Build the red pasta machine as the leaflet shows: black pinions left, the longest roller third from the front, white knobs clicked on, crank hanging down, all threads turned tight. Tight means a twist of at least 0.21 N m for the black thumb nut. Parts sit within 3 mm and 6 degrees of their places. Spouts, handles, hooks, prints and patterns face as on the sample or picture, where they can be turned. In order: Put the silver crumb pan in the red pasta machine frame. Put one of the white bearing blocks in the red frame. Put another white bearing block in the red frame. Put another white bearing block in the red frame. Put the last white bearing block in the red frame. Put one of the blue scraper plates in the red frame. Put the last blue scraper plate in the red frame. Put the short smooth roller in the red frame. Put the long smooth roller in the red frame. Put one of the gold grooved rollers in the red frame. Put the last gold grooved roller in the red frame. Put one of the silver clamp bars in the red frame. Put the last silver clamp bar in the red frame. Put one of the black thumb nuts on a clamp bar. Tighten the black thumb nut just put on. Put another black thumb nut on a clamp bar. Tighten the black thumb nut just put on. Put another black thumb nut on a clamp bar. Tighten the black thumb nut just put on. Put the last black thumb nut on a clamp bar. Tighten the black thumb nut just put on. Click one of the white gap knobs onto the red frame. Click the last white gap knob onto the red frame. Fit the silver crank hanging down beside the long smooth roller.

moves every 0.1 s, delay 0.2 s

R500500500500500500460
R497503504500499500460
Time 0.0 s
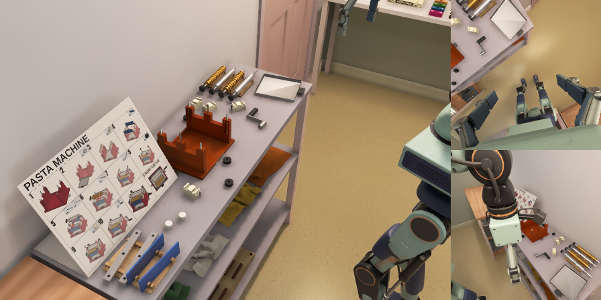C541 R607666592500600500575500566138e655579520

R492507510500497500460
R487519517500494500460
R484534522500492500460
R483543525500492500460
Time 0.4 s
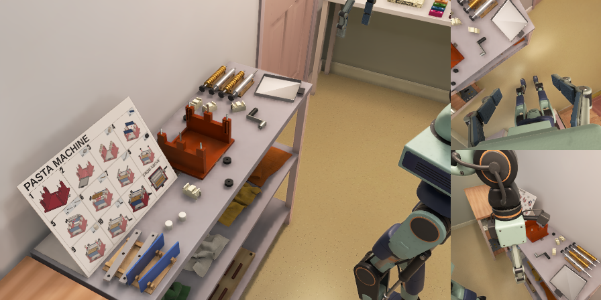C541 R605668595500600500573500568115e653580522

R483546525500492500466
R483546524500491500500
R483546523501491501500
R482546524501491501500
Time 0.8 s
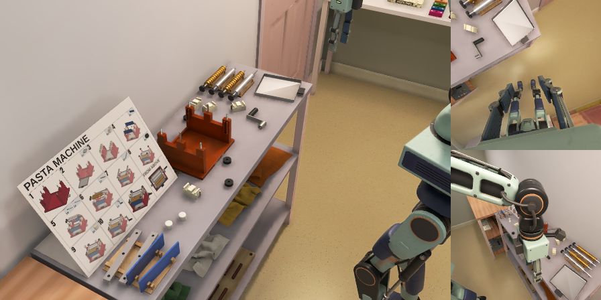C541 R597686605501600498564500577059e641586534

R483546524501491501500
R482546524500492501500
R483546524501492501500
R483546524501491500500
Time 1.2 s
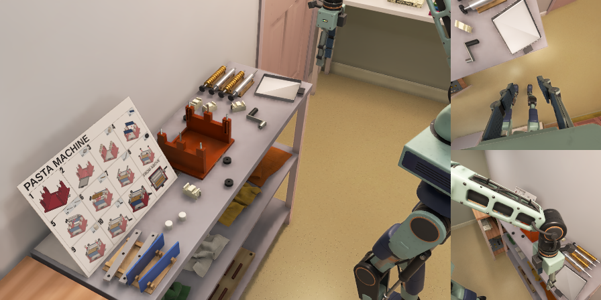C541 R590706615501600498553501585060e631596547

R483545524501491500500
R483545523501491501500
R485544521501492501500
R489537516500494501500
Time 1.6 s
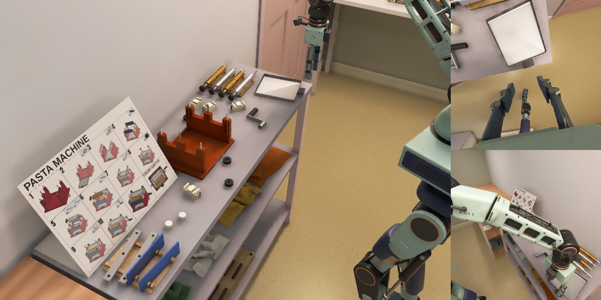C541 R582726625502600498541501591060e622611560

R493526509501495501500
R498514504
R499505501
R500501500500500500500
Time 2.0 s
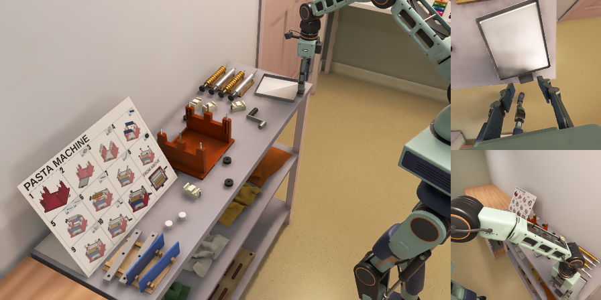C541 R578741631501600498533501594060e618624569

R500500500
hold
hold
R500505500
R499513501501499501500
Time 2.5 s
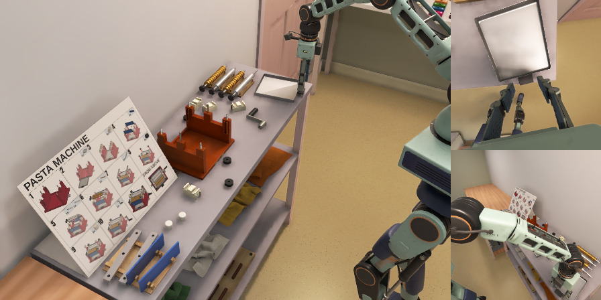C541 R578741631501600499533501594060e618625569

R499516501
R499513500
R499510500
R500509500
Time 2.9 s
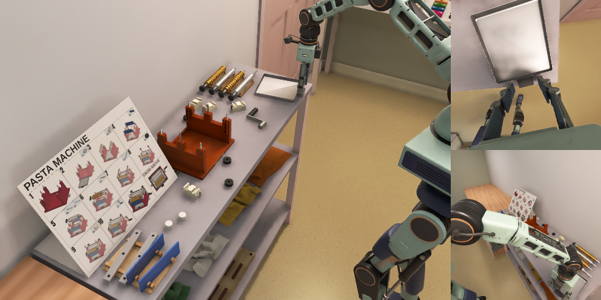C541 R578746632500600499532500595060e618627570

R500506500
R500502500
hold
R500500500500500500460
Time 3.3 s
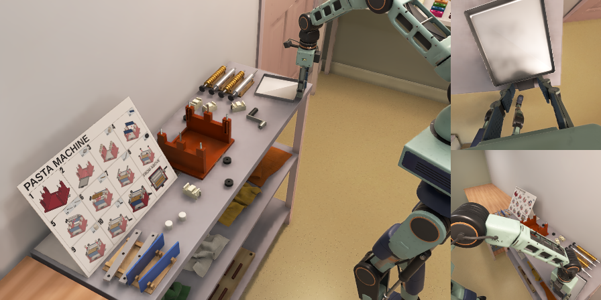C541 R578749632500600500532500595060e617629571

R500500500500500500460
R500500500500500500460
R500500500500500500460
R500500500500500500461
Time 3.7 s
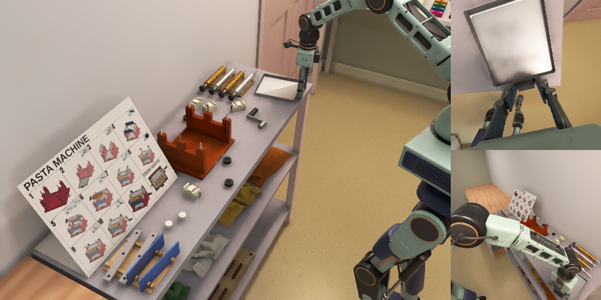C541 R578749632500600500532500595044e617629571

hold
hold
hold
R500489497
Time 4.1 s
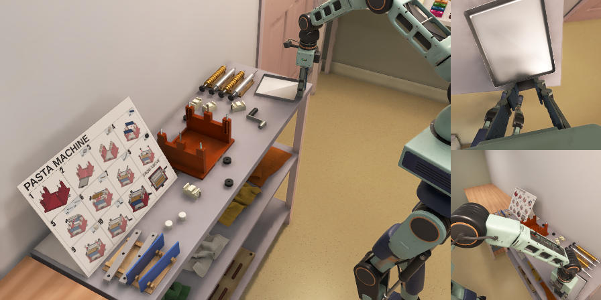C541 R578749632500600500532500595039e617629571

R499479491500501500500
R497478474
R496485456500501500500
R495491448500502500500e494470468
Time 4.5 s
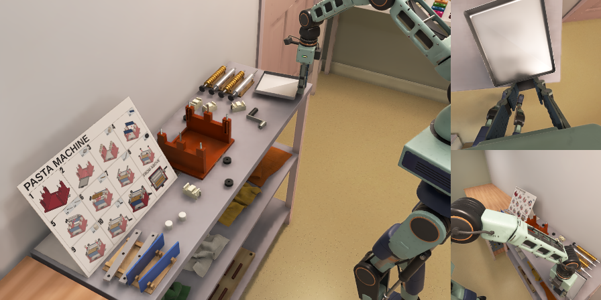C541 R578744629500600500533500594039e617626569

R495495447500502500500
R495497447499502500500
R495497447499502500500
R494498447499502500500
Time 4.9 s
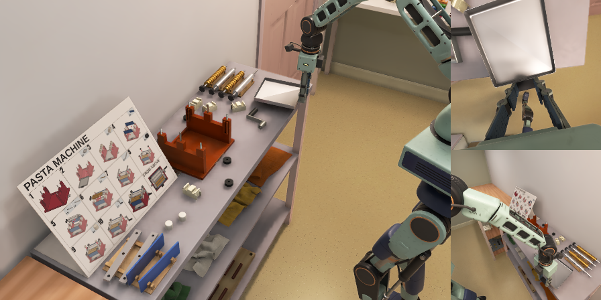C541 R576741606500600500535499593039e616613556

R493498447
R491498448500501500500
R489498447500502500500
R487498448499502500500
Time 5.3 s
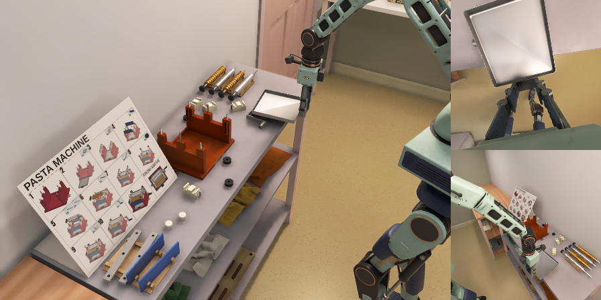C541 R573740583500600500538500592039e614605544

R485498449499502501500
R483498449500502501500
R481498450500502501500
R478498451
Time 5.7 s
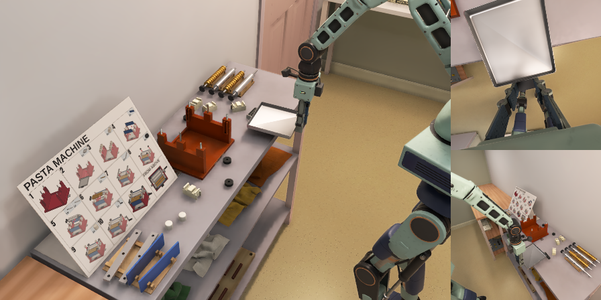C541 R567739561500600500541500591039e612601531

R477498453499501500500
R475498453499502501500
R473498454500502501500
R472500454500502501500
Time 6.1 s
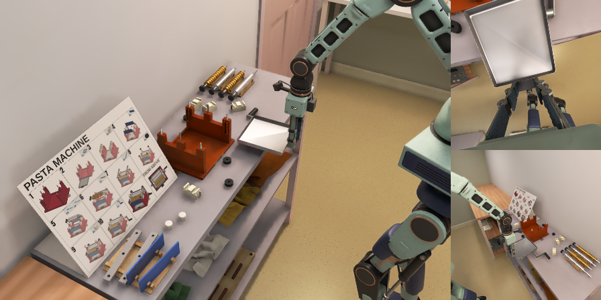C541 R558739540500600500543500590039e609600519

R470502455500502501500
R470505459e485514475
R472509465499501501500
R479512477
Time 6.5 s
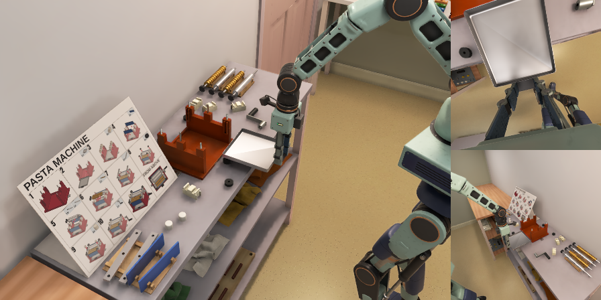C541 R545739520500600500546499589039e604604508

R486512490500501502500
R494507498
R498502500
hold
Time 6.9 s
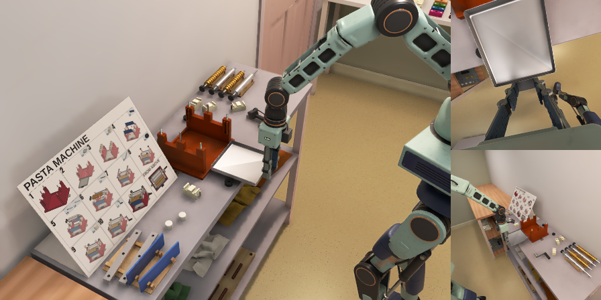C541 R537744511500600500547500588039e598610502

hold
R498499502501500499500
R495499504
R495499503
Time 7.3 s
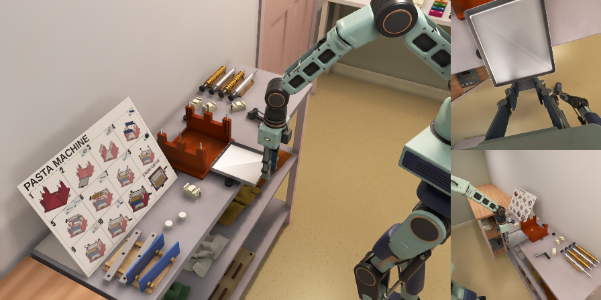C541 R537744512499600500547500588039e598611502

R497499503
R497499502
R495500502
R494500503
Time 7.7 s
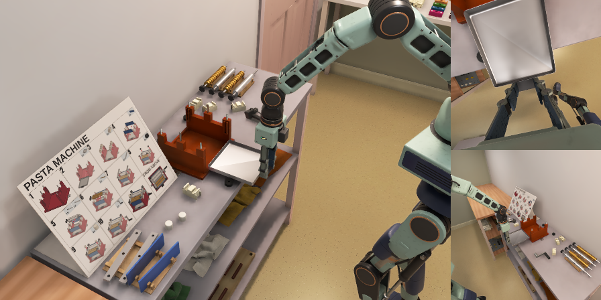C541 R535744513500600500548499588039e596612502

R494499504
R494499503
hold
hold
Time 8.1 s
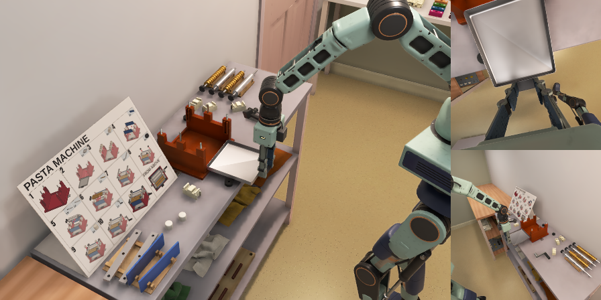C541 R534744514501600500546499589039e596613503

R494499502501502501500
hold
hold
R499499500
R503499497
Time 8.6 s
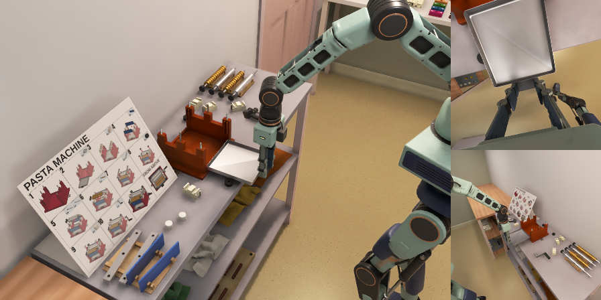C541 R534744514501600501546499589039e596613502

R504499497
hold
hold
hold
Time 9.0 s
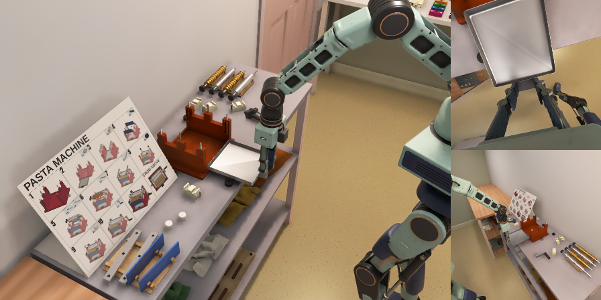C541 R535744513500600501548499588039e596612501

hold
R499500501499500500500
R497500502
R496500503
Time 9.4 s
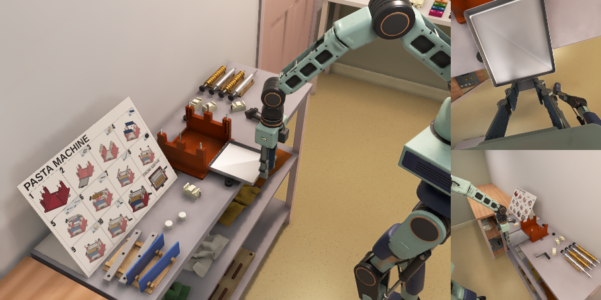C541 R535744513500600501548499588039e597612502

R495499502
R495499502
R496500502
R499500501
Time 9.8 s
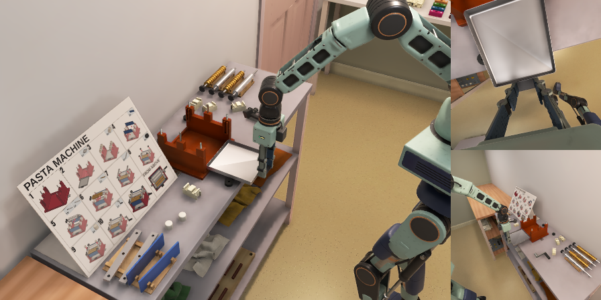C541 R534744514501600500548500588039e596613503

hold
hold
R490500506
R479500513
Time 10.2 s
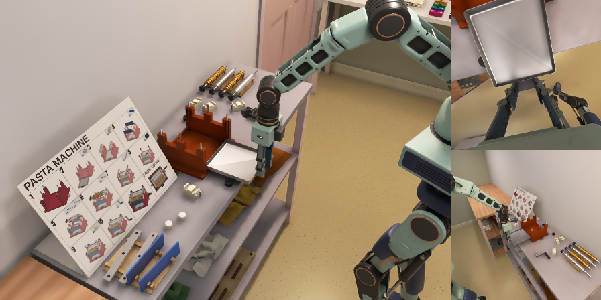C541 R533744514501600500548500588039e595614503

R468500519
R462500521
R460499523
R460499522
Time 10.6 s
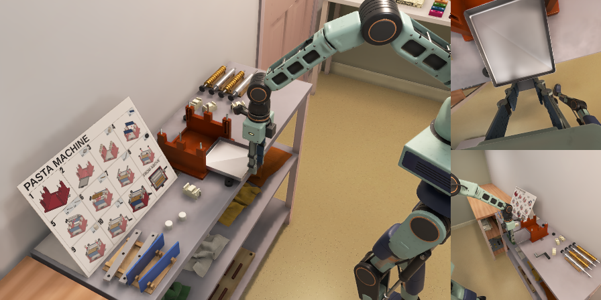C541 R525744519501600500548500588039e591619506

R464499520
R469500517501501502500
R476499513
R482500510
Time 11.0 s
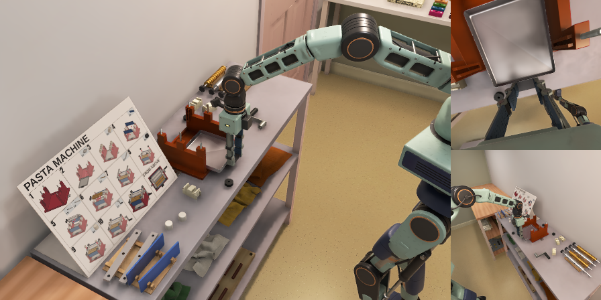C541 R508744528502600500548499588039e584634512

R487503507
R491506504
R495505503
hold
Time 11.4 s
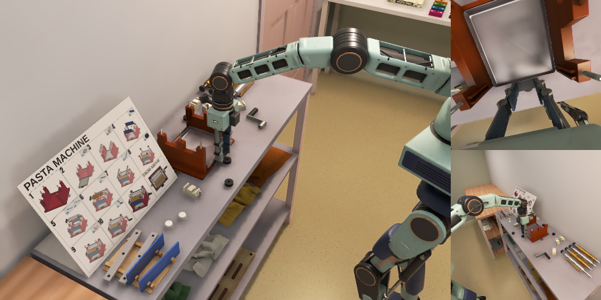C541 R500745532501600500548500588039e581645516

R500499500
hold
hold
R500500500500500500515
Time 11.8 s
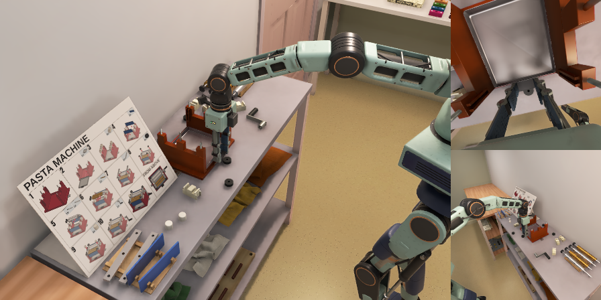C541 R499746533501600500548500588039e580648517

hold
hold
hold
hold
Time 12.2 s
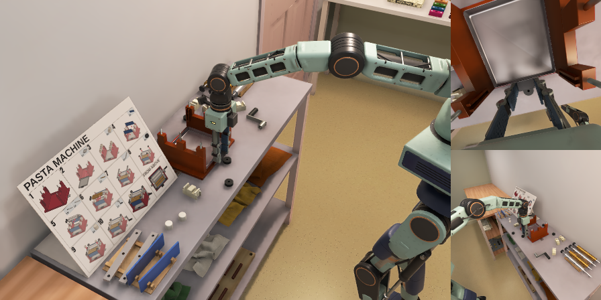C541 R499746533501600500548500588045e580648517

hold
R501494501
R503484502
R513478508500500500488
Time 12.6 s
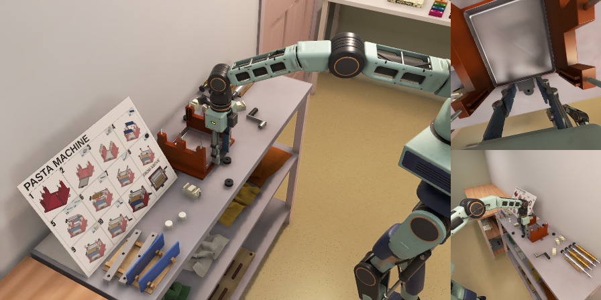C541 R499746533501600500548500588054e580648517

R529481518
R541487525
R545493527
R543496528500497500500e521465509
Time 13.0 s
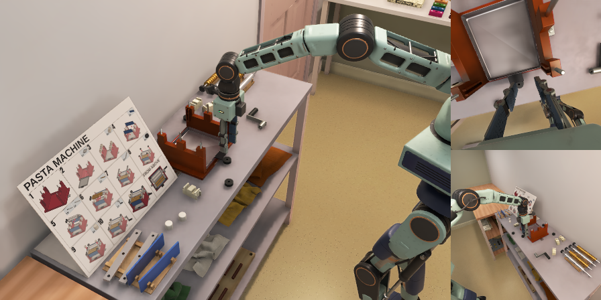C541 R507738538500600500548500588042e584636517

R541497531500491501500e520471513
R535497536500486502500
R526497542500484502500
R514497546500483502500
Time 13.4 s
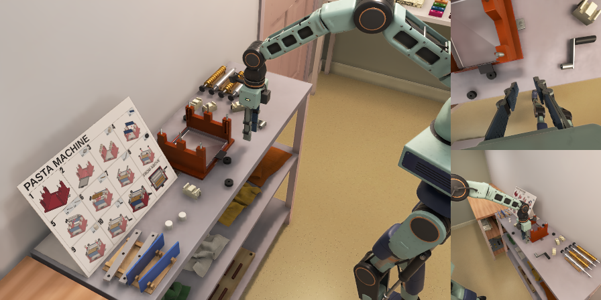C541 R526736551498600500540501592042e593619522

R504498549500482502500
R495498550500482503500
R488498548500483503500
R482497547501482504500
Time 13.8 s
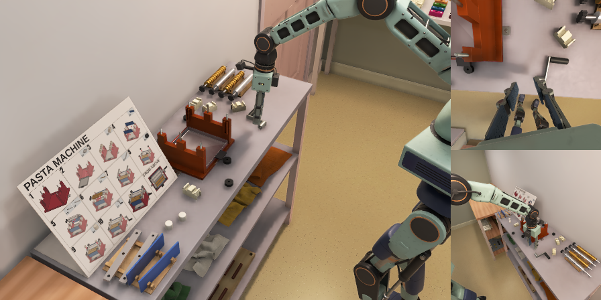C541 R530735572494600498515502599042e599617535

R480498547502482504500
R480499546502483504500
R481502542501484504500
R484505535502486504500
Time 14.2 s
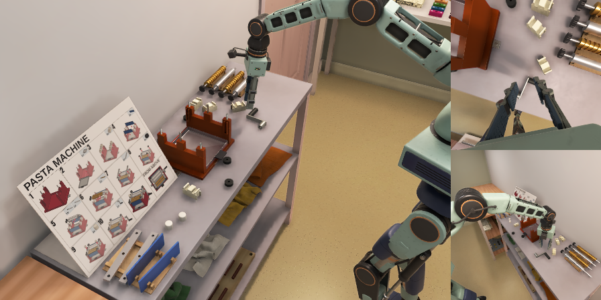C541 R523734592490599497488502599042e599628549

R490509523502491503500
R494507512501495502500
hold
R498500501
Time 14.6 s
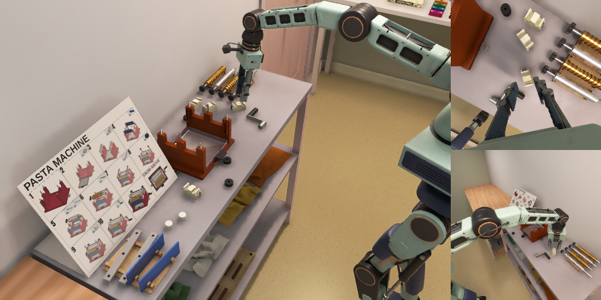C541 R518737605487599496470500596042e597645559

R499499500501500501500
hold
hold
hold
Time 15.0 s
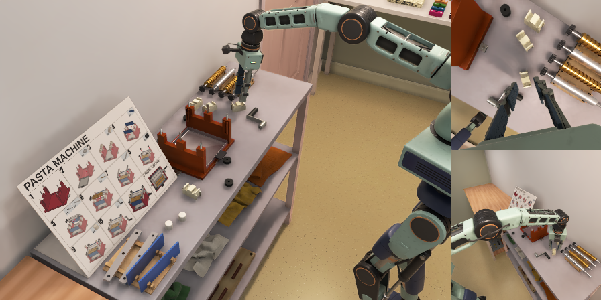C541 R517737605486599497469499595042e597647559

R499509499499500500500
R499518499
R499522499
R497517500
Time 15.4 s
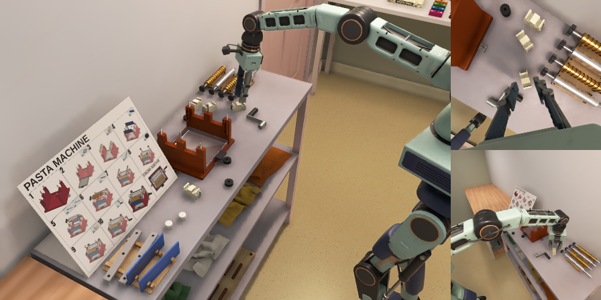C541 R517739605486599496469500595042e597648559

R497514499500499500500
R498513499
R499508500500500500500
hold
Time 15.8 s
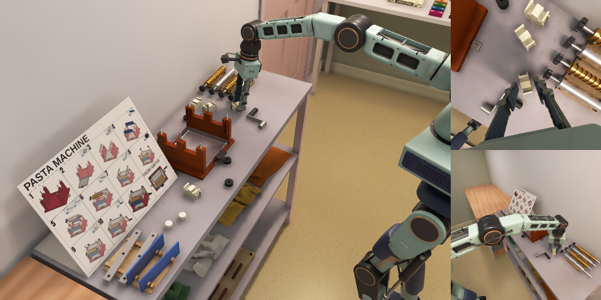C541 R516747605486599495469500595042e596654560

hold
R500499500500500500460
R500500500500500500460
R500500500500500500461
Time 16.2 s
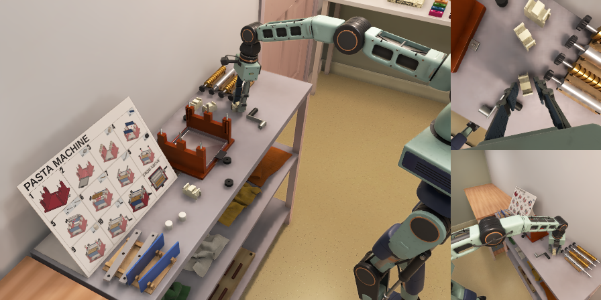C541 R516748605486599495469500595041e596656560

hold
hold
hold
hold
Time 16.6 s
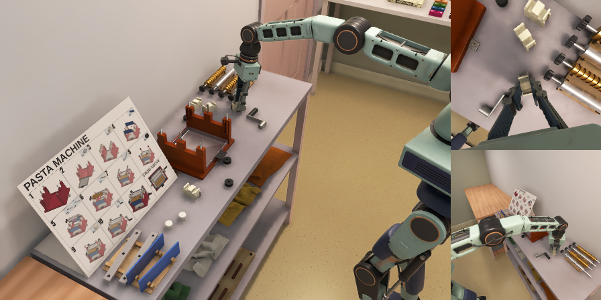C541 R516748605486599495469500595022e596656560

hold
R500489496500503500500
R501478491500506500500
R503468478500510499500
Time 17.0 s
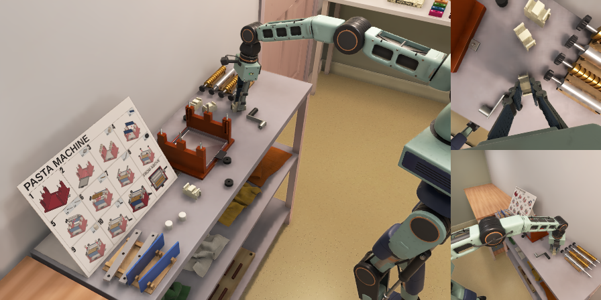C541 R516748604486599495469500595022e596656560

R505467466500514499500
R505467458500516499500
R504469456500516499500
R499470456499516499500
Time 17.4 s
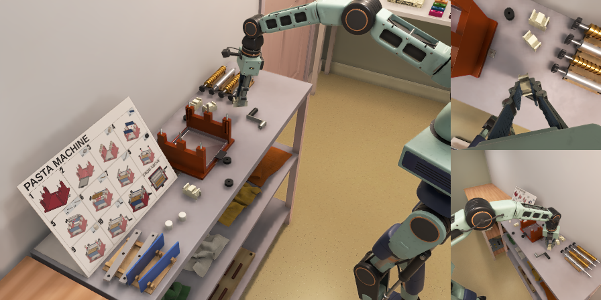C541 R517735594485599498486499599022e597637554

R493469458499516499500
R485469462500516499500
R478470466500516499500
R470472469500516500500
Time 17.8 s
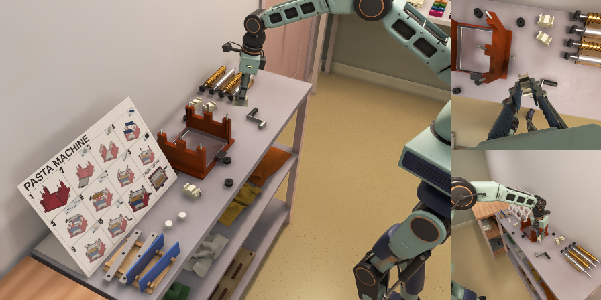C541 R516721575486599502511500599022e599620540

R466478472500516500500
R467495476500516500500
R472513479500514501500
R483522488500511502500
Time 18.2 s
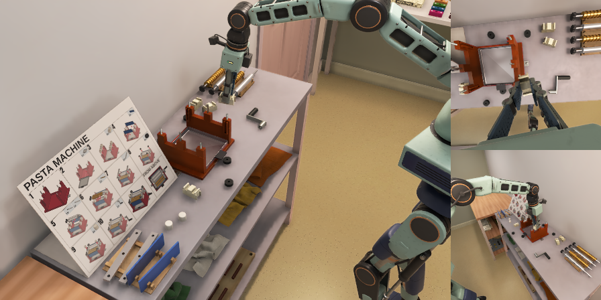C541 R503710562487599506534499594022e593622529

R493519496500507502500
R499510501500503501500
hold
hold
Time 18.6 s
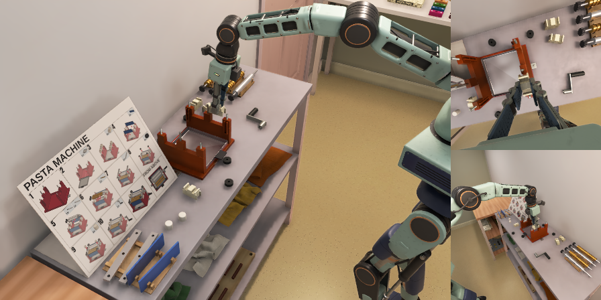C541 R497718558487599508547499588022e588631526

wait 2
R500504500
R500507500499501500500
R500508500
R500506500500500500500
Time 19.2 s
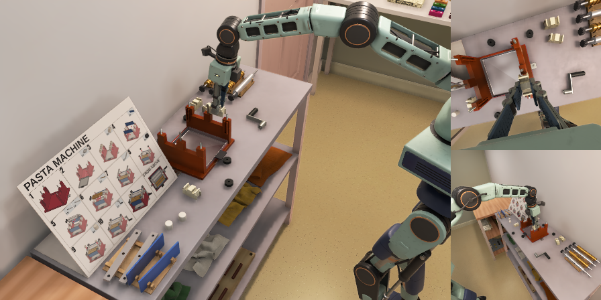C541 R497719558487599508547499588022e587631526

R500508500
R500511500
R500514500
R501514500
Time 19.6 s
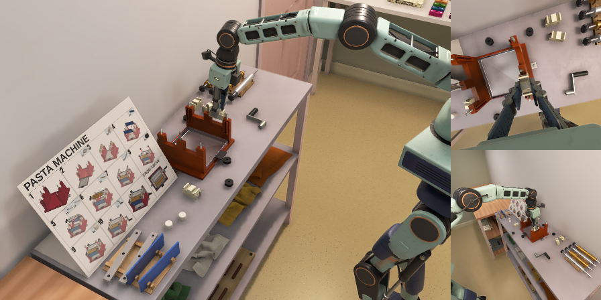C541 R497722558487599507548500588022e587633526

R500510500
R500506500
hold
hold
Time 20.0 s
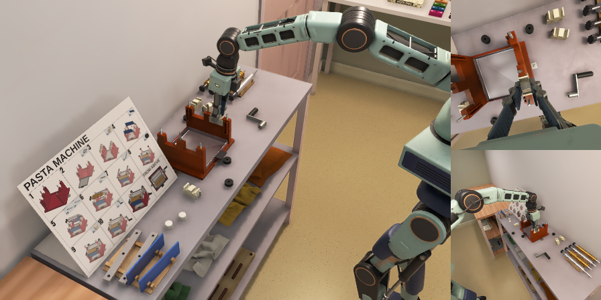C541 R497728558487599508548499588022e586634526

R500501501500500500511
hold
hold
hold
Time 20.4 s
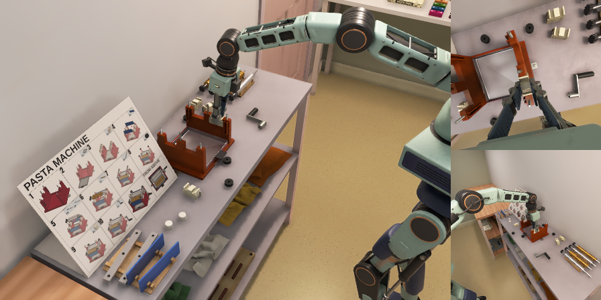C541 R497728558487599508548500588023e586635526

R501498499
R502488499
R504476499500499500509e504486495
R510464504500496499500
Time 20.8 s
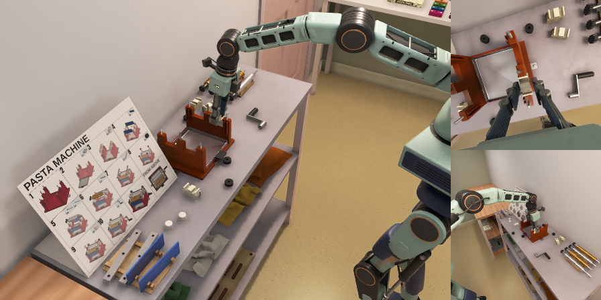C541 R497728558487599508548499588033e586635526

R518458511500494498500
R528462520500492498500
R537471527500492498500
R542480531500492497500
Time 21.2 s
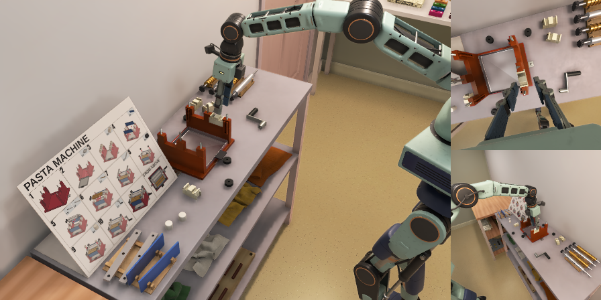C541 R501714560488599507543499590042e590626526

R543486532500492497500
R543491533500491497500
R544493534500491498500
R545494534500492498500
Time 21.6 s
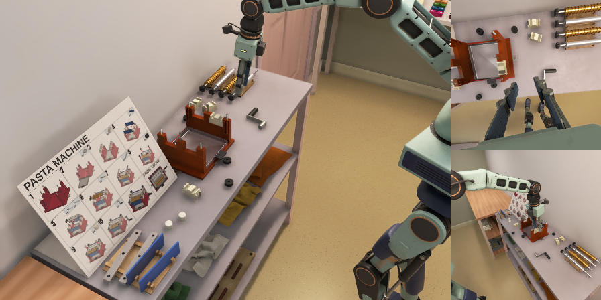C541 R518705573490599506532498595042e601612531

R544495533500492497500
R543497533500492497500
R539499531500493498500
R529504523500495498500
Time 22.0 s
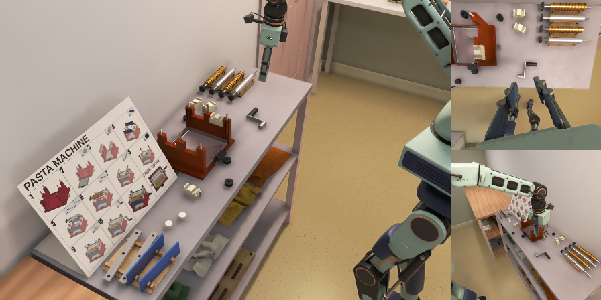C541 R538702587492600504519497598042e612604537

R517508513500496499500
R507507505
hold
hold
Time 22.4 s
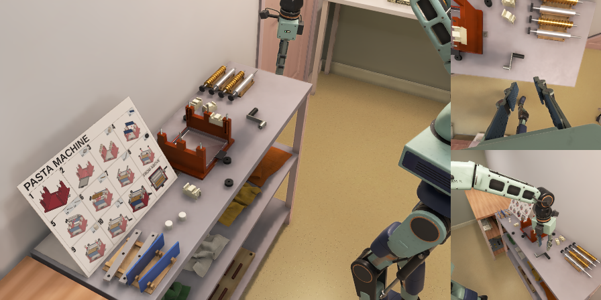C541 R550703597493600503511497599042e618601542

hold
hold
B503503503
B509508508
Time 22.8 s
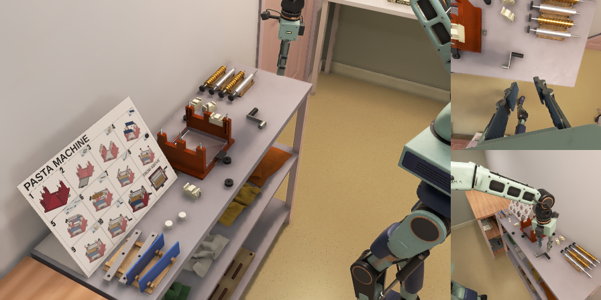C541 R551704598494600504510497599042e618601542

B515514514
B521519520
B527524526
B531529530
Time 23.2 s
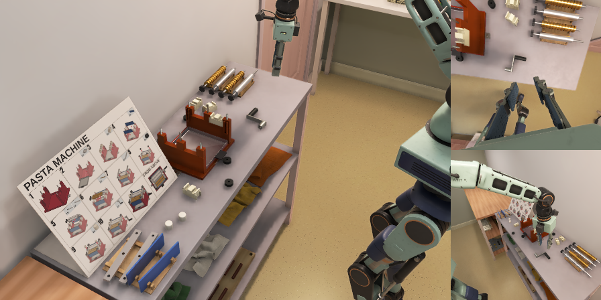C541 R544704595493600503508497600042e612601542

R499501500 B535533533
B537535536
B539536537
B540538539
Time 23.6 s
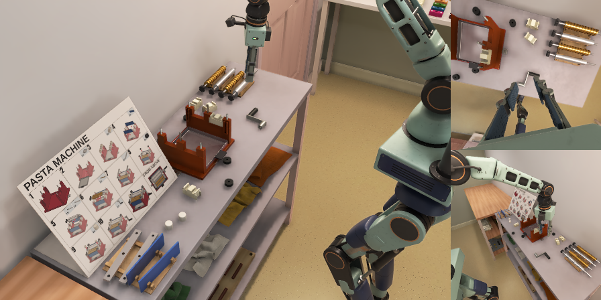C541 R519704586493600503499497600042e591601538

B539538538
B538536537
B536533535
B533531532
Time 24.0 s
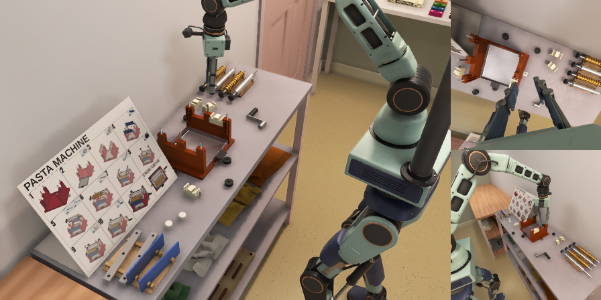C541 R486704569493600502488497599042e564601530

B529528528
B525523524
R501500500500500500500 B520518519
B514512513
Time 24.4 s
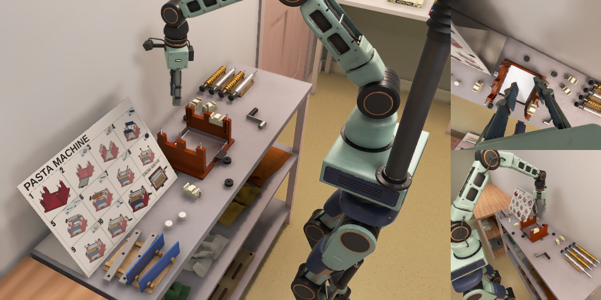C541 R461704552493600502478497598042e542602521

B507507507
hold
R501499501
hold
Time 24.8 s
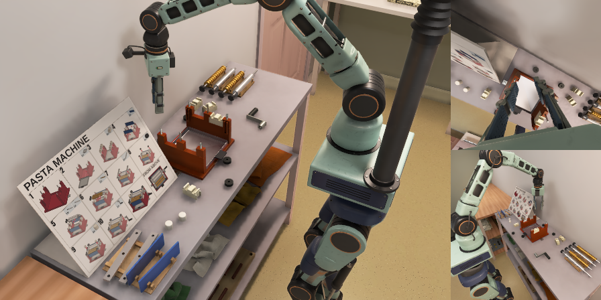C541 R450704544493600501474497597042e532602516

hold
hold
hold
hold
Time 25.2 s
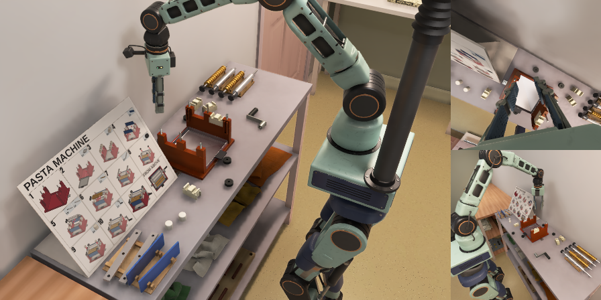C541 R450704544493600501474497597042e533602516

R506496509500498500500
R513494520500496499500
R521500533500494499500
R526509542500493498500
R529515546500493498500
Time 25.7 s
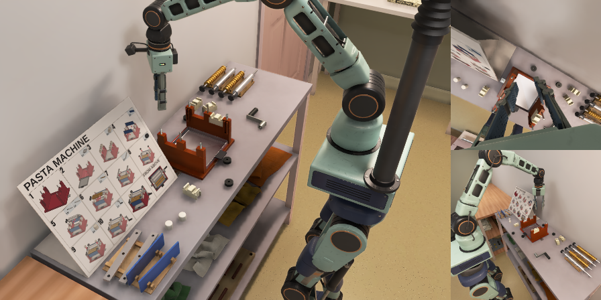C541 R453702548493600501471497596042e534601518

R529517546501492499500
R528518545501492499500
R529519545501492498500
R528520544500492498500
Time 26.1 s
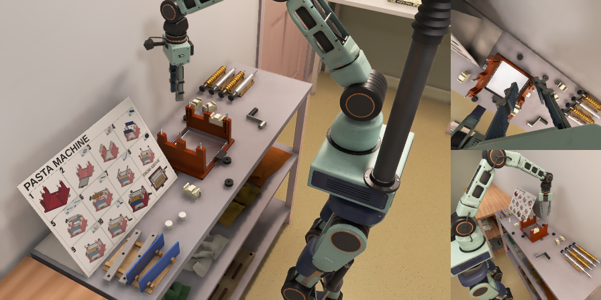C541 R465708567495600500461498592042e538601527

R528522544500492498500
R527526543501492499500
R525529540501493499500
R522533534500493498500
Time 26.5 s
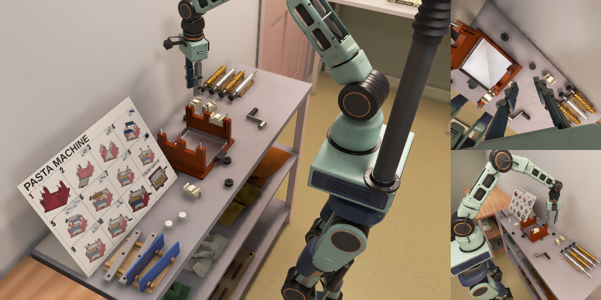C541 R477717586498600500450499586042e539605539

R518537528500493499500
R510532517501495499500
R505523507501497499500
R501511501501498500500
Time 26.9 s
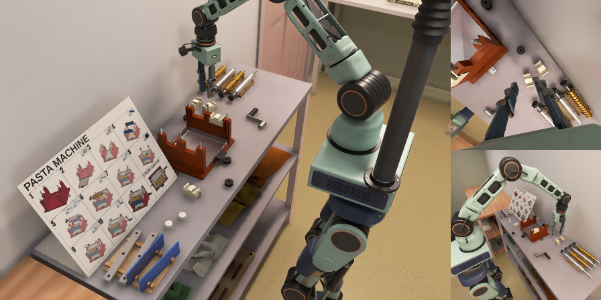C541 R487731601500600499440500580042e540613550

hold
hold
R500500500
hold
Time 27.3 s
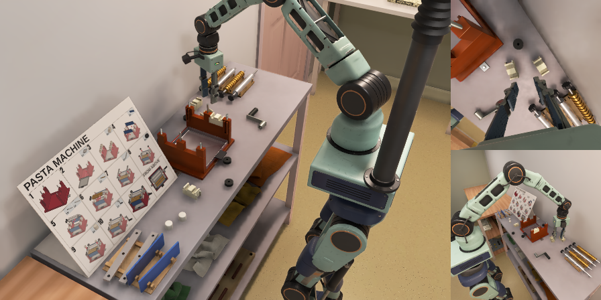C541 R488737603500600500438500578042e539616553

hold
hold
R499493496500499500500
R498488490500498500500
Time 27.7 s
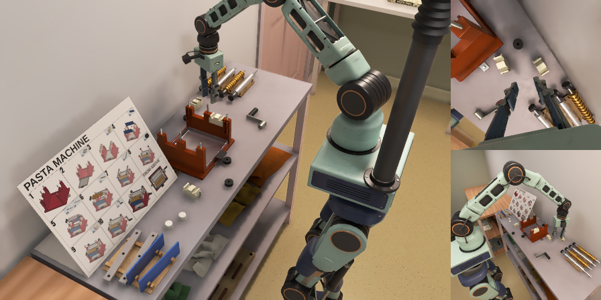C541 R488737603500600500438500578042e539616552

R496489477500497500500e498487484
R493495466500496500500
R492502463499496499500
R494507468499497499500
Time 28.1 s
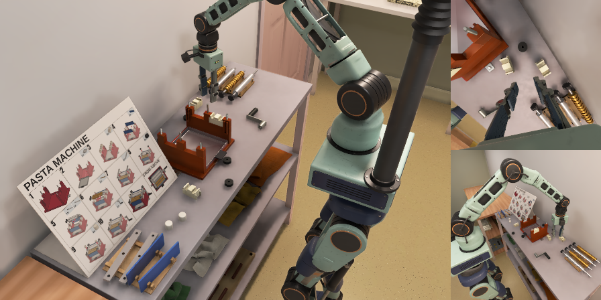C541 R487734599500600500436500577042e539613549

R497510479500497500500
R498510490500498500500
R499506496
hold
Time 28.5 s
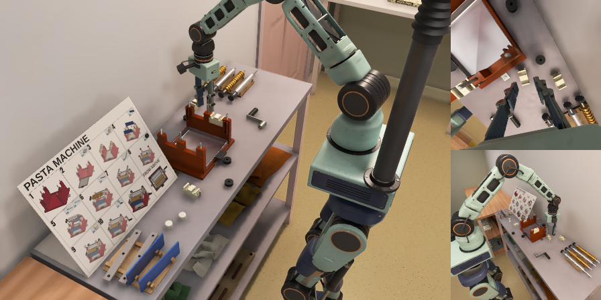C541 R485736585501600500432500573042e537610543

R500500500
hold
hold
hold
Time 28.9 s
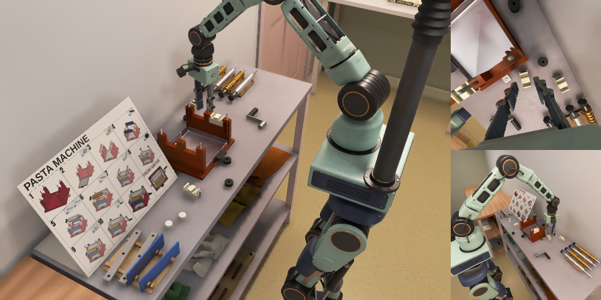C541 R485738584501600500431501573042e536610543

R500507499
R499515498
R499519498
R499516499
R500514500
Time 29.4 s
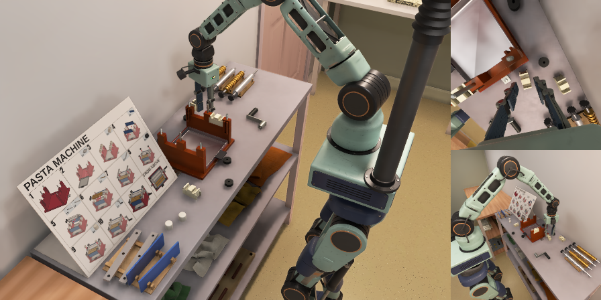C541 R484741584501600500431501573042e535612544

R501513500
R500508500500500501500
hold
hold
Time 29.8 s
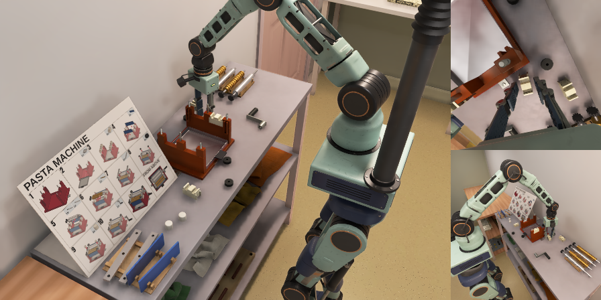C541 R484747584501600500431501573042e533616545

R500499500500500500460
R500500500500500500460
R501500500500500500460
hold
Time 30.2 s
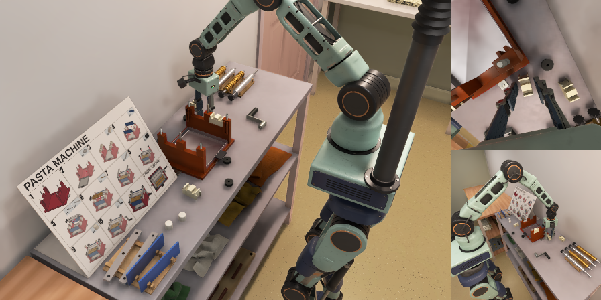C541 R484748584500600500431500573041e533616546

hold
hold
hold
hold
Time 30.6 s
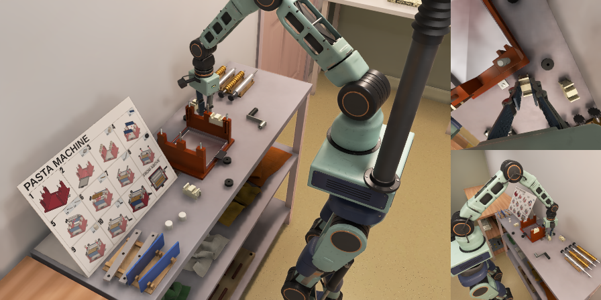C541 R485748584500600500431500573022e533616546

R499493500500503500500
R499486500500507500500
R500480500500512500500
R500477500500516500500
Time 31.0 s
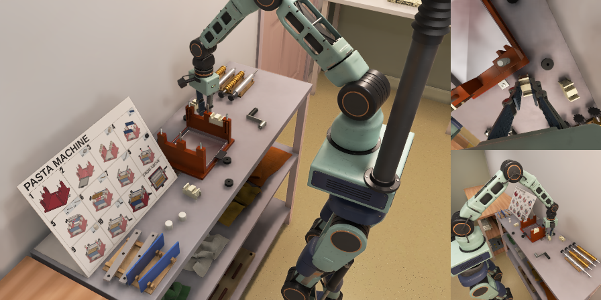C541 R484747584500600500433500574022e534615545

R501477500500518500500
R500477500500518500500
R500477500500518499500
R499477500500519499500
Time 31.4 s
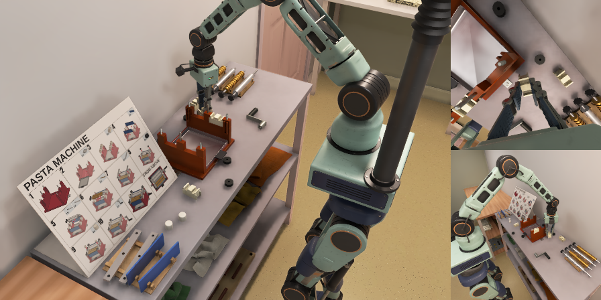C541 R484738584500600500450500587022e536610541

R500477499500519500500
R500477499500518500500
R499477498500518500500
R499477498500518500500
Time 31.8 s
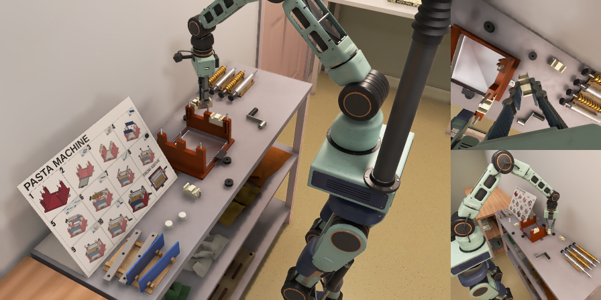C541 R484728584500600500477500597022e537605536

R499477497500518500500
R500477497500519500500
R499478496500518500500
R498478495500518500500
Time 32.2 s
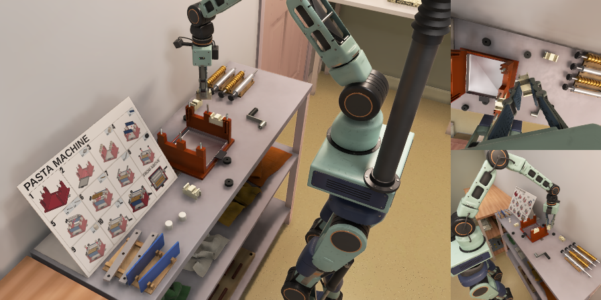C541 R484718583500600501504499600022e539601532

R498479492499518500500
R497481488499518500500
R495487480500515500500
R493497473500512500500
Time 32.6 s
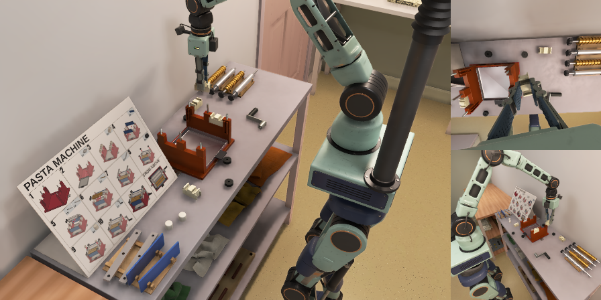C541 R483708580500600500531500595022e541598527

R493517474500507500500e492502486
R495533480
R497534489
R499522496
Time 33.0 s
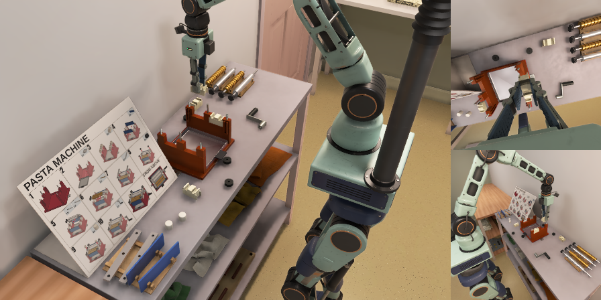C541 R481707570500600501548500588022e541596520

R501511499
hold
R500500500
hold
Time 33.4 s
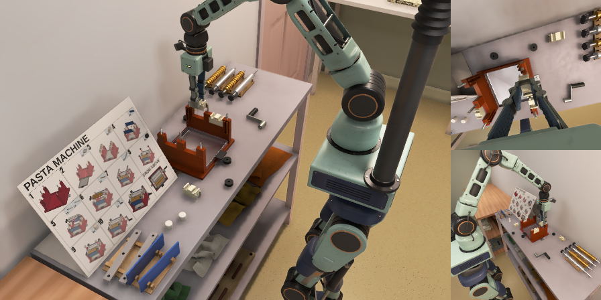C541 R480718567500600500548500588022e537599521

hold
R500503500500500499500
R499506501
R499507501
R500506500
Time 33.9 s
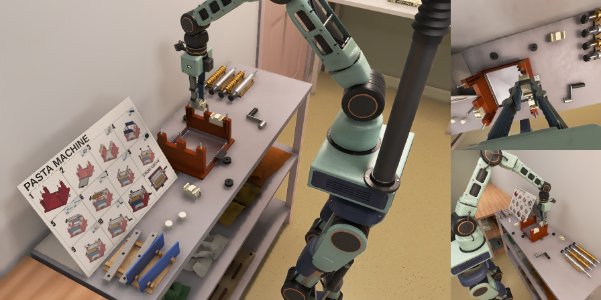C541 R480718567500600500548500588022e536600521

R500508500
R500512500
R500514500
R500513500
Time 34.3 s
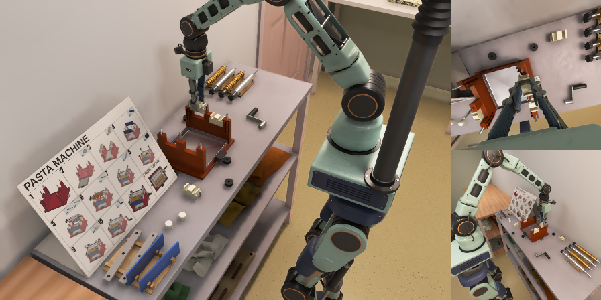C541 R480722567500600500548499588022e535601521

R500510501
R500507501
hold
hold
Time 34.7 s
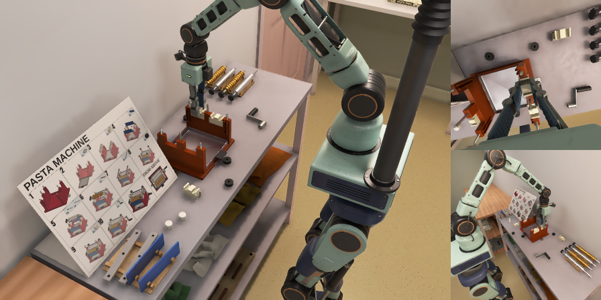C541 R480727568501600500548499588022e533603523

R500500500500500500511
hold
hold
hold
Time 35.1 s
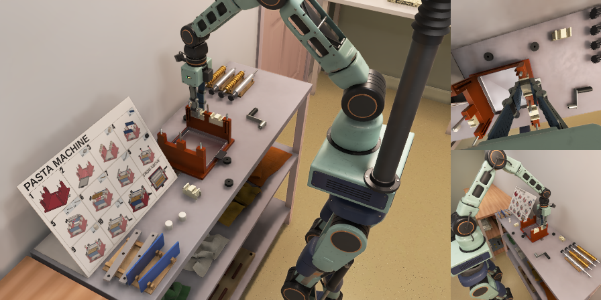C541 R480728568500600500548499588024e532604523

R500498500
R500490500
R500480500500499500500
R500476501500493500500
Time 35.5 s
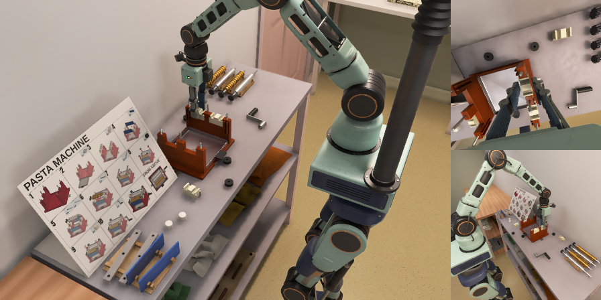C541 R480728568500600500548499588033e533604523

R500477503500487499509
R499480508500483499500
R498482513500482500500
R498488518500482500500
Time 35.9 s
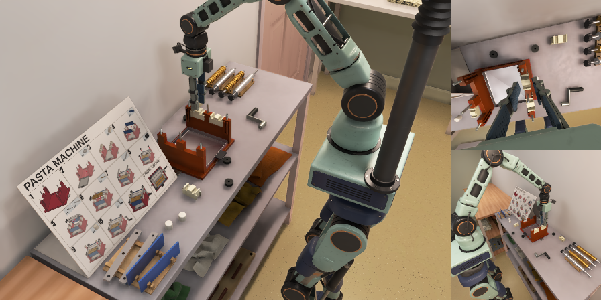C541 R480718568501600501539499592035e536600522

R497495522499483500500
R497501523499482500500
R498505524500482500500
R498508522501482500500
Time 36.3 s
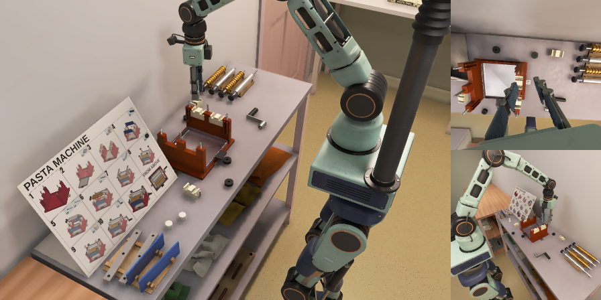C541 R479713575501600500513500599042e538600527

R497509522500482500500
R497510522500483500500
R498511522500483501500
R498511520501482501500
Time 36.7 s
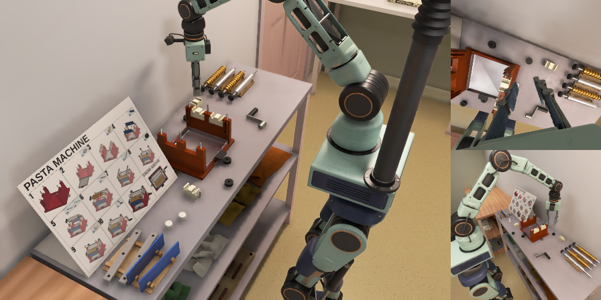C541 R478716585501600500485500599042e536605535

R497512520501482501500
R497513520500482500500
R498514520500482500500
R498514520500483500500
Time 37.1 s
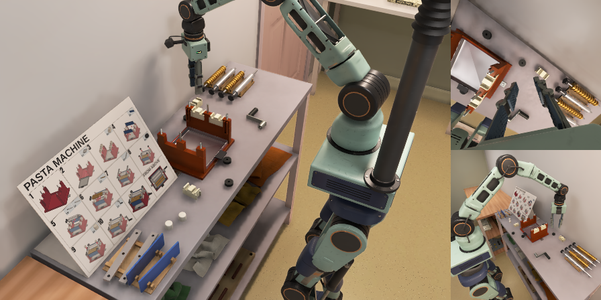C541 R477721594500600500460500591042e535611542

R497514518501483501500
R498516518501482501500
R499517516500482500500
R498518513500483500500
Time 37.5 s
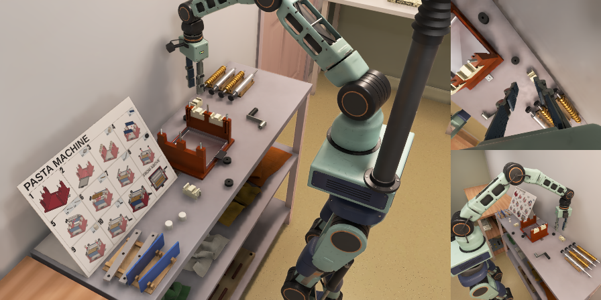C541 R476727603501600500437500578042e534619550

R499518510501485501500
R499514505501489501500
R500510503500492500500
R500505501500496500500
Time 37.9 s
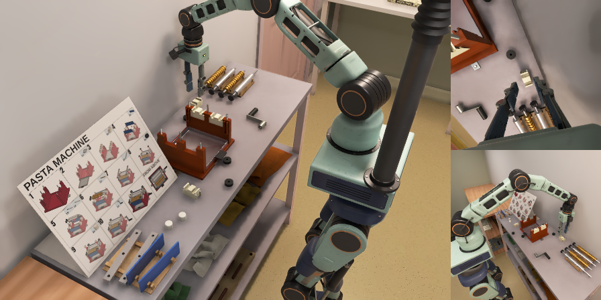C541 R475735609500600500419500559042e534626556

hold
hold
hold
R500508499
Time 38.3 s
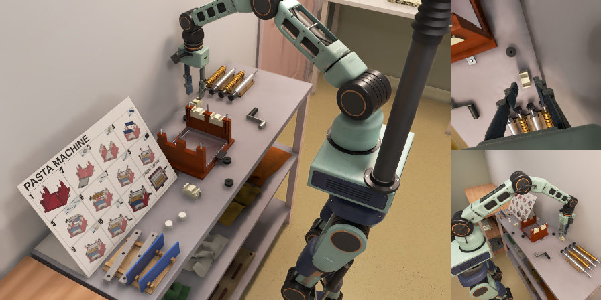C541 R475737609500600500415500553042e534628557

R500516499
R500519499
R499517500
R500514500
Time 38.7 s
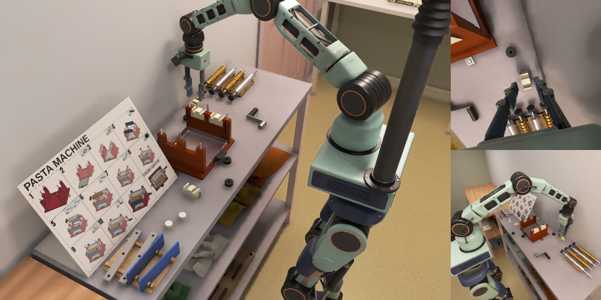C541 R475741609500600500415500553042e533629558

R500513500
R500508500
hold
hold
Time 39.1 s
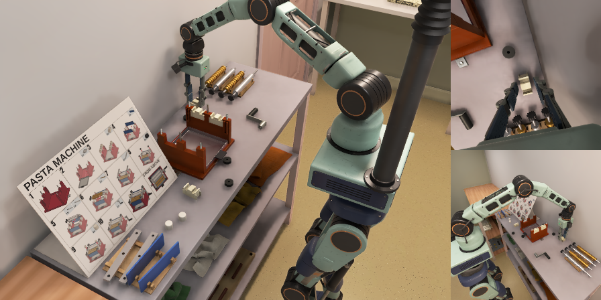C541 R475747609500600500415500553042e532633559

R500499500500500499460
R500500500500500499460
R500500500500500500460
R501500500500500500467
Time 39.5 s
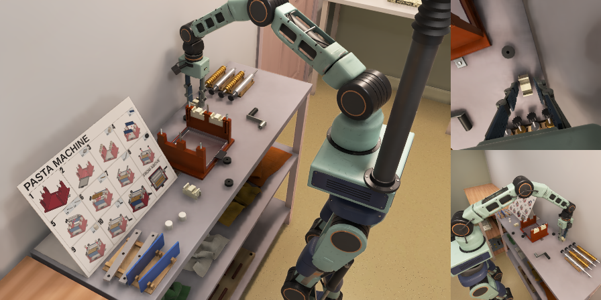C541 R475748609501600500415500553038e532633559

hold
hold
hold
hold
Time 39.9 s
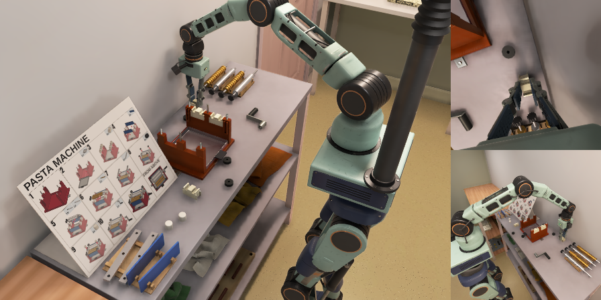C541 R475748609501600500415500553022e532633559

R499488500e500493496
R499475498e502485493
R499460494e505476489
R498454488
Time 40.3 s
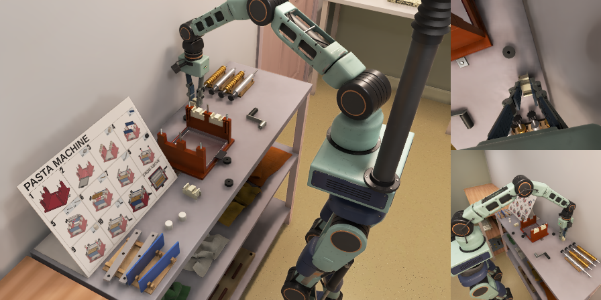C541 R475745609501600500415500553022e532632558

R495452480
R494456473499501500500
R494464470499505500500
R494472469499510499500
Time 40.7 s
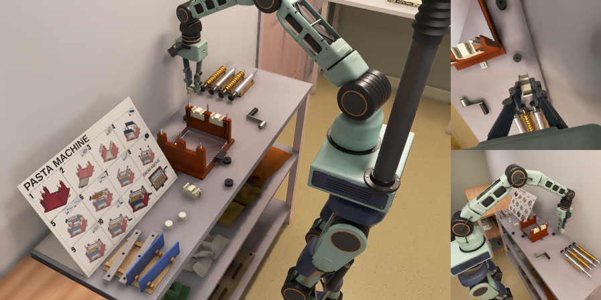C541 R473725602500600501415500553022e535620552

R495481470500514499500
R494485471500517500500
R495488472499518500500
R494489472499518500500
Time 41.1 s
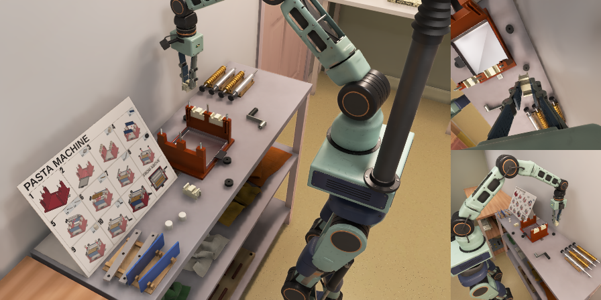C541 R471714589500600501425500566022e536610542

R494492471500518499500
R494493470500519499500
R494494470500518500500
R494495470499518500500
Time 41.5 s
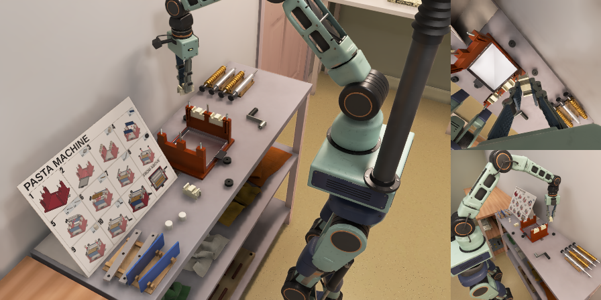C541 R469710577501600500446500584022e536605534

R494495469499518500500
R494497469500518500500
R494497470500518500500
R494498470500518499500
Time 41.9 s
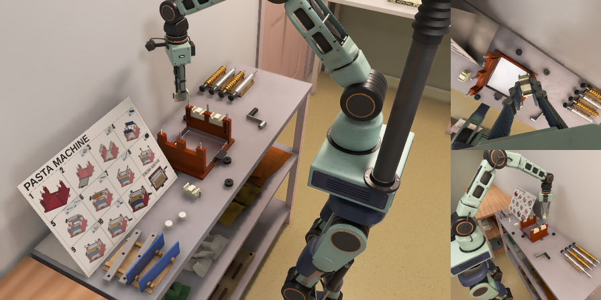C541 R466708563501600500472500596022e536602526

R494499470500518499500
R494500469500518500500
R494502469500518500500
R494504470499519500500
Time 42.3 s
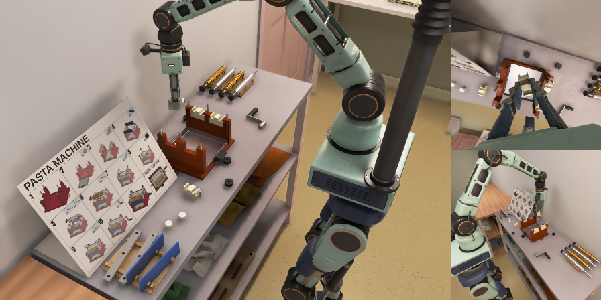C541 R463707550501600500498500600022e535600518

R495508470499519500500
R495511472500518500500e494503481
R495516477500517500500
R496520483500516500500
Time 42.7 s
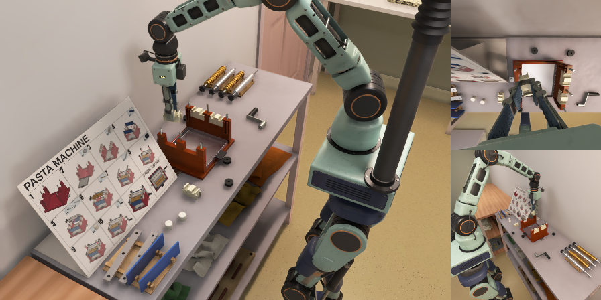C541 R461709537501600500526500596022e534599511

R499518491500513500500
R500513496500508500500
R500506499
R500502500500501501500
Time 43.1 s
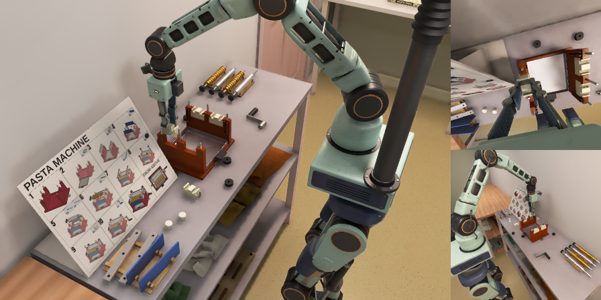C541 R460717531501600500546499589022e530602505

hold
R500499500500500500500
hold
hold
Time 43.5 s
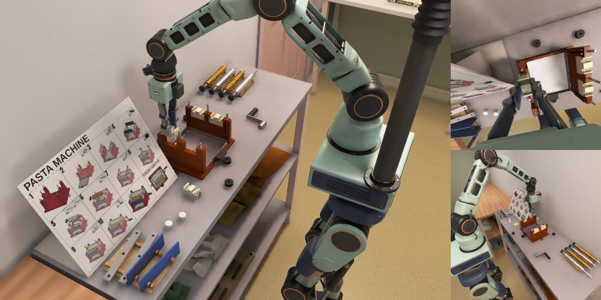C541 R460718531500600500548500588022e530602505

R500504500500500499500
R500507500
R500507500
R500505500
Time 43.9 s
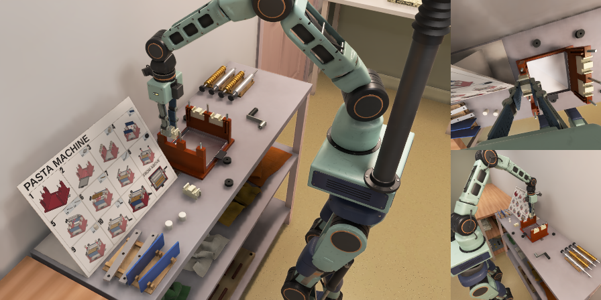C541 R460719531502600500548499588022e529603505

R500508500
R500512500
R500514500
R500513499
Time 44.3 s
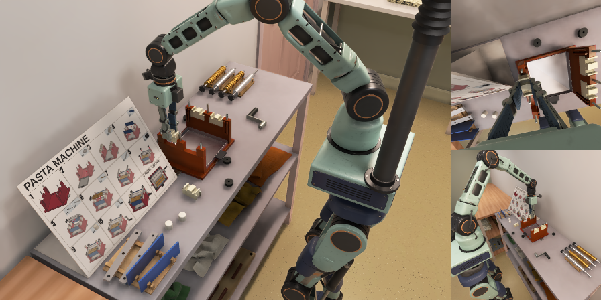C541 R460722531502600500548499588022e528604506

R499510499
R500506500
R500503500
hold
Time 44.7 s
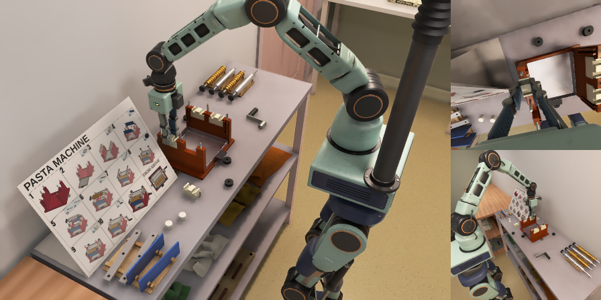C541 R459727531502600500548499588022e526607506

hold
hold
R500500499500500500511
hold
R500500500
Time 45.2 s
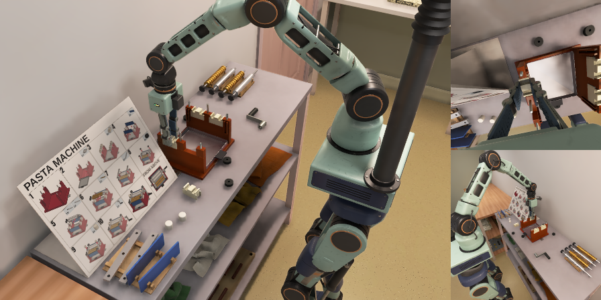C541 R459728531502600500548499588022e525607506

hold
R500495501
R500485500
R500473499500500500509
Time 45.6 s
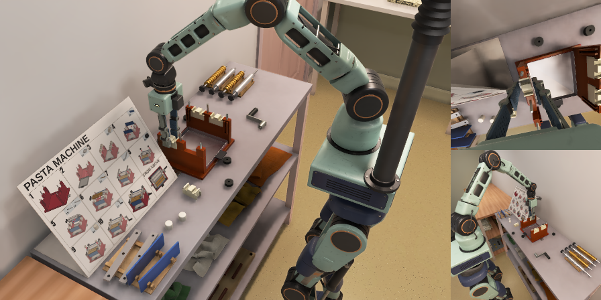C541 R459728531502600500548499588033e525607506

R501462497500501500500
R505459489500502500500
R511465476500502500500
R516481466500502500500
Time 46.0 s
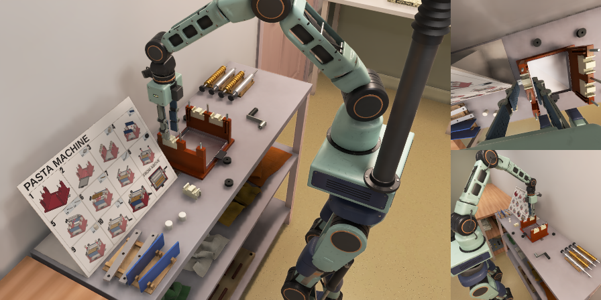C541 R460717530501600500548499587041e530602505

R519501461500502500500
R519517460500502499500
R519525461500502499500
R518531464500502500500
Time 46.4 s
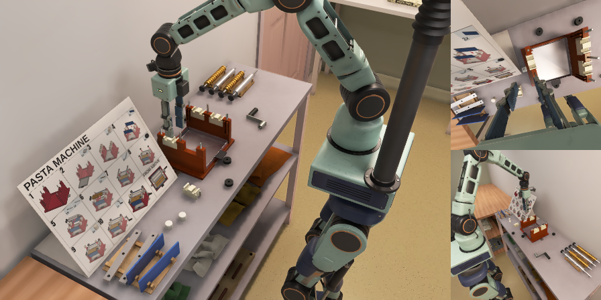C541 R466709517501600500551500586042e539595499

R516534467500502500500
R514538472500502500500
R509539480500502500500
R506535488
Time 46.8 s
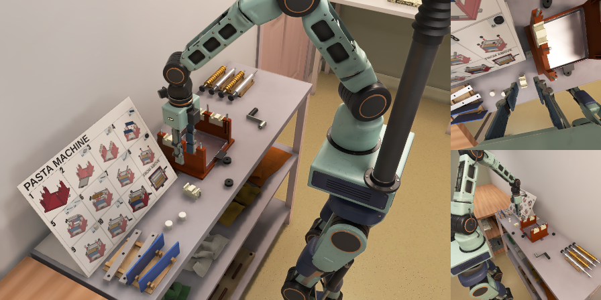C541 R474721501501600501554499584042e539595492

R503526494499501501500
R501515498
hold
R500501500500500500500
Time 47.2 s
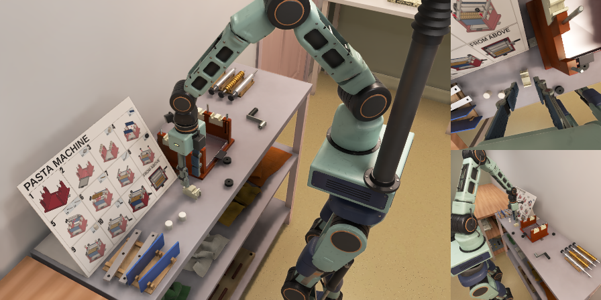C541 R477736495501600501556499583042e534600489

hold
hold
R500508501
R500515501
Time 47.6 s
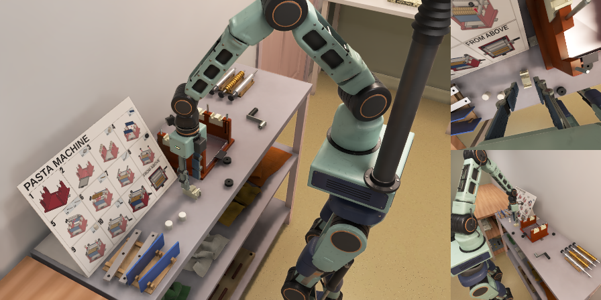C541 R477738495500600500556499583042e533601489

R500518500e490510496
R500516500
R500514500
R500512500
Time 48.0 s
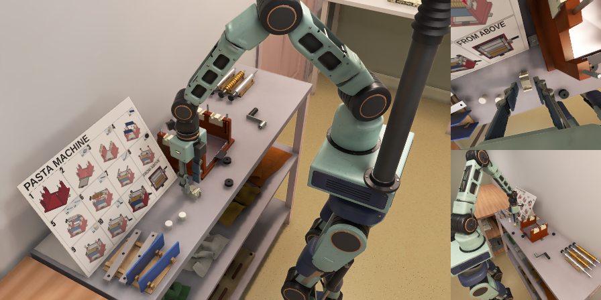C541 R477743495501600500556499583042e530603489

R500508500
hold
hold
R500500500500500500460
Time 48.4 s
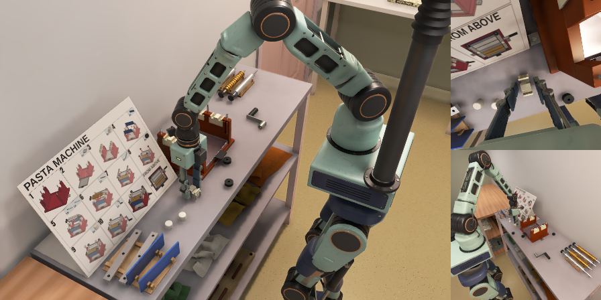C541 R477748495501600500556499583042e527606488

R500500500500500500460
R500500500500500500460
R500500500500500500463
hold
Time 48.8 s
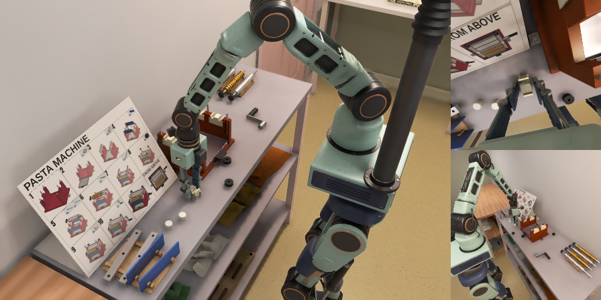C541 R477748495500600500556499583031e527606488

hold
hold
hold
R500490500
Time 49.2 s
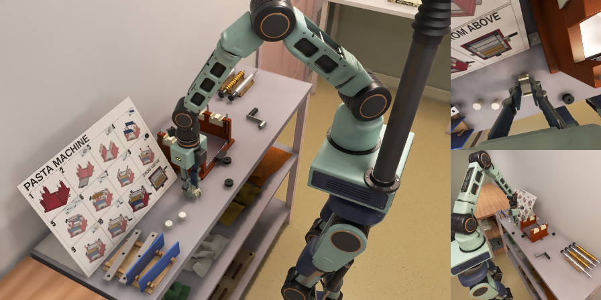C541 R477748495500600500556499583022e527606488

R500478500500499500500
R500464503
R500456506500498500500
R500453511500498499500
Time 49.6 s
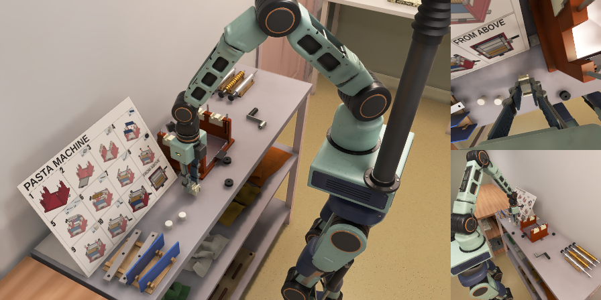C541 R477742495500600500555500583022e529604488

R499456516500498499500
R498459523500497499500
R499462529
R498468535500498500500
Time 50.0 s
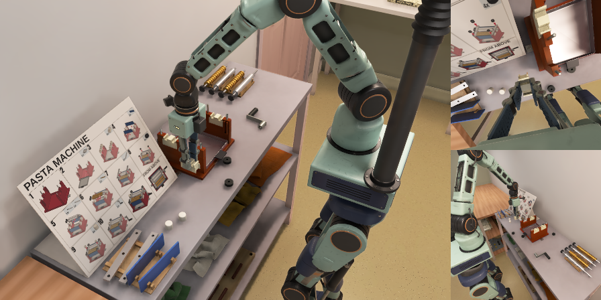C541 R476722501500600500553500585022e540594492

R498477539500498500500
R498497536500498500500
R499516529501498500500
R499522516501498500500
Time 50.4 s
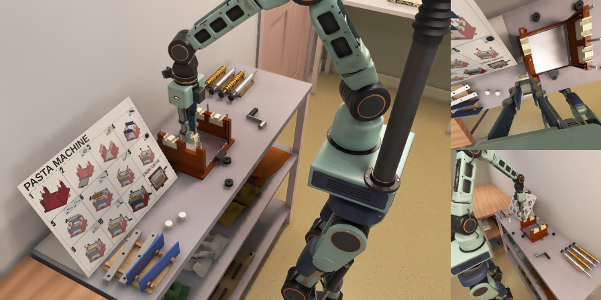C541 R476710516500600500550500587022e546590498

R499517505
R500509500
hold
hold
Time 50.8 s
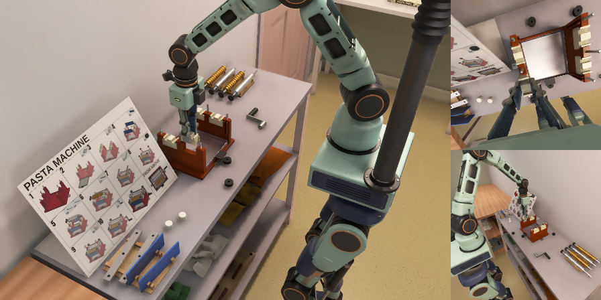C541 R475718522501600500548499588022e541593501

R500500500
hold
R500504500
R500507500
R500507500
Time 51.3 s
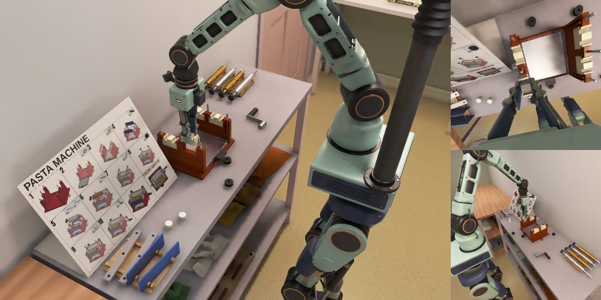C541 R475718522500600500548499588022e541593501

R500506500
R501508500
R501511500
R500513499
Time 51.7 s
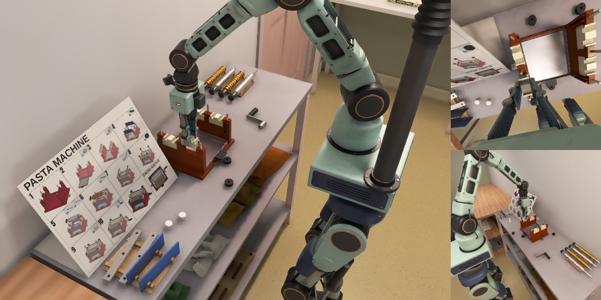C541 R475721522501600500548499588022e539594501

R500514499
R500511500
R500506500
R499503500
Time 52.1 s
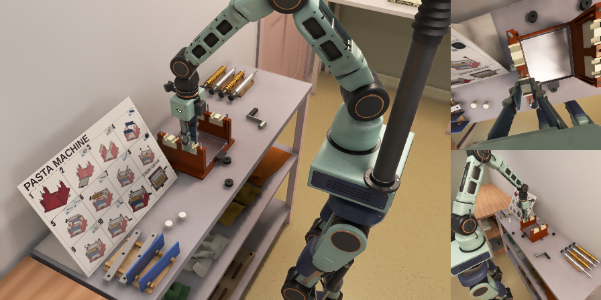C541 R476727522500600500548499588022e536596502

hold
hold
R500500500500500500511
hold
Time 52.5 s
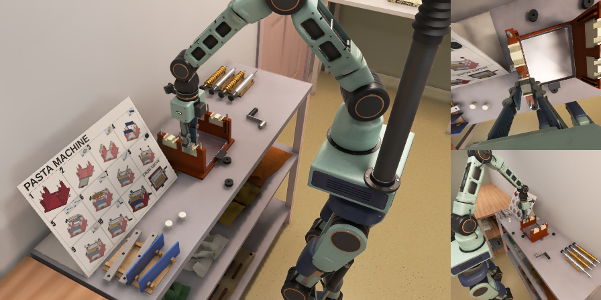C541 R475728522501600500548499588022e535597502

hold
R500500500
R500498500
R500489500
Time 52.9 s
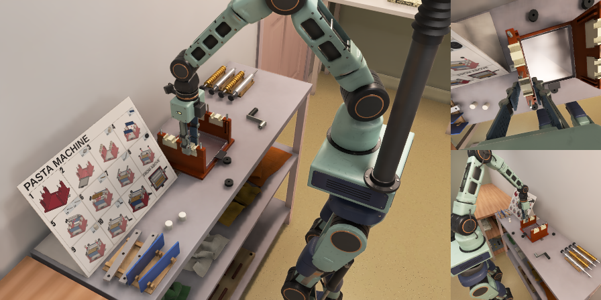C541 R475728522501600500548499588033e535597502

R499480497500499500485
R498479484500492500500
R495484470500485499500
R493492460500482499500
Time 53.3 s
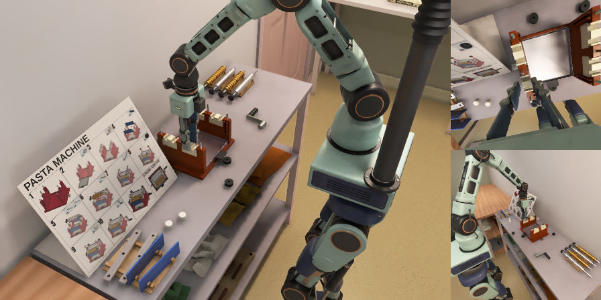C541 R475722521500600500546500589026e538595501

R493499456500482500500
R493503455500481500500e498503482
R493504455500481500500
R493505454500482500500
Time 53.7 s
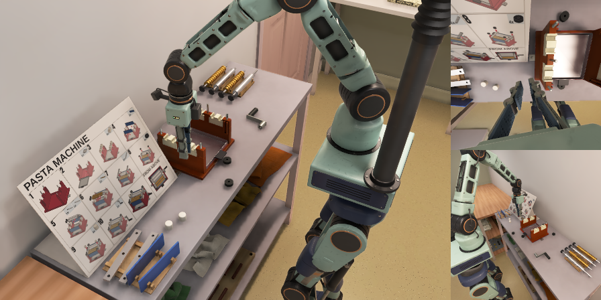C541 R472720503501600501521499598018e540594497

R493505454499482500500
R493505455499481500500
R493504456500481500500
R493504455500481500500
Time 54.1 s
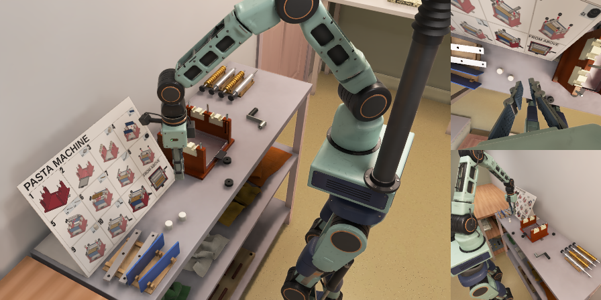C541 R469722484501600501493499600018e538597489

R493505455499482500500
R493505455499482500500
R493504456499482500500
R493504454499481501500
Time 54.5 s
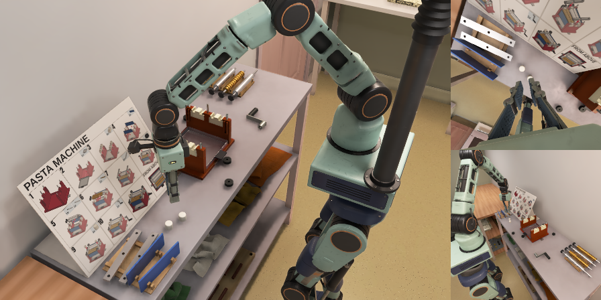C541 R466724464501600501465499594018e534601483

R493505454500481501500
R493505455500481500500
R492506456499482500500
R493508458499483500500
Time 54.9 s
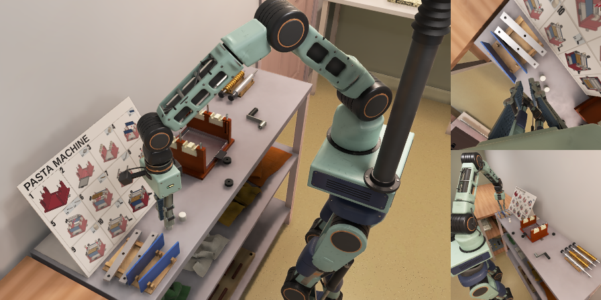C541 R463725445501600501440499580018e530607476

R494509461500483500500
R496511471500487501500
R497511485499492501500
R499506495499496500500
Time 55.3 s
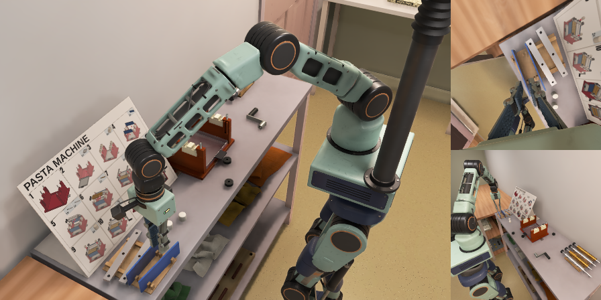C541 R460729427501600502422500562018e525616468

hold
hold
hold
R500500500
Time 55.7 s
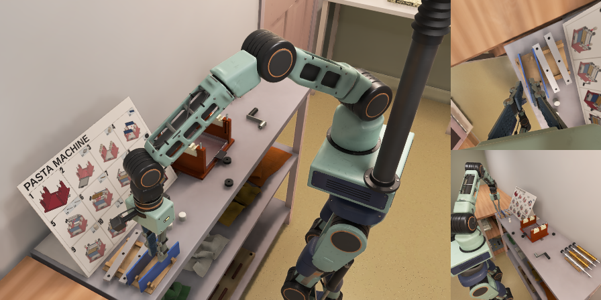C541 R460732425501600501419500558018e524619467

R500501500
R500508500500500501500
R500515501
R501518501
R500517501
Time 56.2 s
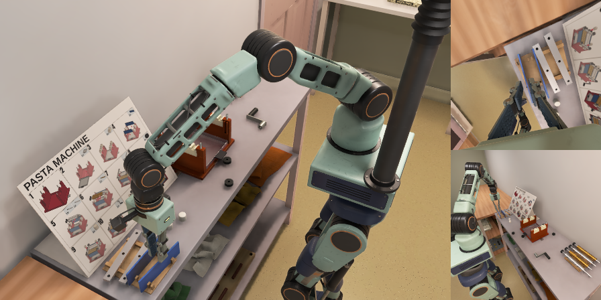C541 R460733425501600501419500558018e524620466

R500516500
R500514500
R500508500
R500502500
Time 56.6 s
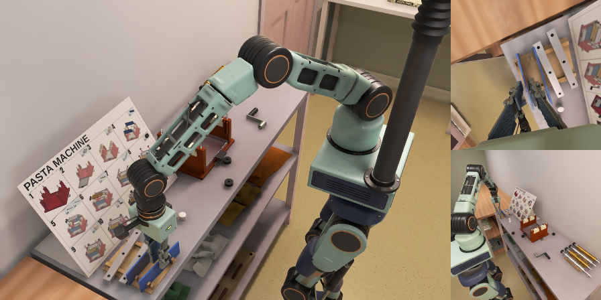C541 R460740425500600501419500558018e522623466

hold
R500500500500500500482
hold
hold
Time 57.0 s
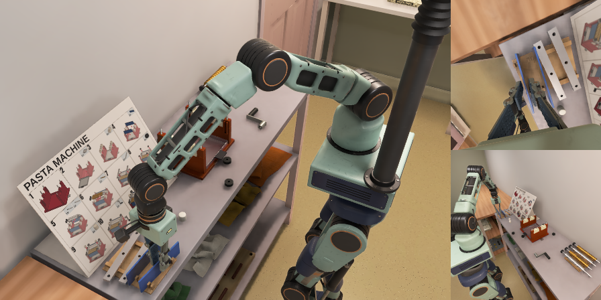C541 R460742425500600501419500558018e521624465

hold
hold
hold
hold
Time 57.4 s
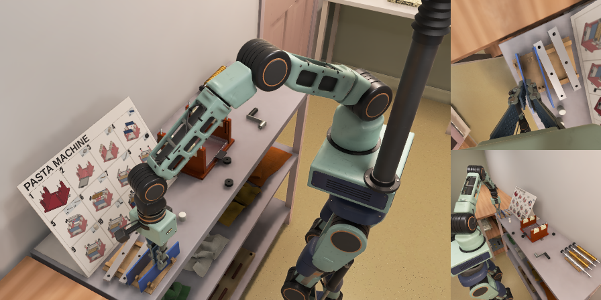C541 R460742425500600501419500558003e521624465

hold
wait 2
R500489500
R501478502
R505469515
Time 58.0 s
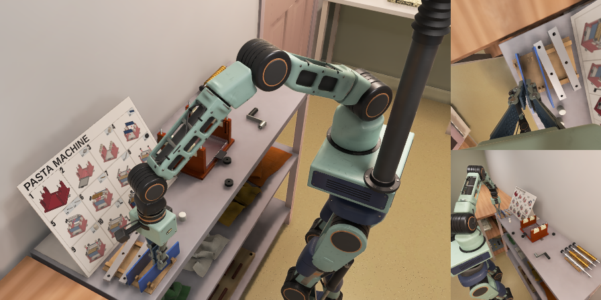C541 R460742425500600501419500558003e521624465

R509468529500499500500
R512472540500498500500
R514478546e517469524
R514481547500499499500e518472524
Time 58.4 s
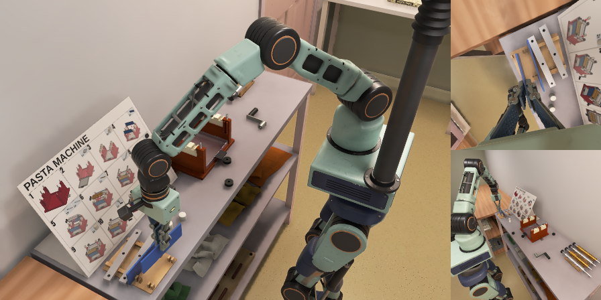C541 R463729433499600501418499557003e526614471

R514482548500498499500
R515482549
R515482548501499499500
R515482548501499499500
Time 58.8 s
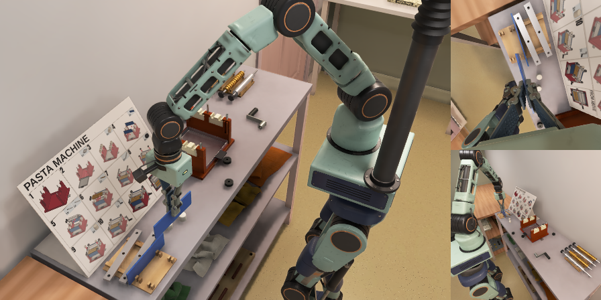C541 R469721454500600500417500555003e534601482

R514483549501498500500
R514483549
R515482548501499499500
R515483548501499499500
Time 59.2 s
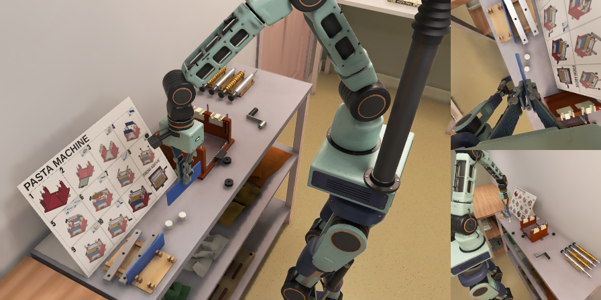C541 R475713475499600500416499554003e543592493

R515484549500498499500
R515485549
R515487550501499500500
R515489550501499500500
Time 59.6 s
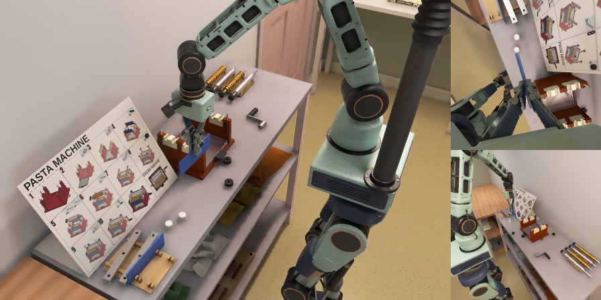C541 R482706496500600500414500552003e553586501

R515492551501498499500
R515497551
R515504549500499500500
R513515543500499500500
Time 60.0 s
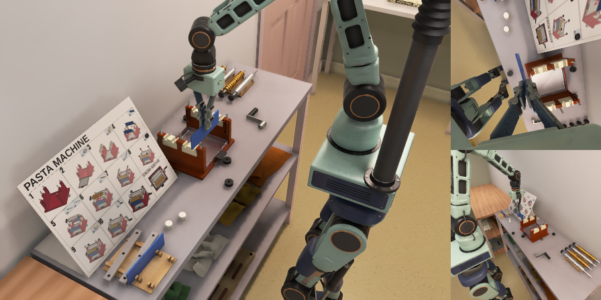C541 R489702518500600500413500550003e561583507

R510524535501499500500
R505526521501499500500
R502520508
R501511501
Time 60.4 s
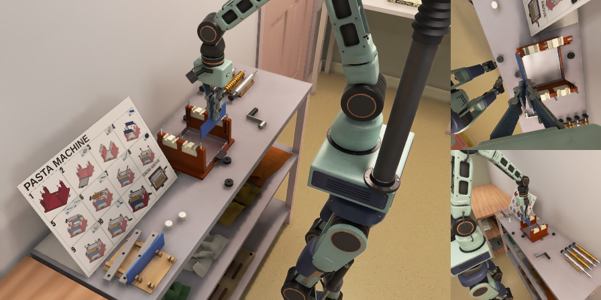C541 R494709535500600500413500549003e560584513

hold
hold
hold
R499505500499500500500
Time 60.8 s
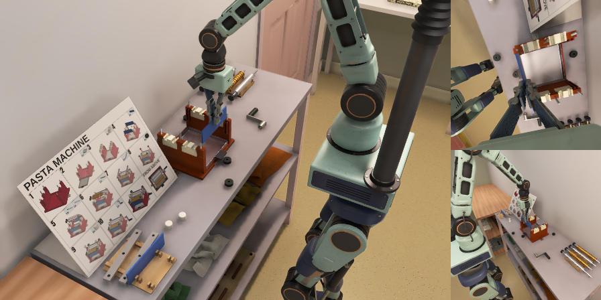C541 R494713536500600500412500548003e557586514

R499510501
R500508502
R501504502
R501502501
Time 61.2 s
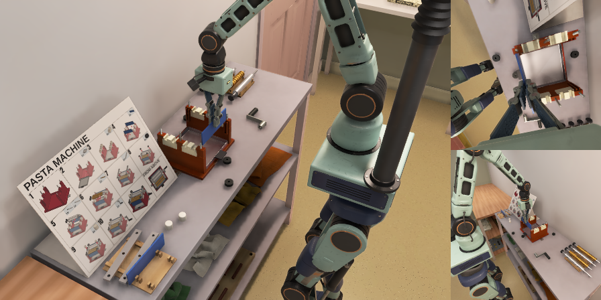C541 R494716536500600499412501548003e555586515

R500503499501500499500
R501503498502500499500
R502502498
R500501499
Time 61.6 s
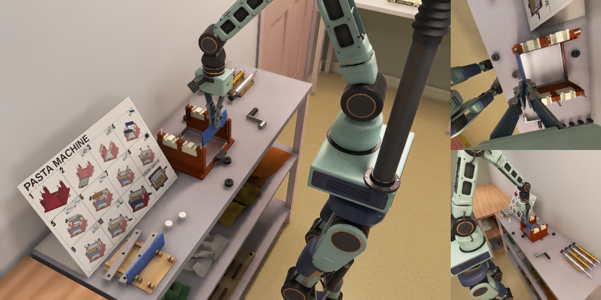C541 R494717536501600500412501548003e554587515

R497501501
R497503501
R500504500
hold
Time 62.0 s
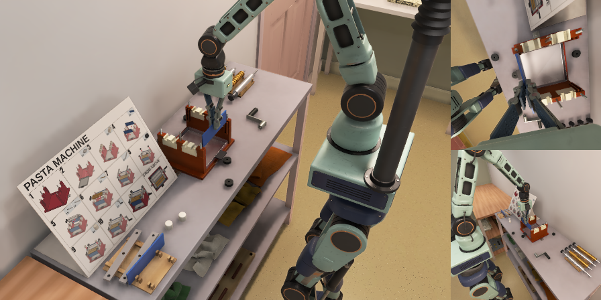C541 R494718536501600501412501548003e554587515

hold
hold
R500507500
R500515500
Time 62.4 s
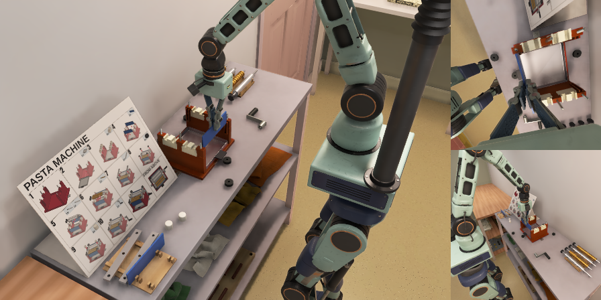C541 R494719536501600501412500548003e553587515

R501521500e486507501
R500520500
R500515499
R501509500
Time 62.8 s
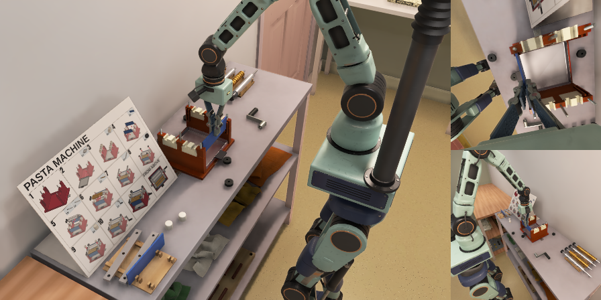C541 R494725536501600501412500548003e550589516

hold
hold
hold
R500500499500500500510
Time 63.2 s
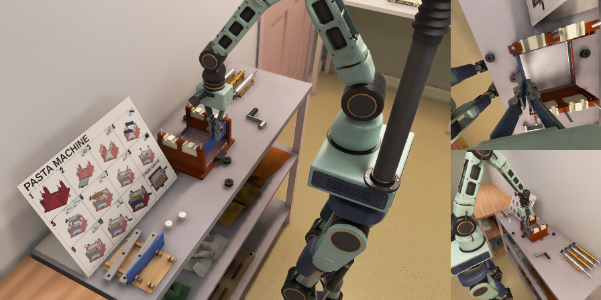C541 R494729536501600501412500548003e547591517

R500500500500500500508
hold
hold
R500498500
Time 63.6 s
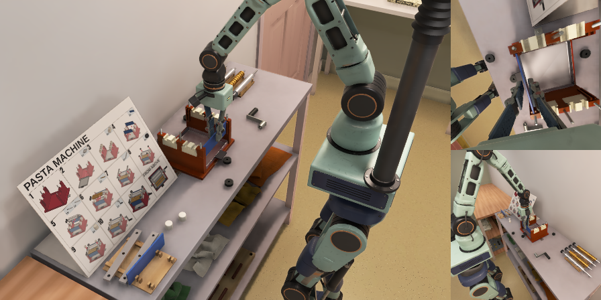C541 R494729536501600501412500548014e547591517

R500489499
R499478497500500500504
R494470487
R489468475
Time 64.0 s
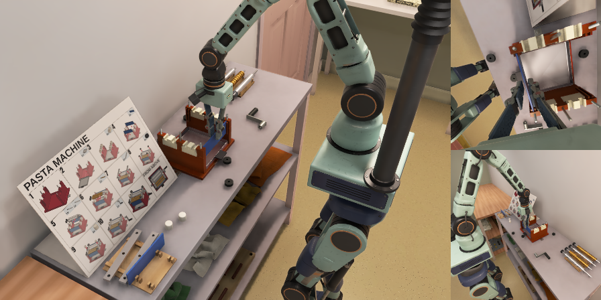C541 R494726536501600501412500548014e548590516

R484476462
R480486454
R479496450
R479501449
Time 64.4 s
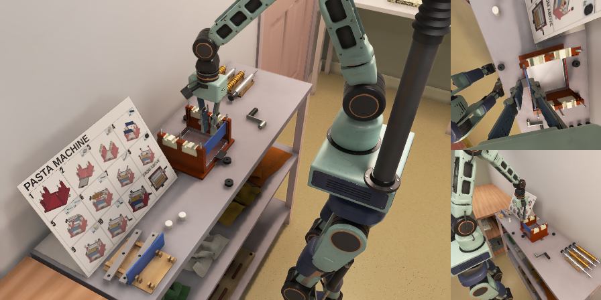C541 R489714523501600501412500548018e554586510

R479504450499501500500
R479505449
R479507450
R480508450
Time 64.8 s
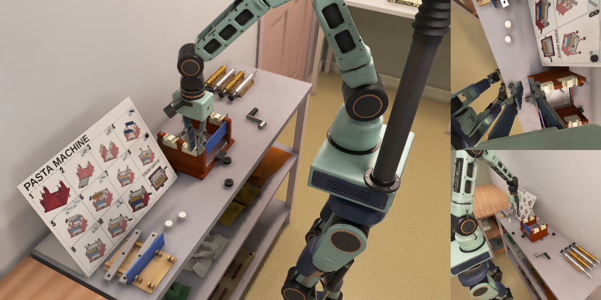C541 R480714502501600501413501549018e548589504

R480509450
R480510450499501501500e481516476
R479510451
R480510451
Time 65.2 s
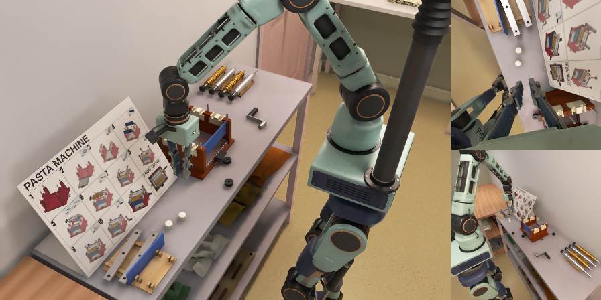C541 R471718480501600501413501549018e540594496

R480509451
R480509450
R479510449499501500500
R480511451
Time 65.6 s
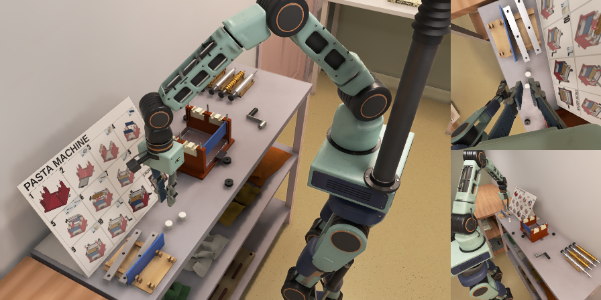C541 R462722458501600501413500550018e531603485

R480512453
R483513458
R488514470
R493513484
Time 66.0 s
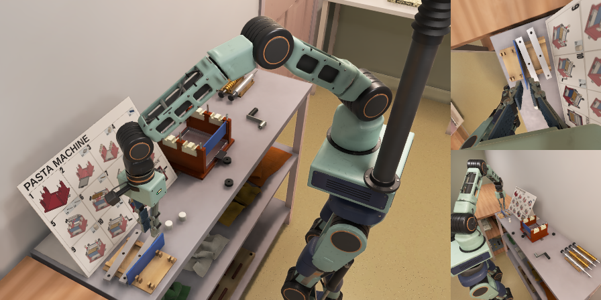C541 R453727437502600501414501550018e523616474

R496507494
hold
R500500500
hold
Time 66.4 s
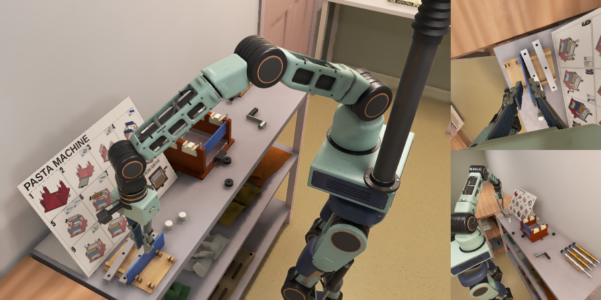C541 R451731431501600501414501550018e520624469

hold
hold
R500507501500501501500
R500514502
R500517502
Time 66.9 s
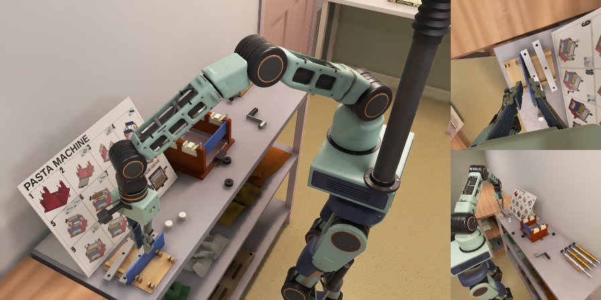C541 R451731431501600500414501550018e520624469

R500517501
R500517500
R500514500
R500508500
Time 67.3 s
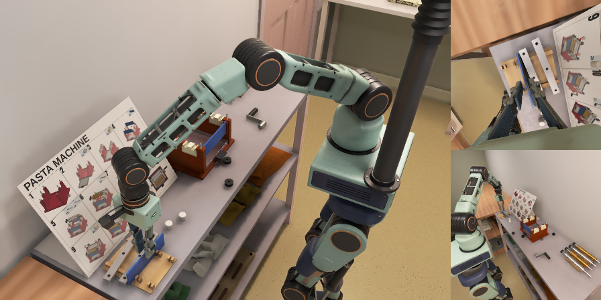C541 R451738431500600500414500551018e519626468

hold
hold
R500500500500500500482
hold
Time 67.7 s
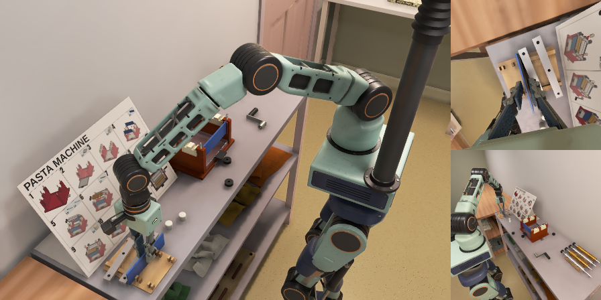C541 R451742431500600500414500551018e518628468

hold
hold
hold
hold
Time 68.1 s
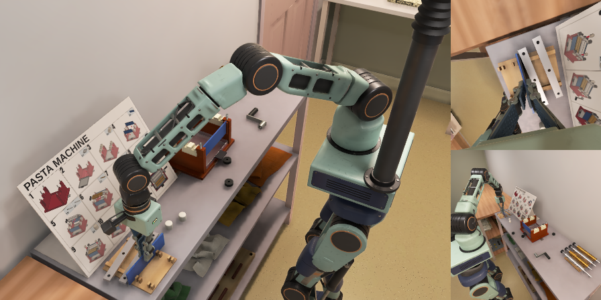C541 R451742431500600500414500551003e518628468

hold
hold
R500489500
R500477502
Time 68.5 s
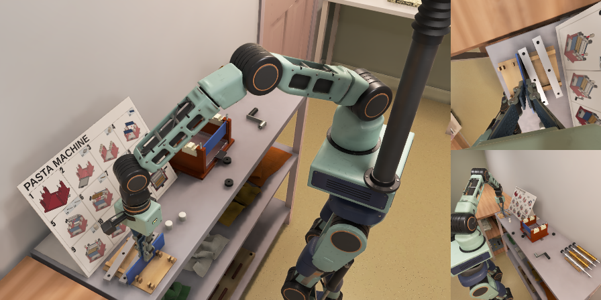C541 R451742431500600500414500551003e518628468

R501466510
R502461520
R502462532500499500500
R504468541
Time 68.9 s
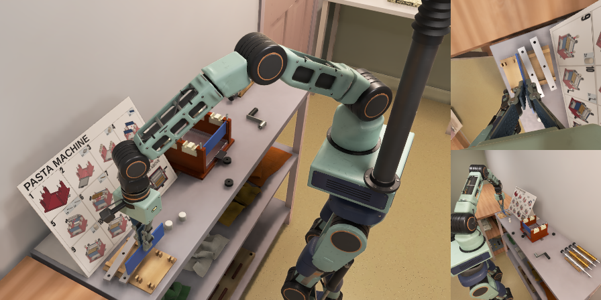C541 R451731434500600500414499551003e520623470

R504474547
R504478548e512478522
R505481549
R505482549
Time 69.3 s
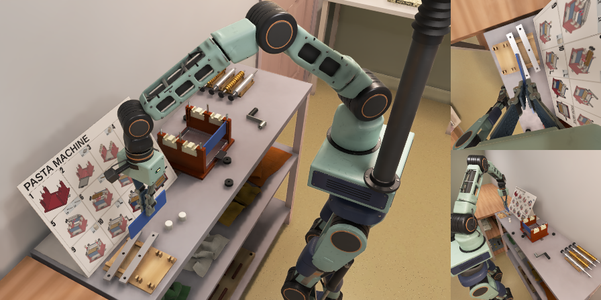C541 R452718452499600500414500550003e525610480

R504483550
R504485550501499499500
R505486551
R505487551
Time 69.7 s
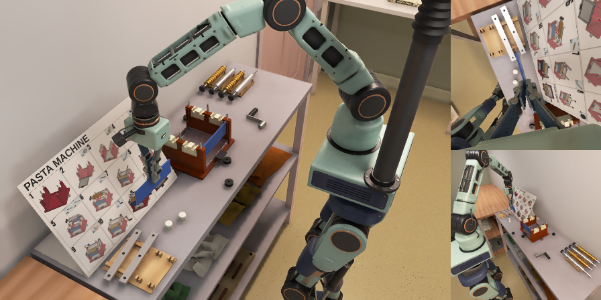C541 R454710474500600500414500550003e531602491

R504487551500500500500
R504488552
R504488552
R505490552500499500500
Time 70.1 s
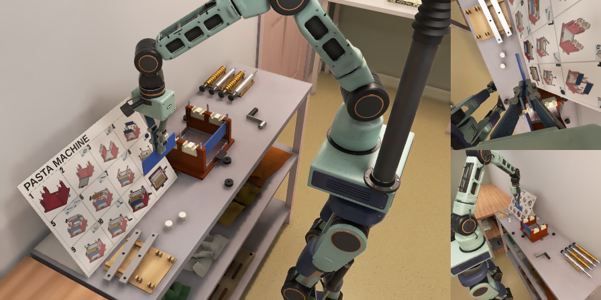C541 R456705496500600500413500550003e535597500

R505492553
R505493553
R504496553
R504499553
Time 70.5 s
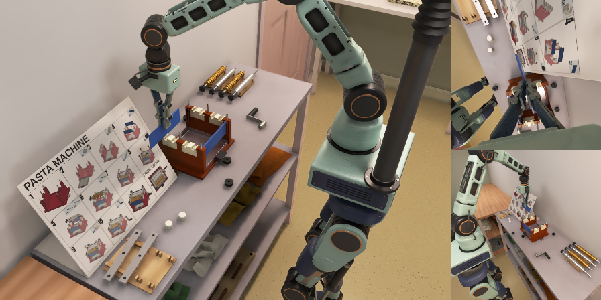C541 R459701519500600499413500549003e539595509

R505504553
R504509551501499500500e495508517
R504519544
R503528533
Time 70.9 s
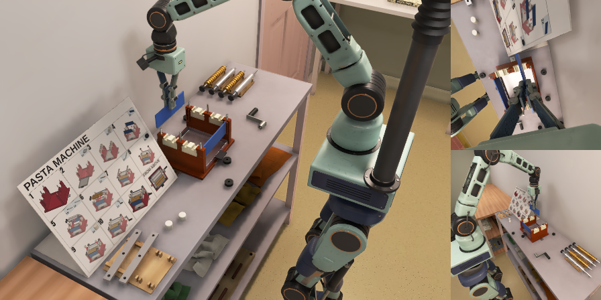C541 R461701541500600499413501549003e539597518

R501527519
R500520508
R500510501
R500503500
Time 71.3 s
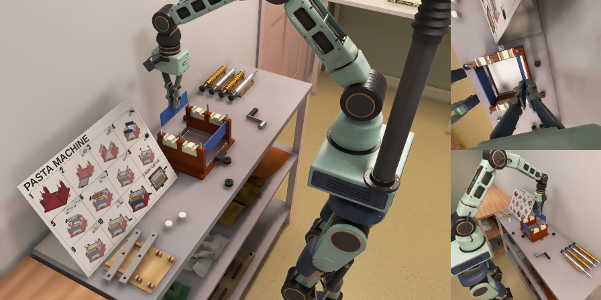C541 R462712554500600499412501548003e535602525

hold
hold
R500505500499500501500
R500509500498500501500
R501508502498500501500
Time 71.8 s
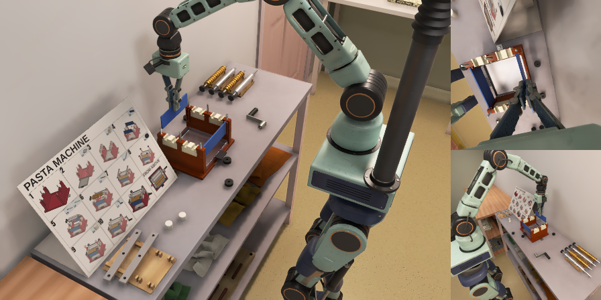C541 R462713554500600500412500548003e534603525

R501504503
R501502501501500500500
R500503499502500499500
R501503498
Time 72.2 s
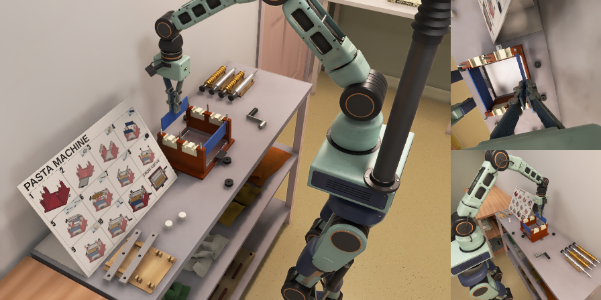C541 R462716555499600498412500548003e534604527

R502502498
R500501500500500500500
R497501501
R497503501
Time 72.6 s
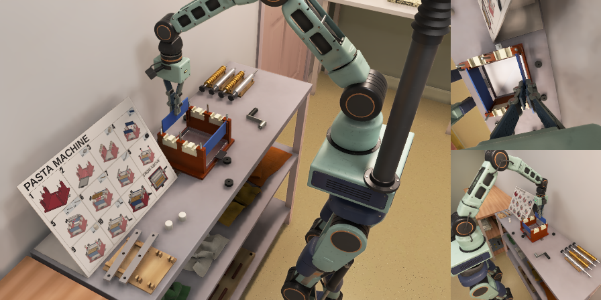C541 R462717554500600499412500548003e534604526

R500503500
hold
R500501500
hold
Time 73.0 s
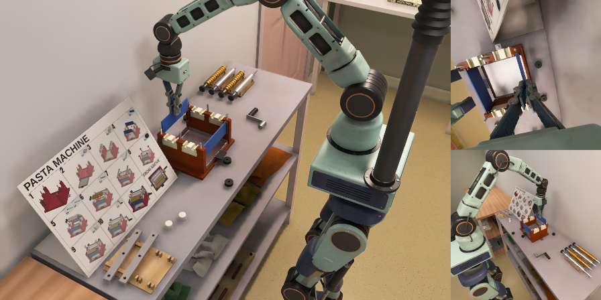C541 R462718554500600499412500548003e533605526

hold
R500508500
R501516499
R501521499
R500519500501500500500
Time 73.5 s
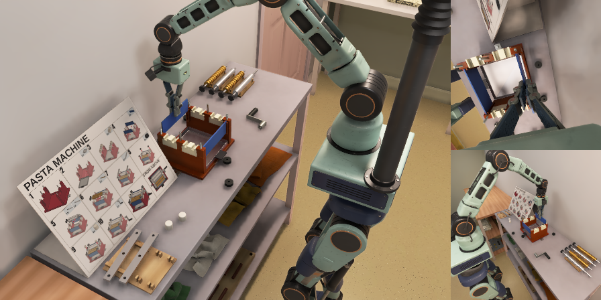C541 R462720554500600499412500548003e532605527

R500515500
R500509500
hold
hold
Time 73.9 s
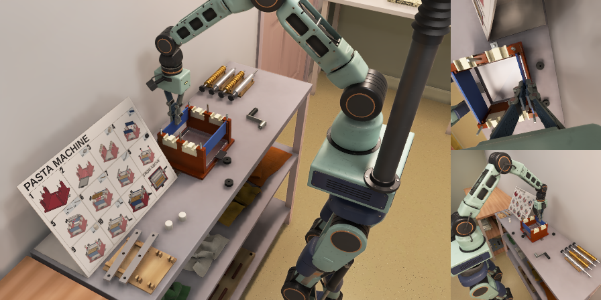C541 R462728554500600500412500548003e530608527

R500500500500500500510
R500500500500500500508
hold
hold
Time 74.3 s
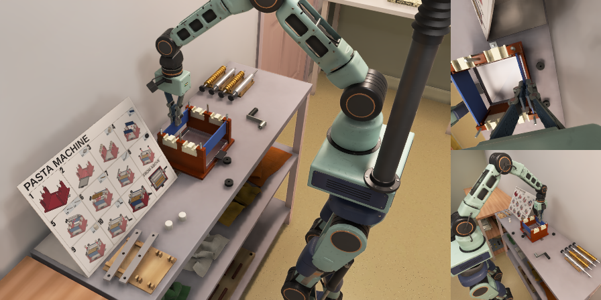C541 R462729554500600500412500548004e529608528

R500499500
R500490500
R501479502500500500516
R504470511
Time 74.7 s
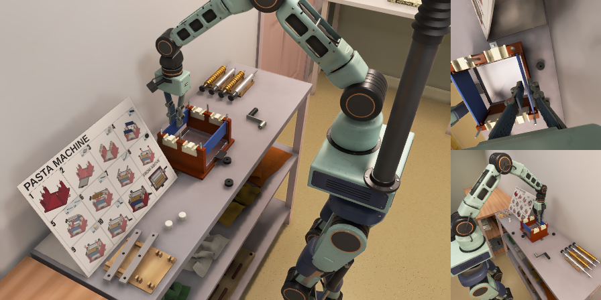C541 R462728554500600500412500548014e529608528

R509468522
R514475535
R518486544
R520496548
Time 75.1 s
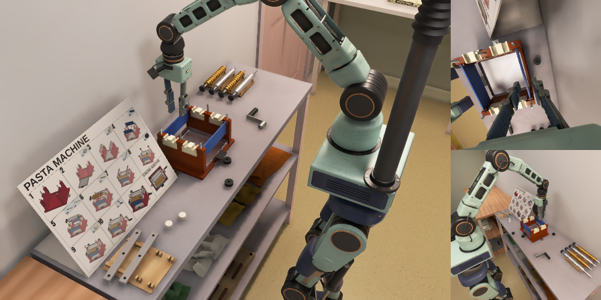C541 R464717559500600500412500548030e534604528

R520501549
R520504548e503508520
R521506549
R520508548
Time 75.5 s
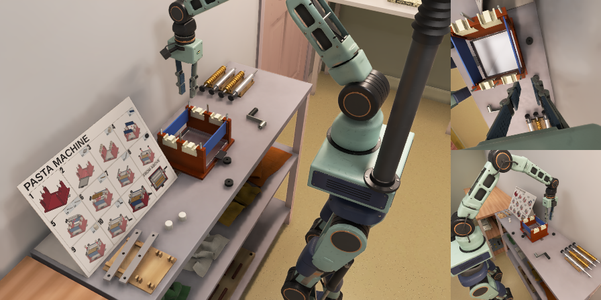C541 R472714578500600500412500548030e539604537

R520508548
R520509548
R520510547
R519510547
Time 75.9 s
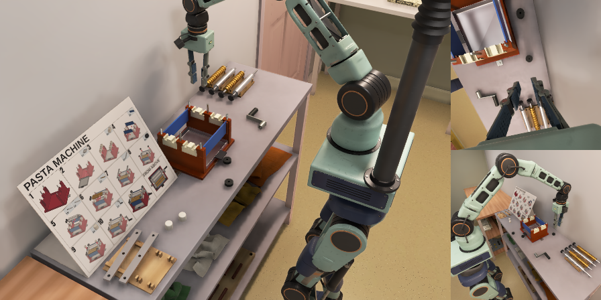C541 R481717599500600499412500548030e541609547

R520510548
R520511548
R520513548
R519514546
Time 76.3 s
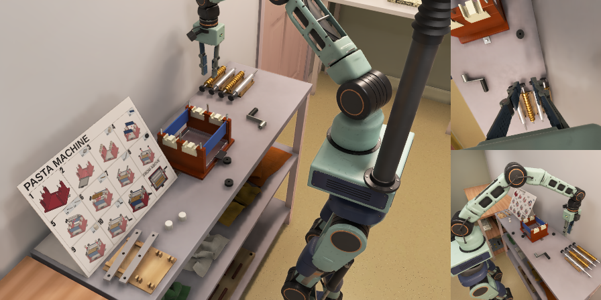C541 R489721620500600499412500548030e543618559

R519516546
R517520542
R515523537
R509521524
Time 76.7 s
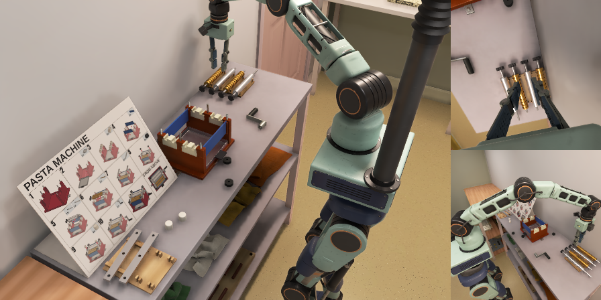C541 R498727640500600499412501548030e546633571

R505517513
R501509505
hold
hold
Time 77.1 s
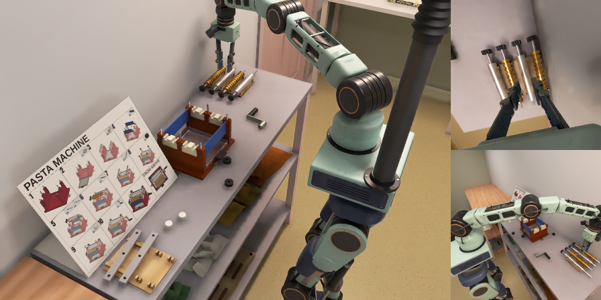C541 R503736651500600499412500548030e548650577

R499499500500500499500
hold
R500501500500500500500
hold
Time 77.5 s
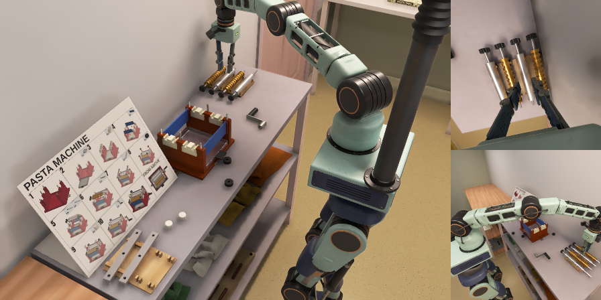C541 R503736651500600500412501548030e547651578

hold
R499508499
R498516498
R499516498
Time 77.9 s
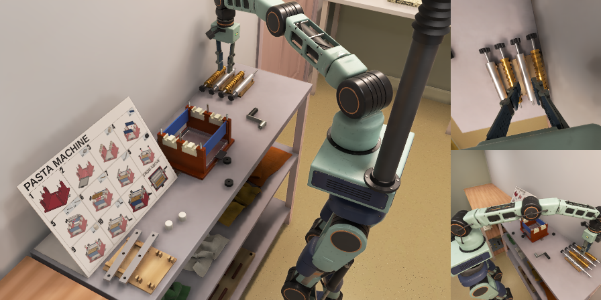C541 R503736651501600499412501548030e547651578

R499511499
R500508500
R500509500
R500509500
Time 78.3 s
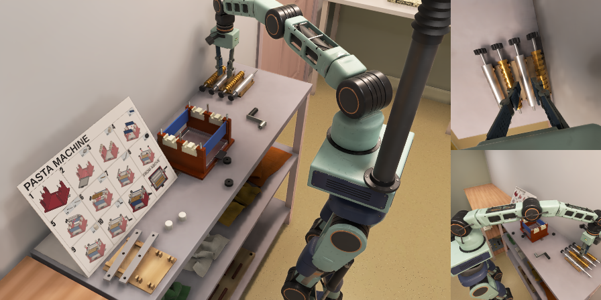C541 R502742651501600499412501548030e547654578

R500508500
hold
R500501500
R500500500500500500470
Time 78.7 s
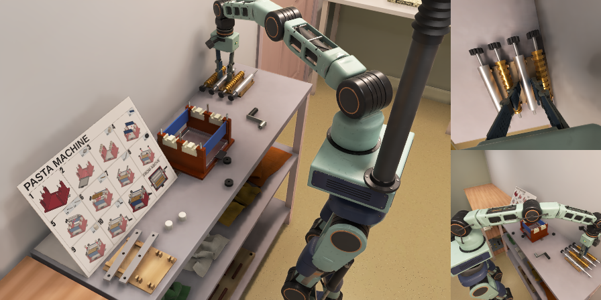C541 R502746651501600499412501548030e547656578

hold
hold
hold
hold
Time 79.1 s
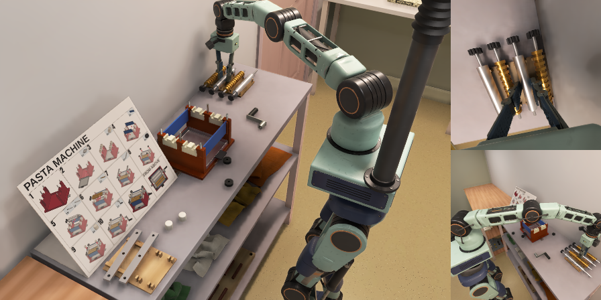C541 R502746651500600499412501548025e547656578

hold
hold
hold
hold
R500488500
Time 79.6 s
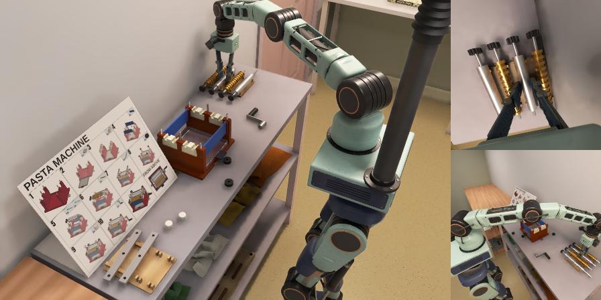C541 R502746651500600499412501548024e547656578

R499475499501500500500
R497459492502500502500
R494453482502500503500
R490454471502499504500
R487462462501499504500e502442471
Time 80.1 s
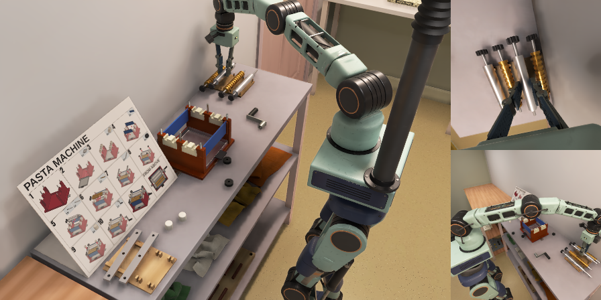C541 R502737649499600501412499548024e547646576

R485469456501500504500
R485475454501500503500
R484480451501500503500
R483484449501500503500
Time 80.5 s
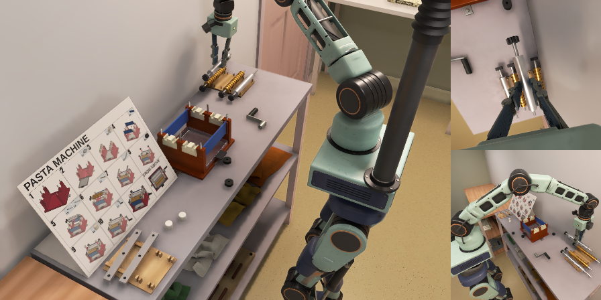C541 R496720634493600504412492547024e549620564

R483486449502500504500
R483488449502500504500
R483490448501500504500
R483492448501500503500
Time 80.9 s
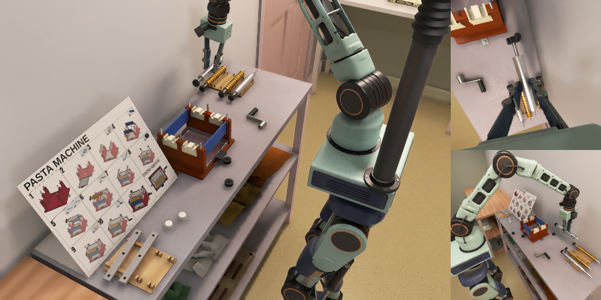C541 R489713613487599508413485547024e551604550

R483493448501500503500
R483494449501500504500
R483495448501499504500
R483497447502499504500
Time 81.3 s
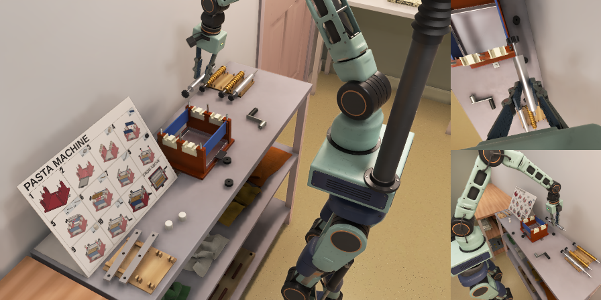C541 R482710590482598511414479547024e552595536

R483500447502500504500
R483504449501500504500
R484512453501500503500
R487519458501500503500
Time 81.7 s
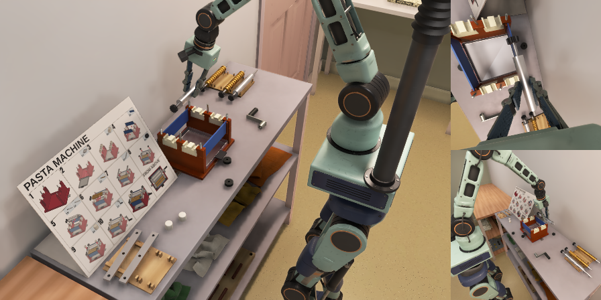C541 R474709568476596514416472546024e553589524

R492521472501500503500
R497517488
R499509497
R500503500
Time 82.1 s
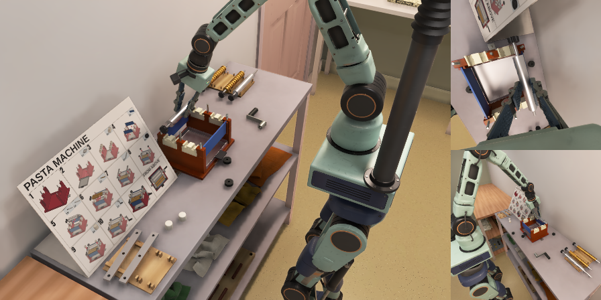C541 R469716551471594516417467545024e549590516

hold
R500499500
R500499500500500501500
hold
hold
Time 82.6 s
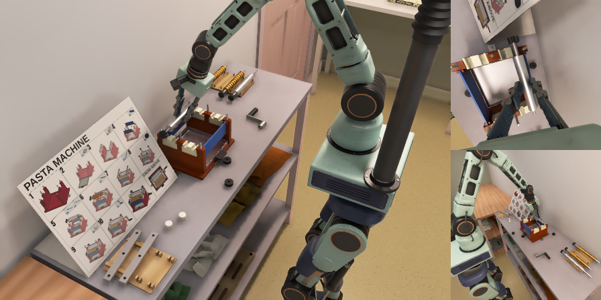C541 R468719550471594516417467545024e547591517

hold
R500503500
R500506500
R500508500
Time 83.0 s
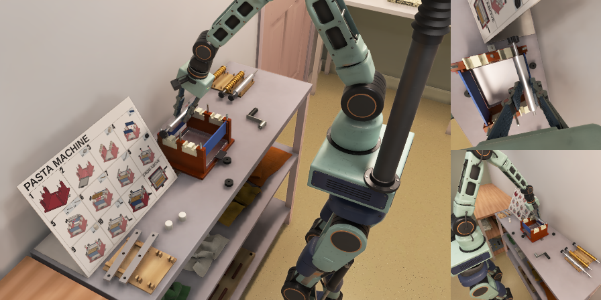C541 R468719550470594516417466545024e547591517

R500508500
R501508500
R501507499
R500505499
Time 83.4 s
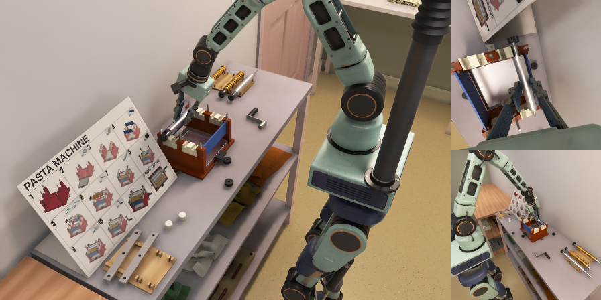C541 R468723550470594516417466545024e545592518

R500503500
hold
hold
hold
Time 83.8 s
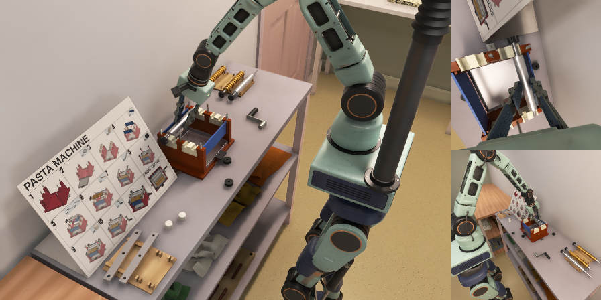C541 R468725550470594516417466545024e544593518

R500500500500500500510
R500500500500500500506
hold
hold
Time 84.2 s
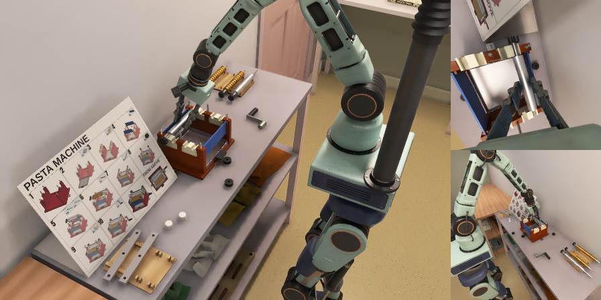C541 R468725550470594516417466545031e543593518

R501499499
R503490498
R506479499e515490493
R510467506499500498500e522486496
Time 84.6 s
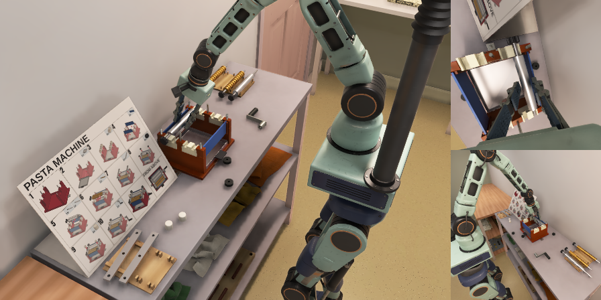C541 R469725550470594516417466545030e544593518

R514462515498500496500e526487502
R519470529498500496500
R523482540498500496500
R525494546498500496500
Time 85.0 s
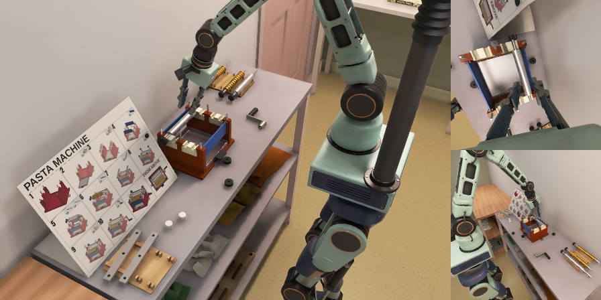C541 R473711554473595514416470546030e553588517

R526501547498500496500
R526508546498500495500
R525510546498500496500
R525513546498500496500
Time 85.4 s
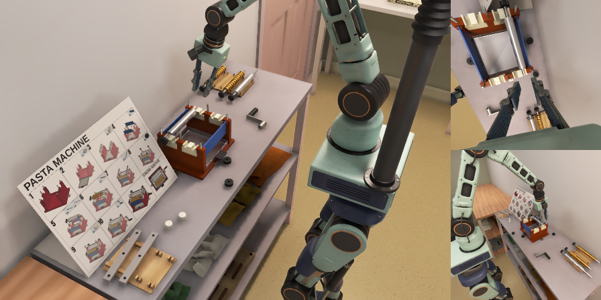C541 R484709573479597511415476546030e558588525

R525515545498500496500
R523516544499500496500
R524517544499501496500
R524517544499500496500
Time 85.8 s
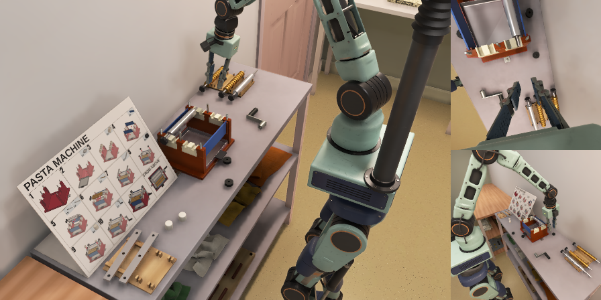C541 R495714593485599507413483547030e557593537

R524517545499500496500e495520528
R524517545498500496500e495523528
R524517544498500496500
R524517544499501496500
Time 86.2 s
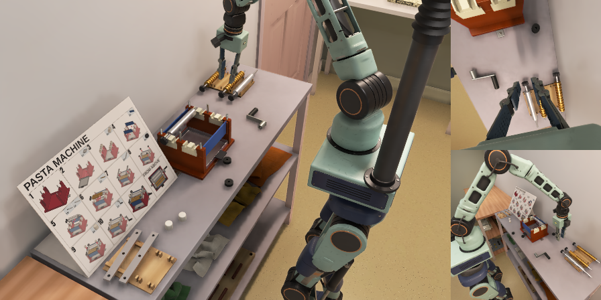C541 R506722612491599505413490547030e556601549

R524517544499501496500
R522518541499500496500
R521519538499500496500
R514518526
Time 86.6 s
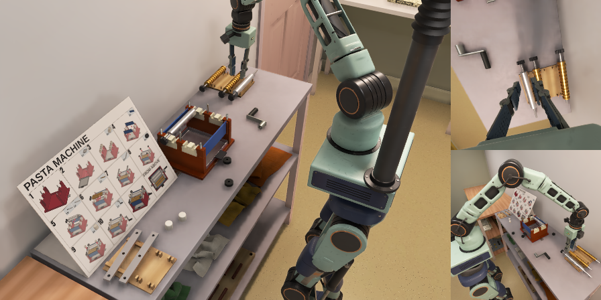C541 R516729631497600501412497548030e555613562

R507515514500500499500
R503508505
hold
hold
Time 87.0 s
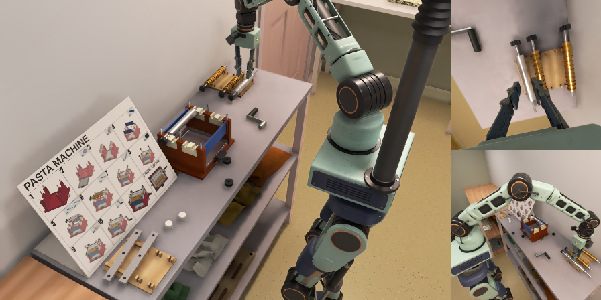C541 R521736641501600500412501548030e556624571

R499499500
R499501500
R499508500
R499515499
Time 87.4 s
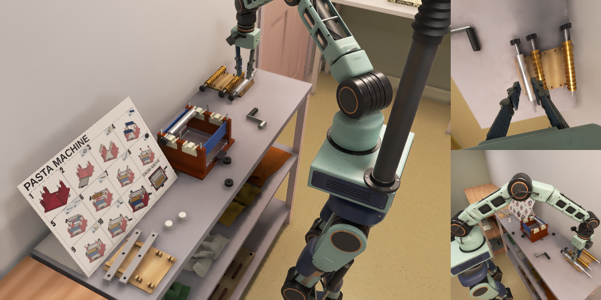C541 R521736641501600500412500548030e556625571

R499515499
R499511499
R500509500
R500509500
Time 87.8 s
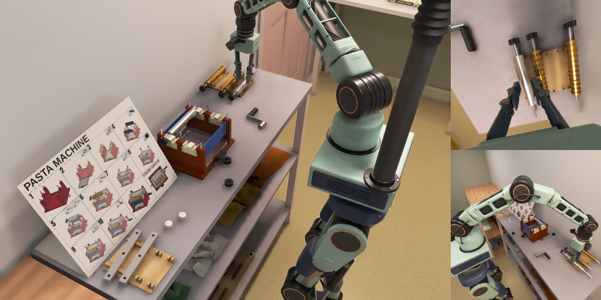C541 R521742641501600500412501548030e555627572

R500509500
R500508500
hold
hold
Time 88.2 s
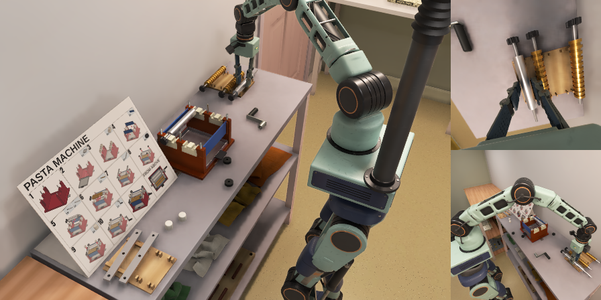C541 R521746640501600500412501548030e555629573

R500500500500500500470
hold
hold
hold
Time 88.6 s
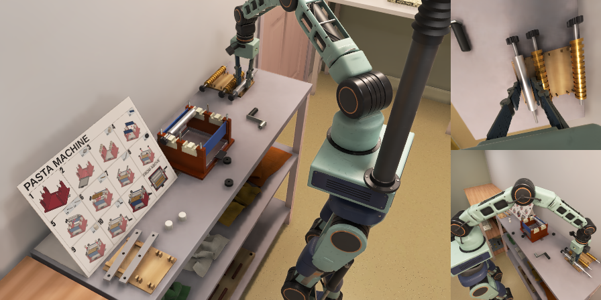C541 R521746640501600500412500548025e554630574

hold
hold
hold
hold
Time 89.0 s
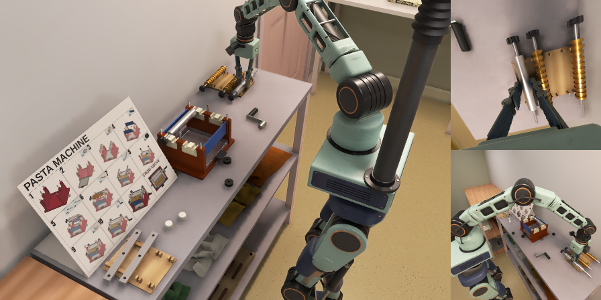C541 R521746640501600500412500548024e554630574

R500489500
R499477499500500501500
R496463495502500503500
R494455487503500505500
R489454478503500506500
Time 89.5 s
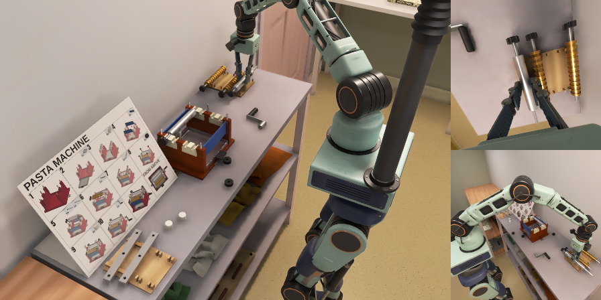C541 R521740640500600501412499548024e555627573

R486460469503500507500
R481467463503499507500
R480472459503499506500
R479477458503500506500e504470465
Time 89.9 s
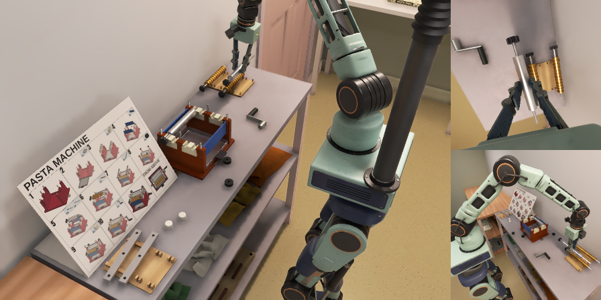C541 R515722630490599507413488548024e560609562

R479479457503500507500
R479482455503500507500
R479484454503500507500
R478487455503500506500
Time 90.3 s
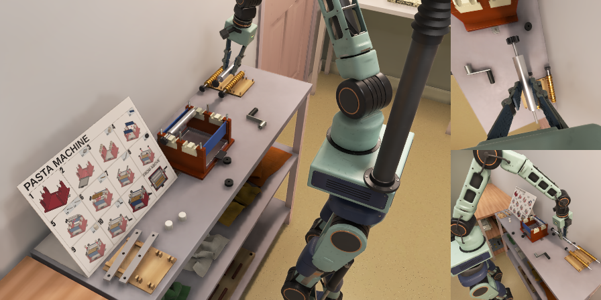C541 R506713611480597512414476546024e563595547

R477488454503500506500
R478489453503500507500
R478490453503500507500
R478492453503499507500
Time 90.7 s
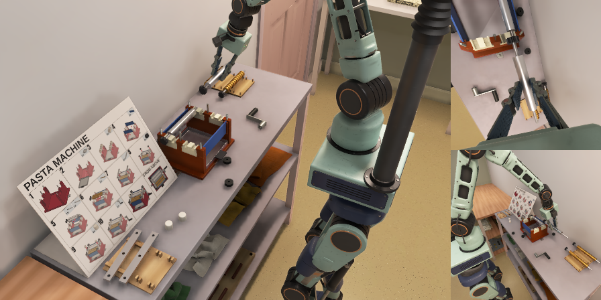C541 R497708591470594518418466545024e566587533

R478494454503499507500
R478497454503500507500
R478500454503500506500
R481504460503500505500
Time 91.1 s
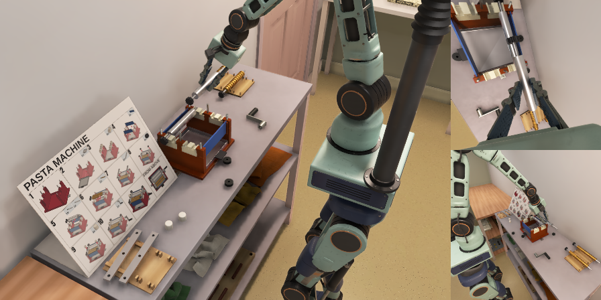C541 R487705571460589523422454543024e569583521

R485507468502499504500
R487509471501499504500
R487517473502500505500
R488527474503500506500
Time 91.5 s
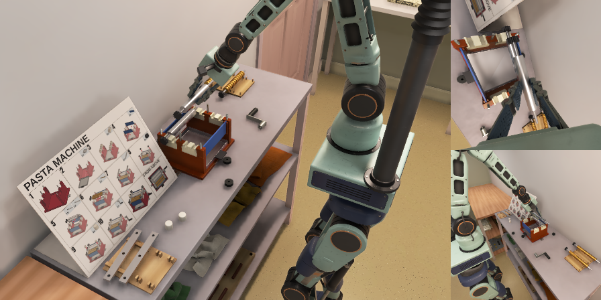C541 R479707556454585526425447540024e565582511

R492528481503500505500e465515473
R497521492502500503500e474513482
R500512497501500502500e486508494
Re495503500
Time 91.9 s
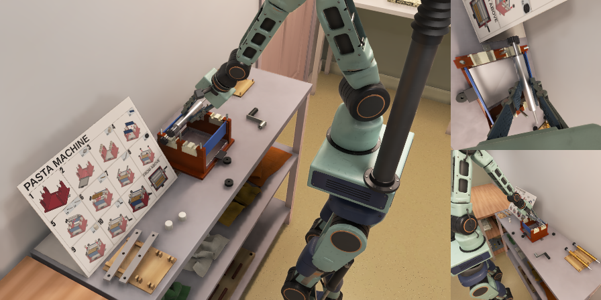C541 R475718546448580530430440538024e552587500

hold
R500499499
hold
hold
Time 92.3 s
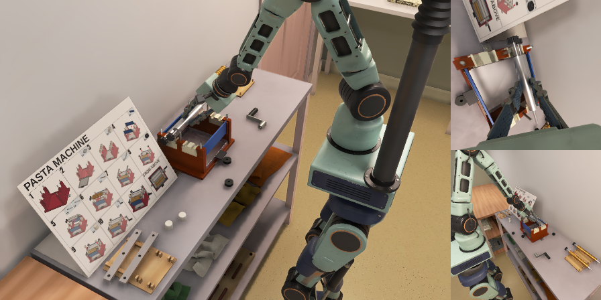C541 R475720546447579530430439538024e548588499

R501503501
R501507501
R501508500
R500508500
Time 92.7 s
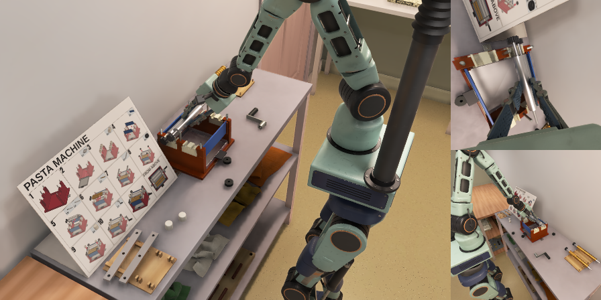C541 R475721546447579530430439538024e548589499

R500508500
R500507500
R501505500
R501504500
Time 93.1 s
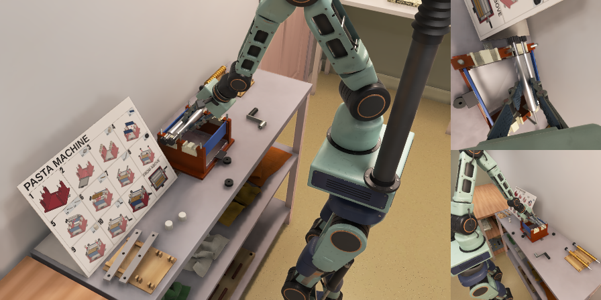C541 R475725546447579530430439538024e544591499

hold
hold
hold
R500500500500500500510
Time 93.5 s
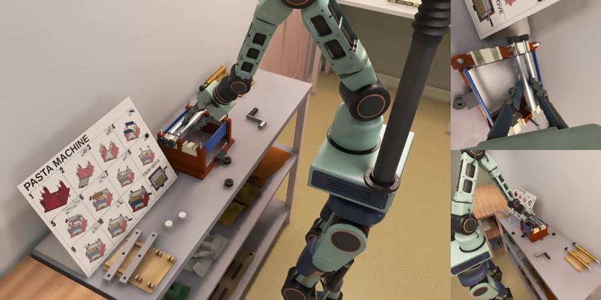C541 R475726546447579530430439538024e542592499

R500500500500500500506
hold
hold
R503495498
R508487495
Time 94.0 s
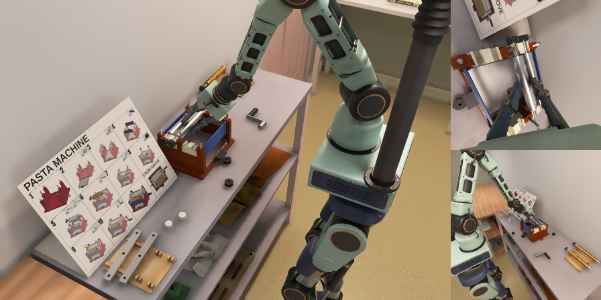C541 R475726546447579530430439538030e542592499

R511475499500500499500
R509464509499500498500
R508466518498500497500
R507478523498500497500
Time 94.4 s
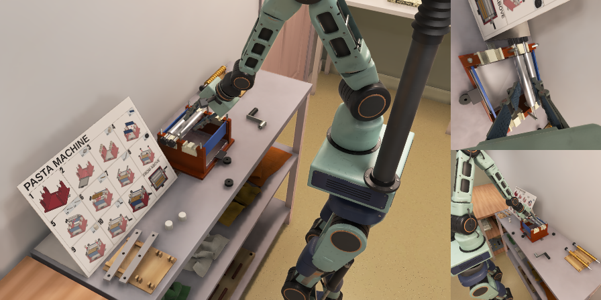C541 R478720545447579530430439538030e549588498

R505487525499500497500
R504490525
R504492526499500498500
R505495528499500498500
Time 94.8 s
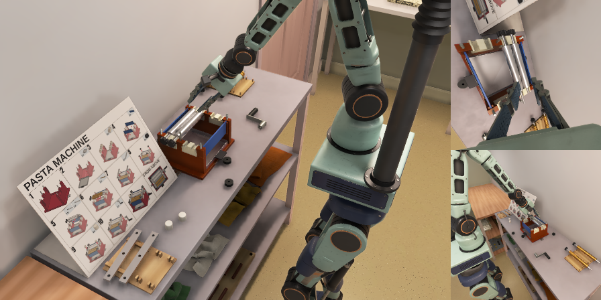C541 R481710554451582528427443539030e562583508

R505497530499500498500
R505498529499500498500e508503524
R507499537498501498500e507506528
R508502546498500497500
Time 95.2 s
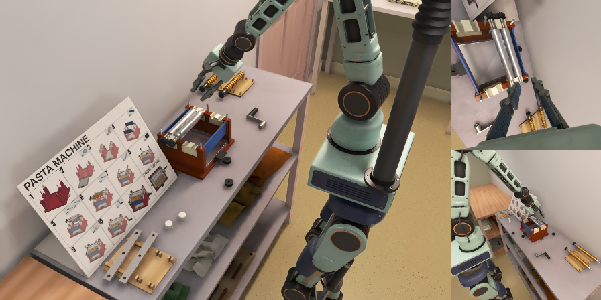C541 R483707566453584527426446540030e567583519

R508505552498500496500
R508507553498500496500
R508508552498500497500
R509509552498500497500
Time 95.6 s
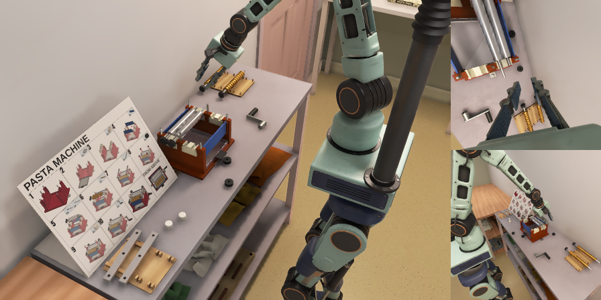C541 R486708584458587524423451541030e570586533

R508510551498501496500
R507511550498501496500
R508512551499500496500
R508513551499500497500
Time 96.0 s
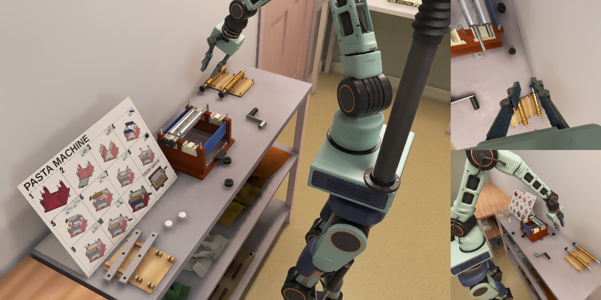C541 R490712607463590521421457543030e571595550

R507514551499501497500
R507516549498501496500
R507519548498500496500
R507522547499500496500
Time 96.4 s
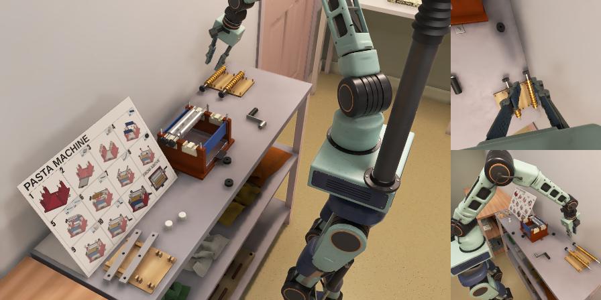C541 R493718629468593518418463545030e570607564

R507526543499500497500
R505528536499500497500
R503526524
R500520511501501499500
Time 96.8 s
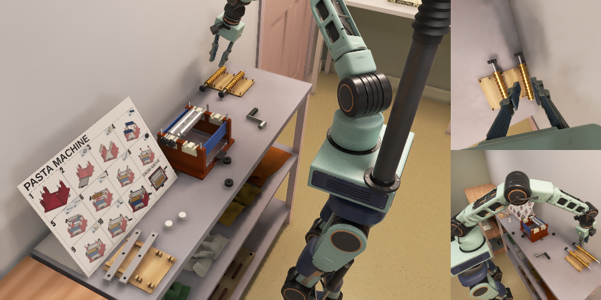C541 R496727648474596514416470545030e566625576

R500510503501501499500
hold
hold
hold
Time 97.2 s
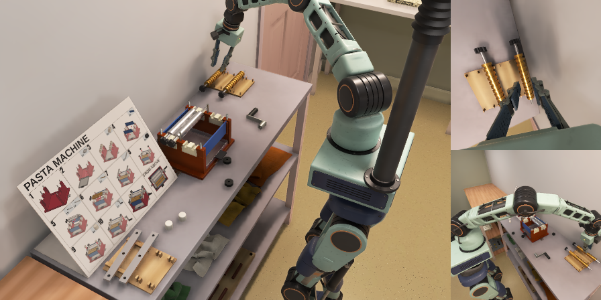C541 R497736655477596513416473546030e563636580

R500500500
R499505500
R497514499499499500500
R495519499
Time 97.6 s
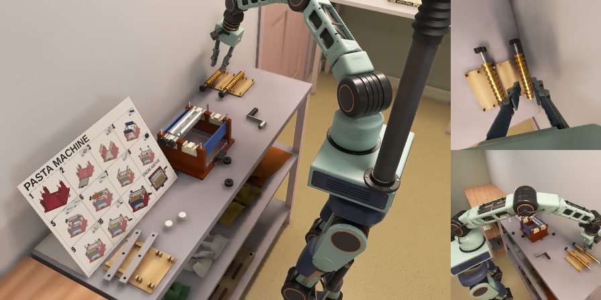C541 R497736655477596514416473546030e563636580

R496515500
R497510501
R498509501
R497510502
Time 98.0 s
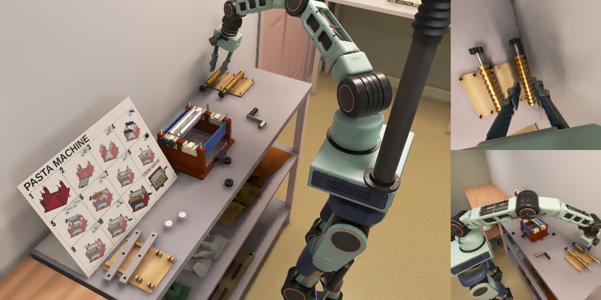C541 R495742655477596513415474546030e561640581

R498508502
R499507501
hold
hold
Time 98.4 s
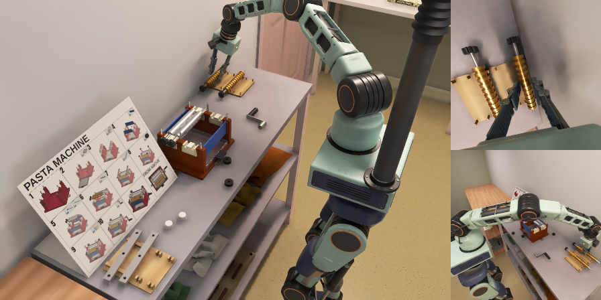C541 R494746655477596513415474546030e560644582

R499499500500500500470
hold
R500500500
hold
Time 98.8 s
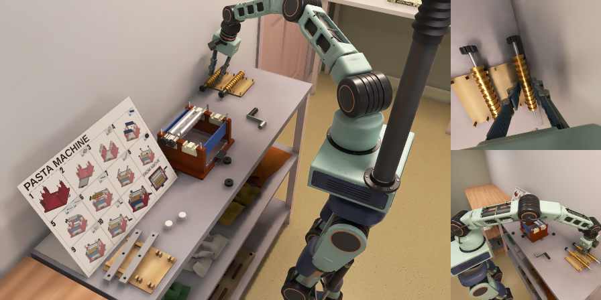C541 R494747655477596513415473546030e560645582

hold
hold
hold
hold
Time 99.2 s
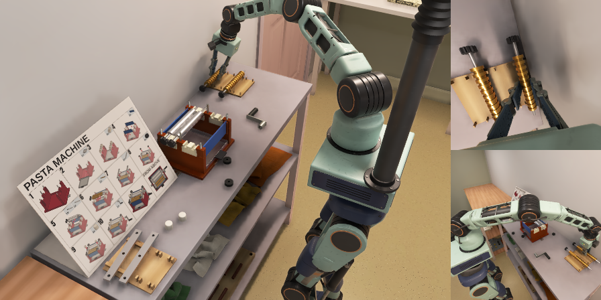C541 R494747655477596513415474546025e560645582

hold
hold
R500489500
R500476497500500499500
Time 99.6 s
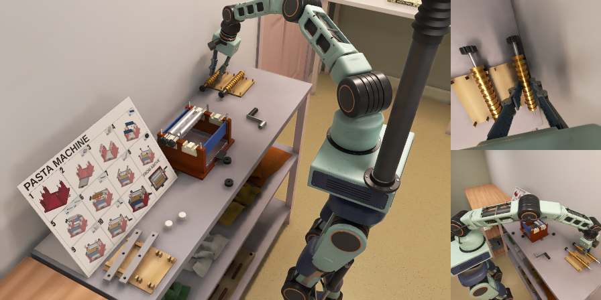C541 R494747655477596513415473546024e560645582

R499463487499500497500
R498458474497500495500
R497461464496500494500
R497468456496500493500
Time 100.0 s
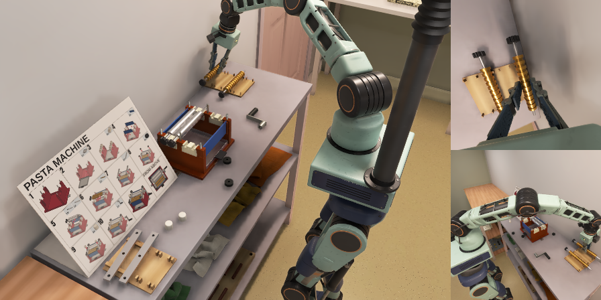C541 R494736652479597512414476546024e560638580

R497474452496500493500
R496476449496500493500
R497479448496500493500
R497481447495500493500
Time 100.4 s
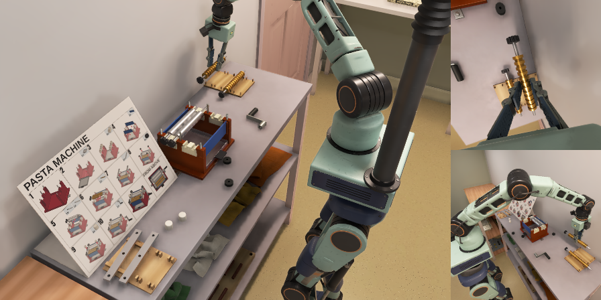C541 R493723633489599507413487547024e558622571

R497482447495500494500
R497483447495500494500
R497485447496500493500
R496486446496500493500
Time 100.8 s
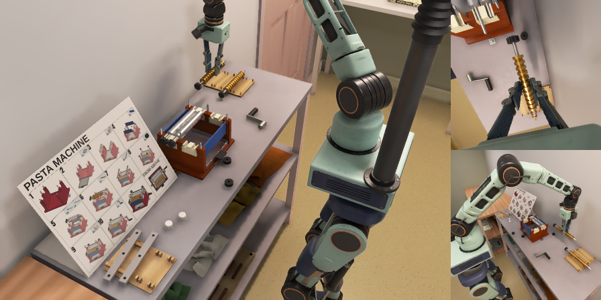C541 R491715611498600501412498548024e556610561

R496486446496500493500
R496487446495500493500
R497489447496500493500
R497491446496500494500
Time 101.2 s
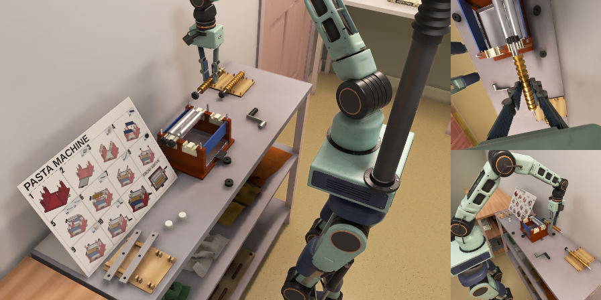C541 R490709588508600496413509548024e553603550

R497493445496500494500
R497496446496500493500
R497502447496500493500
R497508448495500494500
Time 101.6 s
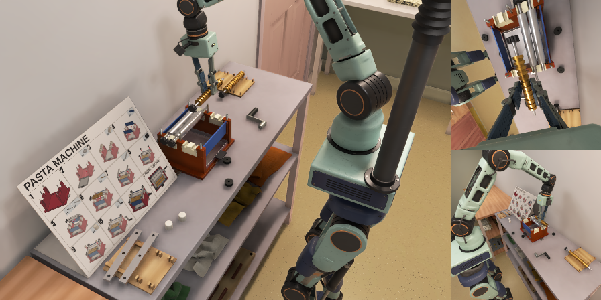C541 R489706564518598491414520547024e551599542

R498519455495500494500
R498527465496500494500
R498527479497500496500
R500519492498500498500
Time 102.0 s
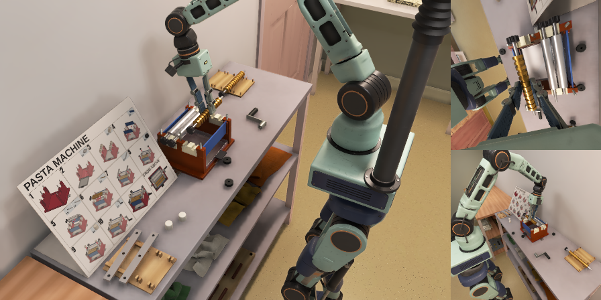C541 R488712543527595485417531546024e545600538

R501510499499500499500
hold
hold
hold
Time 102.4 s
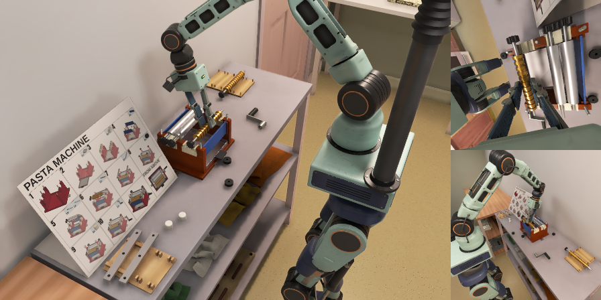C541 R487719540531594483418535545024e539605539

hold
hold
R500502500
R500506500
R500508500
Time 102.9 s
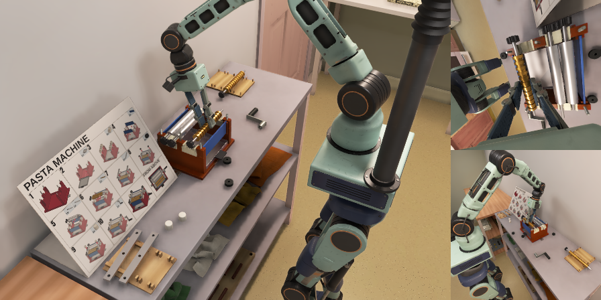C541 R487719540531594483418535545024e539605539

R500508500
R501508500
R500507500
R500505500
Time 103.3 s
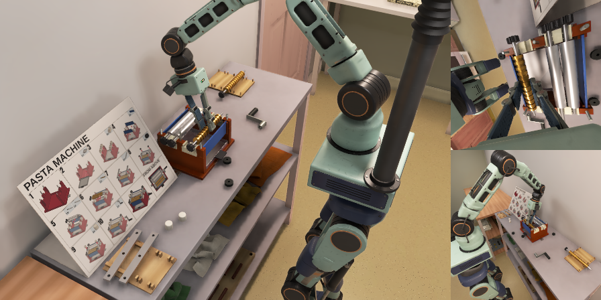C541 R487723540531594483418535545024e538607539

R500504500
hold
hold
hold
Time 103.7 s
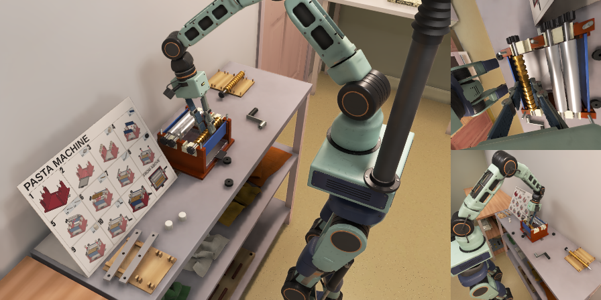C541 R487725540531594483418535545024e537608540

R500500500500500500510
R500500500500500500506
hold
hold
R499494501
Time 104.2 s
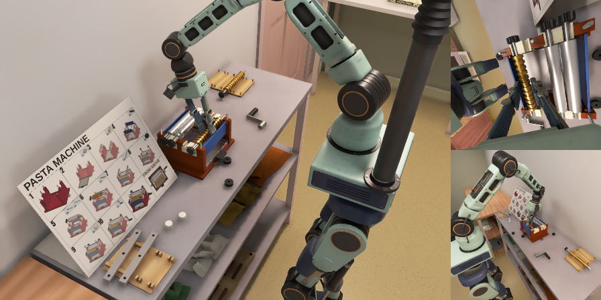C541 R487725540531594483418535545031e537608540

R496484502
R496472508501500501500
R499463517502500503503
R504464530502500504500
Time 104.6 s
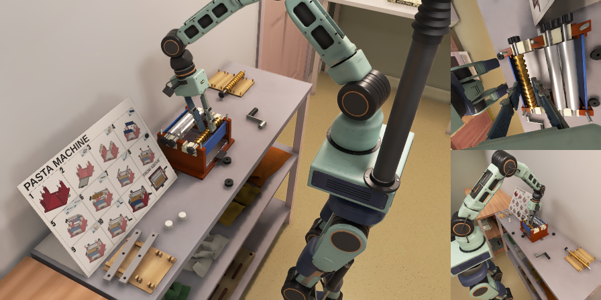C541 R487722540531594483418535545030e537607540

R508475542502500504500
R510490550502500503500
R512499554502500503500
R513505553502500503500
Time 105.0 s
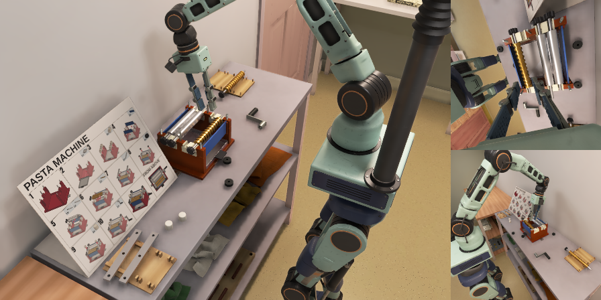C541 R488708552525596486416529546033e545601540

R513509552503500504500
R513512552503500504500
R513513550502500504500
R513515550503500504500
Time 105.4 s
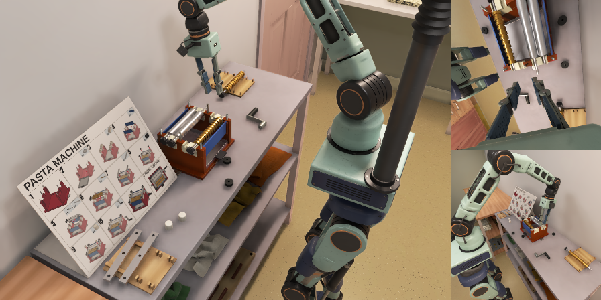C541 R493710575520597489415523547033e550603547

R513516550503500504500
R513516550503500504500
R513516550503500504500
R513516549503500504500
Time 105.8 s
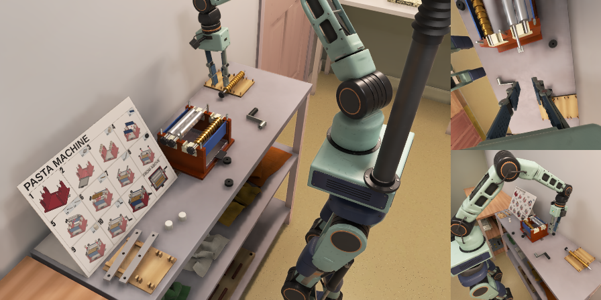C541 R499716597515599492414517547033e553608556

R513517550503500504500
R513517550503500504500
R513517550503500504500
R513517548503500504500
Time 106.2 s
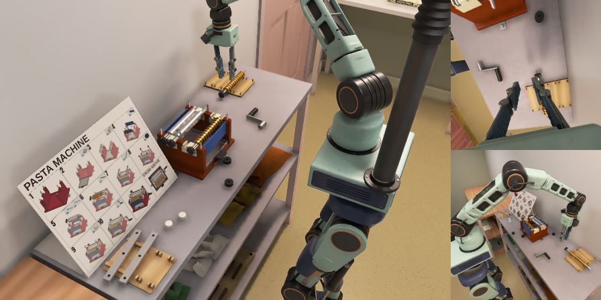C541 R505723619509599495413510548033e555617566

R512519547503500504500
R509519537503500504500
R506517523
R502511510502500502500
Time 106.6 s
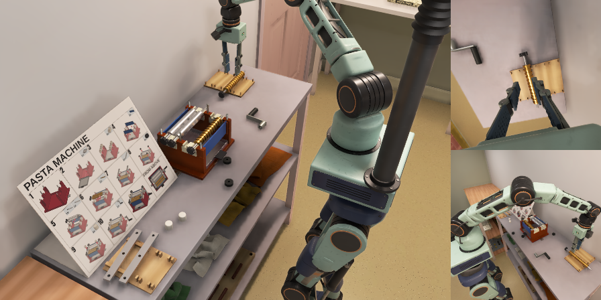C541 R510731640504600498412504548033e558630576

R500505503
hold
R500500500
hold
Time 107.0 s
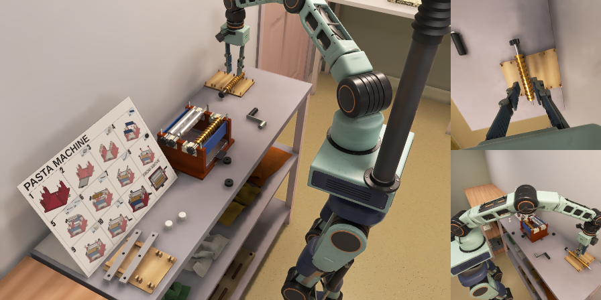C541 R512736646500600500412500548033e560635579

R500505499
R500513498500500499500
R500518498
R500516499
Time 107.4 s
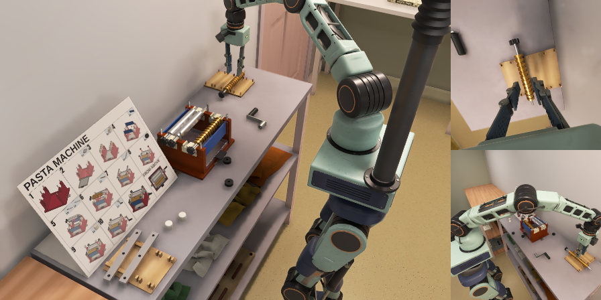C541 R512737646500600501412500548033e560635579

R500514500
R500513500
R500510500
hold
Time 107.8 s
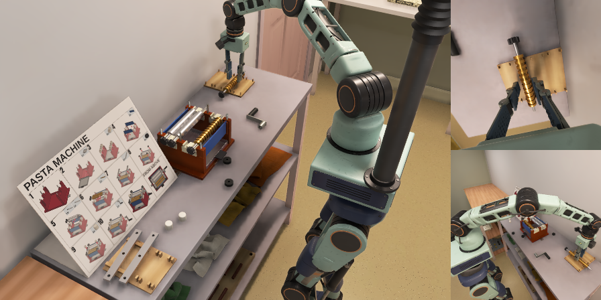C541 R512744646501600500412501548033e558639580

hold
R500500500500499500467
hold
hold
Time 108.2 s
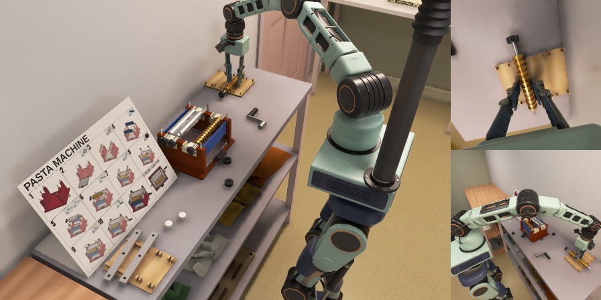C541 R512746646501600500412501548033e558640580

hold
hold
hold
hold
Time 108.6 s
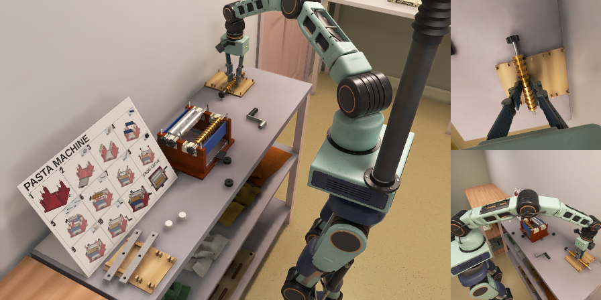C541 R512746646501600500412501547024e558640580

hold
R500489499
R499477497499500499500
R495465487498500498500
R491461475497500496500
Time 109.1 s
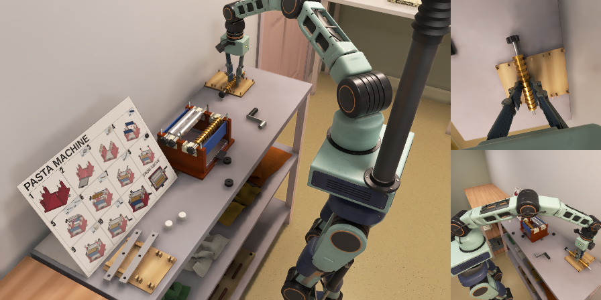C541 R512745645502600500412501547024e558639580

R488463464497500494500
R487468459497500494500
R487473456497500494500
R487475455496500494500
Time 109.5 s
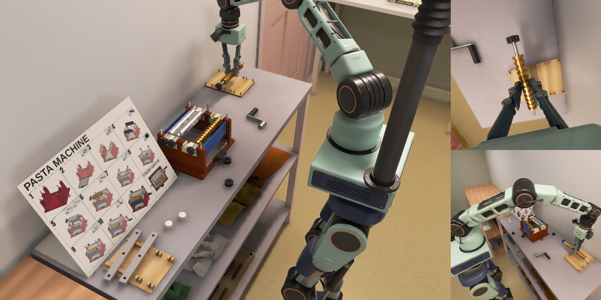C541 R509730636507600497412507547024e556629574

R486477454496500494500
R485477453496500494500
R486478453497500495500
R486479453497500495500
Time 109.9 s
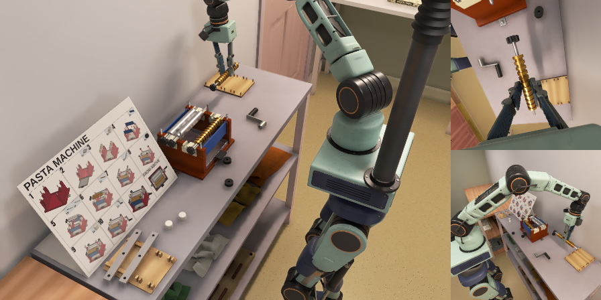C541 R503719617516599493413517547024e552618565

R486479453496500494500
R485480453496500494500
R485480453496501494500
R486482453496501494500
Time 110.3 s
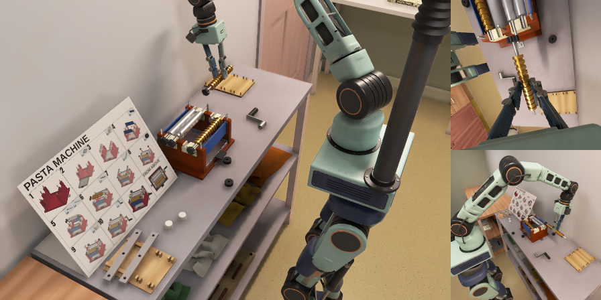C541 R497710596524597489415526546024e548612556

R485484452497500495500
R485487451497500495500
R485491449496500494500
R485497451496500494500
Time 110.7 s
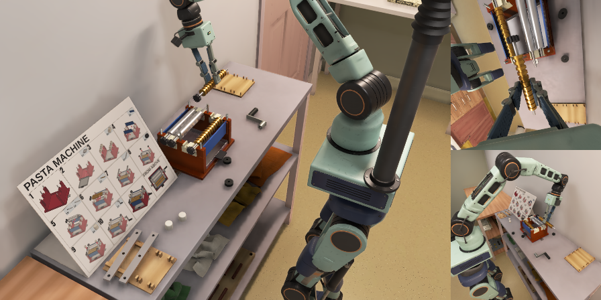C541 R490703576531594484418535545024e543609548

R485508452496500494500
R487518456497500495500
R490529466497500495500
R494536478497500496500
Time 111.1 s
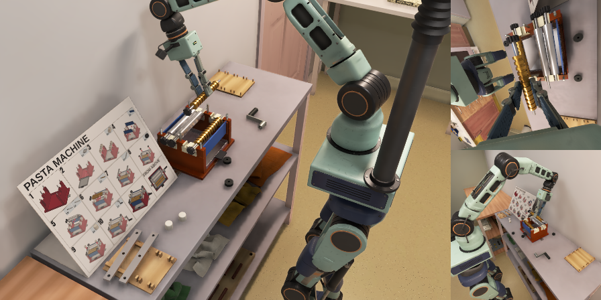C541 R484702554540590480421544543024e536610542

R497532490497500497500
R499522496498501498500
R500510499
R500502500500500500500
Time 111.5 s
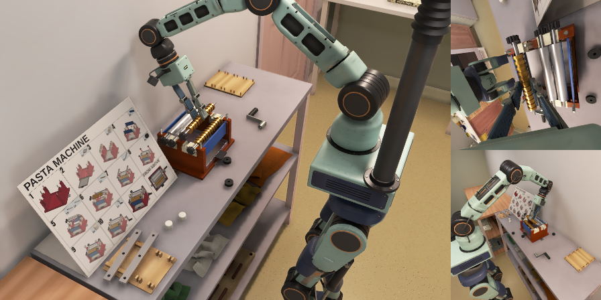C541 R481716544546586477424551541024e527619541

hold
hold
R500504500500499500500
R500509500
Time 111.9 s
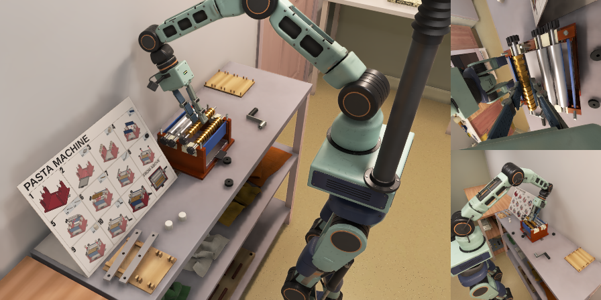C541 R481718543546585476425552541024e526621542

R500510500
R500507500
R500506500
R500506500
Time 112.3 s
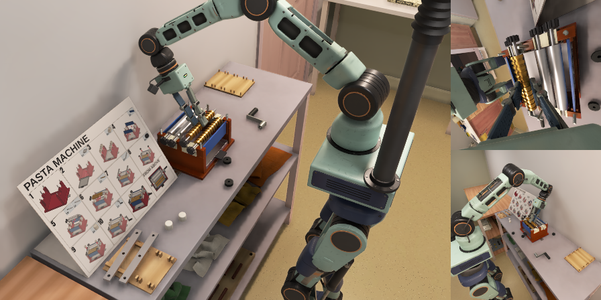C541 R481721543546585476425552540024e525622542

R500505500
R500502500
hold
hold
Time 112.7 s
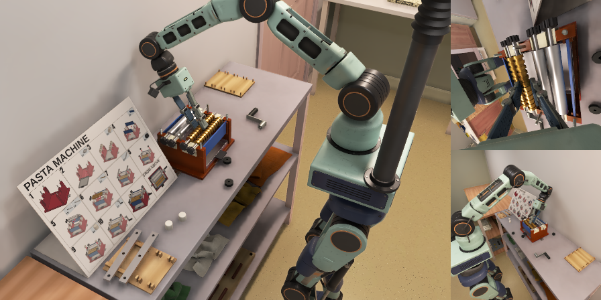C541 R481724543546585476425552540024e525624542

R500501500500500500510
R500501500500500500506
hold
hold
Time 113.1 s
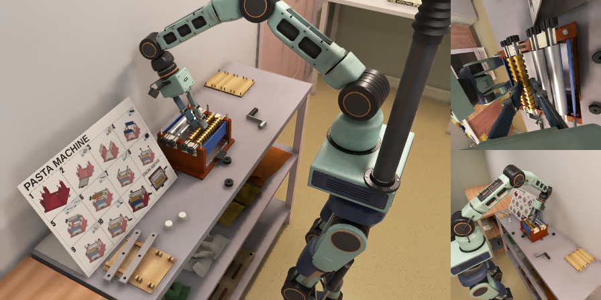C541 R481724543546585476425552540025e525624542

R497496502
R492487504
R488476500500499501500
R487465489501499503497
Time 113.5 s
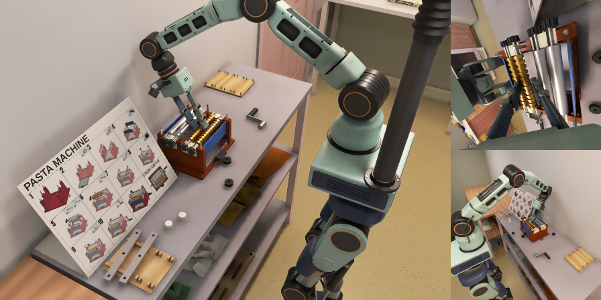C541 R481724543546586476425552541030e525624542

R485466475502499505500
R482477462503499506500
R480490454503498506500
R480498451502498506500
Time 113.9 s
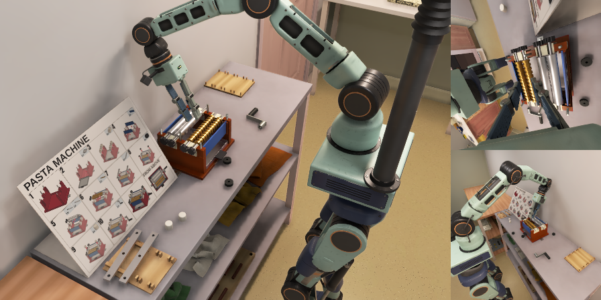C541 R475711539542588478422548540027e526618538

R480504450502499506500
R480508452502499506500
R481511452502499506500
R481513452502499506500
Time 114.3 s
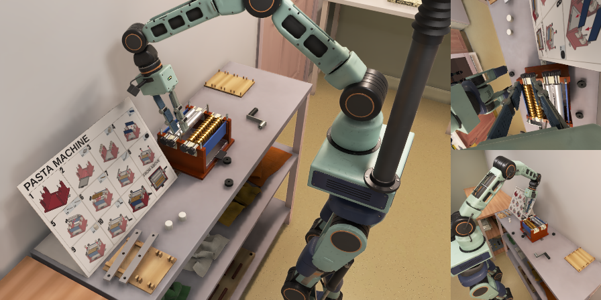C541 R466709518535592483417539540027e525614528

R482514452502498506500
R482515453502498506500
R482516453502499507500
R482516452502499507500
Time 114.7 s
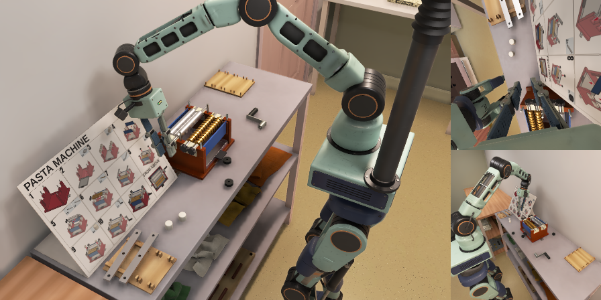C541 R458715498528595487413530539027e520615518

R482516452502499506500
R482516453502499506500
R482516453502498506500
R482516453502498507500
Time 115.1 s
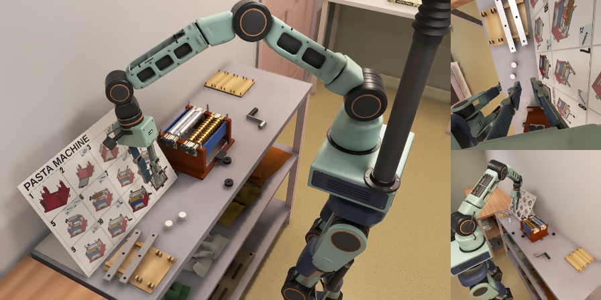C541 R450722477519598491410521538027e515620506

R483517454502499507500
R483517453502499506500
R483517454503498506500
R483519456503498506500
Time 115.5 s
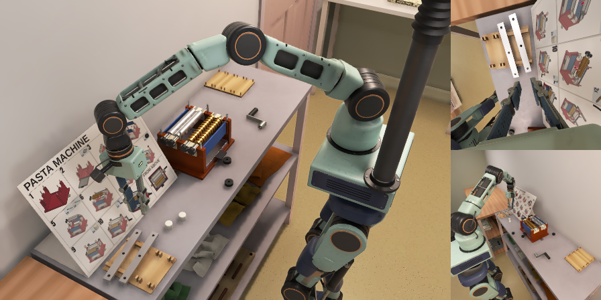C541 R443729457511599495408512537027e511628493

R487518466502499505500
R492517479501500504500
R496512491500500503500
hold
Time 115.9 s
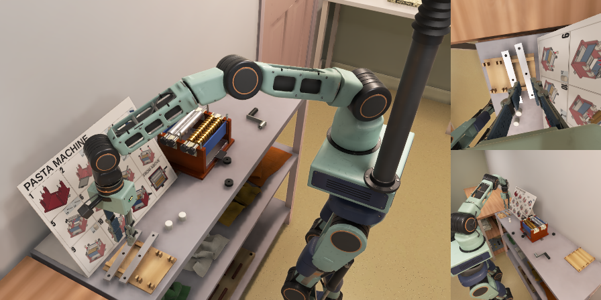C541 R436737438504600500406503535027e509642478

hold
hold
R500500500
R499501500
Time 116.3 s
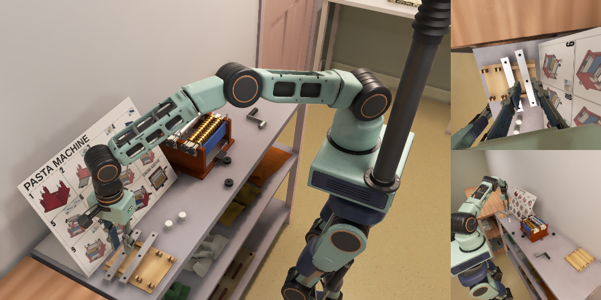C541 R435740436501600500406501535027e509643476

R499507501501500501500
R499514502
R499517501
R499515500
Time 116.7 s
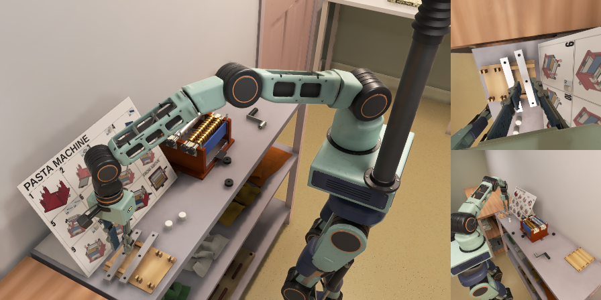C541 R435741436500600500406500535027e509644476

R500508500
R500502500
hold
R500500500500500501473
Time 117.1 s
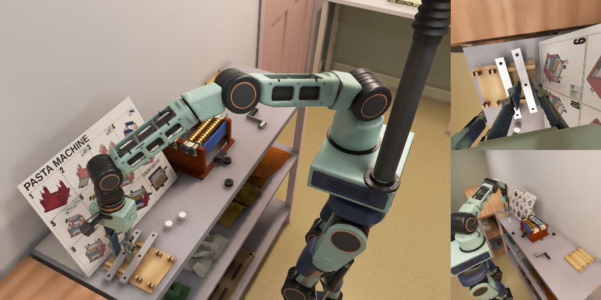C541 R435747436500600501406500535027e508647475

hold
R500500500500500500500
R500500500
hold
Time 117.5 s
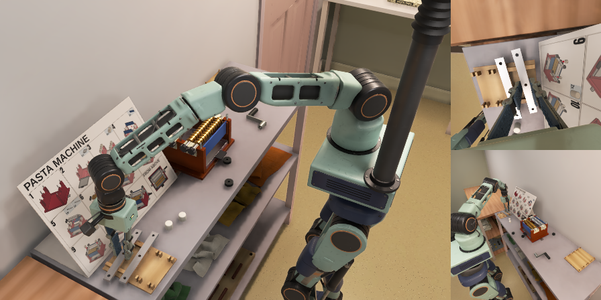C541 R435747436499600501406499535020e508646475

hold
hold
hold
R501488503500496500500
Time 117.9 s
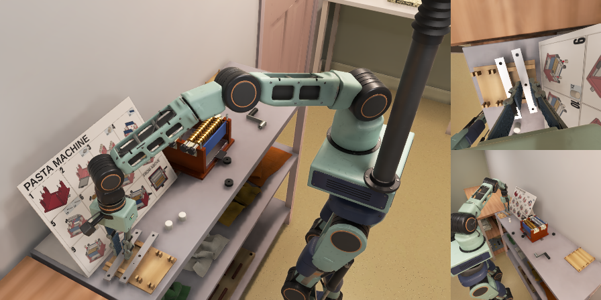C541 R435747436499600501406499535019e508647475

R503475508500492500500
R507465520500487500500
R512463533500483499500
R515465541500481499500
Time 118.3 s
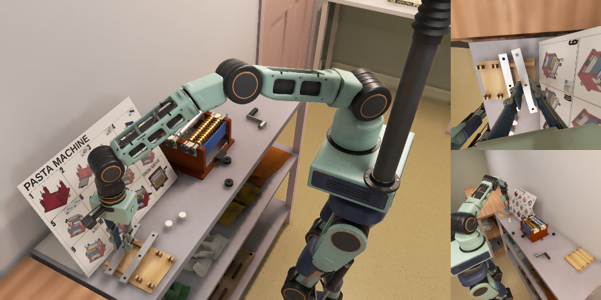C541 R436740439499600501404499527019e509642477

R516468544500480499500
R517471545501480499500
R516473545501481499500
R517475545500481499500
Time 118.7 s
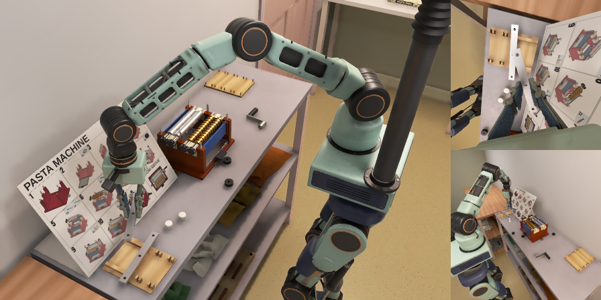C541 R442725456499600500400499498019e514623491

R517476547500481499500
R517476547501481499500
R516476546501481499500
R517477547500480499500
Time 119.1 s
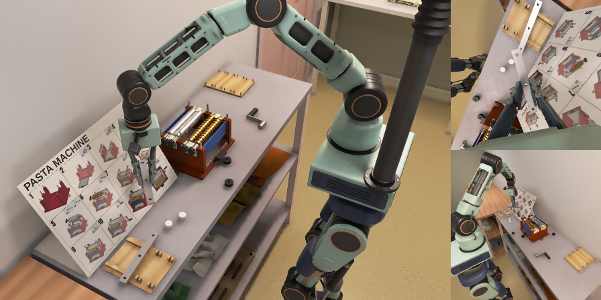C541 R449714477500600500405500470019e523610506

R518479548500480499500
R518481549500481499500
R518484549501481500500
R518488551501480500500
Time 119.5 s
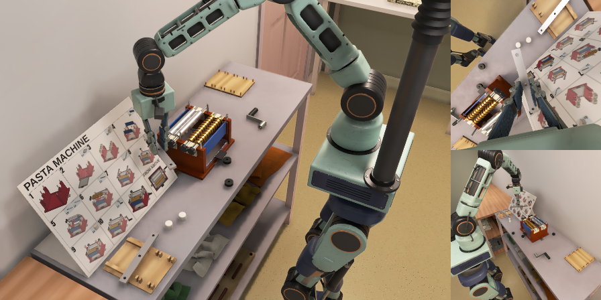C541 R457705497500600500418500443019e534601518

R518495550500481499500
R516510544500482499500e512501525
R513523536500482499500
R508525521501486500500
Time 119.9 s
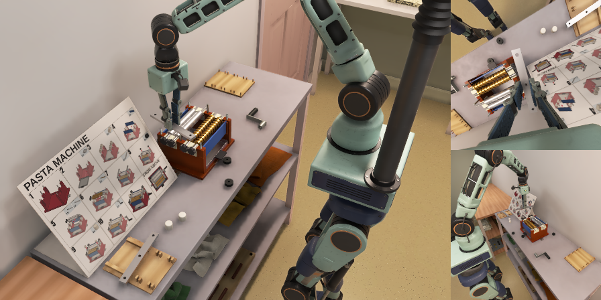C541 R465701519500600500437500422019e544596528

R503521509501491500500
R500512501501496500500
R500504500500499500500
hold
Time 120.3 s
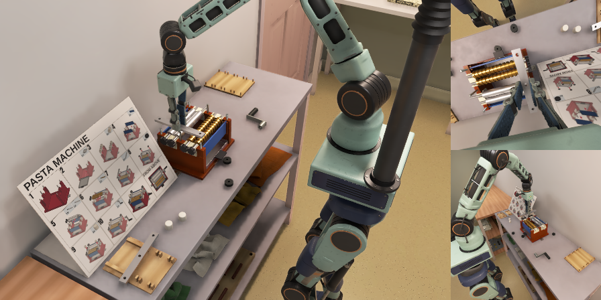C541 R468711526501600500452501412019e545599535

hold
R500503500
R500507500
R500508500
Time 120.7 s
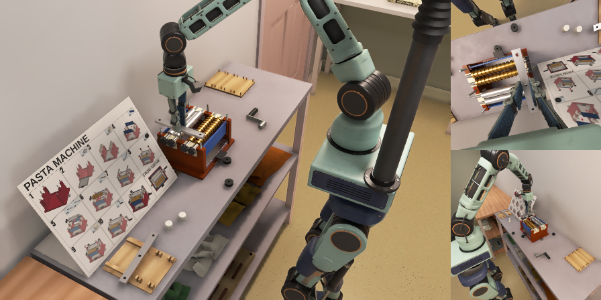C541 R468711527501600500452500412019e544599535

R500508500
R500508500
R500509500
R500508500
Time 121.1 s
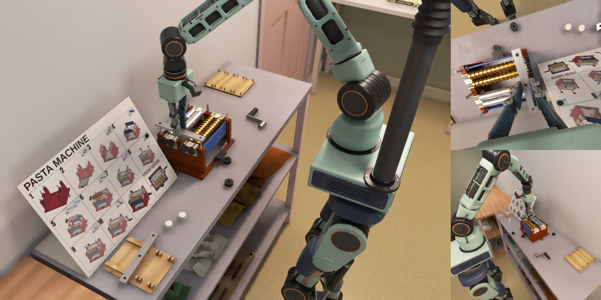C541 R468715527501600500452501412019e543600536

R500507500
R500504500
hold
hold
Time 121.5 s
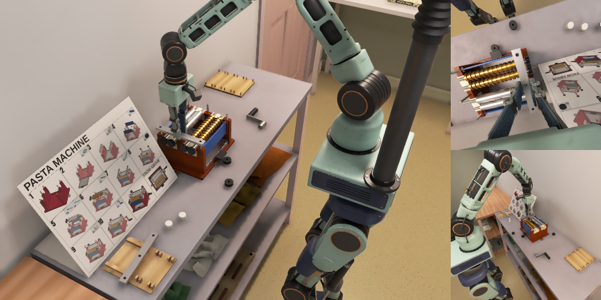C541 R468718527501600500452501412019e542602536

R500505500
R500511500
R500511500
R500507500
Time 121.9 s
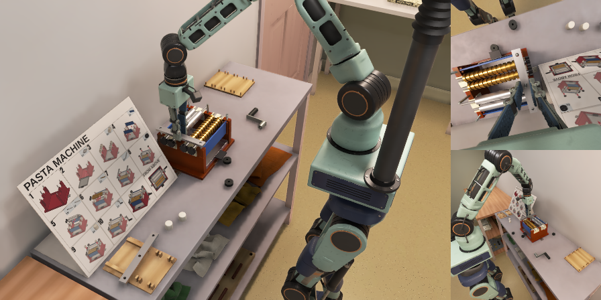C541 R468720526501600500452501412019e541602537

hold
hold
hold
R500500500499500500510
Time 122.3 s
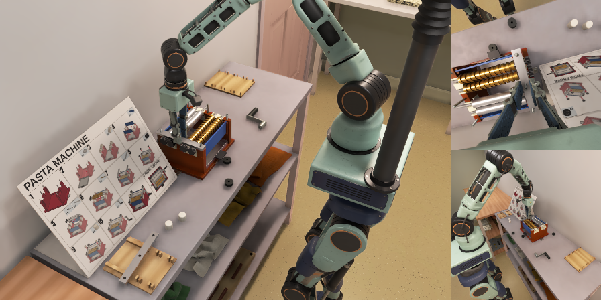C541 R468723527501600500452501412019e540603537

R500500500499500500509
R500500500500500500500
hold
R500498500
R500489500500502500500
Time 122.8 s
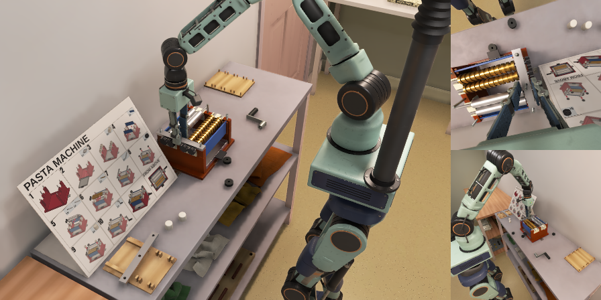C541 R468723527501600500452500412028e540604537

R499478497500506500506
R497470488500512500500
R494467477500516500500
R492476466500518500500
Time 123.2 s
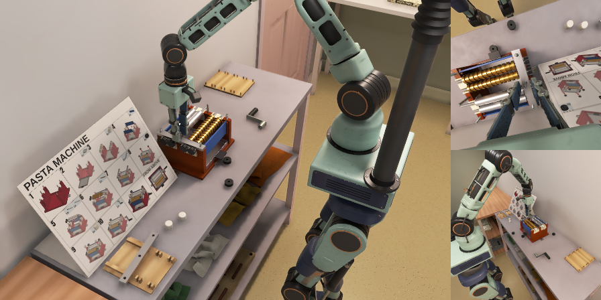C541 R468718526501600500449500414028e542601536

R490489458500518499500
R489500454500518499500
R489507454500518500500
R489511454500518500500
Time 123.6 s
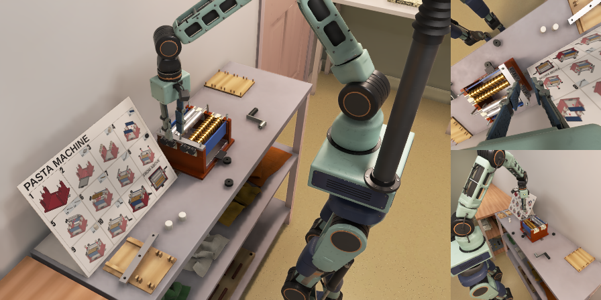C541 R464708512500600500428500430034e541598527

R490513455500519500500
R490515456500519500500
R490516456499518500500
R490518457499518501500
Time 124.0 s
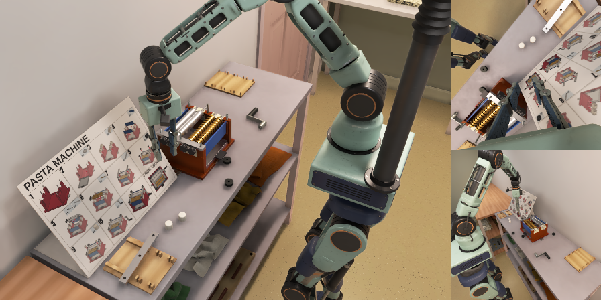C541 R460712493501600500412501452034e533601517

R490518458500518501500
R490518456500519500500
R489518457500519500500
R490519457500518500500
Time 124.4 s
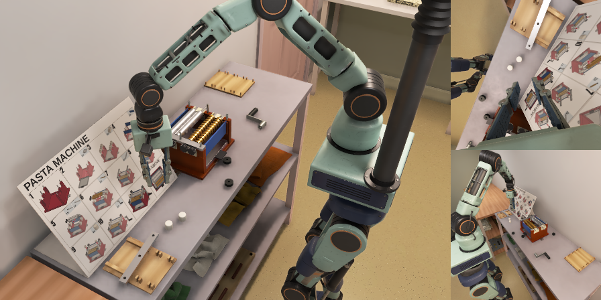C541 R455719474501600500402501478034e525607506

R490518458500518501500
R490518457500518501500
R490519457499518501500
R491520460500518500500
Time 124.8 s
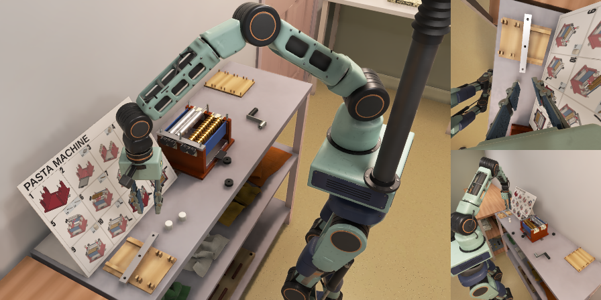C541 R451727455501600501400501506034e518616493

R492520465500516500500
R494518476500512501500
R496515487499508501500
R499508495499504501500
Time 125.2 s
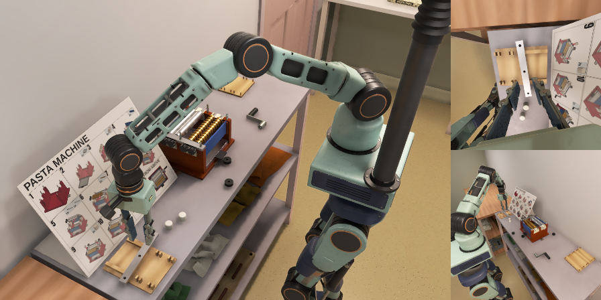C541 R447736438502600501405501531034e513628480

hold
hold
hold
R498507501
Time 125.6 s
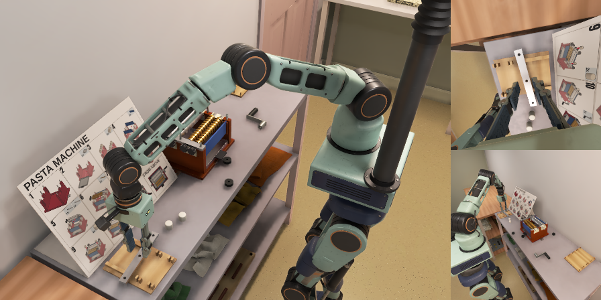C541 R446740434501600500408501539034e513632477

R498513501
R499516501
R500514500
R500508500500500501500
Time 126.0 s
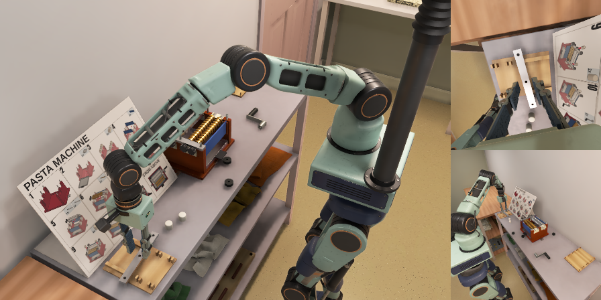C541 R446743435501600500408501539034e512634477

hold
hold
R500500500500500500466
hold
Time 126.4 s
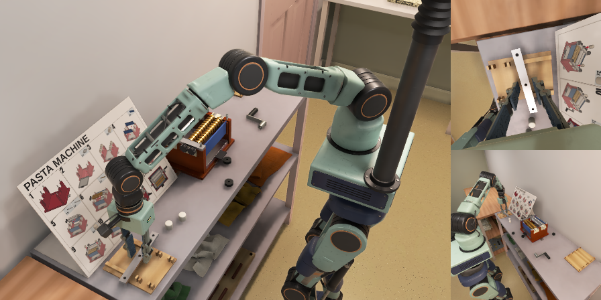C541 R446746435500600500408500539034e511635476

hold
hold
hold
hold
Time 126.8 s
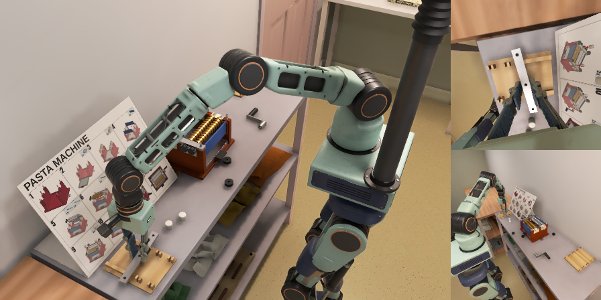C541 R446746435500600500408500539020e511635476

hold
hold
R500488503500503500500
R502476507500507500500
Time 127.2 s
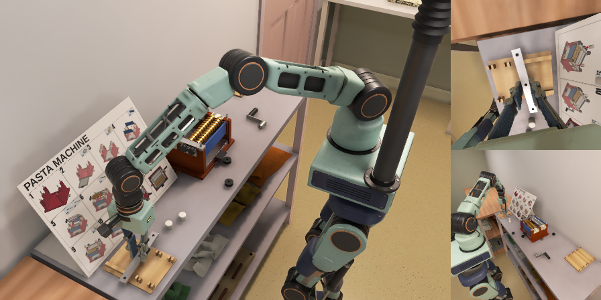C541 R446746435500600500408500539019e511635476

R506466519500511500500
R511464532500515499500
R514467541500517499500
R515473545500517499500
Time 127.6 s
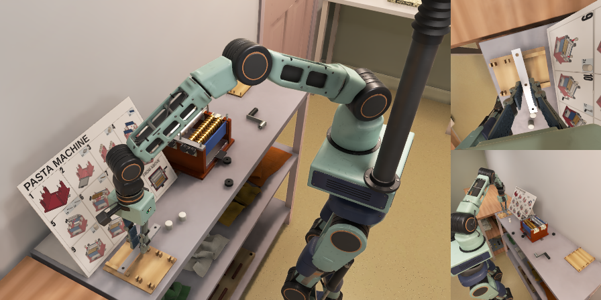C541 R447738438500600500412499547019e514627479

R515478547501517499500
R515480548501518499500
R516481549500518499500
R517482550500517500500
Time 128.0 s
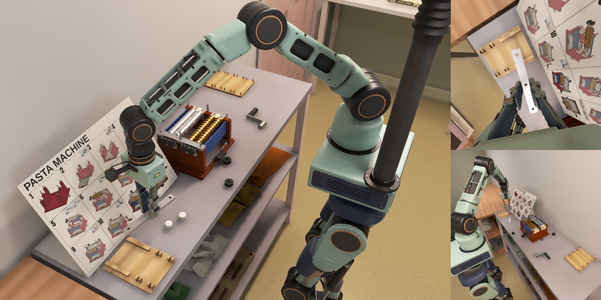C541 R453726457500600500427500568019e522611489

R517484551501517500500
R517485550501518499500
R516486550500518499500
R516487551500517499500
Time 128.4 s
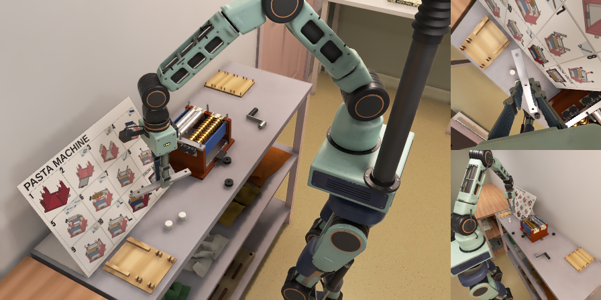C541 R460718479499600500447500585019e532600498

R516487551500517499500
R516487550501517499500
R517488550501517500500
R517488550500517500500
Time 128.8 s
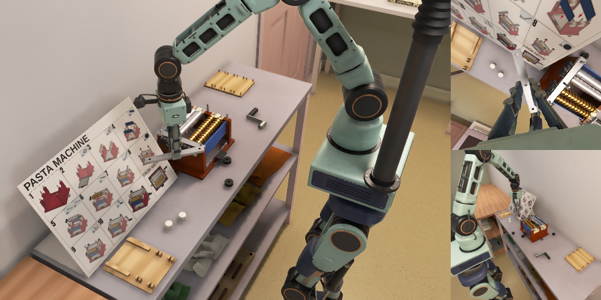C541 R467712501500600500472500596019e541593506

R517488551500518500500
R516490551500517499500
R516491551501517499500
R516493551501517499500
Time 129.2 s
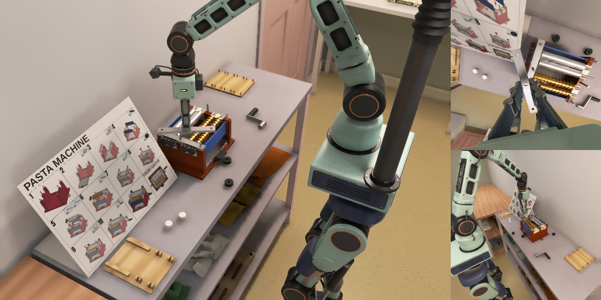C541 R475707523500600500498500600019e548589511

R517495551500517500500
R517499551500517500500
R516506549501517500500
R514514542501516500500
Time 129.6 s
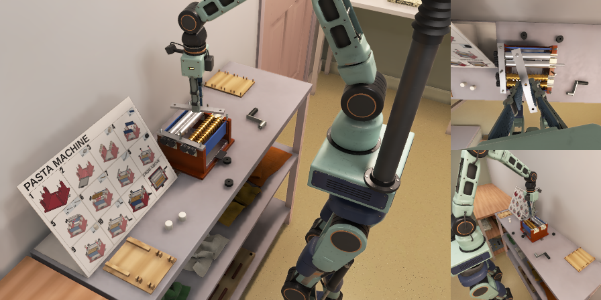C541 R482704545500600500524500597019e552588517

R509517527501512500500
R504516514501508500500
R501510504
R500503500
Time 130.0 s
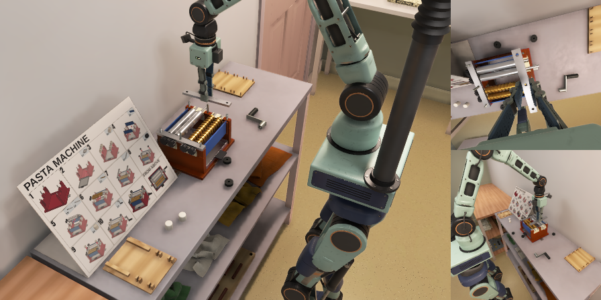C541 R488708562500600500545500589019e550591523

hold
hold
R500504500
R500508499
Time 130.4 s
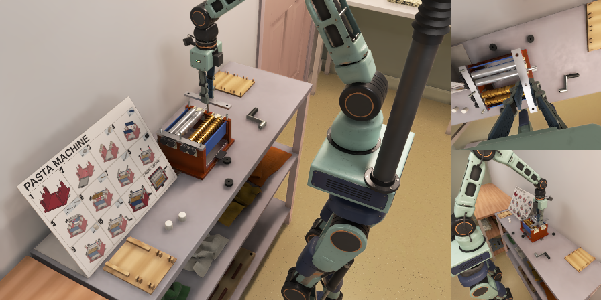C541 R488711563500600500548499588019e549592524

R500508499
R500507500
R500508500
R500509500
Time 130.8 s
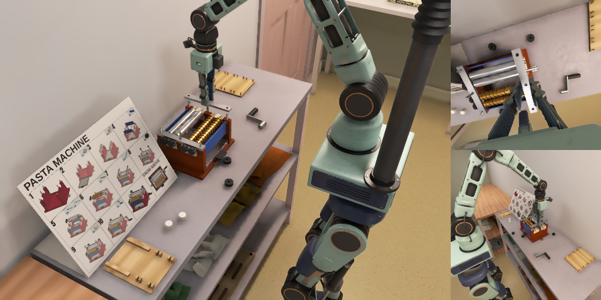C541 R488713563500600500548499588019e548592524

R500509500
R500507500
hold
hold
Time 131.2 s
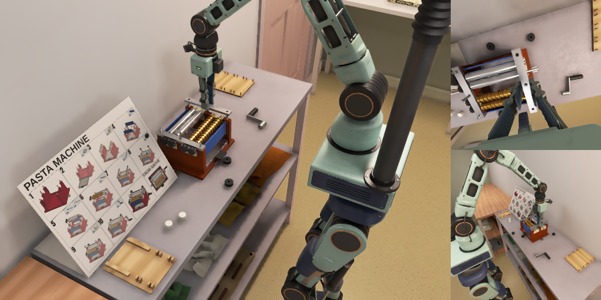C541 R488717563500600500548499588019e546594525

hold
R500506500
R500511500
R500511500
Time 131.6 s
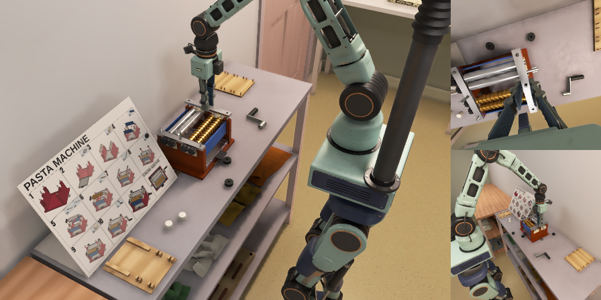C541 R488718563500600500548499588019e546594525

R500507500
hold
hold
hold
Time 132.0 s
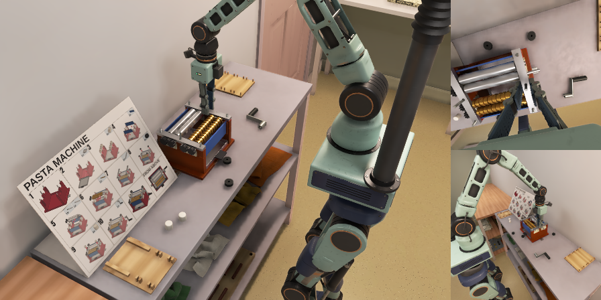C541 R488722563500600500548499588019e544595526

R500500500500500500510
R500500500500500500509
hold
hold
R500494500
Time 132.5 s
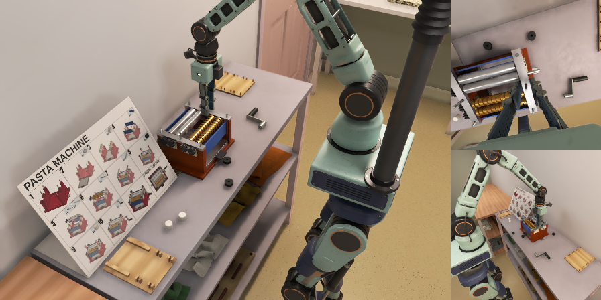C541 R488723563500600500548499588028e544595526

R499484501500498500500
R495473506500493500511
R490464513499489500500
R484461521499486500500
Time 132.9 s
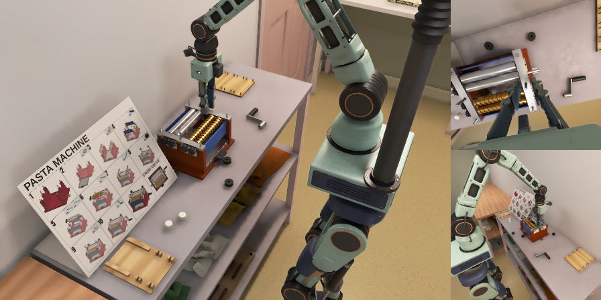C541 R488719563500600500547499588028e545594526

R479464527500486500500
R476471531500486500500
R473479534500485499500
R475498533500485500500
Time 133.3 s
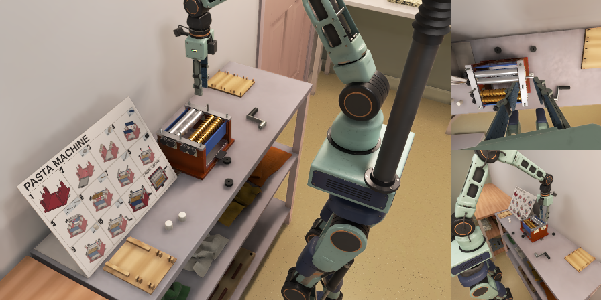C541 R481704571500600500529500596039e547594528

R479522527500486500500
R485540519500486500500
R490548512500486500500
R493551507501489501500
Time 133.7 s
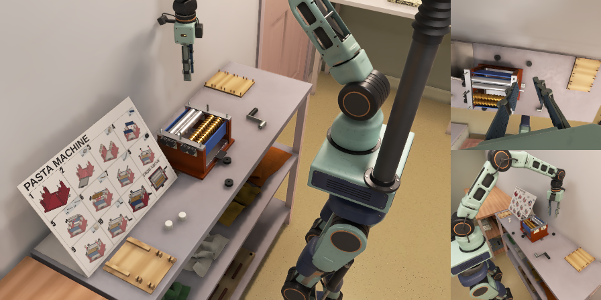C541 R471702585501600499508501600039e539604538

R496550505501495501500
R498549503
R499546502
R500539501
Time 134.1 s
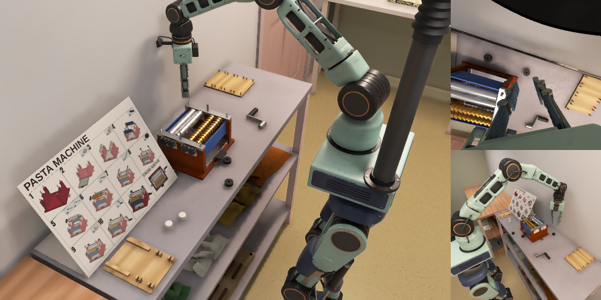C541 R468723589501600499492501600039e533615545

R500526500
R500515500
hold
R500501500
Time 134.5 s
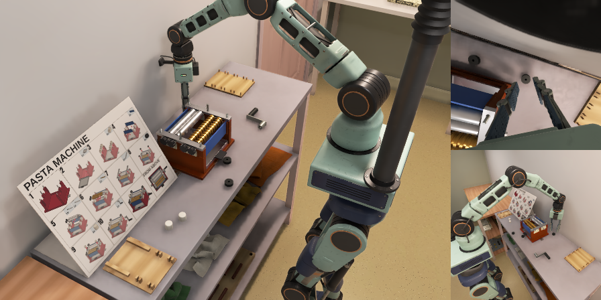C541 R468740589501600499493501600039e529623548

hold
hold
R500504500500504500500
R500508500500508500500
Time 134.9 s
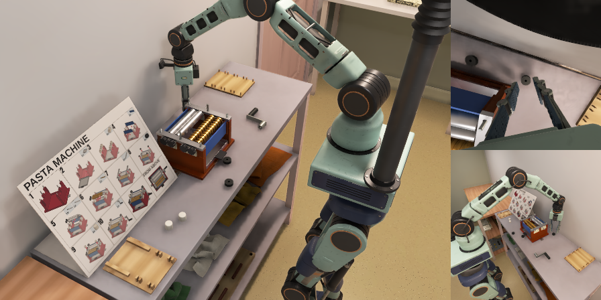C541 R468741589501600500493500600039e529624548

R500510500500508500500
R500509500500507500500
R500509500
R500510499
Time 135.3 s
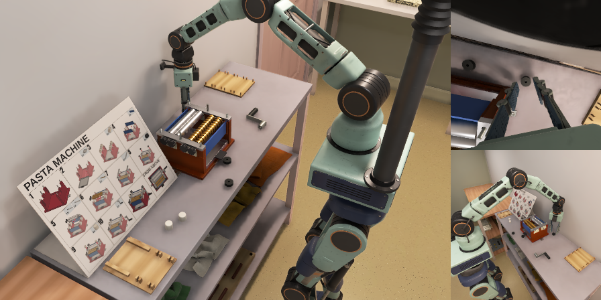C541 R468744589501600500501500600039e527625548

R500510499
R500509500
R500506500
hold
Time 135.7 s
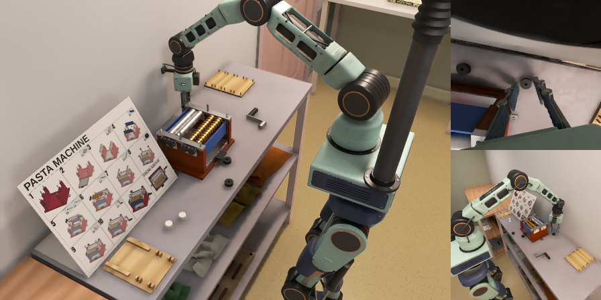C541 R468748589501600500505500600039e526628548

hold
R500499500500500500461
hold
hold
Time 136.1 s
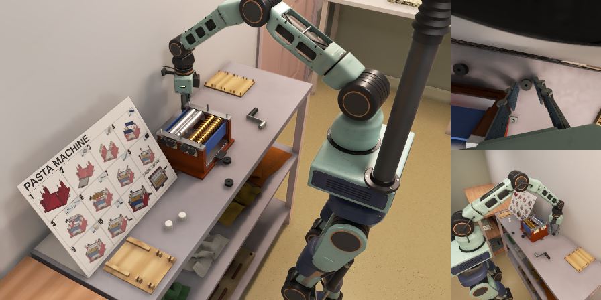C541 R468750589501600500505500600039e526629549

hold
hold
hold
hold
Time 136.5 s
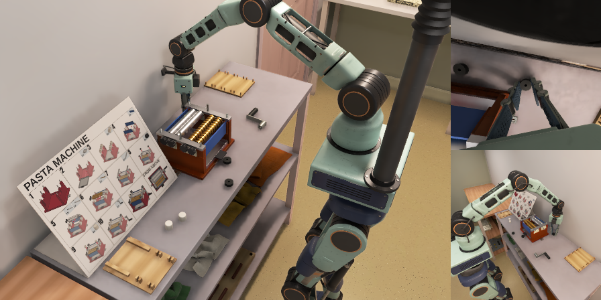C541 R468750589501600500505500600026e526628549

hold
R500488500500497500500
R499474500500494500500
R500459500500489500500
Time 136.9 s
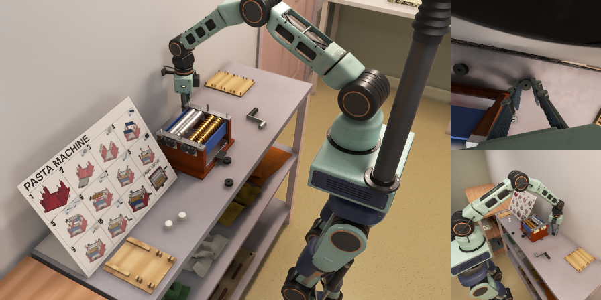C541 R468749589501600499504500600026e526628549

R500450499500485500500
R501445498500483500500
R501446495500483499500
R502448489500483499500
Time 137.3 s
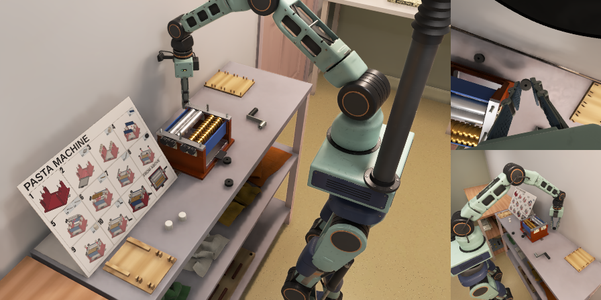C541 R468731589500600500486500599026e531620547

R504454482500484500500
R508474471500484500500
R510498463499485499500
R507512470499488499500
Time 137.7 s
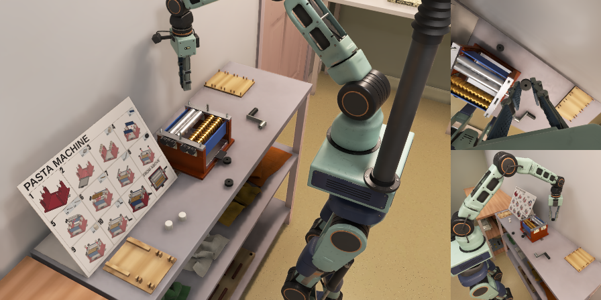C541 R469710583500600501462499592026e538608542

R503514483500492500500
R502509494
R501503499
hold
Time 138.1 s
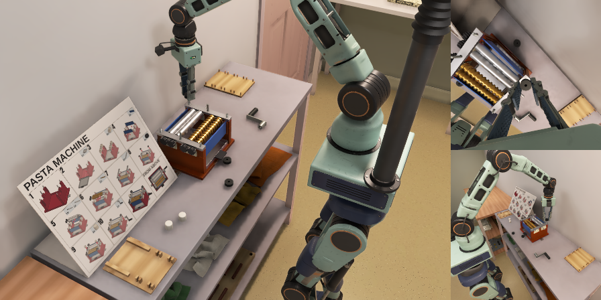C541 R472714572501600500448500585026e541602537

hold
R500505500
R500509500500500499500
R500509501
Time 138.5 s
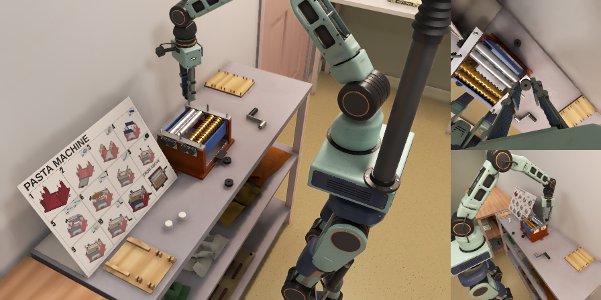C541 R472714572500600500448500585026e541602537

R500506501
R501506500
R500507500
R500505500
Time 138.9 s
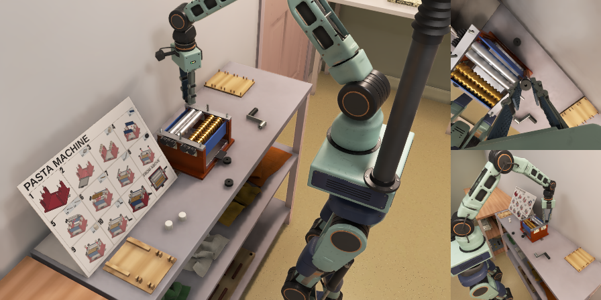C541 R472718572501600500448501585026e540604538

R500502500
hold
hold
R500501500500522500500
R500501500500543500500
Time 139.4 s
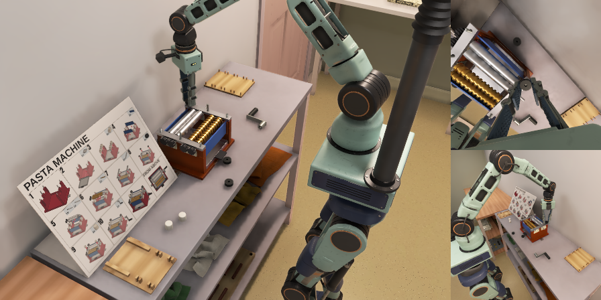C541 R472719572501600500448501585026e539605539

R500501500500552500500
R500501500501552501500
R500501500501552500500
R500501500500552500500
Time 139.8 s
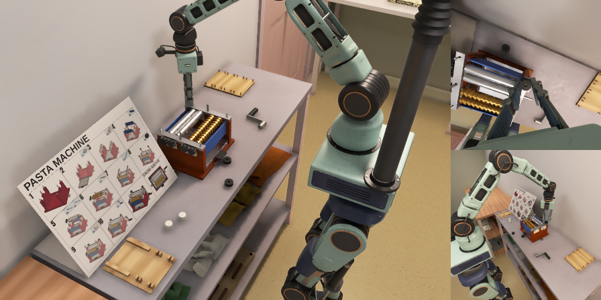C541 R472719572501600499496501600026e537605535

R499501500501552500500e490501483
R499501500501551500500
R499501500500551500500
R499501500501552500500
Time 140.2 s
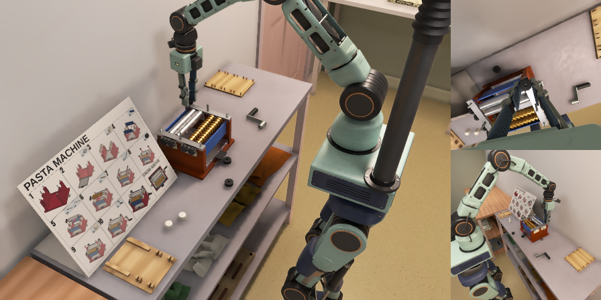C541 R472719572501600500567500574026e534604529

R499501500501551500500
R499501500501551500500
R499501500501551500500
R499501500501552500500
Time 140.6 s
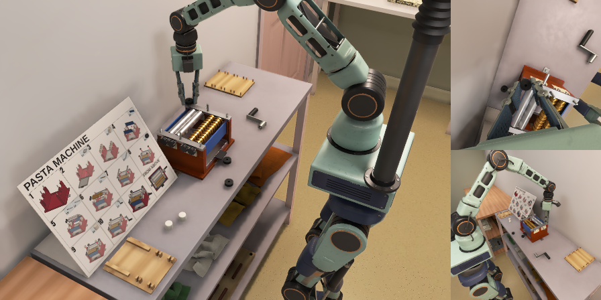C541 R472719572500600500600500506026e531605524

R499501500501551500500
R499501500501552500500
R499501500501552500500
R499501501501552500500
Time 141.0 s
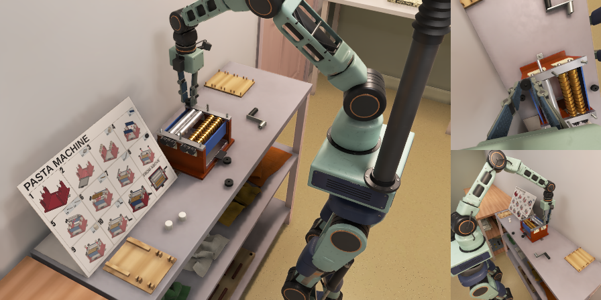C541 R472719572500600500576500435026e527607518

R499501501501551500500
R499501501501548500500
R499501501501530500500
R499501500501511500500
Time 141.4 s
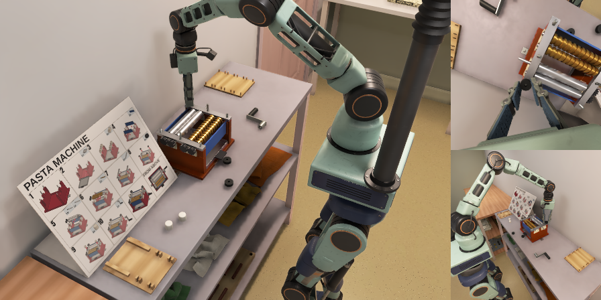C541 R472719572501600500509500400026e523610513

hold
hold
R499501501501499500510
R499501501501499500508
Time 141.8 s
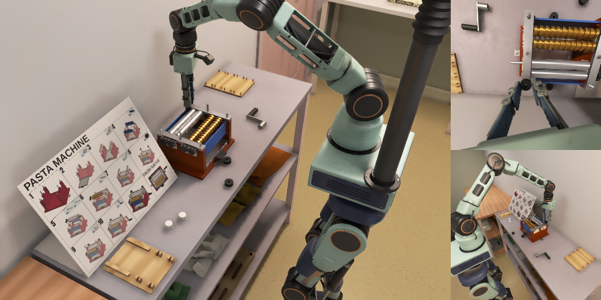C541 R472719572501600500481500402026e522611511

hold
R500500500500500500500
R501500500500497500500
R500500500500478500500
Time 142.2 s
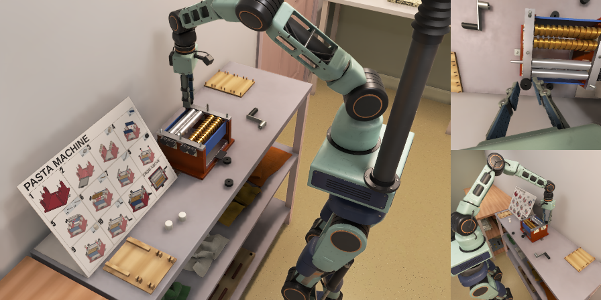C541 R471719572501600501482501402034e522612511

R500500500500457500500
R501499500500447500500
R501499500500446500500
R500500499500445500500
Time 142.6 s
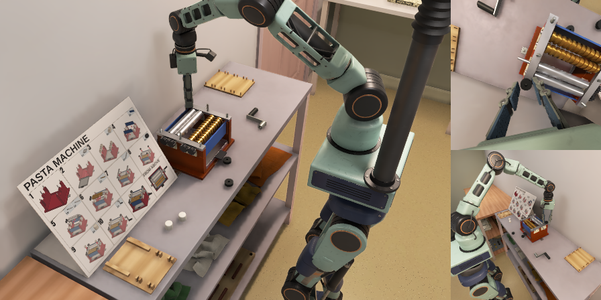C541 R471719572500600501524501403034e523610513

R500500500500446500500
R500500500500446499500e506497511
R500500500499447499500
R500500500499446500500
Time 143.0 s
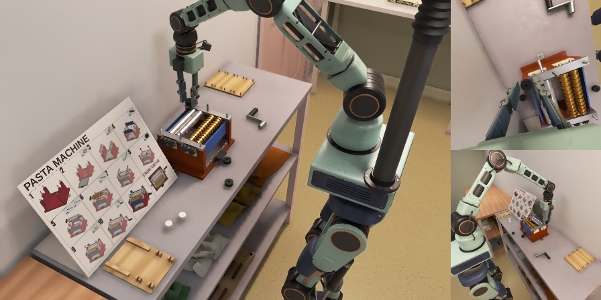C541 R472719572500600501587500451034e528607519

R500500501500446500500
R500500500500446500500
R500500499500445500500
R500500500500446500500
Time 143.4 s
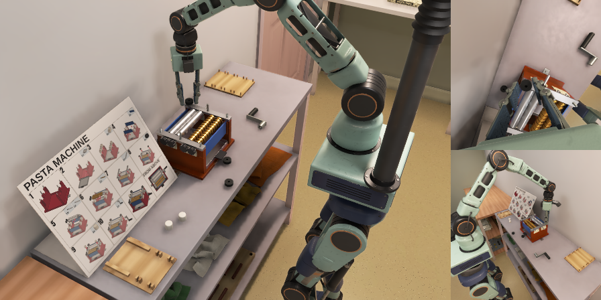C541 R472719572500600500596500529034e531605524

R501500500500446500500
R500500500500446499500
R500500500500446499500
R500500500499445500500
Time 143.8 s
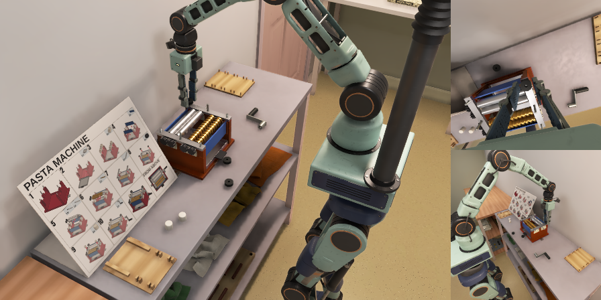C541 R472719572500600500545500589034e535604530

R500500500499446500500
R500500500500446500500
R500500500500446500500
R500500500500446500500
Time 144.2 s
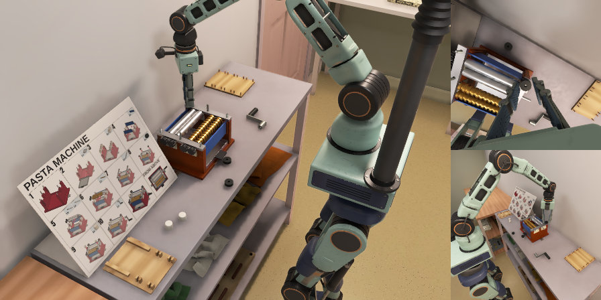C541 R472719572501600500466500594034e538605536

R500500500500447500500
R500500500500446500500
R500500500500446500500
R500500500500446500500
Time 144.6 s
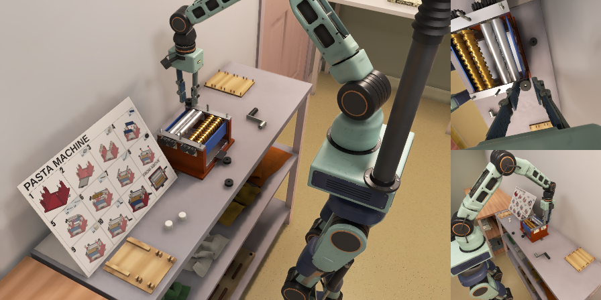C541 R472720572501600500409501541034e541605542

R501500500500446500500
R501500500500446500500
R500500500500450500500
R500500500500469500500
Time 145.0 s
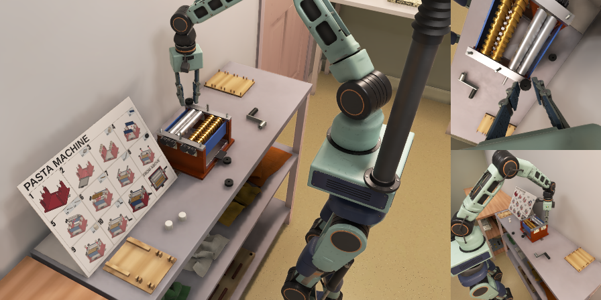C541 R472719572501600501408501461034e545607548

hold
hold
R500501500500500500466
hold
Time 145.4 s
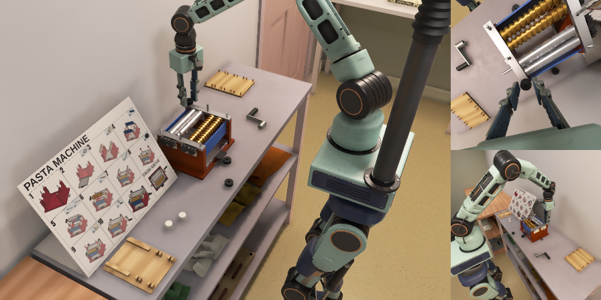C541 R472719572501600501429501430034e547608551

hold
hold
hold
hold
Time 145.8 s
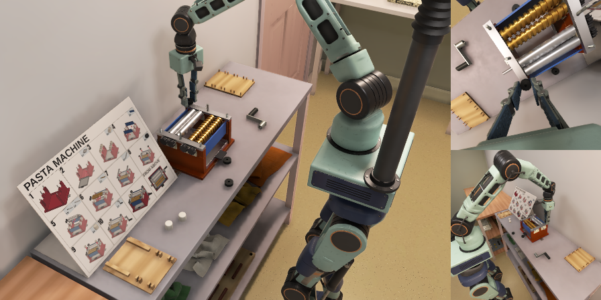C541 R472720572501600501429501429027e547608551

R500500500500504500500
R500500500500523500500
R500500500500543500500
R500500500500553500500
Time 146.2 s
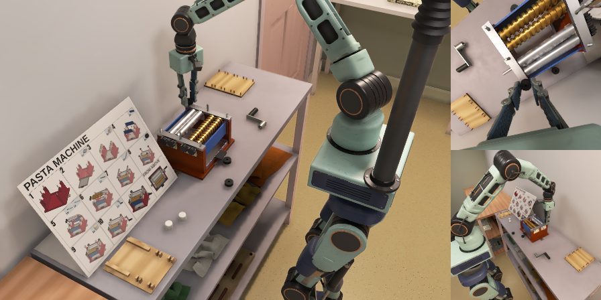C541 R472720572501600501425501434026e547608551

R500500500500554500500
R500500500500554500500
R500500500500553500500
R500500500500554500500
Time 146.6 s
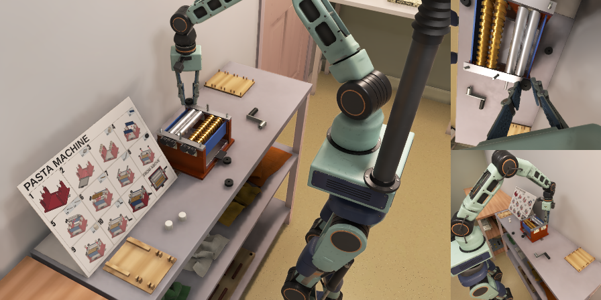C541 R472720572501600500400501505026e544606546

R500500500500554500500
R500500500500555500500
R499500500500553500500
R499500500500554500500
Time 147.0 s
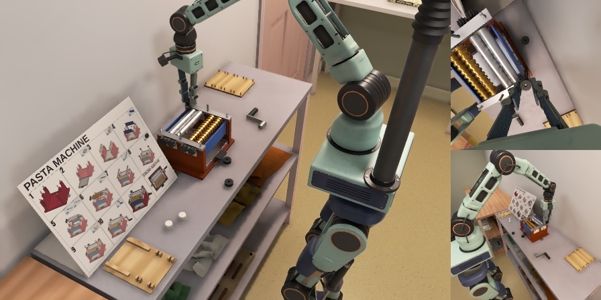C541 R472720572501600500435501576026e540605541

R499500500500554500500
R499500500500554500500e491499483
R499500500500554500500
R499500500501554500500
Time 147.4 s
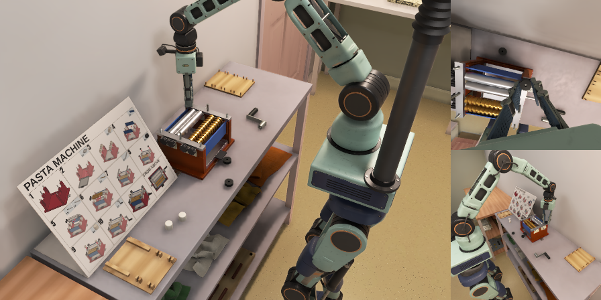C541 R472720572501600499510501600026e537605535

R499500500501554500500
R499500500500554500500
R499500501501554500500
R499500501501554500500
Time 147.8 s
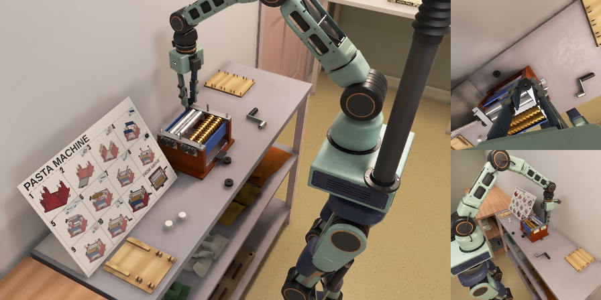C541 R472720572500600500579500562026e533605528

R499500501500554500500
R499500501500554500500
R500500501501554500500
R500500501501553500500
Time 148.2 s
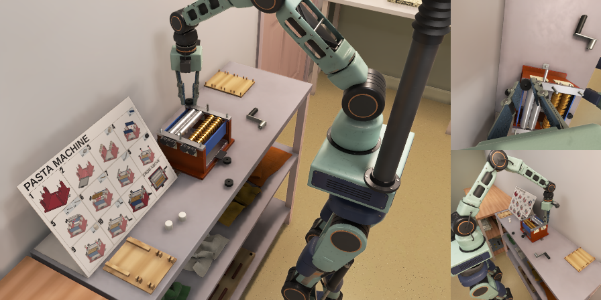C541 R472719572500600500599500485026e530606523

R500500501501554500500
R500500501501554500500
R500500501501554500500
R500500501501553500500
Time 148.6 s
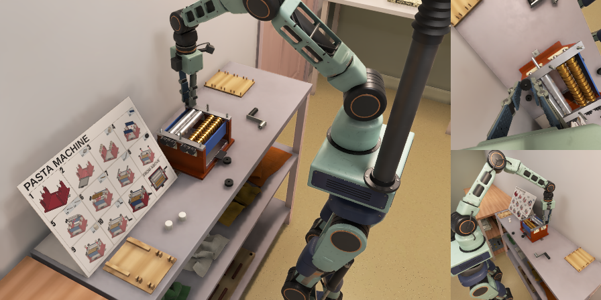C541 R472719572500600500557500418026e526608517

R500500501501550500500
R500499501501531500500
R500499500501511500500
hold
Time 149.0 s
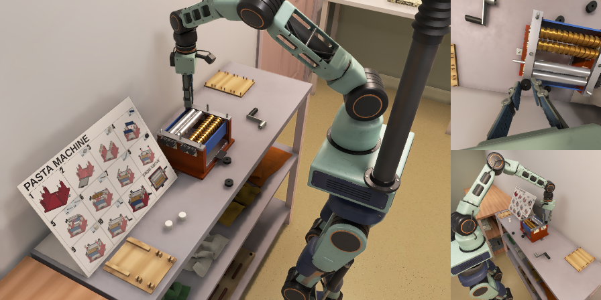C541 R472719572500600500487500401026e523611512

hold
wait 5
R500498501500500500510
R500498501500500500508
R501499500
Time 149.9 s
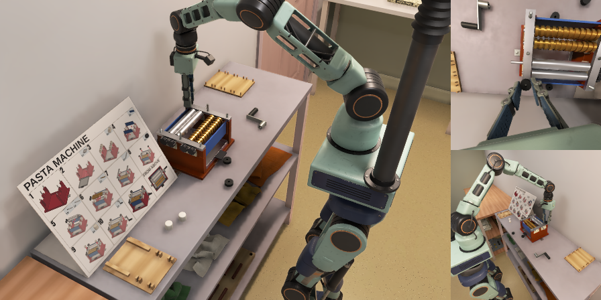C541 R472719572500600500483500401026e522611511

hold
R500501500501488499500
R500500500500467499500
R500500500500452500500
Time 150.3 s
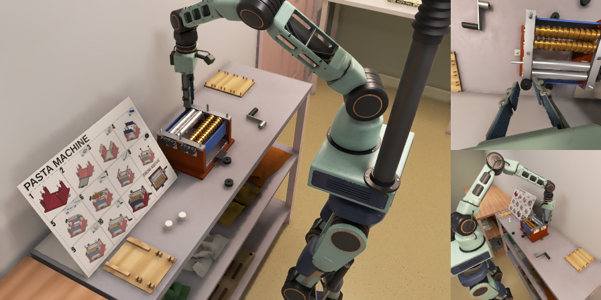C541 R472719572500600500483500401034e522611511

R500500500500446500500
R500500500500445500500
R500500500500446500500
R501500500500447500500
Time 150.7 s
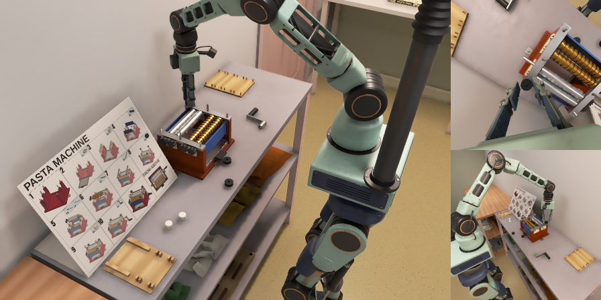C541 R472719572500600501544501410034e525608515

R500500499500447500500
R500500500499447500500
R500500500499446500500
R500500500500446500500
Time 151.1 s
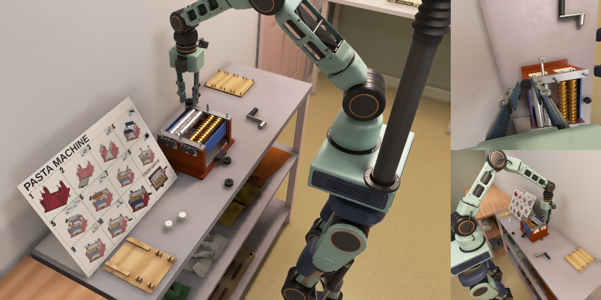C541 R472719572500600501595500470034e529606521

R500500500500446500500
R500500500500446500500e506500510
R500500500500446500500
R500500499500447499500
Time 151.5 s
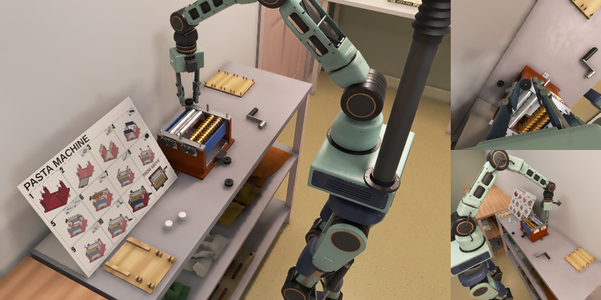C541 R472719572500600500588500548034e533604527

R500500500500447500500
R500500500500447500500
R500500500500446500500
R500500500500446500500
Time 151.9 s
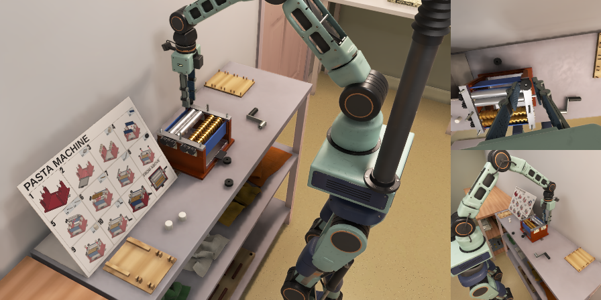C541 R472719572501600500526500596034e536604532

R500500501500446500500
R500500500500446500500
R500500500500446500500
R500500500500446499500
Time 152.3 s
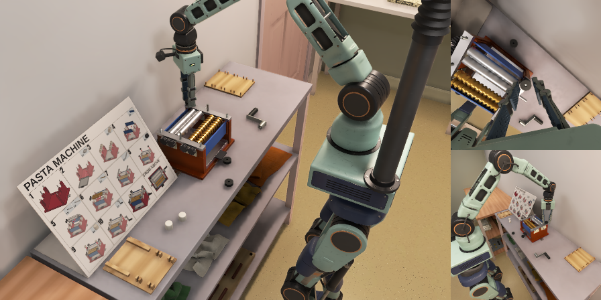C541 R472719572501600500449500586034e539605538

R500500500500446500500
R500500500500447500500
R501500500500446500500
R500500500500446500500
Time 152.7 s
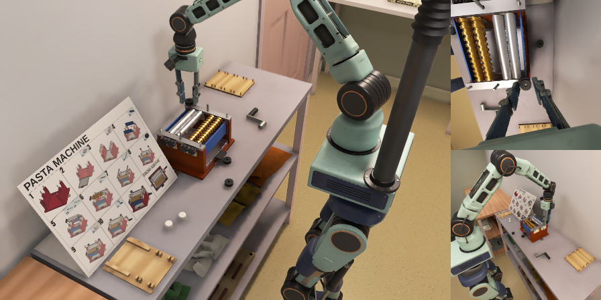C541 R472719572501600500402501522034e542606544

R500500500500446500500
R500500500500458500500
R500500500500480500500
hold
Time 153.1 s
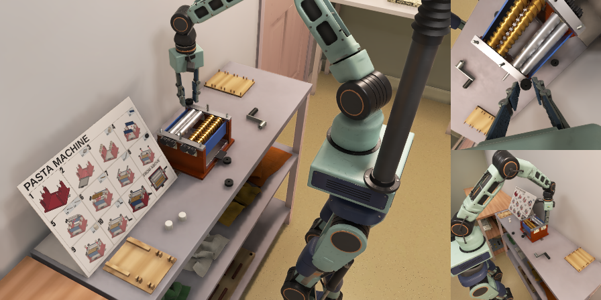C541 R472719572501600501417501444034e546607549

hold
R500500500500501500466
hold
hold
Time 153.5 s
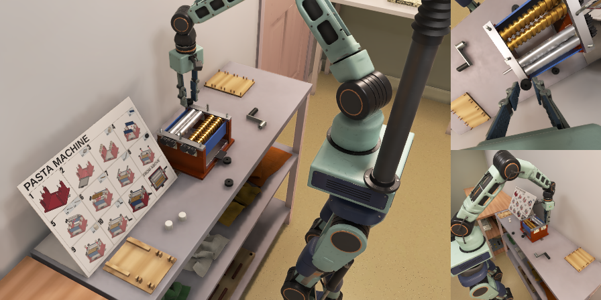C541 R472719572501600501428501430034e547608551

hold
hold
hold
R500500500500512500500
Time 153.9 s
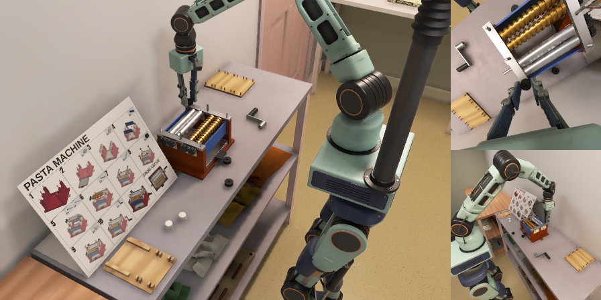C541 R472719572501600501428501431027e546608550

R500500500500533500500
R500500500500549500500
R500500500500554500500
R500500500500554500500
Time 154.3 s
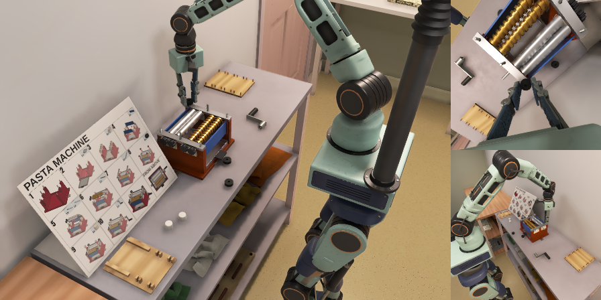C541 R472719572501600501410501457027e546607549

R500500500500554500500
R500500500500555501500
R500500500500554501500
R500500500500553500500
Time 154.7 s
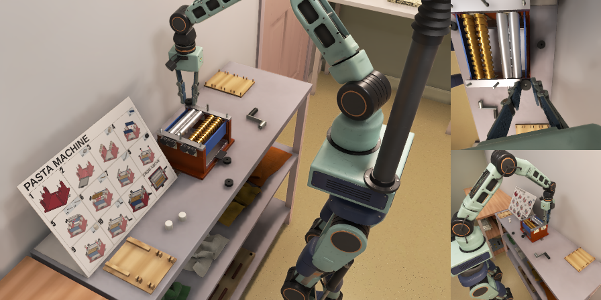C541 R472719572502600500407501536027e542606543

R500500500501554500500
R500500500501555500500
R500500500500554500500
R500500500501554500500
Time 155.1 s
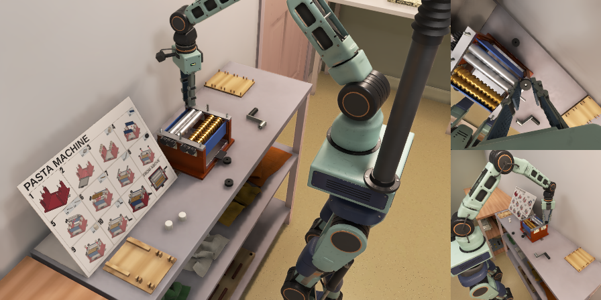C541 R472719572501600499461501592027e539605538

R500500500501554500500
R500500500501554500500
R500500500501554500500
R500500501501554500500
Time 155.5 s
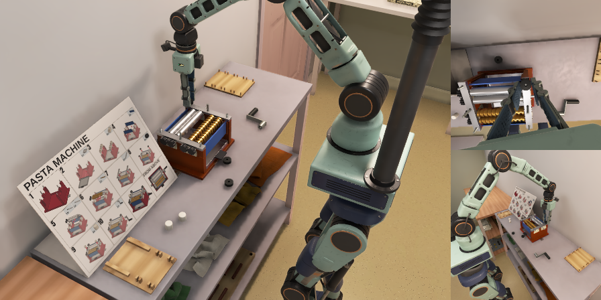C541 R472719572500600499540501592027e536604533

R500500501500554500500
R499500501500554500500
R499500501500554500500
R500500501500554500500
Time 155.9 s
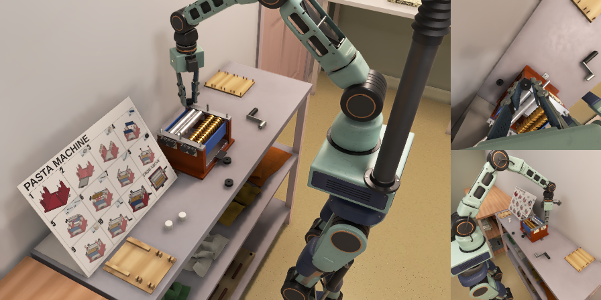C541 R472719572500600500594500534027e533605527

R500500501500554500500
R500500501500554499500
R500500501500554499500e488507483
R500500501500554499500
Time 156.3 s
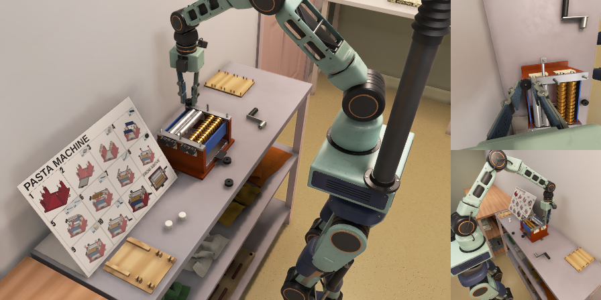C541 R472719572500600500590500456027e529606521

R500500501500554499500
R500500501500554499500
R500500501500554500500
R500500501500542500500
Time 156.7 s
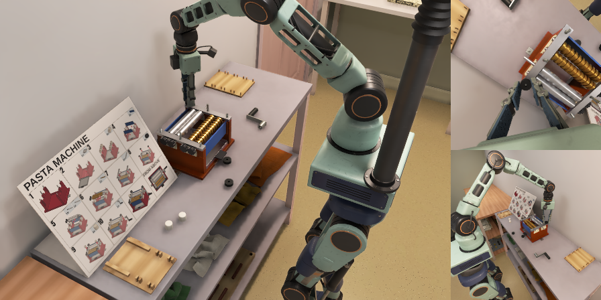C541 R472719572500600500530500405027e525609515

R500500501500520500500
hold
hold
R500500501500500500510
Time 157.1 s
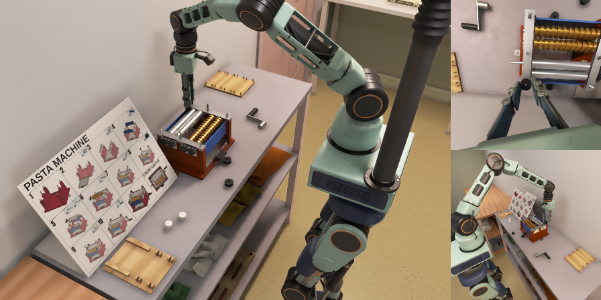C541 R472719572500600501482501402027e522611511

R500500501500500500507
hold
hold
R500500499500496500500
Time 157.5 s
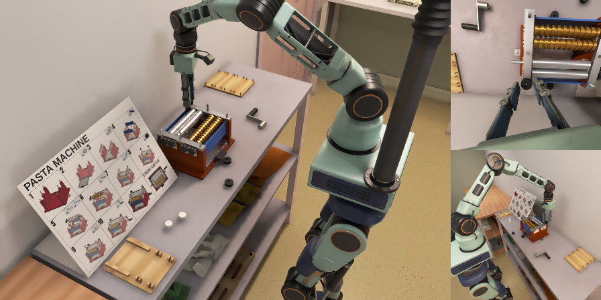C541 R472719572500600501481501402034e522611511

R500500500500477499500
R500500500500457499500
R500500500500447500500
R500500500500446500500
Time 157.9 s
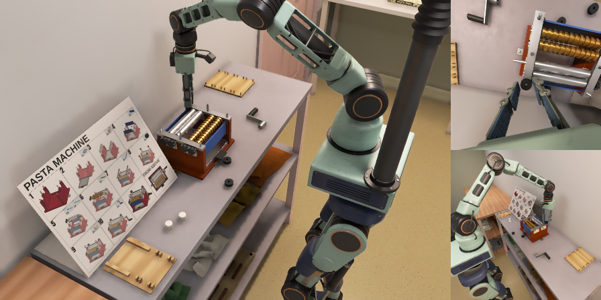C541 R472719572501600501505501400034e523611512

R500500500500446500500
R500500500500447500500
R501500500500447500500
R500500500499446500500
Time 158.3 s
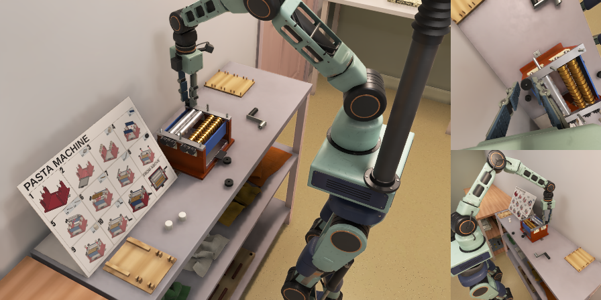C541 R472719572500600501575500434034e527608517

R500500500499445500500
R500500500500446500500
R500500500500447500500
R500500500500447500500
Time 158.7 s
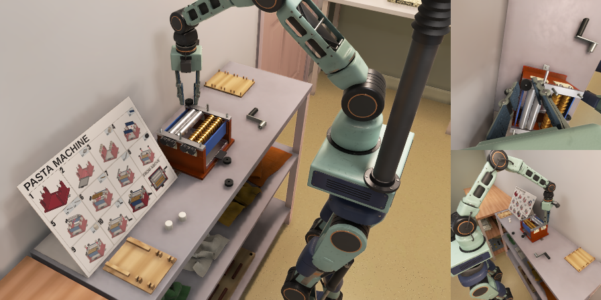C541 R472719572500600500600500510034e531606524

R500501500500446500500
R500501500500446500500
R500500500500446499500
R500500500500446500500
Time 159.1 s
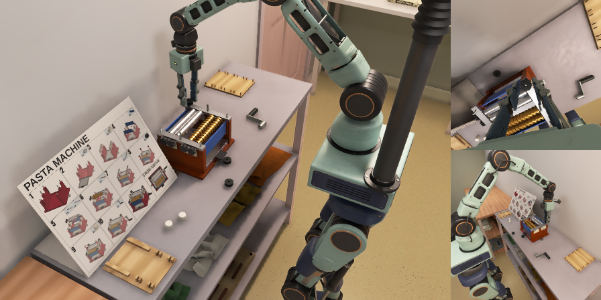C541 R472720572500600500562500578034e534604529

R500500500500446500500
R501500500500446500500
R500500500500446500500
R500501500500446500500
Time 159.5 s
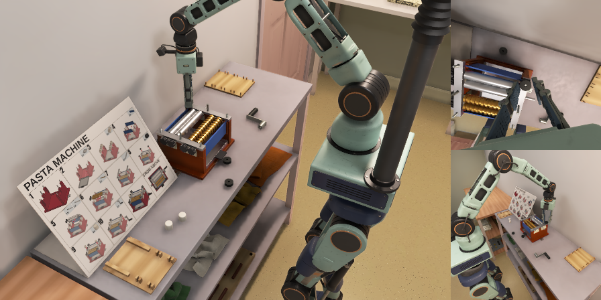C541 R472720572501600500486500599034e537604535

R500500500500446500500e505502510
R501500500500446499500
R500500499500446500500
R500500500500446500500
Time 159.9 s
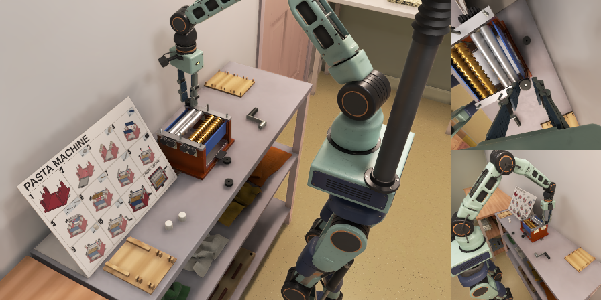C541 R472720572501600500419501558034e540605540

R500500500500446500500
R499500500500446500500
R500500500500446500500
R500500500500450500500
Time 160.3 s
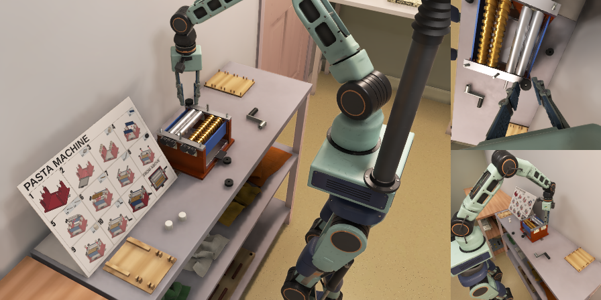C541 R472720572501600500402501481034e543606546

R500500500500468500500
hold
hold
R500500500500500500466
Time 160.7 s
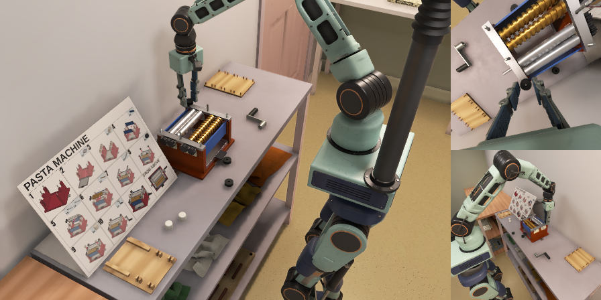C541 R472720572501600501429501430034e546608551

hold
hold
hold
hold
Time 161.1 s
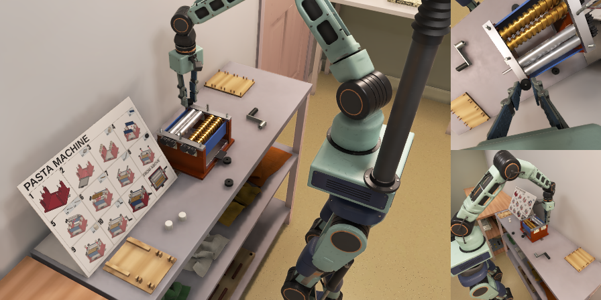C541 R472720572501600501429501430027e546608551

hold
R500500500500504500500
R500500500500523500500
R501500500500543500500
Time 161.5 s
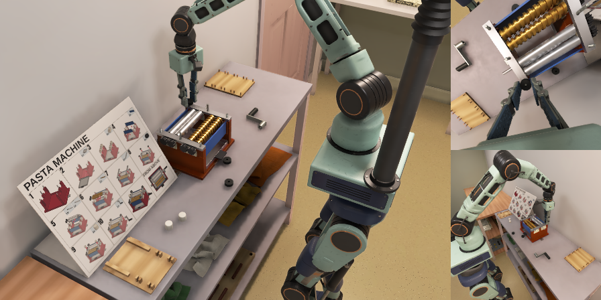C541 R472720572501600501428501430027e546608551

R500500500500552500500
R500500500500553500500
R500500500500554500500
R500500500500555500500
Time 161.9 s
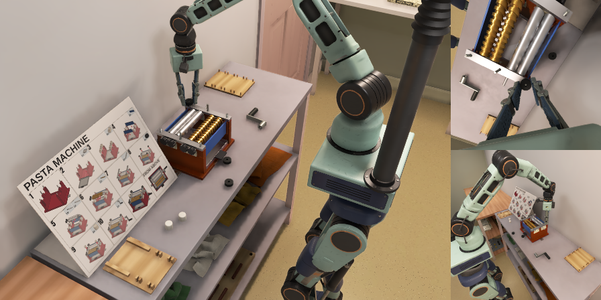C541 R472720572501600500401501485027e544607547

R500500500500554501500
R500500500500554500500
R500500500500554500500
R500500500501554500500
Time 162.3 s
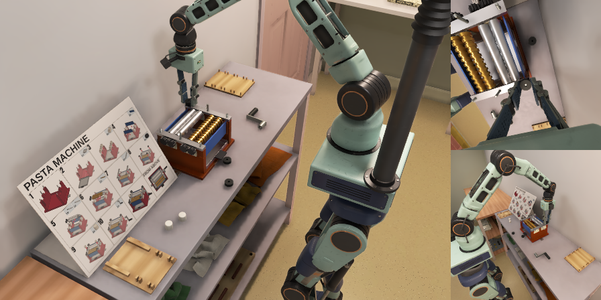C541 R472720572501600500421501562027e541605542

R499500500501554500500
R499500500501553500500
R499500500501554500500
R499500500501554500500
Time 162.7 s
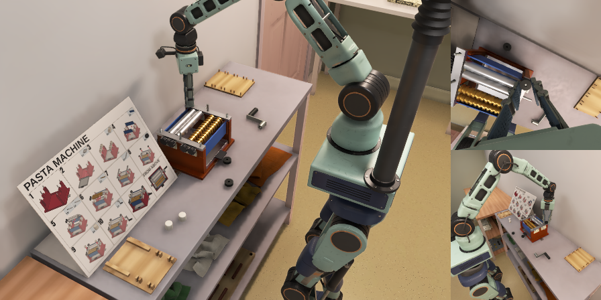C541 R472720572501600499490501599027e538605536

R499500501501554500500
R499500501501554500500
R499500501501554500500
R499500501501554500500
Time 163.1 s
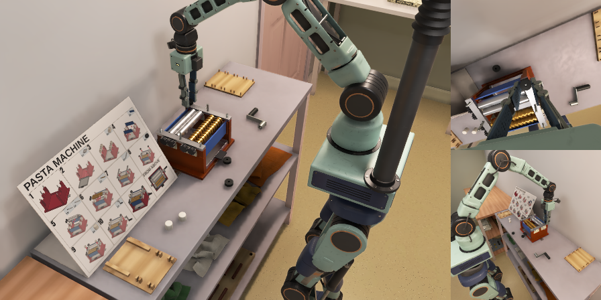C541 R472720572500600499565500576027e535605530

R499500501501554500500
R499500501501554500500
R499500501500554500500
R500500501500553500500
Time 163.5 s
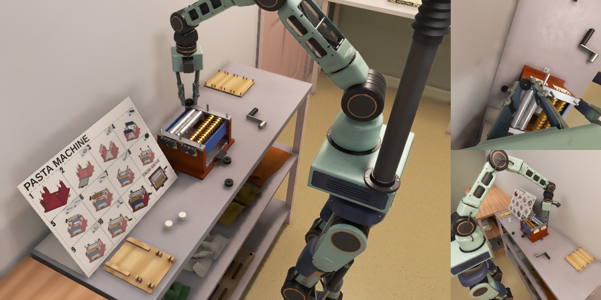C541 R472720572500600500600500505027e531605525

R500500501501554500500
R500500501501554499500
R500500501500554499500
R500500501500554500500e489509484
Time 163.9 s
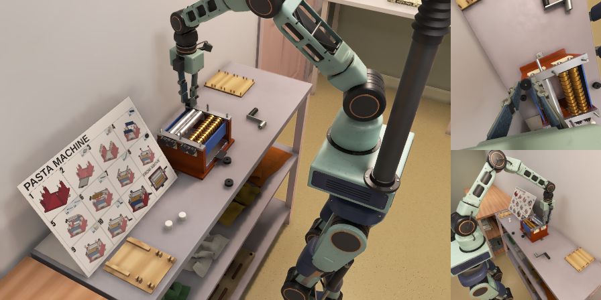C541 R472720572500600500573500431027e528607519

R500500501500554500500
R500500501500550500500
R500500501500531500500
R500500501500511500500
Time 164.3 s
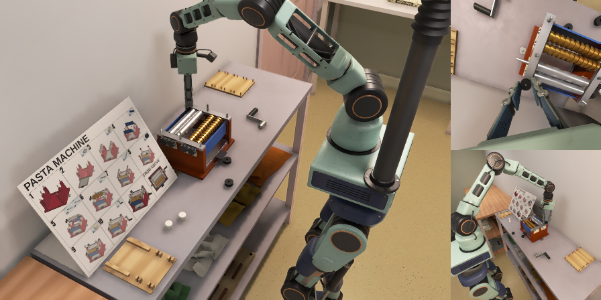C541 R472720572500600500501500400027e523611512

hold
hold
R500500501500499500510
R500500501500499500507
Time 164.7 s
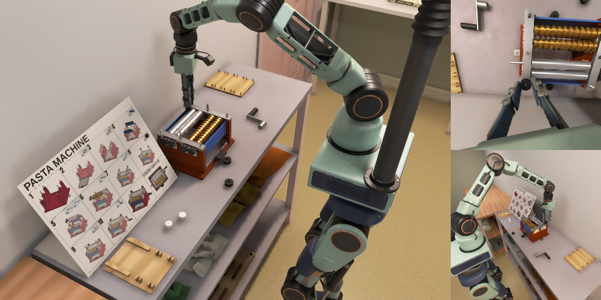C541 R472720572500600501482501402027e522612510

hold
hold
R501501499500496499500
R501501499500477499500
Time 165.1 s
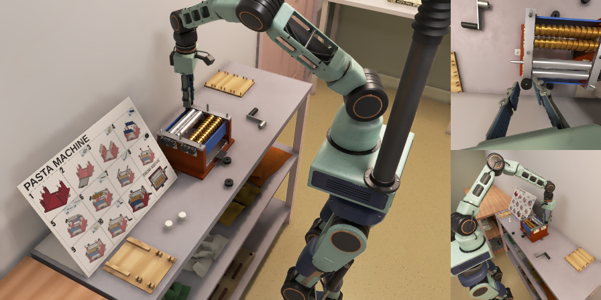C541 R472719572500600501482501402034e522612511

R500500500500457500500
R500499501500448500500
R500500500500447500500
R500500499500446500500
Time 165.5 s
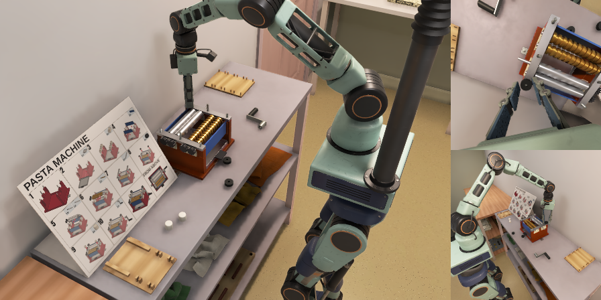C541 R472720572500600501525501403034e523610513

R500500500500446500500
R500500500500446500500
R500500500500446500500
R500500500500446500500
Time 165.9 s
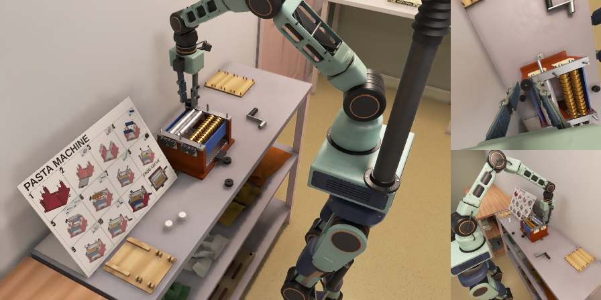C541 R472720572500600501587500451034e527607519

R500500500500446499500
R500500500500447499500
R500500500499447500500
R500500500499446500500
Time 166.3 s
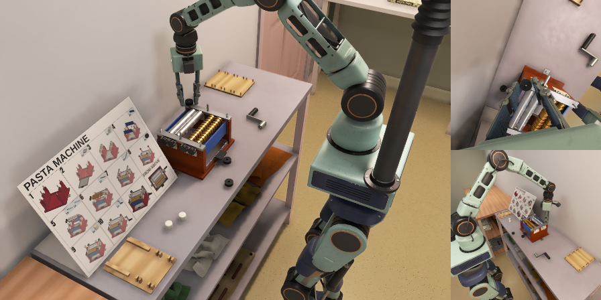C541 R472720572500600501595500530034e531605525

R500500500500446500500
R500500500500446500500
R501500500500446500500
R501500500500447500500
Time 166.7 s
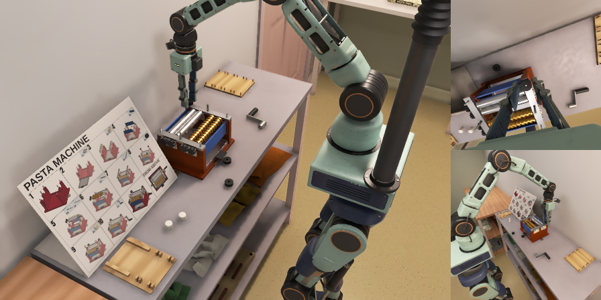C541 R472720572500600500544500590034e535605531

R500500500500446500500
R500500500500445500500
R500501500500446500500
R500501500500447499500
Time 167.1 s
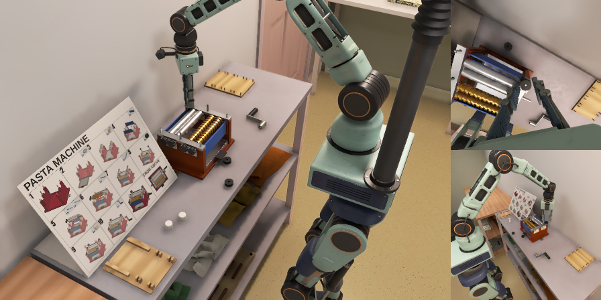C541 R472720572501600500466500594034e538605537

R500500500500446499500
R500500500500446500500
R500500500500447501500e506501510
R500500500500446500500
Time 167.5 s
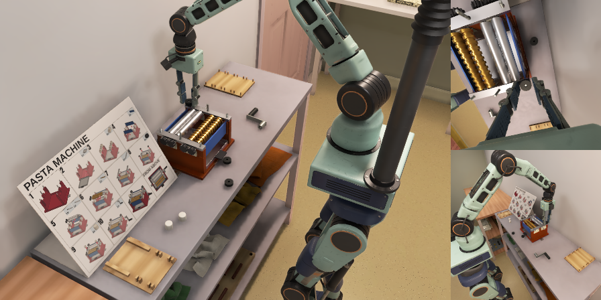C541 R472720572502600500408501540034e541606542

R500500500500446500500
R500500500500445500500
R500500500500449500500
R500500500500468500500
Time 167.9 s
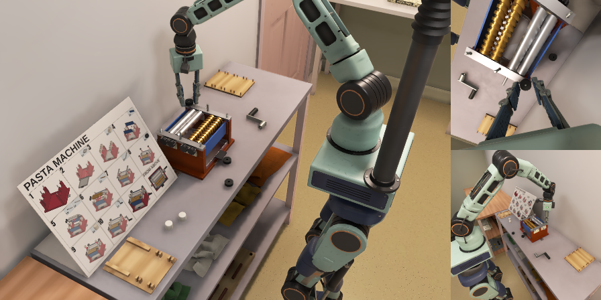C541 R472720572501600501408501462034e544607547

hold
hold
R500500499500500500466
hold
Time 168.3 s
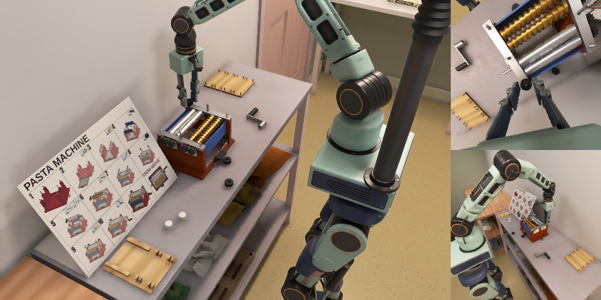C541 R472720572501600501429501430034e546608551

R500500500
hold
hold
hold
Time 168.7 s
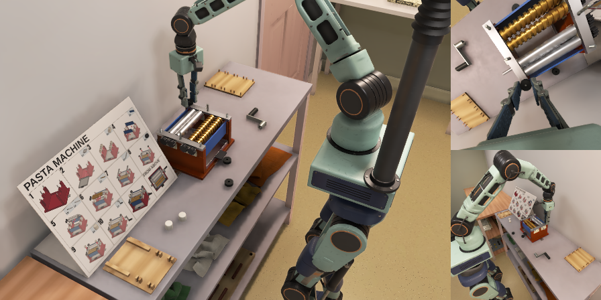C541 R472720572501600501429501429027e546608551

R500500500500504500500
R500500500500523500500
R500500500500543500500
R500500500500553500500
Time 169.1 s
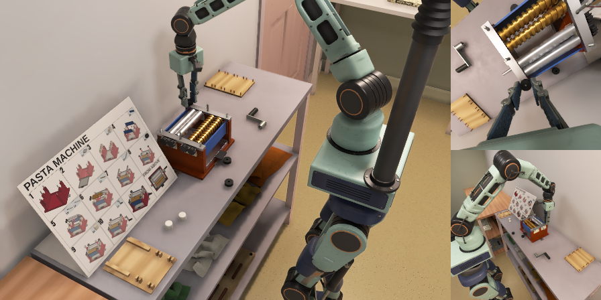C541 R472720572501600501425501434027e546608551

R500500500500555500500
R500500500500555500500
R500500500500554500500
R500500500500554500500
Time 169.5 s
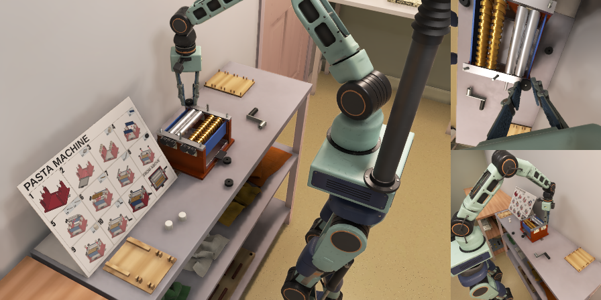C541 R472720572501600500400501507027e543606545

R500500500500555500500
R500500500500554500500
R500500500500555500500
R500500500501554500500
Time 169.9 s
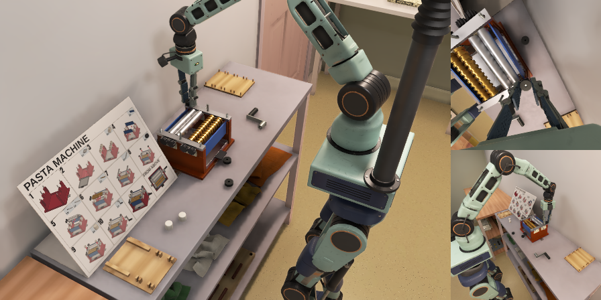C541 R472720572501600499436501577027e540605540

R500500500501555500500
R500500500501555500500
R500500500501555500500
R500500500501555500500
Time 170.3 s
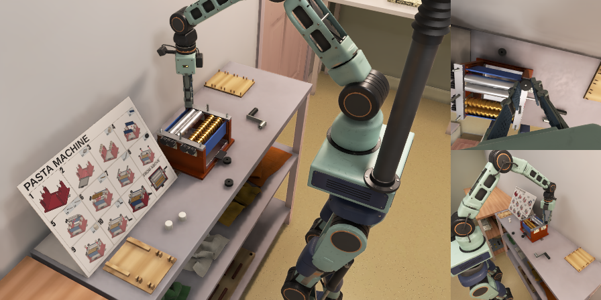C541 R472720572501600499512501599027e537605535

R500500500501554500500
R500500500501554500500
R500500500501555500500
R500500500500555500500
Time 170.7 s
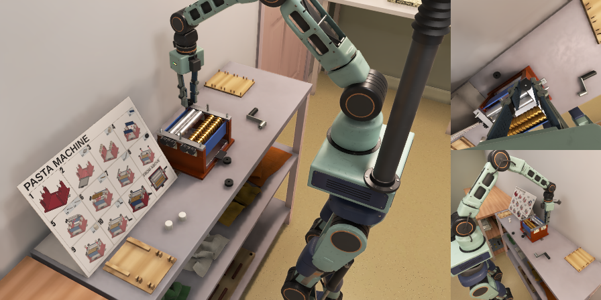C541 R472720572500600499581500559027e534605529

R500500501500555500500
R499500501500554500500
R499500501500554500500
R499500501501555499500
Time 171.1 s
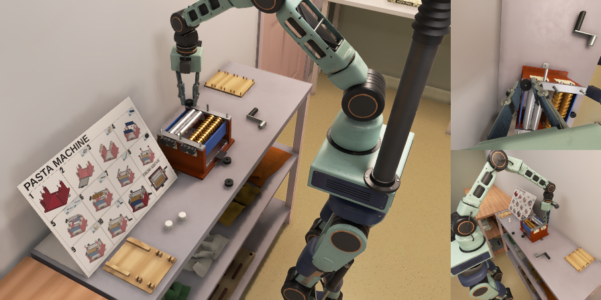C541 R472720572500600500598500482027e530606523

R499500500501556500500
R499500499500556500500
R499500500500553501500
R499500501501535501500
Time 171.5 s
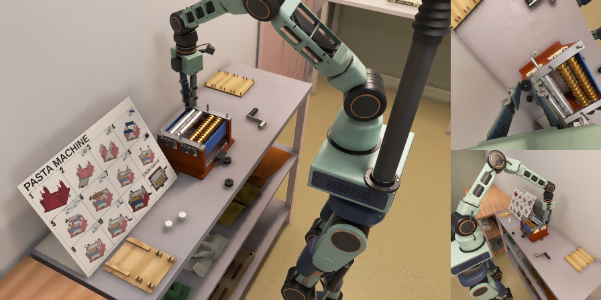C541 R472720572500600501555500417027e526608517

hold
R500500501500503500500
hold
hold
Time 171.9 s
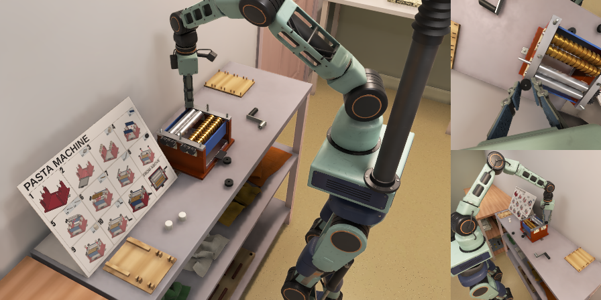C541 R472720572500600501518501402026e524610514

R500500501500519500500e494505492
R500500501500536500500
R499500501501528500500
R500500501
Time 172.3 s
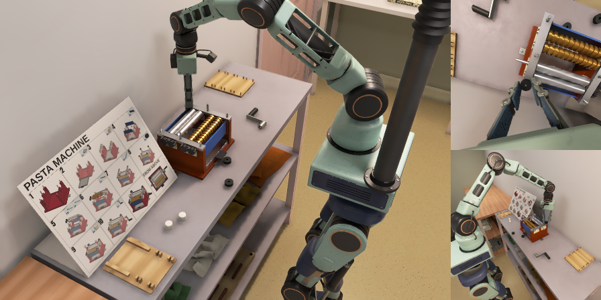C541 R472720572500600500500500400027e523611512

hold
hold
R500500501500501500510
hold
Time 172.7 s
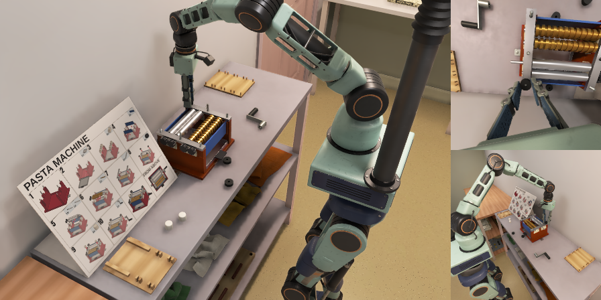C541 R471720572500600501484501401027e521612511

hold
hold
R500498499
R501494499
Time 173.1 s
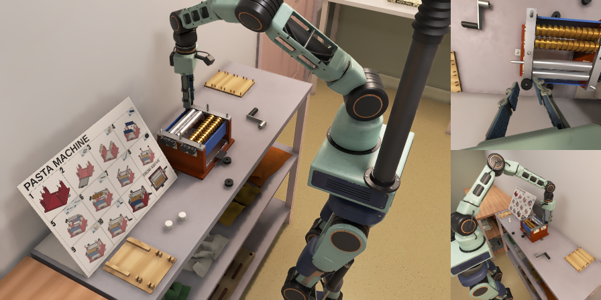C541 R472720572500600500483500401037e521612511

R500492499
R500492500
R500494501500490500500
R500497500500470500500
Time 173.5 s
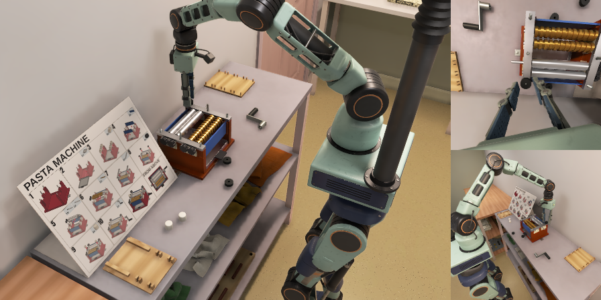C541 R472717572500600501483501401037e522611510

R500499500500456500500
R500500500500452500500
R500500500500451500500
R500500500500452500500
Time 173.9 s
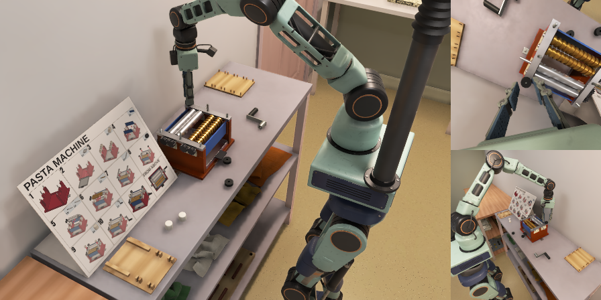C541 R472716572500600501530501405037e524609513

R500500500500452500500
R500499500500451500500
R500500500500451500500
R499500500500451500500
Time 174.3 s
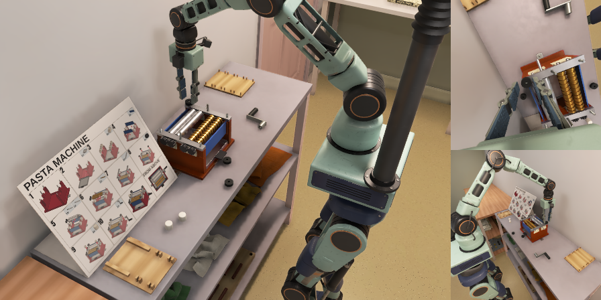C541 R472716572500600500586500449037e528606518

R499500500500452500500
R500500500500452500500
R500495500500460500507
R499485499500476500500
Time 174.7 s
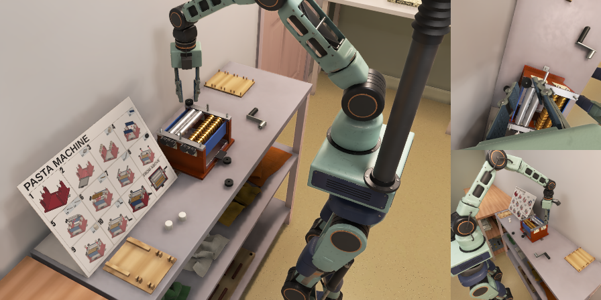C541 R472716572500600500598500519037e532604523

R492480495500485500500
R482482488500486500500
R473495483500484499500
R469512481500483499500
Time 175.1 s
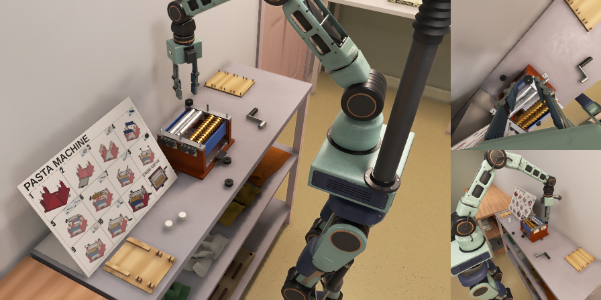C541 R469710571500600500585500553044e535602525

R470525482500483500500
R473531483500483501500
R476533485500483501500
R479537487500482501500
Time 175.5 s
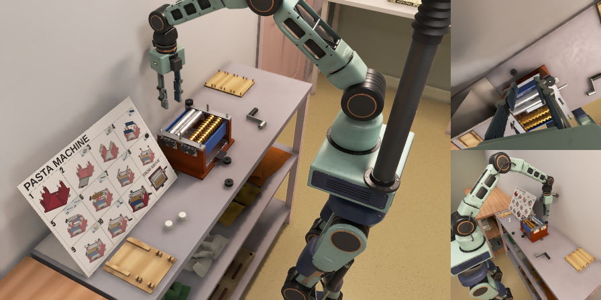C541 R457716563501600500568500573044e528609525

R483538489500483501500
R488538493500484501500
R492532496500487500500
R497523498500491500500
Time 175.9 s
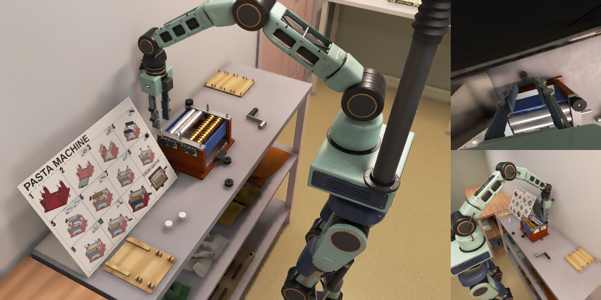C541 R448732557500600500547500588044e520619526

R499513499500495501500
R501506500500498501500
hold
hold
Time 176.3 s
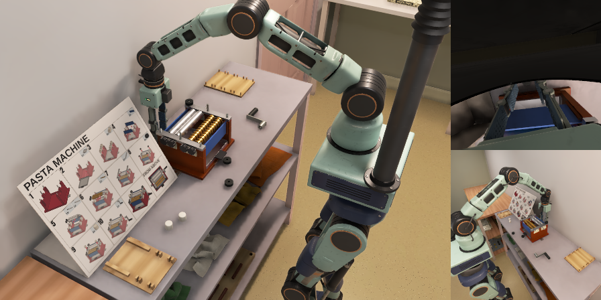C541 R447741557500600500536500593044e517626528

hold
R500507500500497500500
R500515500500494499500
R500517500500495499500
R500513500
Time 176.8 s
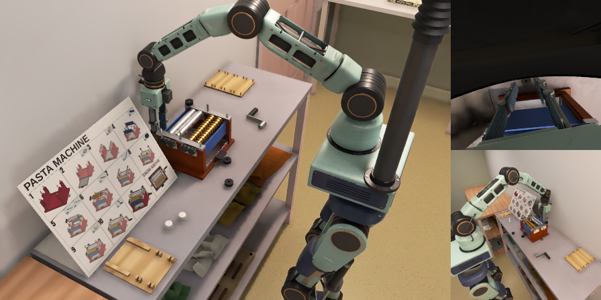C541 R447742557500600500534500594044e517626528

R501510500
R500508500
R500506500
hold
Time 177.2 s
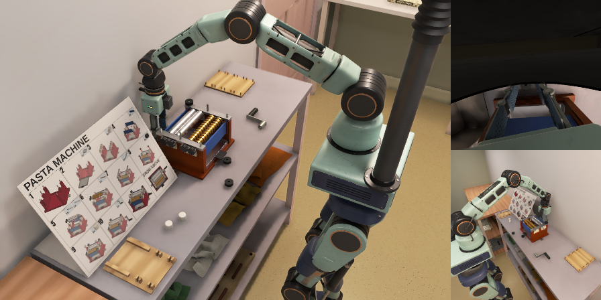C541 R447748557501600500530500595044e515630529

hold
R500499500500500500460
R500499500500500500460
R500500500500500500460
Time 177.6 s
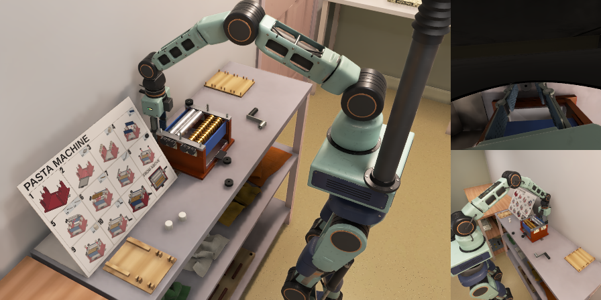C541 R447750557501600500530500595044e514631529

R500500500500500500463
hold
hold
hold
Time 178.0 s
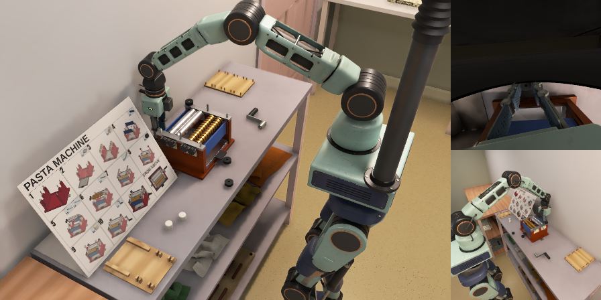C541 R447749557501600500530500595027e515631529

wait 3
R500501500
hold
hold
R500490500500497500500
R500478500500494500500
R500462499500489500500
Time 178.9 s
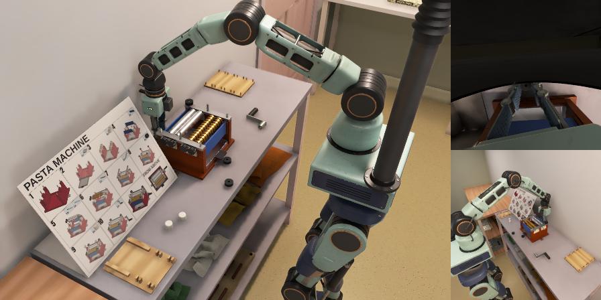C541 R447750557501600500530500595026e515631529

R501454497500485500500
R501450494500484500500
R502451489500483499500
R504454481500483499500
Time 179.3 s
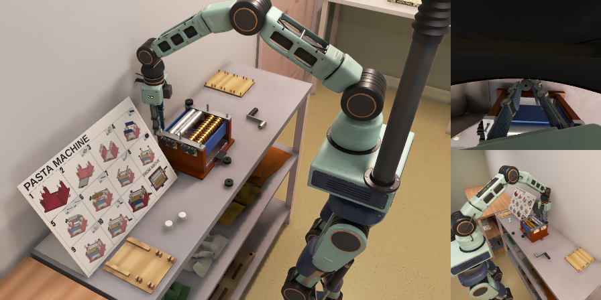C541 R447735556500600500515500599026e519622529

R505460473500483499500
R507474466500484500500
R508488462500485499500
R507500469500489499500
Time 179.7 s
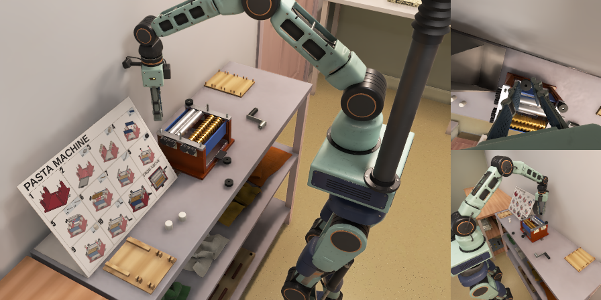C541 R449715548500600500490500599026e526611525

R503506482499493500500
R501507492499496500500
hold
hold
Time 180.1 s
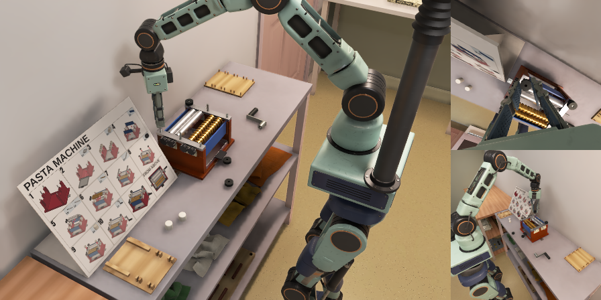C541 R451714536501600500473500596026e529606520

hold
hold
R500504501500499500500
R500507501500497500500
R501508500
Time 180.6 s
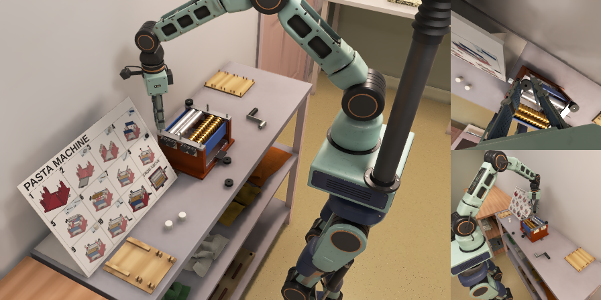C541 R452714535501600500471500596026e529606520

R500507500
R500507500
R500508500
hold
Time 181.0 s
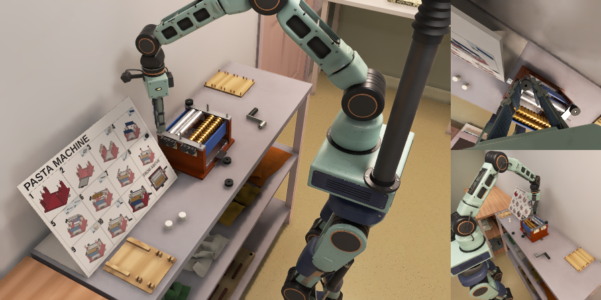C541 R452717535501600500469500595026e528607520

hold
R500501501500520500500
R500501501500541500500
R500501501501550500500
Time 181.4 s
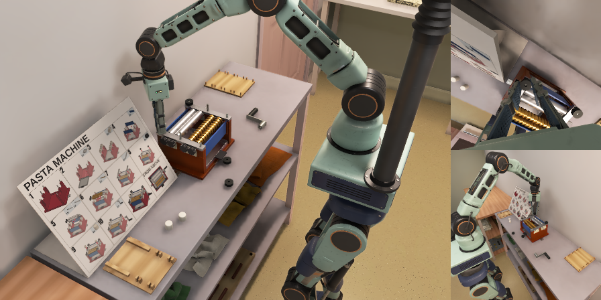C541 R452719535501600500469500595026e527608520

R500501500501551500500
R500501500501551500500e496501482
R500501500501551500500
R500501500501549500500
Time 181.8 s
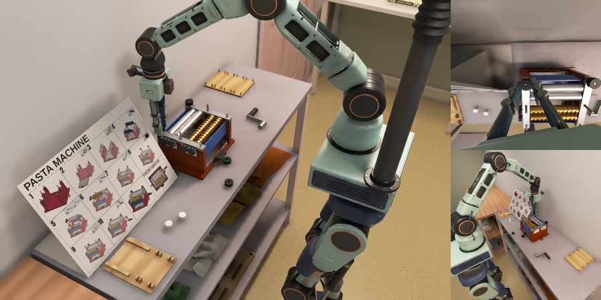C541 R452719535501600500534500594026e526608516

R500501500501550500500
R500501500501549500500
R500501500501549500500
R500501500501550500500
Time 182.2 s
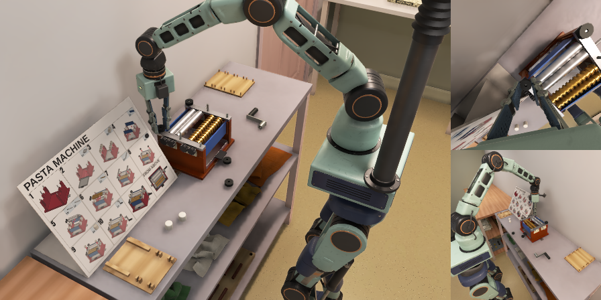C541 R452719535500600500589500546026e525608509

R500501500501549499500
R499501500500549499500
R499501500500550500500
R499501500501550500500
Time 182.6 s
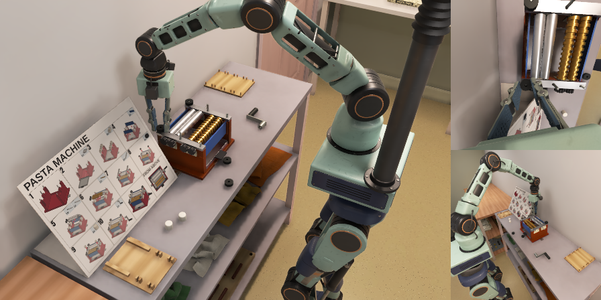C541 R452719535500600500596500474026e523609503

R499501501501549500500
R499501501500550500500
R499501501500546500500
R499501501500529500500
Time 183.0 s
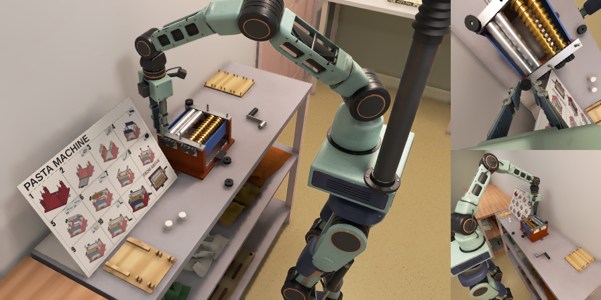C541 R452719535501600500553500415026e521612498

hold
hold
hold
R499501501500500500510
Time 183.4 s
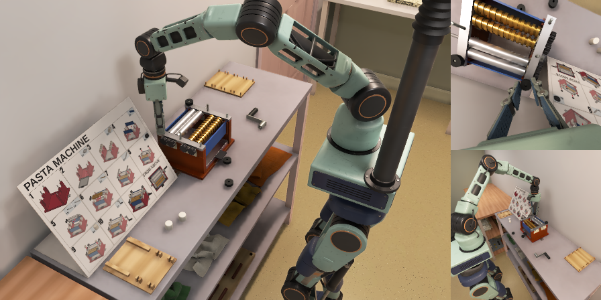C541 R452719535501600500511500401026e520613495

R499501501500500500508
hold
hold
R501500499500487500500
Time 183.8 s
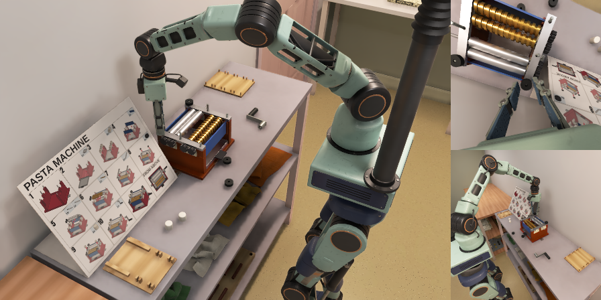C541 R451719535501600500511500401034e520613495

R500500500500465500500
R500500500500450500500
R500500501500445500500e503495512
R500500500500445500500
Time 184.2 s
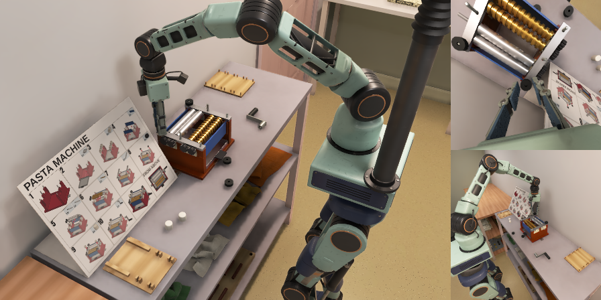C541 R451719535501600501544500410034e521612496

R500499499500445500500
R500500500500445500500
R500500501500445499500
R500500500499444499500
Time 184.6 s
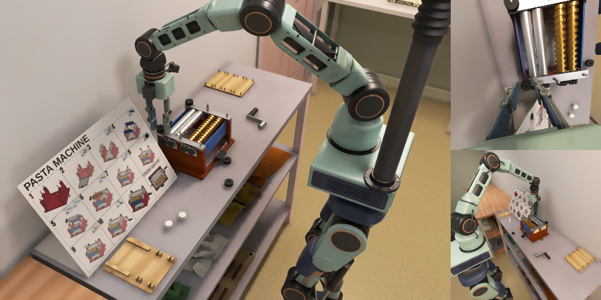C541 R452719535500600501596500471034e523610502

R500500500499445500500
R500500500500445500500
R500500500500445500500
R500500500500445500500
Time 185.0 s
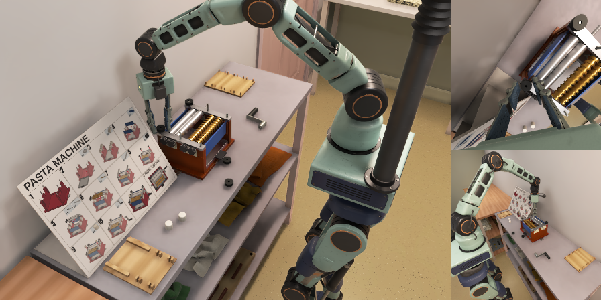C541 R452719536501600500586499551034e524608509

R500500501500445500500
R500500500500445500500
R500500500499445499500
R500500500499445499500
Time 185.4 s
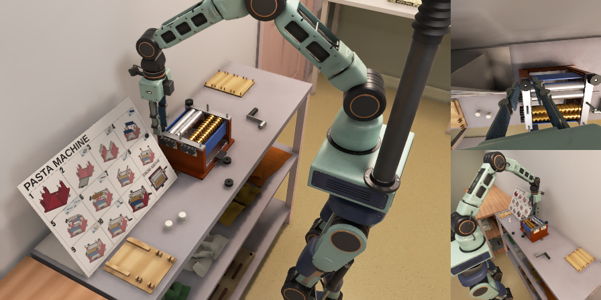C541 R452719536500600501521499598034e526608515

R500501500500445500500
R500500500500444500500
R500500500500445500500
R500500500500445500500
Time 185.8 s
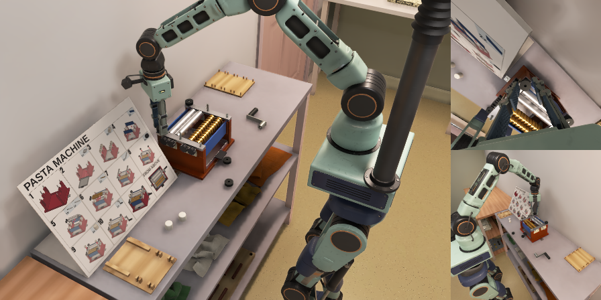C541 R452720535501600500442500581034e528608522

R500500500500444500500
R500500500499445500500
R500501500499445500500
R500501500500445500500
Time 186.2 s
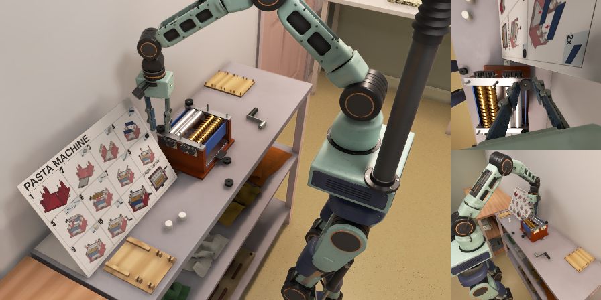C541 R452720535501600501401501512034e529609528

R500500499500445500500
R500500499500445500500
R500500501500445500500
R500500501500457500500
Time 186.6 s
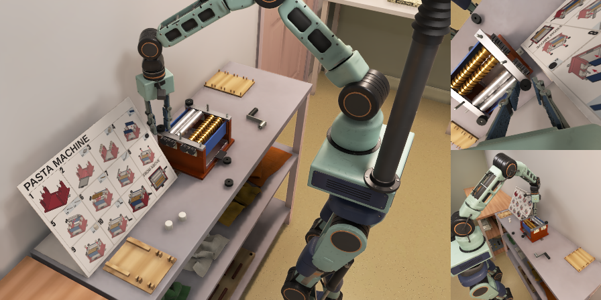C541 R452720535501600500424501435034e530611535

R500500500500480500500
R500500499500495500500
hold
R500500500500500500466
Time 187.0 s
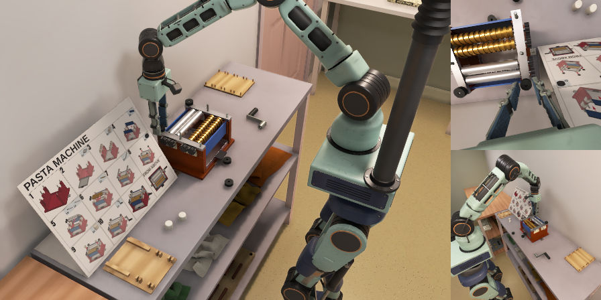C541 R452720535501600501464501407034e531613540

hold
hold
hold
hold
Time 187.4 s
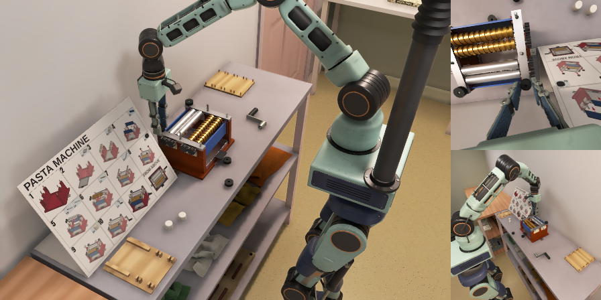C541 R452720535501600501464501407027e531613539

hold
R501500500500513500500
R501500500500535500500
R501500500500550500500
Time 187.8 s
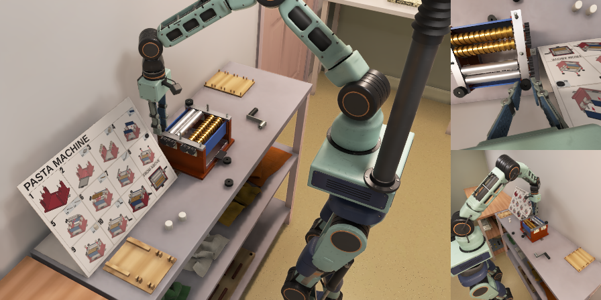C541 R452720535501600501462501407026e531613539

R500500500500555500500
R500500500500556500500
R500500500500555500500e497494482
R500500500500554500500
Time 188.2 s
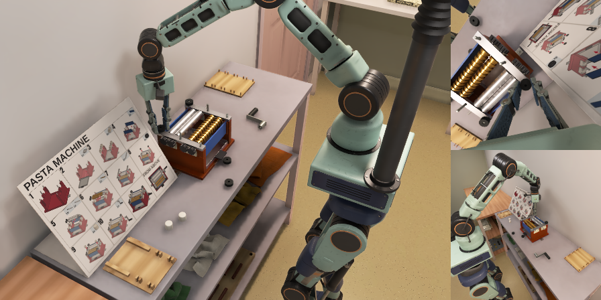C541 R452720536501600501410501457026e530611535

R500500500500555501500
R500500500500555501500
R499500500500555500500
R499500500501556500500
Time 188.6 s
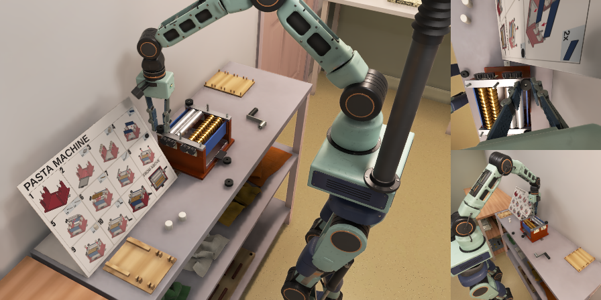C541 R452720536501600500407501536026e529609527

R499500500501555500500
R499500500501555500500
R499500500501556501500
R499500500501556501500
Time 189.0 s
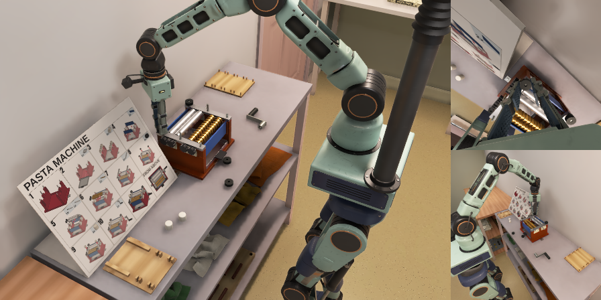C541 R452720535501600500464501593026e527608521

R499500501501555500500
R499500501501555500500
R499500501501555500500
R499500501501556500500
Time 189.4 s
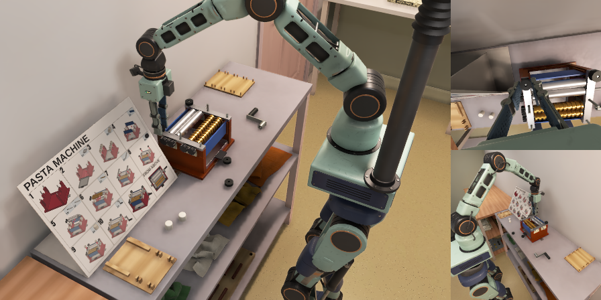C541 R452720535501600500544500590026e526608515

R499500501501555500500
R499500501501555500500
R499500502501555500500
R500500502501555500500
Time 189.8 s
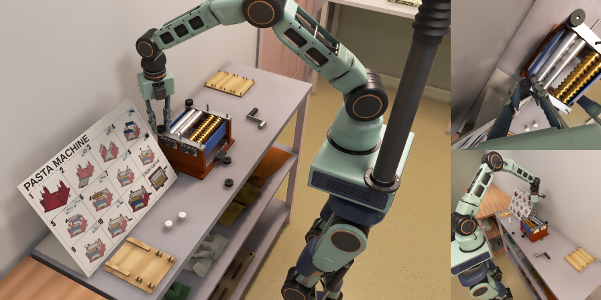C541 R452720535500600499596500528026e524608509

R500500502501555499500
R500500502501555499500
R500500502501556499500
R500500501500555499500
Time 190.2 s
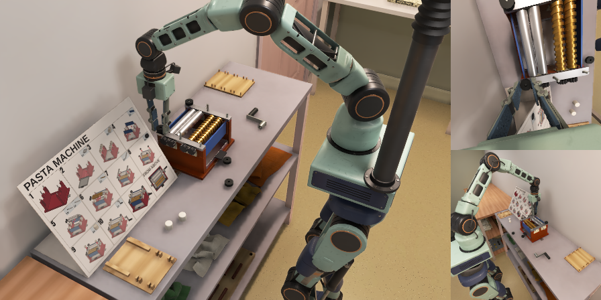C541 R452720535500600500586500448026e523610502

R501500501500555500500
R501500501500543500500
R501500501500521499500
hold
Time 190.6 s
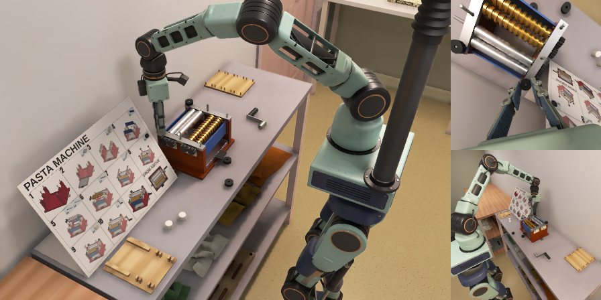C541 R451720535500600500522500402026e521612496

hold
R501500501500500500510
R501500501500500500508
hold
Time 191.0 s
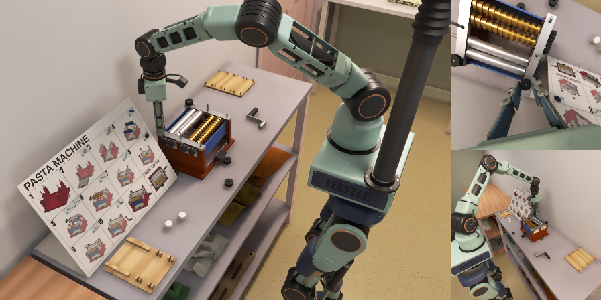C541 R451720535500600500511500401026e520613495

hold
R499500499500496499500e498503498
R500500499500477499500e500500503
R500500500500456500500
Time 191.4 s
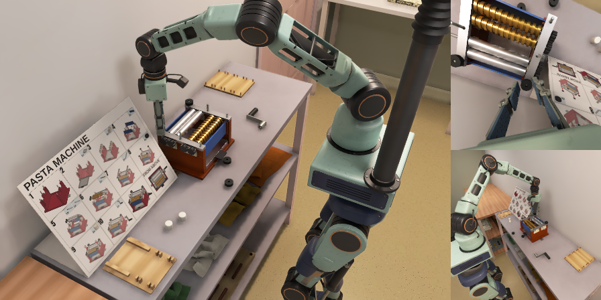C541 R452719535500600500512500401034e520613495

R500500501500446500500
R500500500500444500500
R500500499500445500500
R500499500500445500500
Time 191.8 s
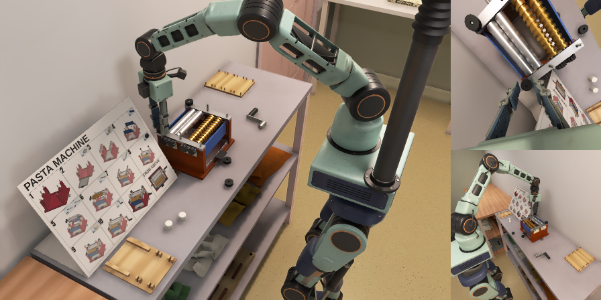C541 R452720535500600501569500428034e521612498

R500500501500445500500
R500500500499445500500
R500500500500445499500
R500500500500445500500
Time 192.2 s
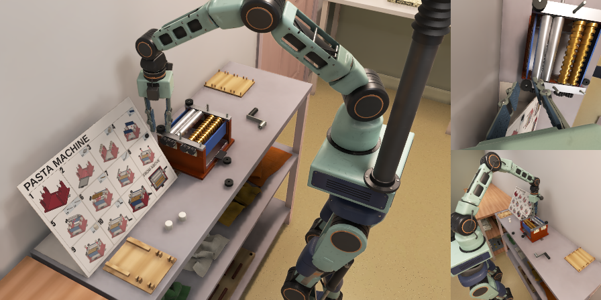C541 R452720535500600501600500502034e523609505

R500500499500444500500
R500500500500445500500
R500500500500445500500
R500500500500445499500
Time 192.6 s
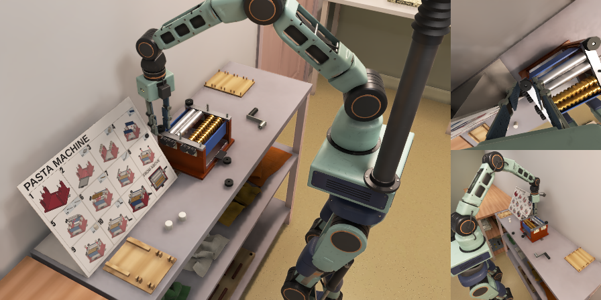C541 R452720535500600501566499575034e525608511

R500500500500445499500
R500500500500445500500
R500500500499445500500
R500499500500445500500
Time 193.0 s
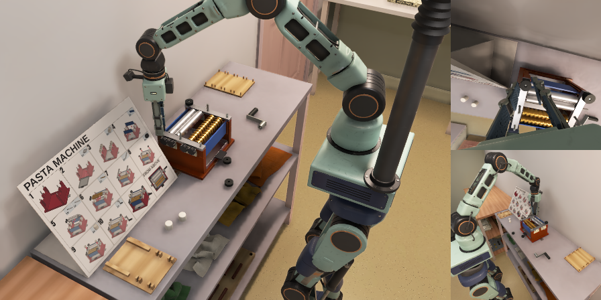C541 R452720535501600501490499600034e527608518

R500500500500445500500
R500500500500444500500e502502511
R500500500500445500500
R500500499500445500500
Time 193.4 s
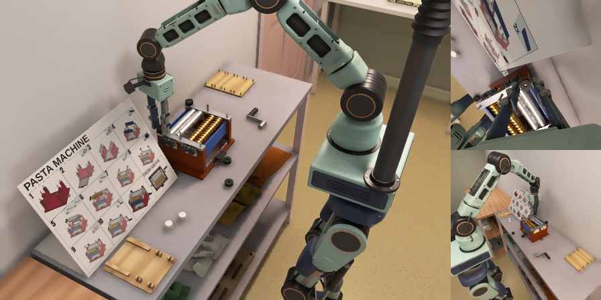C541 R452720535501600500420500560034e528608524

R501500500500445499500
R500501501500445499500
R500501500500445500500
R500500500500445500500
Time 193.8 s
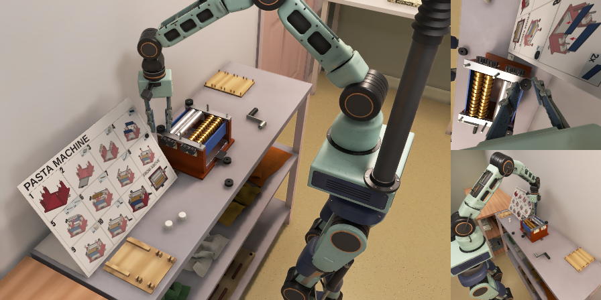C541 R452720535501600501402501481034e530609530

R500499500499444500500
R500500500499448500500
R500500500500468500500
R500500500500489500500
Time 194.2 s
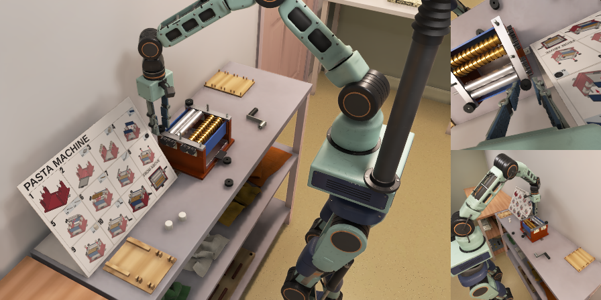C541 R452720536501600500447501415034e531612537

R499500499500498500500
R500500500500500500466
hold
hold
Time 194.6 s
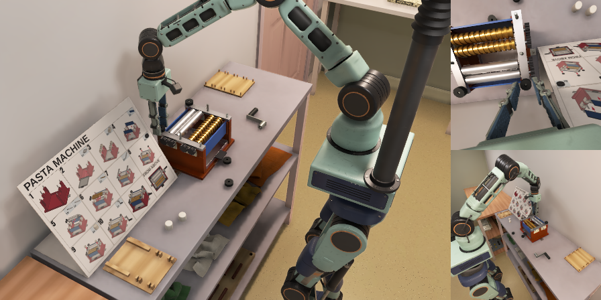C541 R452720535501600500464501407034e531613539

hold
hold
hold
R500500500500504500500
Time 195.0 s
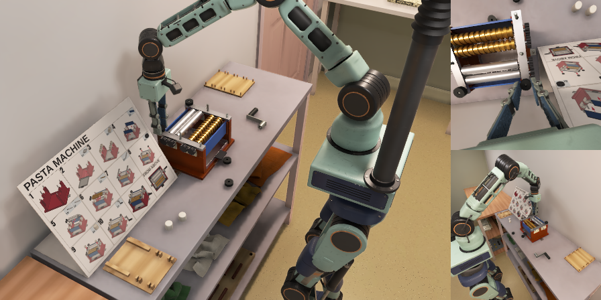C541 R452720535501600500464501407027e531613539

R500500500500523500500
R500500500500544500500
R500500500500553500500
R500500500500555500500
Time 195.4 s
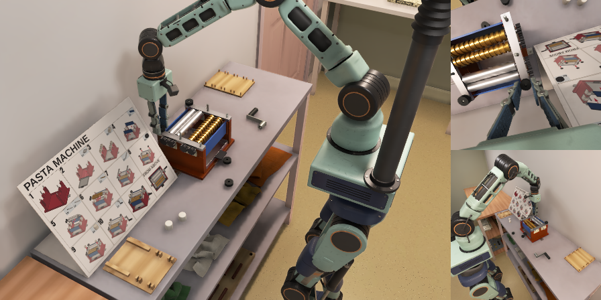C541 R452720535501600500443501418026e531612538

R500500500500555500500
R500500500500555500500
R500500500500556500500
R500500500500555500500
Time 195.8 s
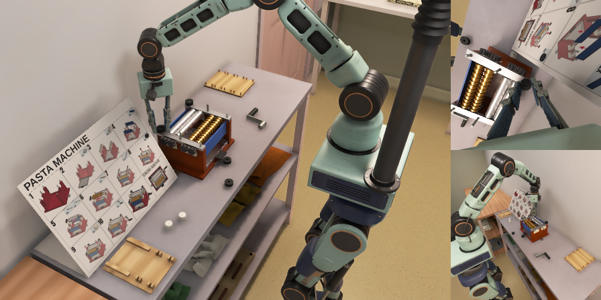C541 R452720535501600500401501486026e530610532

R499500500501555500500
R499500500501555500500
R499500500501555500500
R499500500500556501500
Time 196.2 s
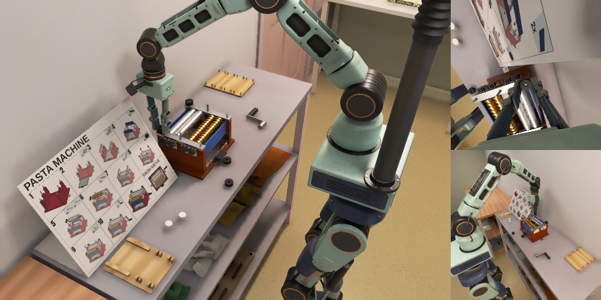C541 R452720535501600500422501563027e528609525

R499500500501556501500
R499500501501555500500
R499500501501555500500
R499500501501555500500
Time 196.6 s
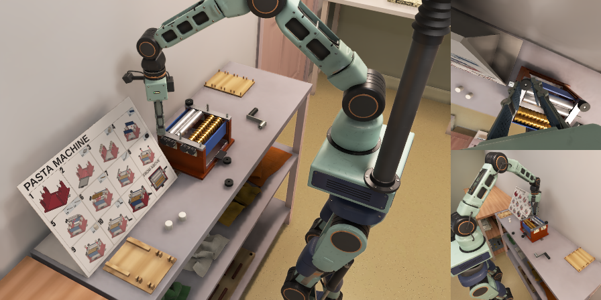C541 R452720535501600500494500600026e527608519

R499500501501555500500
R499500501501555500500
R499500501501555500500
R499500501501556500500
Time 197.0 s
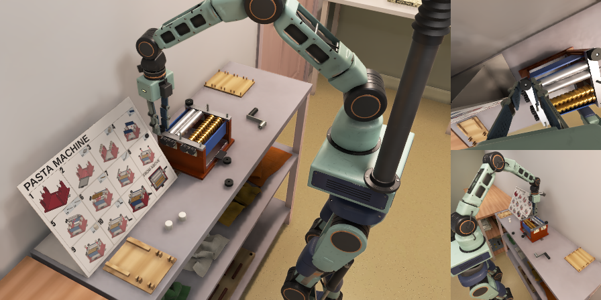C541 R452720535501600499569500572026e525608513

R499500502501556500500
R499500502501555500500
R499500502501555499500
R499500502501556499500
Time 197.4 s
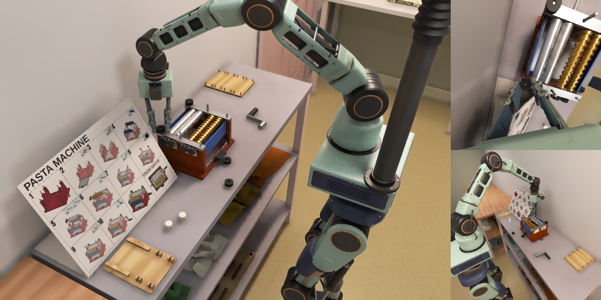C541 R452720535500600500600500498026e524609506

R500500502501555500500
R500500502501555500500
R500500501500555500500e493509482
R500500501500551500500
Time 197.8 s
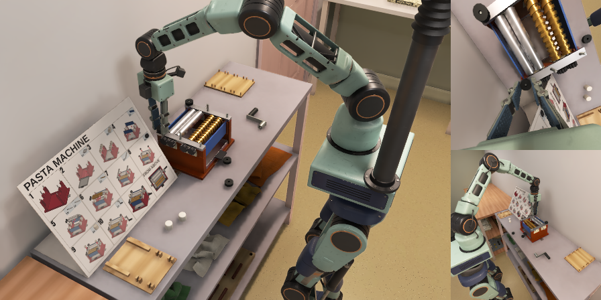C541 R452720535500600500565500424026e522611500

R500500501500532499500
R500500501500512499500
hold
hold
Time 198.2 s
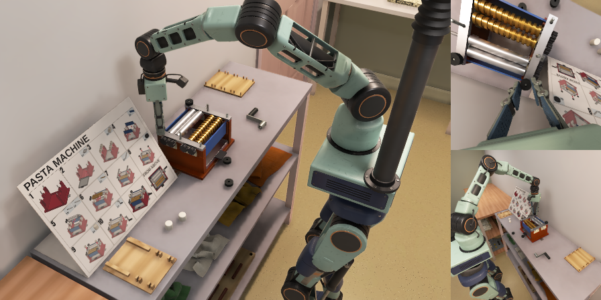C541 R451719535500600500512500401026e520614494

R500500501500499500510
R500500501500499500507
hold
hold
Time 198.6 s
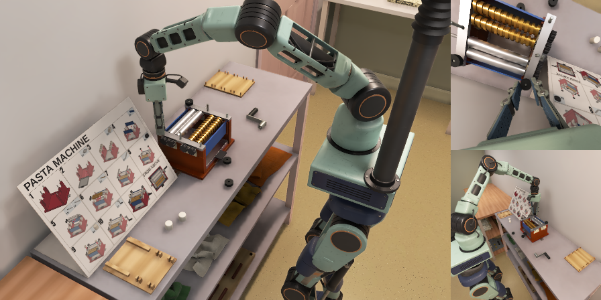C541 R451719535500600501511501401031e520614493

R501501500500496500500
R501501500500477500500
R500500500500456500500
R500499500500447500500
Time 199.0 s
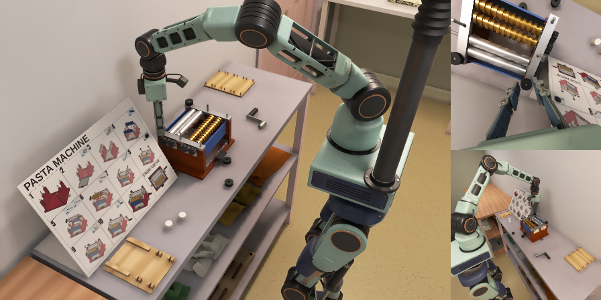C541 R451720535500600501518500402034e520614494

R500500500500445500500
R500500500500444499500
R500500500500445500500
R500500500500446500500
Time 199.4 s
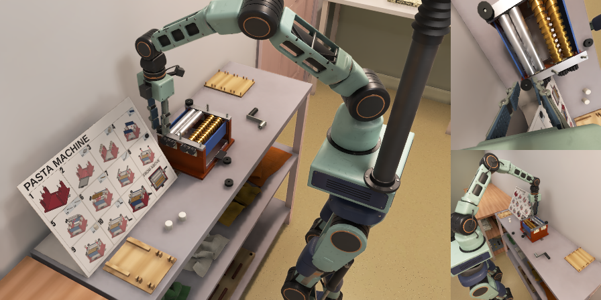C541 R452720535500600500583500444034e522611500

R500500500500445500500
R500500500500445500500
R500500500500446500500
R500500500500445500500
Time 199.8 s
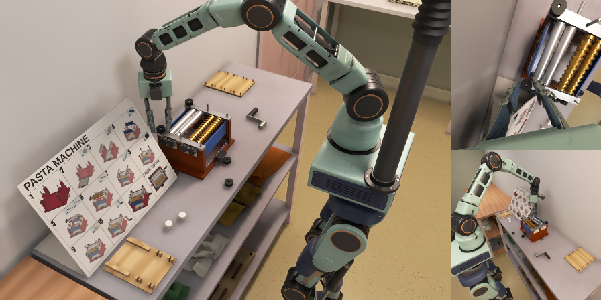C541 R451720535500600501597500523034e524609506

R500500500500444499500
R500500500500445499500
R500500500500445500500
R500500500499445500500
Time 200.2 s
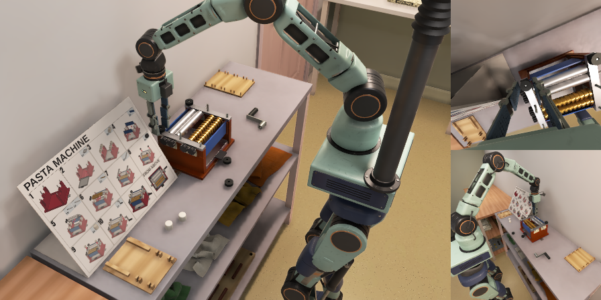C541 R452720535501600501549499587034e525608513

R500500500499445500500
R500500500500445500500
R500500500500445500500
R501500500500444500500
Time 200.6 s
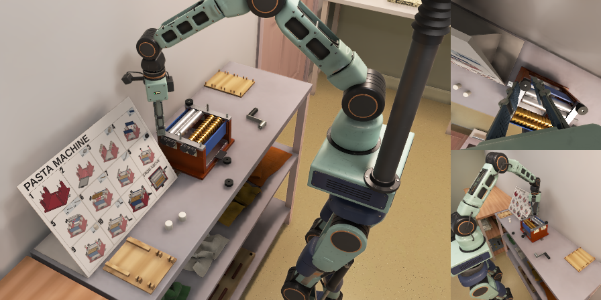C541 R452720536500600500470500595034e527608520

R500500500500444500500
R500500500500444500500
R500501500500445500500
R500501500500445500500
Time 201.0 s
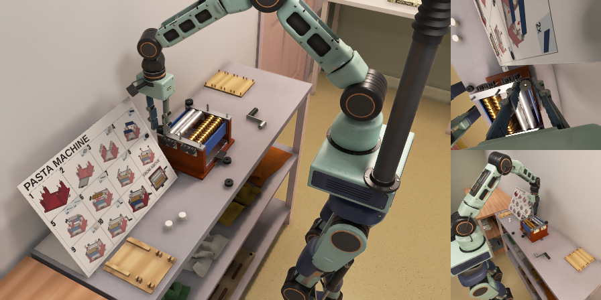C541 R452720535501600500409501541034e529609526

R500500500500444500500
R500500500500445500500
R500500500500445500500
R500500500500445500500
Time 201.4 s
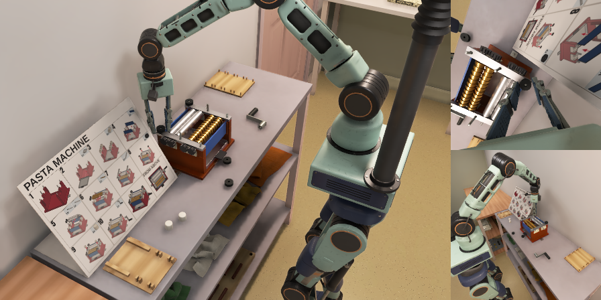C541 R452720536501600500408501461034e530610533

R500500500500448500500e502504510
R500500500500468500500
R500500499500489500500
hold
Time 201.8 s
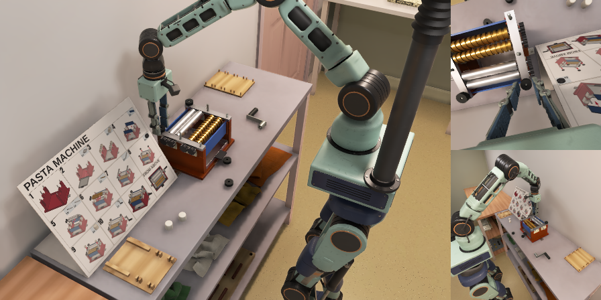C541 R452720536501600501461501408034e531613538

R500500500500500500466
hold
hold
hold
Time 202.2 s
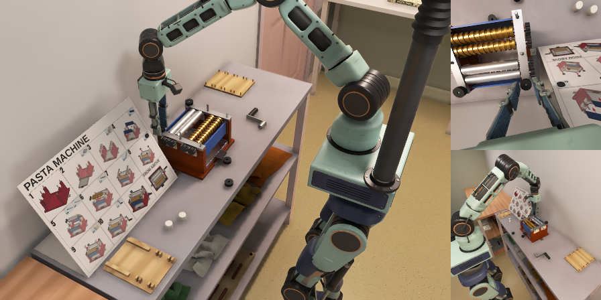C541 R452720535501600501465501406031e531613539

hold
hold
R500500500500504500500
R500500500500523500500
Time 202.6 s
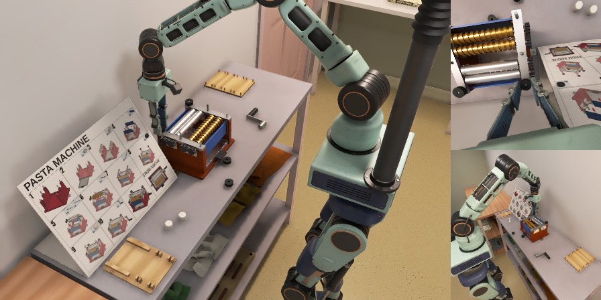C541 R452720535501600500465501406027e531613539

R500500500500544500500
R500501500500553500500
R500500500500555500500
R500500500500556500500
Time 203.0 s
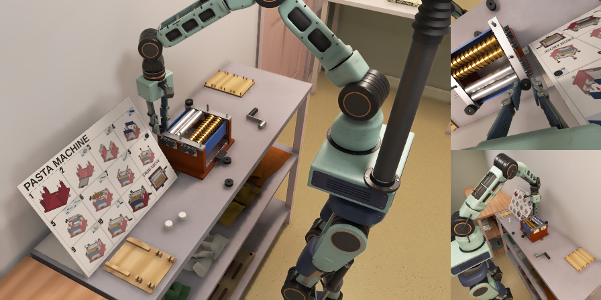C541 R452720535501600500428501430027e531612536

R500500500500555500500
R500500500500555500500
R499500500500555500500
R499500500500554500500
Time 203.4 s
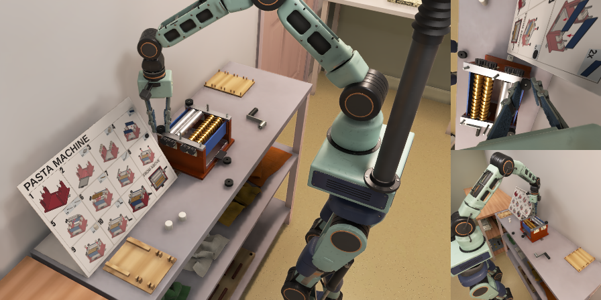C541 R452720535501600500400501506027e529610530

R499500500501555500500
R499500500501555500500
R499500500500556500500
R499500500500555500500
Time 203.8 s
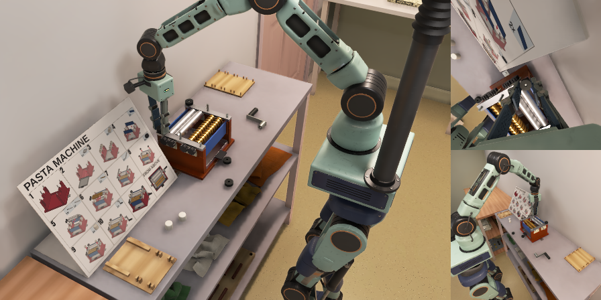C541 R452720535501600500437501577027e528608524

R498500500501555500500
R498500501501555500500
R498500501501555500500
R499500501501555501500
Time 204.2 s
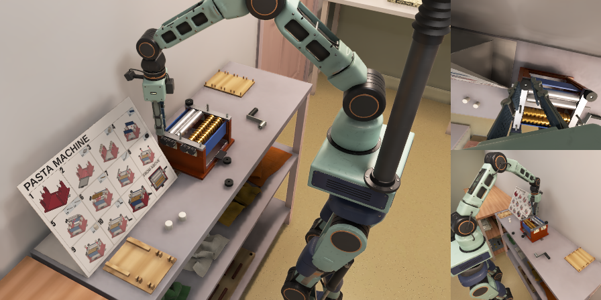C541 R452720535501600500514500599027e526608517

R499500501501555501500
R499500501501555500500
R499500502501555500500
R499500502501555500500
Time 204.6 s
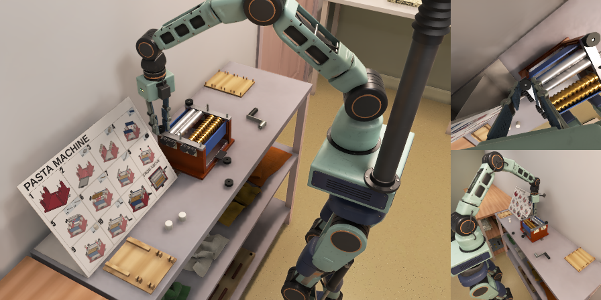C541 R452720535500600500582500557027e525608511

R499500502501556500500
R499500502501555500500
R499500502501555500500
R500500502500556500500
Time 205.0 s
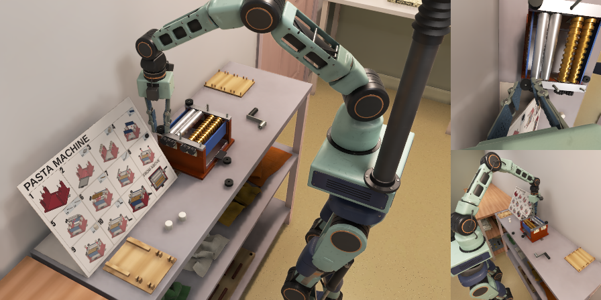C541 R452720535500600500598500478027e523609505

R500500502500555500500
R500500501501556499500
R500500501501551499500
R500500501500532500500
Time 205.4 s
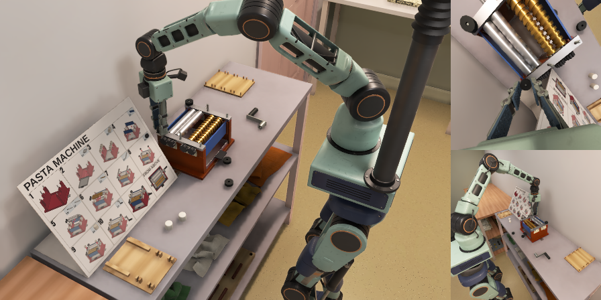C541 R451720535500600500549500413027e521611498

R500500501500512500500
R500500501500502500500
hold
R500500501500500500510
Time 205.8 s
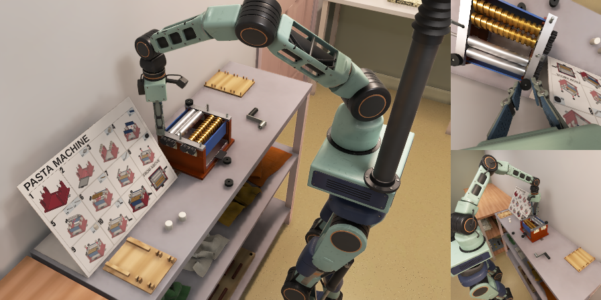C541 R451720535500600500512500401027e520614495

R500500501500500500507
hold
hold
R501501499500495500500
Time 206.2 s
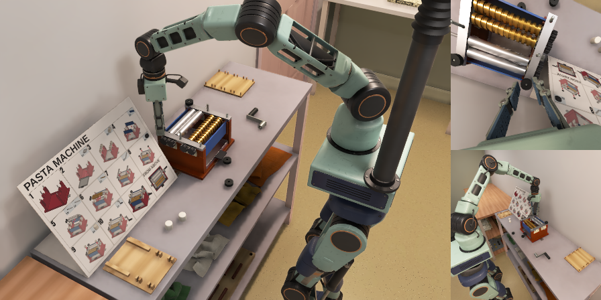C541 R451720535500600500512500401034e520613495

R500501500500476500500
R500500500500457500500e502496508
R500499501500448500500
R500500500500444500500
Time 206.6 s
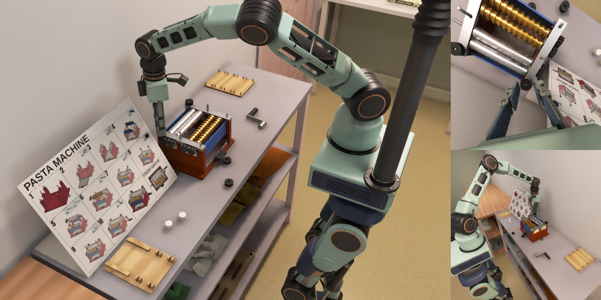C541 R451720535500600500535500406034e520613496

R500500500500444500500
R500500500500445500500
R501500500500445500500
R500500500500446499500
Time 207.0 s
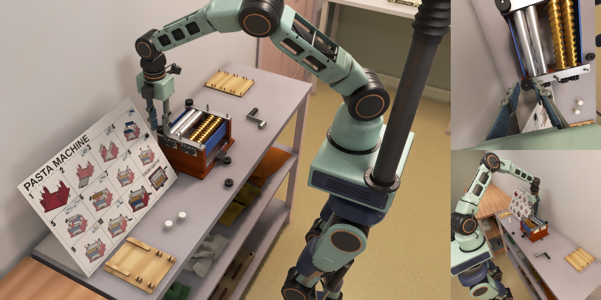C541 R451720535500600500593500462034e522610501

R500500500500445500500
R500500500500445500500
R500500500500444500500
R500500500500444500500
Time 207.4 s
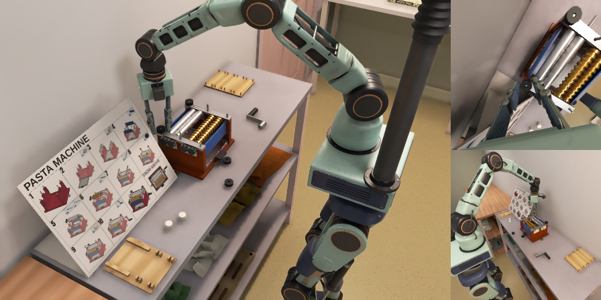C541 R452720535500600500591500542034e524609508

R500500500500445500500
R500500500500445499500
R500500500500445499500
R500500500500445500500
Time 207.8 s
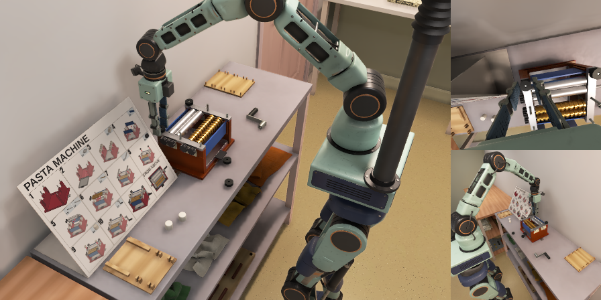C541 R452720535500600501530499595034e526608514

R500500500499445500500
R500500500500445500500
R500501500500445500500
R500500499500445500500
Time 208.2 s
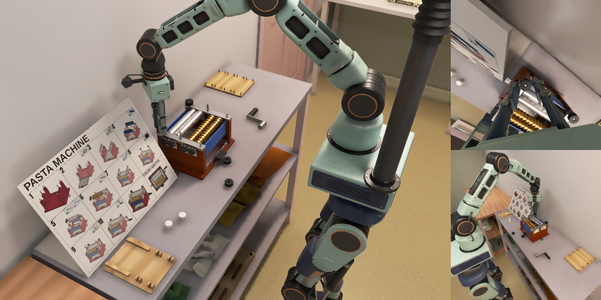C541 R452720535501600500450500587034e527608521

R500500500500445500500
R500500500500445500500
R500501500500446499500
R501500500500445499500
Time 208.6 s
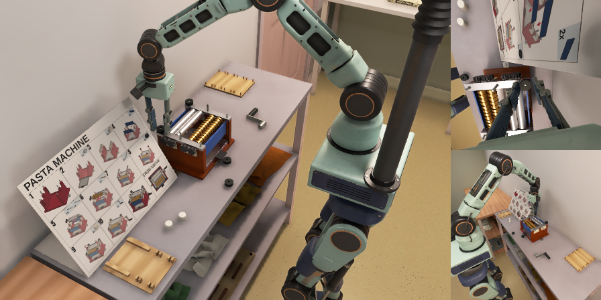C541 R452720535501600500402500522034e529609528

R500500500500445500500
R500500500500445500500
R500500500500445500500
R500500500499448500500
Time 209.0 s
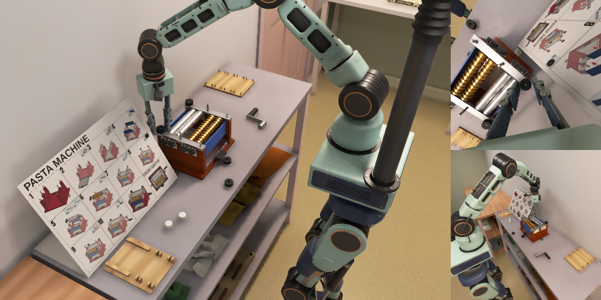C541 R452720535501600501417501444034e530611534

R500501500499468500500
R500500500500488500500
hold
R500500500500501500466
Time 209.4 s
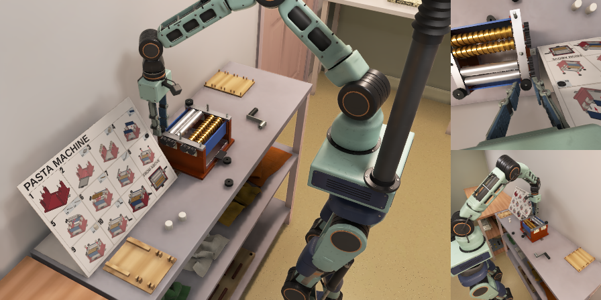C541 R452721536501600500464501407034e531613540

hold
R500500500500500500500
hold
hold
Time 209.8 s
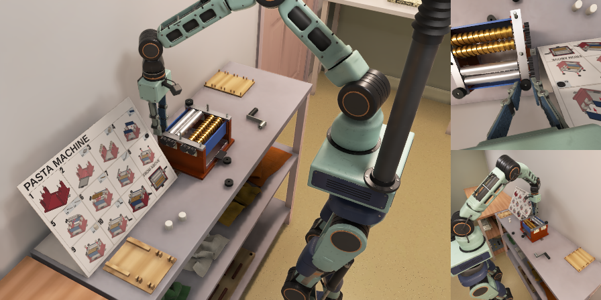C541 R452721535501600500464501407027e531613540

hold
R500500500500504500500
R500500500500522500500
R500500501500541500500
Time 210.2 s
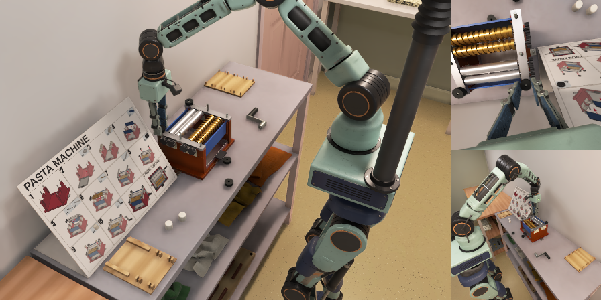C541 R452721535501600500463501407027e531613540

R500500500500550500500
R500500500500552500500
R500500500500552500500
R500500500500553500500
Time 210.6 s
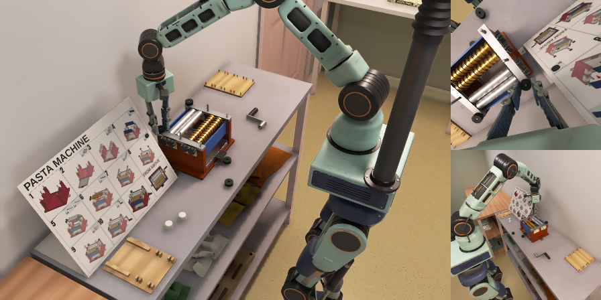C541 R452721535501600500418501443026e530612536

R500500500500552500500
R500500500501552500500
R499500500501551500500
R499500500500551500500
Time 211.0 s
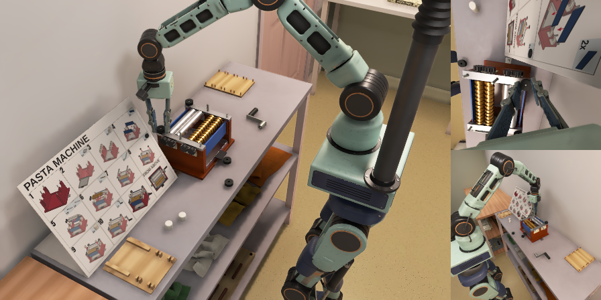C541 R452720535501600500402501519026e529610530

R499500500500552500500e496498482
R499500500501552500500
R499500500501552500500
R499500500500553500500
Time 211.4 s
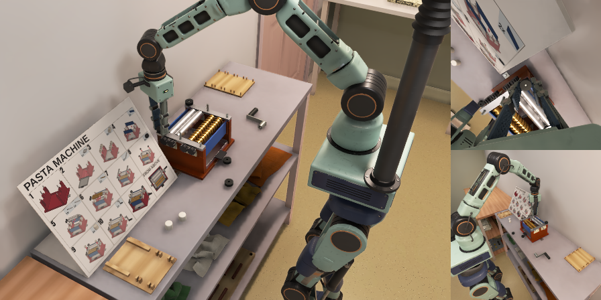C541 R452720535501600500442501582026e528608523

R499500501500551500500
R499500501500552500500
R499500501501552500500
R499500501501552500500
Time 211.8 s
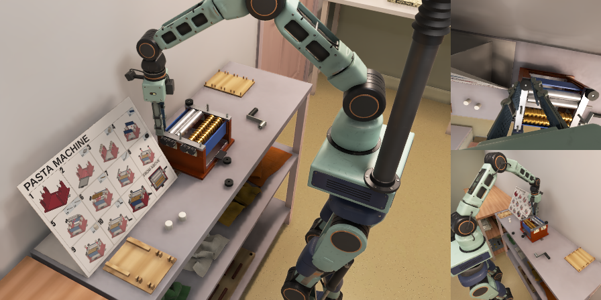C541 R452720535501600500517500599026e526608517

R499500501500552500500
R499500501501552500500
R499500501501552500500
R499500502501551500500
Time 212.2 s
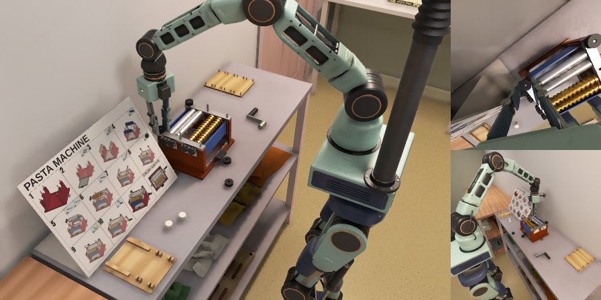C541 R452720535501600500581500558026e525608511

R499500502501552500500
R499500502501553500500
R499500502501553500500
R500500501500553500500
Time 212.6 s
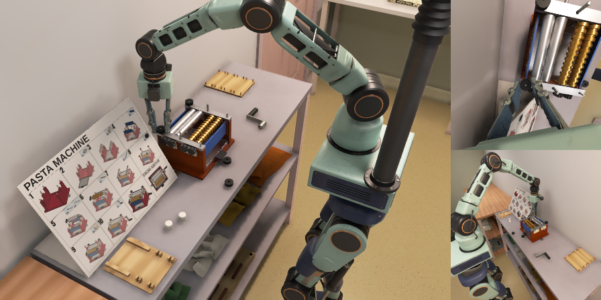C541 R452720535500600500599500485027e523610505

R499499500500553500500
R499499500501550500500
R498499500501533501500
hold
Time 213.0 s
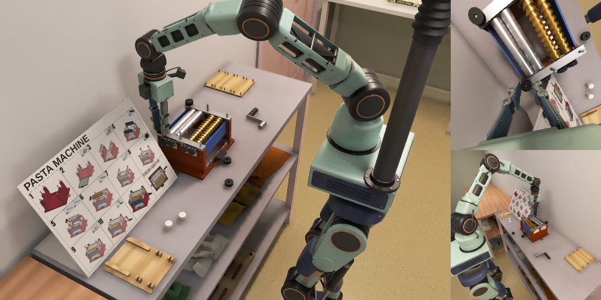C541 R452720535501600500562499422027e521612499

hold
R499499501500501500500
hold
R499499501500504500500
R500499501500520500500
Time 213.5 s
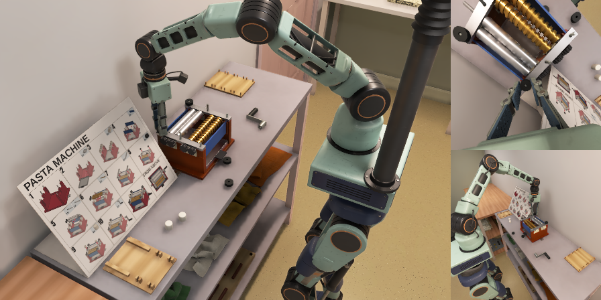C541 R452721535500600500546500411026e521613497

R500499501500535500500
R499498501501527500500
hold
hold
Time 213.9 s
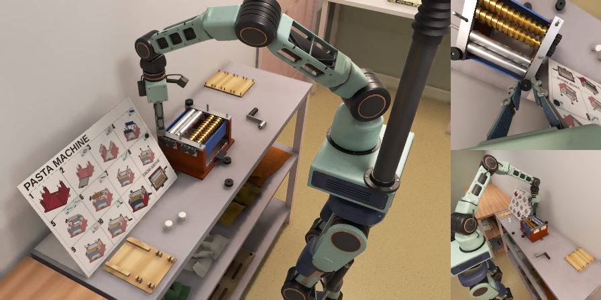C541 R451721535501600500517500401027e520614495

hold
R500498501500502501511
hold
hold
hold
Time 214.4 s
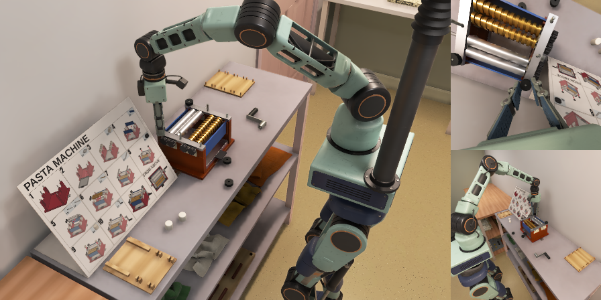C541 R451721535500600500513500401027e520614494

R501499499
R501495500
R500492500
R500492500
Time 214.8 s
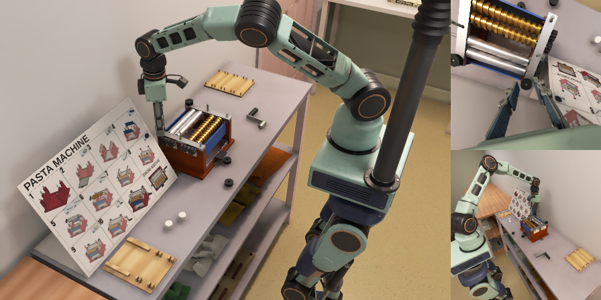C541 R451720535500600500511500401037e520613494

R500494500500489499500
R500497500500469499500
R500500500500456500500
R500500500500452500500
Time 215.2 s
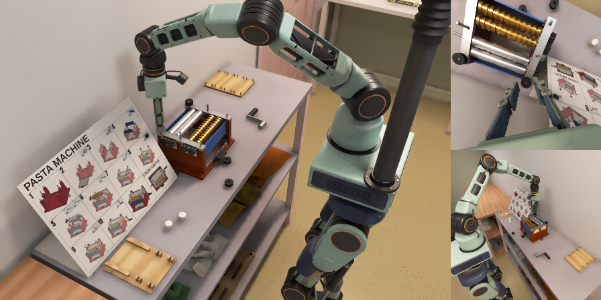C541 R452717535500600501518500402037e521612495

R500499500500451500500
R499500500500451500500e503496510
R500500500500451500500
R500500499500451500500
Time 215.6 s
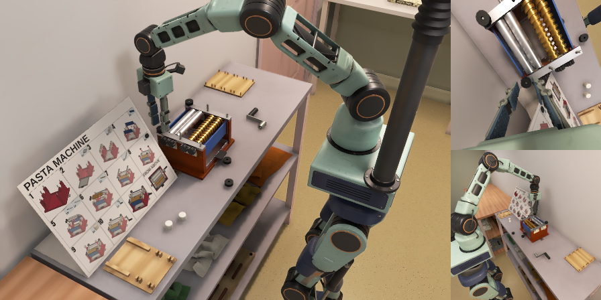C541 R451716535500600501577500436037e523610500

R500500500500451500500
R500500500500452500500
R502495499499460500507
R505488497499475499500
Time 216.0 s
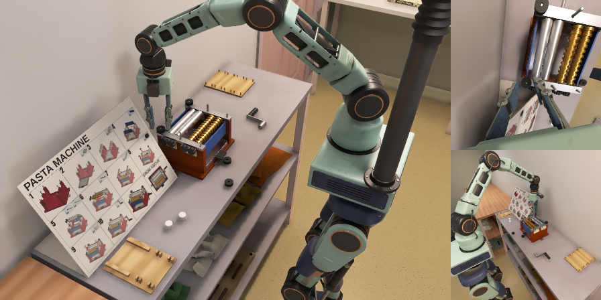C541 R451717535500600501600500504037e524608505

R514485493500485500500
R525487486500486500500
R534491481500483500500
R536497479500482500500
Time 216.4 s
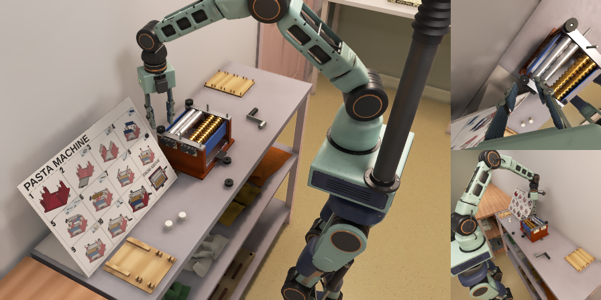C541 R454713534500600500589500546044e529604507

R536502479500482499500
R536504480500483499500
R536506479500482499500
R536508480500482499500
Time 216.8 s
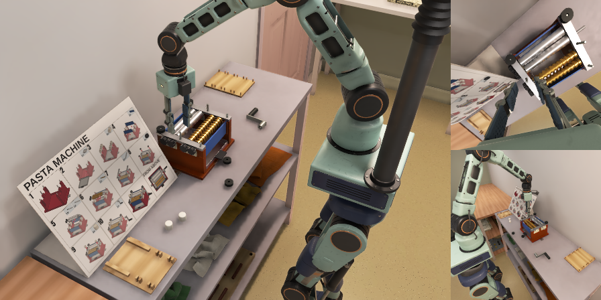C541 R469711525500600500574500567044e541593505

R535511480500483499500
R534513481500483499500
R533516481500482499500
R531520482499482500500
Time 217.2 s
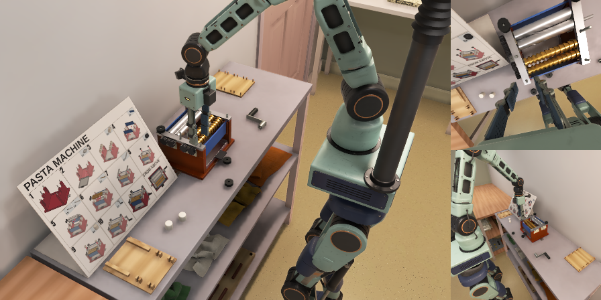C541 R485714517500600500554500584044e551587503

R528525484499482500500
R525529487500482499500
R519533489500483499500
R513535492500484500500
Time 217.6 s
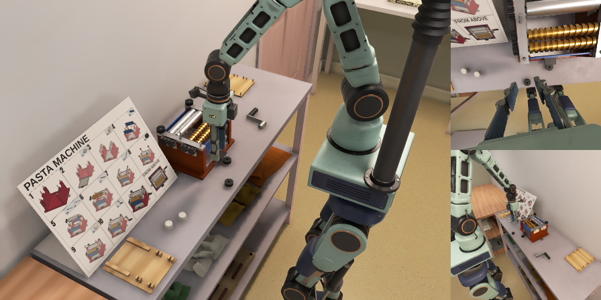C541 R498723509499600500529500596044e555586503

R508531496500486500500
R504522498500490500500
R501512499499495500500
R500505500
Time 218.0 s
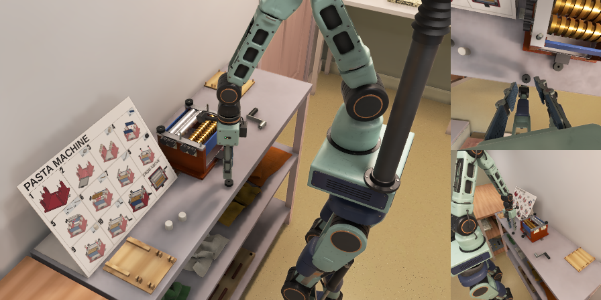C541 R505737505500600500505500600044e546590503

hold
R500500500500500500500
hold
hold
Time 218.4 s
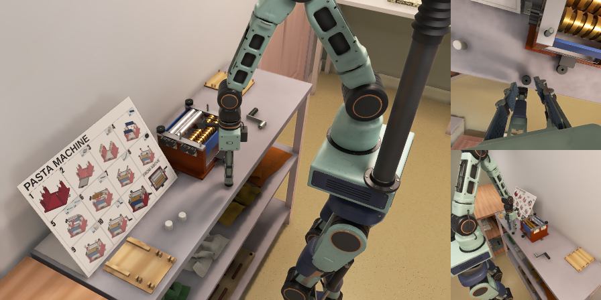C541 R505741505500600500500500600044e543592504

R500508501
R501516502501501500500
R501517501
R500513500
R500510500
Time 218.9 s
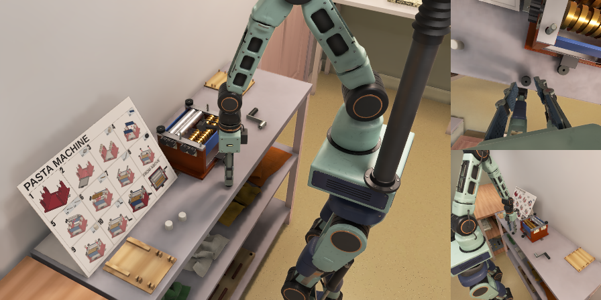C541 R505744506500600500501500600044e540594504

R500509500
R500505500
R500502500
hold
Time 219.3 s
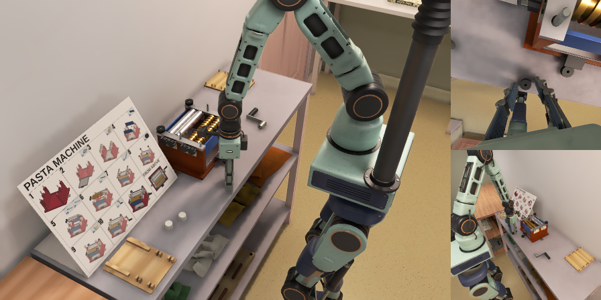C541 R505749506500600501501499600044e536597504

R500500500500500500460
R500500500500500500460
R500500500500500500460
R500500500500500500464
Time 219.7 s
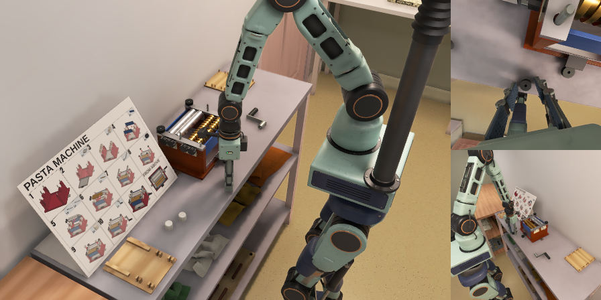C541 R505750506500600501501499600041e536597504

hold
hold
hold
hold
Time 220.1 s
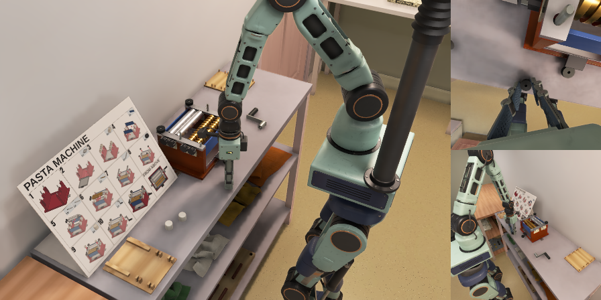C541 R505750506500600501501499600026e536597504

R500488500500497500500
R500475500500494500500
R499461501500490500500
R496453502500486499500
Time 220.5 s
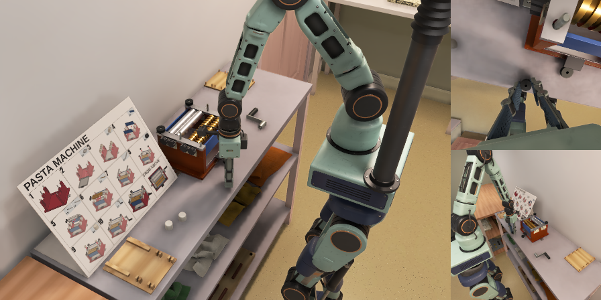C541 R505746506500600501498499600026e537596504

R492449504500485499500
R488450507500484500500
R480456511500484500500
R472463516500484499500
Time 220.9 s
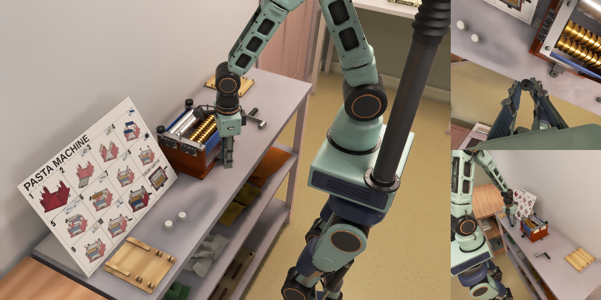C541 R503726507500600500478500598026e553586505

R465476520500485499500
R462489521500486500500e480509508
R471501516500489500500e479510506
R482507510500493501500
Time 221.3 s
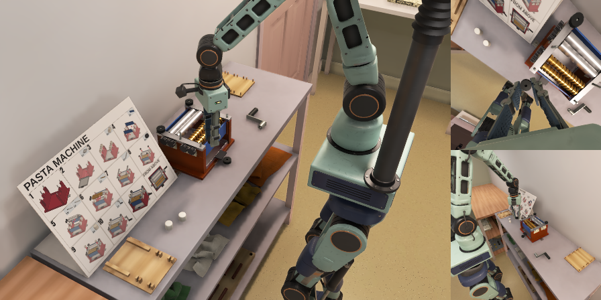C541 R490712514501600500456500590026e558584508

R492506505
R498502501500499501500
hold
hold
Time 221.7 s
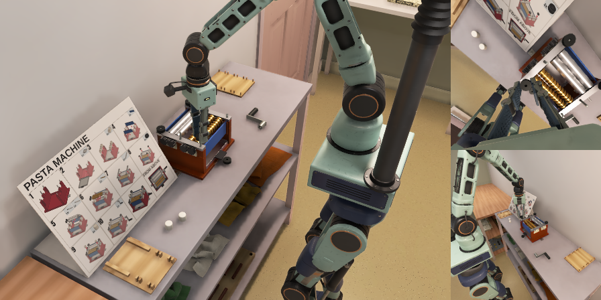C541 R484714518500600500448500586026e551588510

R500504500
R500508500500501499500
R500509500
R500507500500500500500
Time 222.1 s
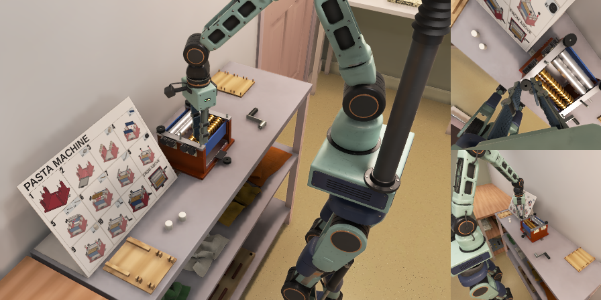C541 R484715518500600500448500585026e551588510

R500507499
R500507499
R500505500
hold
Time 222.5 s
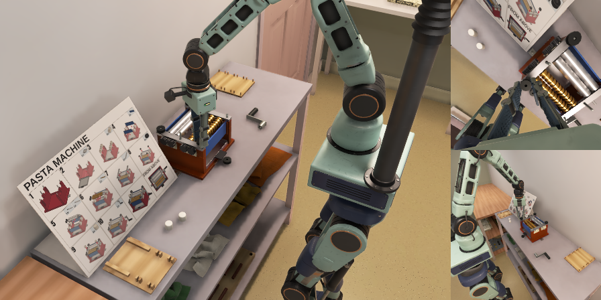C541 R484718518501600500448500586026e548589511

hold
R500501500500522500500
R500501500500543500500
R500501500500551500500
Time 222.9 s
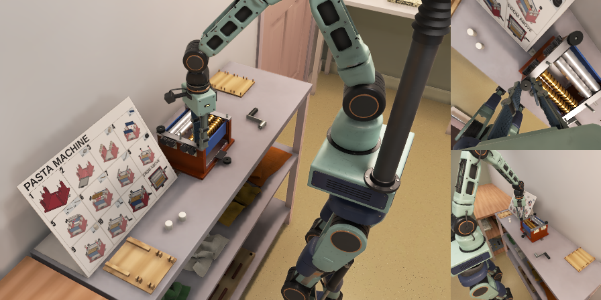C541 R484719518501600500452500588026e548590511

R500501500500552500500
R500501500500552500500
R500501500500552500500
R500501500500552500500
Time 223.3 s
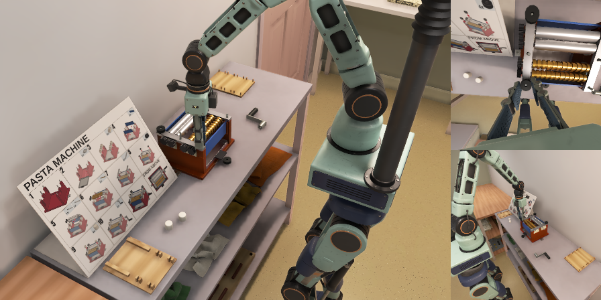C541 R484719518501600500525500597026e547590507

R500501500500551500500
R500501500500552500500
R500501500500552500500
R500501500500552500500
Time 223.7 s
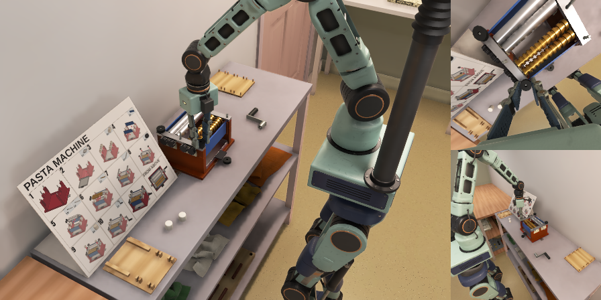C541 R484719518501600500585500552026e546590502

R500501500500552500500
R500501500500552500500
R499501500500551500500
R499501500500552500500
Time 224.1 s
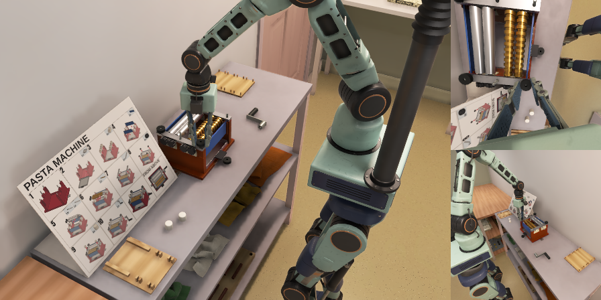C541 R484719518500600500597500477026e545591496

R499501500500552500500
R499501500500552500500
R499501500500548500500e496506482
R499501500500530500500
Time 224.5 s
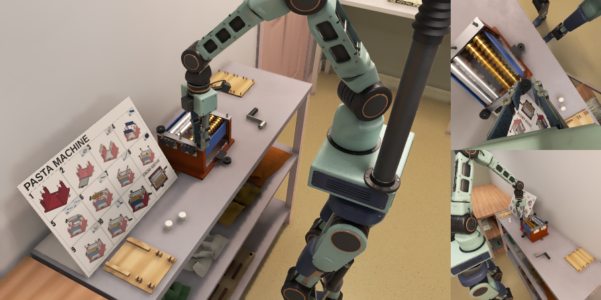C541 R484719518500600500554500416026e544592490

R499500500500511500500
hold
hold
R499500500500500500510
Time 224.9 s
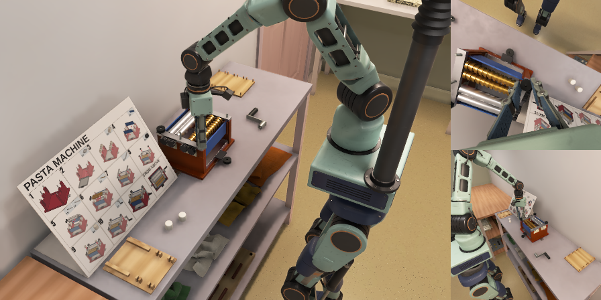C541 R484719518500600500520500402026e543593485

R499500500500500500508
hold
hold
R500500500500488500500
R500501500500466500500
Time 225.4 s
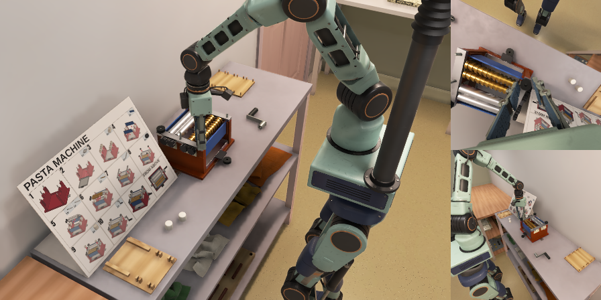C541 R483719518500600500520500402034e543593485

R500500501500450500500
R501500500499446500500
R500500500499445500500
R500500500500445500500
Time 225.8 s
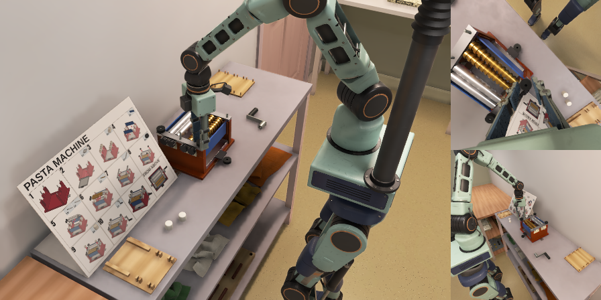C541 R483719518500600500559500419034e544592489

R500500500500445500500
R500500500500445500500
R500500500500446500500
R500500500500445500500
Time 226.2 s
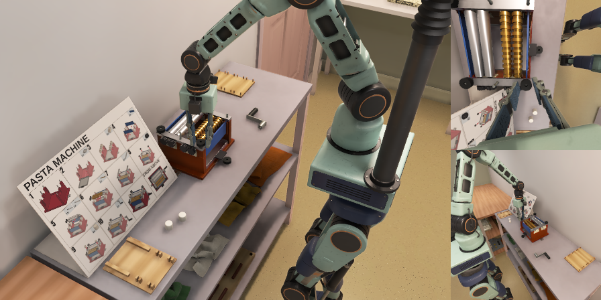C541 R484719518501600500599499489034e545591496

R500500500500446500500
R500500500500445500500
R500500500500446500500
R500500500500445500500
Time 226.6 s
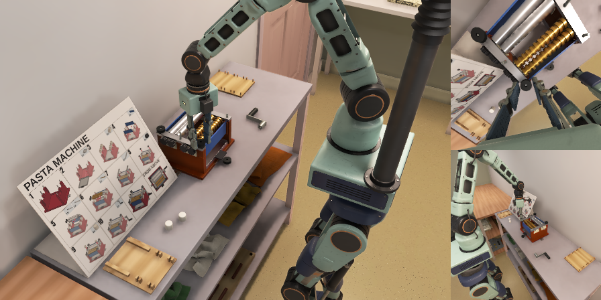C541 R484719518501600500576499565034e546590502

R500500500499445500500
R500500500499446500500
R500500500500446500500
R500500500500445500500
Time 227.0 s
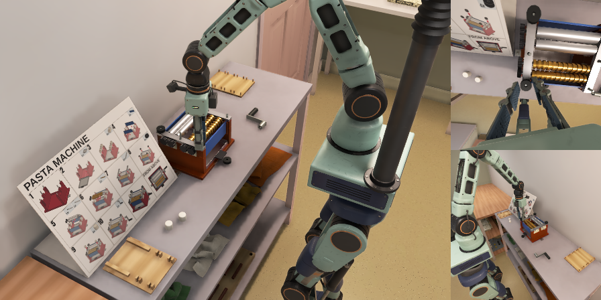C541 R484719518501600500503500600034e547590508

R500500500500445500500
R500500501500444500500
R500500500500445500500
R500500500500445500500e501501509
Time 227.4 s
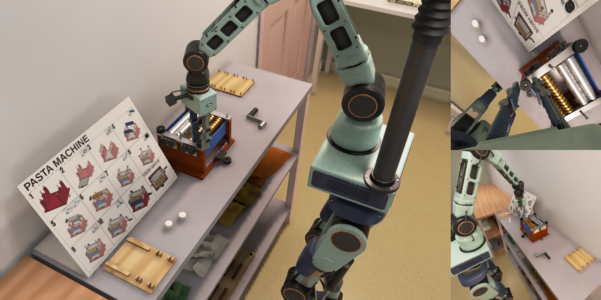C541 R484719518501600500429501571034e548590513

R500500500500445500500
R500500499500445500500
R500500500500445500500
R500500500500445500500
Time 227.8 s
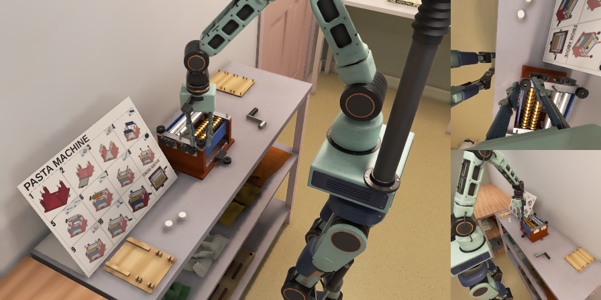C541 R484719518501600500400501497034e549590518

R500500500500445500500
R500500500500445500500
R500501500499457500500
R500500500499480500500
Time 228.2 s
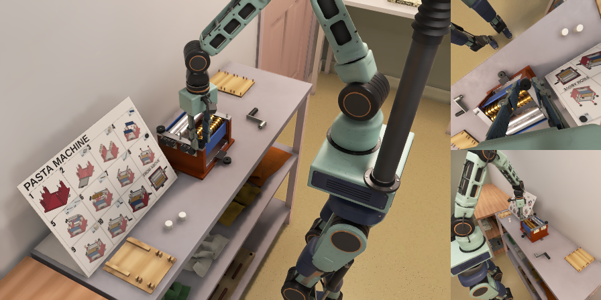C541 R484719518501600501434501425034e549592524

R500500500
hold
R500500500500500500466
hold
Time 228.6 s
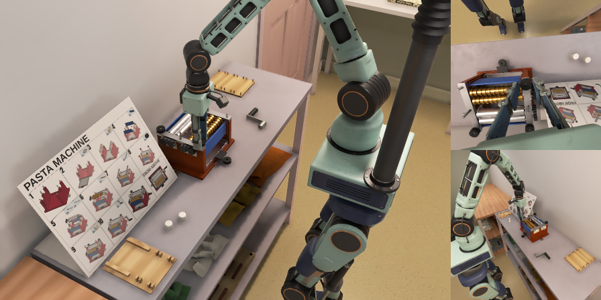C541 R484719518501600500469500405034e550593528

hold
hold
hold
hold
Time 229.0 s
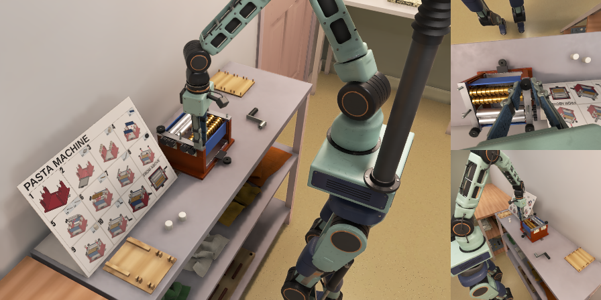C541 R484719518501600500469500405027e550593528

R500500500500513500500
R500500500500534500500
R500500500500549500500
R500500499500554500500
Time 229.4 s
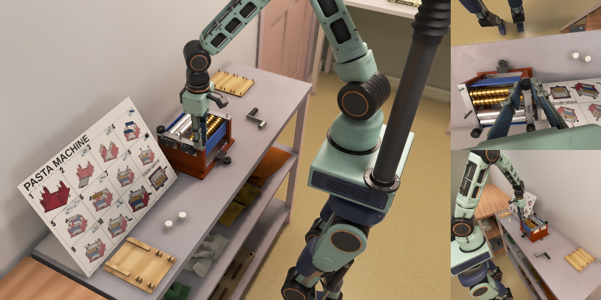C541 R484719518501600500462500408026e550593528

R500500499500555500500
R500500499500555500500
R500500499500555500500
R499500499500555500500
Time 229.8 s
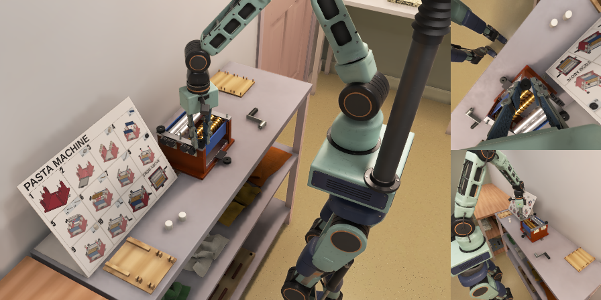C541 R484719518500600500408500461026e549591521

R499500499500555499500
R499500499500555500500
R499500499500555500500
R498500499500555499500
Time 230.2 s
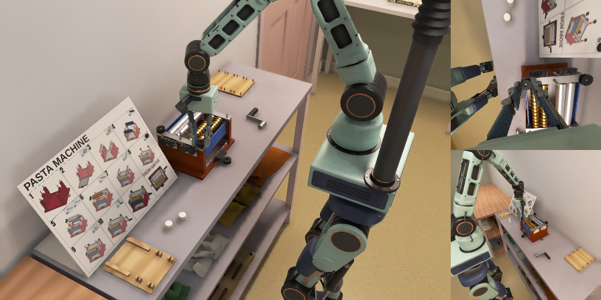C541 R484719518501600500408500540026e548590516

R498500499500555500500
R498500499500556500500
R498500500500555500500
R498500500500555500500
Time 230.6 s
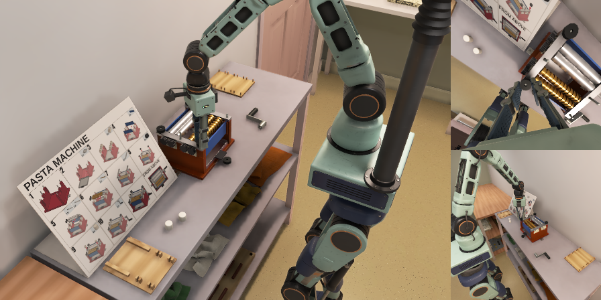C541 R484719518501600500468500595026e547590510

R498500500500554500500
R498500500500555500500
R498500500500555500500
R498500501500555500500e497502483
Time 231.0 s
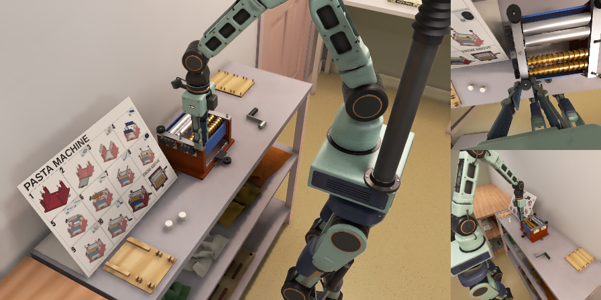C541 R484719518501600500547500588026e546590505

R499500501500556500500
R499500501501555500500
R499500501501555500500
R499500501501555500500
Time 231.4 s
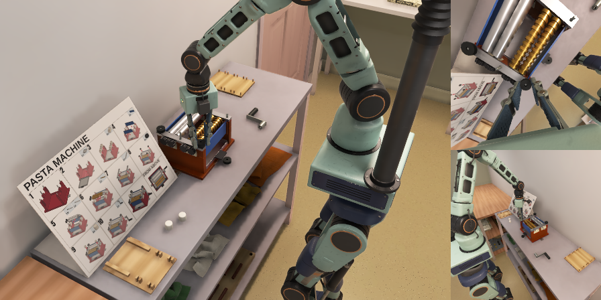C541 R484719517501600499597499525026e545591498

R499500501501555500500
R500500501501555500500
R500500501501555500500
R500500501500556500500
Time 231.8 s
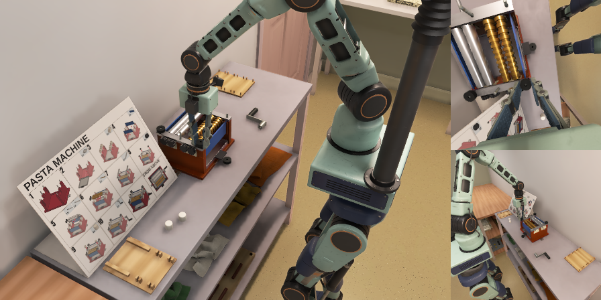C541 R484719517500600499585499447026e544592492

R500500501500542500500
R500500500501521499500
hold
R500500500500501500500
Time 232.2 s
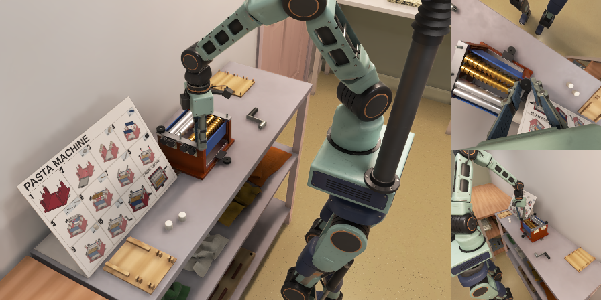C541 R483719518500600500525500403026e543593486

hold
hold
R500500500500499500510
R500500500500499500508
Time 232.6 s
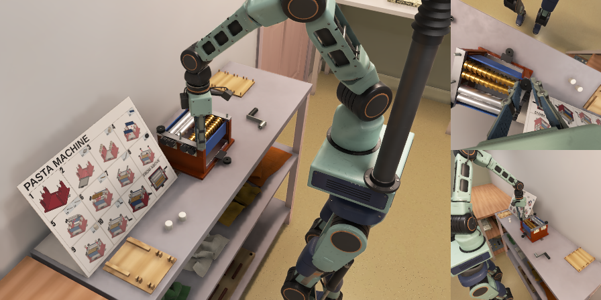C541 R483719518500600500519500402026e543594485

R500500500500500500500
hold
R500500500500488500500
R500500500500466500500
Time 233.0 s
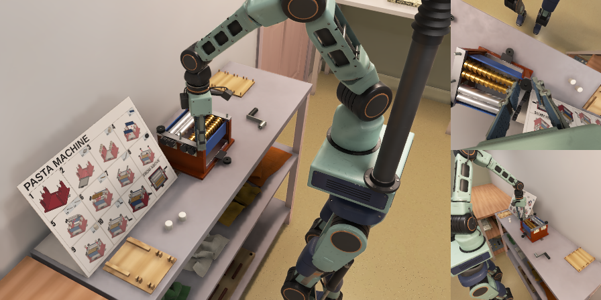C541 R483719518500600500520500402034e543594485

R500500500500451500500
R501500500500446500500
R500500500500445500500
R500500500500445500500
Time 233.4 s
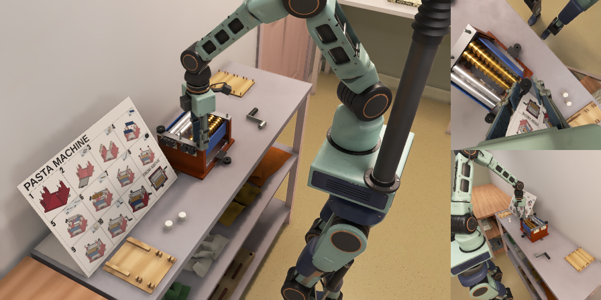C541 R483719518500600500559500419034e544592489

R500500500500445500500
R500500500500445500500
R500500500500445500500
R500500500500446500500
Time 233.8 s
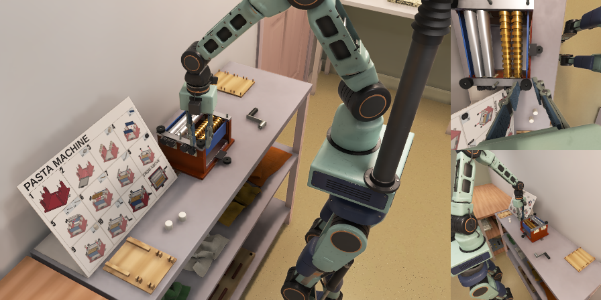C541 R483720518500600500599500489034e545591496

R500500500500445499500
R500500500500445499500
R500500500499445500500
R500500500499445500500
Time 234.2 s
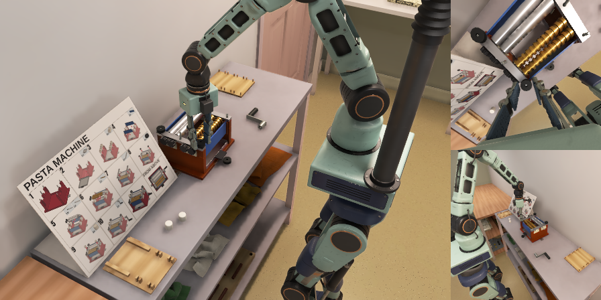C541 R484720518501600500576499565034e546590502

R500500500500445500500
R500500500500445500500
R500500500500445500500
R500500501500445500500
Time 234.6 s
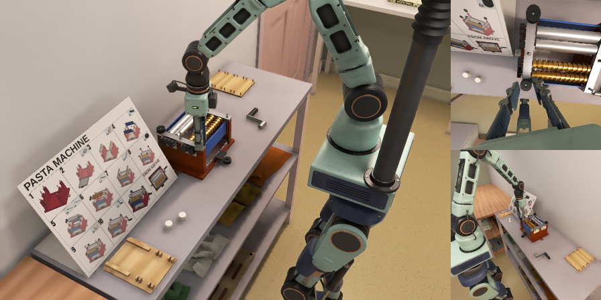C541 R484720518501600500504500600034e547590508

R500500500500446500500
R500500500500446500500
R500500500500445500500
R500500500500445500500e501501510
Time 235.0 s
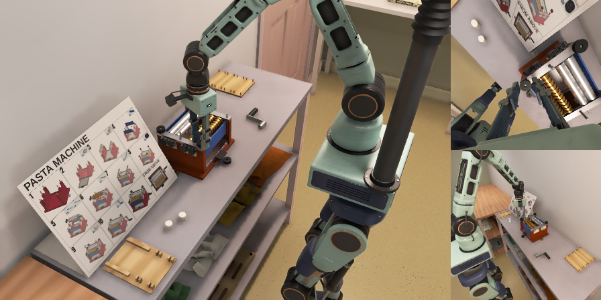C541 R484720518501600501429500571034e548590513

R500500500500446500500
R500501500500445500500
R501501500500444500500
R501500500500446499500
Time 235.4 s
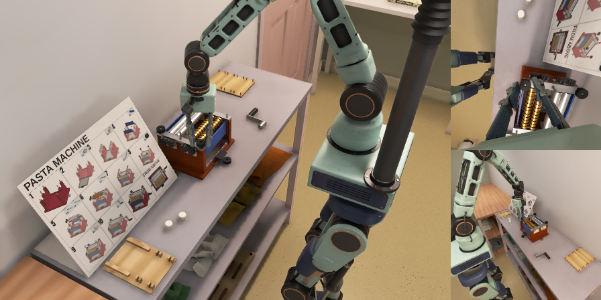C541 R483720518500600501400500497034e549590518

R500499500500445500500
R499500500499445500500
R500501500499457500500
R500500500500479500500
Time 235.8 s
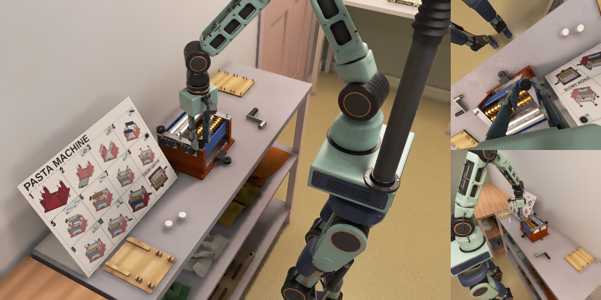C541 R484720518501600501435501424034e549592525

hold
hold
R500500500500500500466
hold
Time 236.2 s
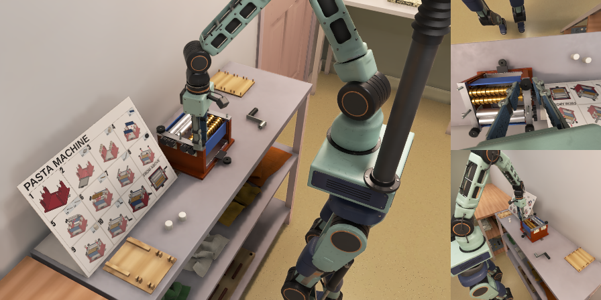C541 R484720518501600500469500405034e550593529

hold
hold
hold
hold
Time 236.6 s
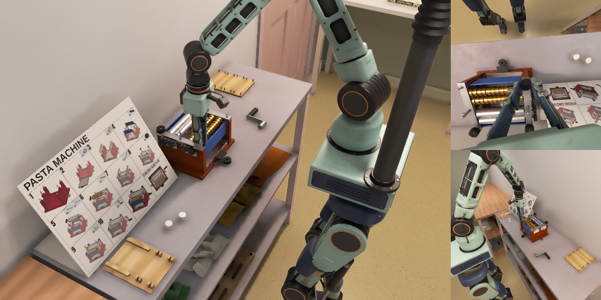C541 R484720518501600500469500405027e550593529

R500500500500513500500
R500500500500535500500
R500500500500550500500
R500500500500554500500
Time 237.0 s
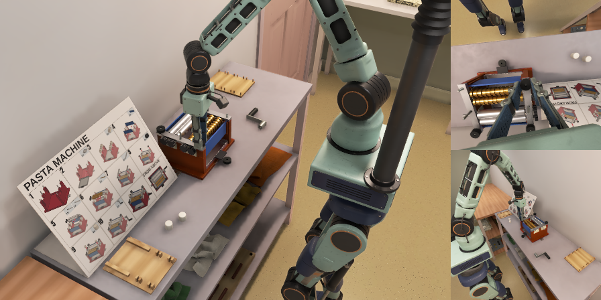C541 R484720518501600500462500407026e550593528

R500500500500555500500
R500500499500555500500
R499500499500555500500
R499500499500555500500
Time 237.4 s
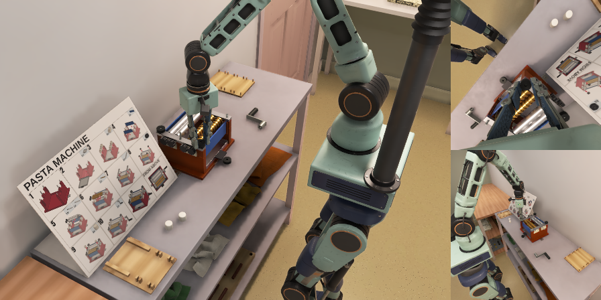C541 R484720518501600500408501461026e549591522

R499500499500554500500
R499500499500554500500
R499500499500554500500
R499500499500555500500
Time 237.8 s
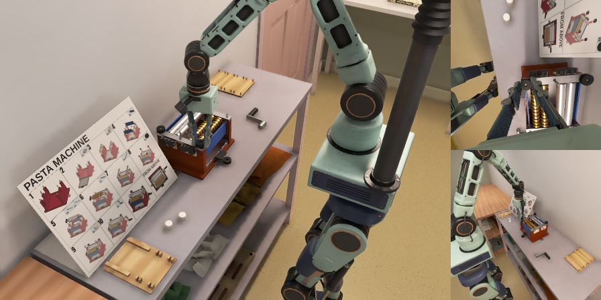C541 R484720518501600500409501541026e548590516

R499500500500556500500
R499500500500555500500
R498500500500555500500
R498500500500554500500
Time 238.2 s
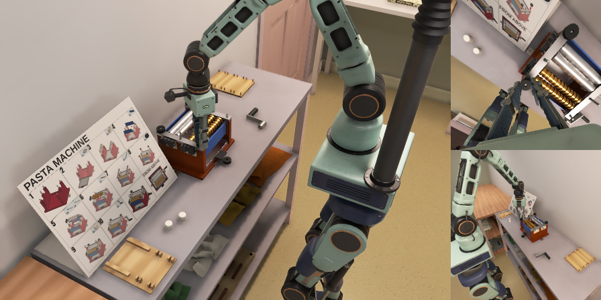C541 R484720518501600500467500594026e547590510

R498501500500555500500e496501484
R498501500500556500500
R499501500500555500500
R499500500500555500500
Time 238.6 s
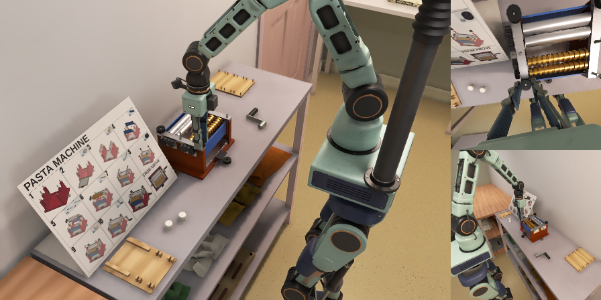C541 R484720518501600500547500588026e546590504

R499500500500555500500
R499500501500555500500
R499500501500555500500
R499500501500555500500
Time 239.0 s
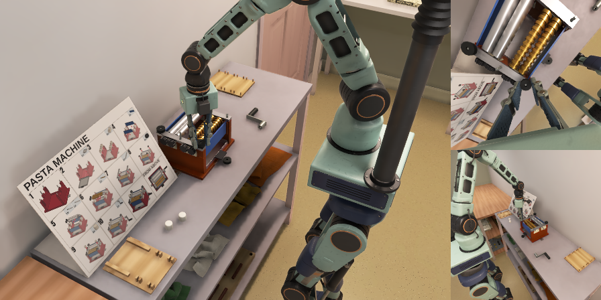C541 R484720518501600500597499526026e545590499

R499500501501555500500
R499500500501555500500
R500500500500555500500
R500500500500555500500
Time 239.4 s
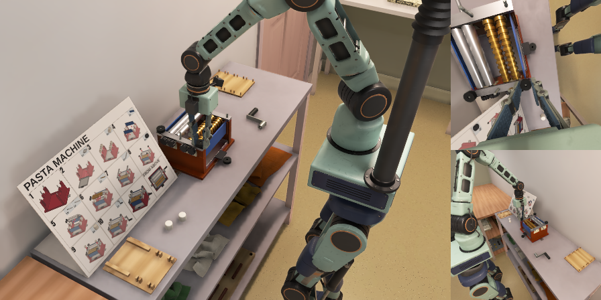C541 R484720518500600499584499446026e544592493

R500500500500543500500
R500500500500521500500
hold
hold
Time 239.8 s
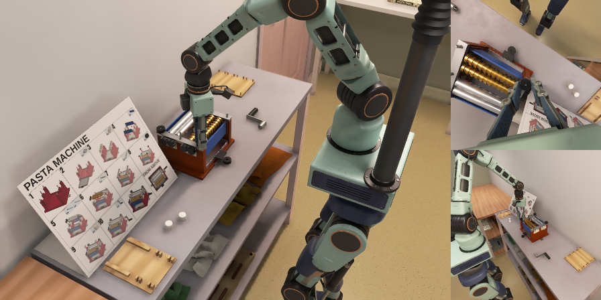C541 R483720518500600500525500403026e543593486

R500500500500500500510
R500500500500500500508
hold
hold
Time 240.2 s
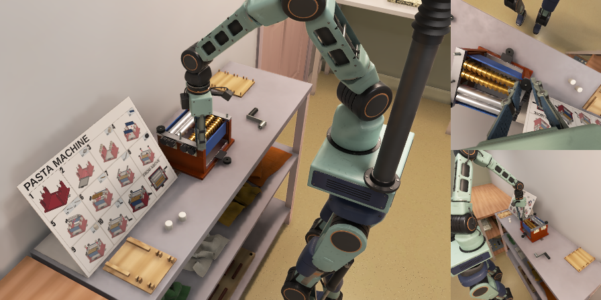C541 R483720518500600500520500402028e543593486

R500500500500496500500
R500500500500477500500
R500500500500457500500
R500500501500447500500
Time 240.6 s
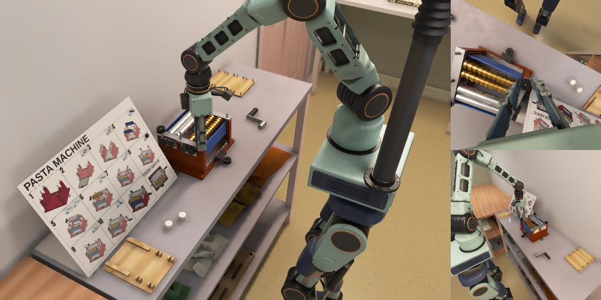C541 R483720518500600500522500403034e543593486

R500500500500445500500
R500500500500445500500
R500500500500446500500
R500500500500445500500
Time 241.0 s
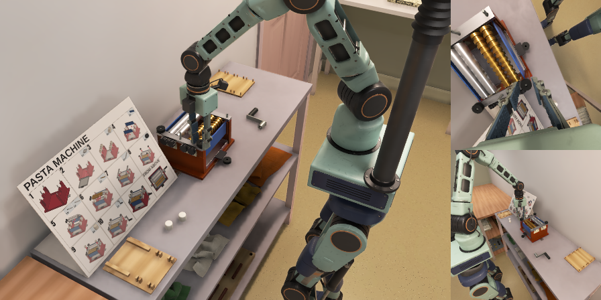C541 R483720518500600500581499442034e544592493

R500500500500445500500
R500500500500446500500
R500500500500446500500
R500500500500445500500
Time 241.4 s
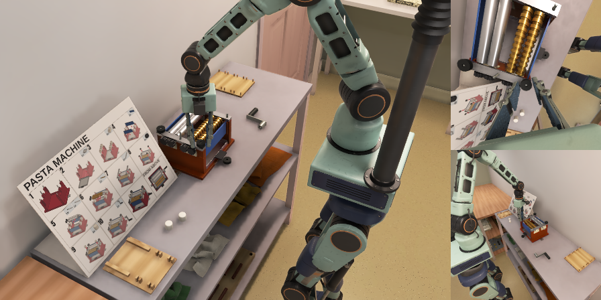C541 R484720518501600500598499520034e545590499

R500500500500446500500
R500500500500445500500e501500510
R500500500500445500500
R500500500500445500500
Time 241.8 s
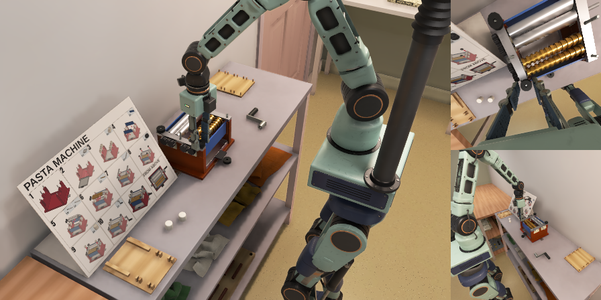C541 R483720518501600500553499585034e546590504

R500500501500446499500
R500500500500445499500
R500500500499445500500
R500500500499446500500
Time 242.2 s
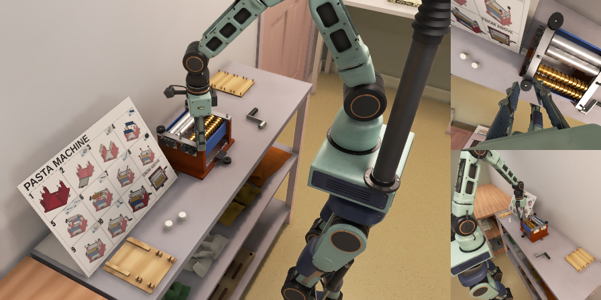C541 R484720518501600501473500596034e547590509

R500500500500445500500
R500500500500446500500
R501500500500445500500
R500500500500446500500
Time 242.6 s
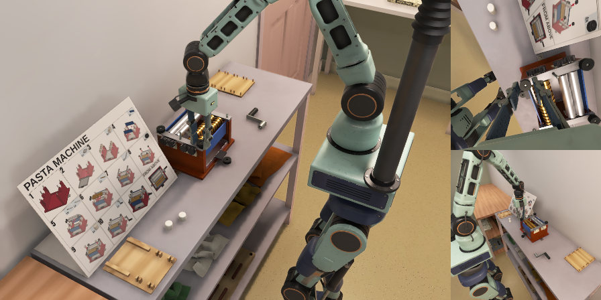C541 R483720518501600500411501546034e548590515

R500500500500445500500
R500500500499445500500
R500500500499444500500
R500500500500446500500e502503512
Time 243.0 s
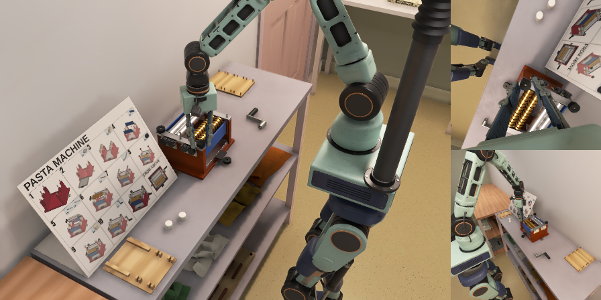C541 R484720518501600501406501467034e549591521

R500501500500450500500
R500500499500468500500
hold
hold
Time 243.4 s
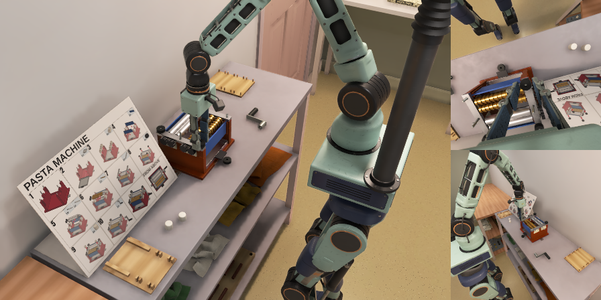C541 R484720518501600500459501409034e549593527

R500501500500500500466
hold
hold
hold
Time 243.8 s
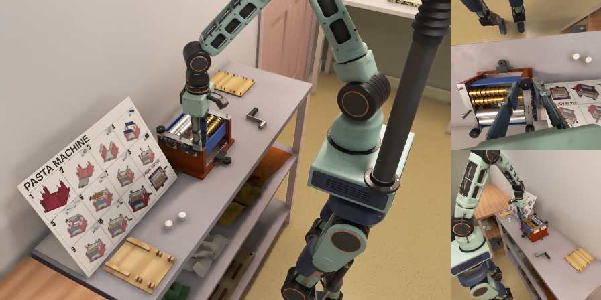C541 R484720518501600500468501405034e550593528

hold
hold
R500500500500504500500
R500500500500523500500
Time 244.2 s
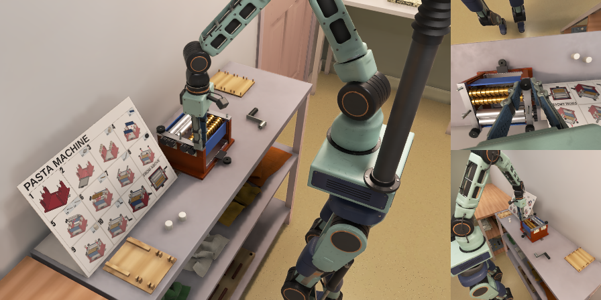C541 R484720518501600500468501405026e549593528

R500500500500544500500
R500500500500553500500
R500500499500555500500
R500500499500555500500
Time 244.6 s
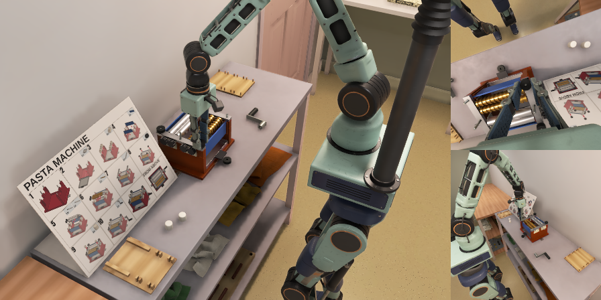C541 R484720518501600500439501421026e549592526

R500500499500555500500
R500500499500554500500
R499500499500555500500
R499500499500555500500
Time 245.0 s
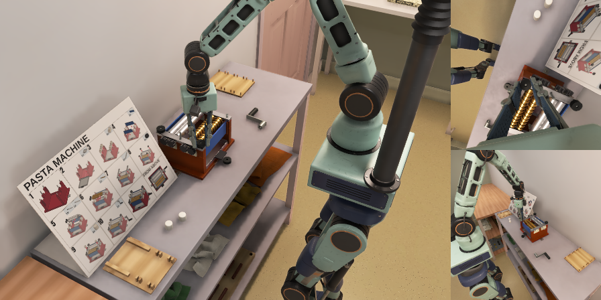C541 R484720518501600500400501491026e548591519

R499500499500555500500
R499500499500554500500
R498500499500554500500
R498500499500555500500
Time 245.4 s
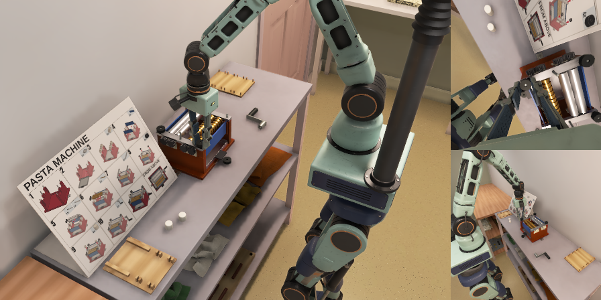C541 R484720518501600500426501567026e548590514

R498500499500555500500
R498500500500555500500
R498500500500554500500
R498500500500554500500
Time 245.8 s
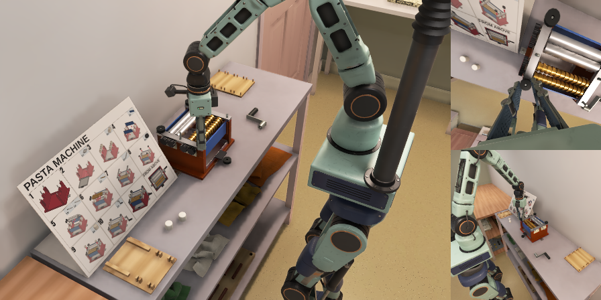C541 R484720518501600500499500600026e547590508

R498500500500555500500
R498500501500555500500
R498500501500555500500e496502483
R498500501500556500500
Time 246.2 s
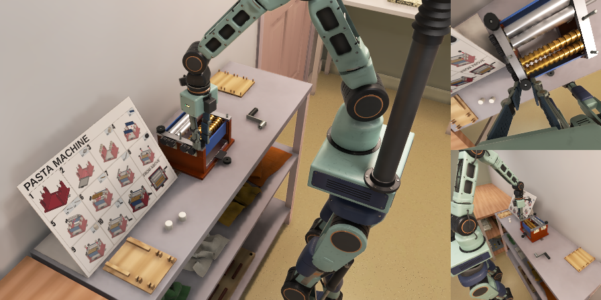C541 R484720517501600500572500569026e546590503

R499500501500555500500
R499500501500555500500
R499500501500555499500
R499500501500555499500
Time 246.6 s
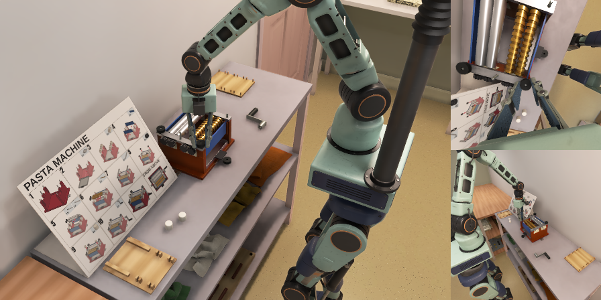C541 R484720517500600499600500494026e545591496

R500500501500554499500
R500500501500554499500
R500500501500551499500
R500500500500533499500
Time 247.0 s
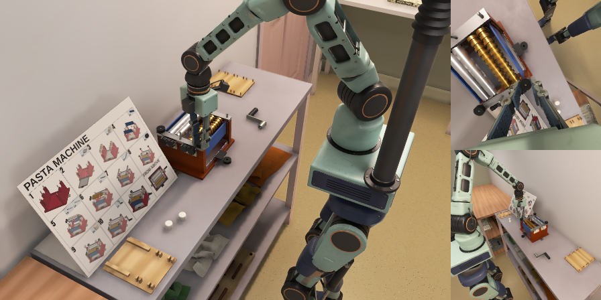C541 R483720517500600499563500423026e543592490

R500500500500512499500
hold
hold
R500500500500499500510
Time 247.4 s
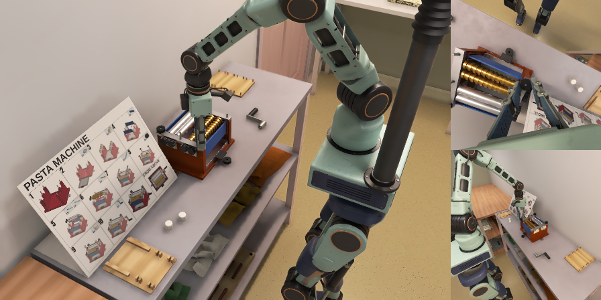C541 R483720518500600500519500402026e542594485

R500500500500499500508
hold
hold
R501500500500497500500
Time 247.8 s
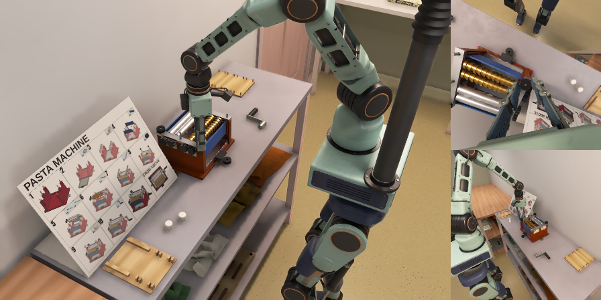C541 R483720518500600500520500402034e543594485

R501500500500478500500
R500500500500456500500
R499500501500447500500
R500500500500446500500
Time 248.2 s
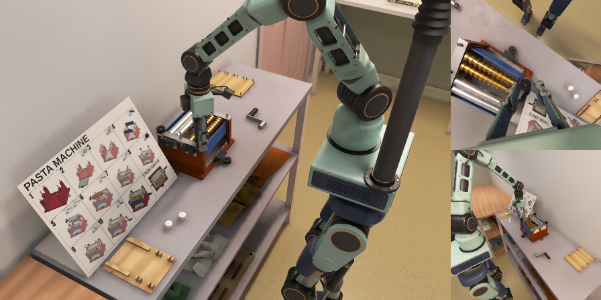C541 R484720517500600500542500409034e543593487

R500499500500445500500
R500499500500444500500
R500500500500445500500
R500500500500446500500
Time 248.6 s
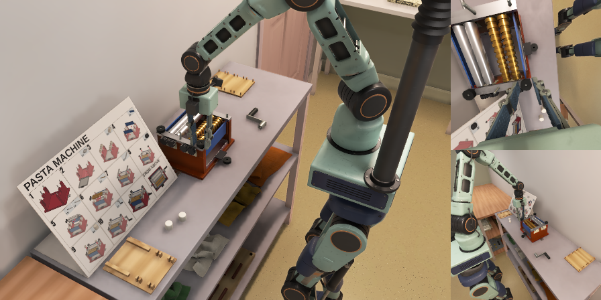C541 R483720518500600500595500469034e544591494

R500500500500445500500
R500500500500445500500
R500500500500445499500
R500500500500445499500
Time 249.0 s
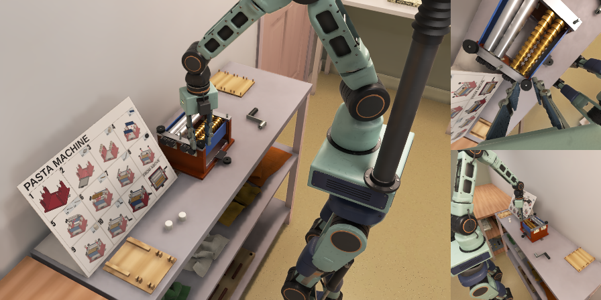C541 R483720518500600500588500548034e545590500

R500500500499445500500
R500500500499446500500
R500500500500446500500
R500500500500445500500
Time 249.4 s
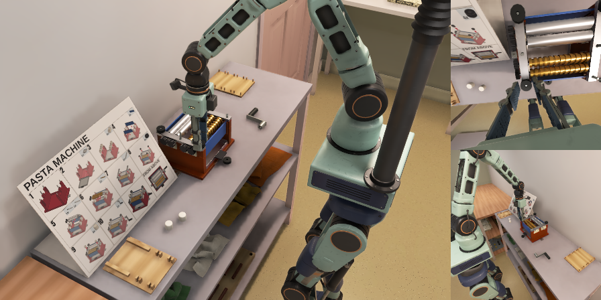C541 R484720518501600500524500597034e546590506

R500500500500445500500
R500500500500445500500
R500500500500444500500e502501510
R500500500500444500500
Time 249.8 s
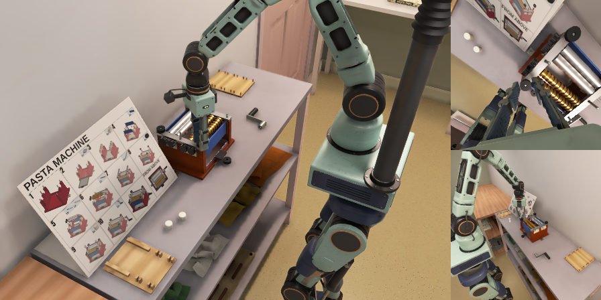C541 R484720518501600500446500584034e547590511

R500500500500446500500
R500500500500445500500
R500501500499445500500
R500501500499445500500
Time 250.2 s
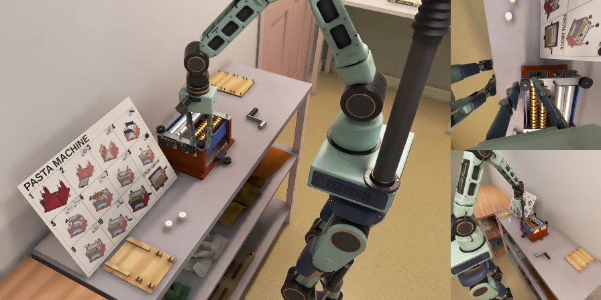C541 R484720518501600501401501517034e548590516

R500500500500445500500
R501500500500446500500
R501500500500445500500
R500500500500449500500
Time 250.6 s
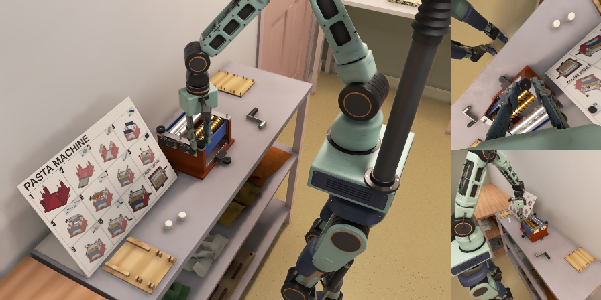C541 R484720518501600500421501439034e549592523

R500500500500468500500
hold
hold
R500500500500500500466
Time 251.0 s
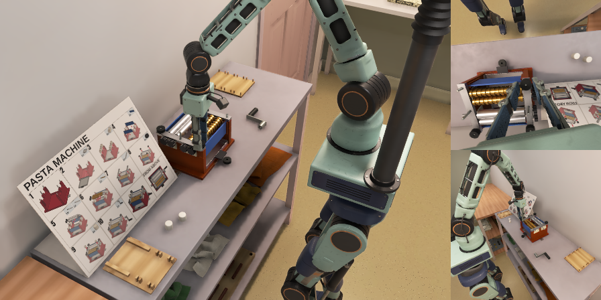C541 R484720518501600500469501405034e550593529

hold
hold
hold
hold
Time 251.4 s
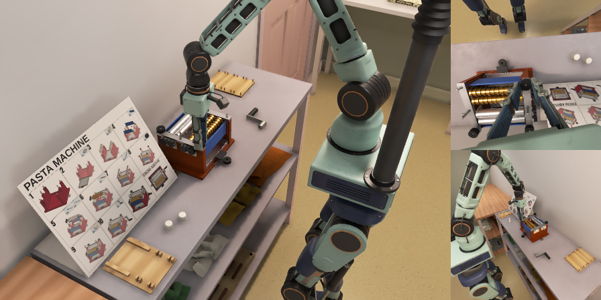C541 R484720518501600500469501405027e550593529

hold
R500500500500504500500
R500500500500524500500
R500500500500544500500
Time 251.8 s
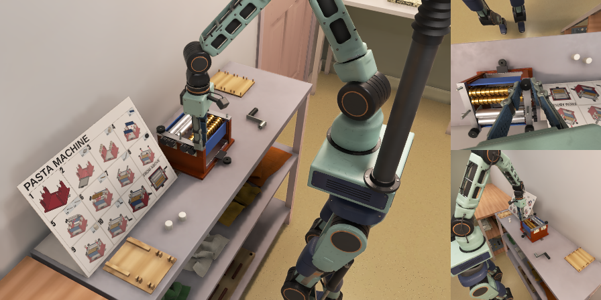C541 R484720518501600500469501405026e550593529

R500500500500554500500
R500500500500555500500
R500500500500556500500
R499500500500556500500
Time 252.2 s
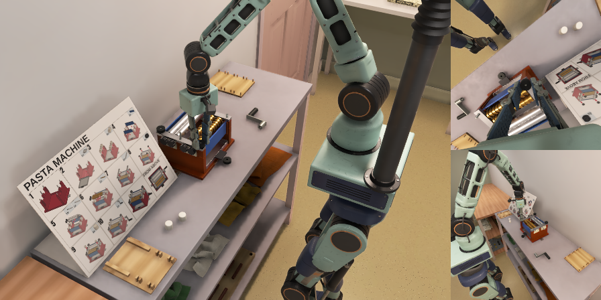C541 R484720518501600500418501443026e549592525

R499500499500555500500
R499500499500556500500
R499500499500556500500
R499500499500555500500e497498483
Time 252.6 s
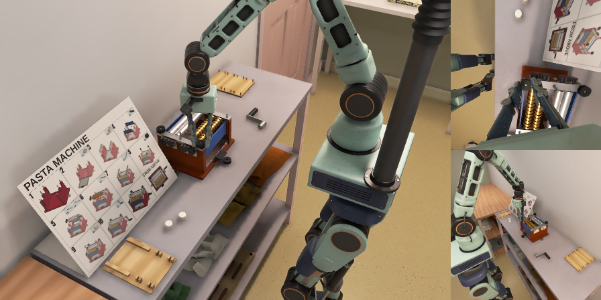C541 R484720518501600500403501523026e548591518

R499500500500555500500
R499500500500555500500
R499500500500556500500
R499500500500555500500
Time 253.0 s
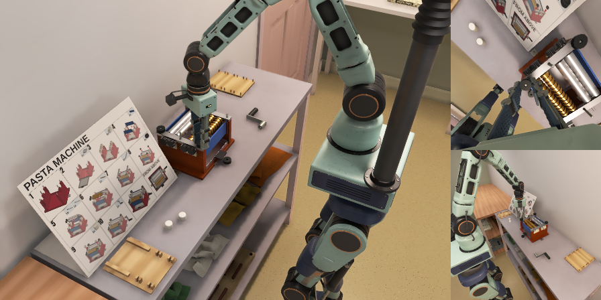C541 R484720518501600500451500587026e547590512

R498500500500555500500
R498500500500556500500
R498500500500555500500
R499500500500555500500
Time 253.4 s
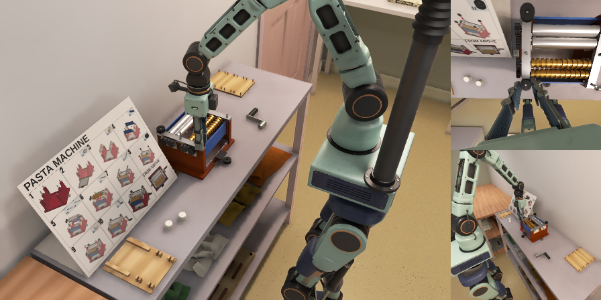C541 R484720518501600500532500595026e546590506

R499500500500556500500
R499500500500556500500
R499500500500555500500
R499500501500555500500
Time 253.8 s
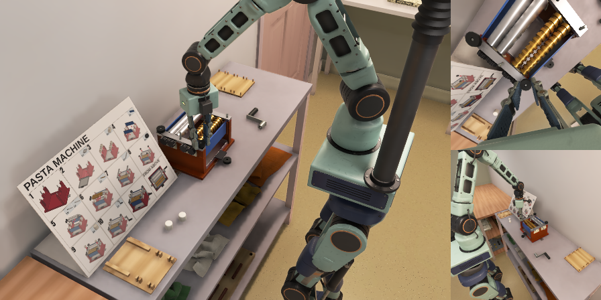C541 R484720518501600500592500540026e545590500

R499500501500556500500
R499500501500557500500
R499500500500557500500
R499500500501553500500
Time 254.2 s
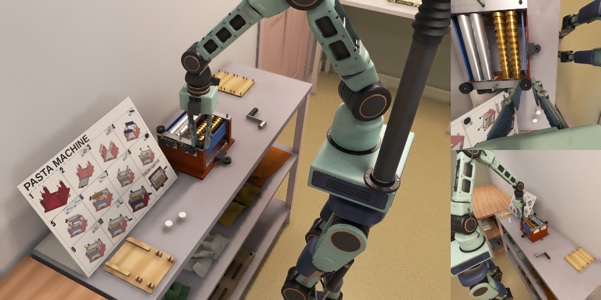C541 R484720518500600499592499461026e544591495

R499500500501535500500
R500500501500514500500
hold
hold
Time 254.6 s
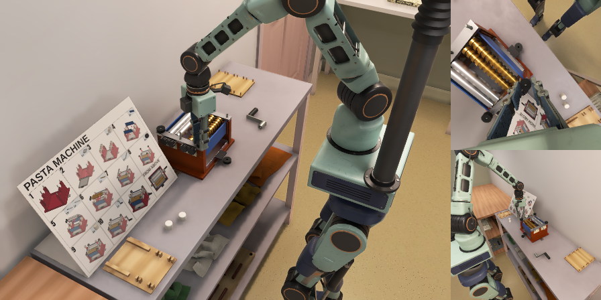C541 R483720517500600500554500416027e543593489

R500500501500520500500
R500500501500536500500
R500500500501528500500
hold
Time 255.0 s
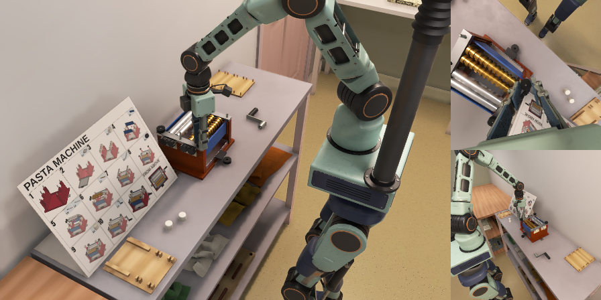C541 R483720518500600499537499407027e543593488

hold
hold
hold
R500500500500502500510
hold
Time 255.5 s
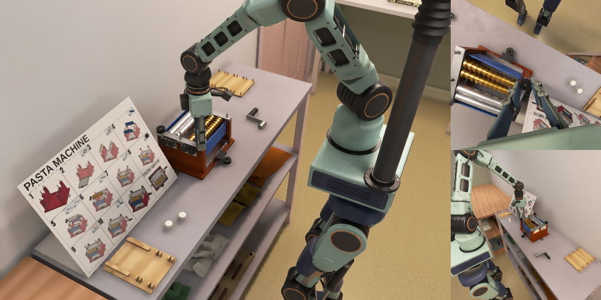C541 R483720518500600500522500402027e542594486

hold
hold
R500498500
R501494500
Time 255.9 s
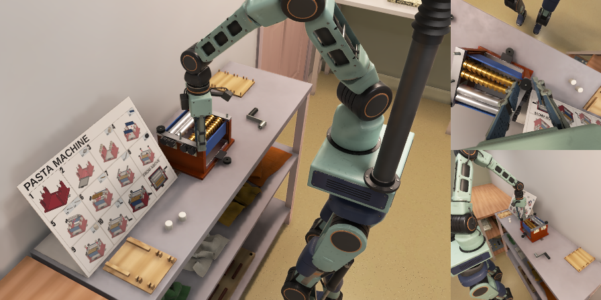C541 R483720518500600500520500402037e542594486

R500491500
R500492500
R500495500500490500500
R500498500500472500500
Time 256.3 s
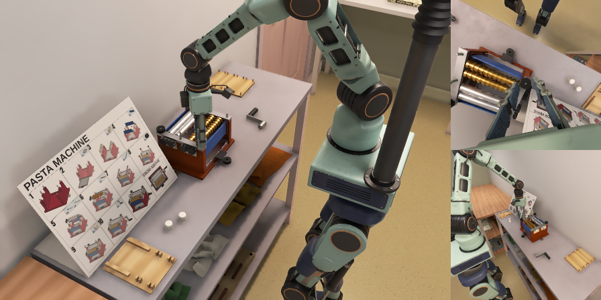C541 R483717518500600500520500402037e544593486

R500499500500459500500
R499499501500455500500
R499500500500455500500
R500500500500455500500e502498508
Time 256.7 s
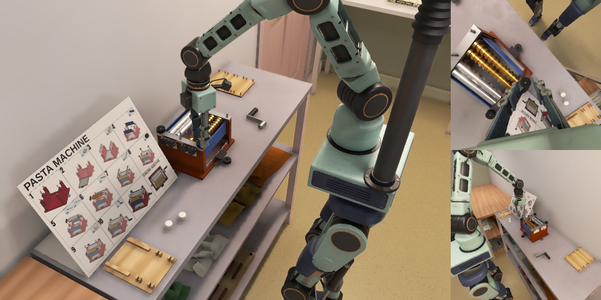C541 R483716518500600500561500420037e545591489

R500500500500455500500
R500500500500455500500
R500500500500455500500
R500500500500455500500
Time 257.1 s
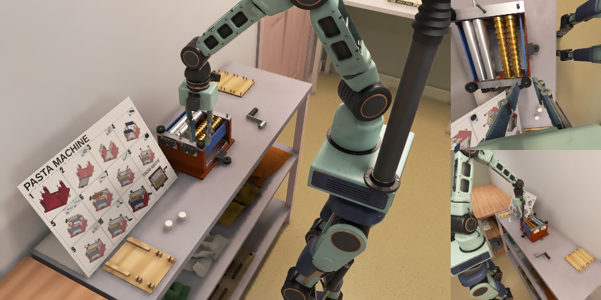C541 R483716518500600500597500475037e546590493

R502494500500463500495
R504484502500476500500
R514484508500484500500
R527493516500484500500
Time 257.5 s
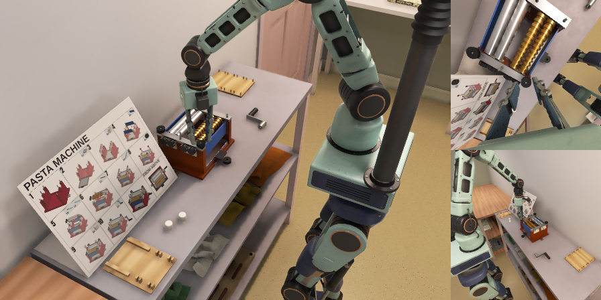C541 R484715518500600500594500534032e548589498

R534508521500482500500
R534520521500481499500
R528531517500481499500
R521538512500481500500
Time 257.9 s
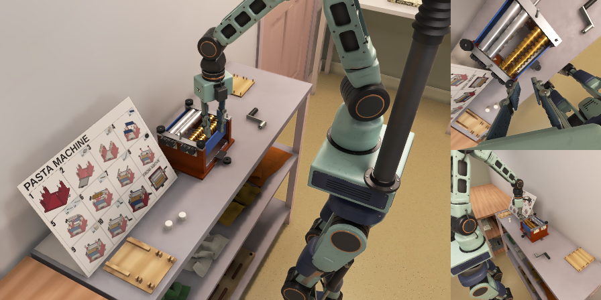C541 R495714525500600500583500556032e556585502

R515541509500482500500
R509542506500482500500
R504537503500484500500
R502527501501489500500
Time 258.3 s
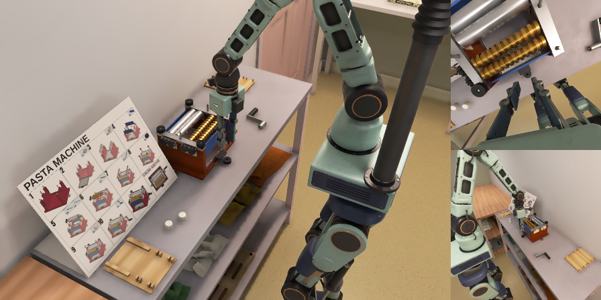C541 R504731530500600500564500577032e551588508

R501515500501494500500
R501506499
hold
hold
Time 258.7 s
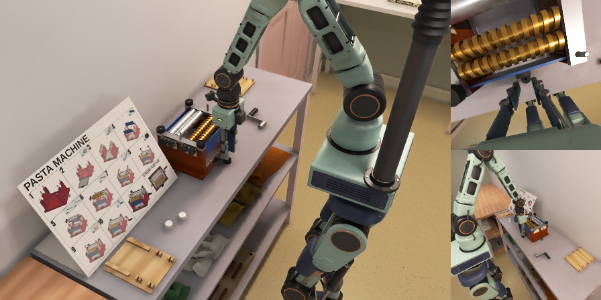C541 R505741530501600500552499586032e542593512

hold
R500504501500499500503
R500509501500498500500
R500510501499498500500
R500508500499498500500
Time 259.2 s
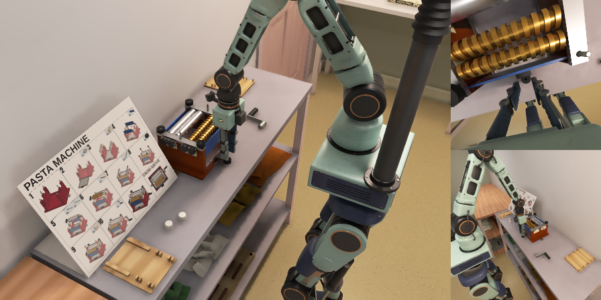C541 R505742530501600500551499586032e541594512

R501509500
R500511500
R500511500
R500509500
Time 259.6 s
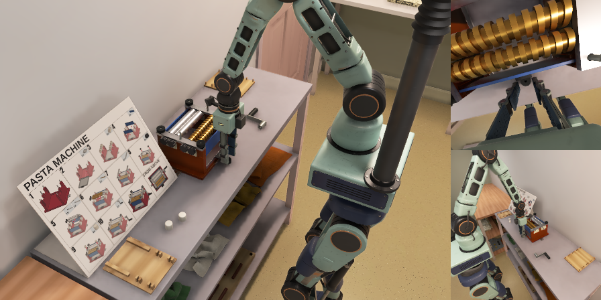C541 R505746531501600499549500587035e538596515

hold
R500501500
R500500500500500500465
hold
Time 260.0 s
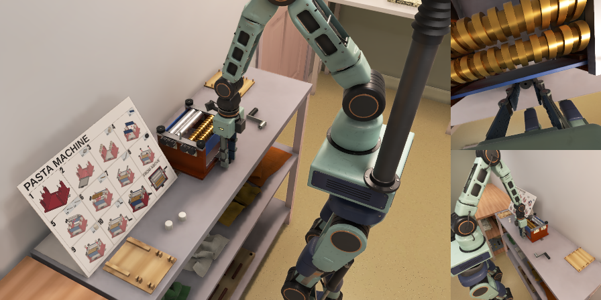C541 R505750531501600500549500587035e536599516

hold
hold
hold
hold
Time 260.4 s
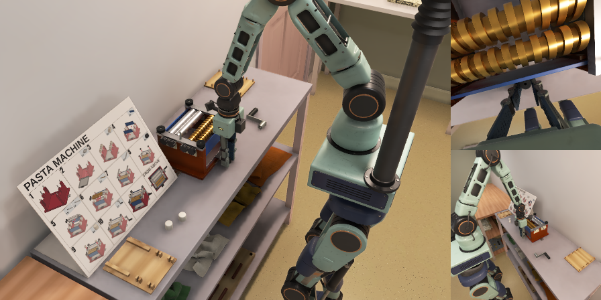C541 R505749531501600500549500587027e536599516

hold
hold
R505494498500499500500
R508486496500496500500
R508474496500490500500
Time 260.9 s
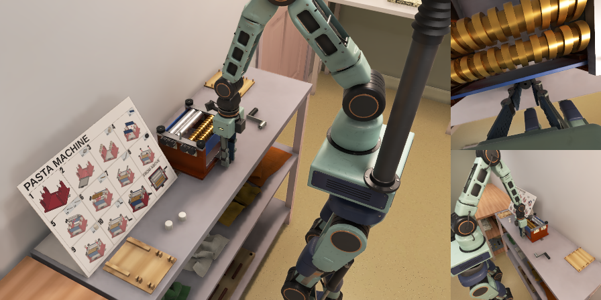C541 R505750531501600500549500587026e536599516

R506464499500485500500
R504459502500483500500
R503457505500483499500
R502458510500482499500
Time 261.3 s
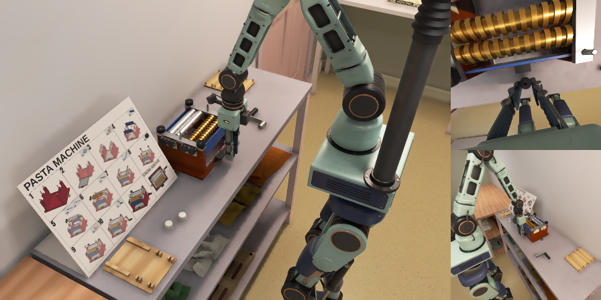C541 R508739529500600500537500593026e546591514

R500461516500482499500
R497466526500484499500
R495474533500486499500
R492483539500492500500
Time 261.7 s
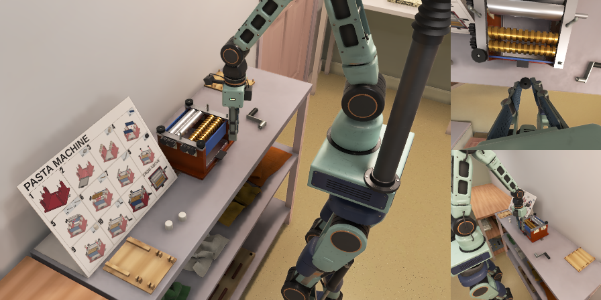C541 R509721533500600500511500599026e561584512

R492490541500497500500
R494500532
R496506519
R498505508
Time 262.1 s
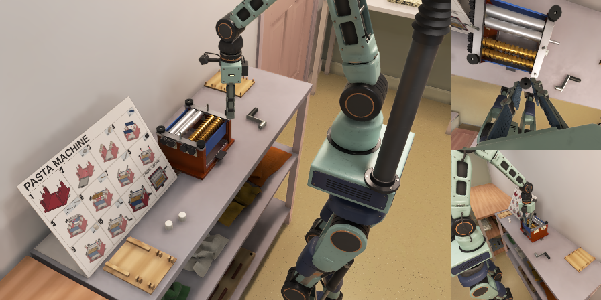C541 R506712549501600499497501600026e562584516

hold
R500500500
hold
hold
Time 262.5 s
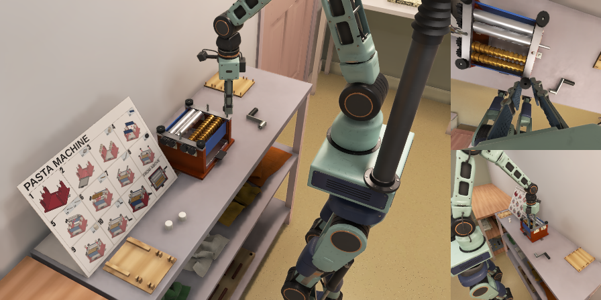C541 R505714554501600499497501600026e559585519

R500504500
R500508500
R500509500
R500507500
R500506500
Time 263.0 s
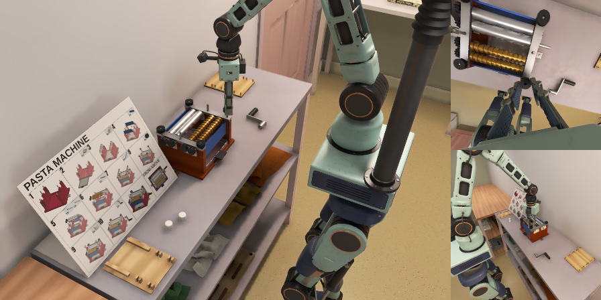C541 R505716554501600499497501600026e558586520

R500507500
R500505500
hold
hold
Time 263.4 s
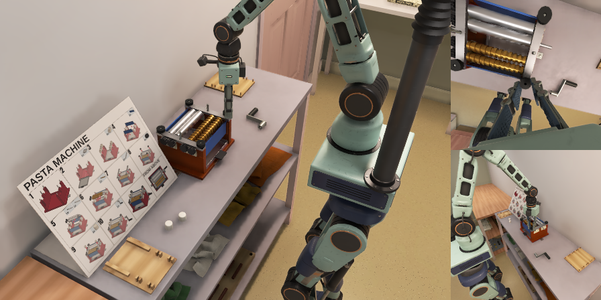C541 R505719554501600499497501600026e557587521

R500501500501501500510
R500501500501501500508
R500500500500500500500
hold
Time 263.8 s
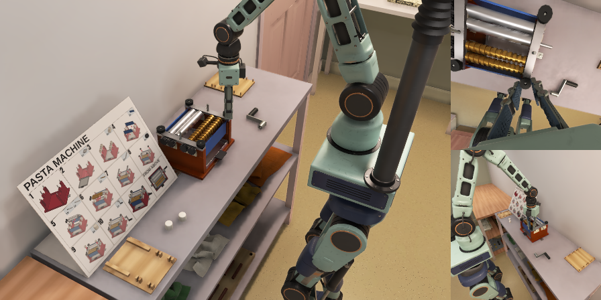C541 R505719554501600500498500600029e556587521

R499500500
R496500499
R496500499
R498500500
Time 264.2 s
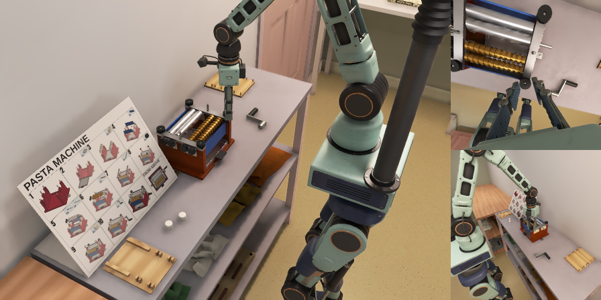C541 R505719555501600500498500600034e556587521

hold
R500500501500500500466
hold
hold
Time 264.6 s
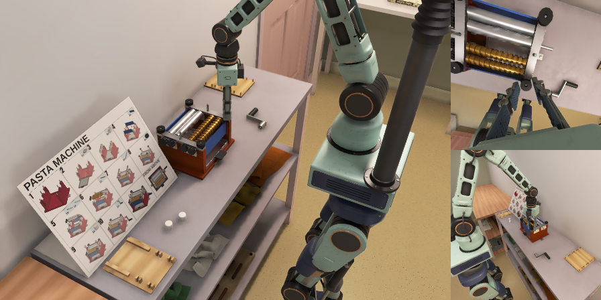C541 R504719554501600500498500600034e556587521

hold
hold
hold
R500500500500503501500
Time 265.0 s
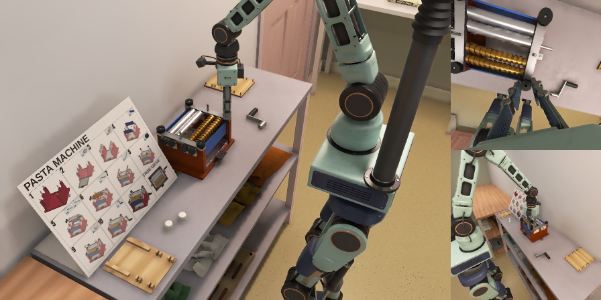C541 R504719554501600500498500600026e556587521

R500500500500521501500
R500500500500540500500
R500500500500548500500
R500500500500549500500
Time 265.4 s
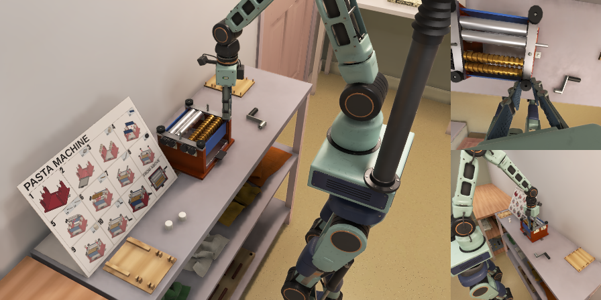C541 R504719554501600500519500598026e555587520

R500500500500550500500e493501487
R500500499500550500500
R500500499500550500500
R500500499500549500500
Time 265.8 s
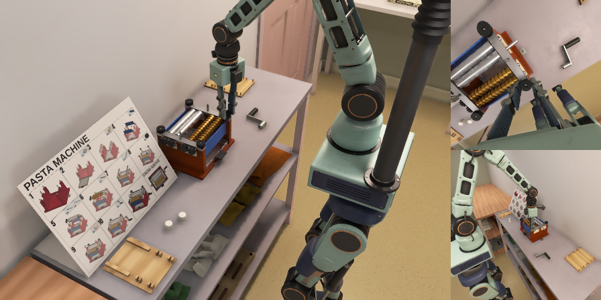C541 R504719555501600500581500559026e553588516

R500500499500550500500
R500500499500550500500
R499500499500550500500
R499500499500550500500
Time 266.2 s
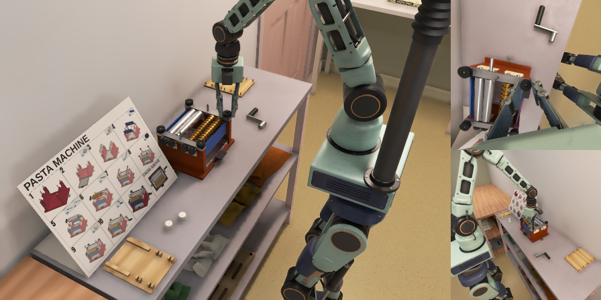C541 R504719555500600500599500489026e550588511

R499500499500550500500
R499500499500550500500
R499500500500550500500
R499500500500550500500
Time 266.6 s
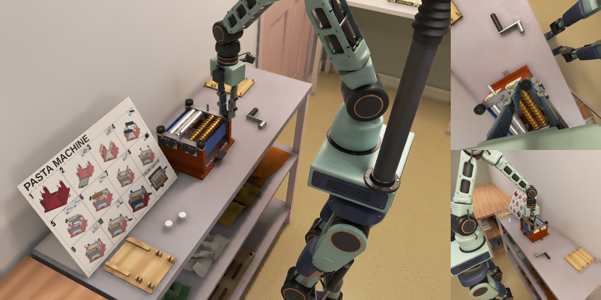C541 R504719554500600500565500424026e547590507

R499500500501550500500
R499500500500547500500
R499500500500529500500
R499499500501510500500
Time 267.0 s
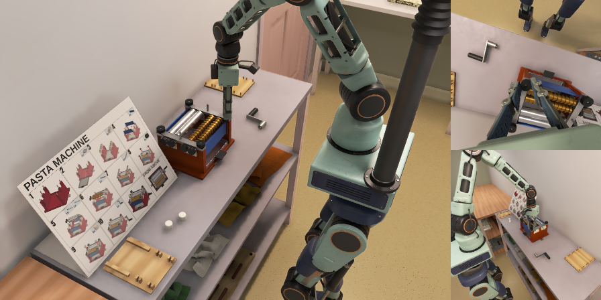C541 R504719554500600500497500400026e543592501

hold
hold
R499499500500499500510
R499499500500499500508
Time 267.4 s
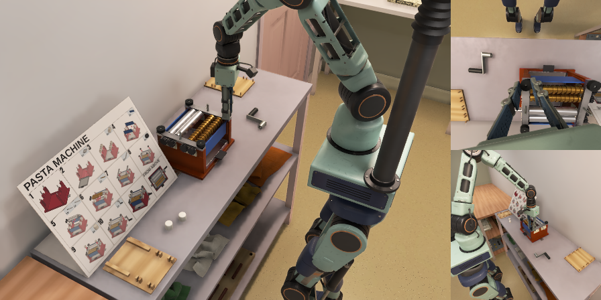C541 R504719554500600500479500402026e542593499

hold
hold
R500501500500496500500
R500501500500477500500
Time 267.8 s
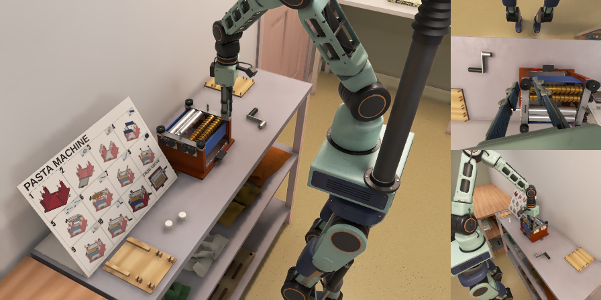C541 R504719554500600500480500402036e542593499

R500500500500456500500
R501500500500447500500
R500500501500445500500
R500500500500444500500
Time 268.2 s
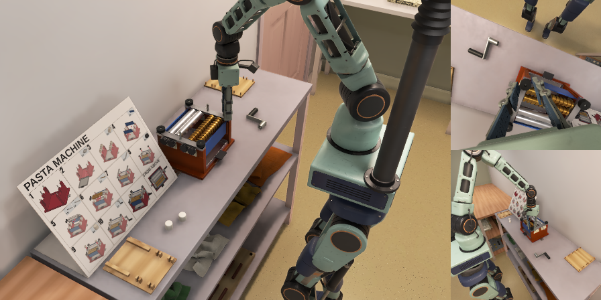C541 R504719554500600500523500403034e544591502

R500499500500444500500
R500500500500445500500
R500500500500445500500
R500500500500445500500
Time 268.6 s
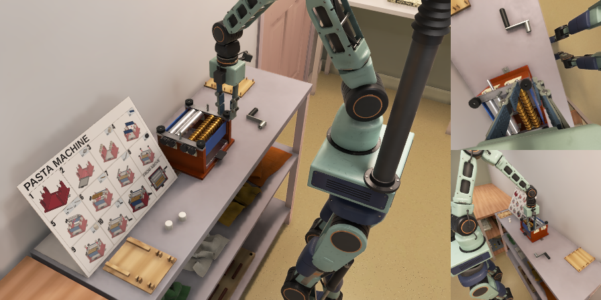C541 R504719554500600500588500452034e548589508

R500500500500445500500
R500500500500444500500
R500500500500444500500
R500500500500445499500
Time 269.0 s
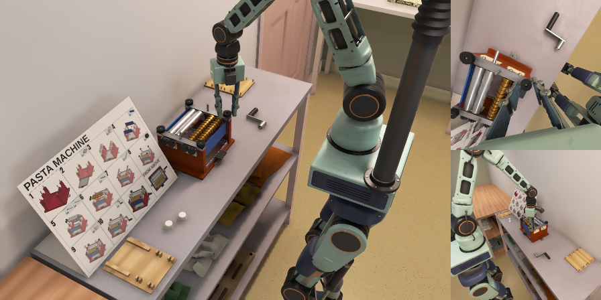C541 R504719554500600500595500531034e552588513

R500500500500445499500
R500500500499445500500
R500500500499444500500e504499508
R500500500500444500500
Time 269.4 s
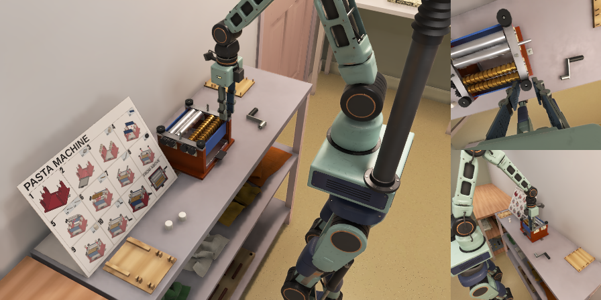C541 R504719554501600500541499591034e554588518

R500500499500445500500
R501500500500445500500
R501500501500444500500
R500500500500445500500
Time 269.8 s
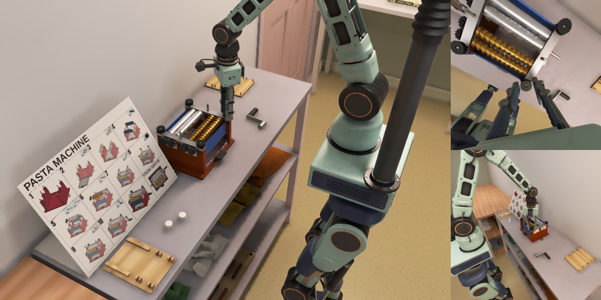C541 R504719554501600500460500592034e556587522

R500500500500445500500
R500500500500444500500
R500500500500445500500
R500500500500445500500
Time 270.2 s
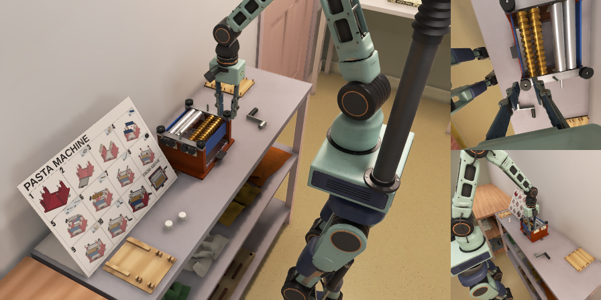C541 R504719554501600500405500533034e559587526

R500500500500445500500
R500500500500445500500
R500500500500448500500
R500500500500467500500
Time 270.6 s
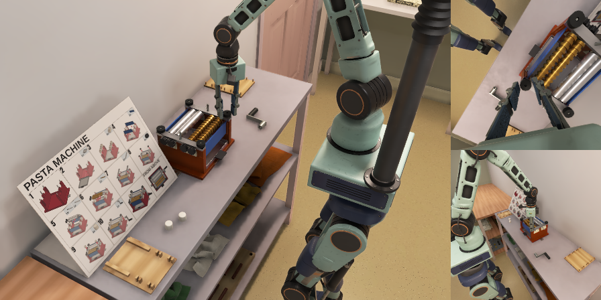C541 R504719554501600500412501453034e562588531

R500500500500488500500
hold
R500500500500501500466
hold
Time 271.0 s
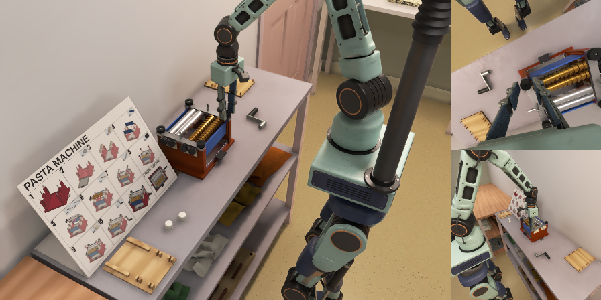C541 R504719554501600500437501422034e564588534

R500500500500500500500
hold
hold
hold
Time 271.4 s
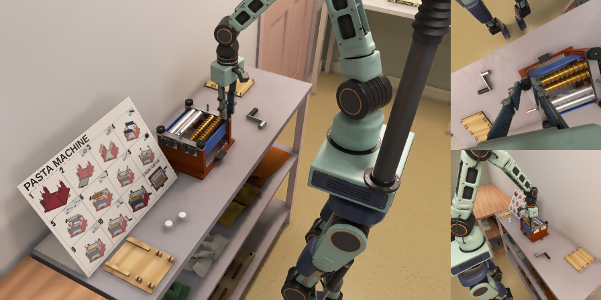C541 R504719554501600500437501422027e564588534

R500500500500504500500
R500500500500523500500
R500500500500544500500
R500500500500553500500
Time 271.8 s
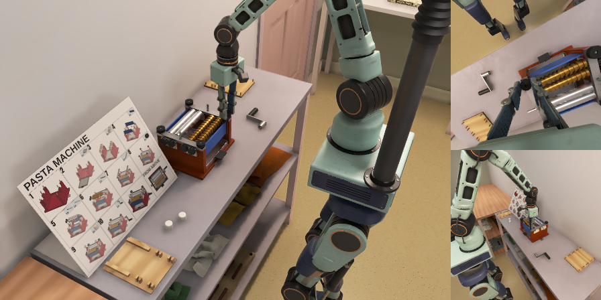C541 R504719554501600500432500427026e564588534

R499500500500554500500
R499500500500555500500
R499500500500555500500
R499500500500555500500
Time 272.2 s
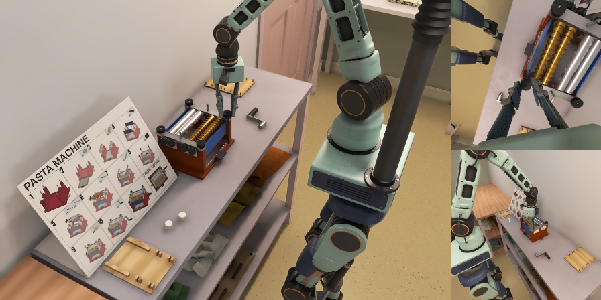C541 R504719555501600500400501496026e561588529

R499500500500555500500
R499500500500555500500
R499500500501555500500e493500486
R499500500501555500500
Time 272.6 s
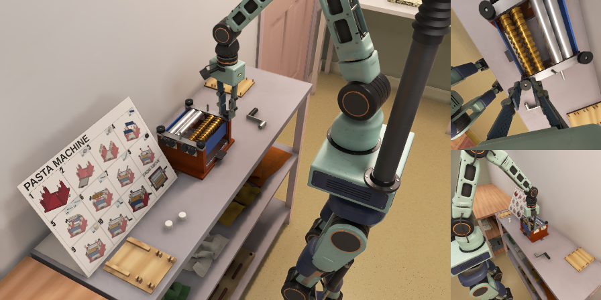C541 R504719554501600500430501571026e558587525

R499500500500555500500
R499500500500555501500
R499500500501555500500
R499500500501555500500
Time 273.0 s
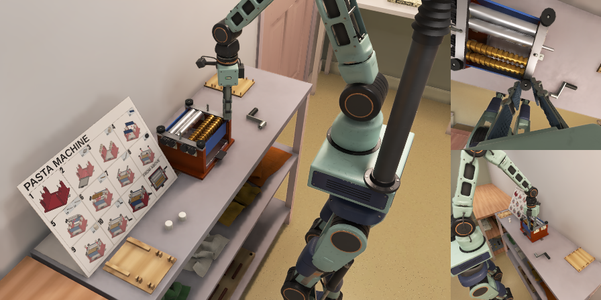C541 R504719554501600499504501600026e556588521

R499500500501555500500
R499500500501556500500
R499500500501556500500
R499500500501555500500
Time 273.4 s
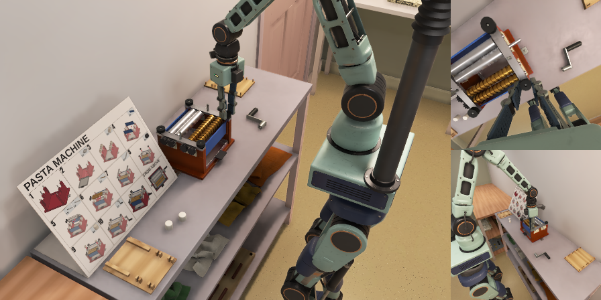C541 R504719554501600499576500565026e553588516

R499501500501555500500
R499500500501555500500
R499500500501556500500
R499500500500556500500e489504484
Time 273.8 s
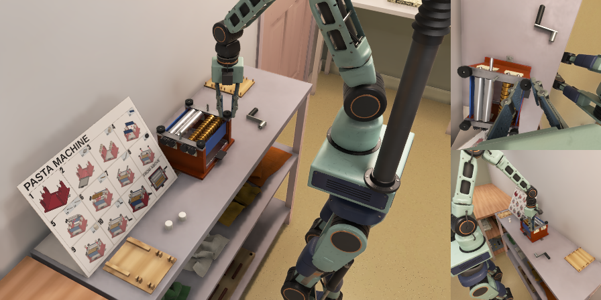C541 R504719554500600500599500488026e550588512

R499500500500555500500
R499500500500555500500
R500500500500555500500
R500500500500556500500
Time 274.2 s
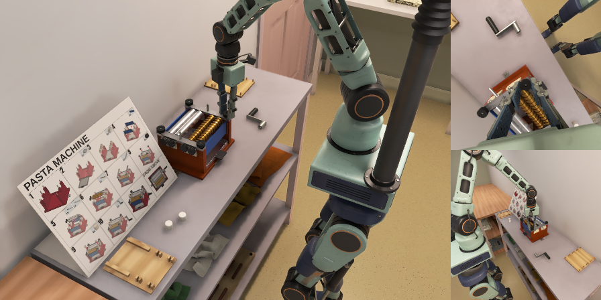C541 R504719554500600500558500419026e546590506

R500500500500551500500
R499500500500532499500
R499500500500512499500
R500500500500502500500
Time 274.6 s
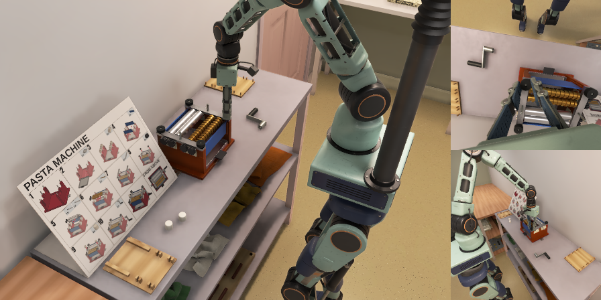C541 R504719554500600500486500401026e542592500

hold
R500500500500499500510
R500500500500499500508
hold
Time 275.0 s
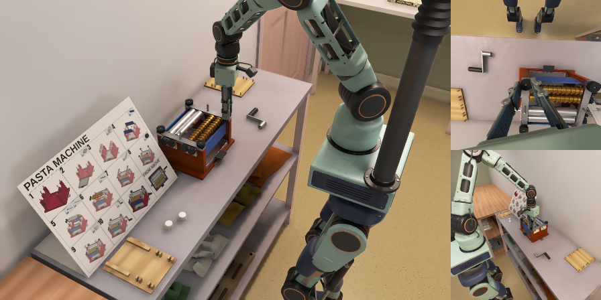C541 R504719554500600500481500402026e541593499

hold
R500500500500496500500
R500500500500477500500
R500500500500457500500
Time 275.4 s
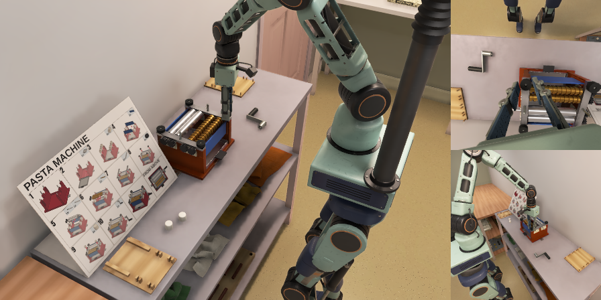C541 R504719554500600500482500402034e541593499

R501500500500447500500
R500500500500445500500
R500500500500445500500
R500500500500445500500
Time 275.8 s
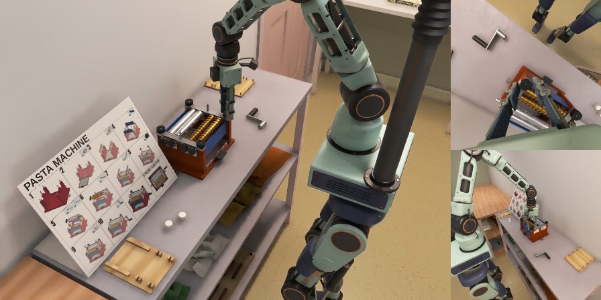C541 R504719554500600500544500410034e545591503

R500500500500445500500
R500500500499444500500
R500500500499445500500
R500500500500445500500
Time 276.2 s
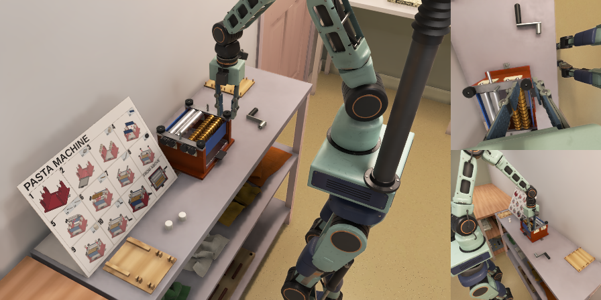C541 R504719554500600500596500471034e549589509

R500500500500445500500
R500500500500445500500
R500500500500445500500
R501500500500445500500
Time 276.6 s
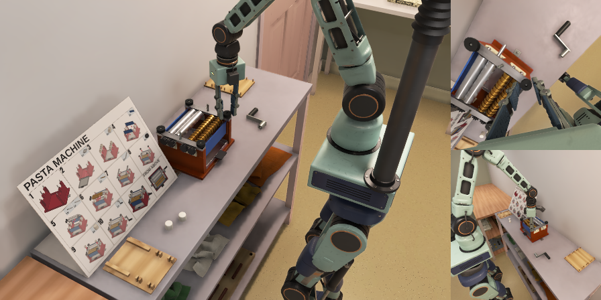C541 R504720554501600500586500551034e552588515

R501500500500444500500
R500500500500444500500
R500500500500445500500
R500500500500446500500
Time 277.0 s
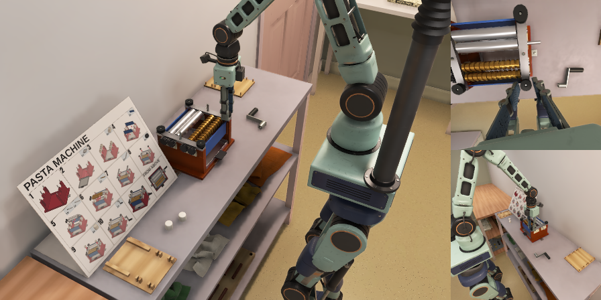C541 R504720554500600500520500598034e555587519

R500500500500445499500
R500500500500445499500
R500500500500445500500
R500500500500445500500e505500507
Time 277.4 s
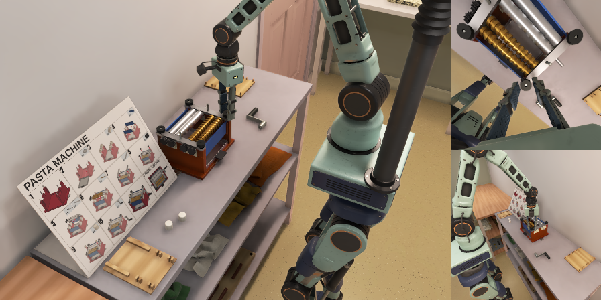C541 R504720554501600500441501581034e557587523

R500500500500445500500
R500500500499445500500
R500500500499445500500
R500500500500445500500
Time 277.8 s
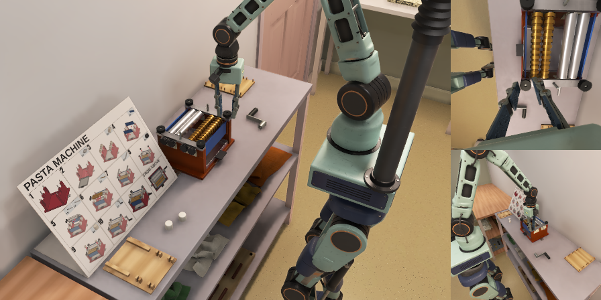C541 R504720554501600500401501512034e560588527

R500501500500445500500
R500501500500449500500
R499500500500467500500
R500500500500488500500
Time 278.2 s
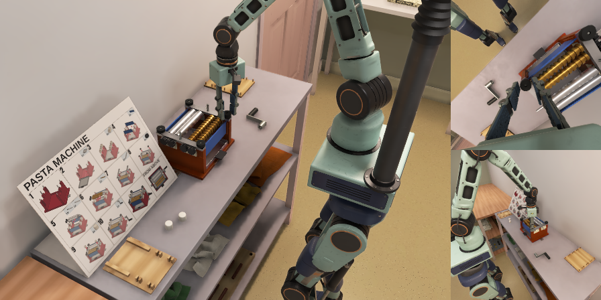C541 R504720554501600500423501436034e562588532

hold
R500500500500501500466
hold
hold
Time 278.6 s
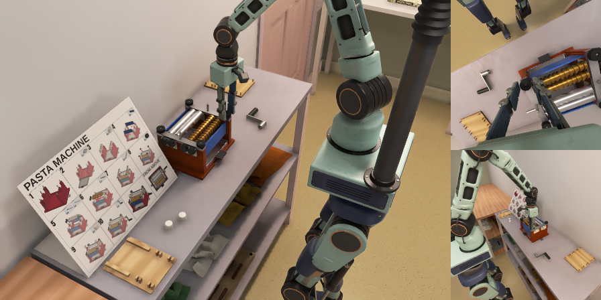C541 R504720554501600500438501422034e563589534

hold
hold
hold
R500500500500504500500
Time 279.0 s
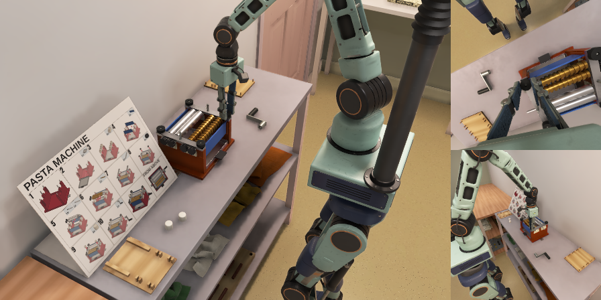C541 R504720555501600500437501422027e563589534

R500500500500523500500
R500500500500543500500
R500500499500553500500
R500500499500555501500
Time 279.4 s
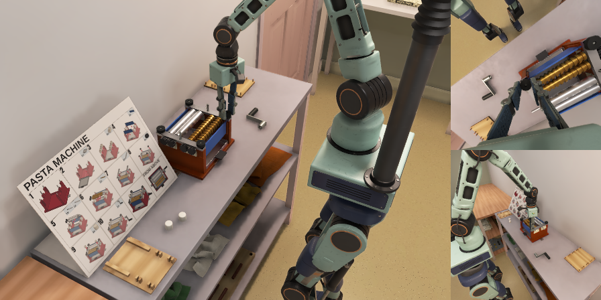C541 R504720555501600500421501439026e563589533

R500500499500555501500
R499500499500555500500
R499500499500555500500
R499500499500555501500
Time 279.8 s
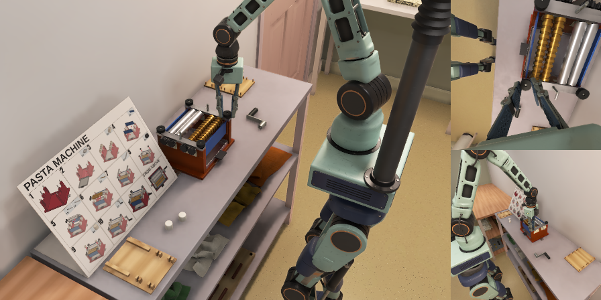C541 R504720555501600500401501516026e560588528

R499500499500556501500
R499500499500556500500
R499500499501555500500
R499500499501555501500e493500486
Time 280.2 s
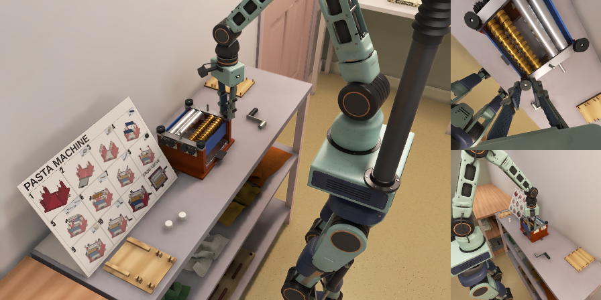C541 R504720555501600500445501584026e558588524

R499500500500555501500
R499500500501554500500
R499500500501555500500
R499500500501556500500
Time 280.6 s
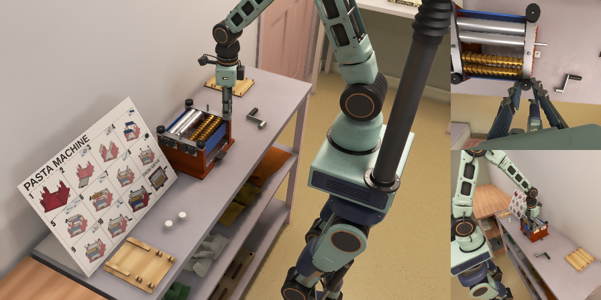C541 R504720554501600500524500597026e555588520

R499500500501555500500
R499500500501555500500
R499500500501555500500
R499500500501555500500
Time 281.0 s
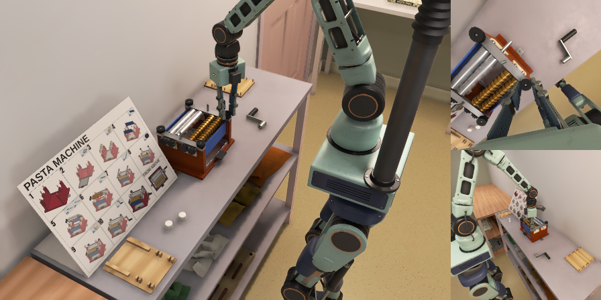C541 R504720554501600499588500548026e552588515

R499500500501555500500
R499500500501556500500
R499500500500555500500
R499500500500556500500
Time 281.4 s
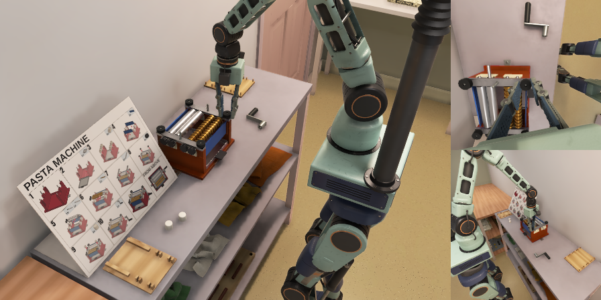C541 R504720554500600500595500468026e549589511

R500500500500555500500
R500500500500555500500e488506483
R500500500500555500500
R500500500500552500500
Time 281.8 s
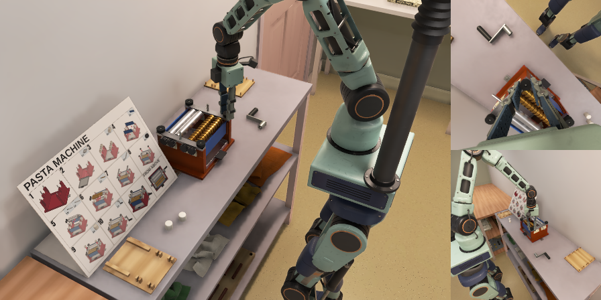C541 R504720554500600500541500409026e546590505

R500500500500532499500
R500500500500511499500
hold
hold
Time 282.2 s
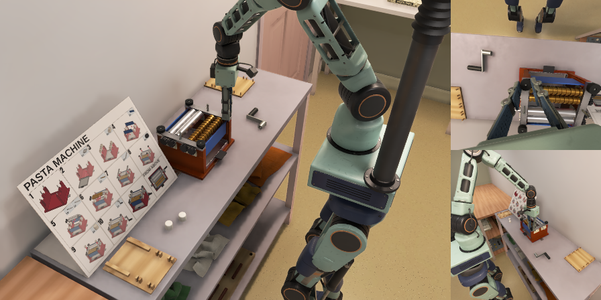C541 R504720554500600500482500402026e541593499

R500500500500500500510
R500500500500500500508
hold
hold
R500500500500496500500
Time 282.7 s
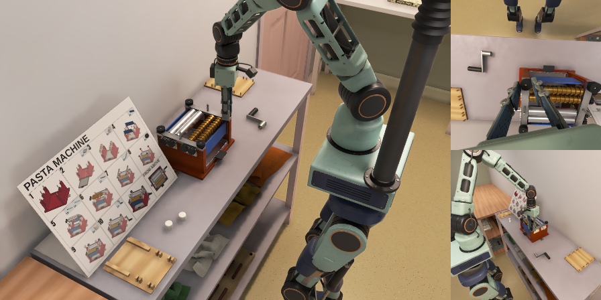C541 R504720554500600500481500402034e541593499

R500500500500477500500
R500500500500456500500
R500500500500447500500
R500499500500445500500
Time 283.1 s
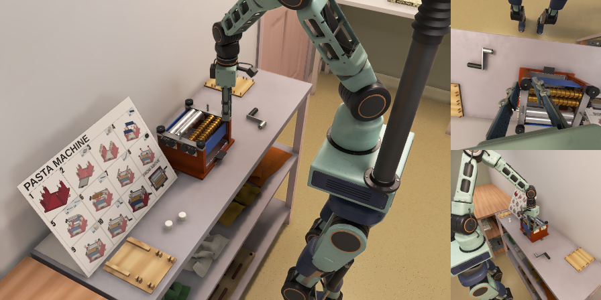C541 R503720554500600500496500400034e542593500

R500499500500445500500
R500500500500445500500
R500500500500445500500
R500500500500444500500
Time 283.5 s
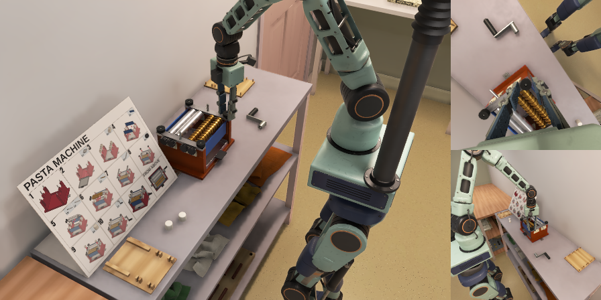C541 R504720554500600500570500428034e546590506

R500500500500445500500
R501500500500446499500
R500500500500445499500
R500500500499446500500
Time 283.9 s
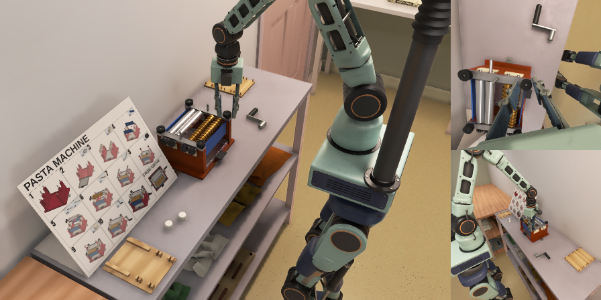C541 R504720554500600500600500503034e550588512

R500500500499445500500
R500500500500445500500
R500500500500445500500
R500500500500445500500
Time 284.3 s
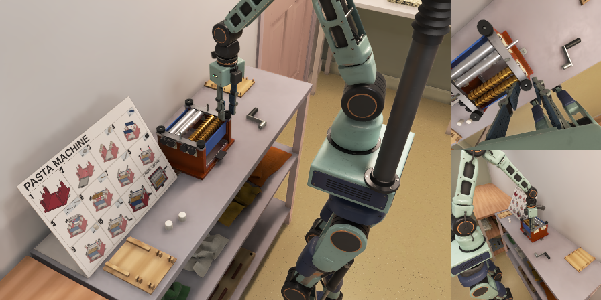C541 R504720554501600500566500575034e553588517

R500500500500445500500
R500500500500445500500
R500500500500445500500
R500500500500445500500
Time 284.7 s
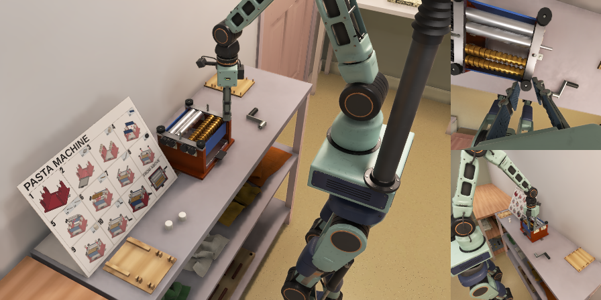C541 R504720554500600500489500599034e556587521

R500500500500445499500
R500500500500446499500e504501507
R500500500500445500500
R500500500500444500500
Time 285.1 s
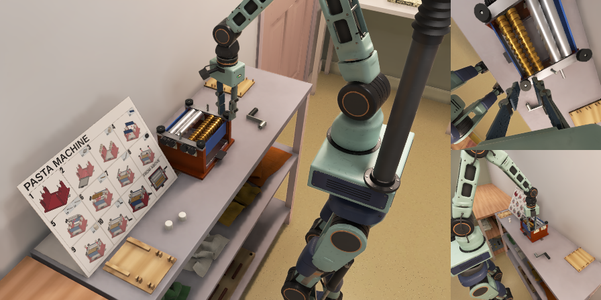C541 R504720554501600500420501559034e559588526

R501500500500445500500
R500500500499446500500
R500500500499445500500
R500500501500448500500
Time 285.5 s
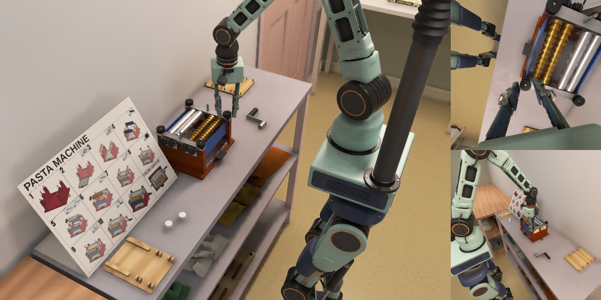C541 R504720554501600501402501482034e561588529

R500500500500467500500
hold
hold
R500500500500501500466
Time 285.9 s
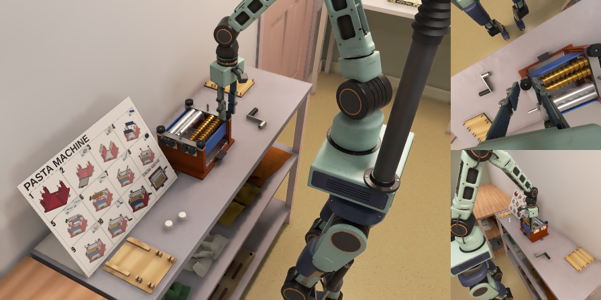C541 R504720554501600500436501423034e564589534

hold
hold
hold
hold
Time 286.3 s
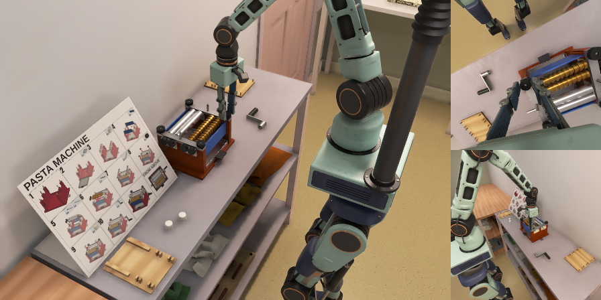C541 R504720554501600500437501423029e563589534

hold
R500500500500503500500
R500500500500523500500
R500500500500544500500
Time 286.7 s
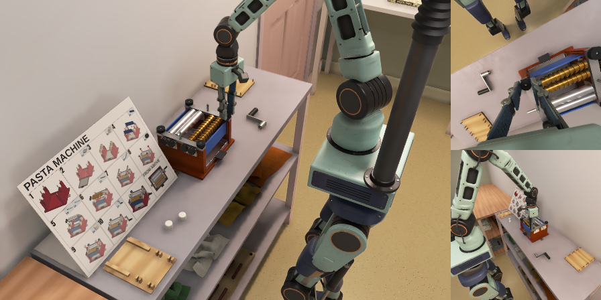C541 R504720555501600500437501423026e563589534

R500500499500553500500
R500500499500554500500
R499500499500556500500
R499500499501555500500
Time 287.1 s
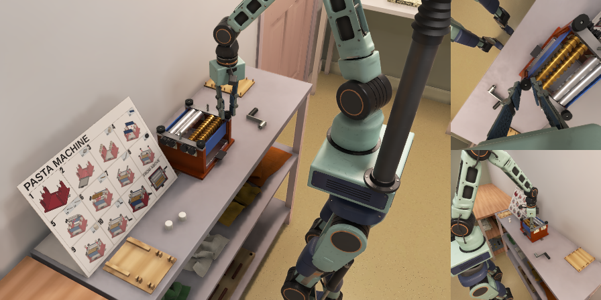C541 R504720555501600500406501465026e562588531

R499500499501555500500
R499500499500556500500
R499500500500555501500
R499500500500555501500
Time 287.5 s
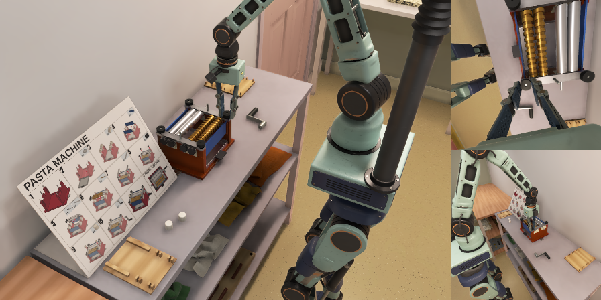C541 R504720555501600500411501546026e559588526

R499500500500555500500
R499500500501556500500e492500486
R499500500501555500500
R499500500501555500500
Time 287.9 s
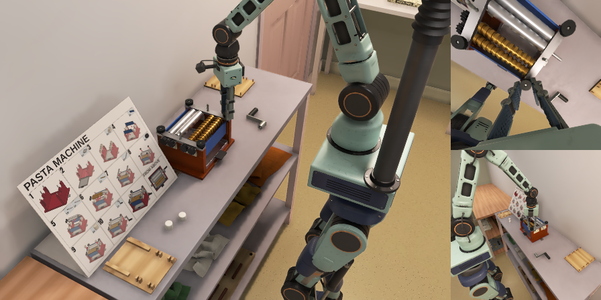C541 R504720554501600500474501597026e556588522

R499500500501555501500
R499500500501555500500
R499500500501555500500
R499500500501555500500
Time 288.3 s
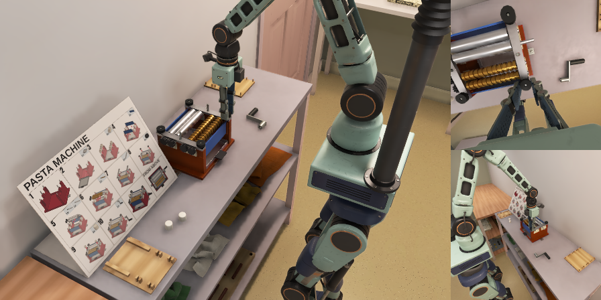C541 R504720554501600499554500584026e554588518

R499500500501555500500
R499500500501555500500
R499500500501555500500
R499500500500556500500
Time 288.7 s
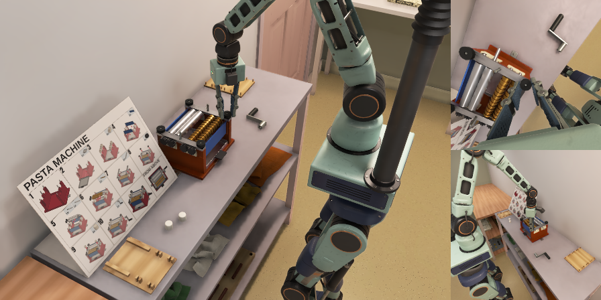C541 R504720554500600499598500518026e551588513

R499500501500556500500
R499500500500554500500
R499500500500555500500e488506483
R499500500500556500500
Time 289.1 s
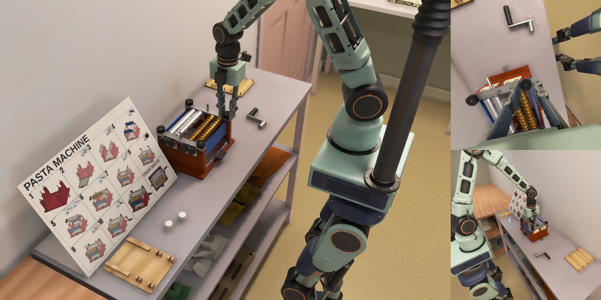C541 R504720554500600500580500440026e548590508

R499500500500555499500
R499500500500552499500
R499500500500532500500
R499500500500512500500
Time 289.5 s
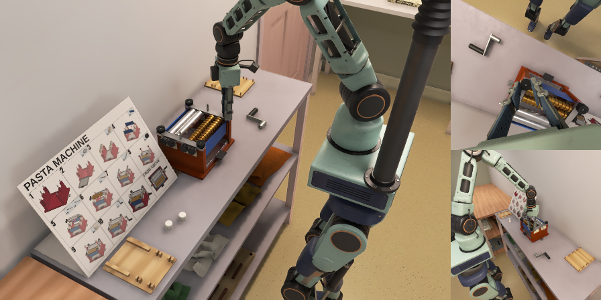C541 R504720554500600500510500400026e543592501

hold
hold
R499500500500499500510
R499500500500499500507
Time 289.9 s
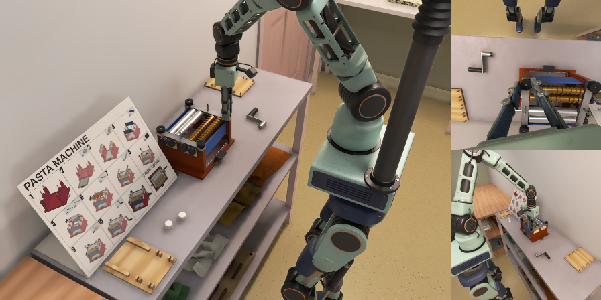C541 R504720554500600500480500402026e541593499

R500500500
hold
R501500500500496500500
R501500500500477500500
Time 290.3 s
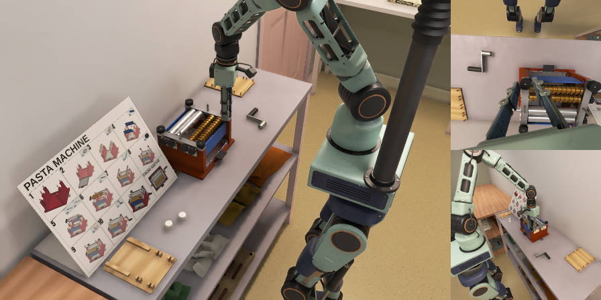C541 R503720554500600500481500402034e541593499

R500500500500456500500
R500500500500446500500
R500500500500445500500
R501500500500445500500
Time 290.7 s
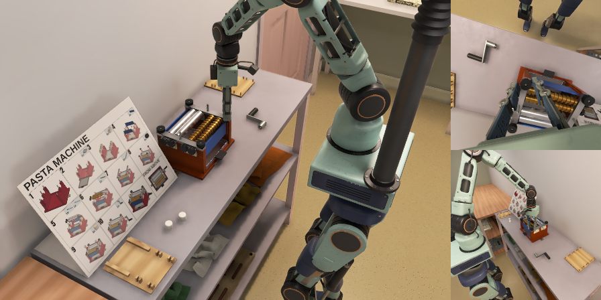C541 R503720554500600500514500401034e543592502

R500500500500444500500
R500500500500445500500
R500500500500445500500
R500500500500445500500
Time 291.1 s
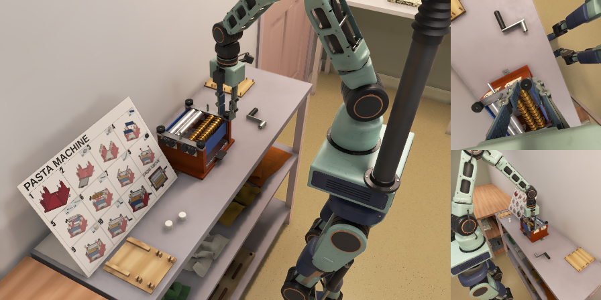C541 R504720554500600500583500444034e547590508

R500500500500445499500
R500500500500445499500
R500500500499445500500
R500500500499445500500
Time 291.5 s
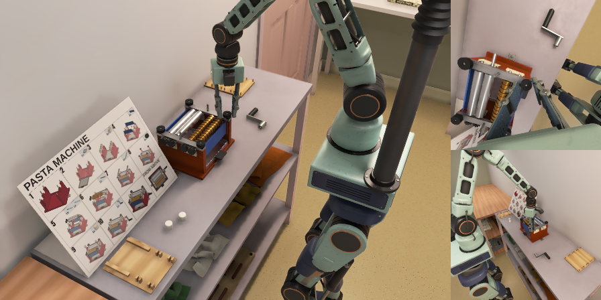C541 R504720554501600500597499523034e551588513

R500500500500445500500
R500500500500445500500
R501500500500445500500
R500500500500445500500
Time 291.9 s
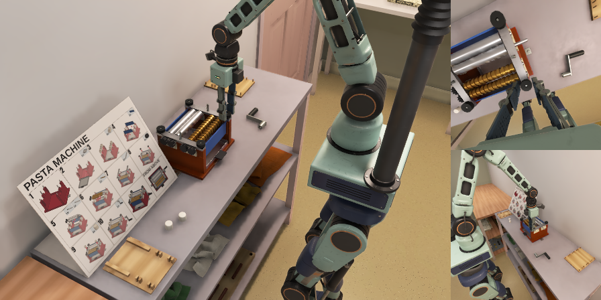C541 R504720554501600500549500587034e554588518

R500500500500444500500
R500500500500444500500
R500500500500445500500
R500500500500445500500
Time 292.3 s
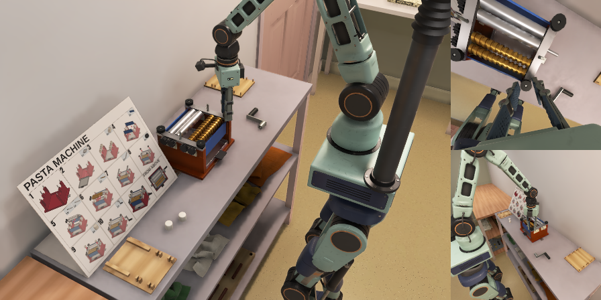C541 R504720554501600500469500595034e557588522

R500500500500445499500
R500500500500445499500
R500500500500445500500e504500507
R500500500500445500500
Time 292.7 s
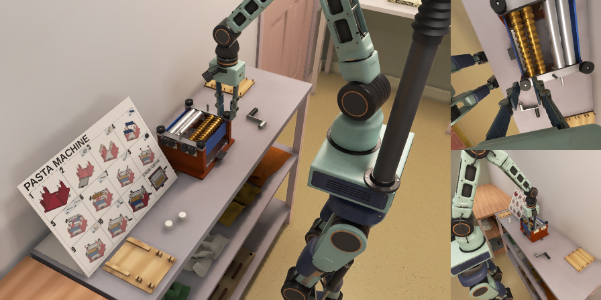C541 R504720554501600500409501542034e559588527

R500500500500444500500
R500500500499444500500
R501500500499449500500
R500500500500468500500
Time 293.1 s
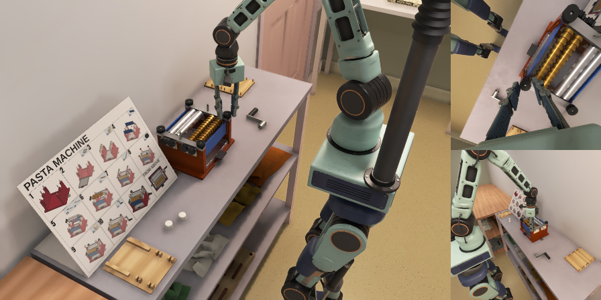C541 R504720554501600501408501461034e561588531

R500500500500488500500
hold
R500500500500501500467
hold
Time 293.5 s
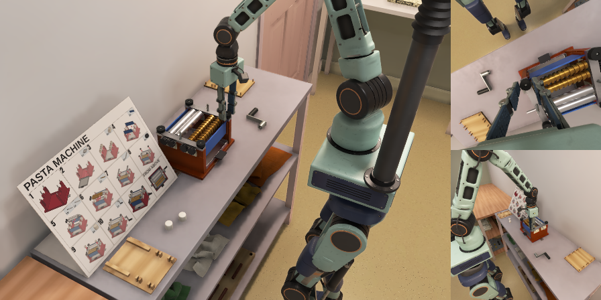C541 R504720554501600500438501422034e563589534

hold
hold
hold
hold
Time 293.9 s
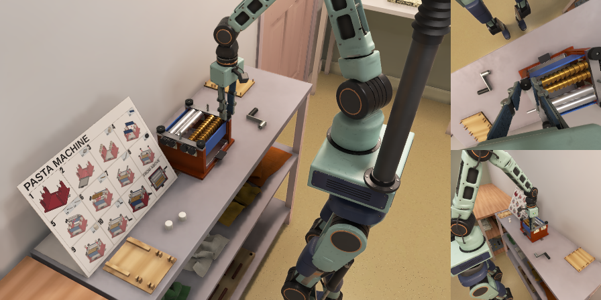C541 R504720555501600500437501422027e563589534

hold
hold
R500500500500521500500
R500500500500543500500
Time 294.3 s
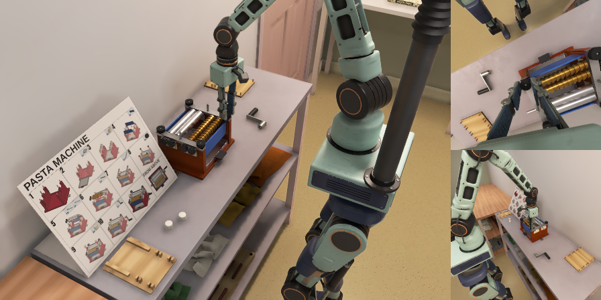C541 R504720555501600500437501422026e563589534

R500500499500551500500
R500500499500552500500
R500500499500552500500
R499500499500551500500
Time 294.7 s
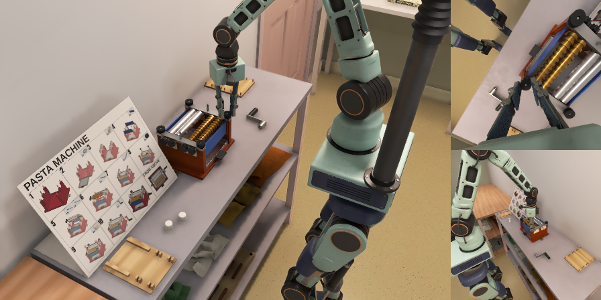C541 R504720555501600500404501472026e561588531

R499500499501552501500
R499500499501552500500
R499500499500553500500
R499500499500552501500
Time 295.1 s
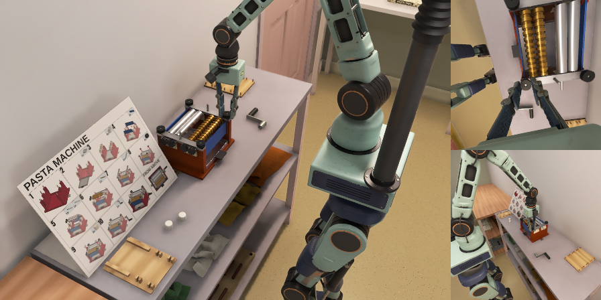C541 R504720555501600500412501547026e559588527

R499500499500552501500
R499500499500552501500
R499500500500552501500
R498500500501552500500
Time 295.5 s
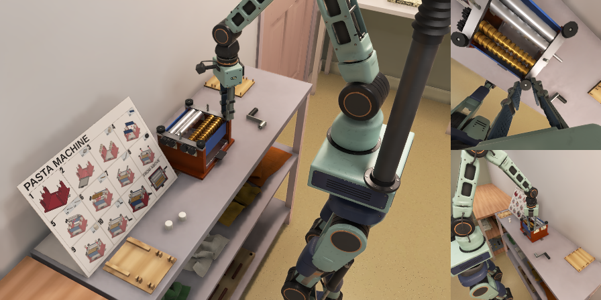C541 R504720554501600500470501595026e556588523

R498500500501552500500
R498500500501552501500
R498500500501552501500
R498500500501552500500
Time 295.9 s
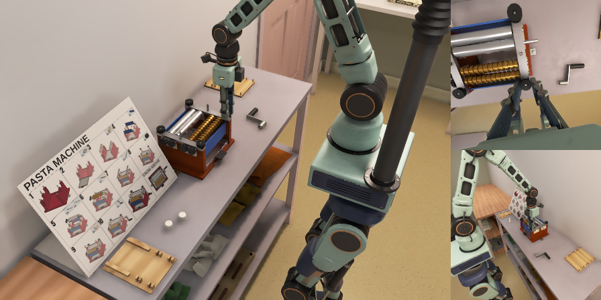C541 R504720554501600499545500589026e554588519

R498500500501552500500e492502486
R499501500501552500500
R499500500501552500500
R499500501501552500500
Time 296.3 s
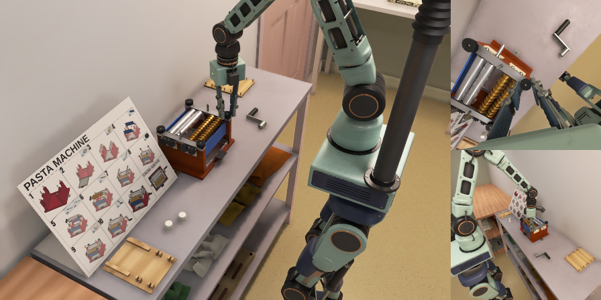C541 R504720554501600499595500532026e551588515

R499500501500551500500
R499500501500552500500
R499500501501552500500
R499500500501553500500
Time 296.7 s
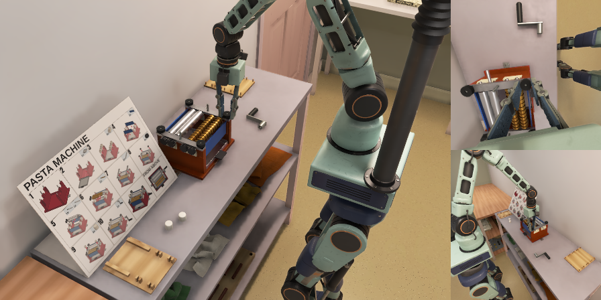C541 R504720554500600499590500457026e548589510

R499500500500553500500
R499500500500550500500
R500500501500532500500
R500500501500514500500
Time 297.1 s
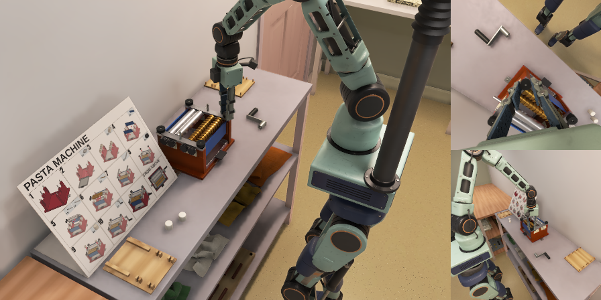C541 R504720554500600500536500407026e545591505

hold
hold
hold
R500501500501521500500
R500501500501537500500e491506486
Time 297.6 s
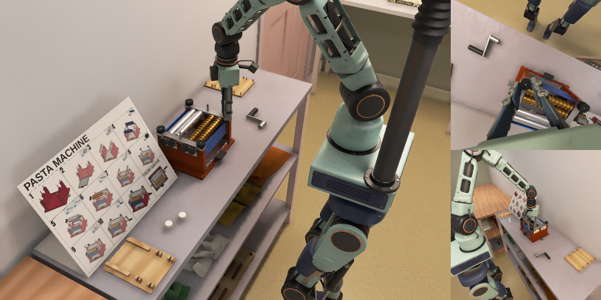C541 R503720554500600500518500402027e543592503

R500500500500528500500
hold
hold
hold
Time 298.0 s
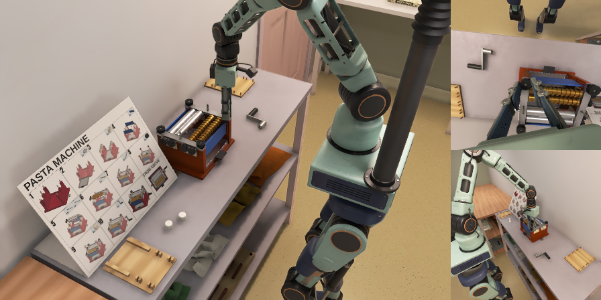C541 R503720554500600500484500401027e541593499

R501500500500502500511
hold
hold
hold
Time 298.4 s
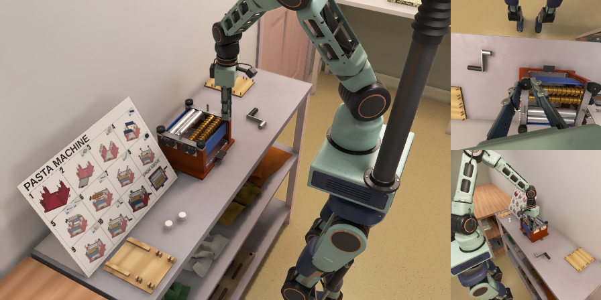C541 R503720554500600500482500402029e541593499

R499495499500499500500
R499484499
R495477489500496500503
R489478473500490500500
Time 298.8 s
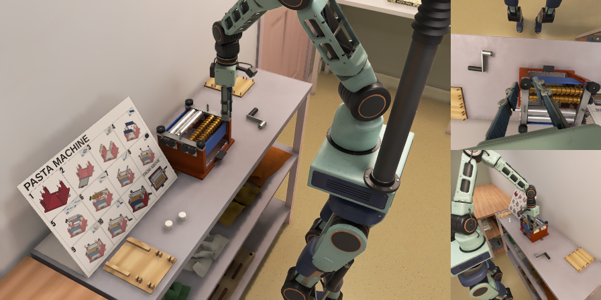C541 R503718554500600500483500402037e542593499

R484484460500487500500
R482492453500486500500
R482499452500487500500
R481502452500487500500
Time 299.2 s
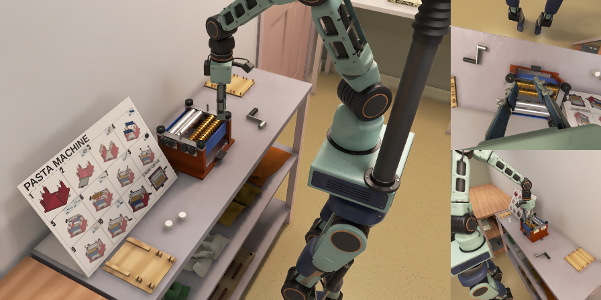C541 R498710541500600500497500400040e549588494

R481504452500487500500
R481505452499486500500
R481506452499486500500
R482507453499487500500
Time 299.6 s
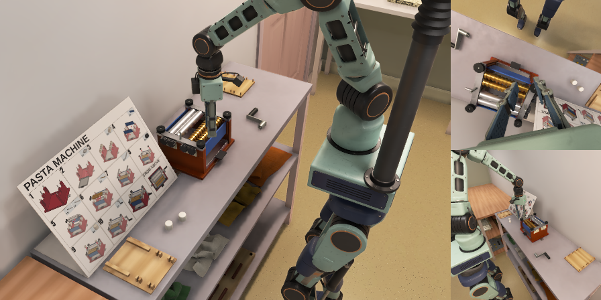C541 R490711520500600501517501401040e552588487

R482509453499487500500
R482511453499487500500
R482513454500487500500
R482516455500487501500
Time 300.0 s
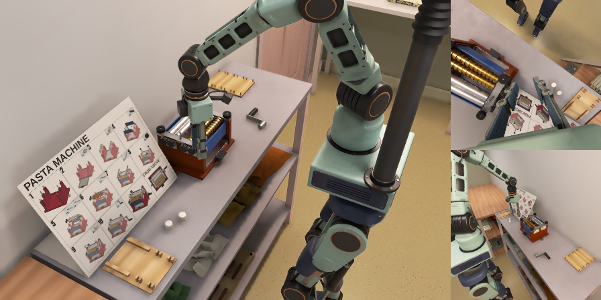C541 R482714500501600500537500407040e549591480

R483522456499486501500
R484527460499487501500
R486532467499487500500
R490537475499488500500
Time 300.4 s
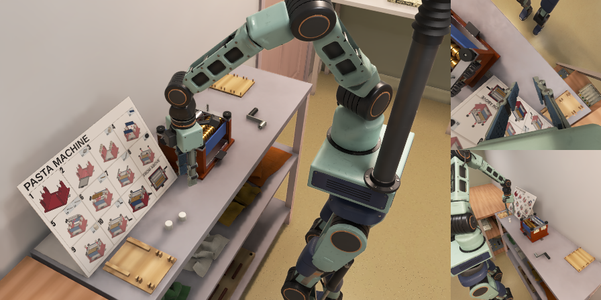C541 R475723480500600500555500416040e544597472

R494535484499490501500
R498526493500493501500
R499515498500495501500
R499506500
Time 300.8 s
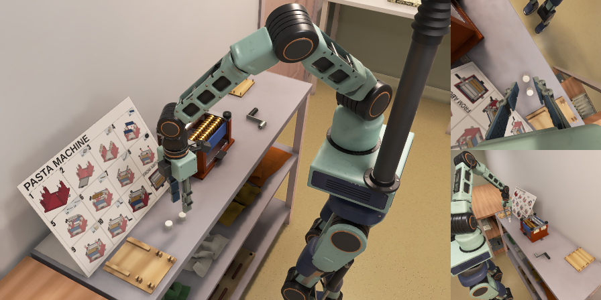C541 R471737471501600500568500426040e535607466

hold
hold
hold
R501508501
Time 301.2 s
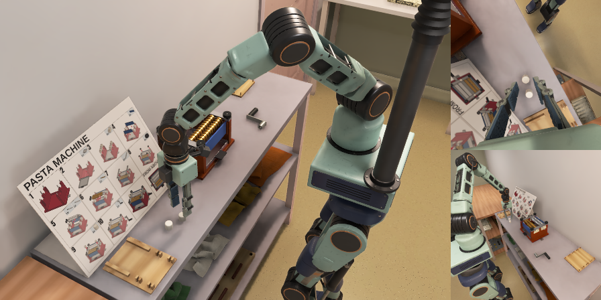C541 R471740471500600500570500429040e533609466

R501515501
R501517501
R500515501
R500514500
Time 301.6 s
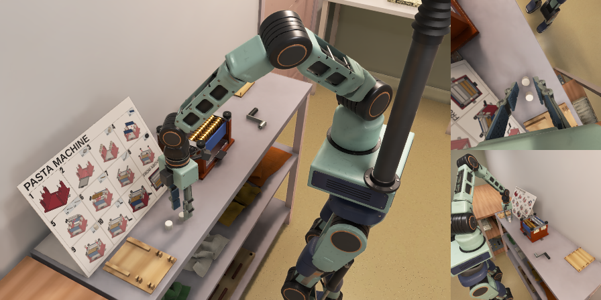C541 R471744471500600500570500429040e532610466

R500511499
R500506500
hold
hold
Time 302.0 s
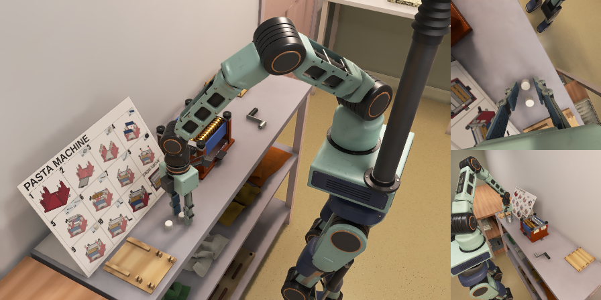C541 R471749471500600500570500429040e529613465

R500500500499500500460
hold
R500500500500500500500
hold
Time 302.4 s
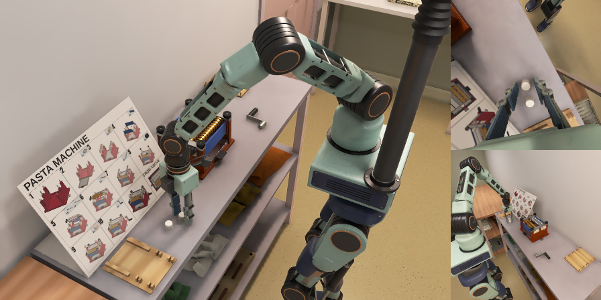C541 R471750471500600500570500429037e529614466

hold
hold
hold
hold
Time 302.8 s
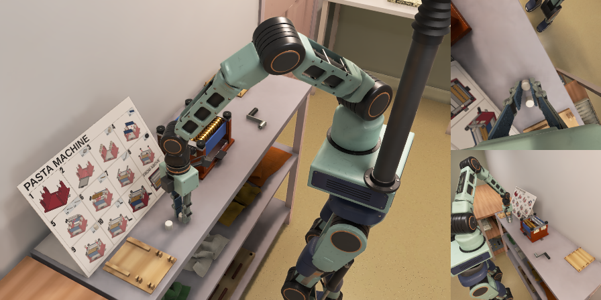C541 R471750471500600500570500429021e529614466

R500489501
R500476504
R499464512
R499458520e516478510
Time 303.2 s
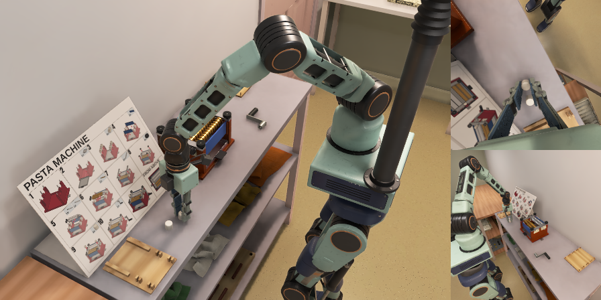C541 R471746471500600500570500429021e529613466

R498458529500499499500e515479514
R498463535
R497467541
R497470543500499500500
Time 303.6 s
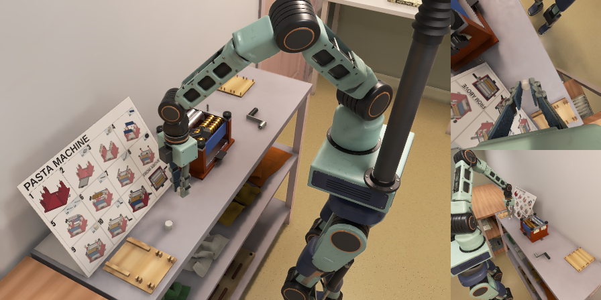C541 R470729481500600500571500429021e536603471

R498473545
R498475546
R497477547
R496480547501499500500
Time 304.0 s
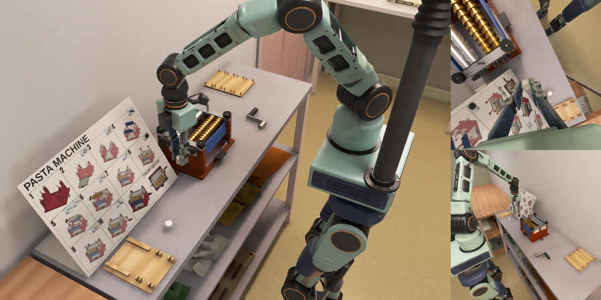C541 R469716500500600499571500430021e539597480

R497485546
R497491543
R498501531
R499509516500500500500
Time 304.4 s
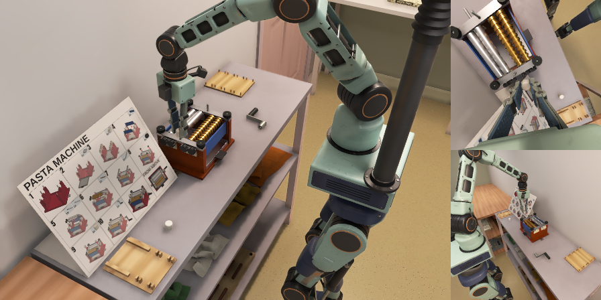C541 R468708520500600500572500430021e539596489

R500509505
hold
hold
hold
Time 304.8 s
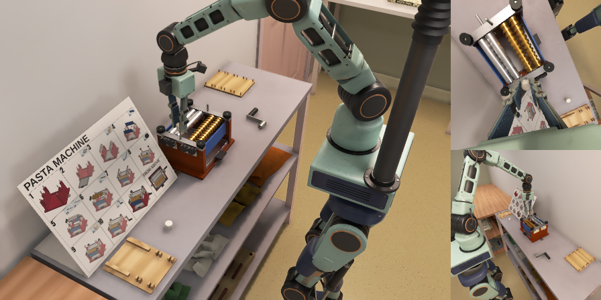C541 R468711527500600500572500430021e536597493

R500503500500499500500
R500507500
R500508500
R500506500
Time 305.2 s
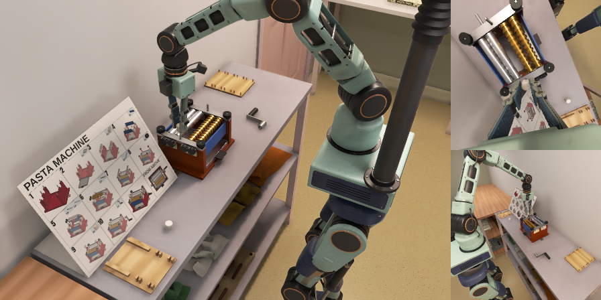C541 R468712527500600500573500431021e536597493

R500505500
R500505500
hold
hold
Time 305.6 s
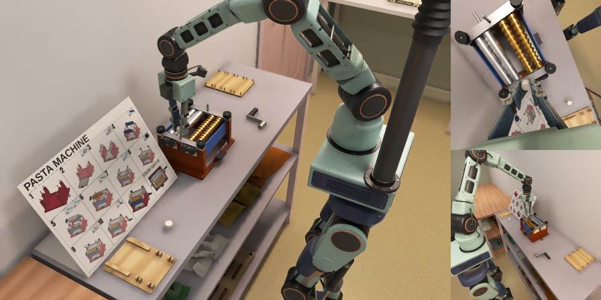C541 R468714526500600500573500431021e535598493

hold
R500503500
R500506500
R500508500
R500511500
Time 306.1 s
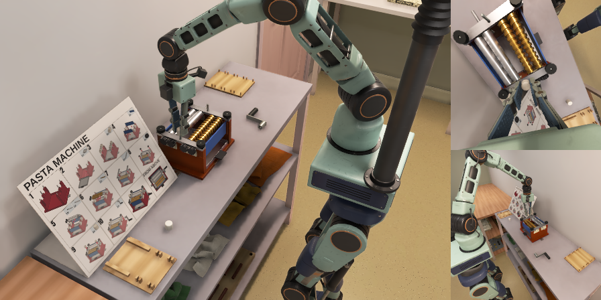C541 R468715526500600500573500431021e534599493

R500514500
R500515500
hold
hold
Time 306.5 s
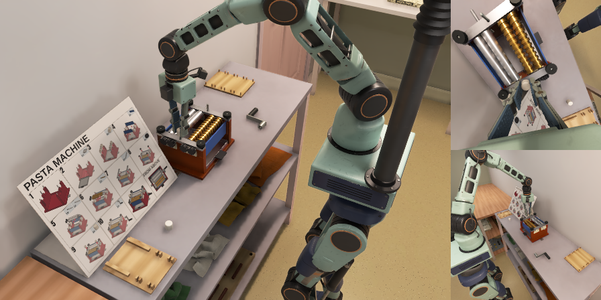C541 R468716526499600500573500431021e534599493

R500508500
R500502500
R500500500
R500498500500500499500
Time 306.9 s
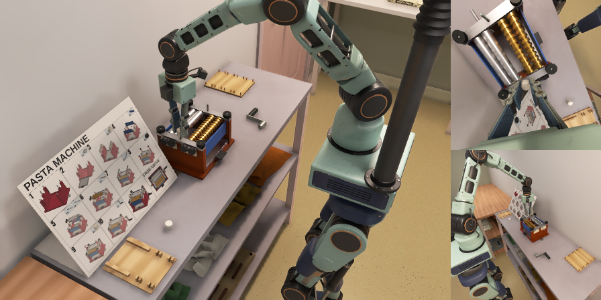C541 R468716526499600500573500431021e534599493

hold
hold
R500498500500500500511
hold
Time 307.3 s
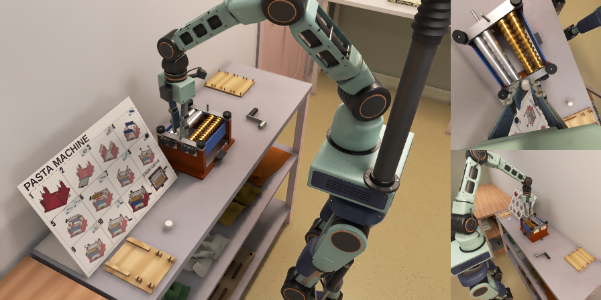C541 R468716526500600500573500431021e534599493

hold
hold
R500499500
R500489500
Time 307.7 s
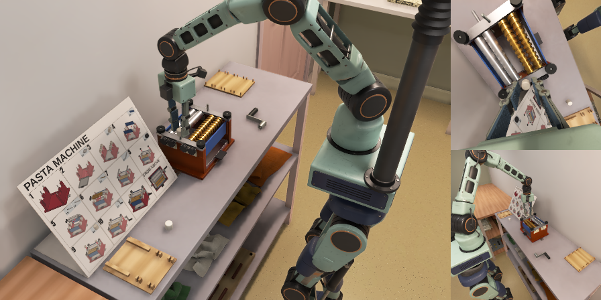C541 R468715526500600500573500431032e534599493

R500480496500500500508
R499482479
R497492461
R496507451500501499500
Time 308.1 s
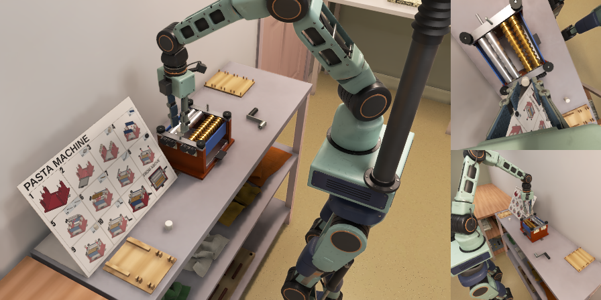C541 R468709525500600500572500431034e536597493

R495518450
R495524450
R496525451500501500500
R497526451
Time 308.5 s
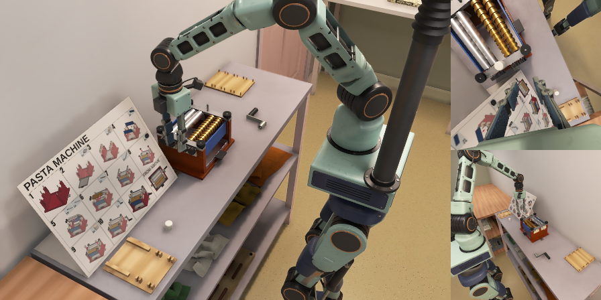C541 R466713504501600500572499431040e538597485

R495527451
R495527453
R496527453499501501500
R497527455
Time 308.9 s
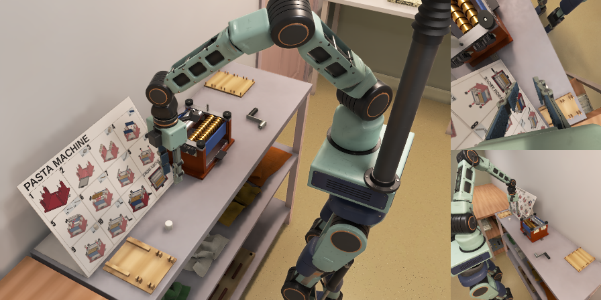C541 R464725483501600500571500430040e535603475

R497527460500501500500
R497523473
R499518484
R500510494
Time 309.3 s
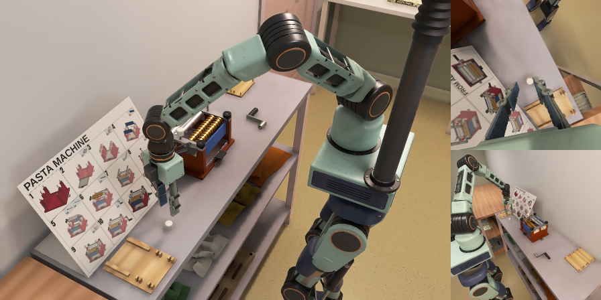C541 R462736465501600501570500429040e531611465

hold
hold
hold
R499507501
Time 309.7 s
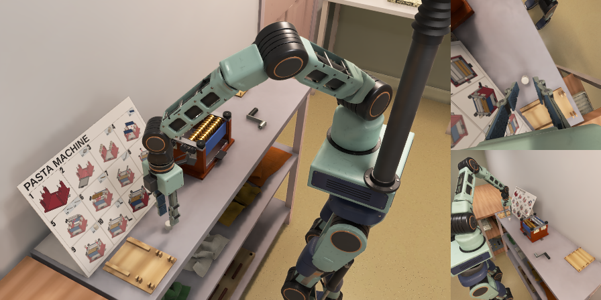C541 R462740463501600500570500429040e530615463

R499515502
R499518501500500501500
R500515500
R501512500
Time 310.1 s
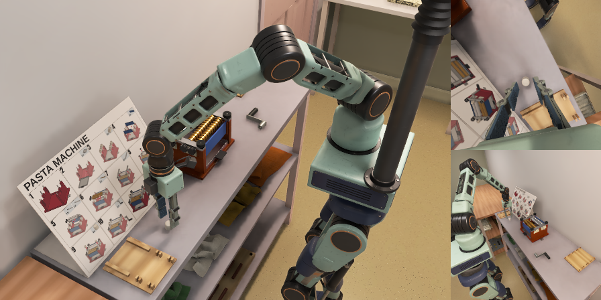C541 R462744463501600500570500429040e528616463

R500511501
R500507501
R500502500
hold
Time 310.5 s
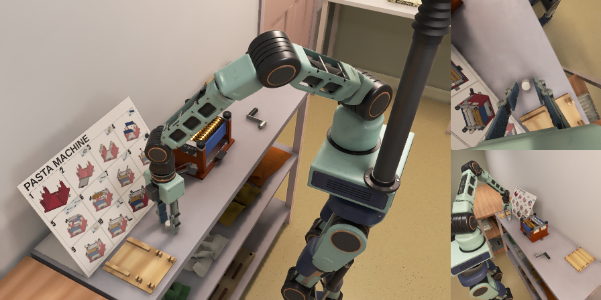C541 R462749463500600500570500429040e526619462

R500500500500500500460
hold
R500500500
hold
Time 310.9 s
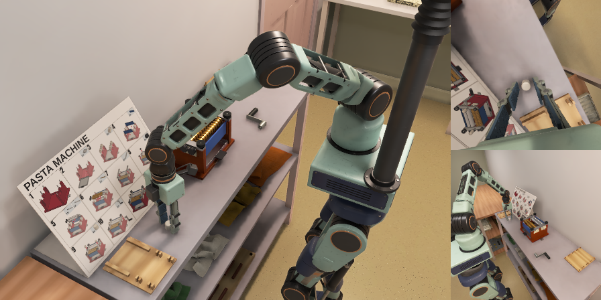C541 R462749463500600500570500429034e526619462

hold
hold
hold
hold
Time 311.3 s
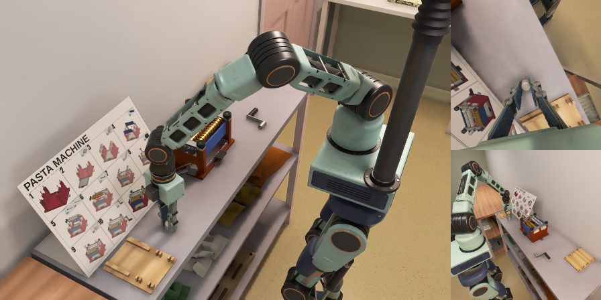C541 R462749463500600500570500429021e526619462

R500487500
R500473502
R502459508e516477505
R504452515e519473509
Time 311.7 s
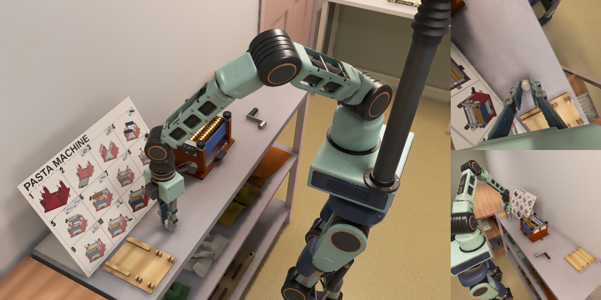C541 R462746463500600500570500429021e527618462

R506451524500499499500e519471515
R509457532e517474518
R510462539
R511468543
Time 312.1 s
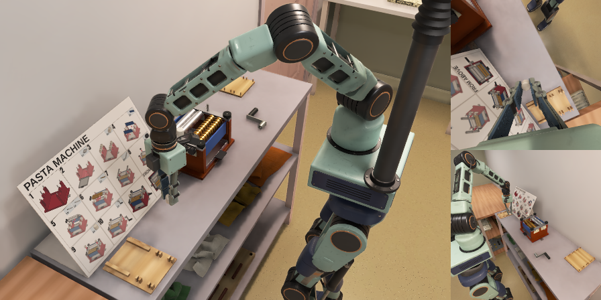C541 R464726471499600500571500429021e535607466

R512473547
R512476549
R513480550500499500500
R513484552
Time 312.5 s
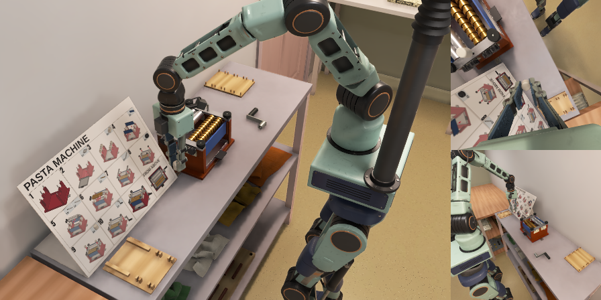C541 R469713490500600500571500429021e542597476

R513487552
R513488553
R514490553
R514491553
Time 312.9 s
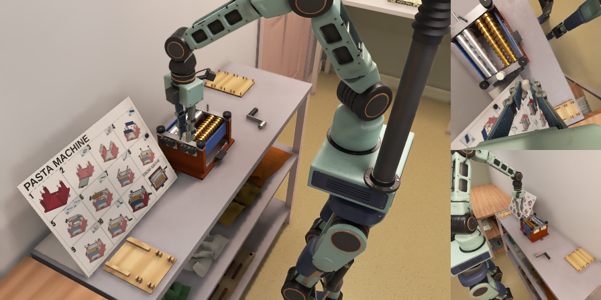C541 R475706512499600499571500430021e546591486

R514493554500499499500
R513495553
R513498554
R513501553
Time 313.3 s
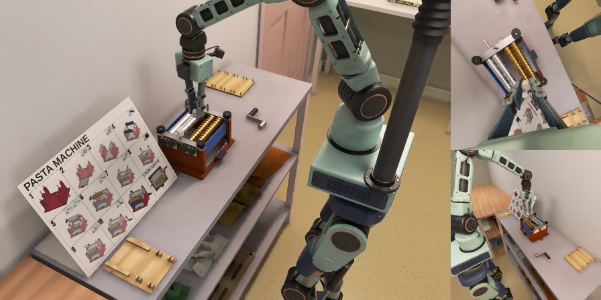C541 R481702536500600499572499431021e547590495

R513509550
R512517544
R508520528501499500500
R503518513
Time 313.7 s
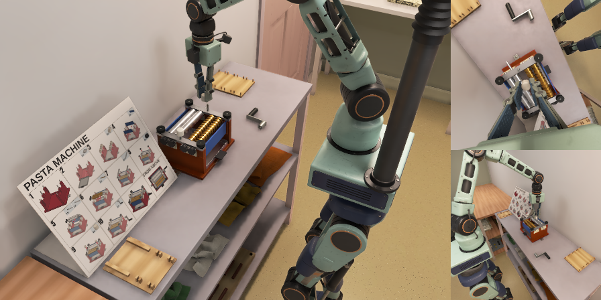C541 R487704558501600498572498431021e543592505

R501511503
hold
hold
R500499500
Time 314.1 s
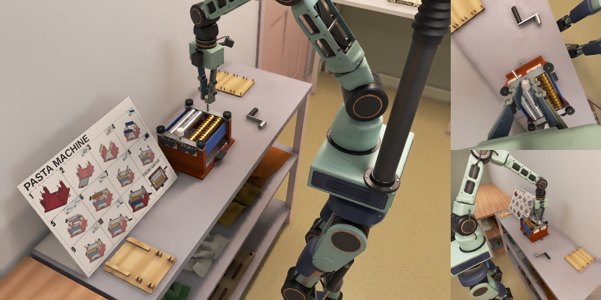C541 R488711563501600499573499431021e539595509

R500500500
R500503500
R499507500501500500500
R499508500
R500506500
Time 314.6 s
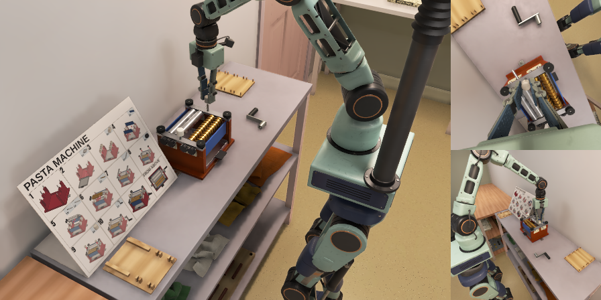C541 R488711563501600499573499431021e539595509

R500505500
R500505500
hold
hold
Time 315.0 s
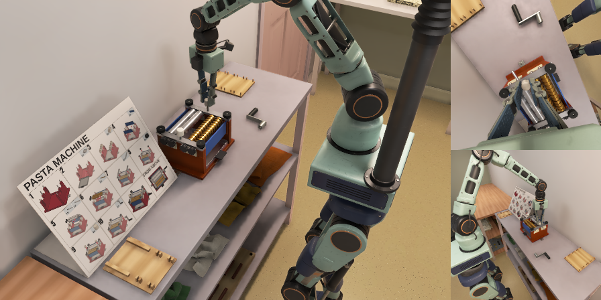C541 R488714563500600500573500431021e538596509

hold
R500503500
R500506500
R500508500
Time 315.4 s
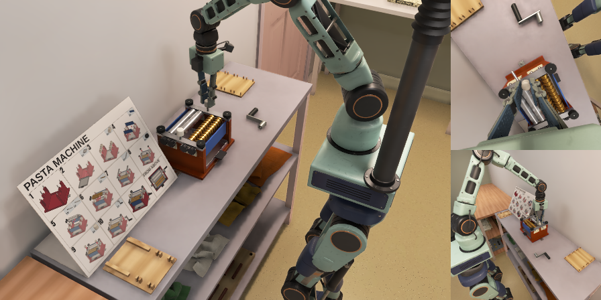C541 R488715563500600500573500431021e537596509

R500510500
R500512500
R500514500
hold
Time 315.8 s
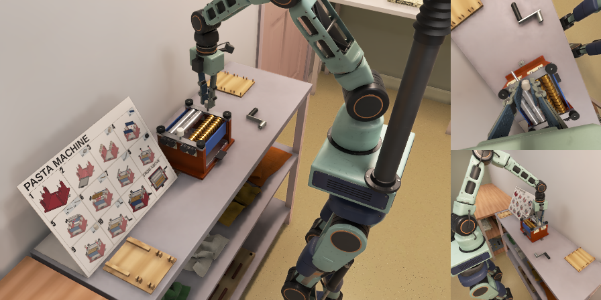C541 R488715563500600500573500431021e537597510

hold
R500508500
R500502500
R500500500
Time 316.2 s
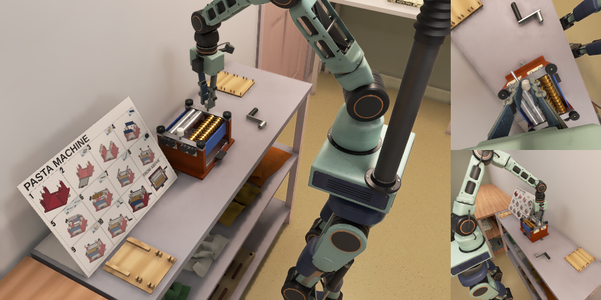C541 R488715563500600500573500431021e537597510

R500499500
R500498500
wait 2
R500498500500501500511
hold
R500499500500500500500
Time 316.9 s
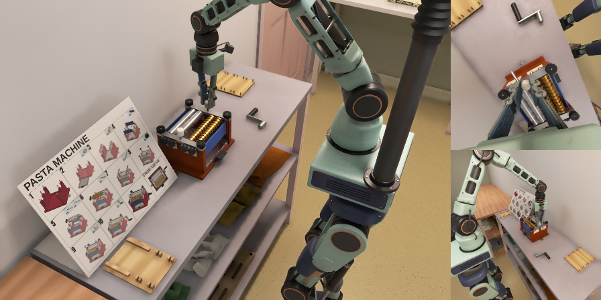C541 R488715563500600500573500431021e537596510

hold
R500498500
R500492500
R500489500
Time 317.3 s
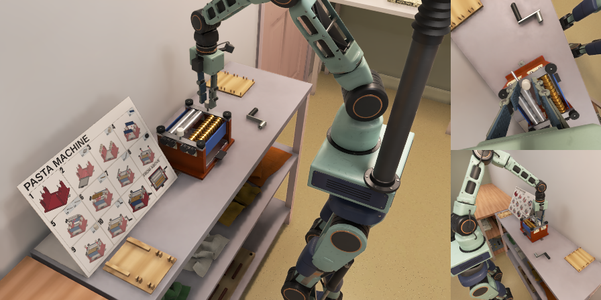C541 R488715563500600500572500431032e537596510

R500489500e502498495
R500493500500489500500
R499497499500468500500
R500499500500454500500
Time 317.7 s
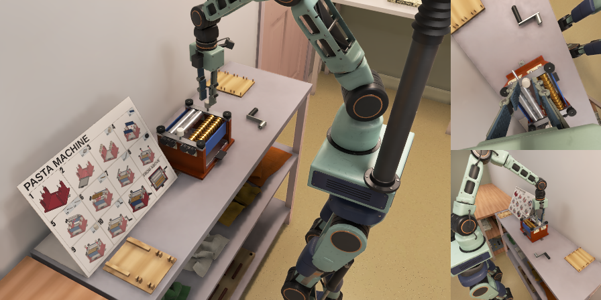C541 R488711563500600500572500431032e539595508

R500500501500450500500
R500500500500449499500
R500500500500450499500
R500500500500449500500
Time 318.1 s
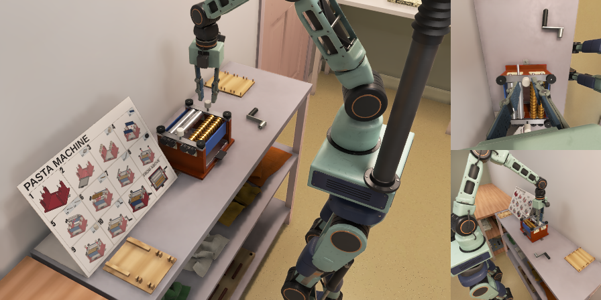C541 R488710563500600500599500483032e542593512

R500500500500449500500
R500500500500449500500
R499500500500449500500
R500500500500449500500
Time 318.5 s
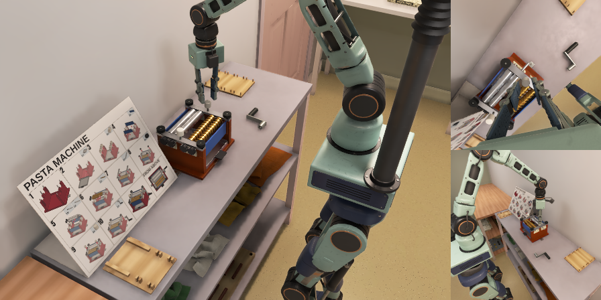C541 R488710563501600500583499556032e545592517

R500500500500449499500
R502496501500459499503
R505490502499474500500
R514491504499485500500
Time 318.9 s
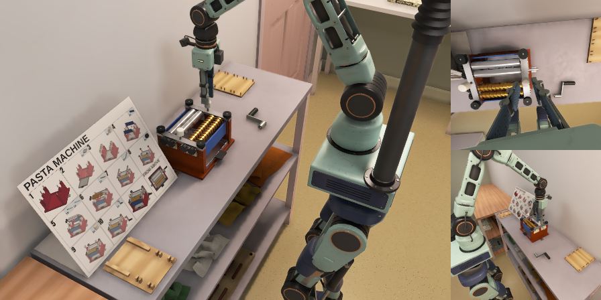C541 R488710563501600501522499598032e548592521

R526499508500486500500
R532509510500483500500
R533515511500482500500
R532519510500482499500
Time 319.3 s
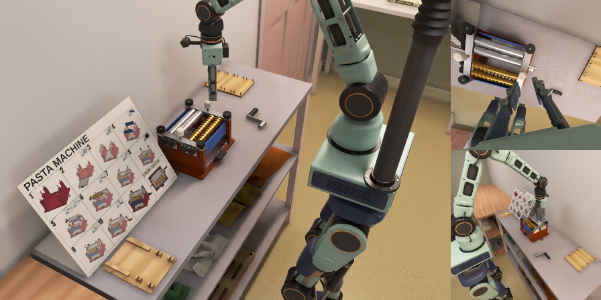C541 R494708565501600500490500600035e553589523

R530520509500482499500
R529521509500482500500
R530521510500482500500
R530522510500482500500
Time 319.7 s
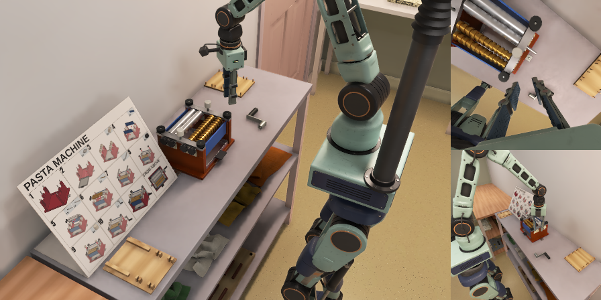C541 R508715570501600500464500593035e558588526

R529522510500482500500
R529522510500482499500
R528522509500483499500
R527523508500483500500
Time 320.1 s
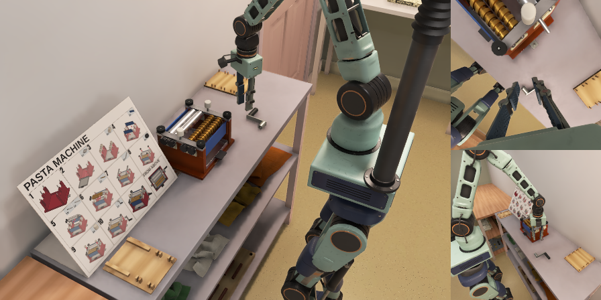C541 R521725574501600500440500580035e561589532

R525523508500483500500
R520521506500486500500
R511516504500490500500
R504510501500494500500
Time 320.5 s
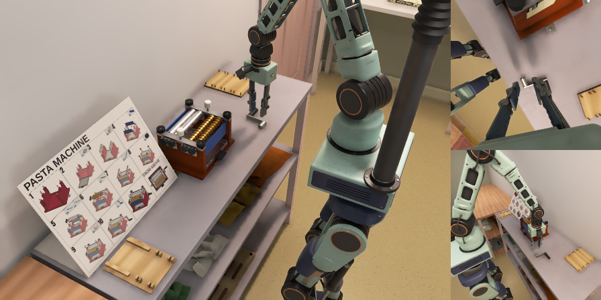C541 R533735578501600500421501562035e563592540

R501504501
hold
hold
hold
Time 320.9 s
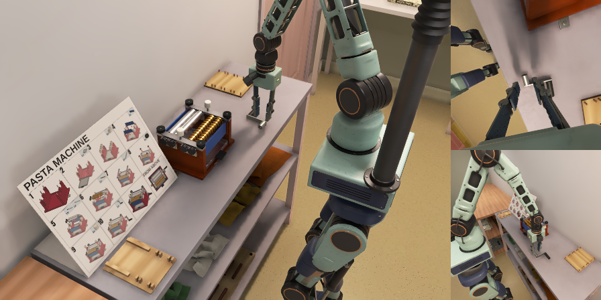C541 R536740579501600499415501553035e563594544

R501508499501501500500
R501516499502502500500
R501518500
R500515500
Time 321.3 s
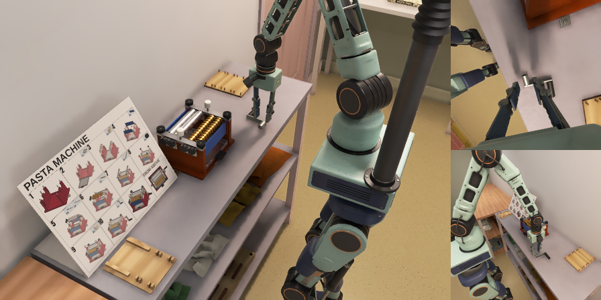C541 R536742578501600500416501554035e563595545

R500513500
R500512500
R500507500
hold
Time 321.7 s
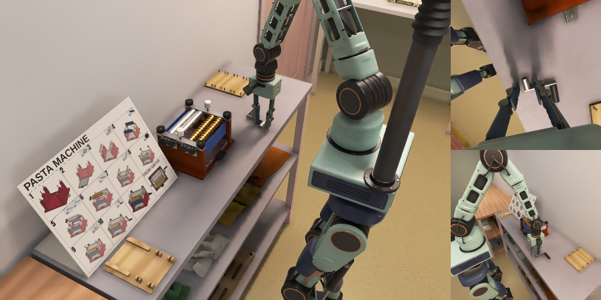C541 R536749578501600501416500555035e559598548

hold
R500500500500500500465
R500500500
hold
hold
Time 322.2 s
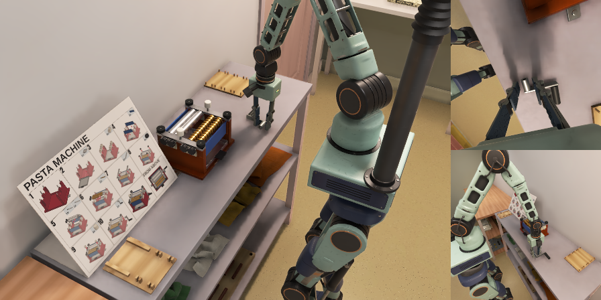C541 R536750578501600501416500555034e558600550

hold
hold
hold
hold
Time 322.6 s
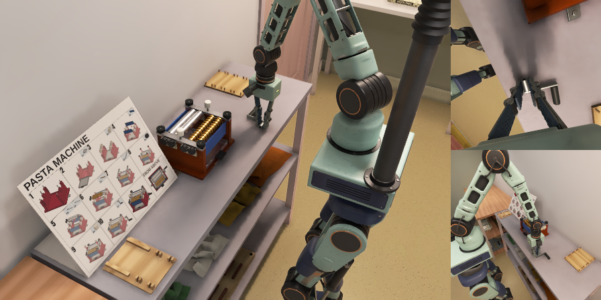C541 R536750578501600501416500555017e558600550

R497489501e500493490
R491478501e502488484
R477473502500499500500e500489483
R463473504500498500500e495494486
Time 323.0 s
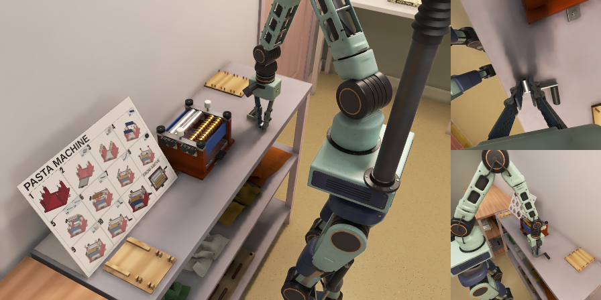C541 R536748579501600501416500555017e558599548

R454476505500497500500
R452479505500497500500
R451481505500498500500
R451481505500498501500
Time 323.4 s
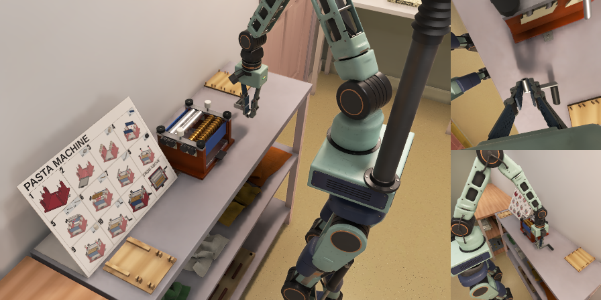C541 R522737580501600501415500553017e556596542

R453483502499497501500
R457485499
R467490496500499501500
R480494494501499501500
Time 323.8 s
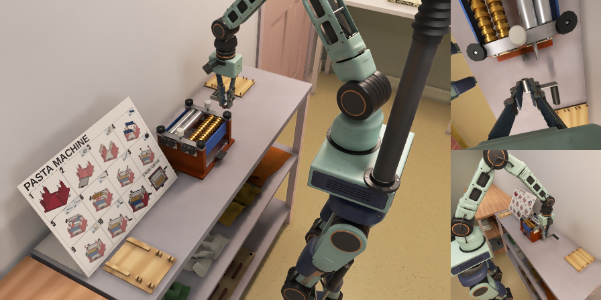C541 R501729582501600500413501549017e550599541

R492497496
R497499498
hold
hold
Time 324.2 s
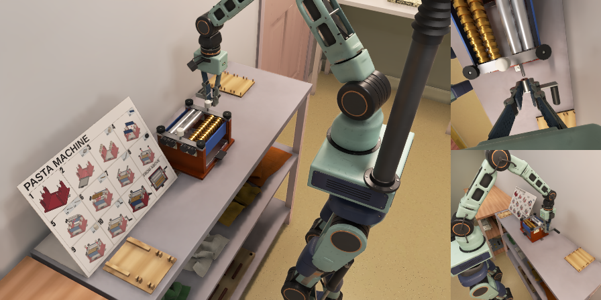C541 R491726580501600501412501548017e546600540

R499500498501500499500
R498500497
R497500496501500499500
R498500496
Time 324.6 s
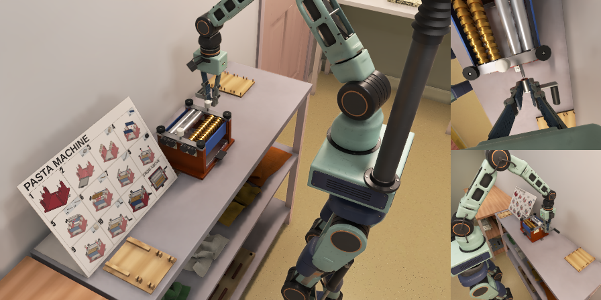C541 R491726579501600501412501548017e546601539

R498500495
R498500495
hold
hold
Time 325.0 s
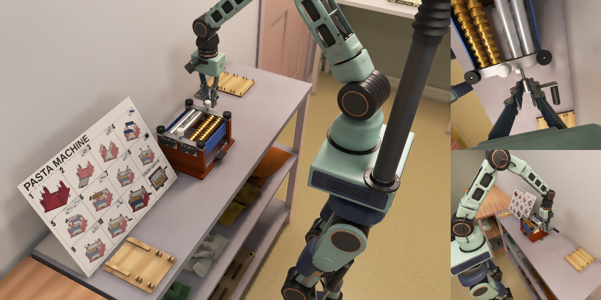C541 R489726578502600502412501548017e545601538

hold
R498500496
R495500492
R494500490
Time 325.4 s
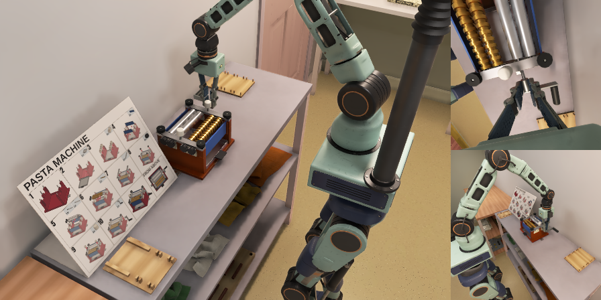C541 R489726577502600502412501548017e544600538

R495500490
R497500494
R499500498500500500510
hold
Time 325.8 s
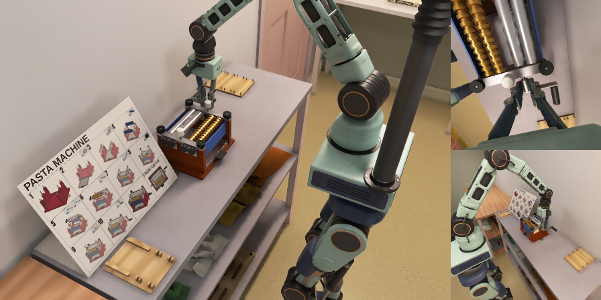C541 R487726573502600502412501548017e543600536

R500500500
hold
hold
R500500500500500500491
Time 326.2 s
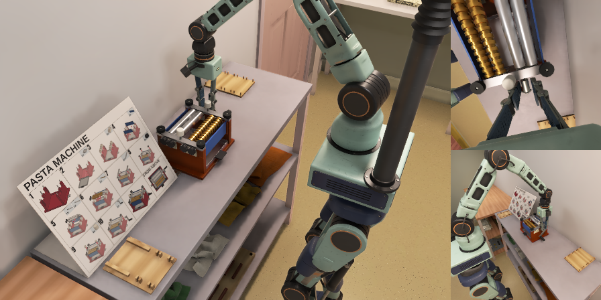C541 R487726573502600502412501548027e543600536

hold
hold
R500500500500500500482
hold
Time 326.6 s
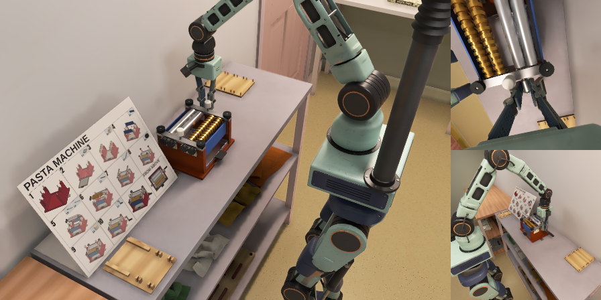C541 R487726573502600502412501548018e543600536

hold
hold
hold
hold
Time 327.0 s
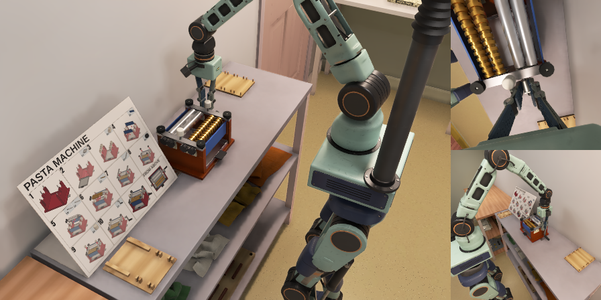C541 R487726573502600502412501548017e543600536

R500500500502500501500
R499500499503500501500
R498500497502500501500
R497500495
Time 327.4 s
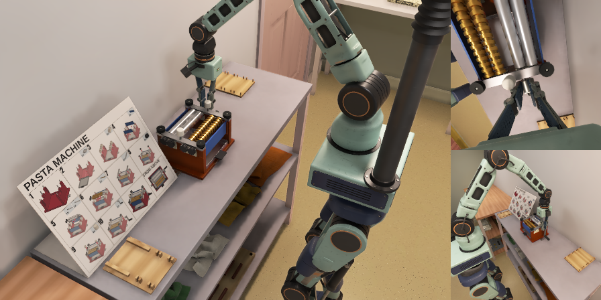C541 R487726573501600504412499548017e543600535

R497500495
R498500496
R498500497
hold
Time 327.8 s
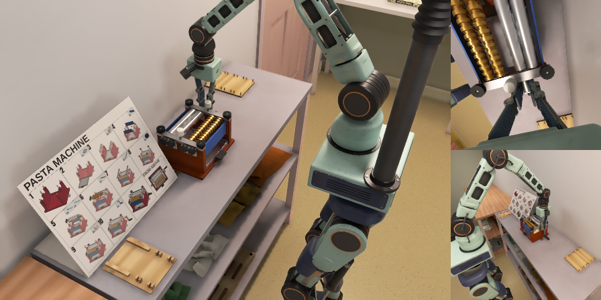C541 R486726571501600505412498548017e543599534

hold
R500500499
R501500501
R501500502
R502500503
hold
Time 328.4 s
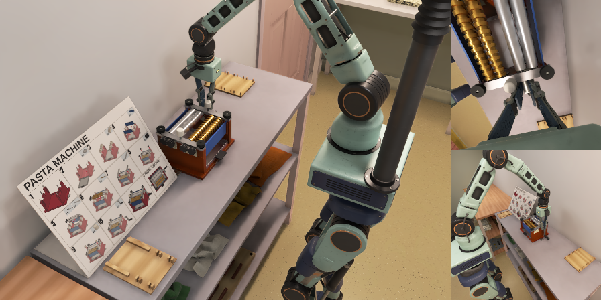C541 R486726572501600505412498548017e543599534

R501500502
hold
hold
R500500500501500500511
hold
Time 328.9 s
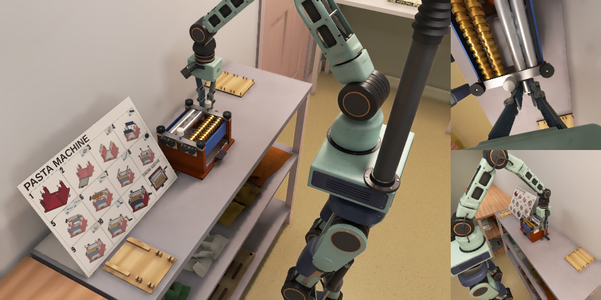C541 R486726572501600504412499548017e544599534

hold
hold
hold
hold
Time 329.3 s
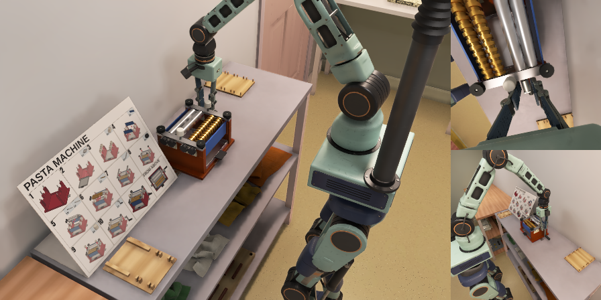C541 R487726572501600505412498548028e543599534

R500500500500500500472
hold
hold
hold
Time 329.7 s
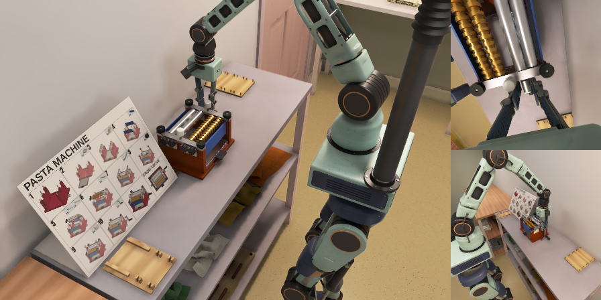C541 R486726572501600505412498548024e543599534

hold
hold
R500500500499500499500
R500500501498500496500
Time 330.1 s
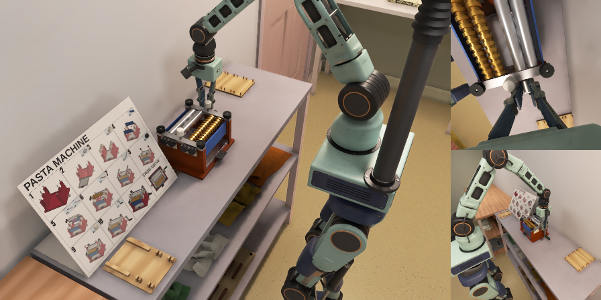C541 R487726572501600505412498548017e543599534

R499500501497500494500
R499500501496500492500
R499501501496500493500
R499501501497500495500
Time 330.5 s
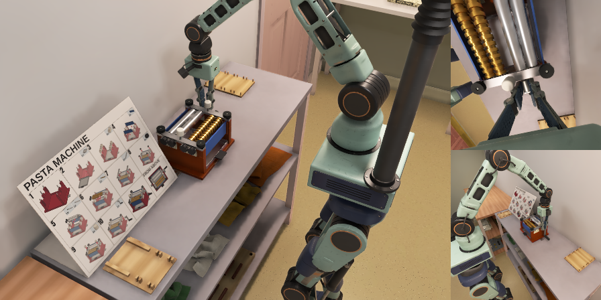C541 R486726572508600502413506548017e541601535

R500500500498500497500
R500501500
R500500500501500501500
R501500500502500504500
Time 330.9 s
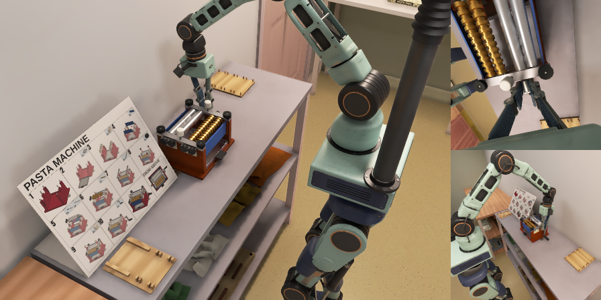C541 R486726573515599497413514548017e538606538

R501500500503500506500
R501500500503500506500
R500500500502500503500
R500500500501500501500
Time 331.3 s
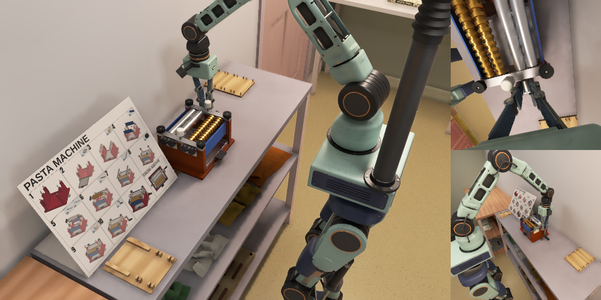C541 R486726573508600501413507548017e540603537

hold
hold
R500500500500500500511
hold
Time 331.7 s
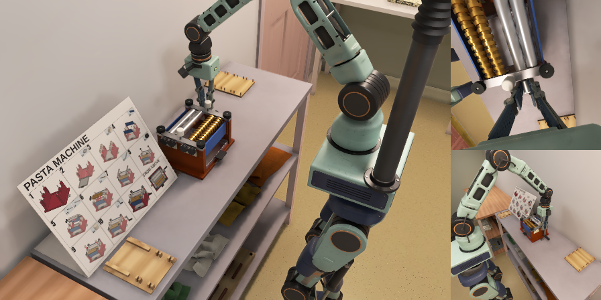C541 R486726572506600502412504548017e541602536

hold
hold
hold
hold
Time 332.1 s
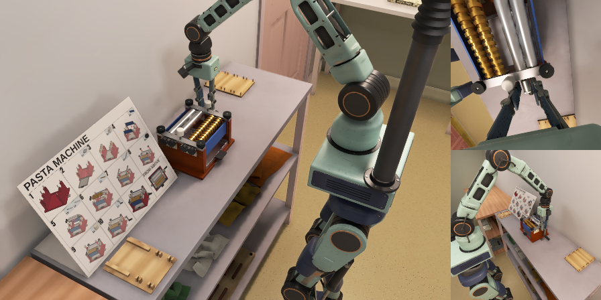C541 R486726572506600502412504548028e541602536

R500489500
R501477500
R508465500
R517458500
R524456500
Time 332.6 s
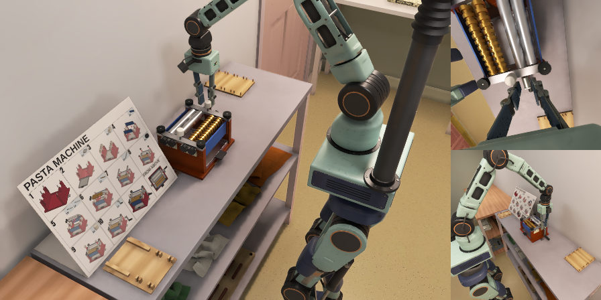C541 R487719572506600502412504548028e543599534

R526461500
R520472501
R513482501
R507492500
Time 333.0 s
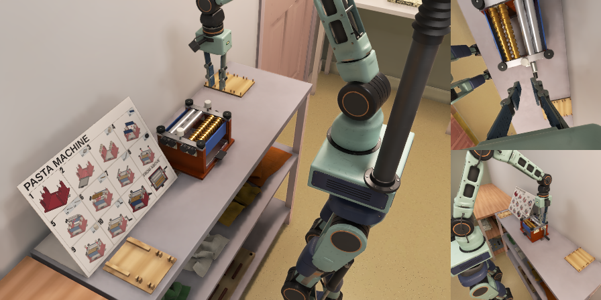C541 R497702572505600502412504548028e555590529

R502498500
hold
hold
R500500500
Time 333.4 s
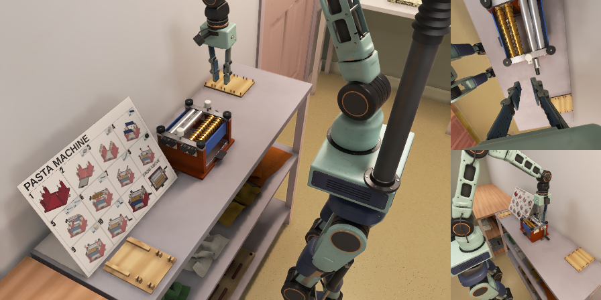C541 R499699573506600502412504548028e559588527

hold
hold
hold
hold
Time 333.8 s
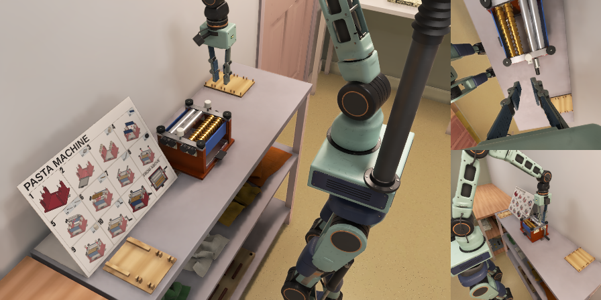C541 R499699573506600502412504548028e559588527

hold
hold
hold
hold
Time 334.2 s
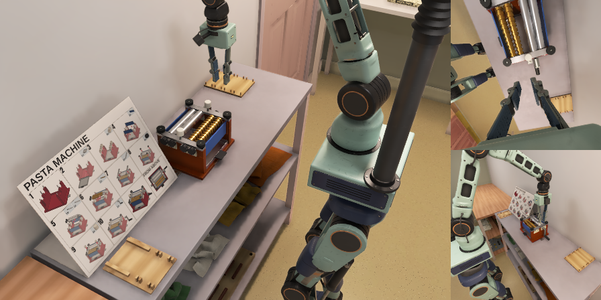C541 R499699573506600502412504548028e559588527

done
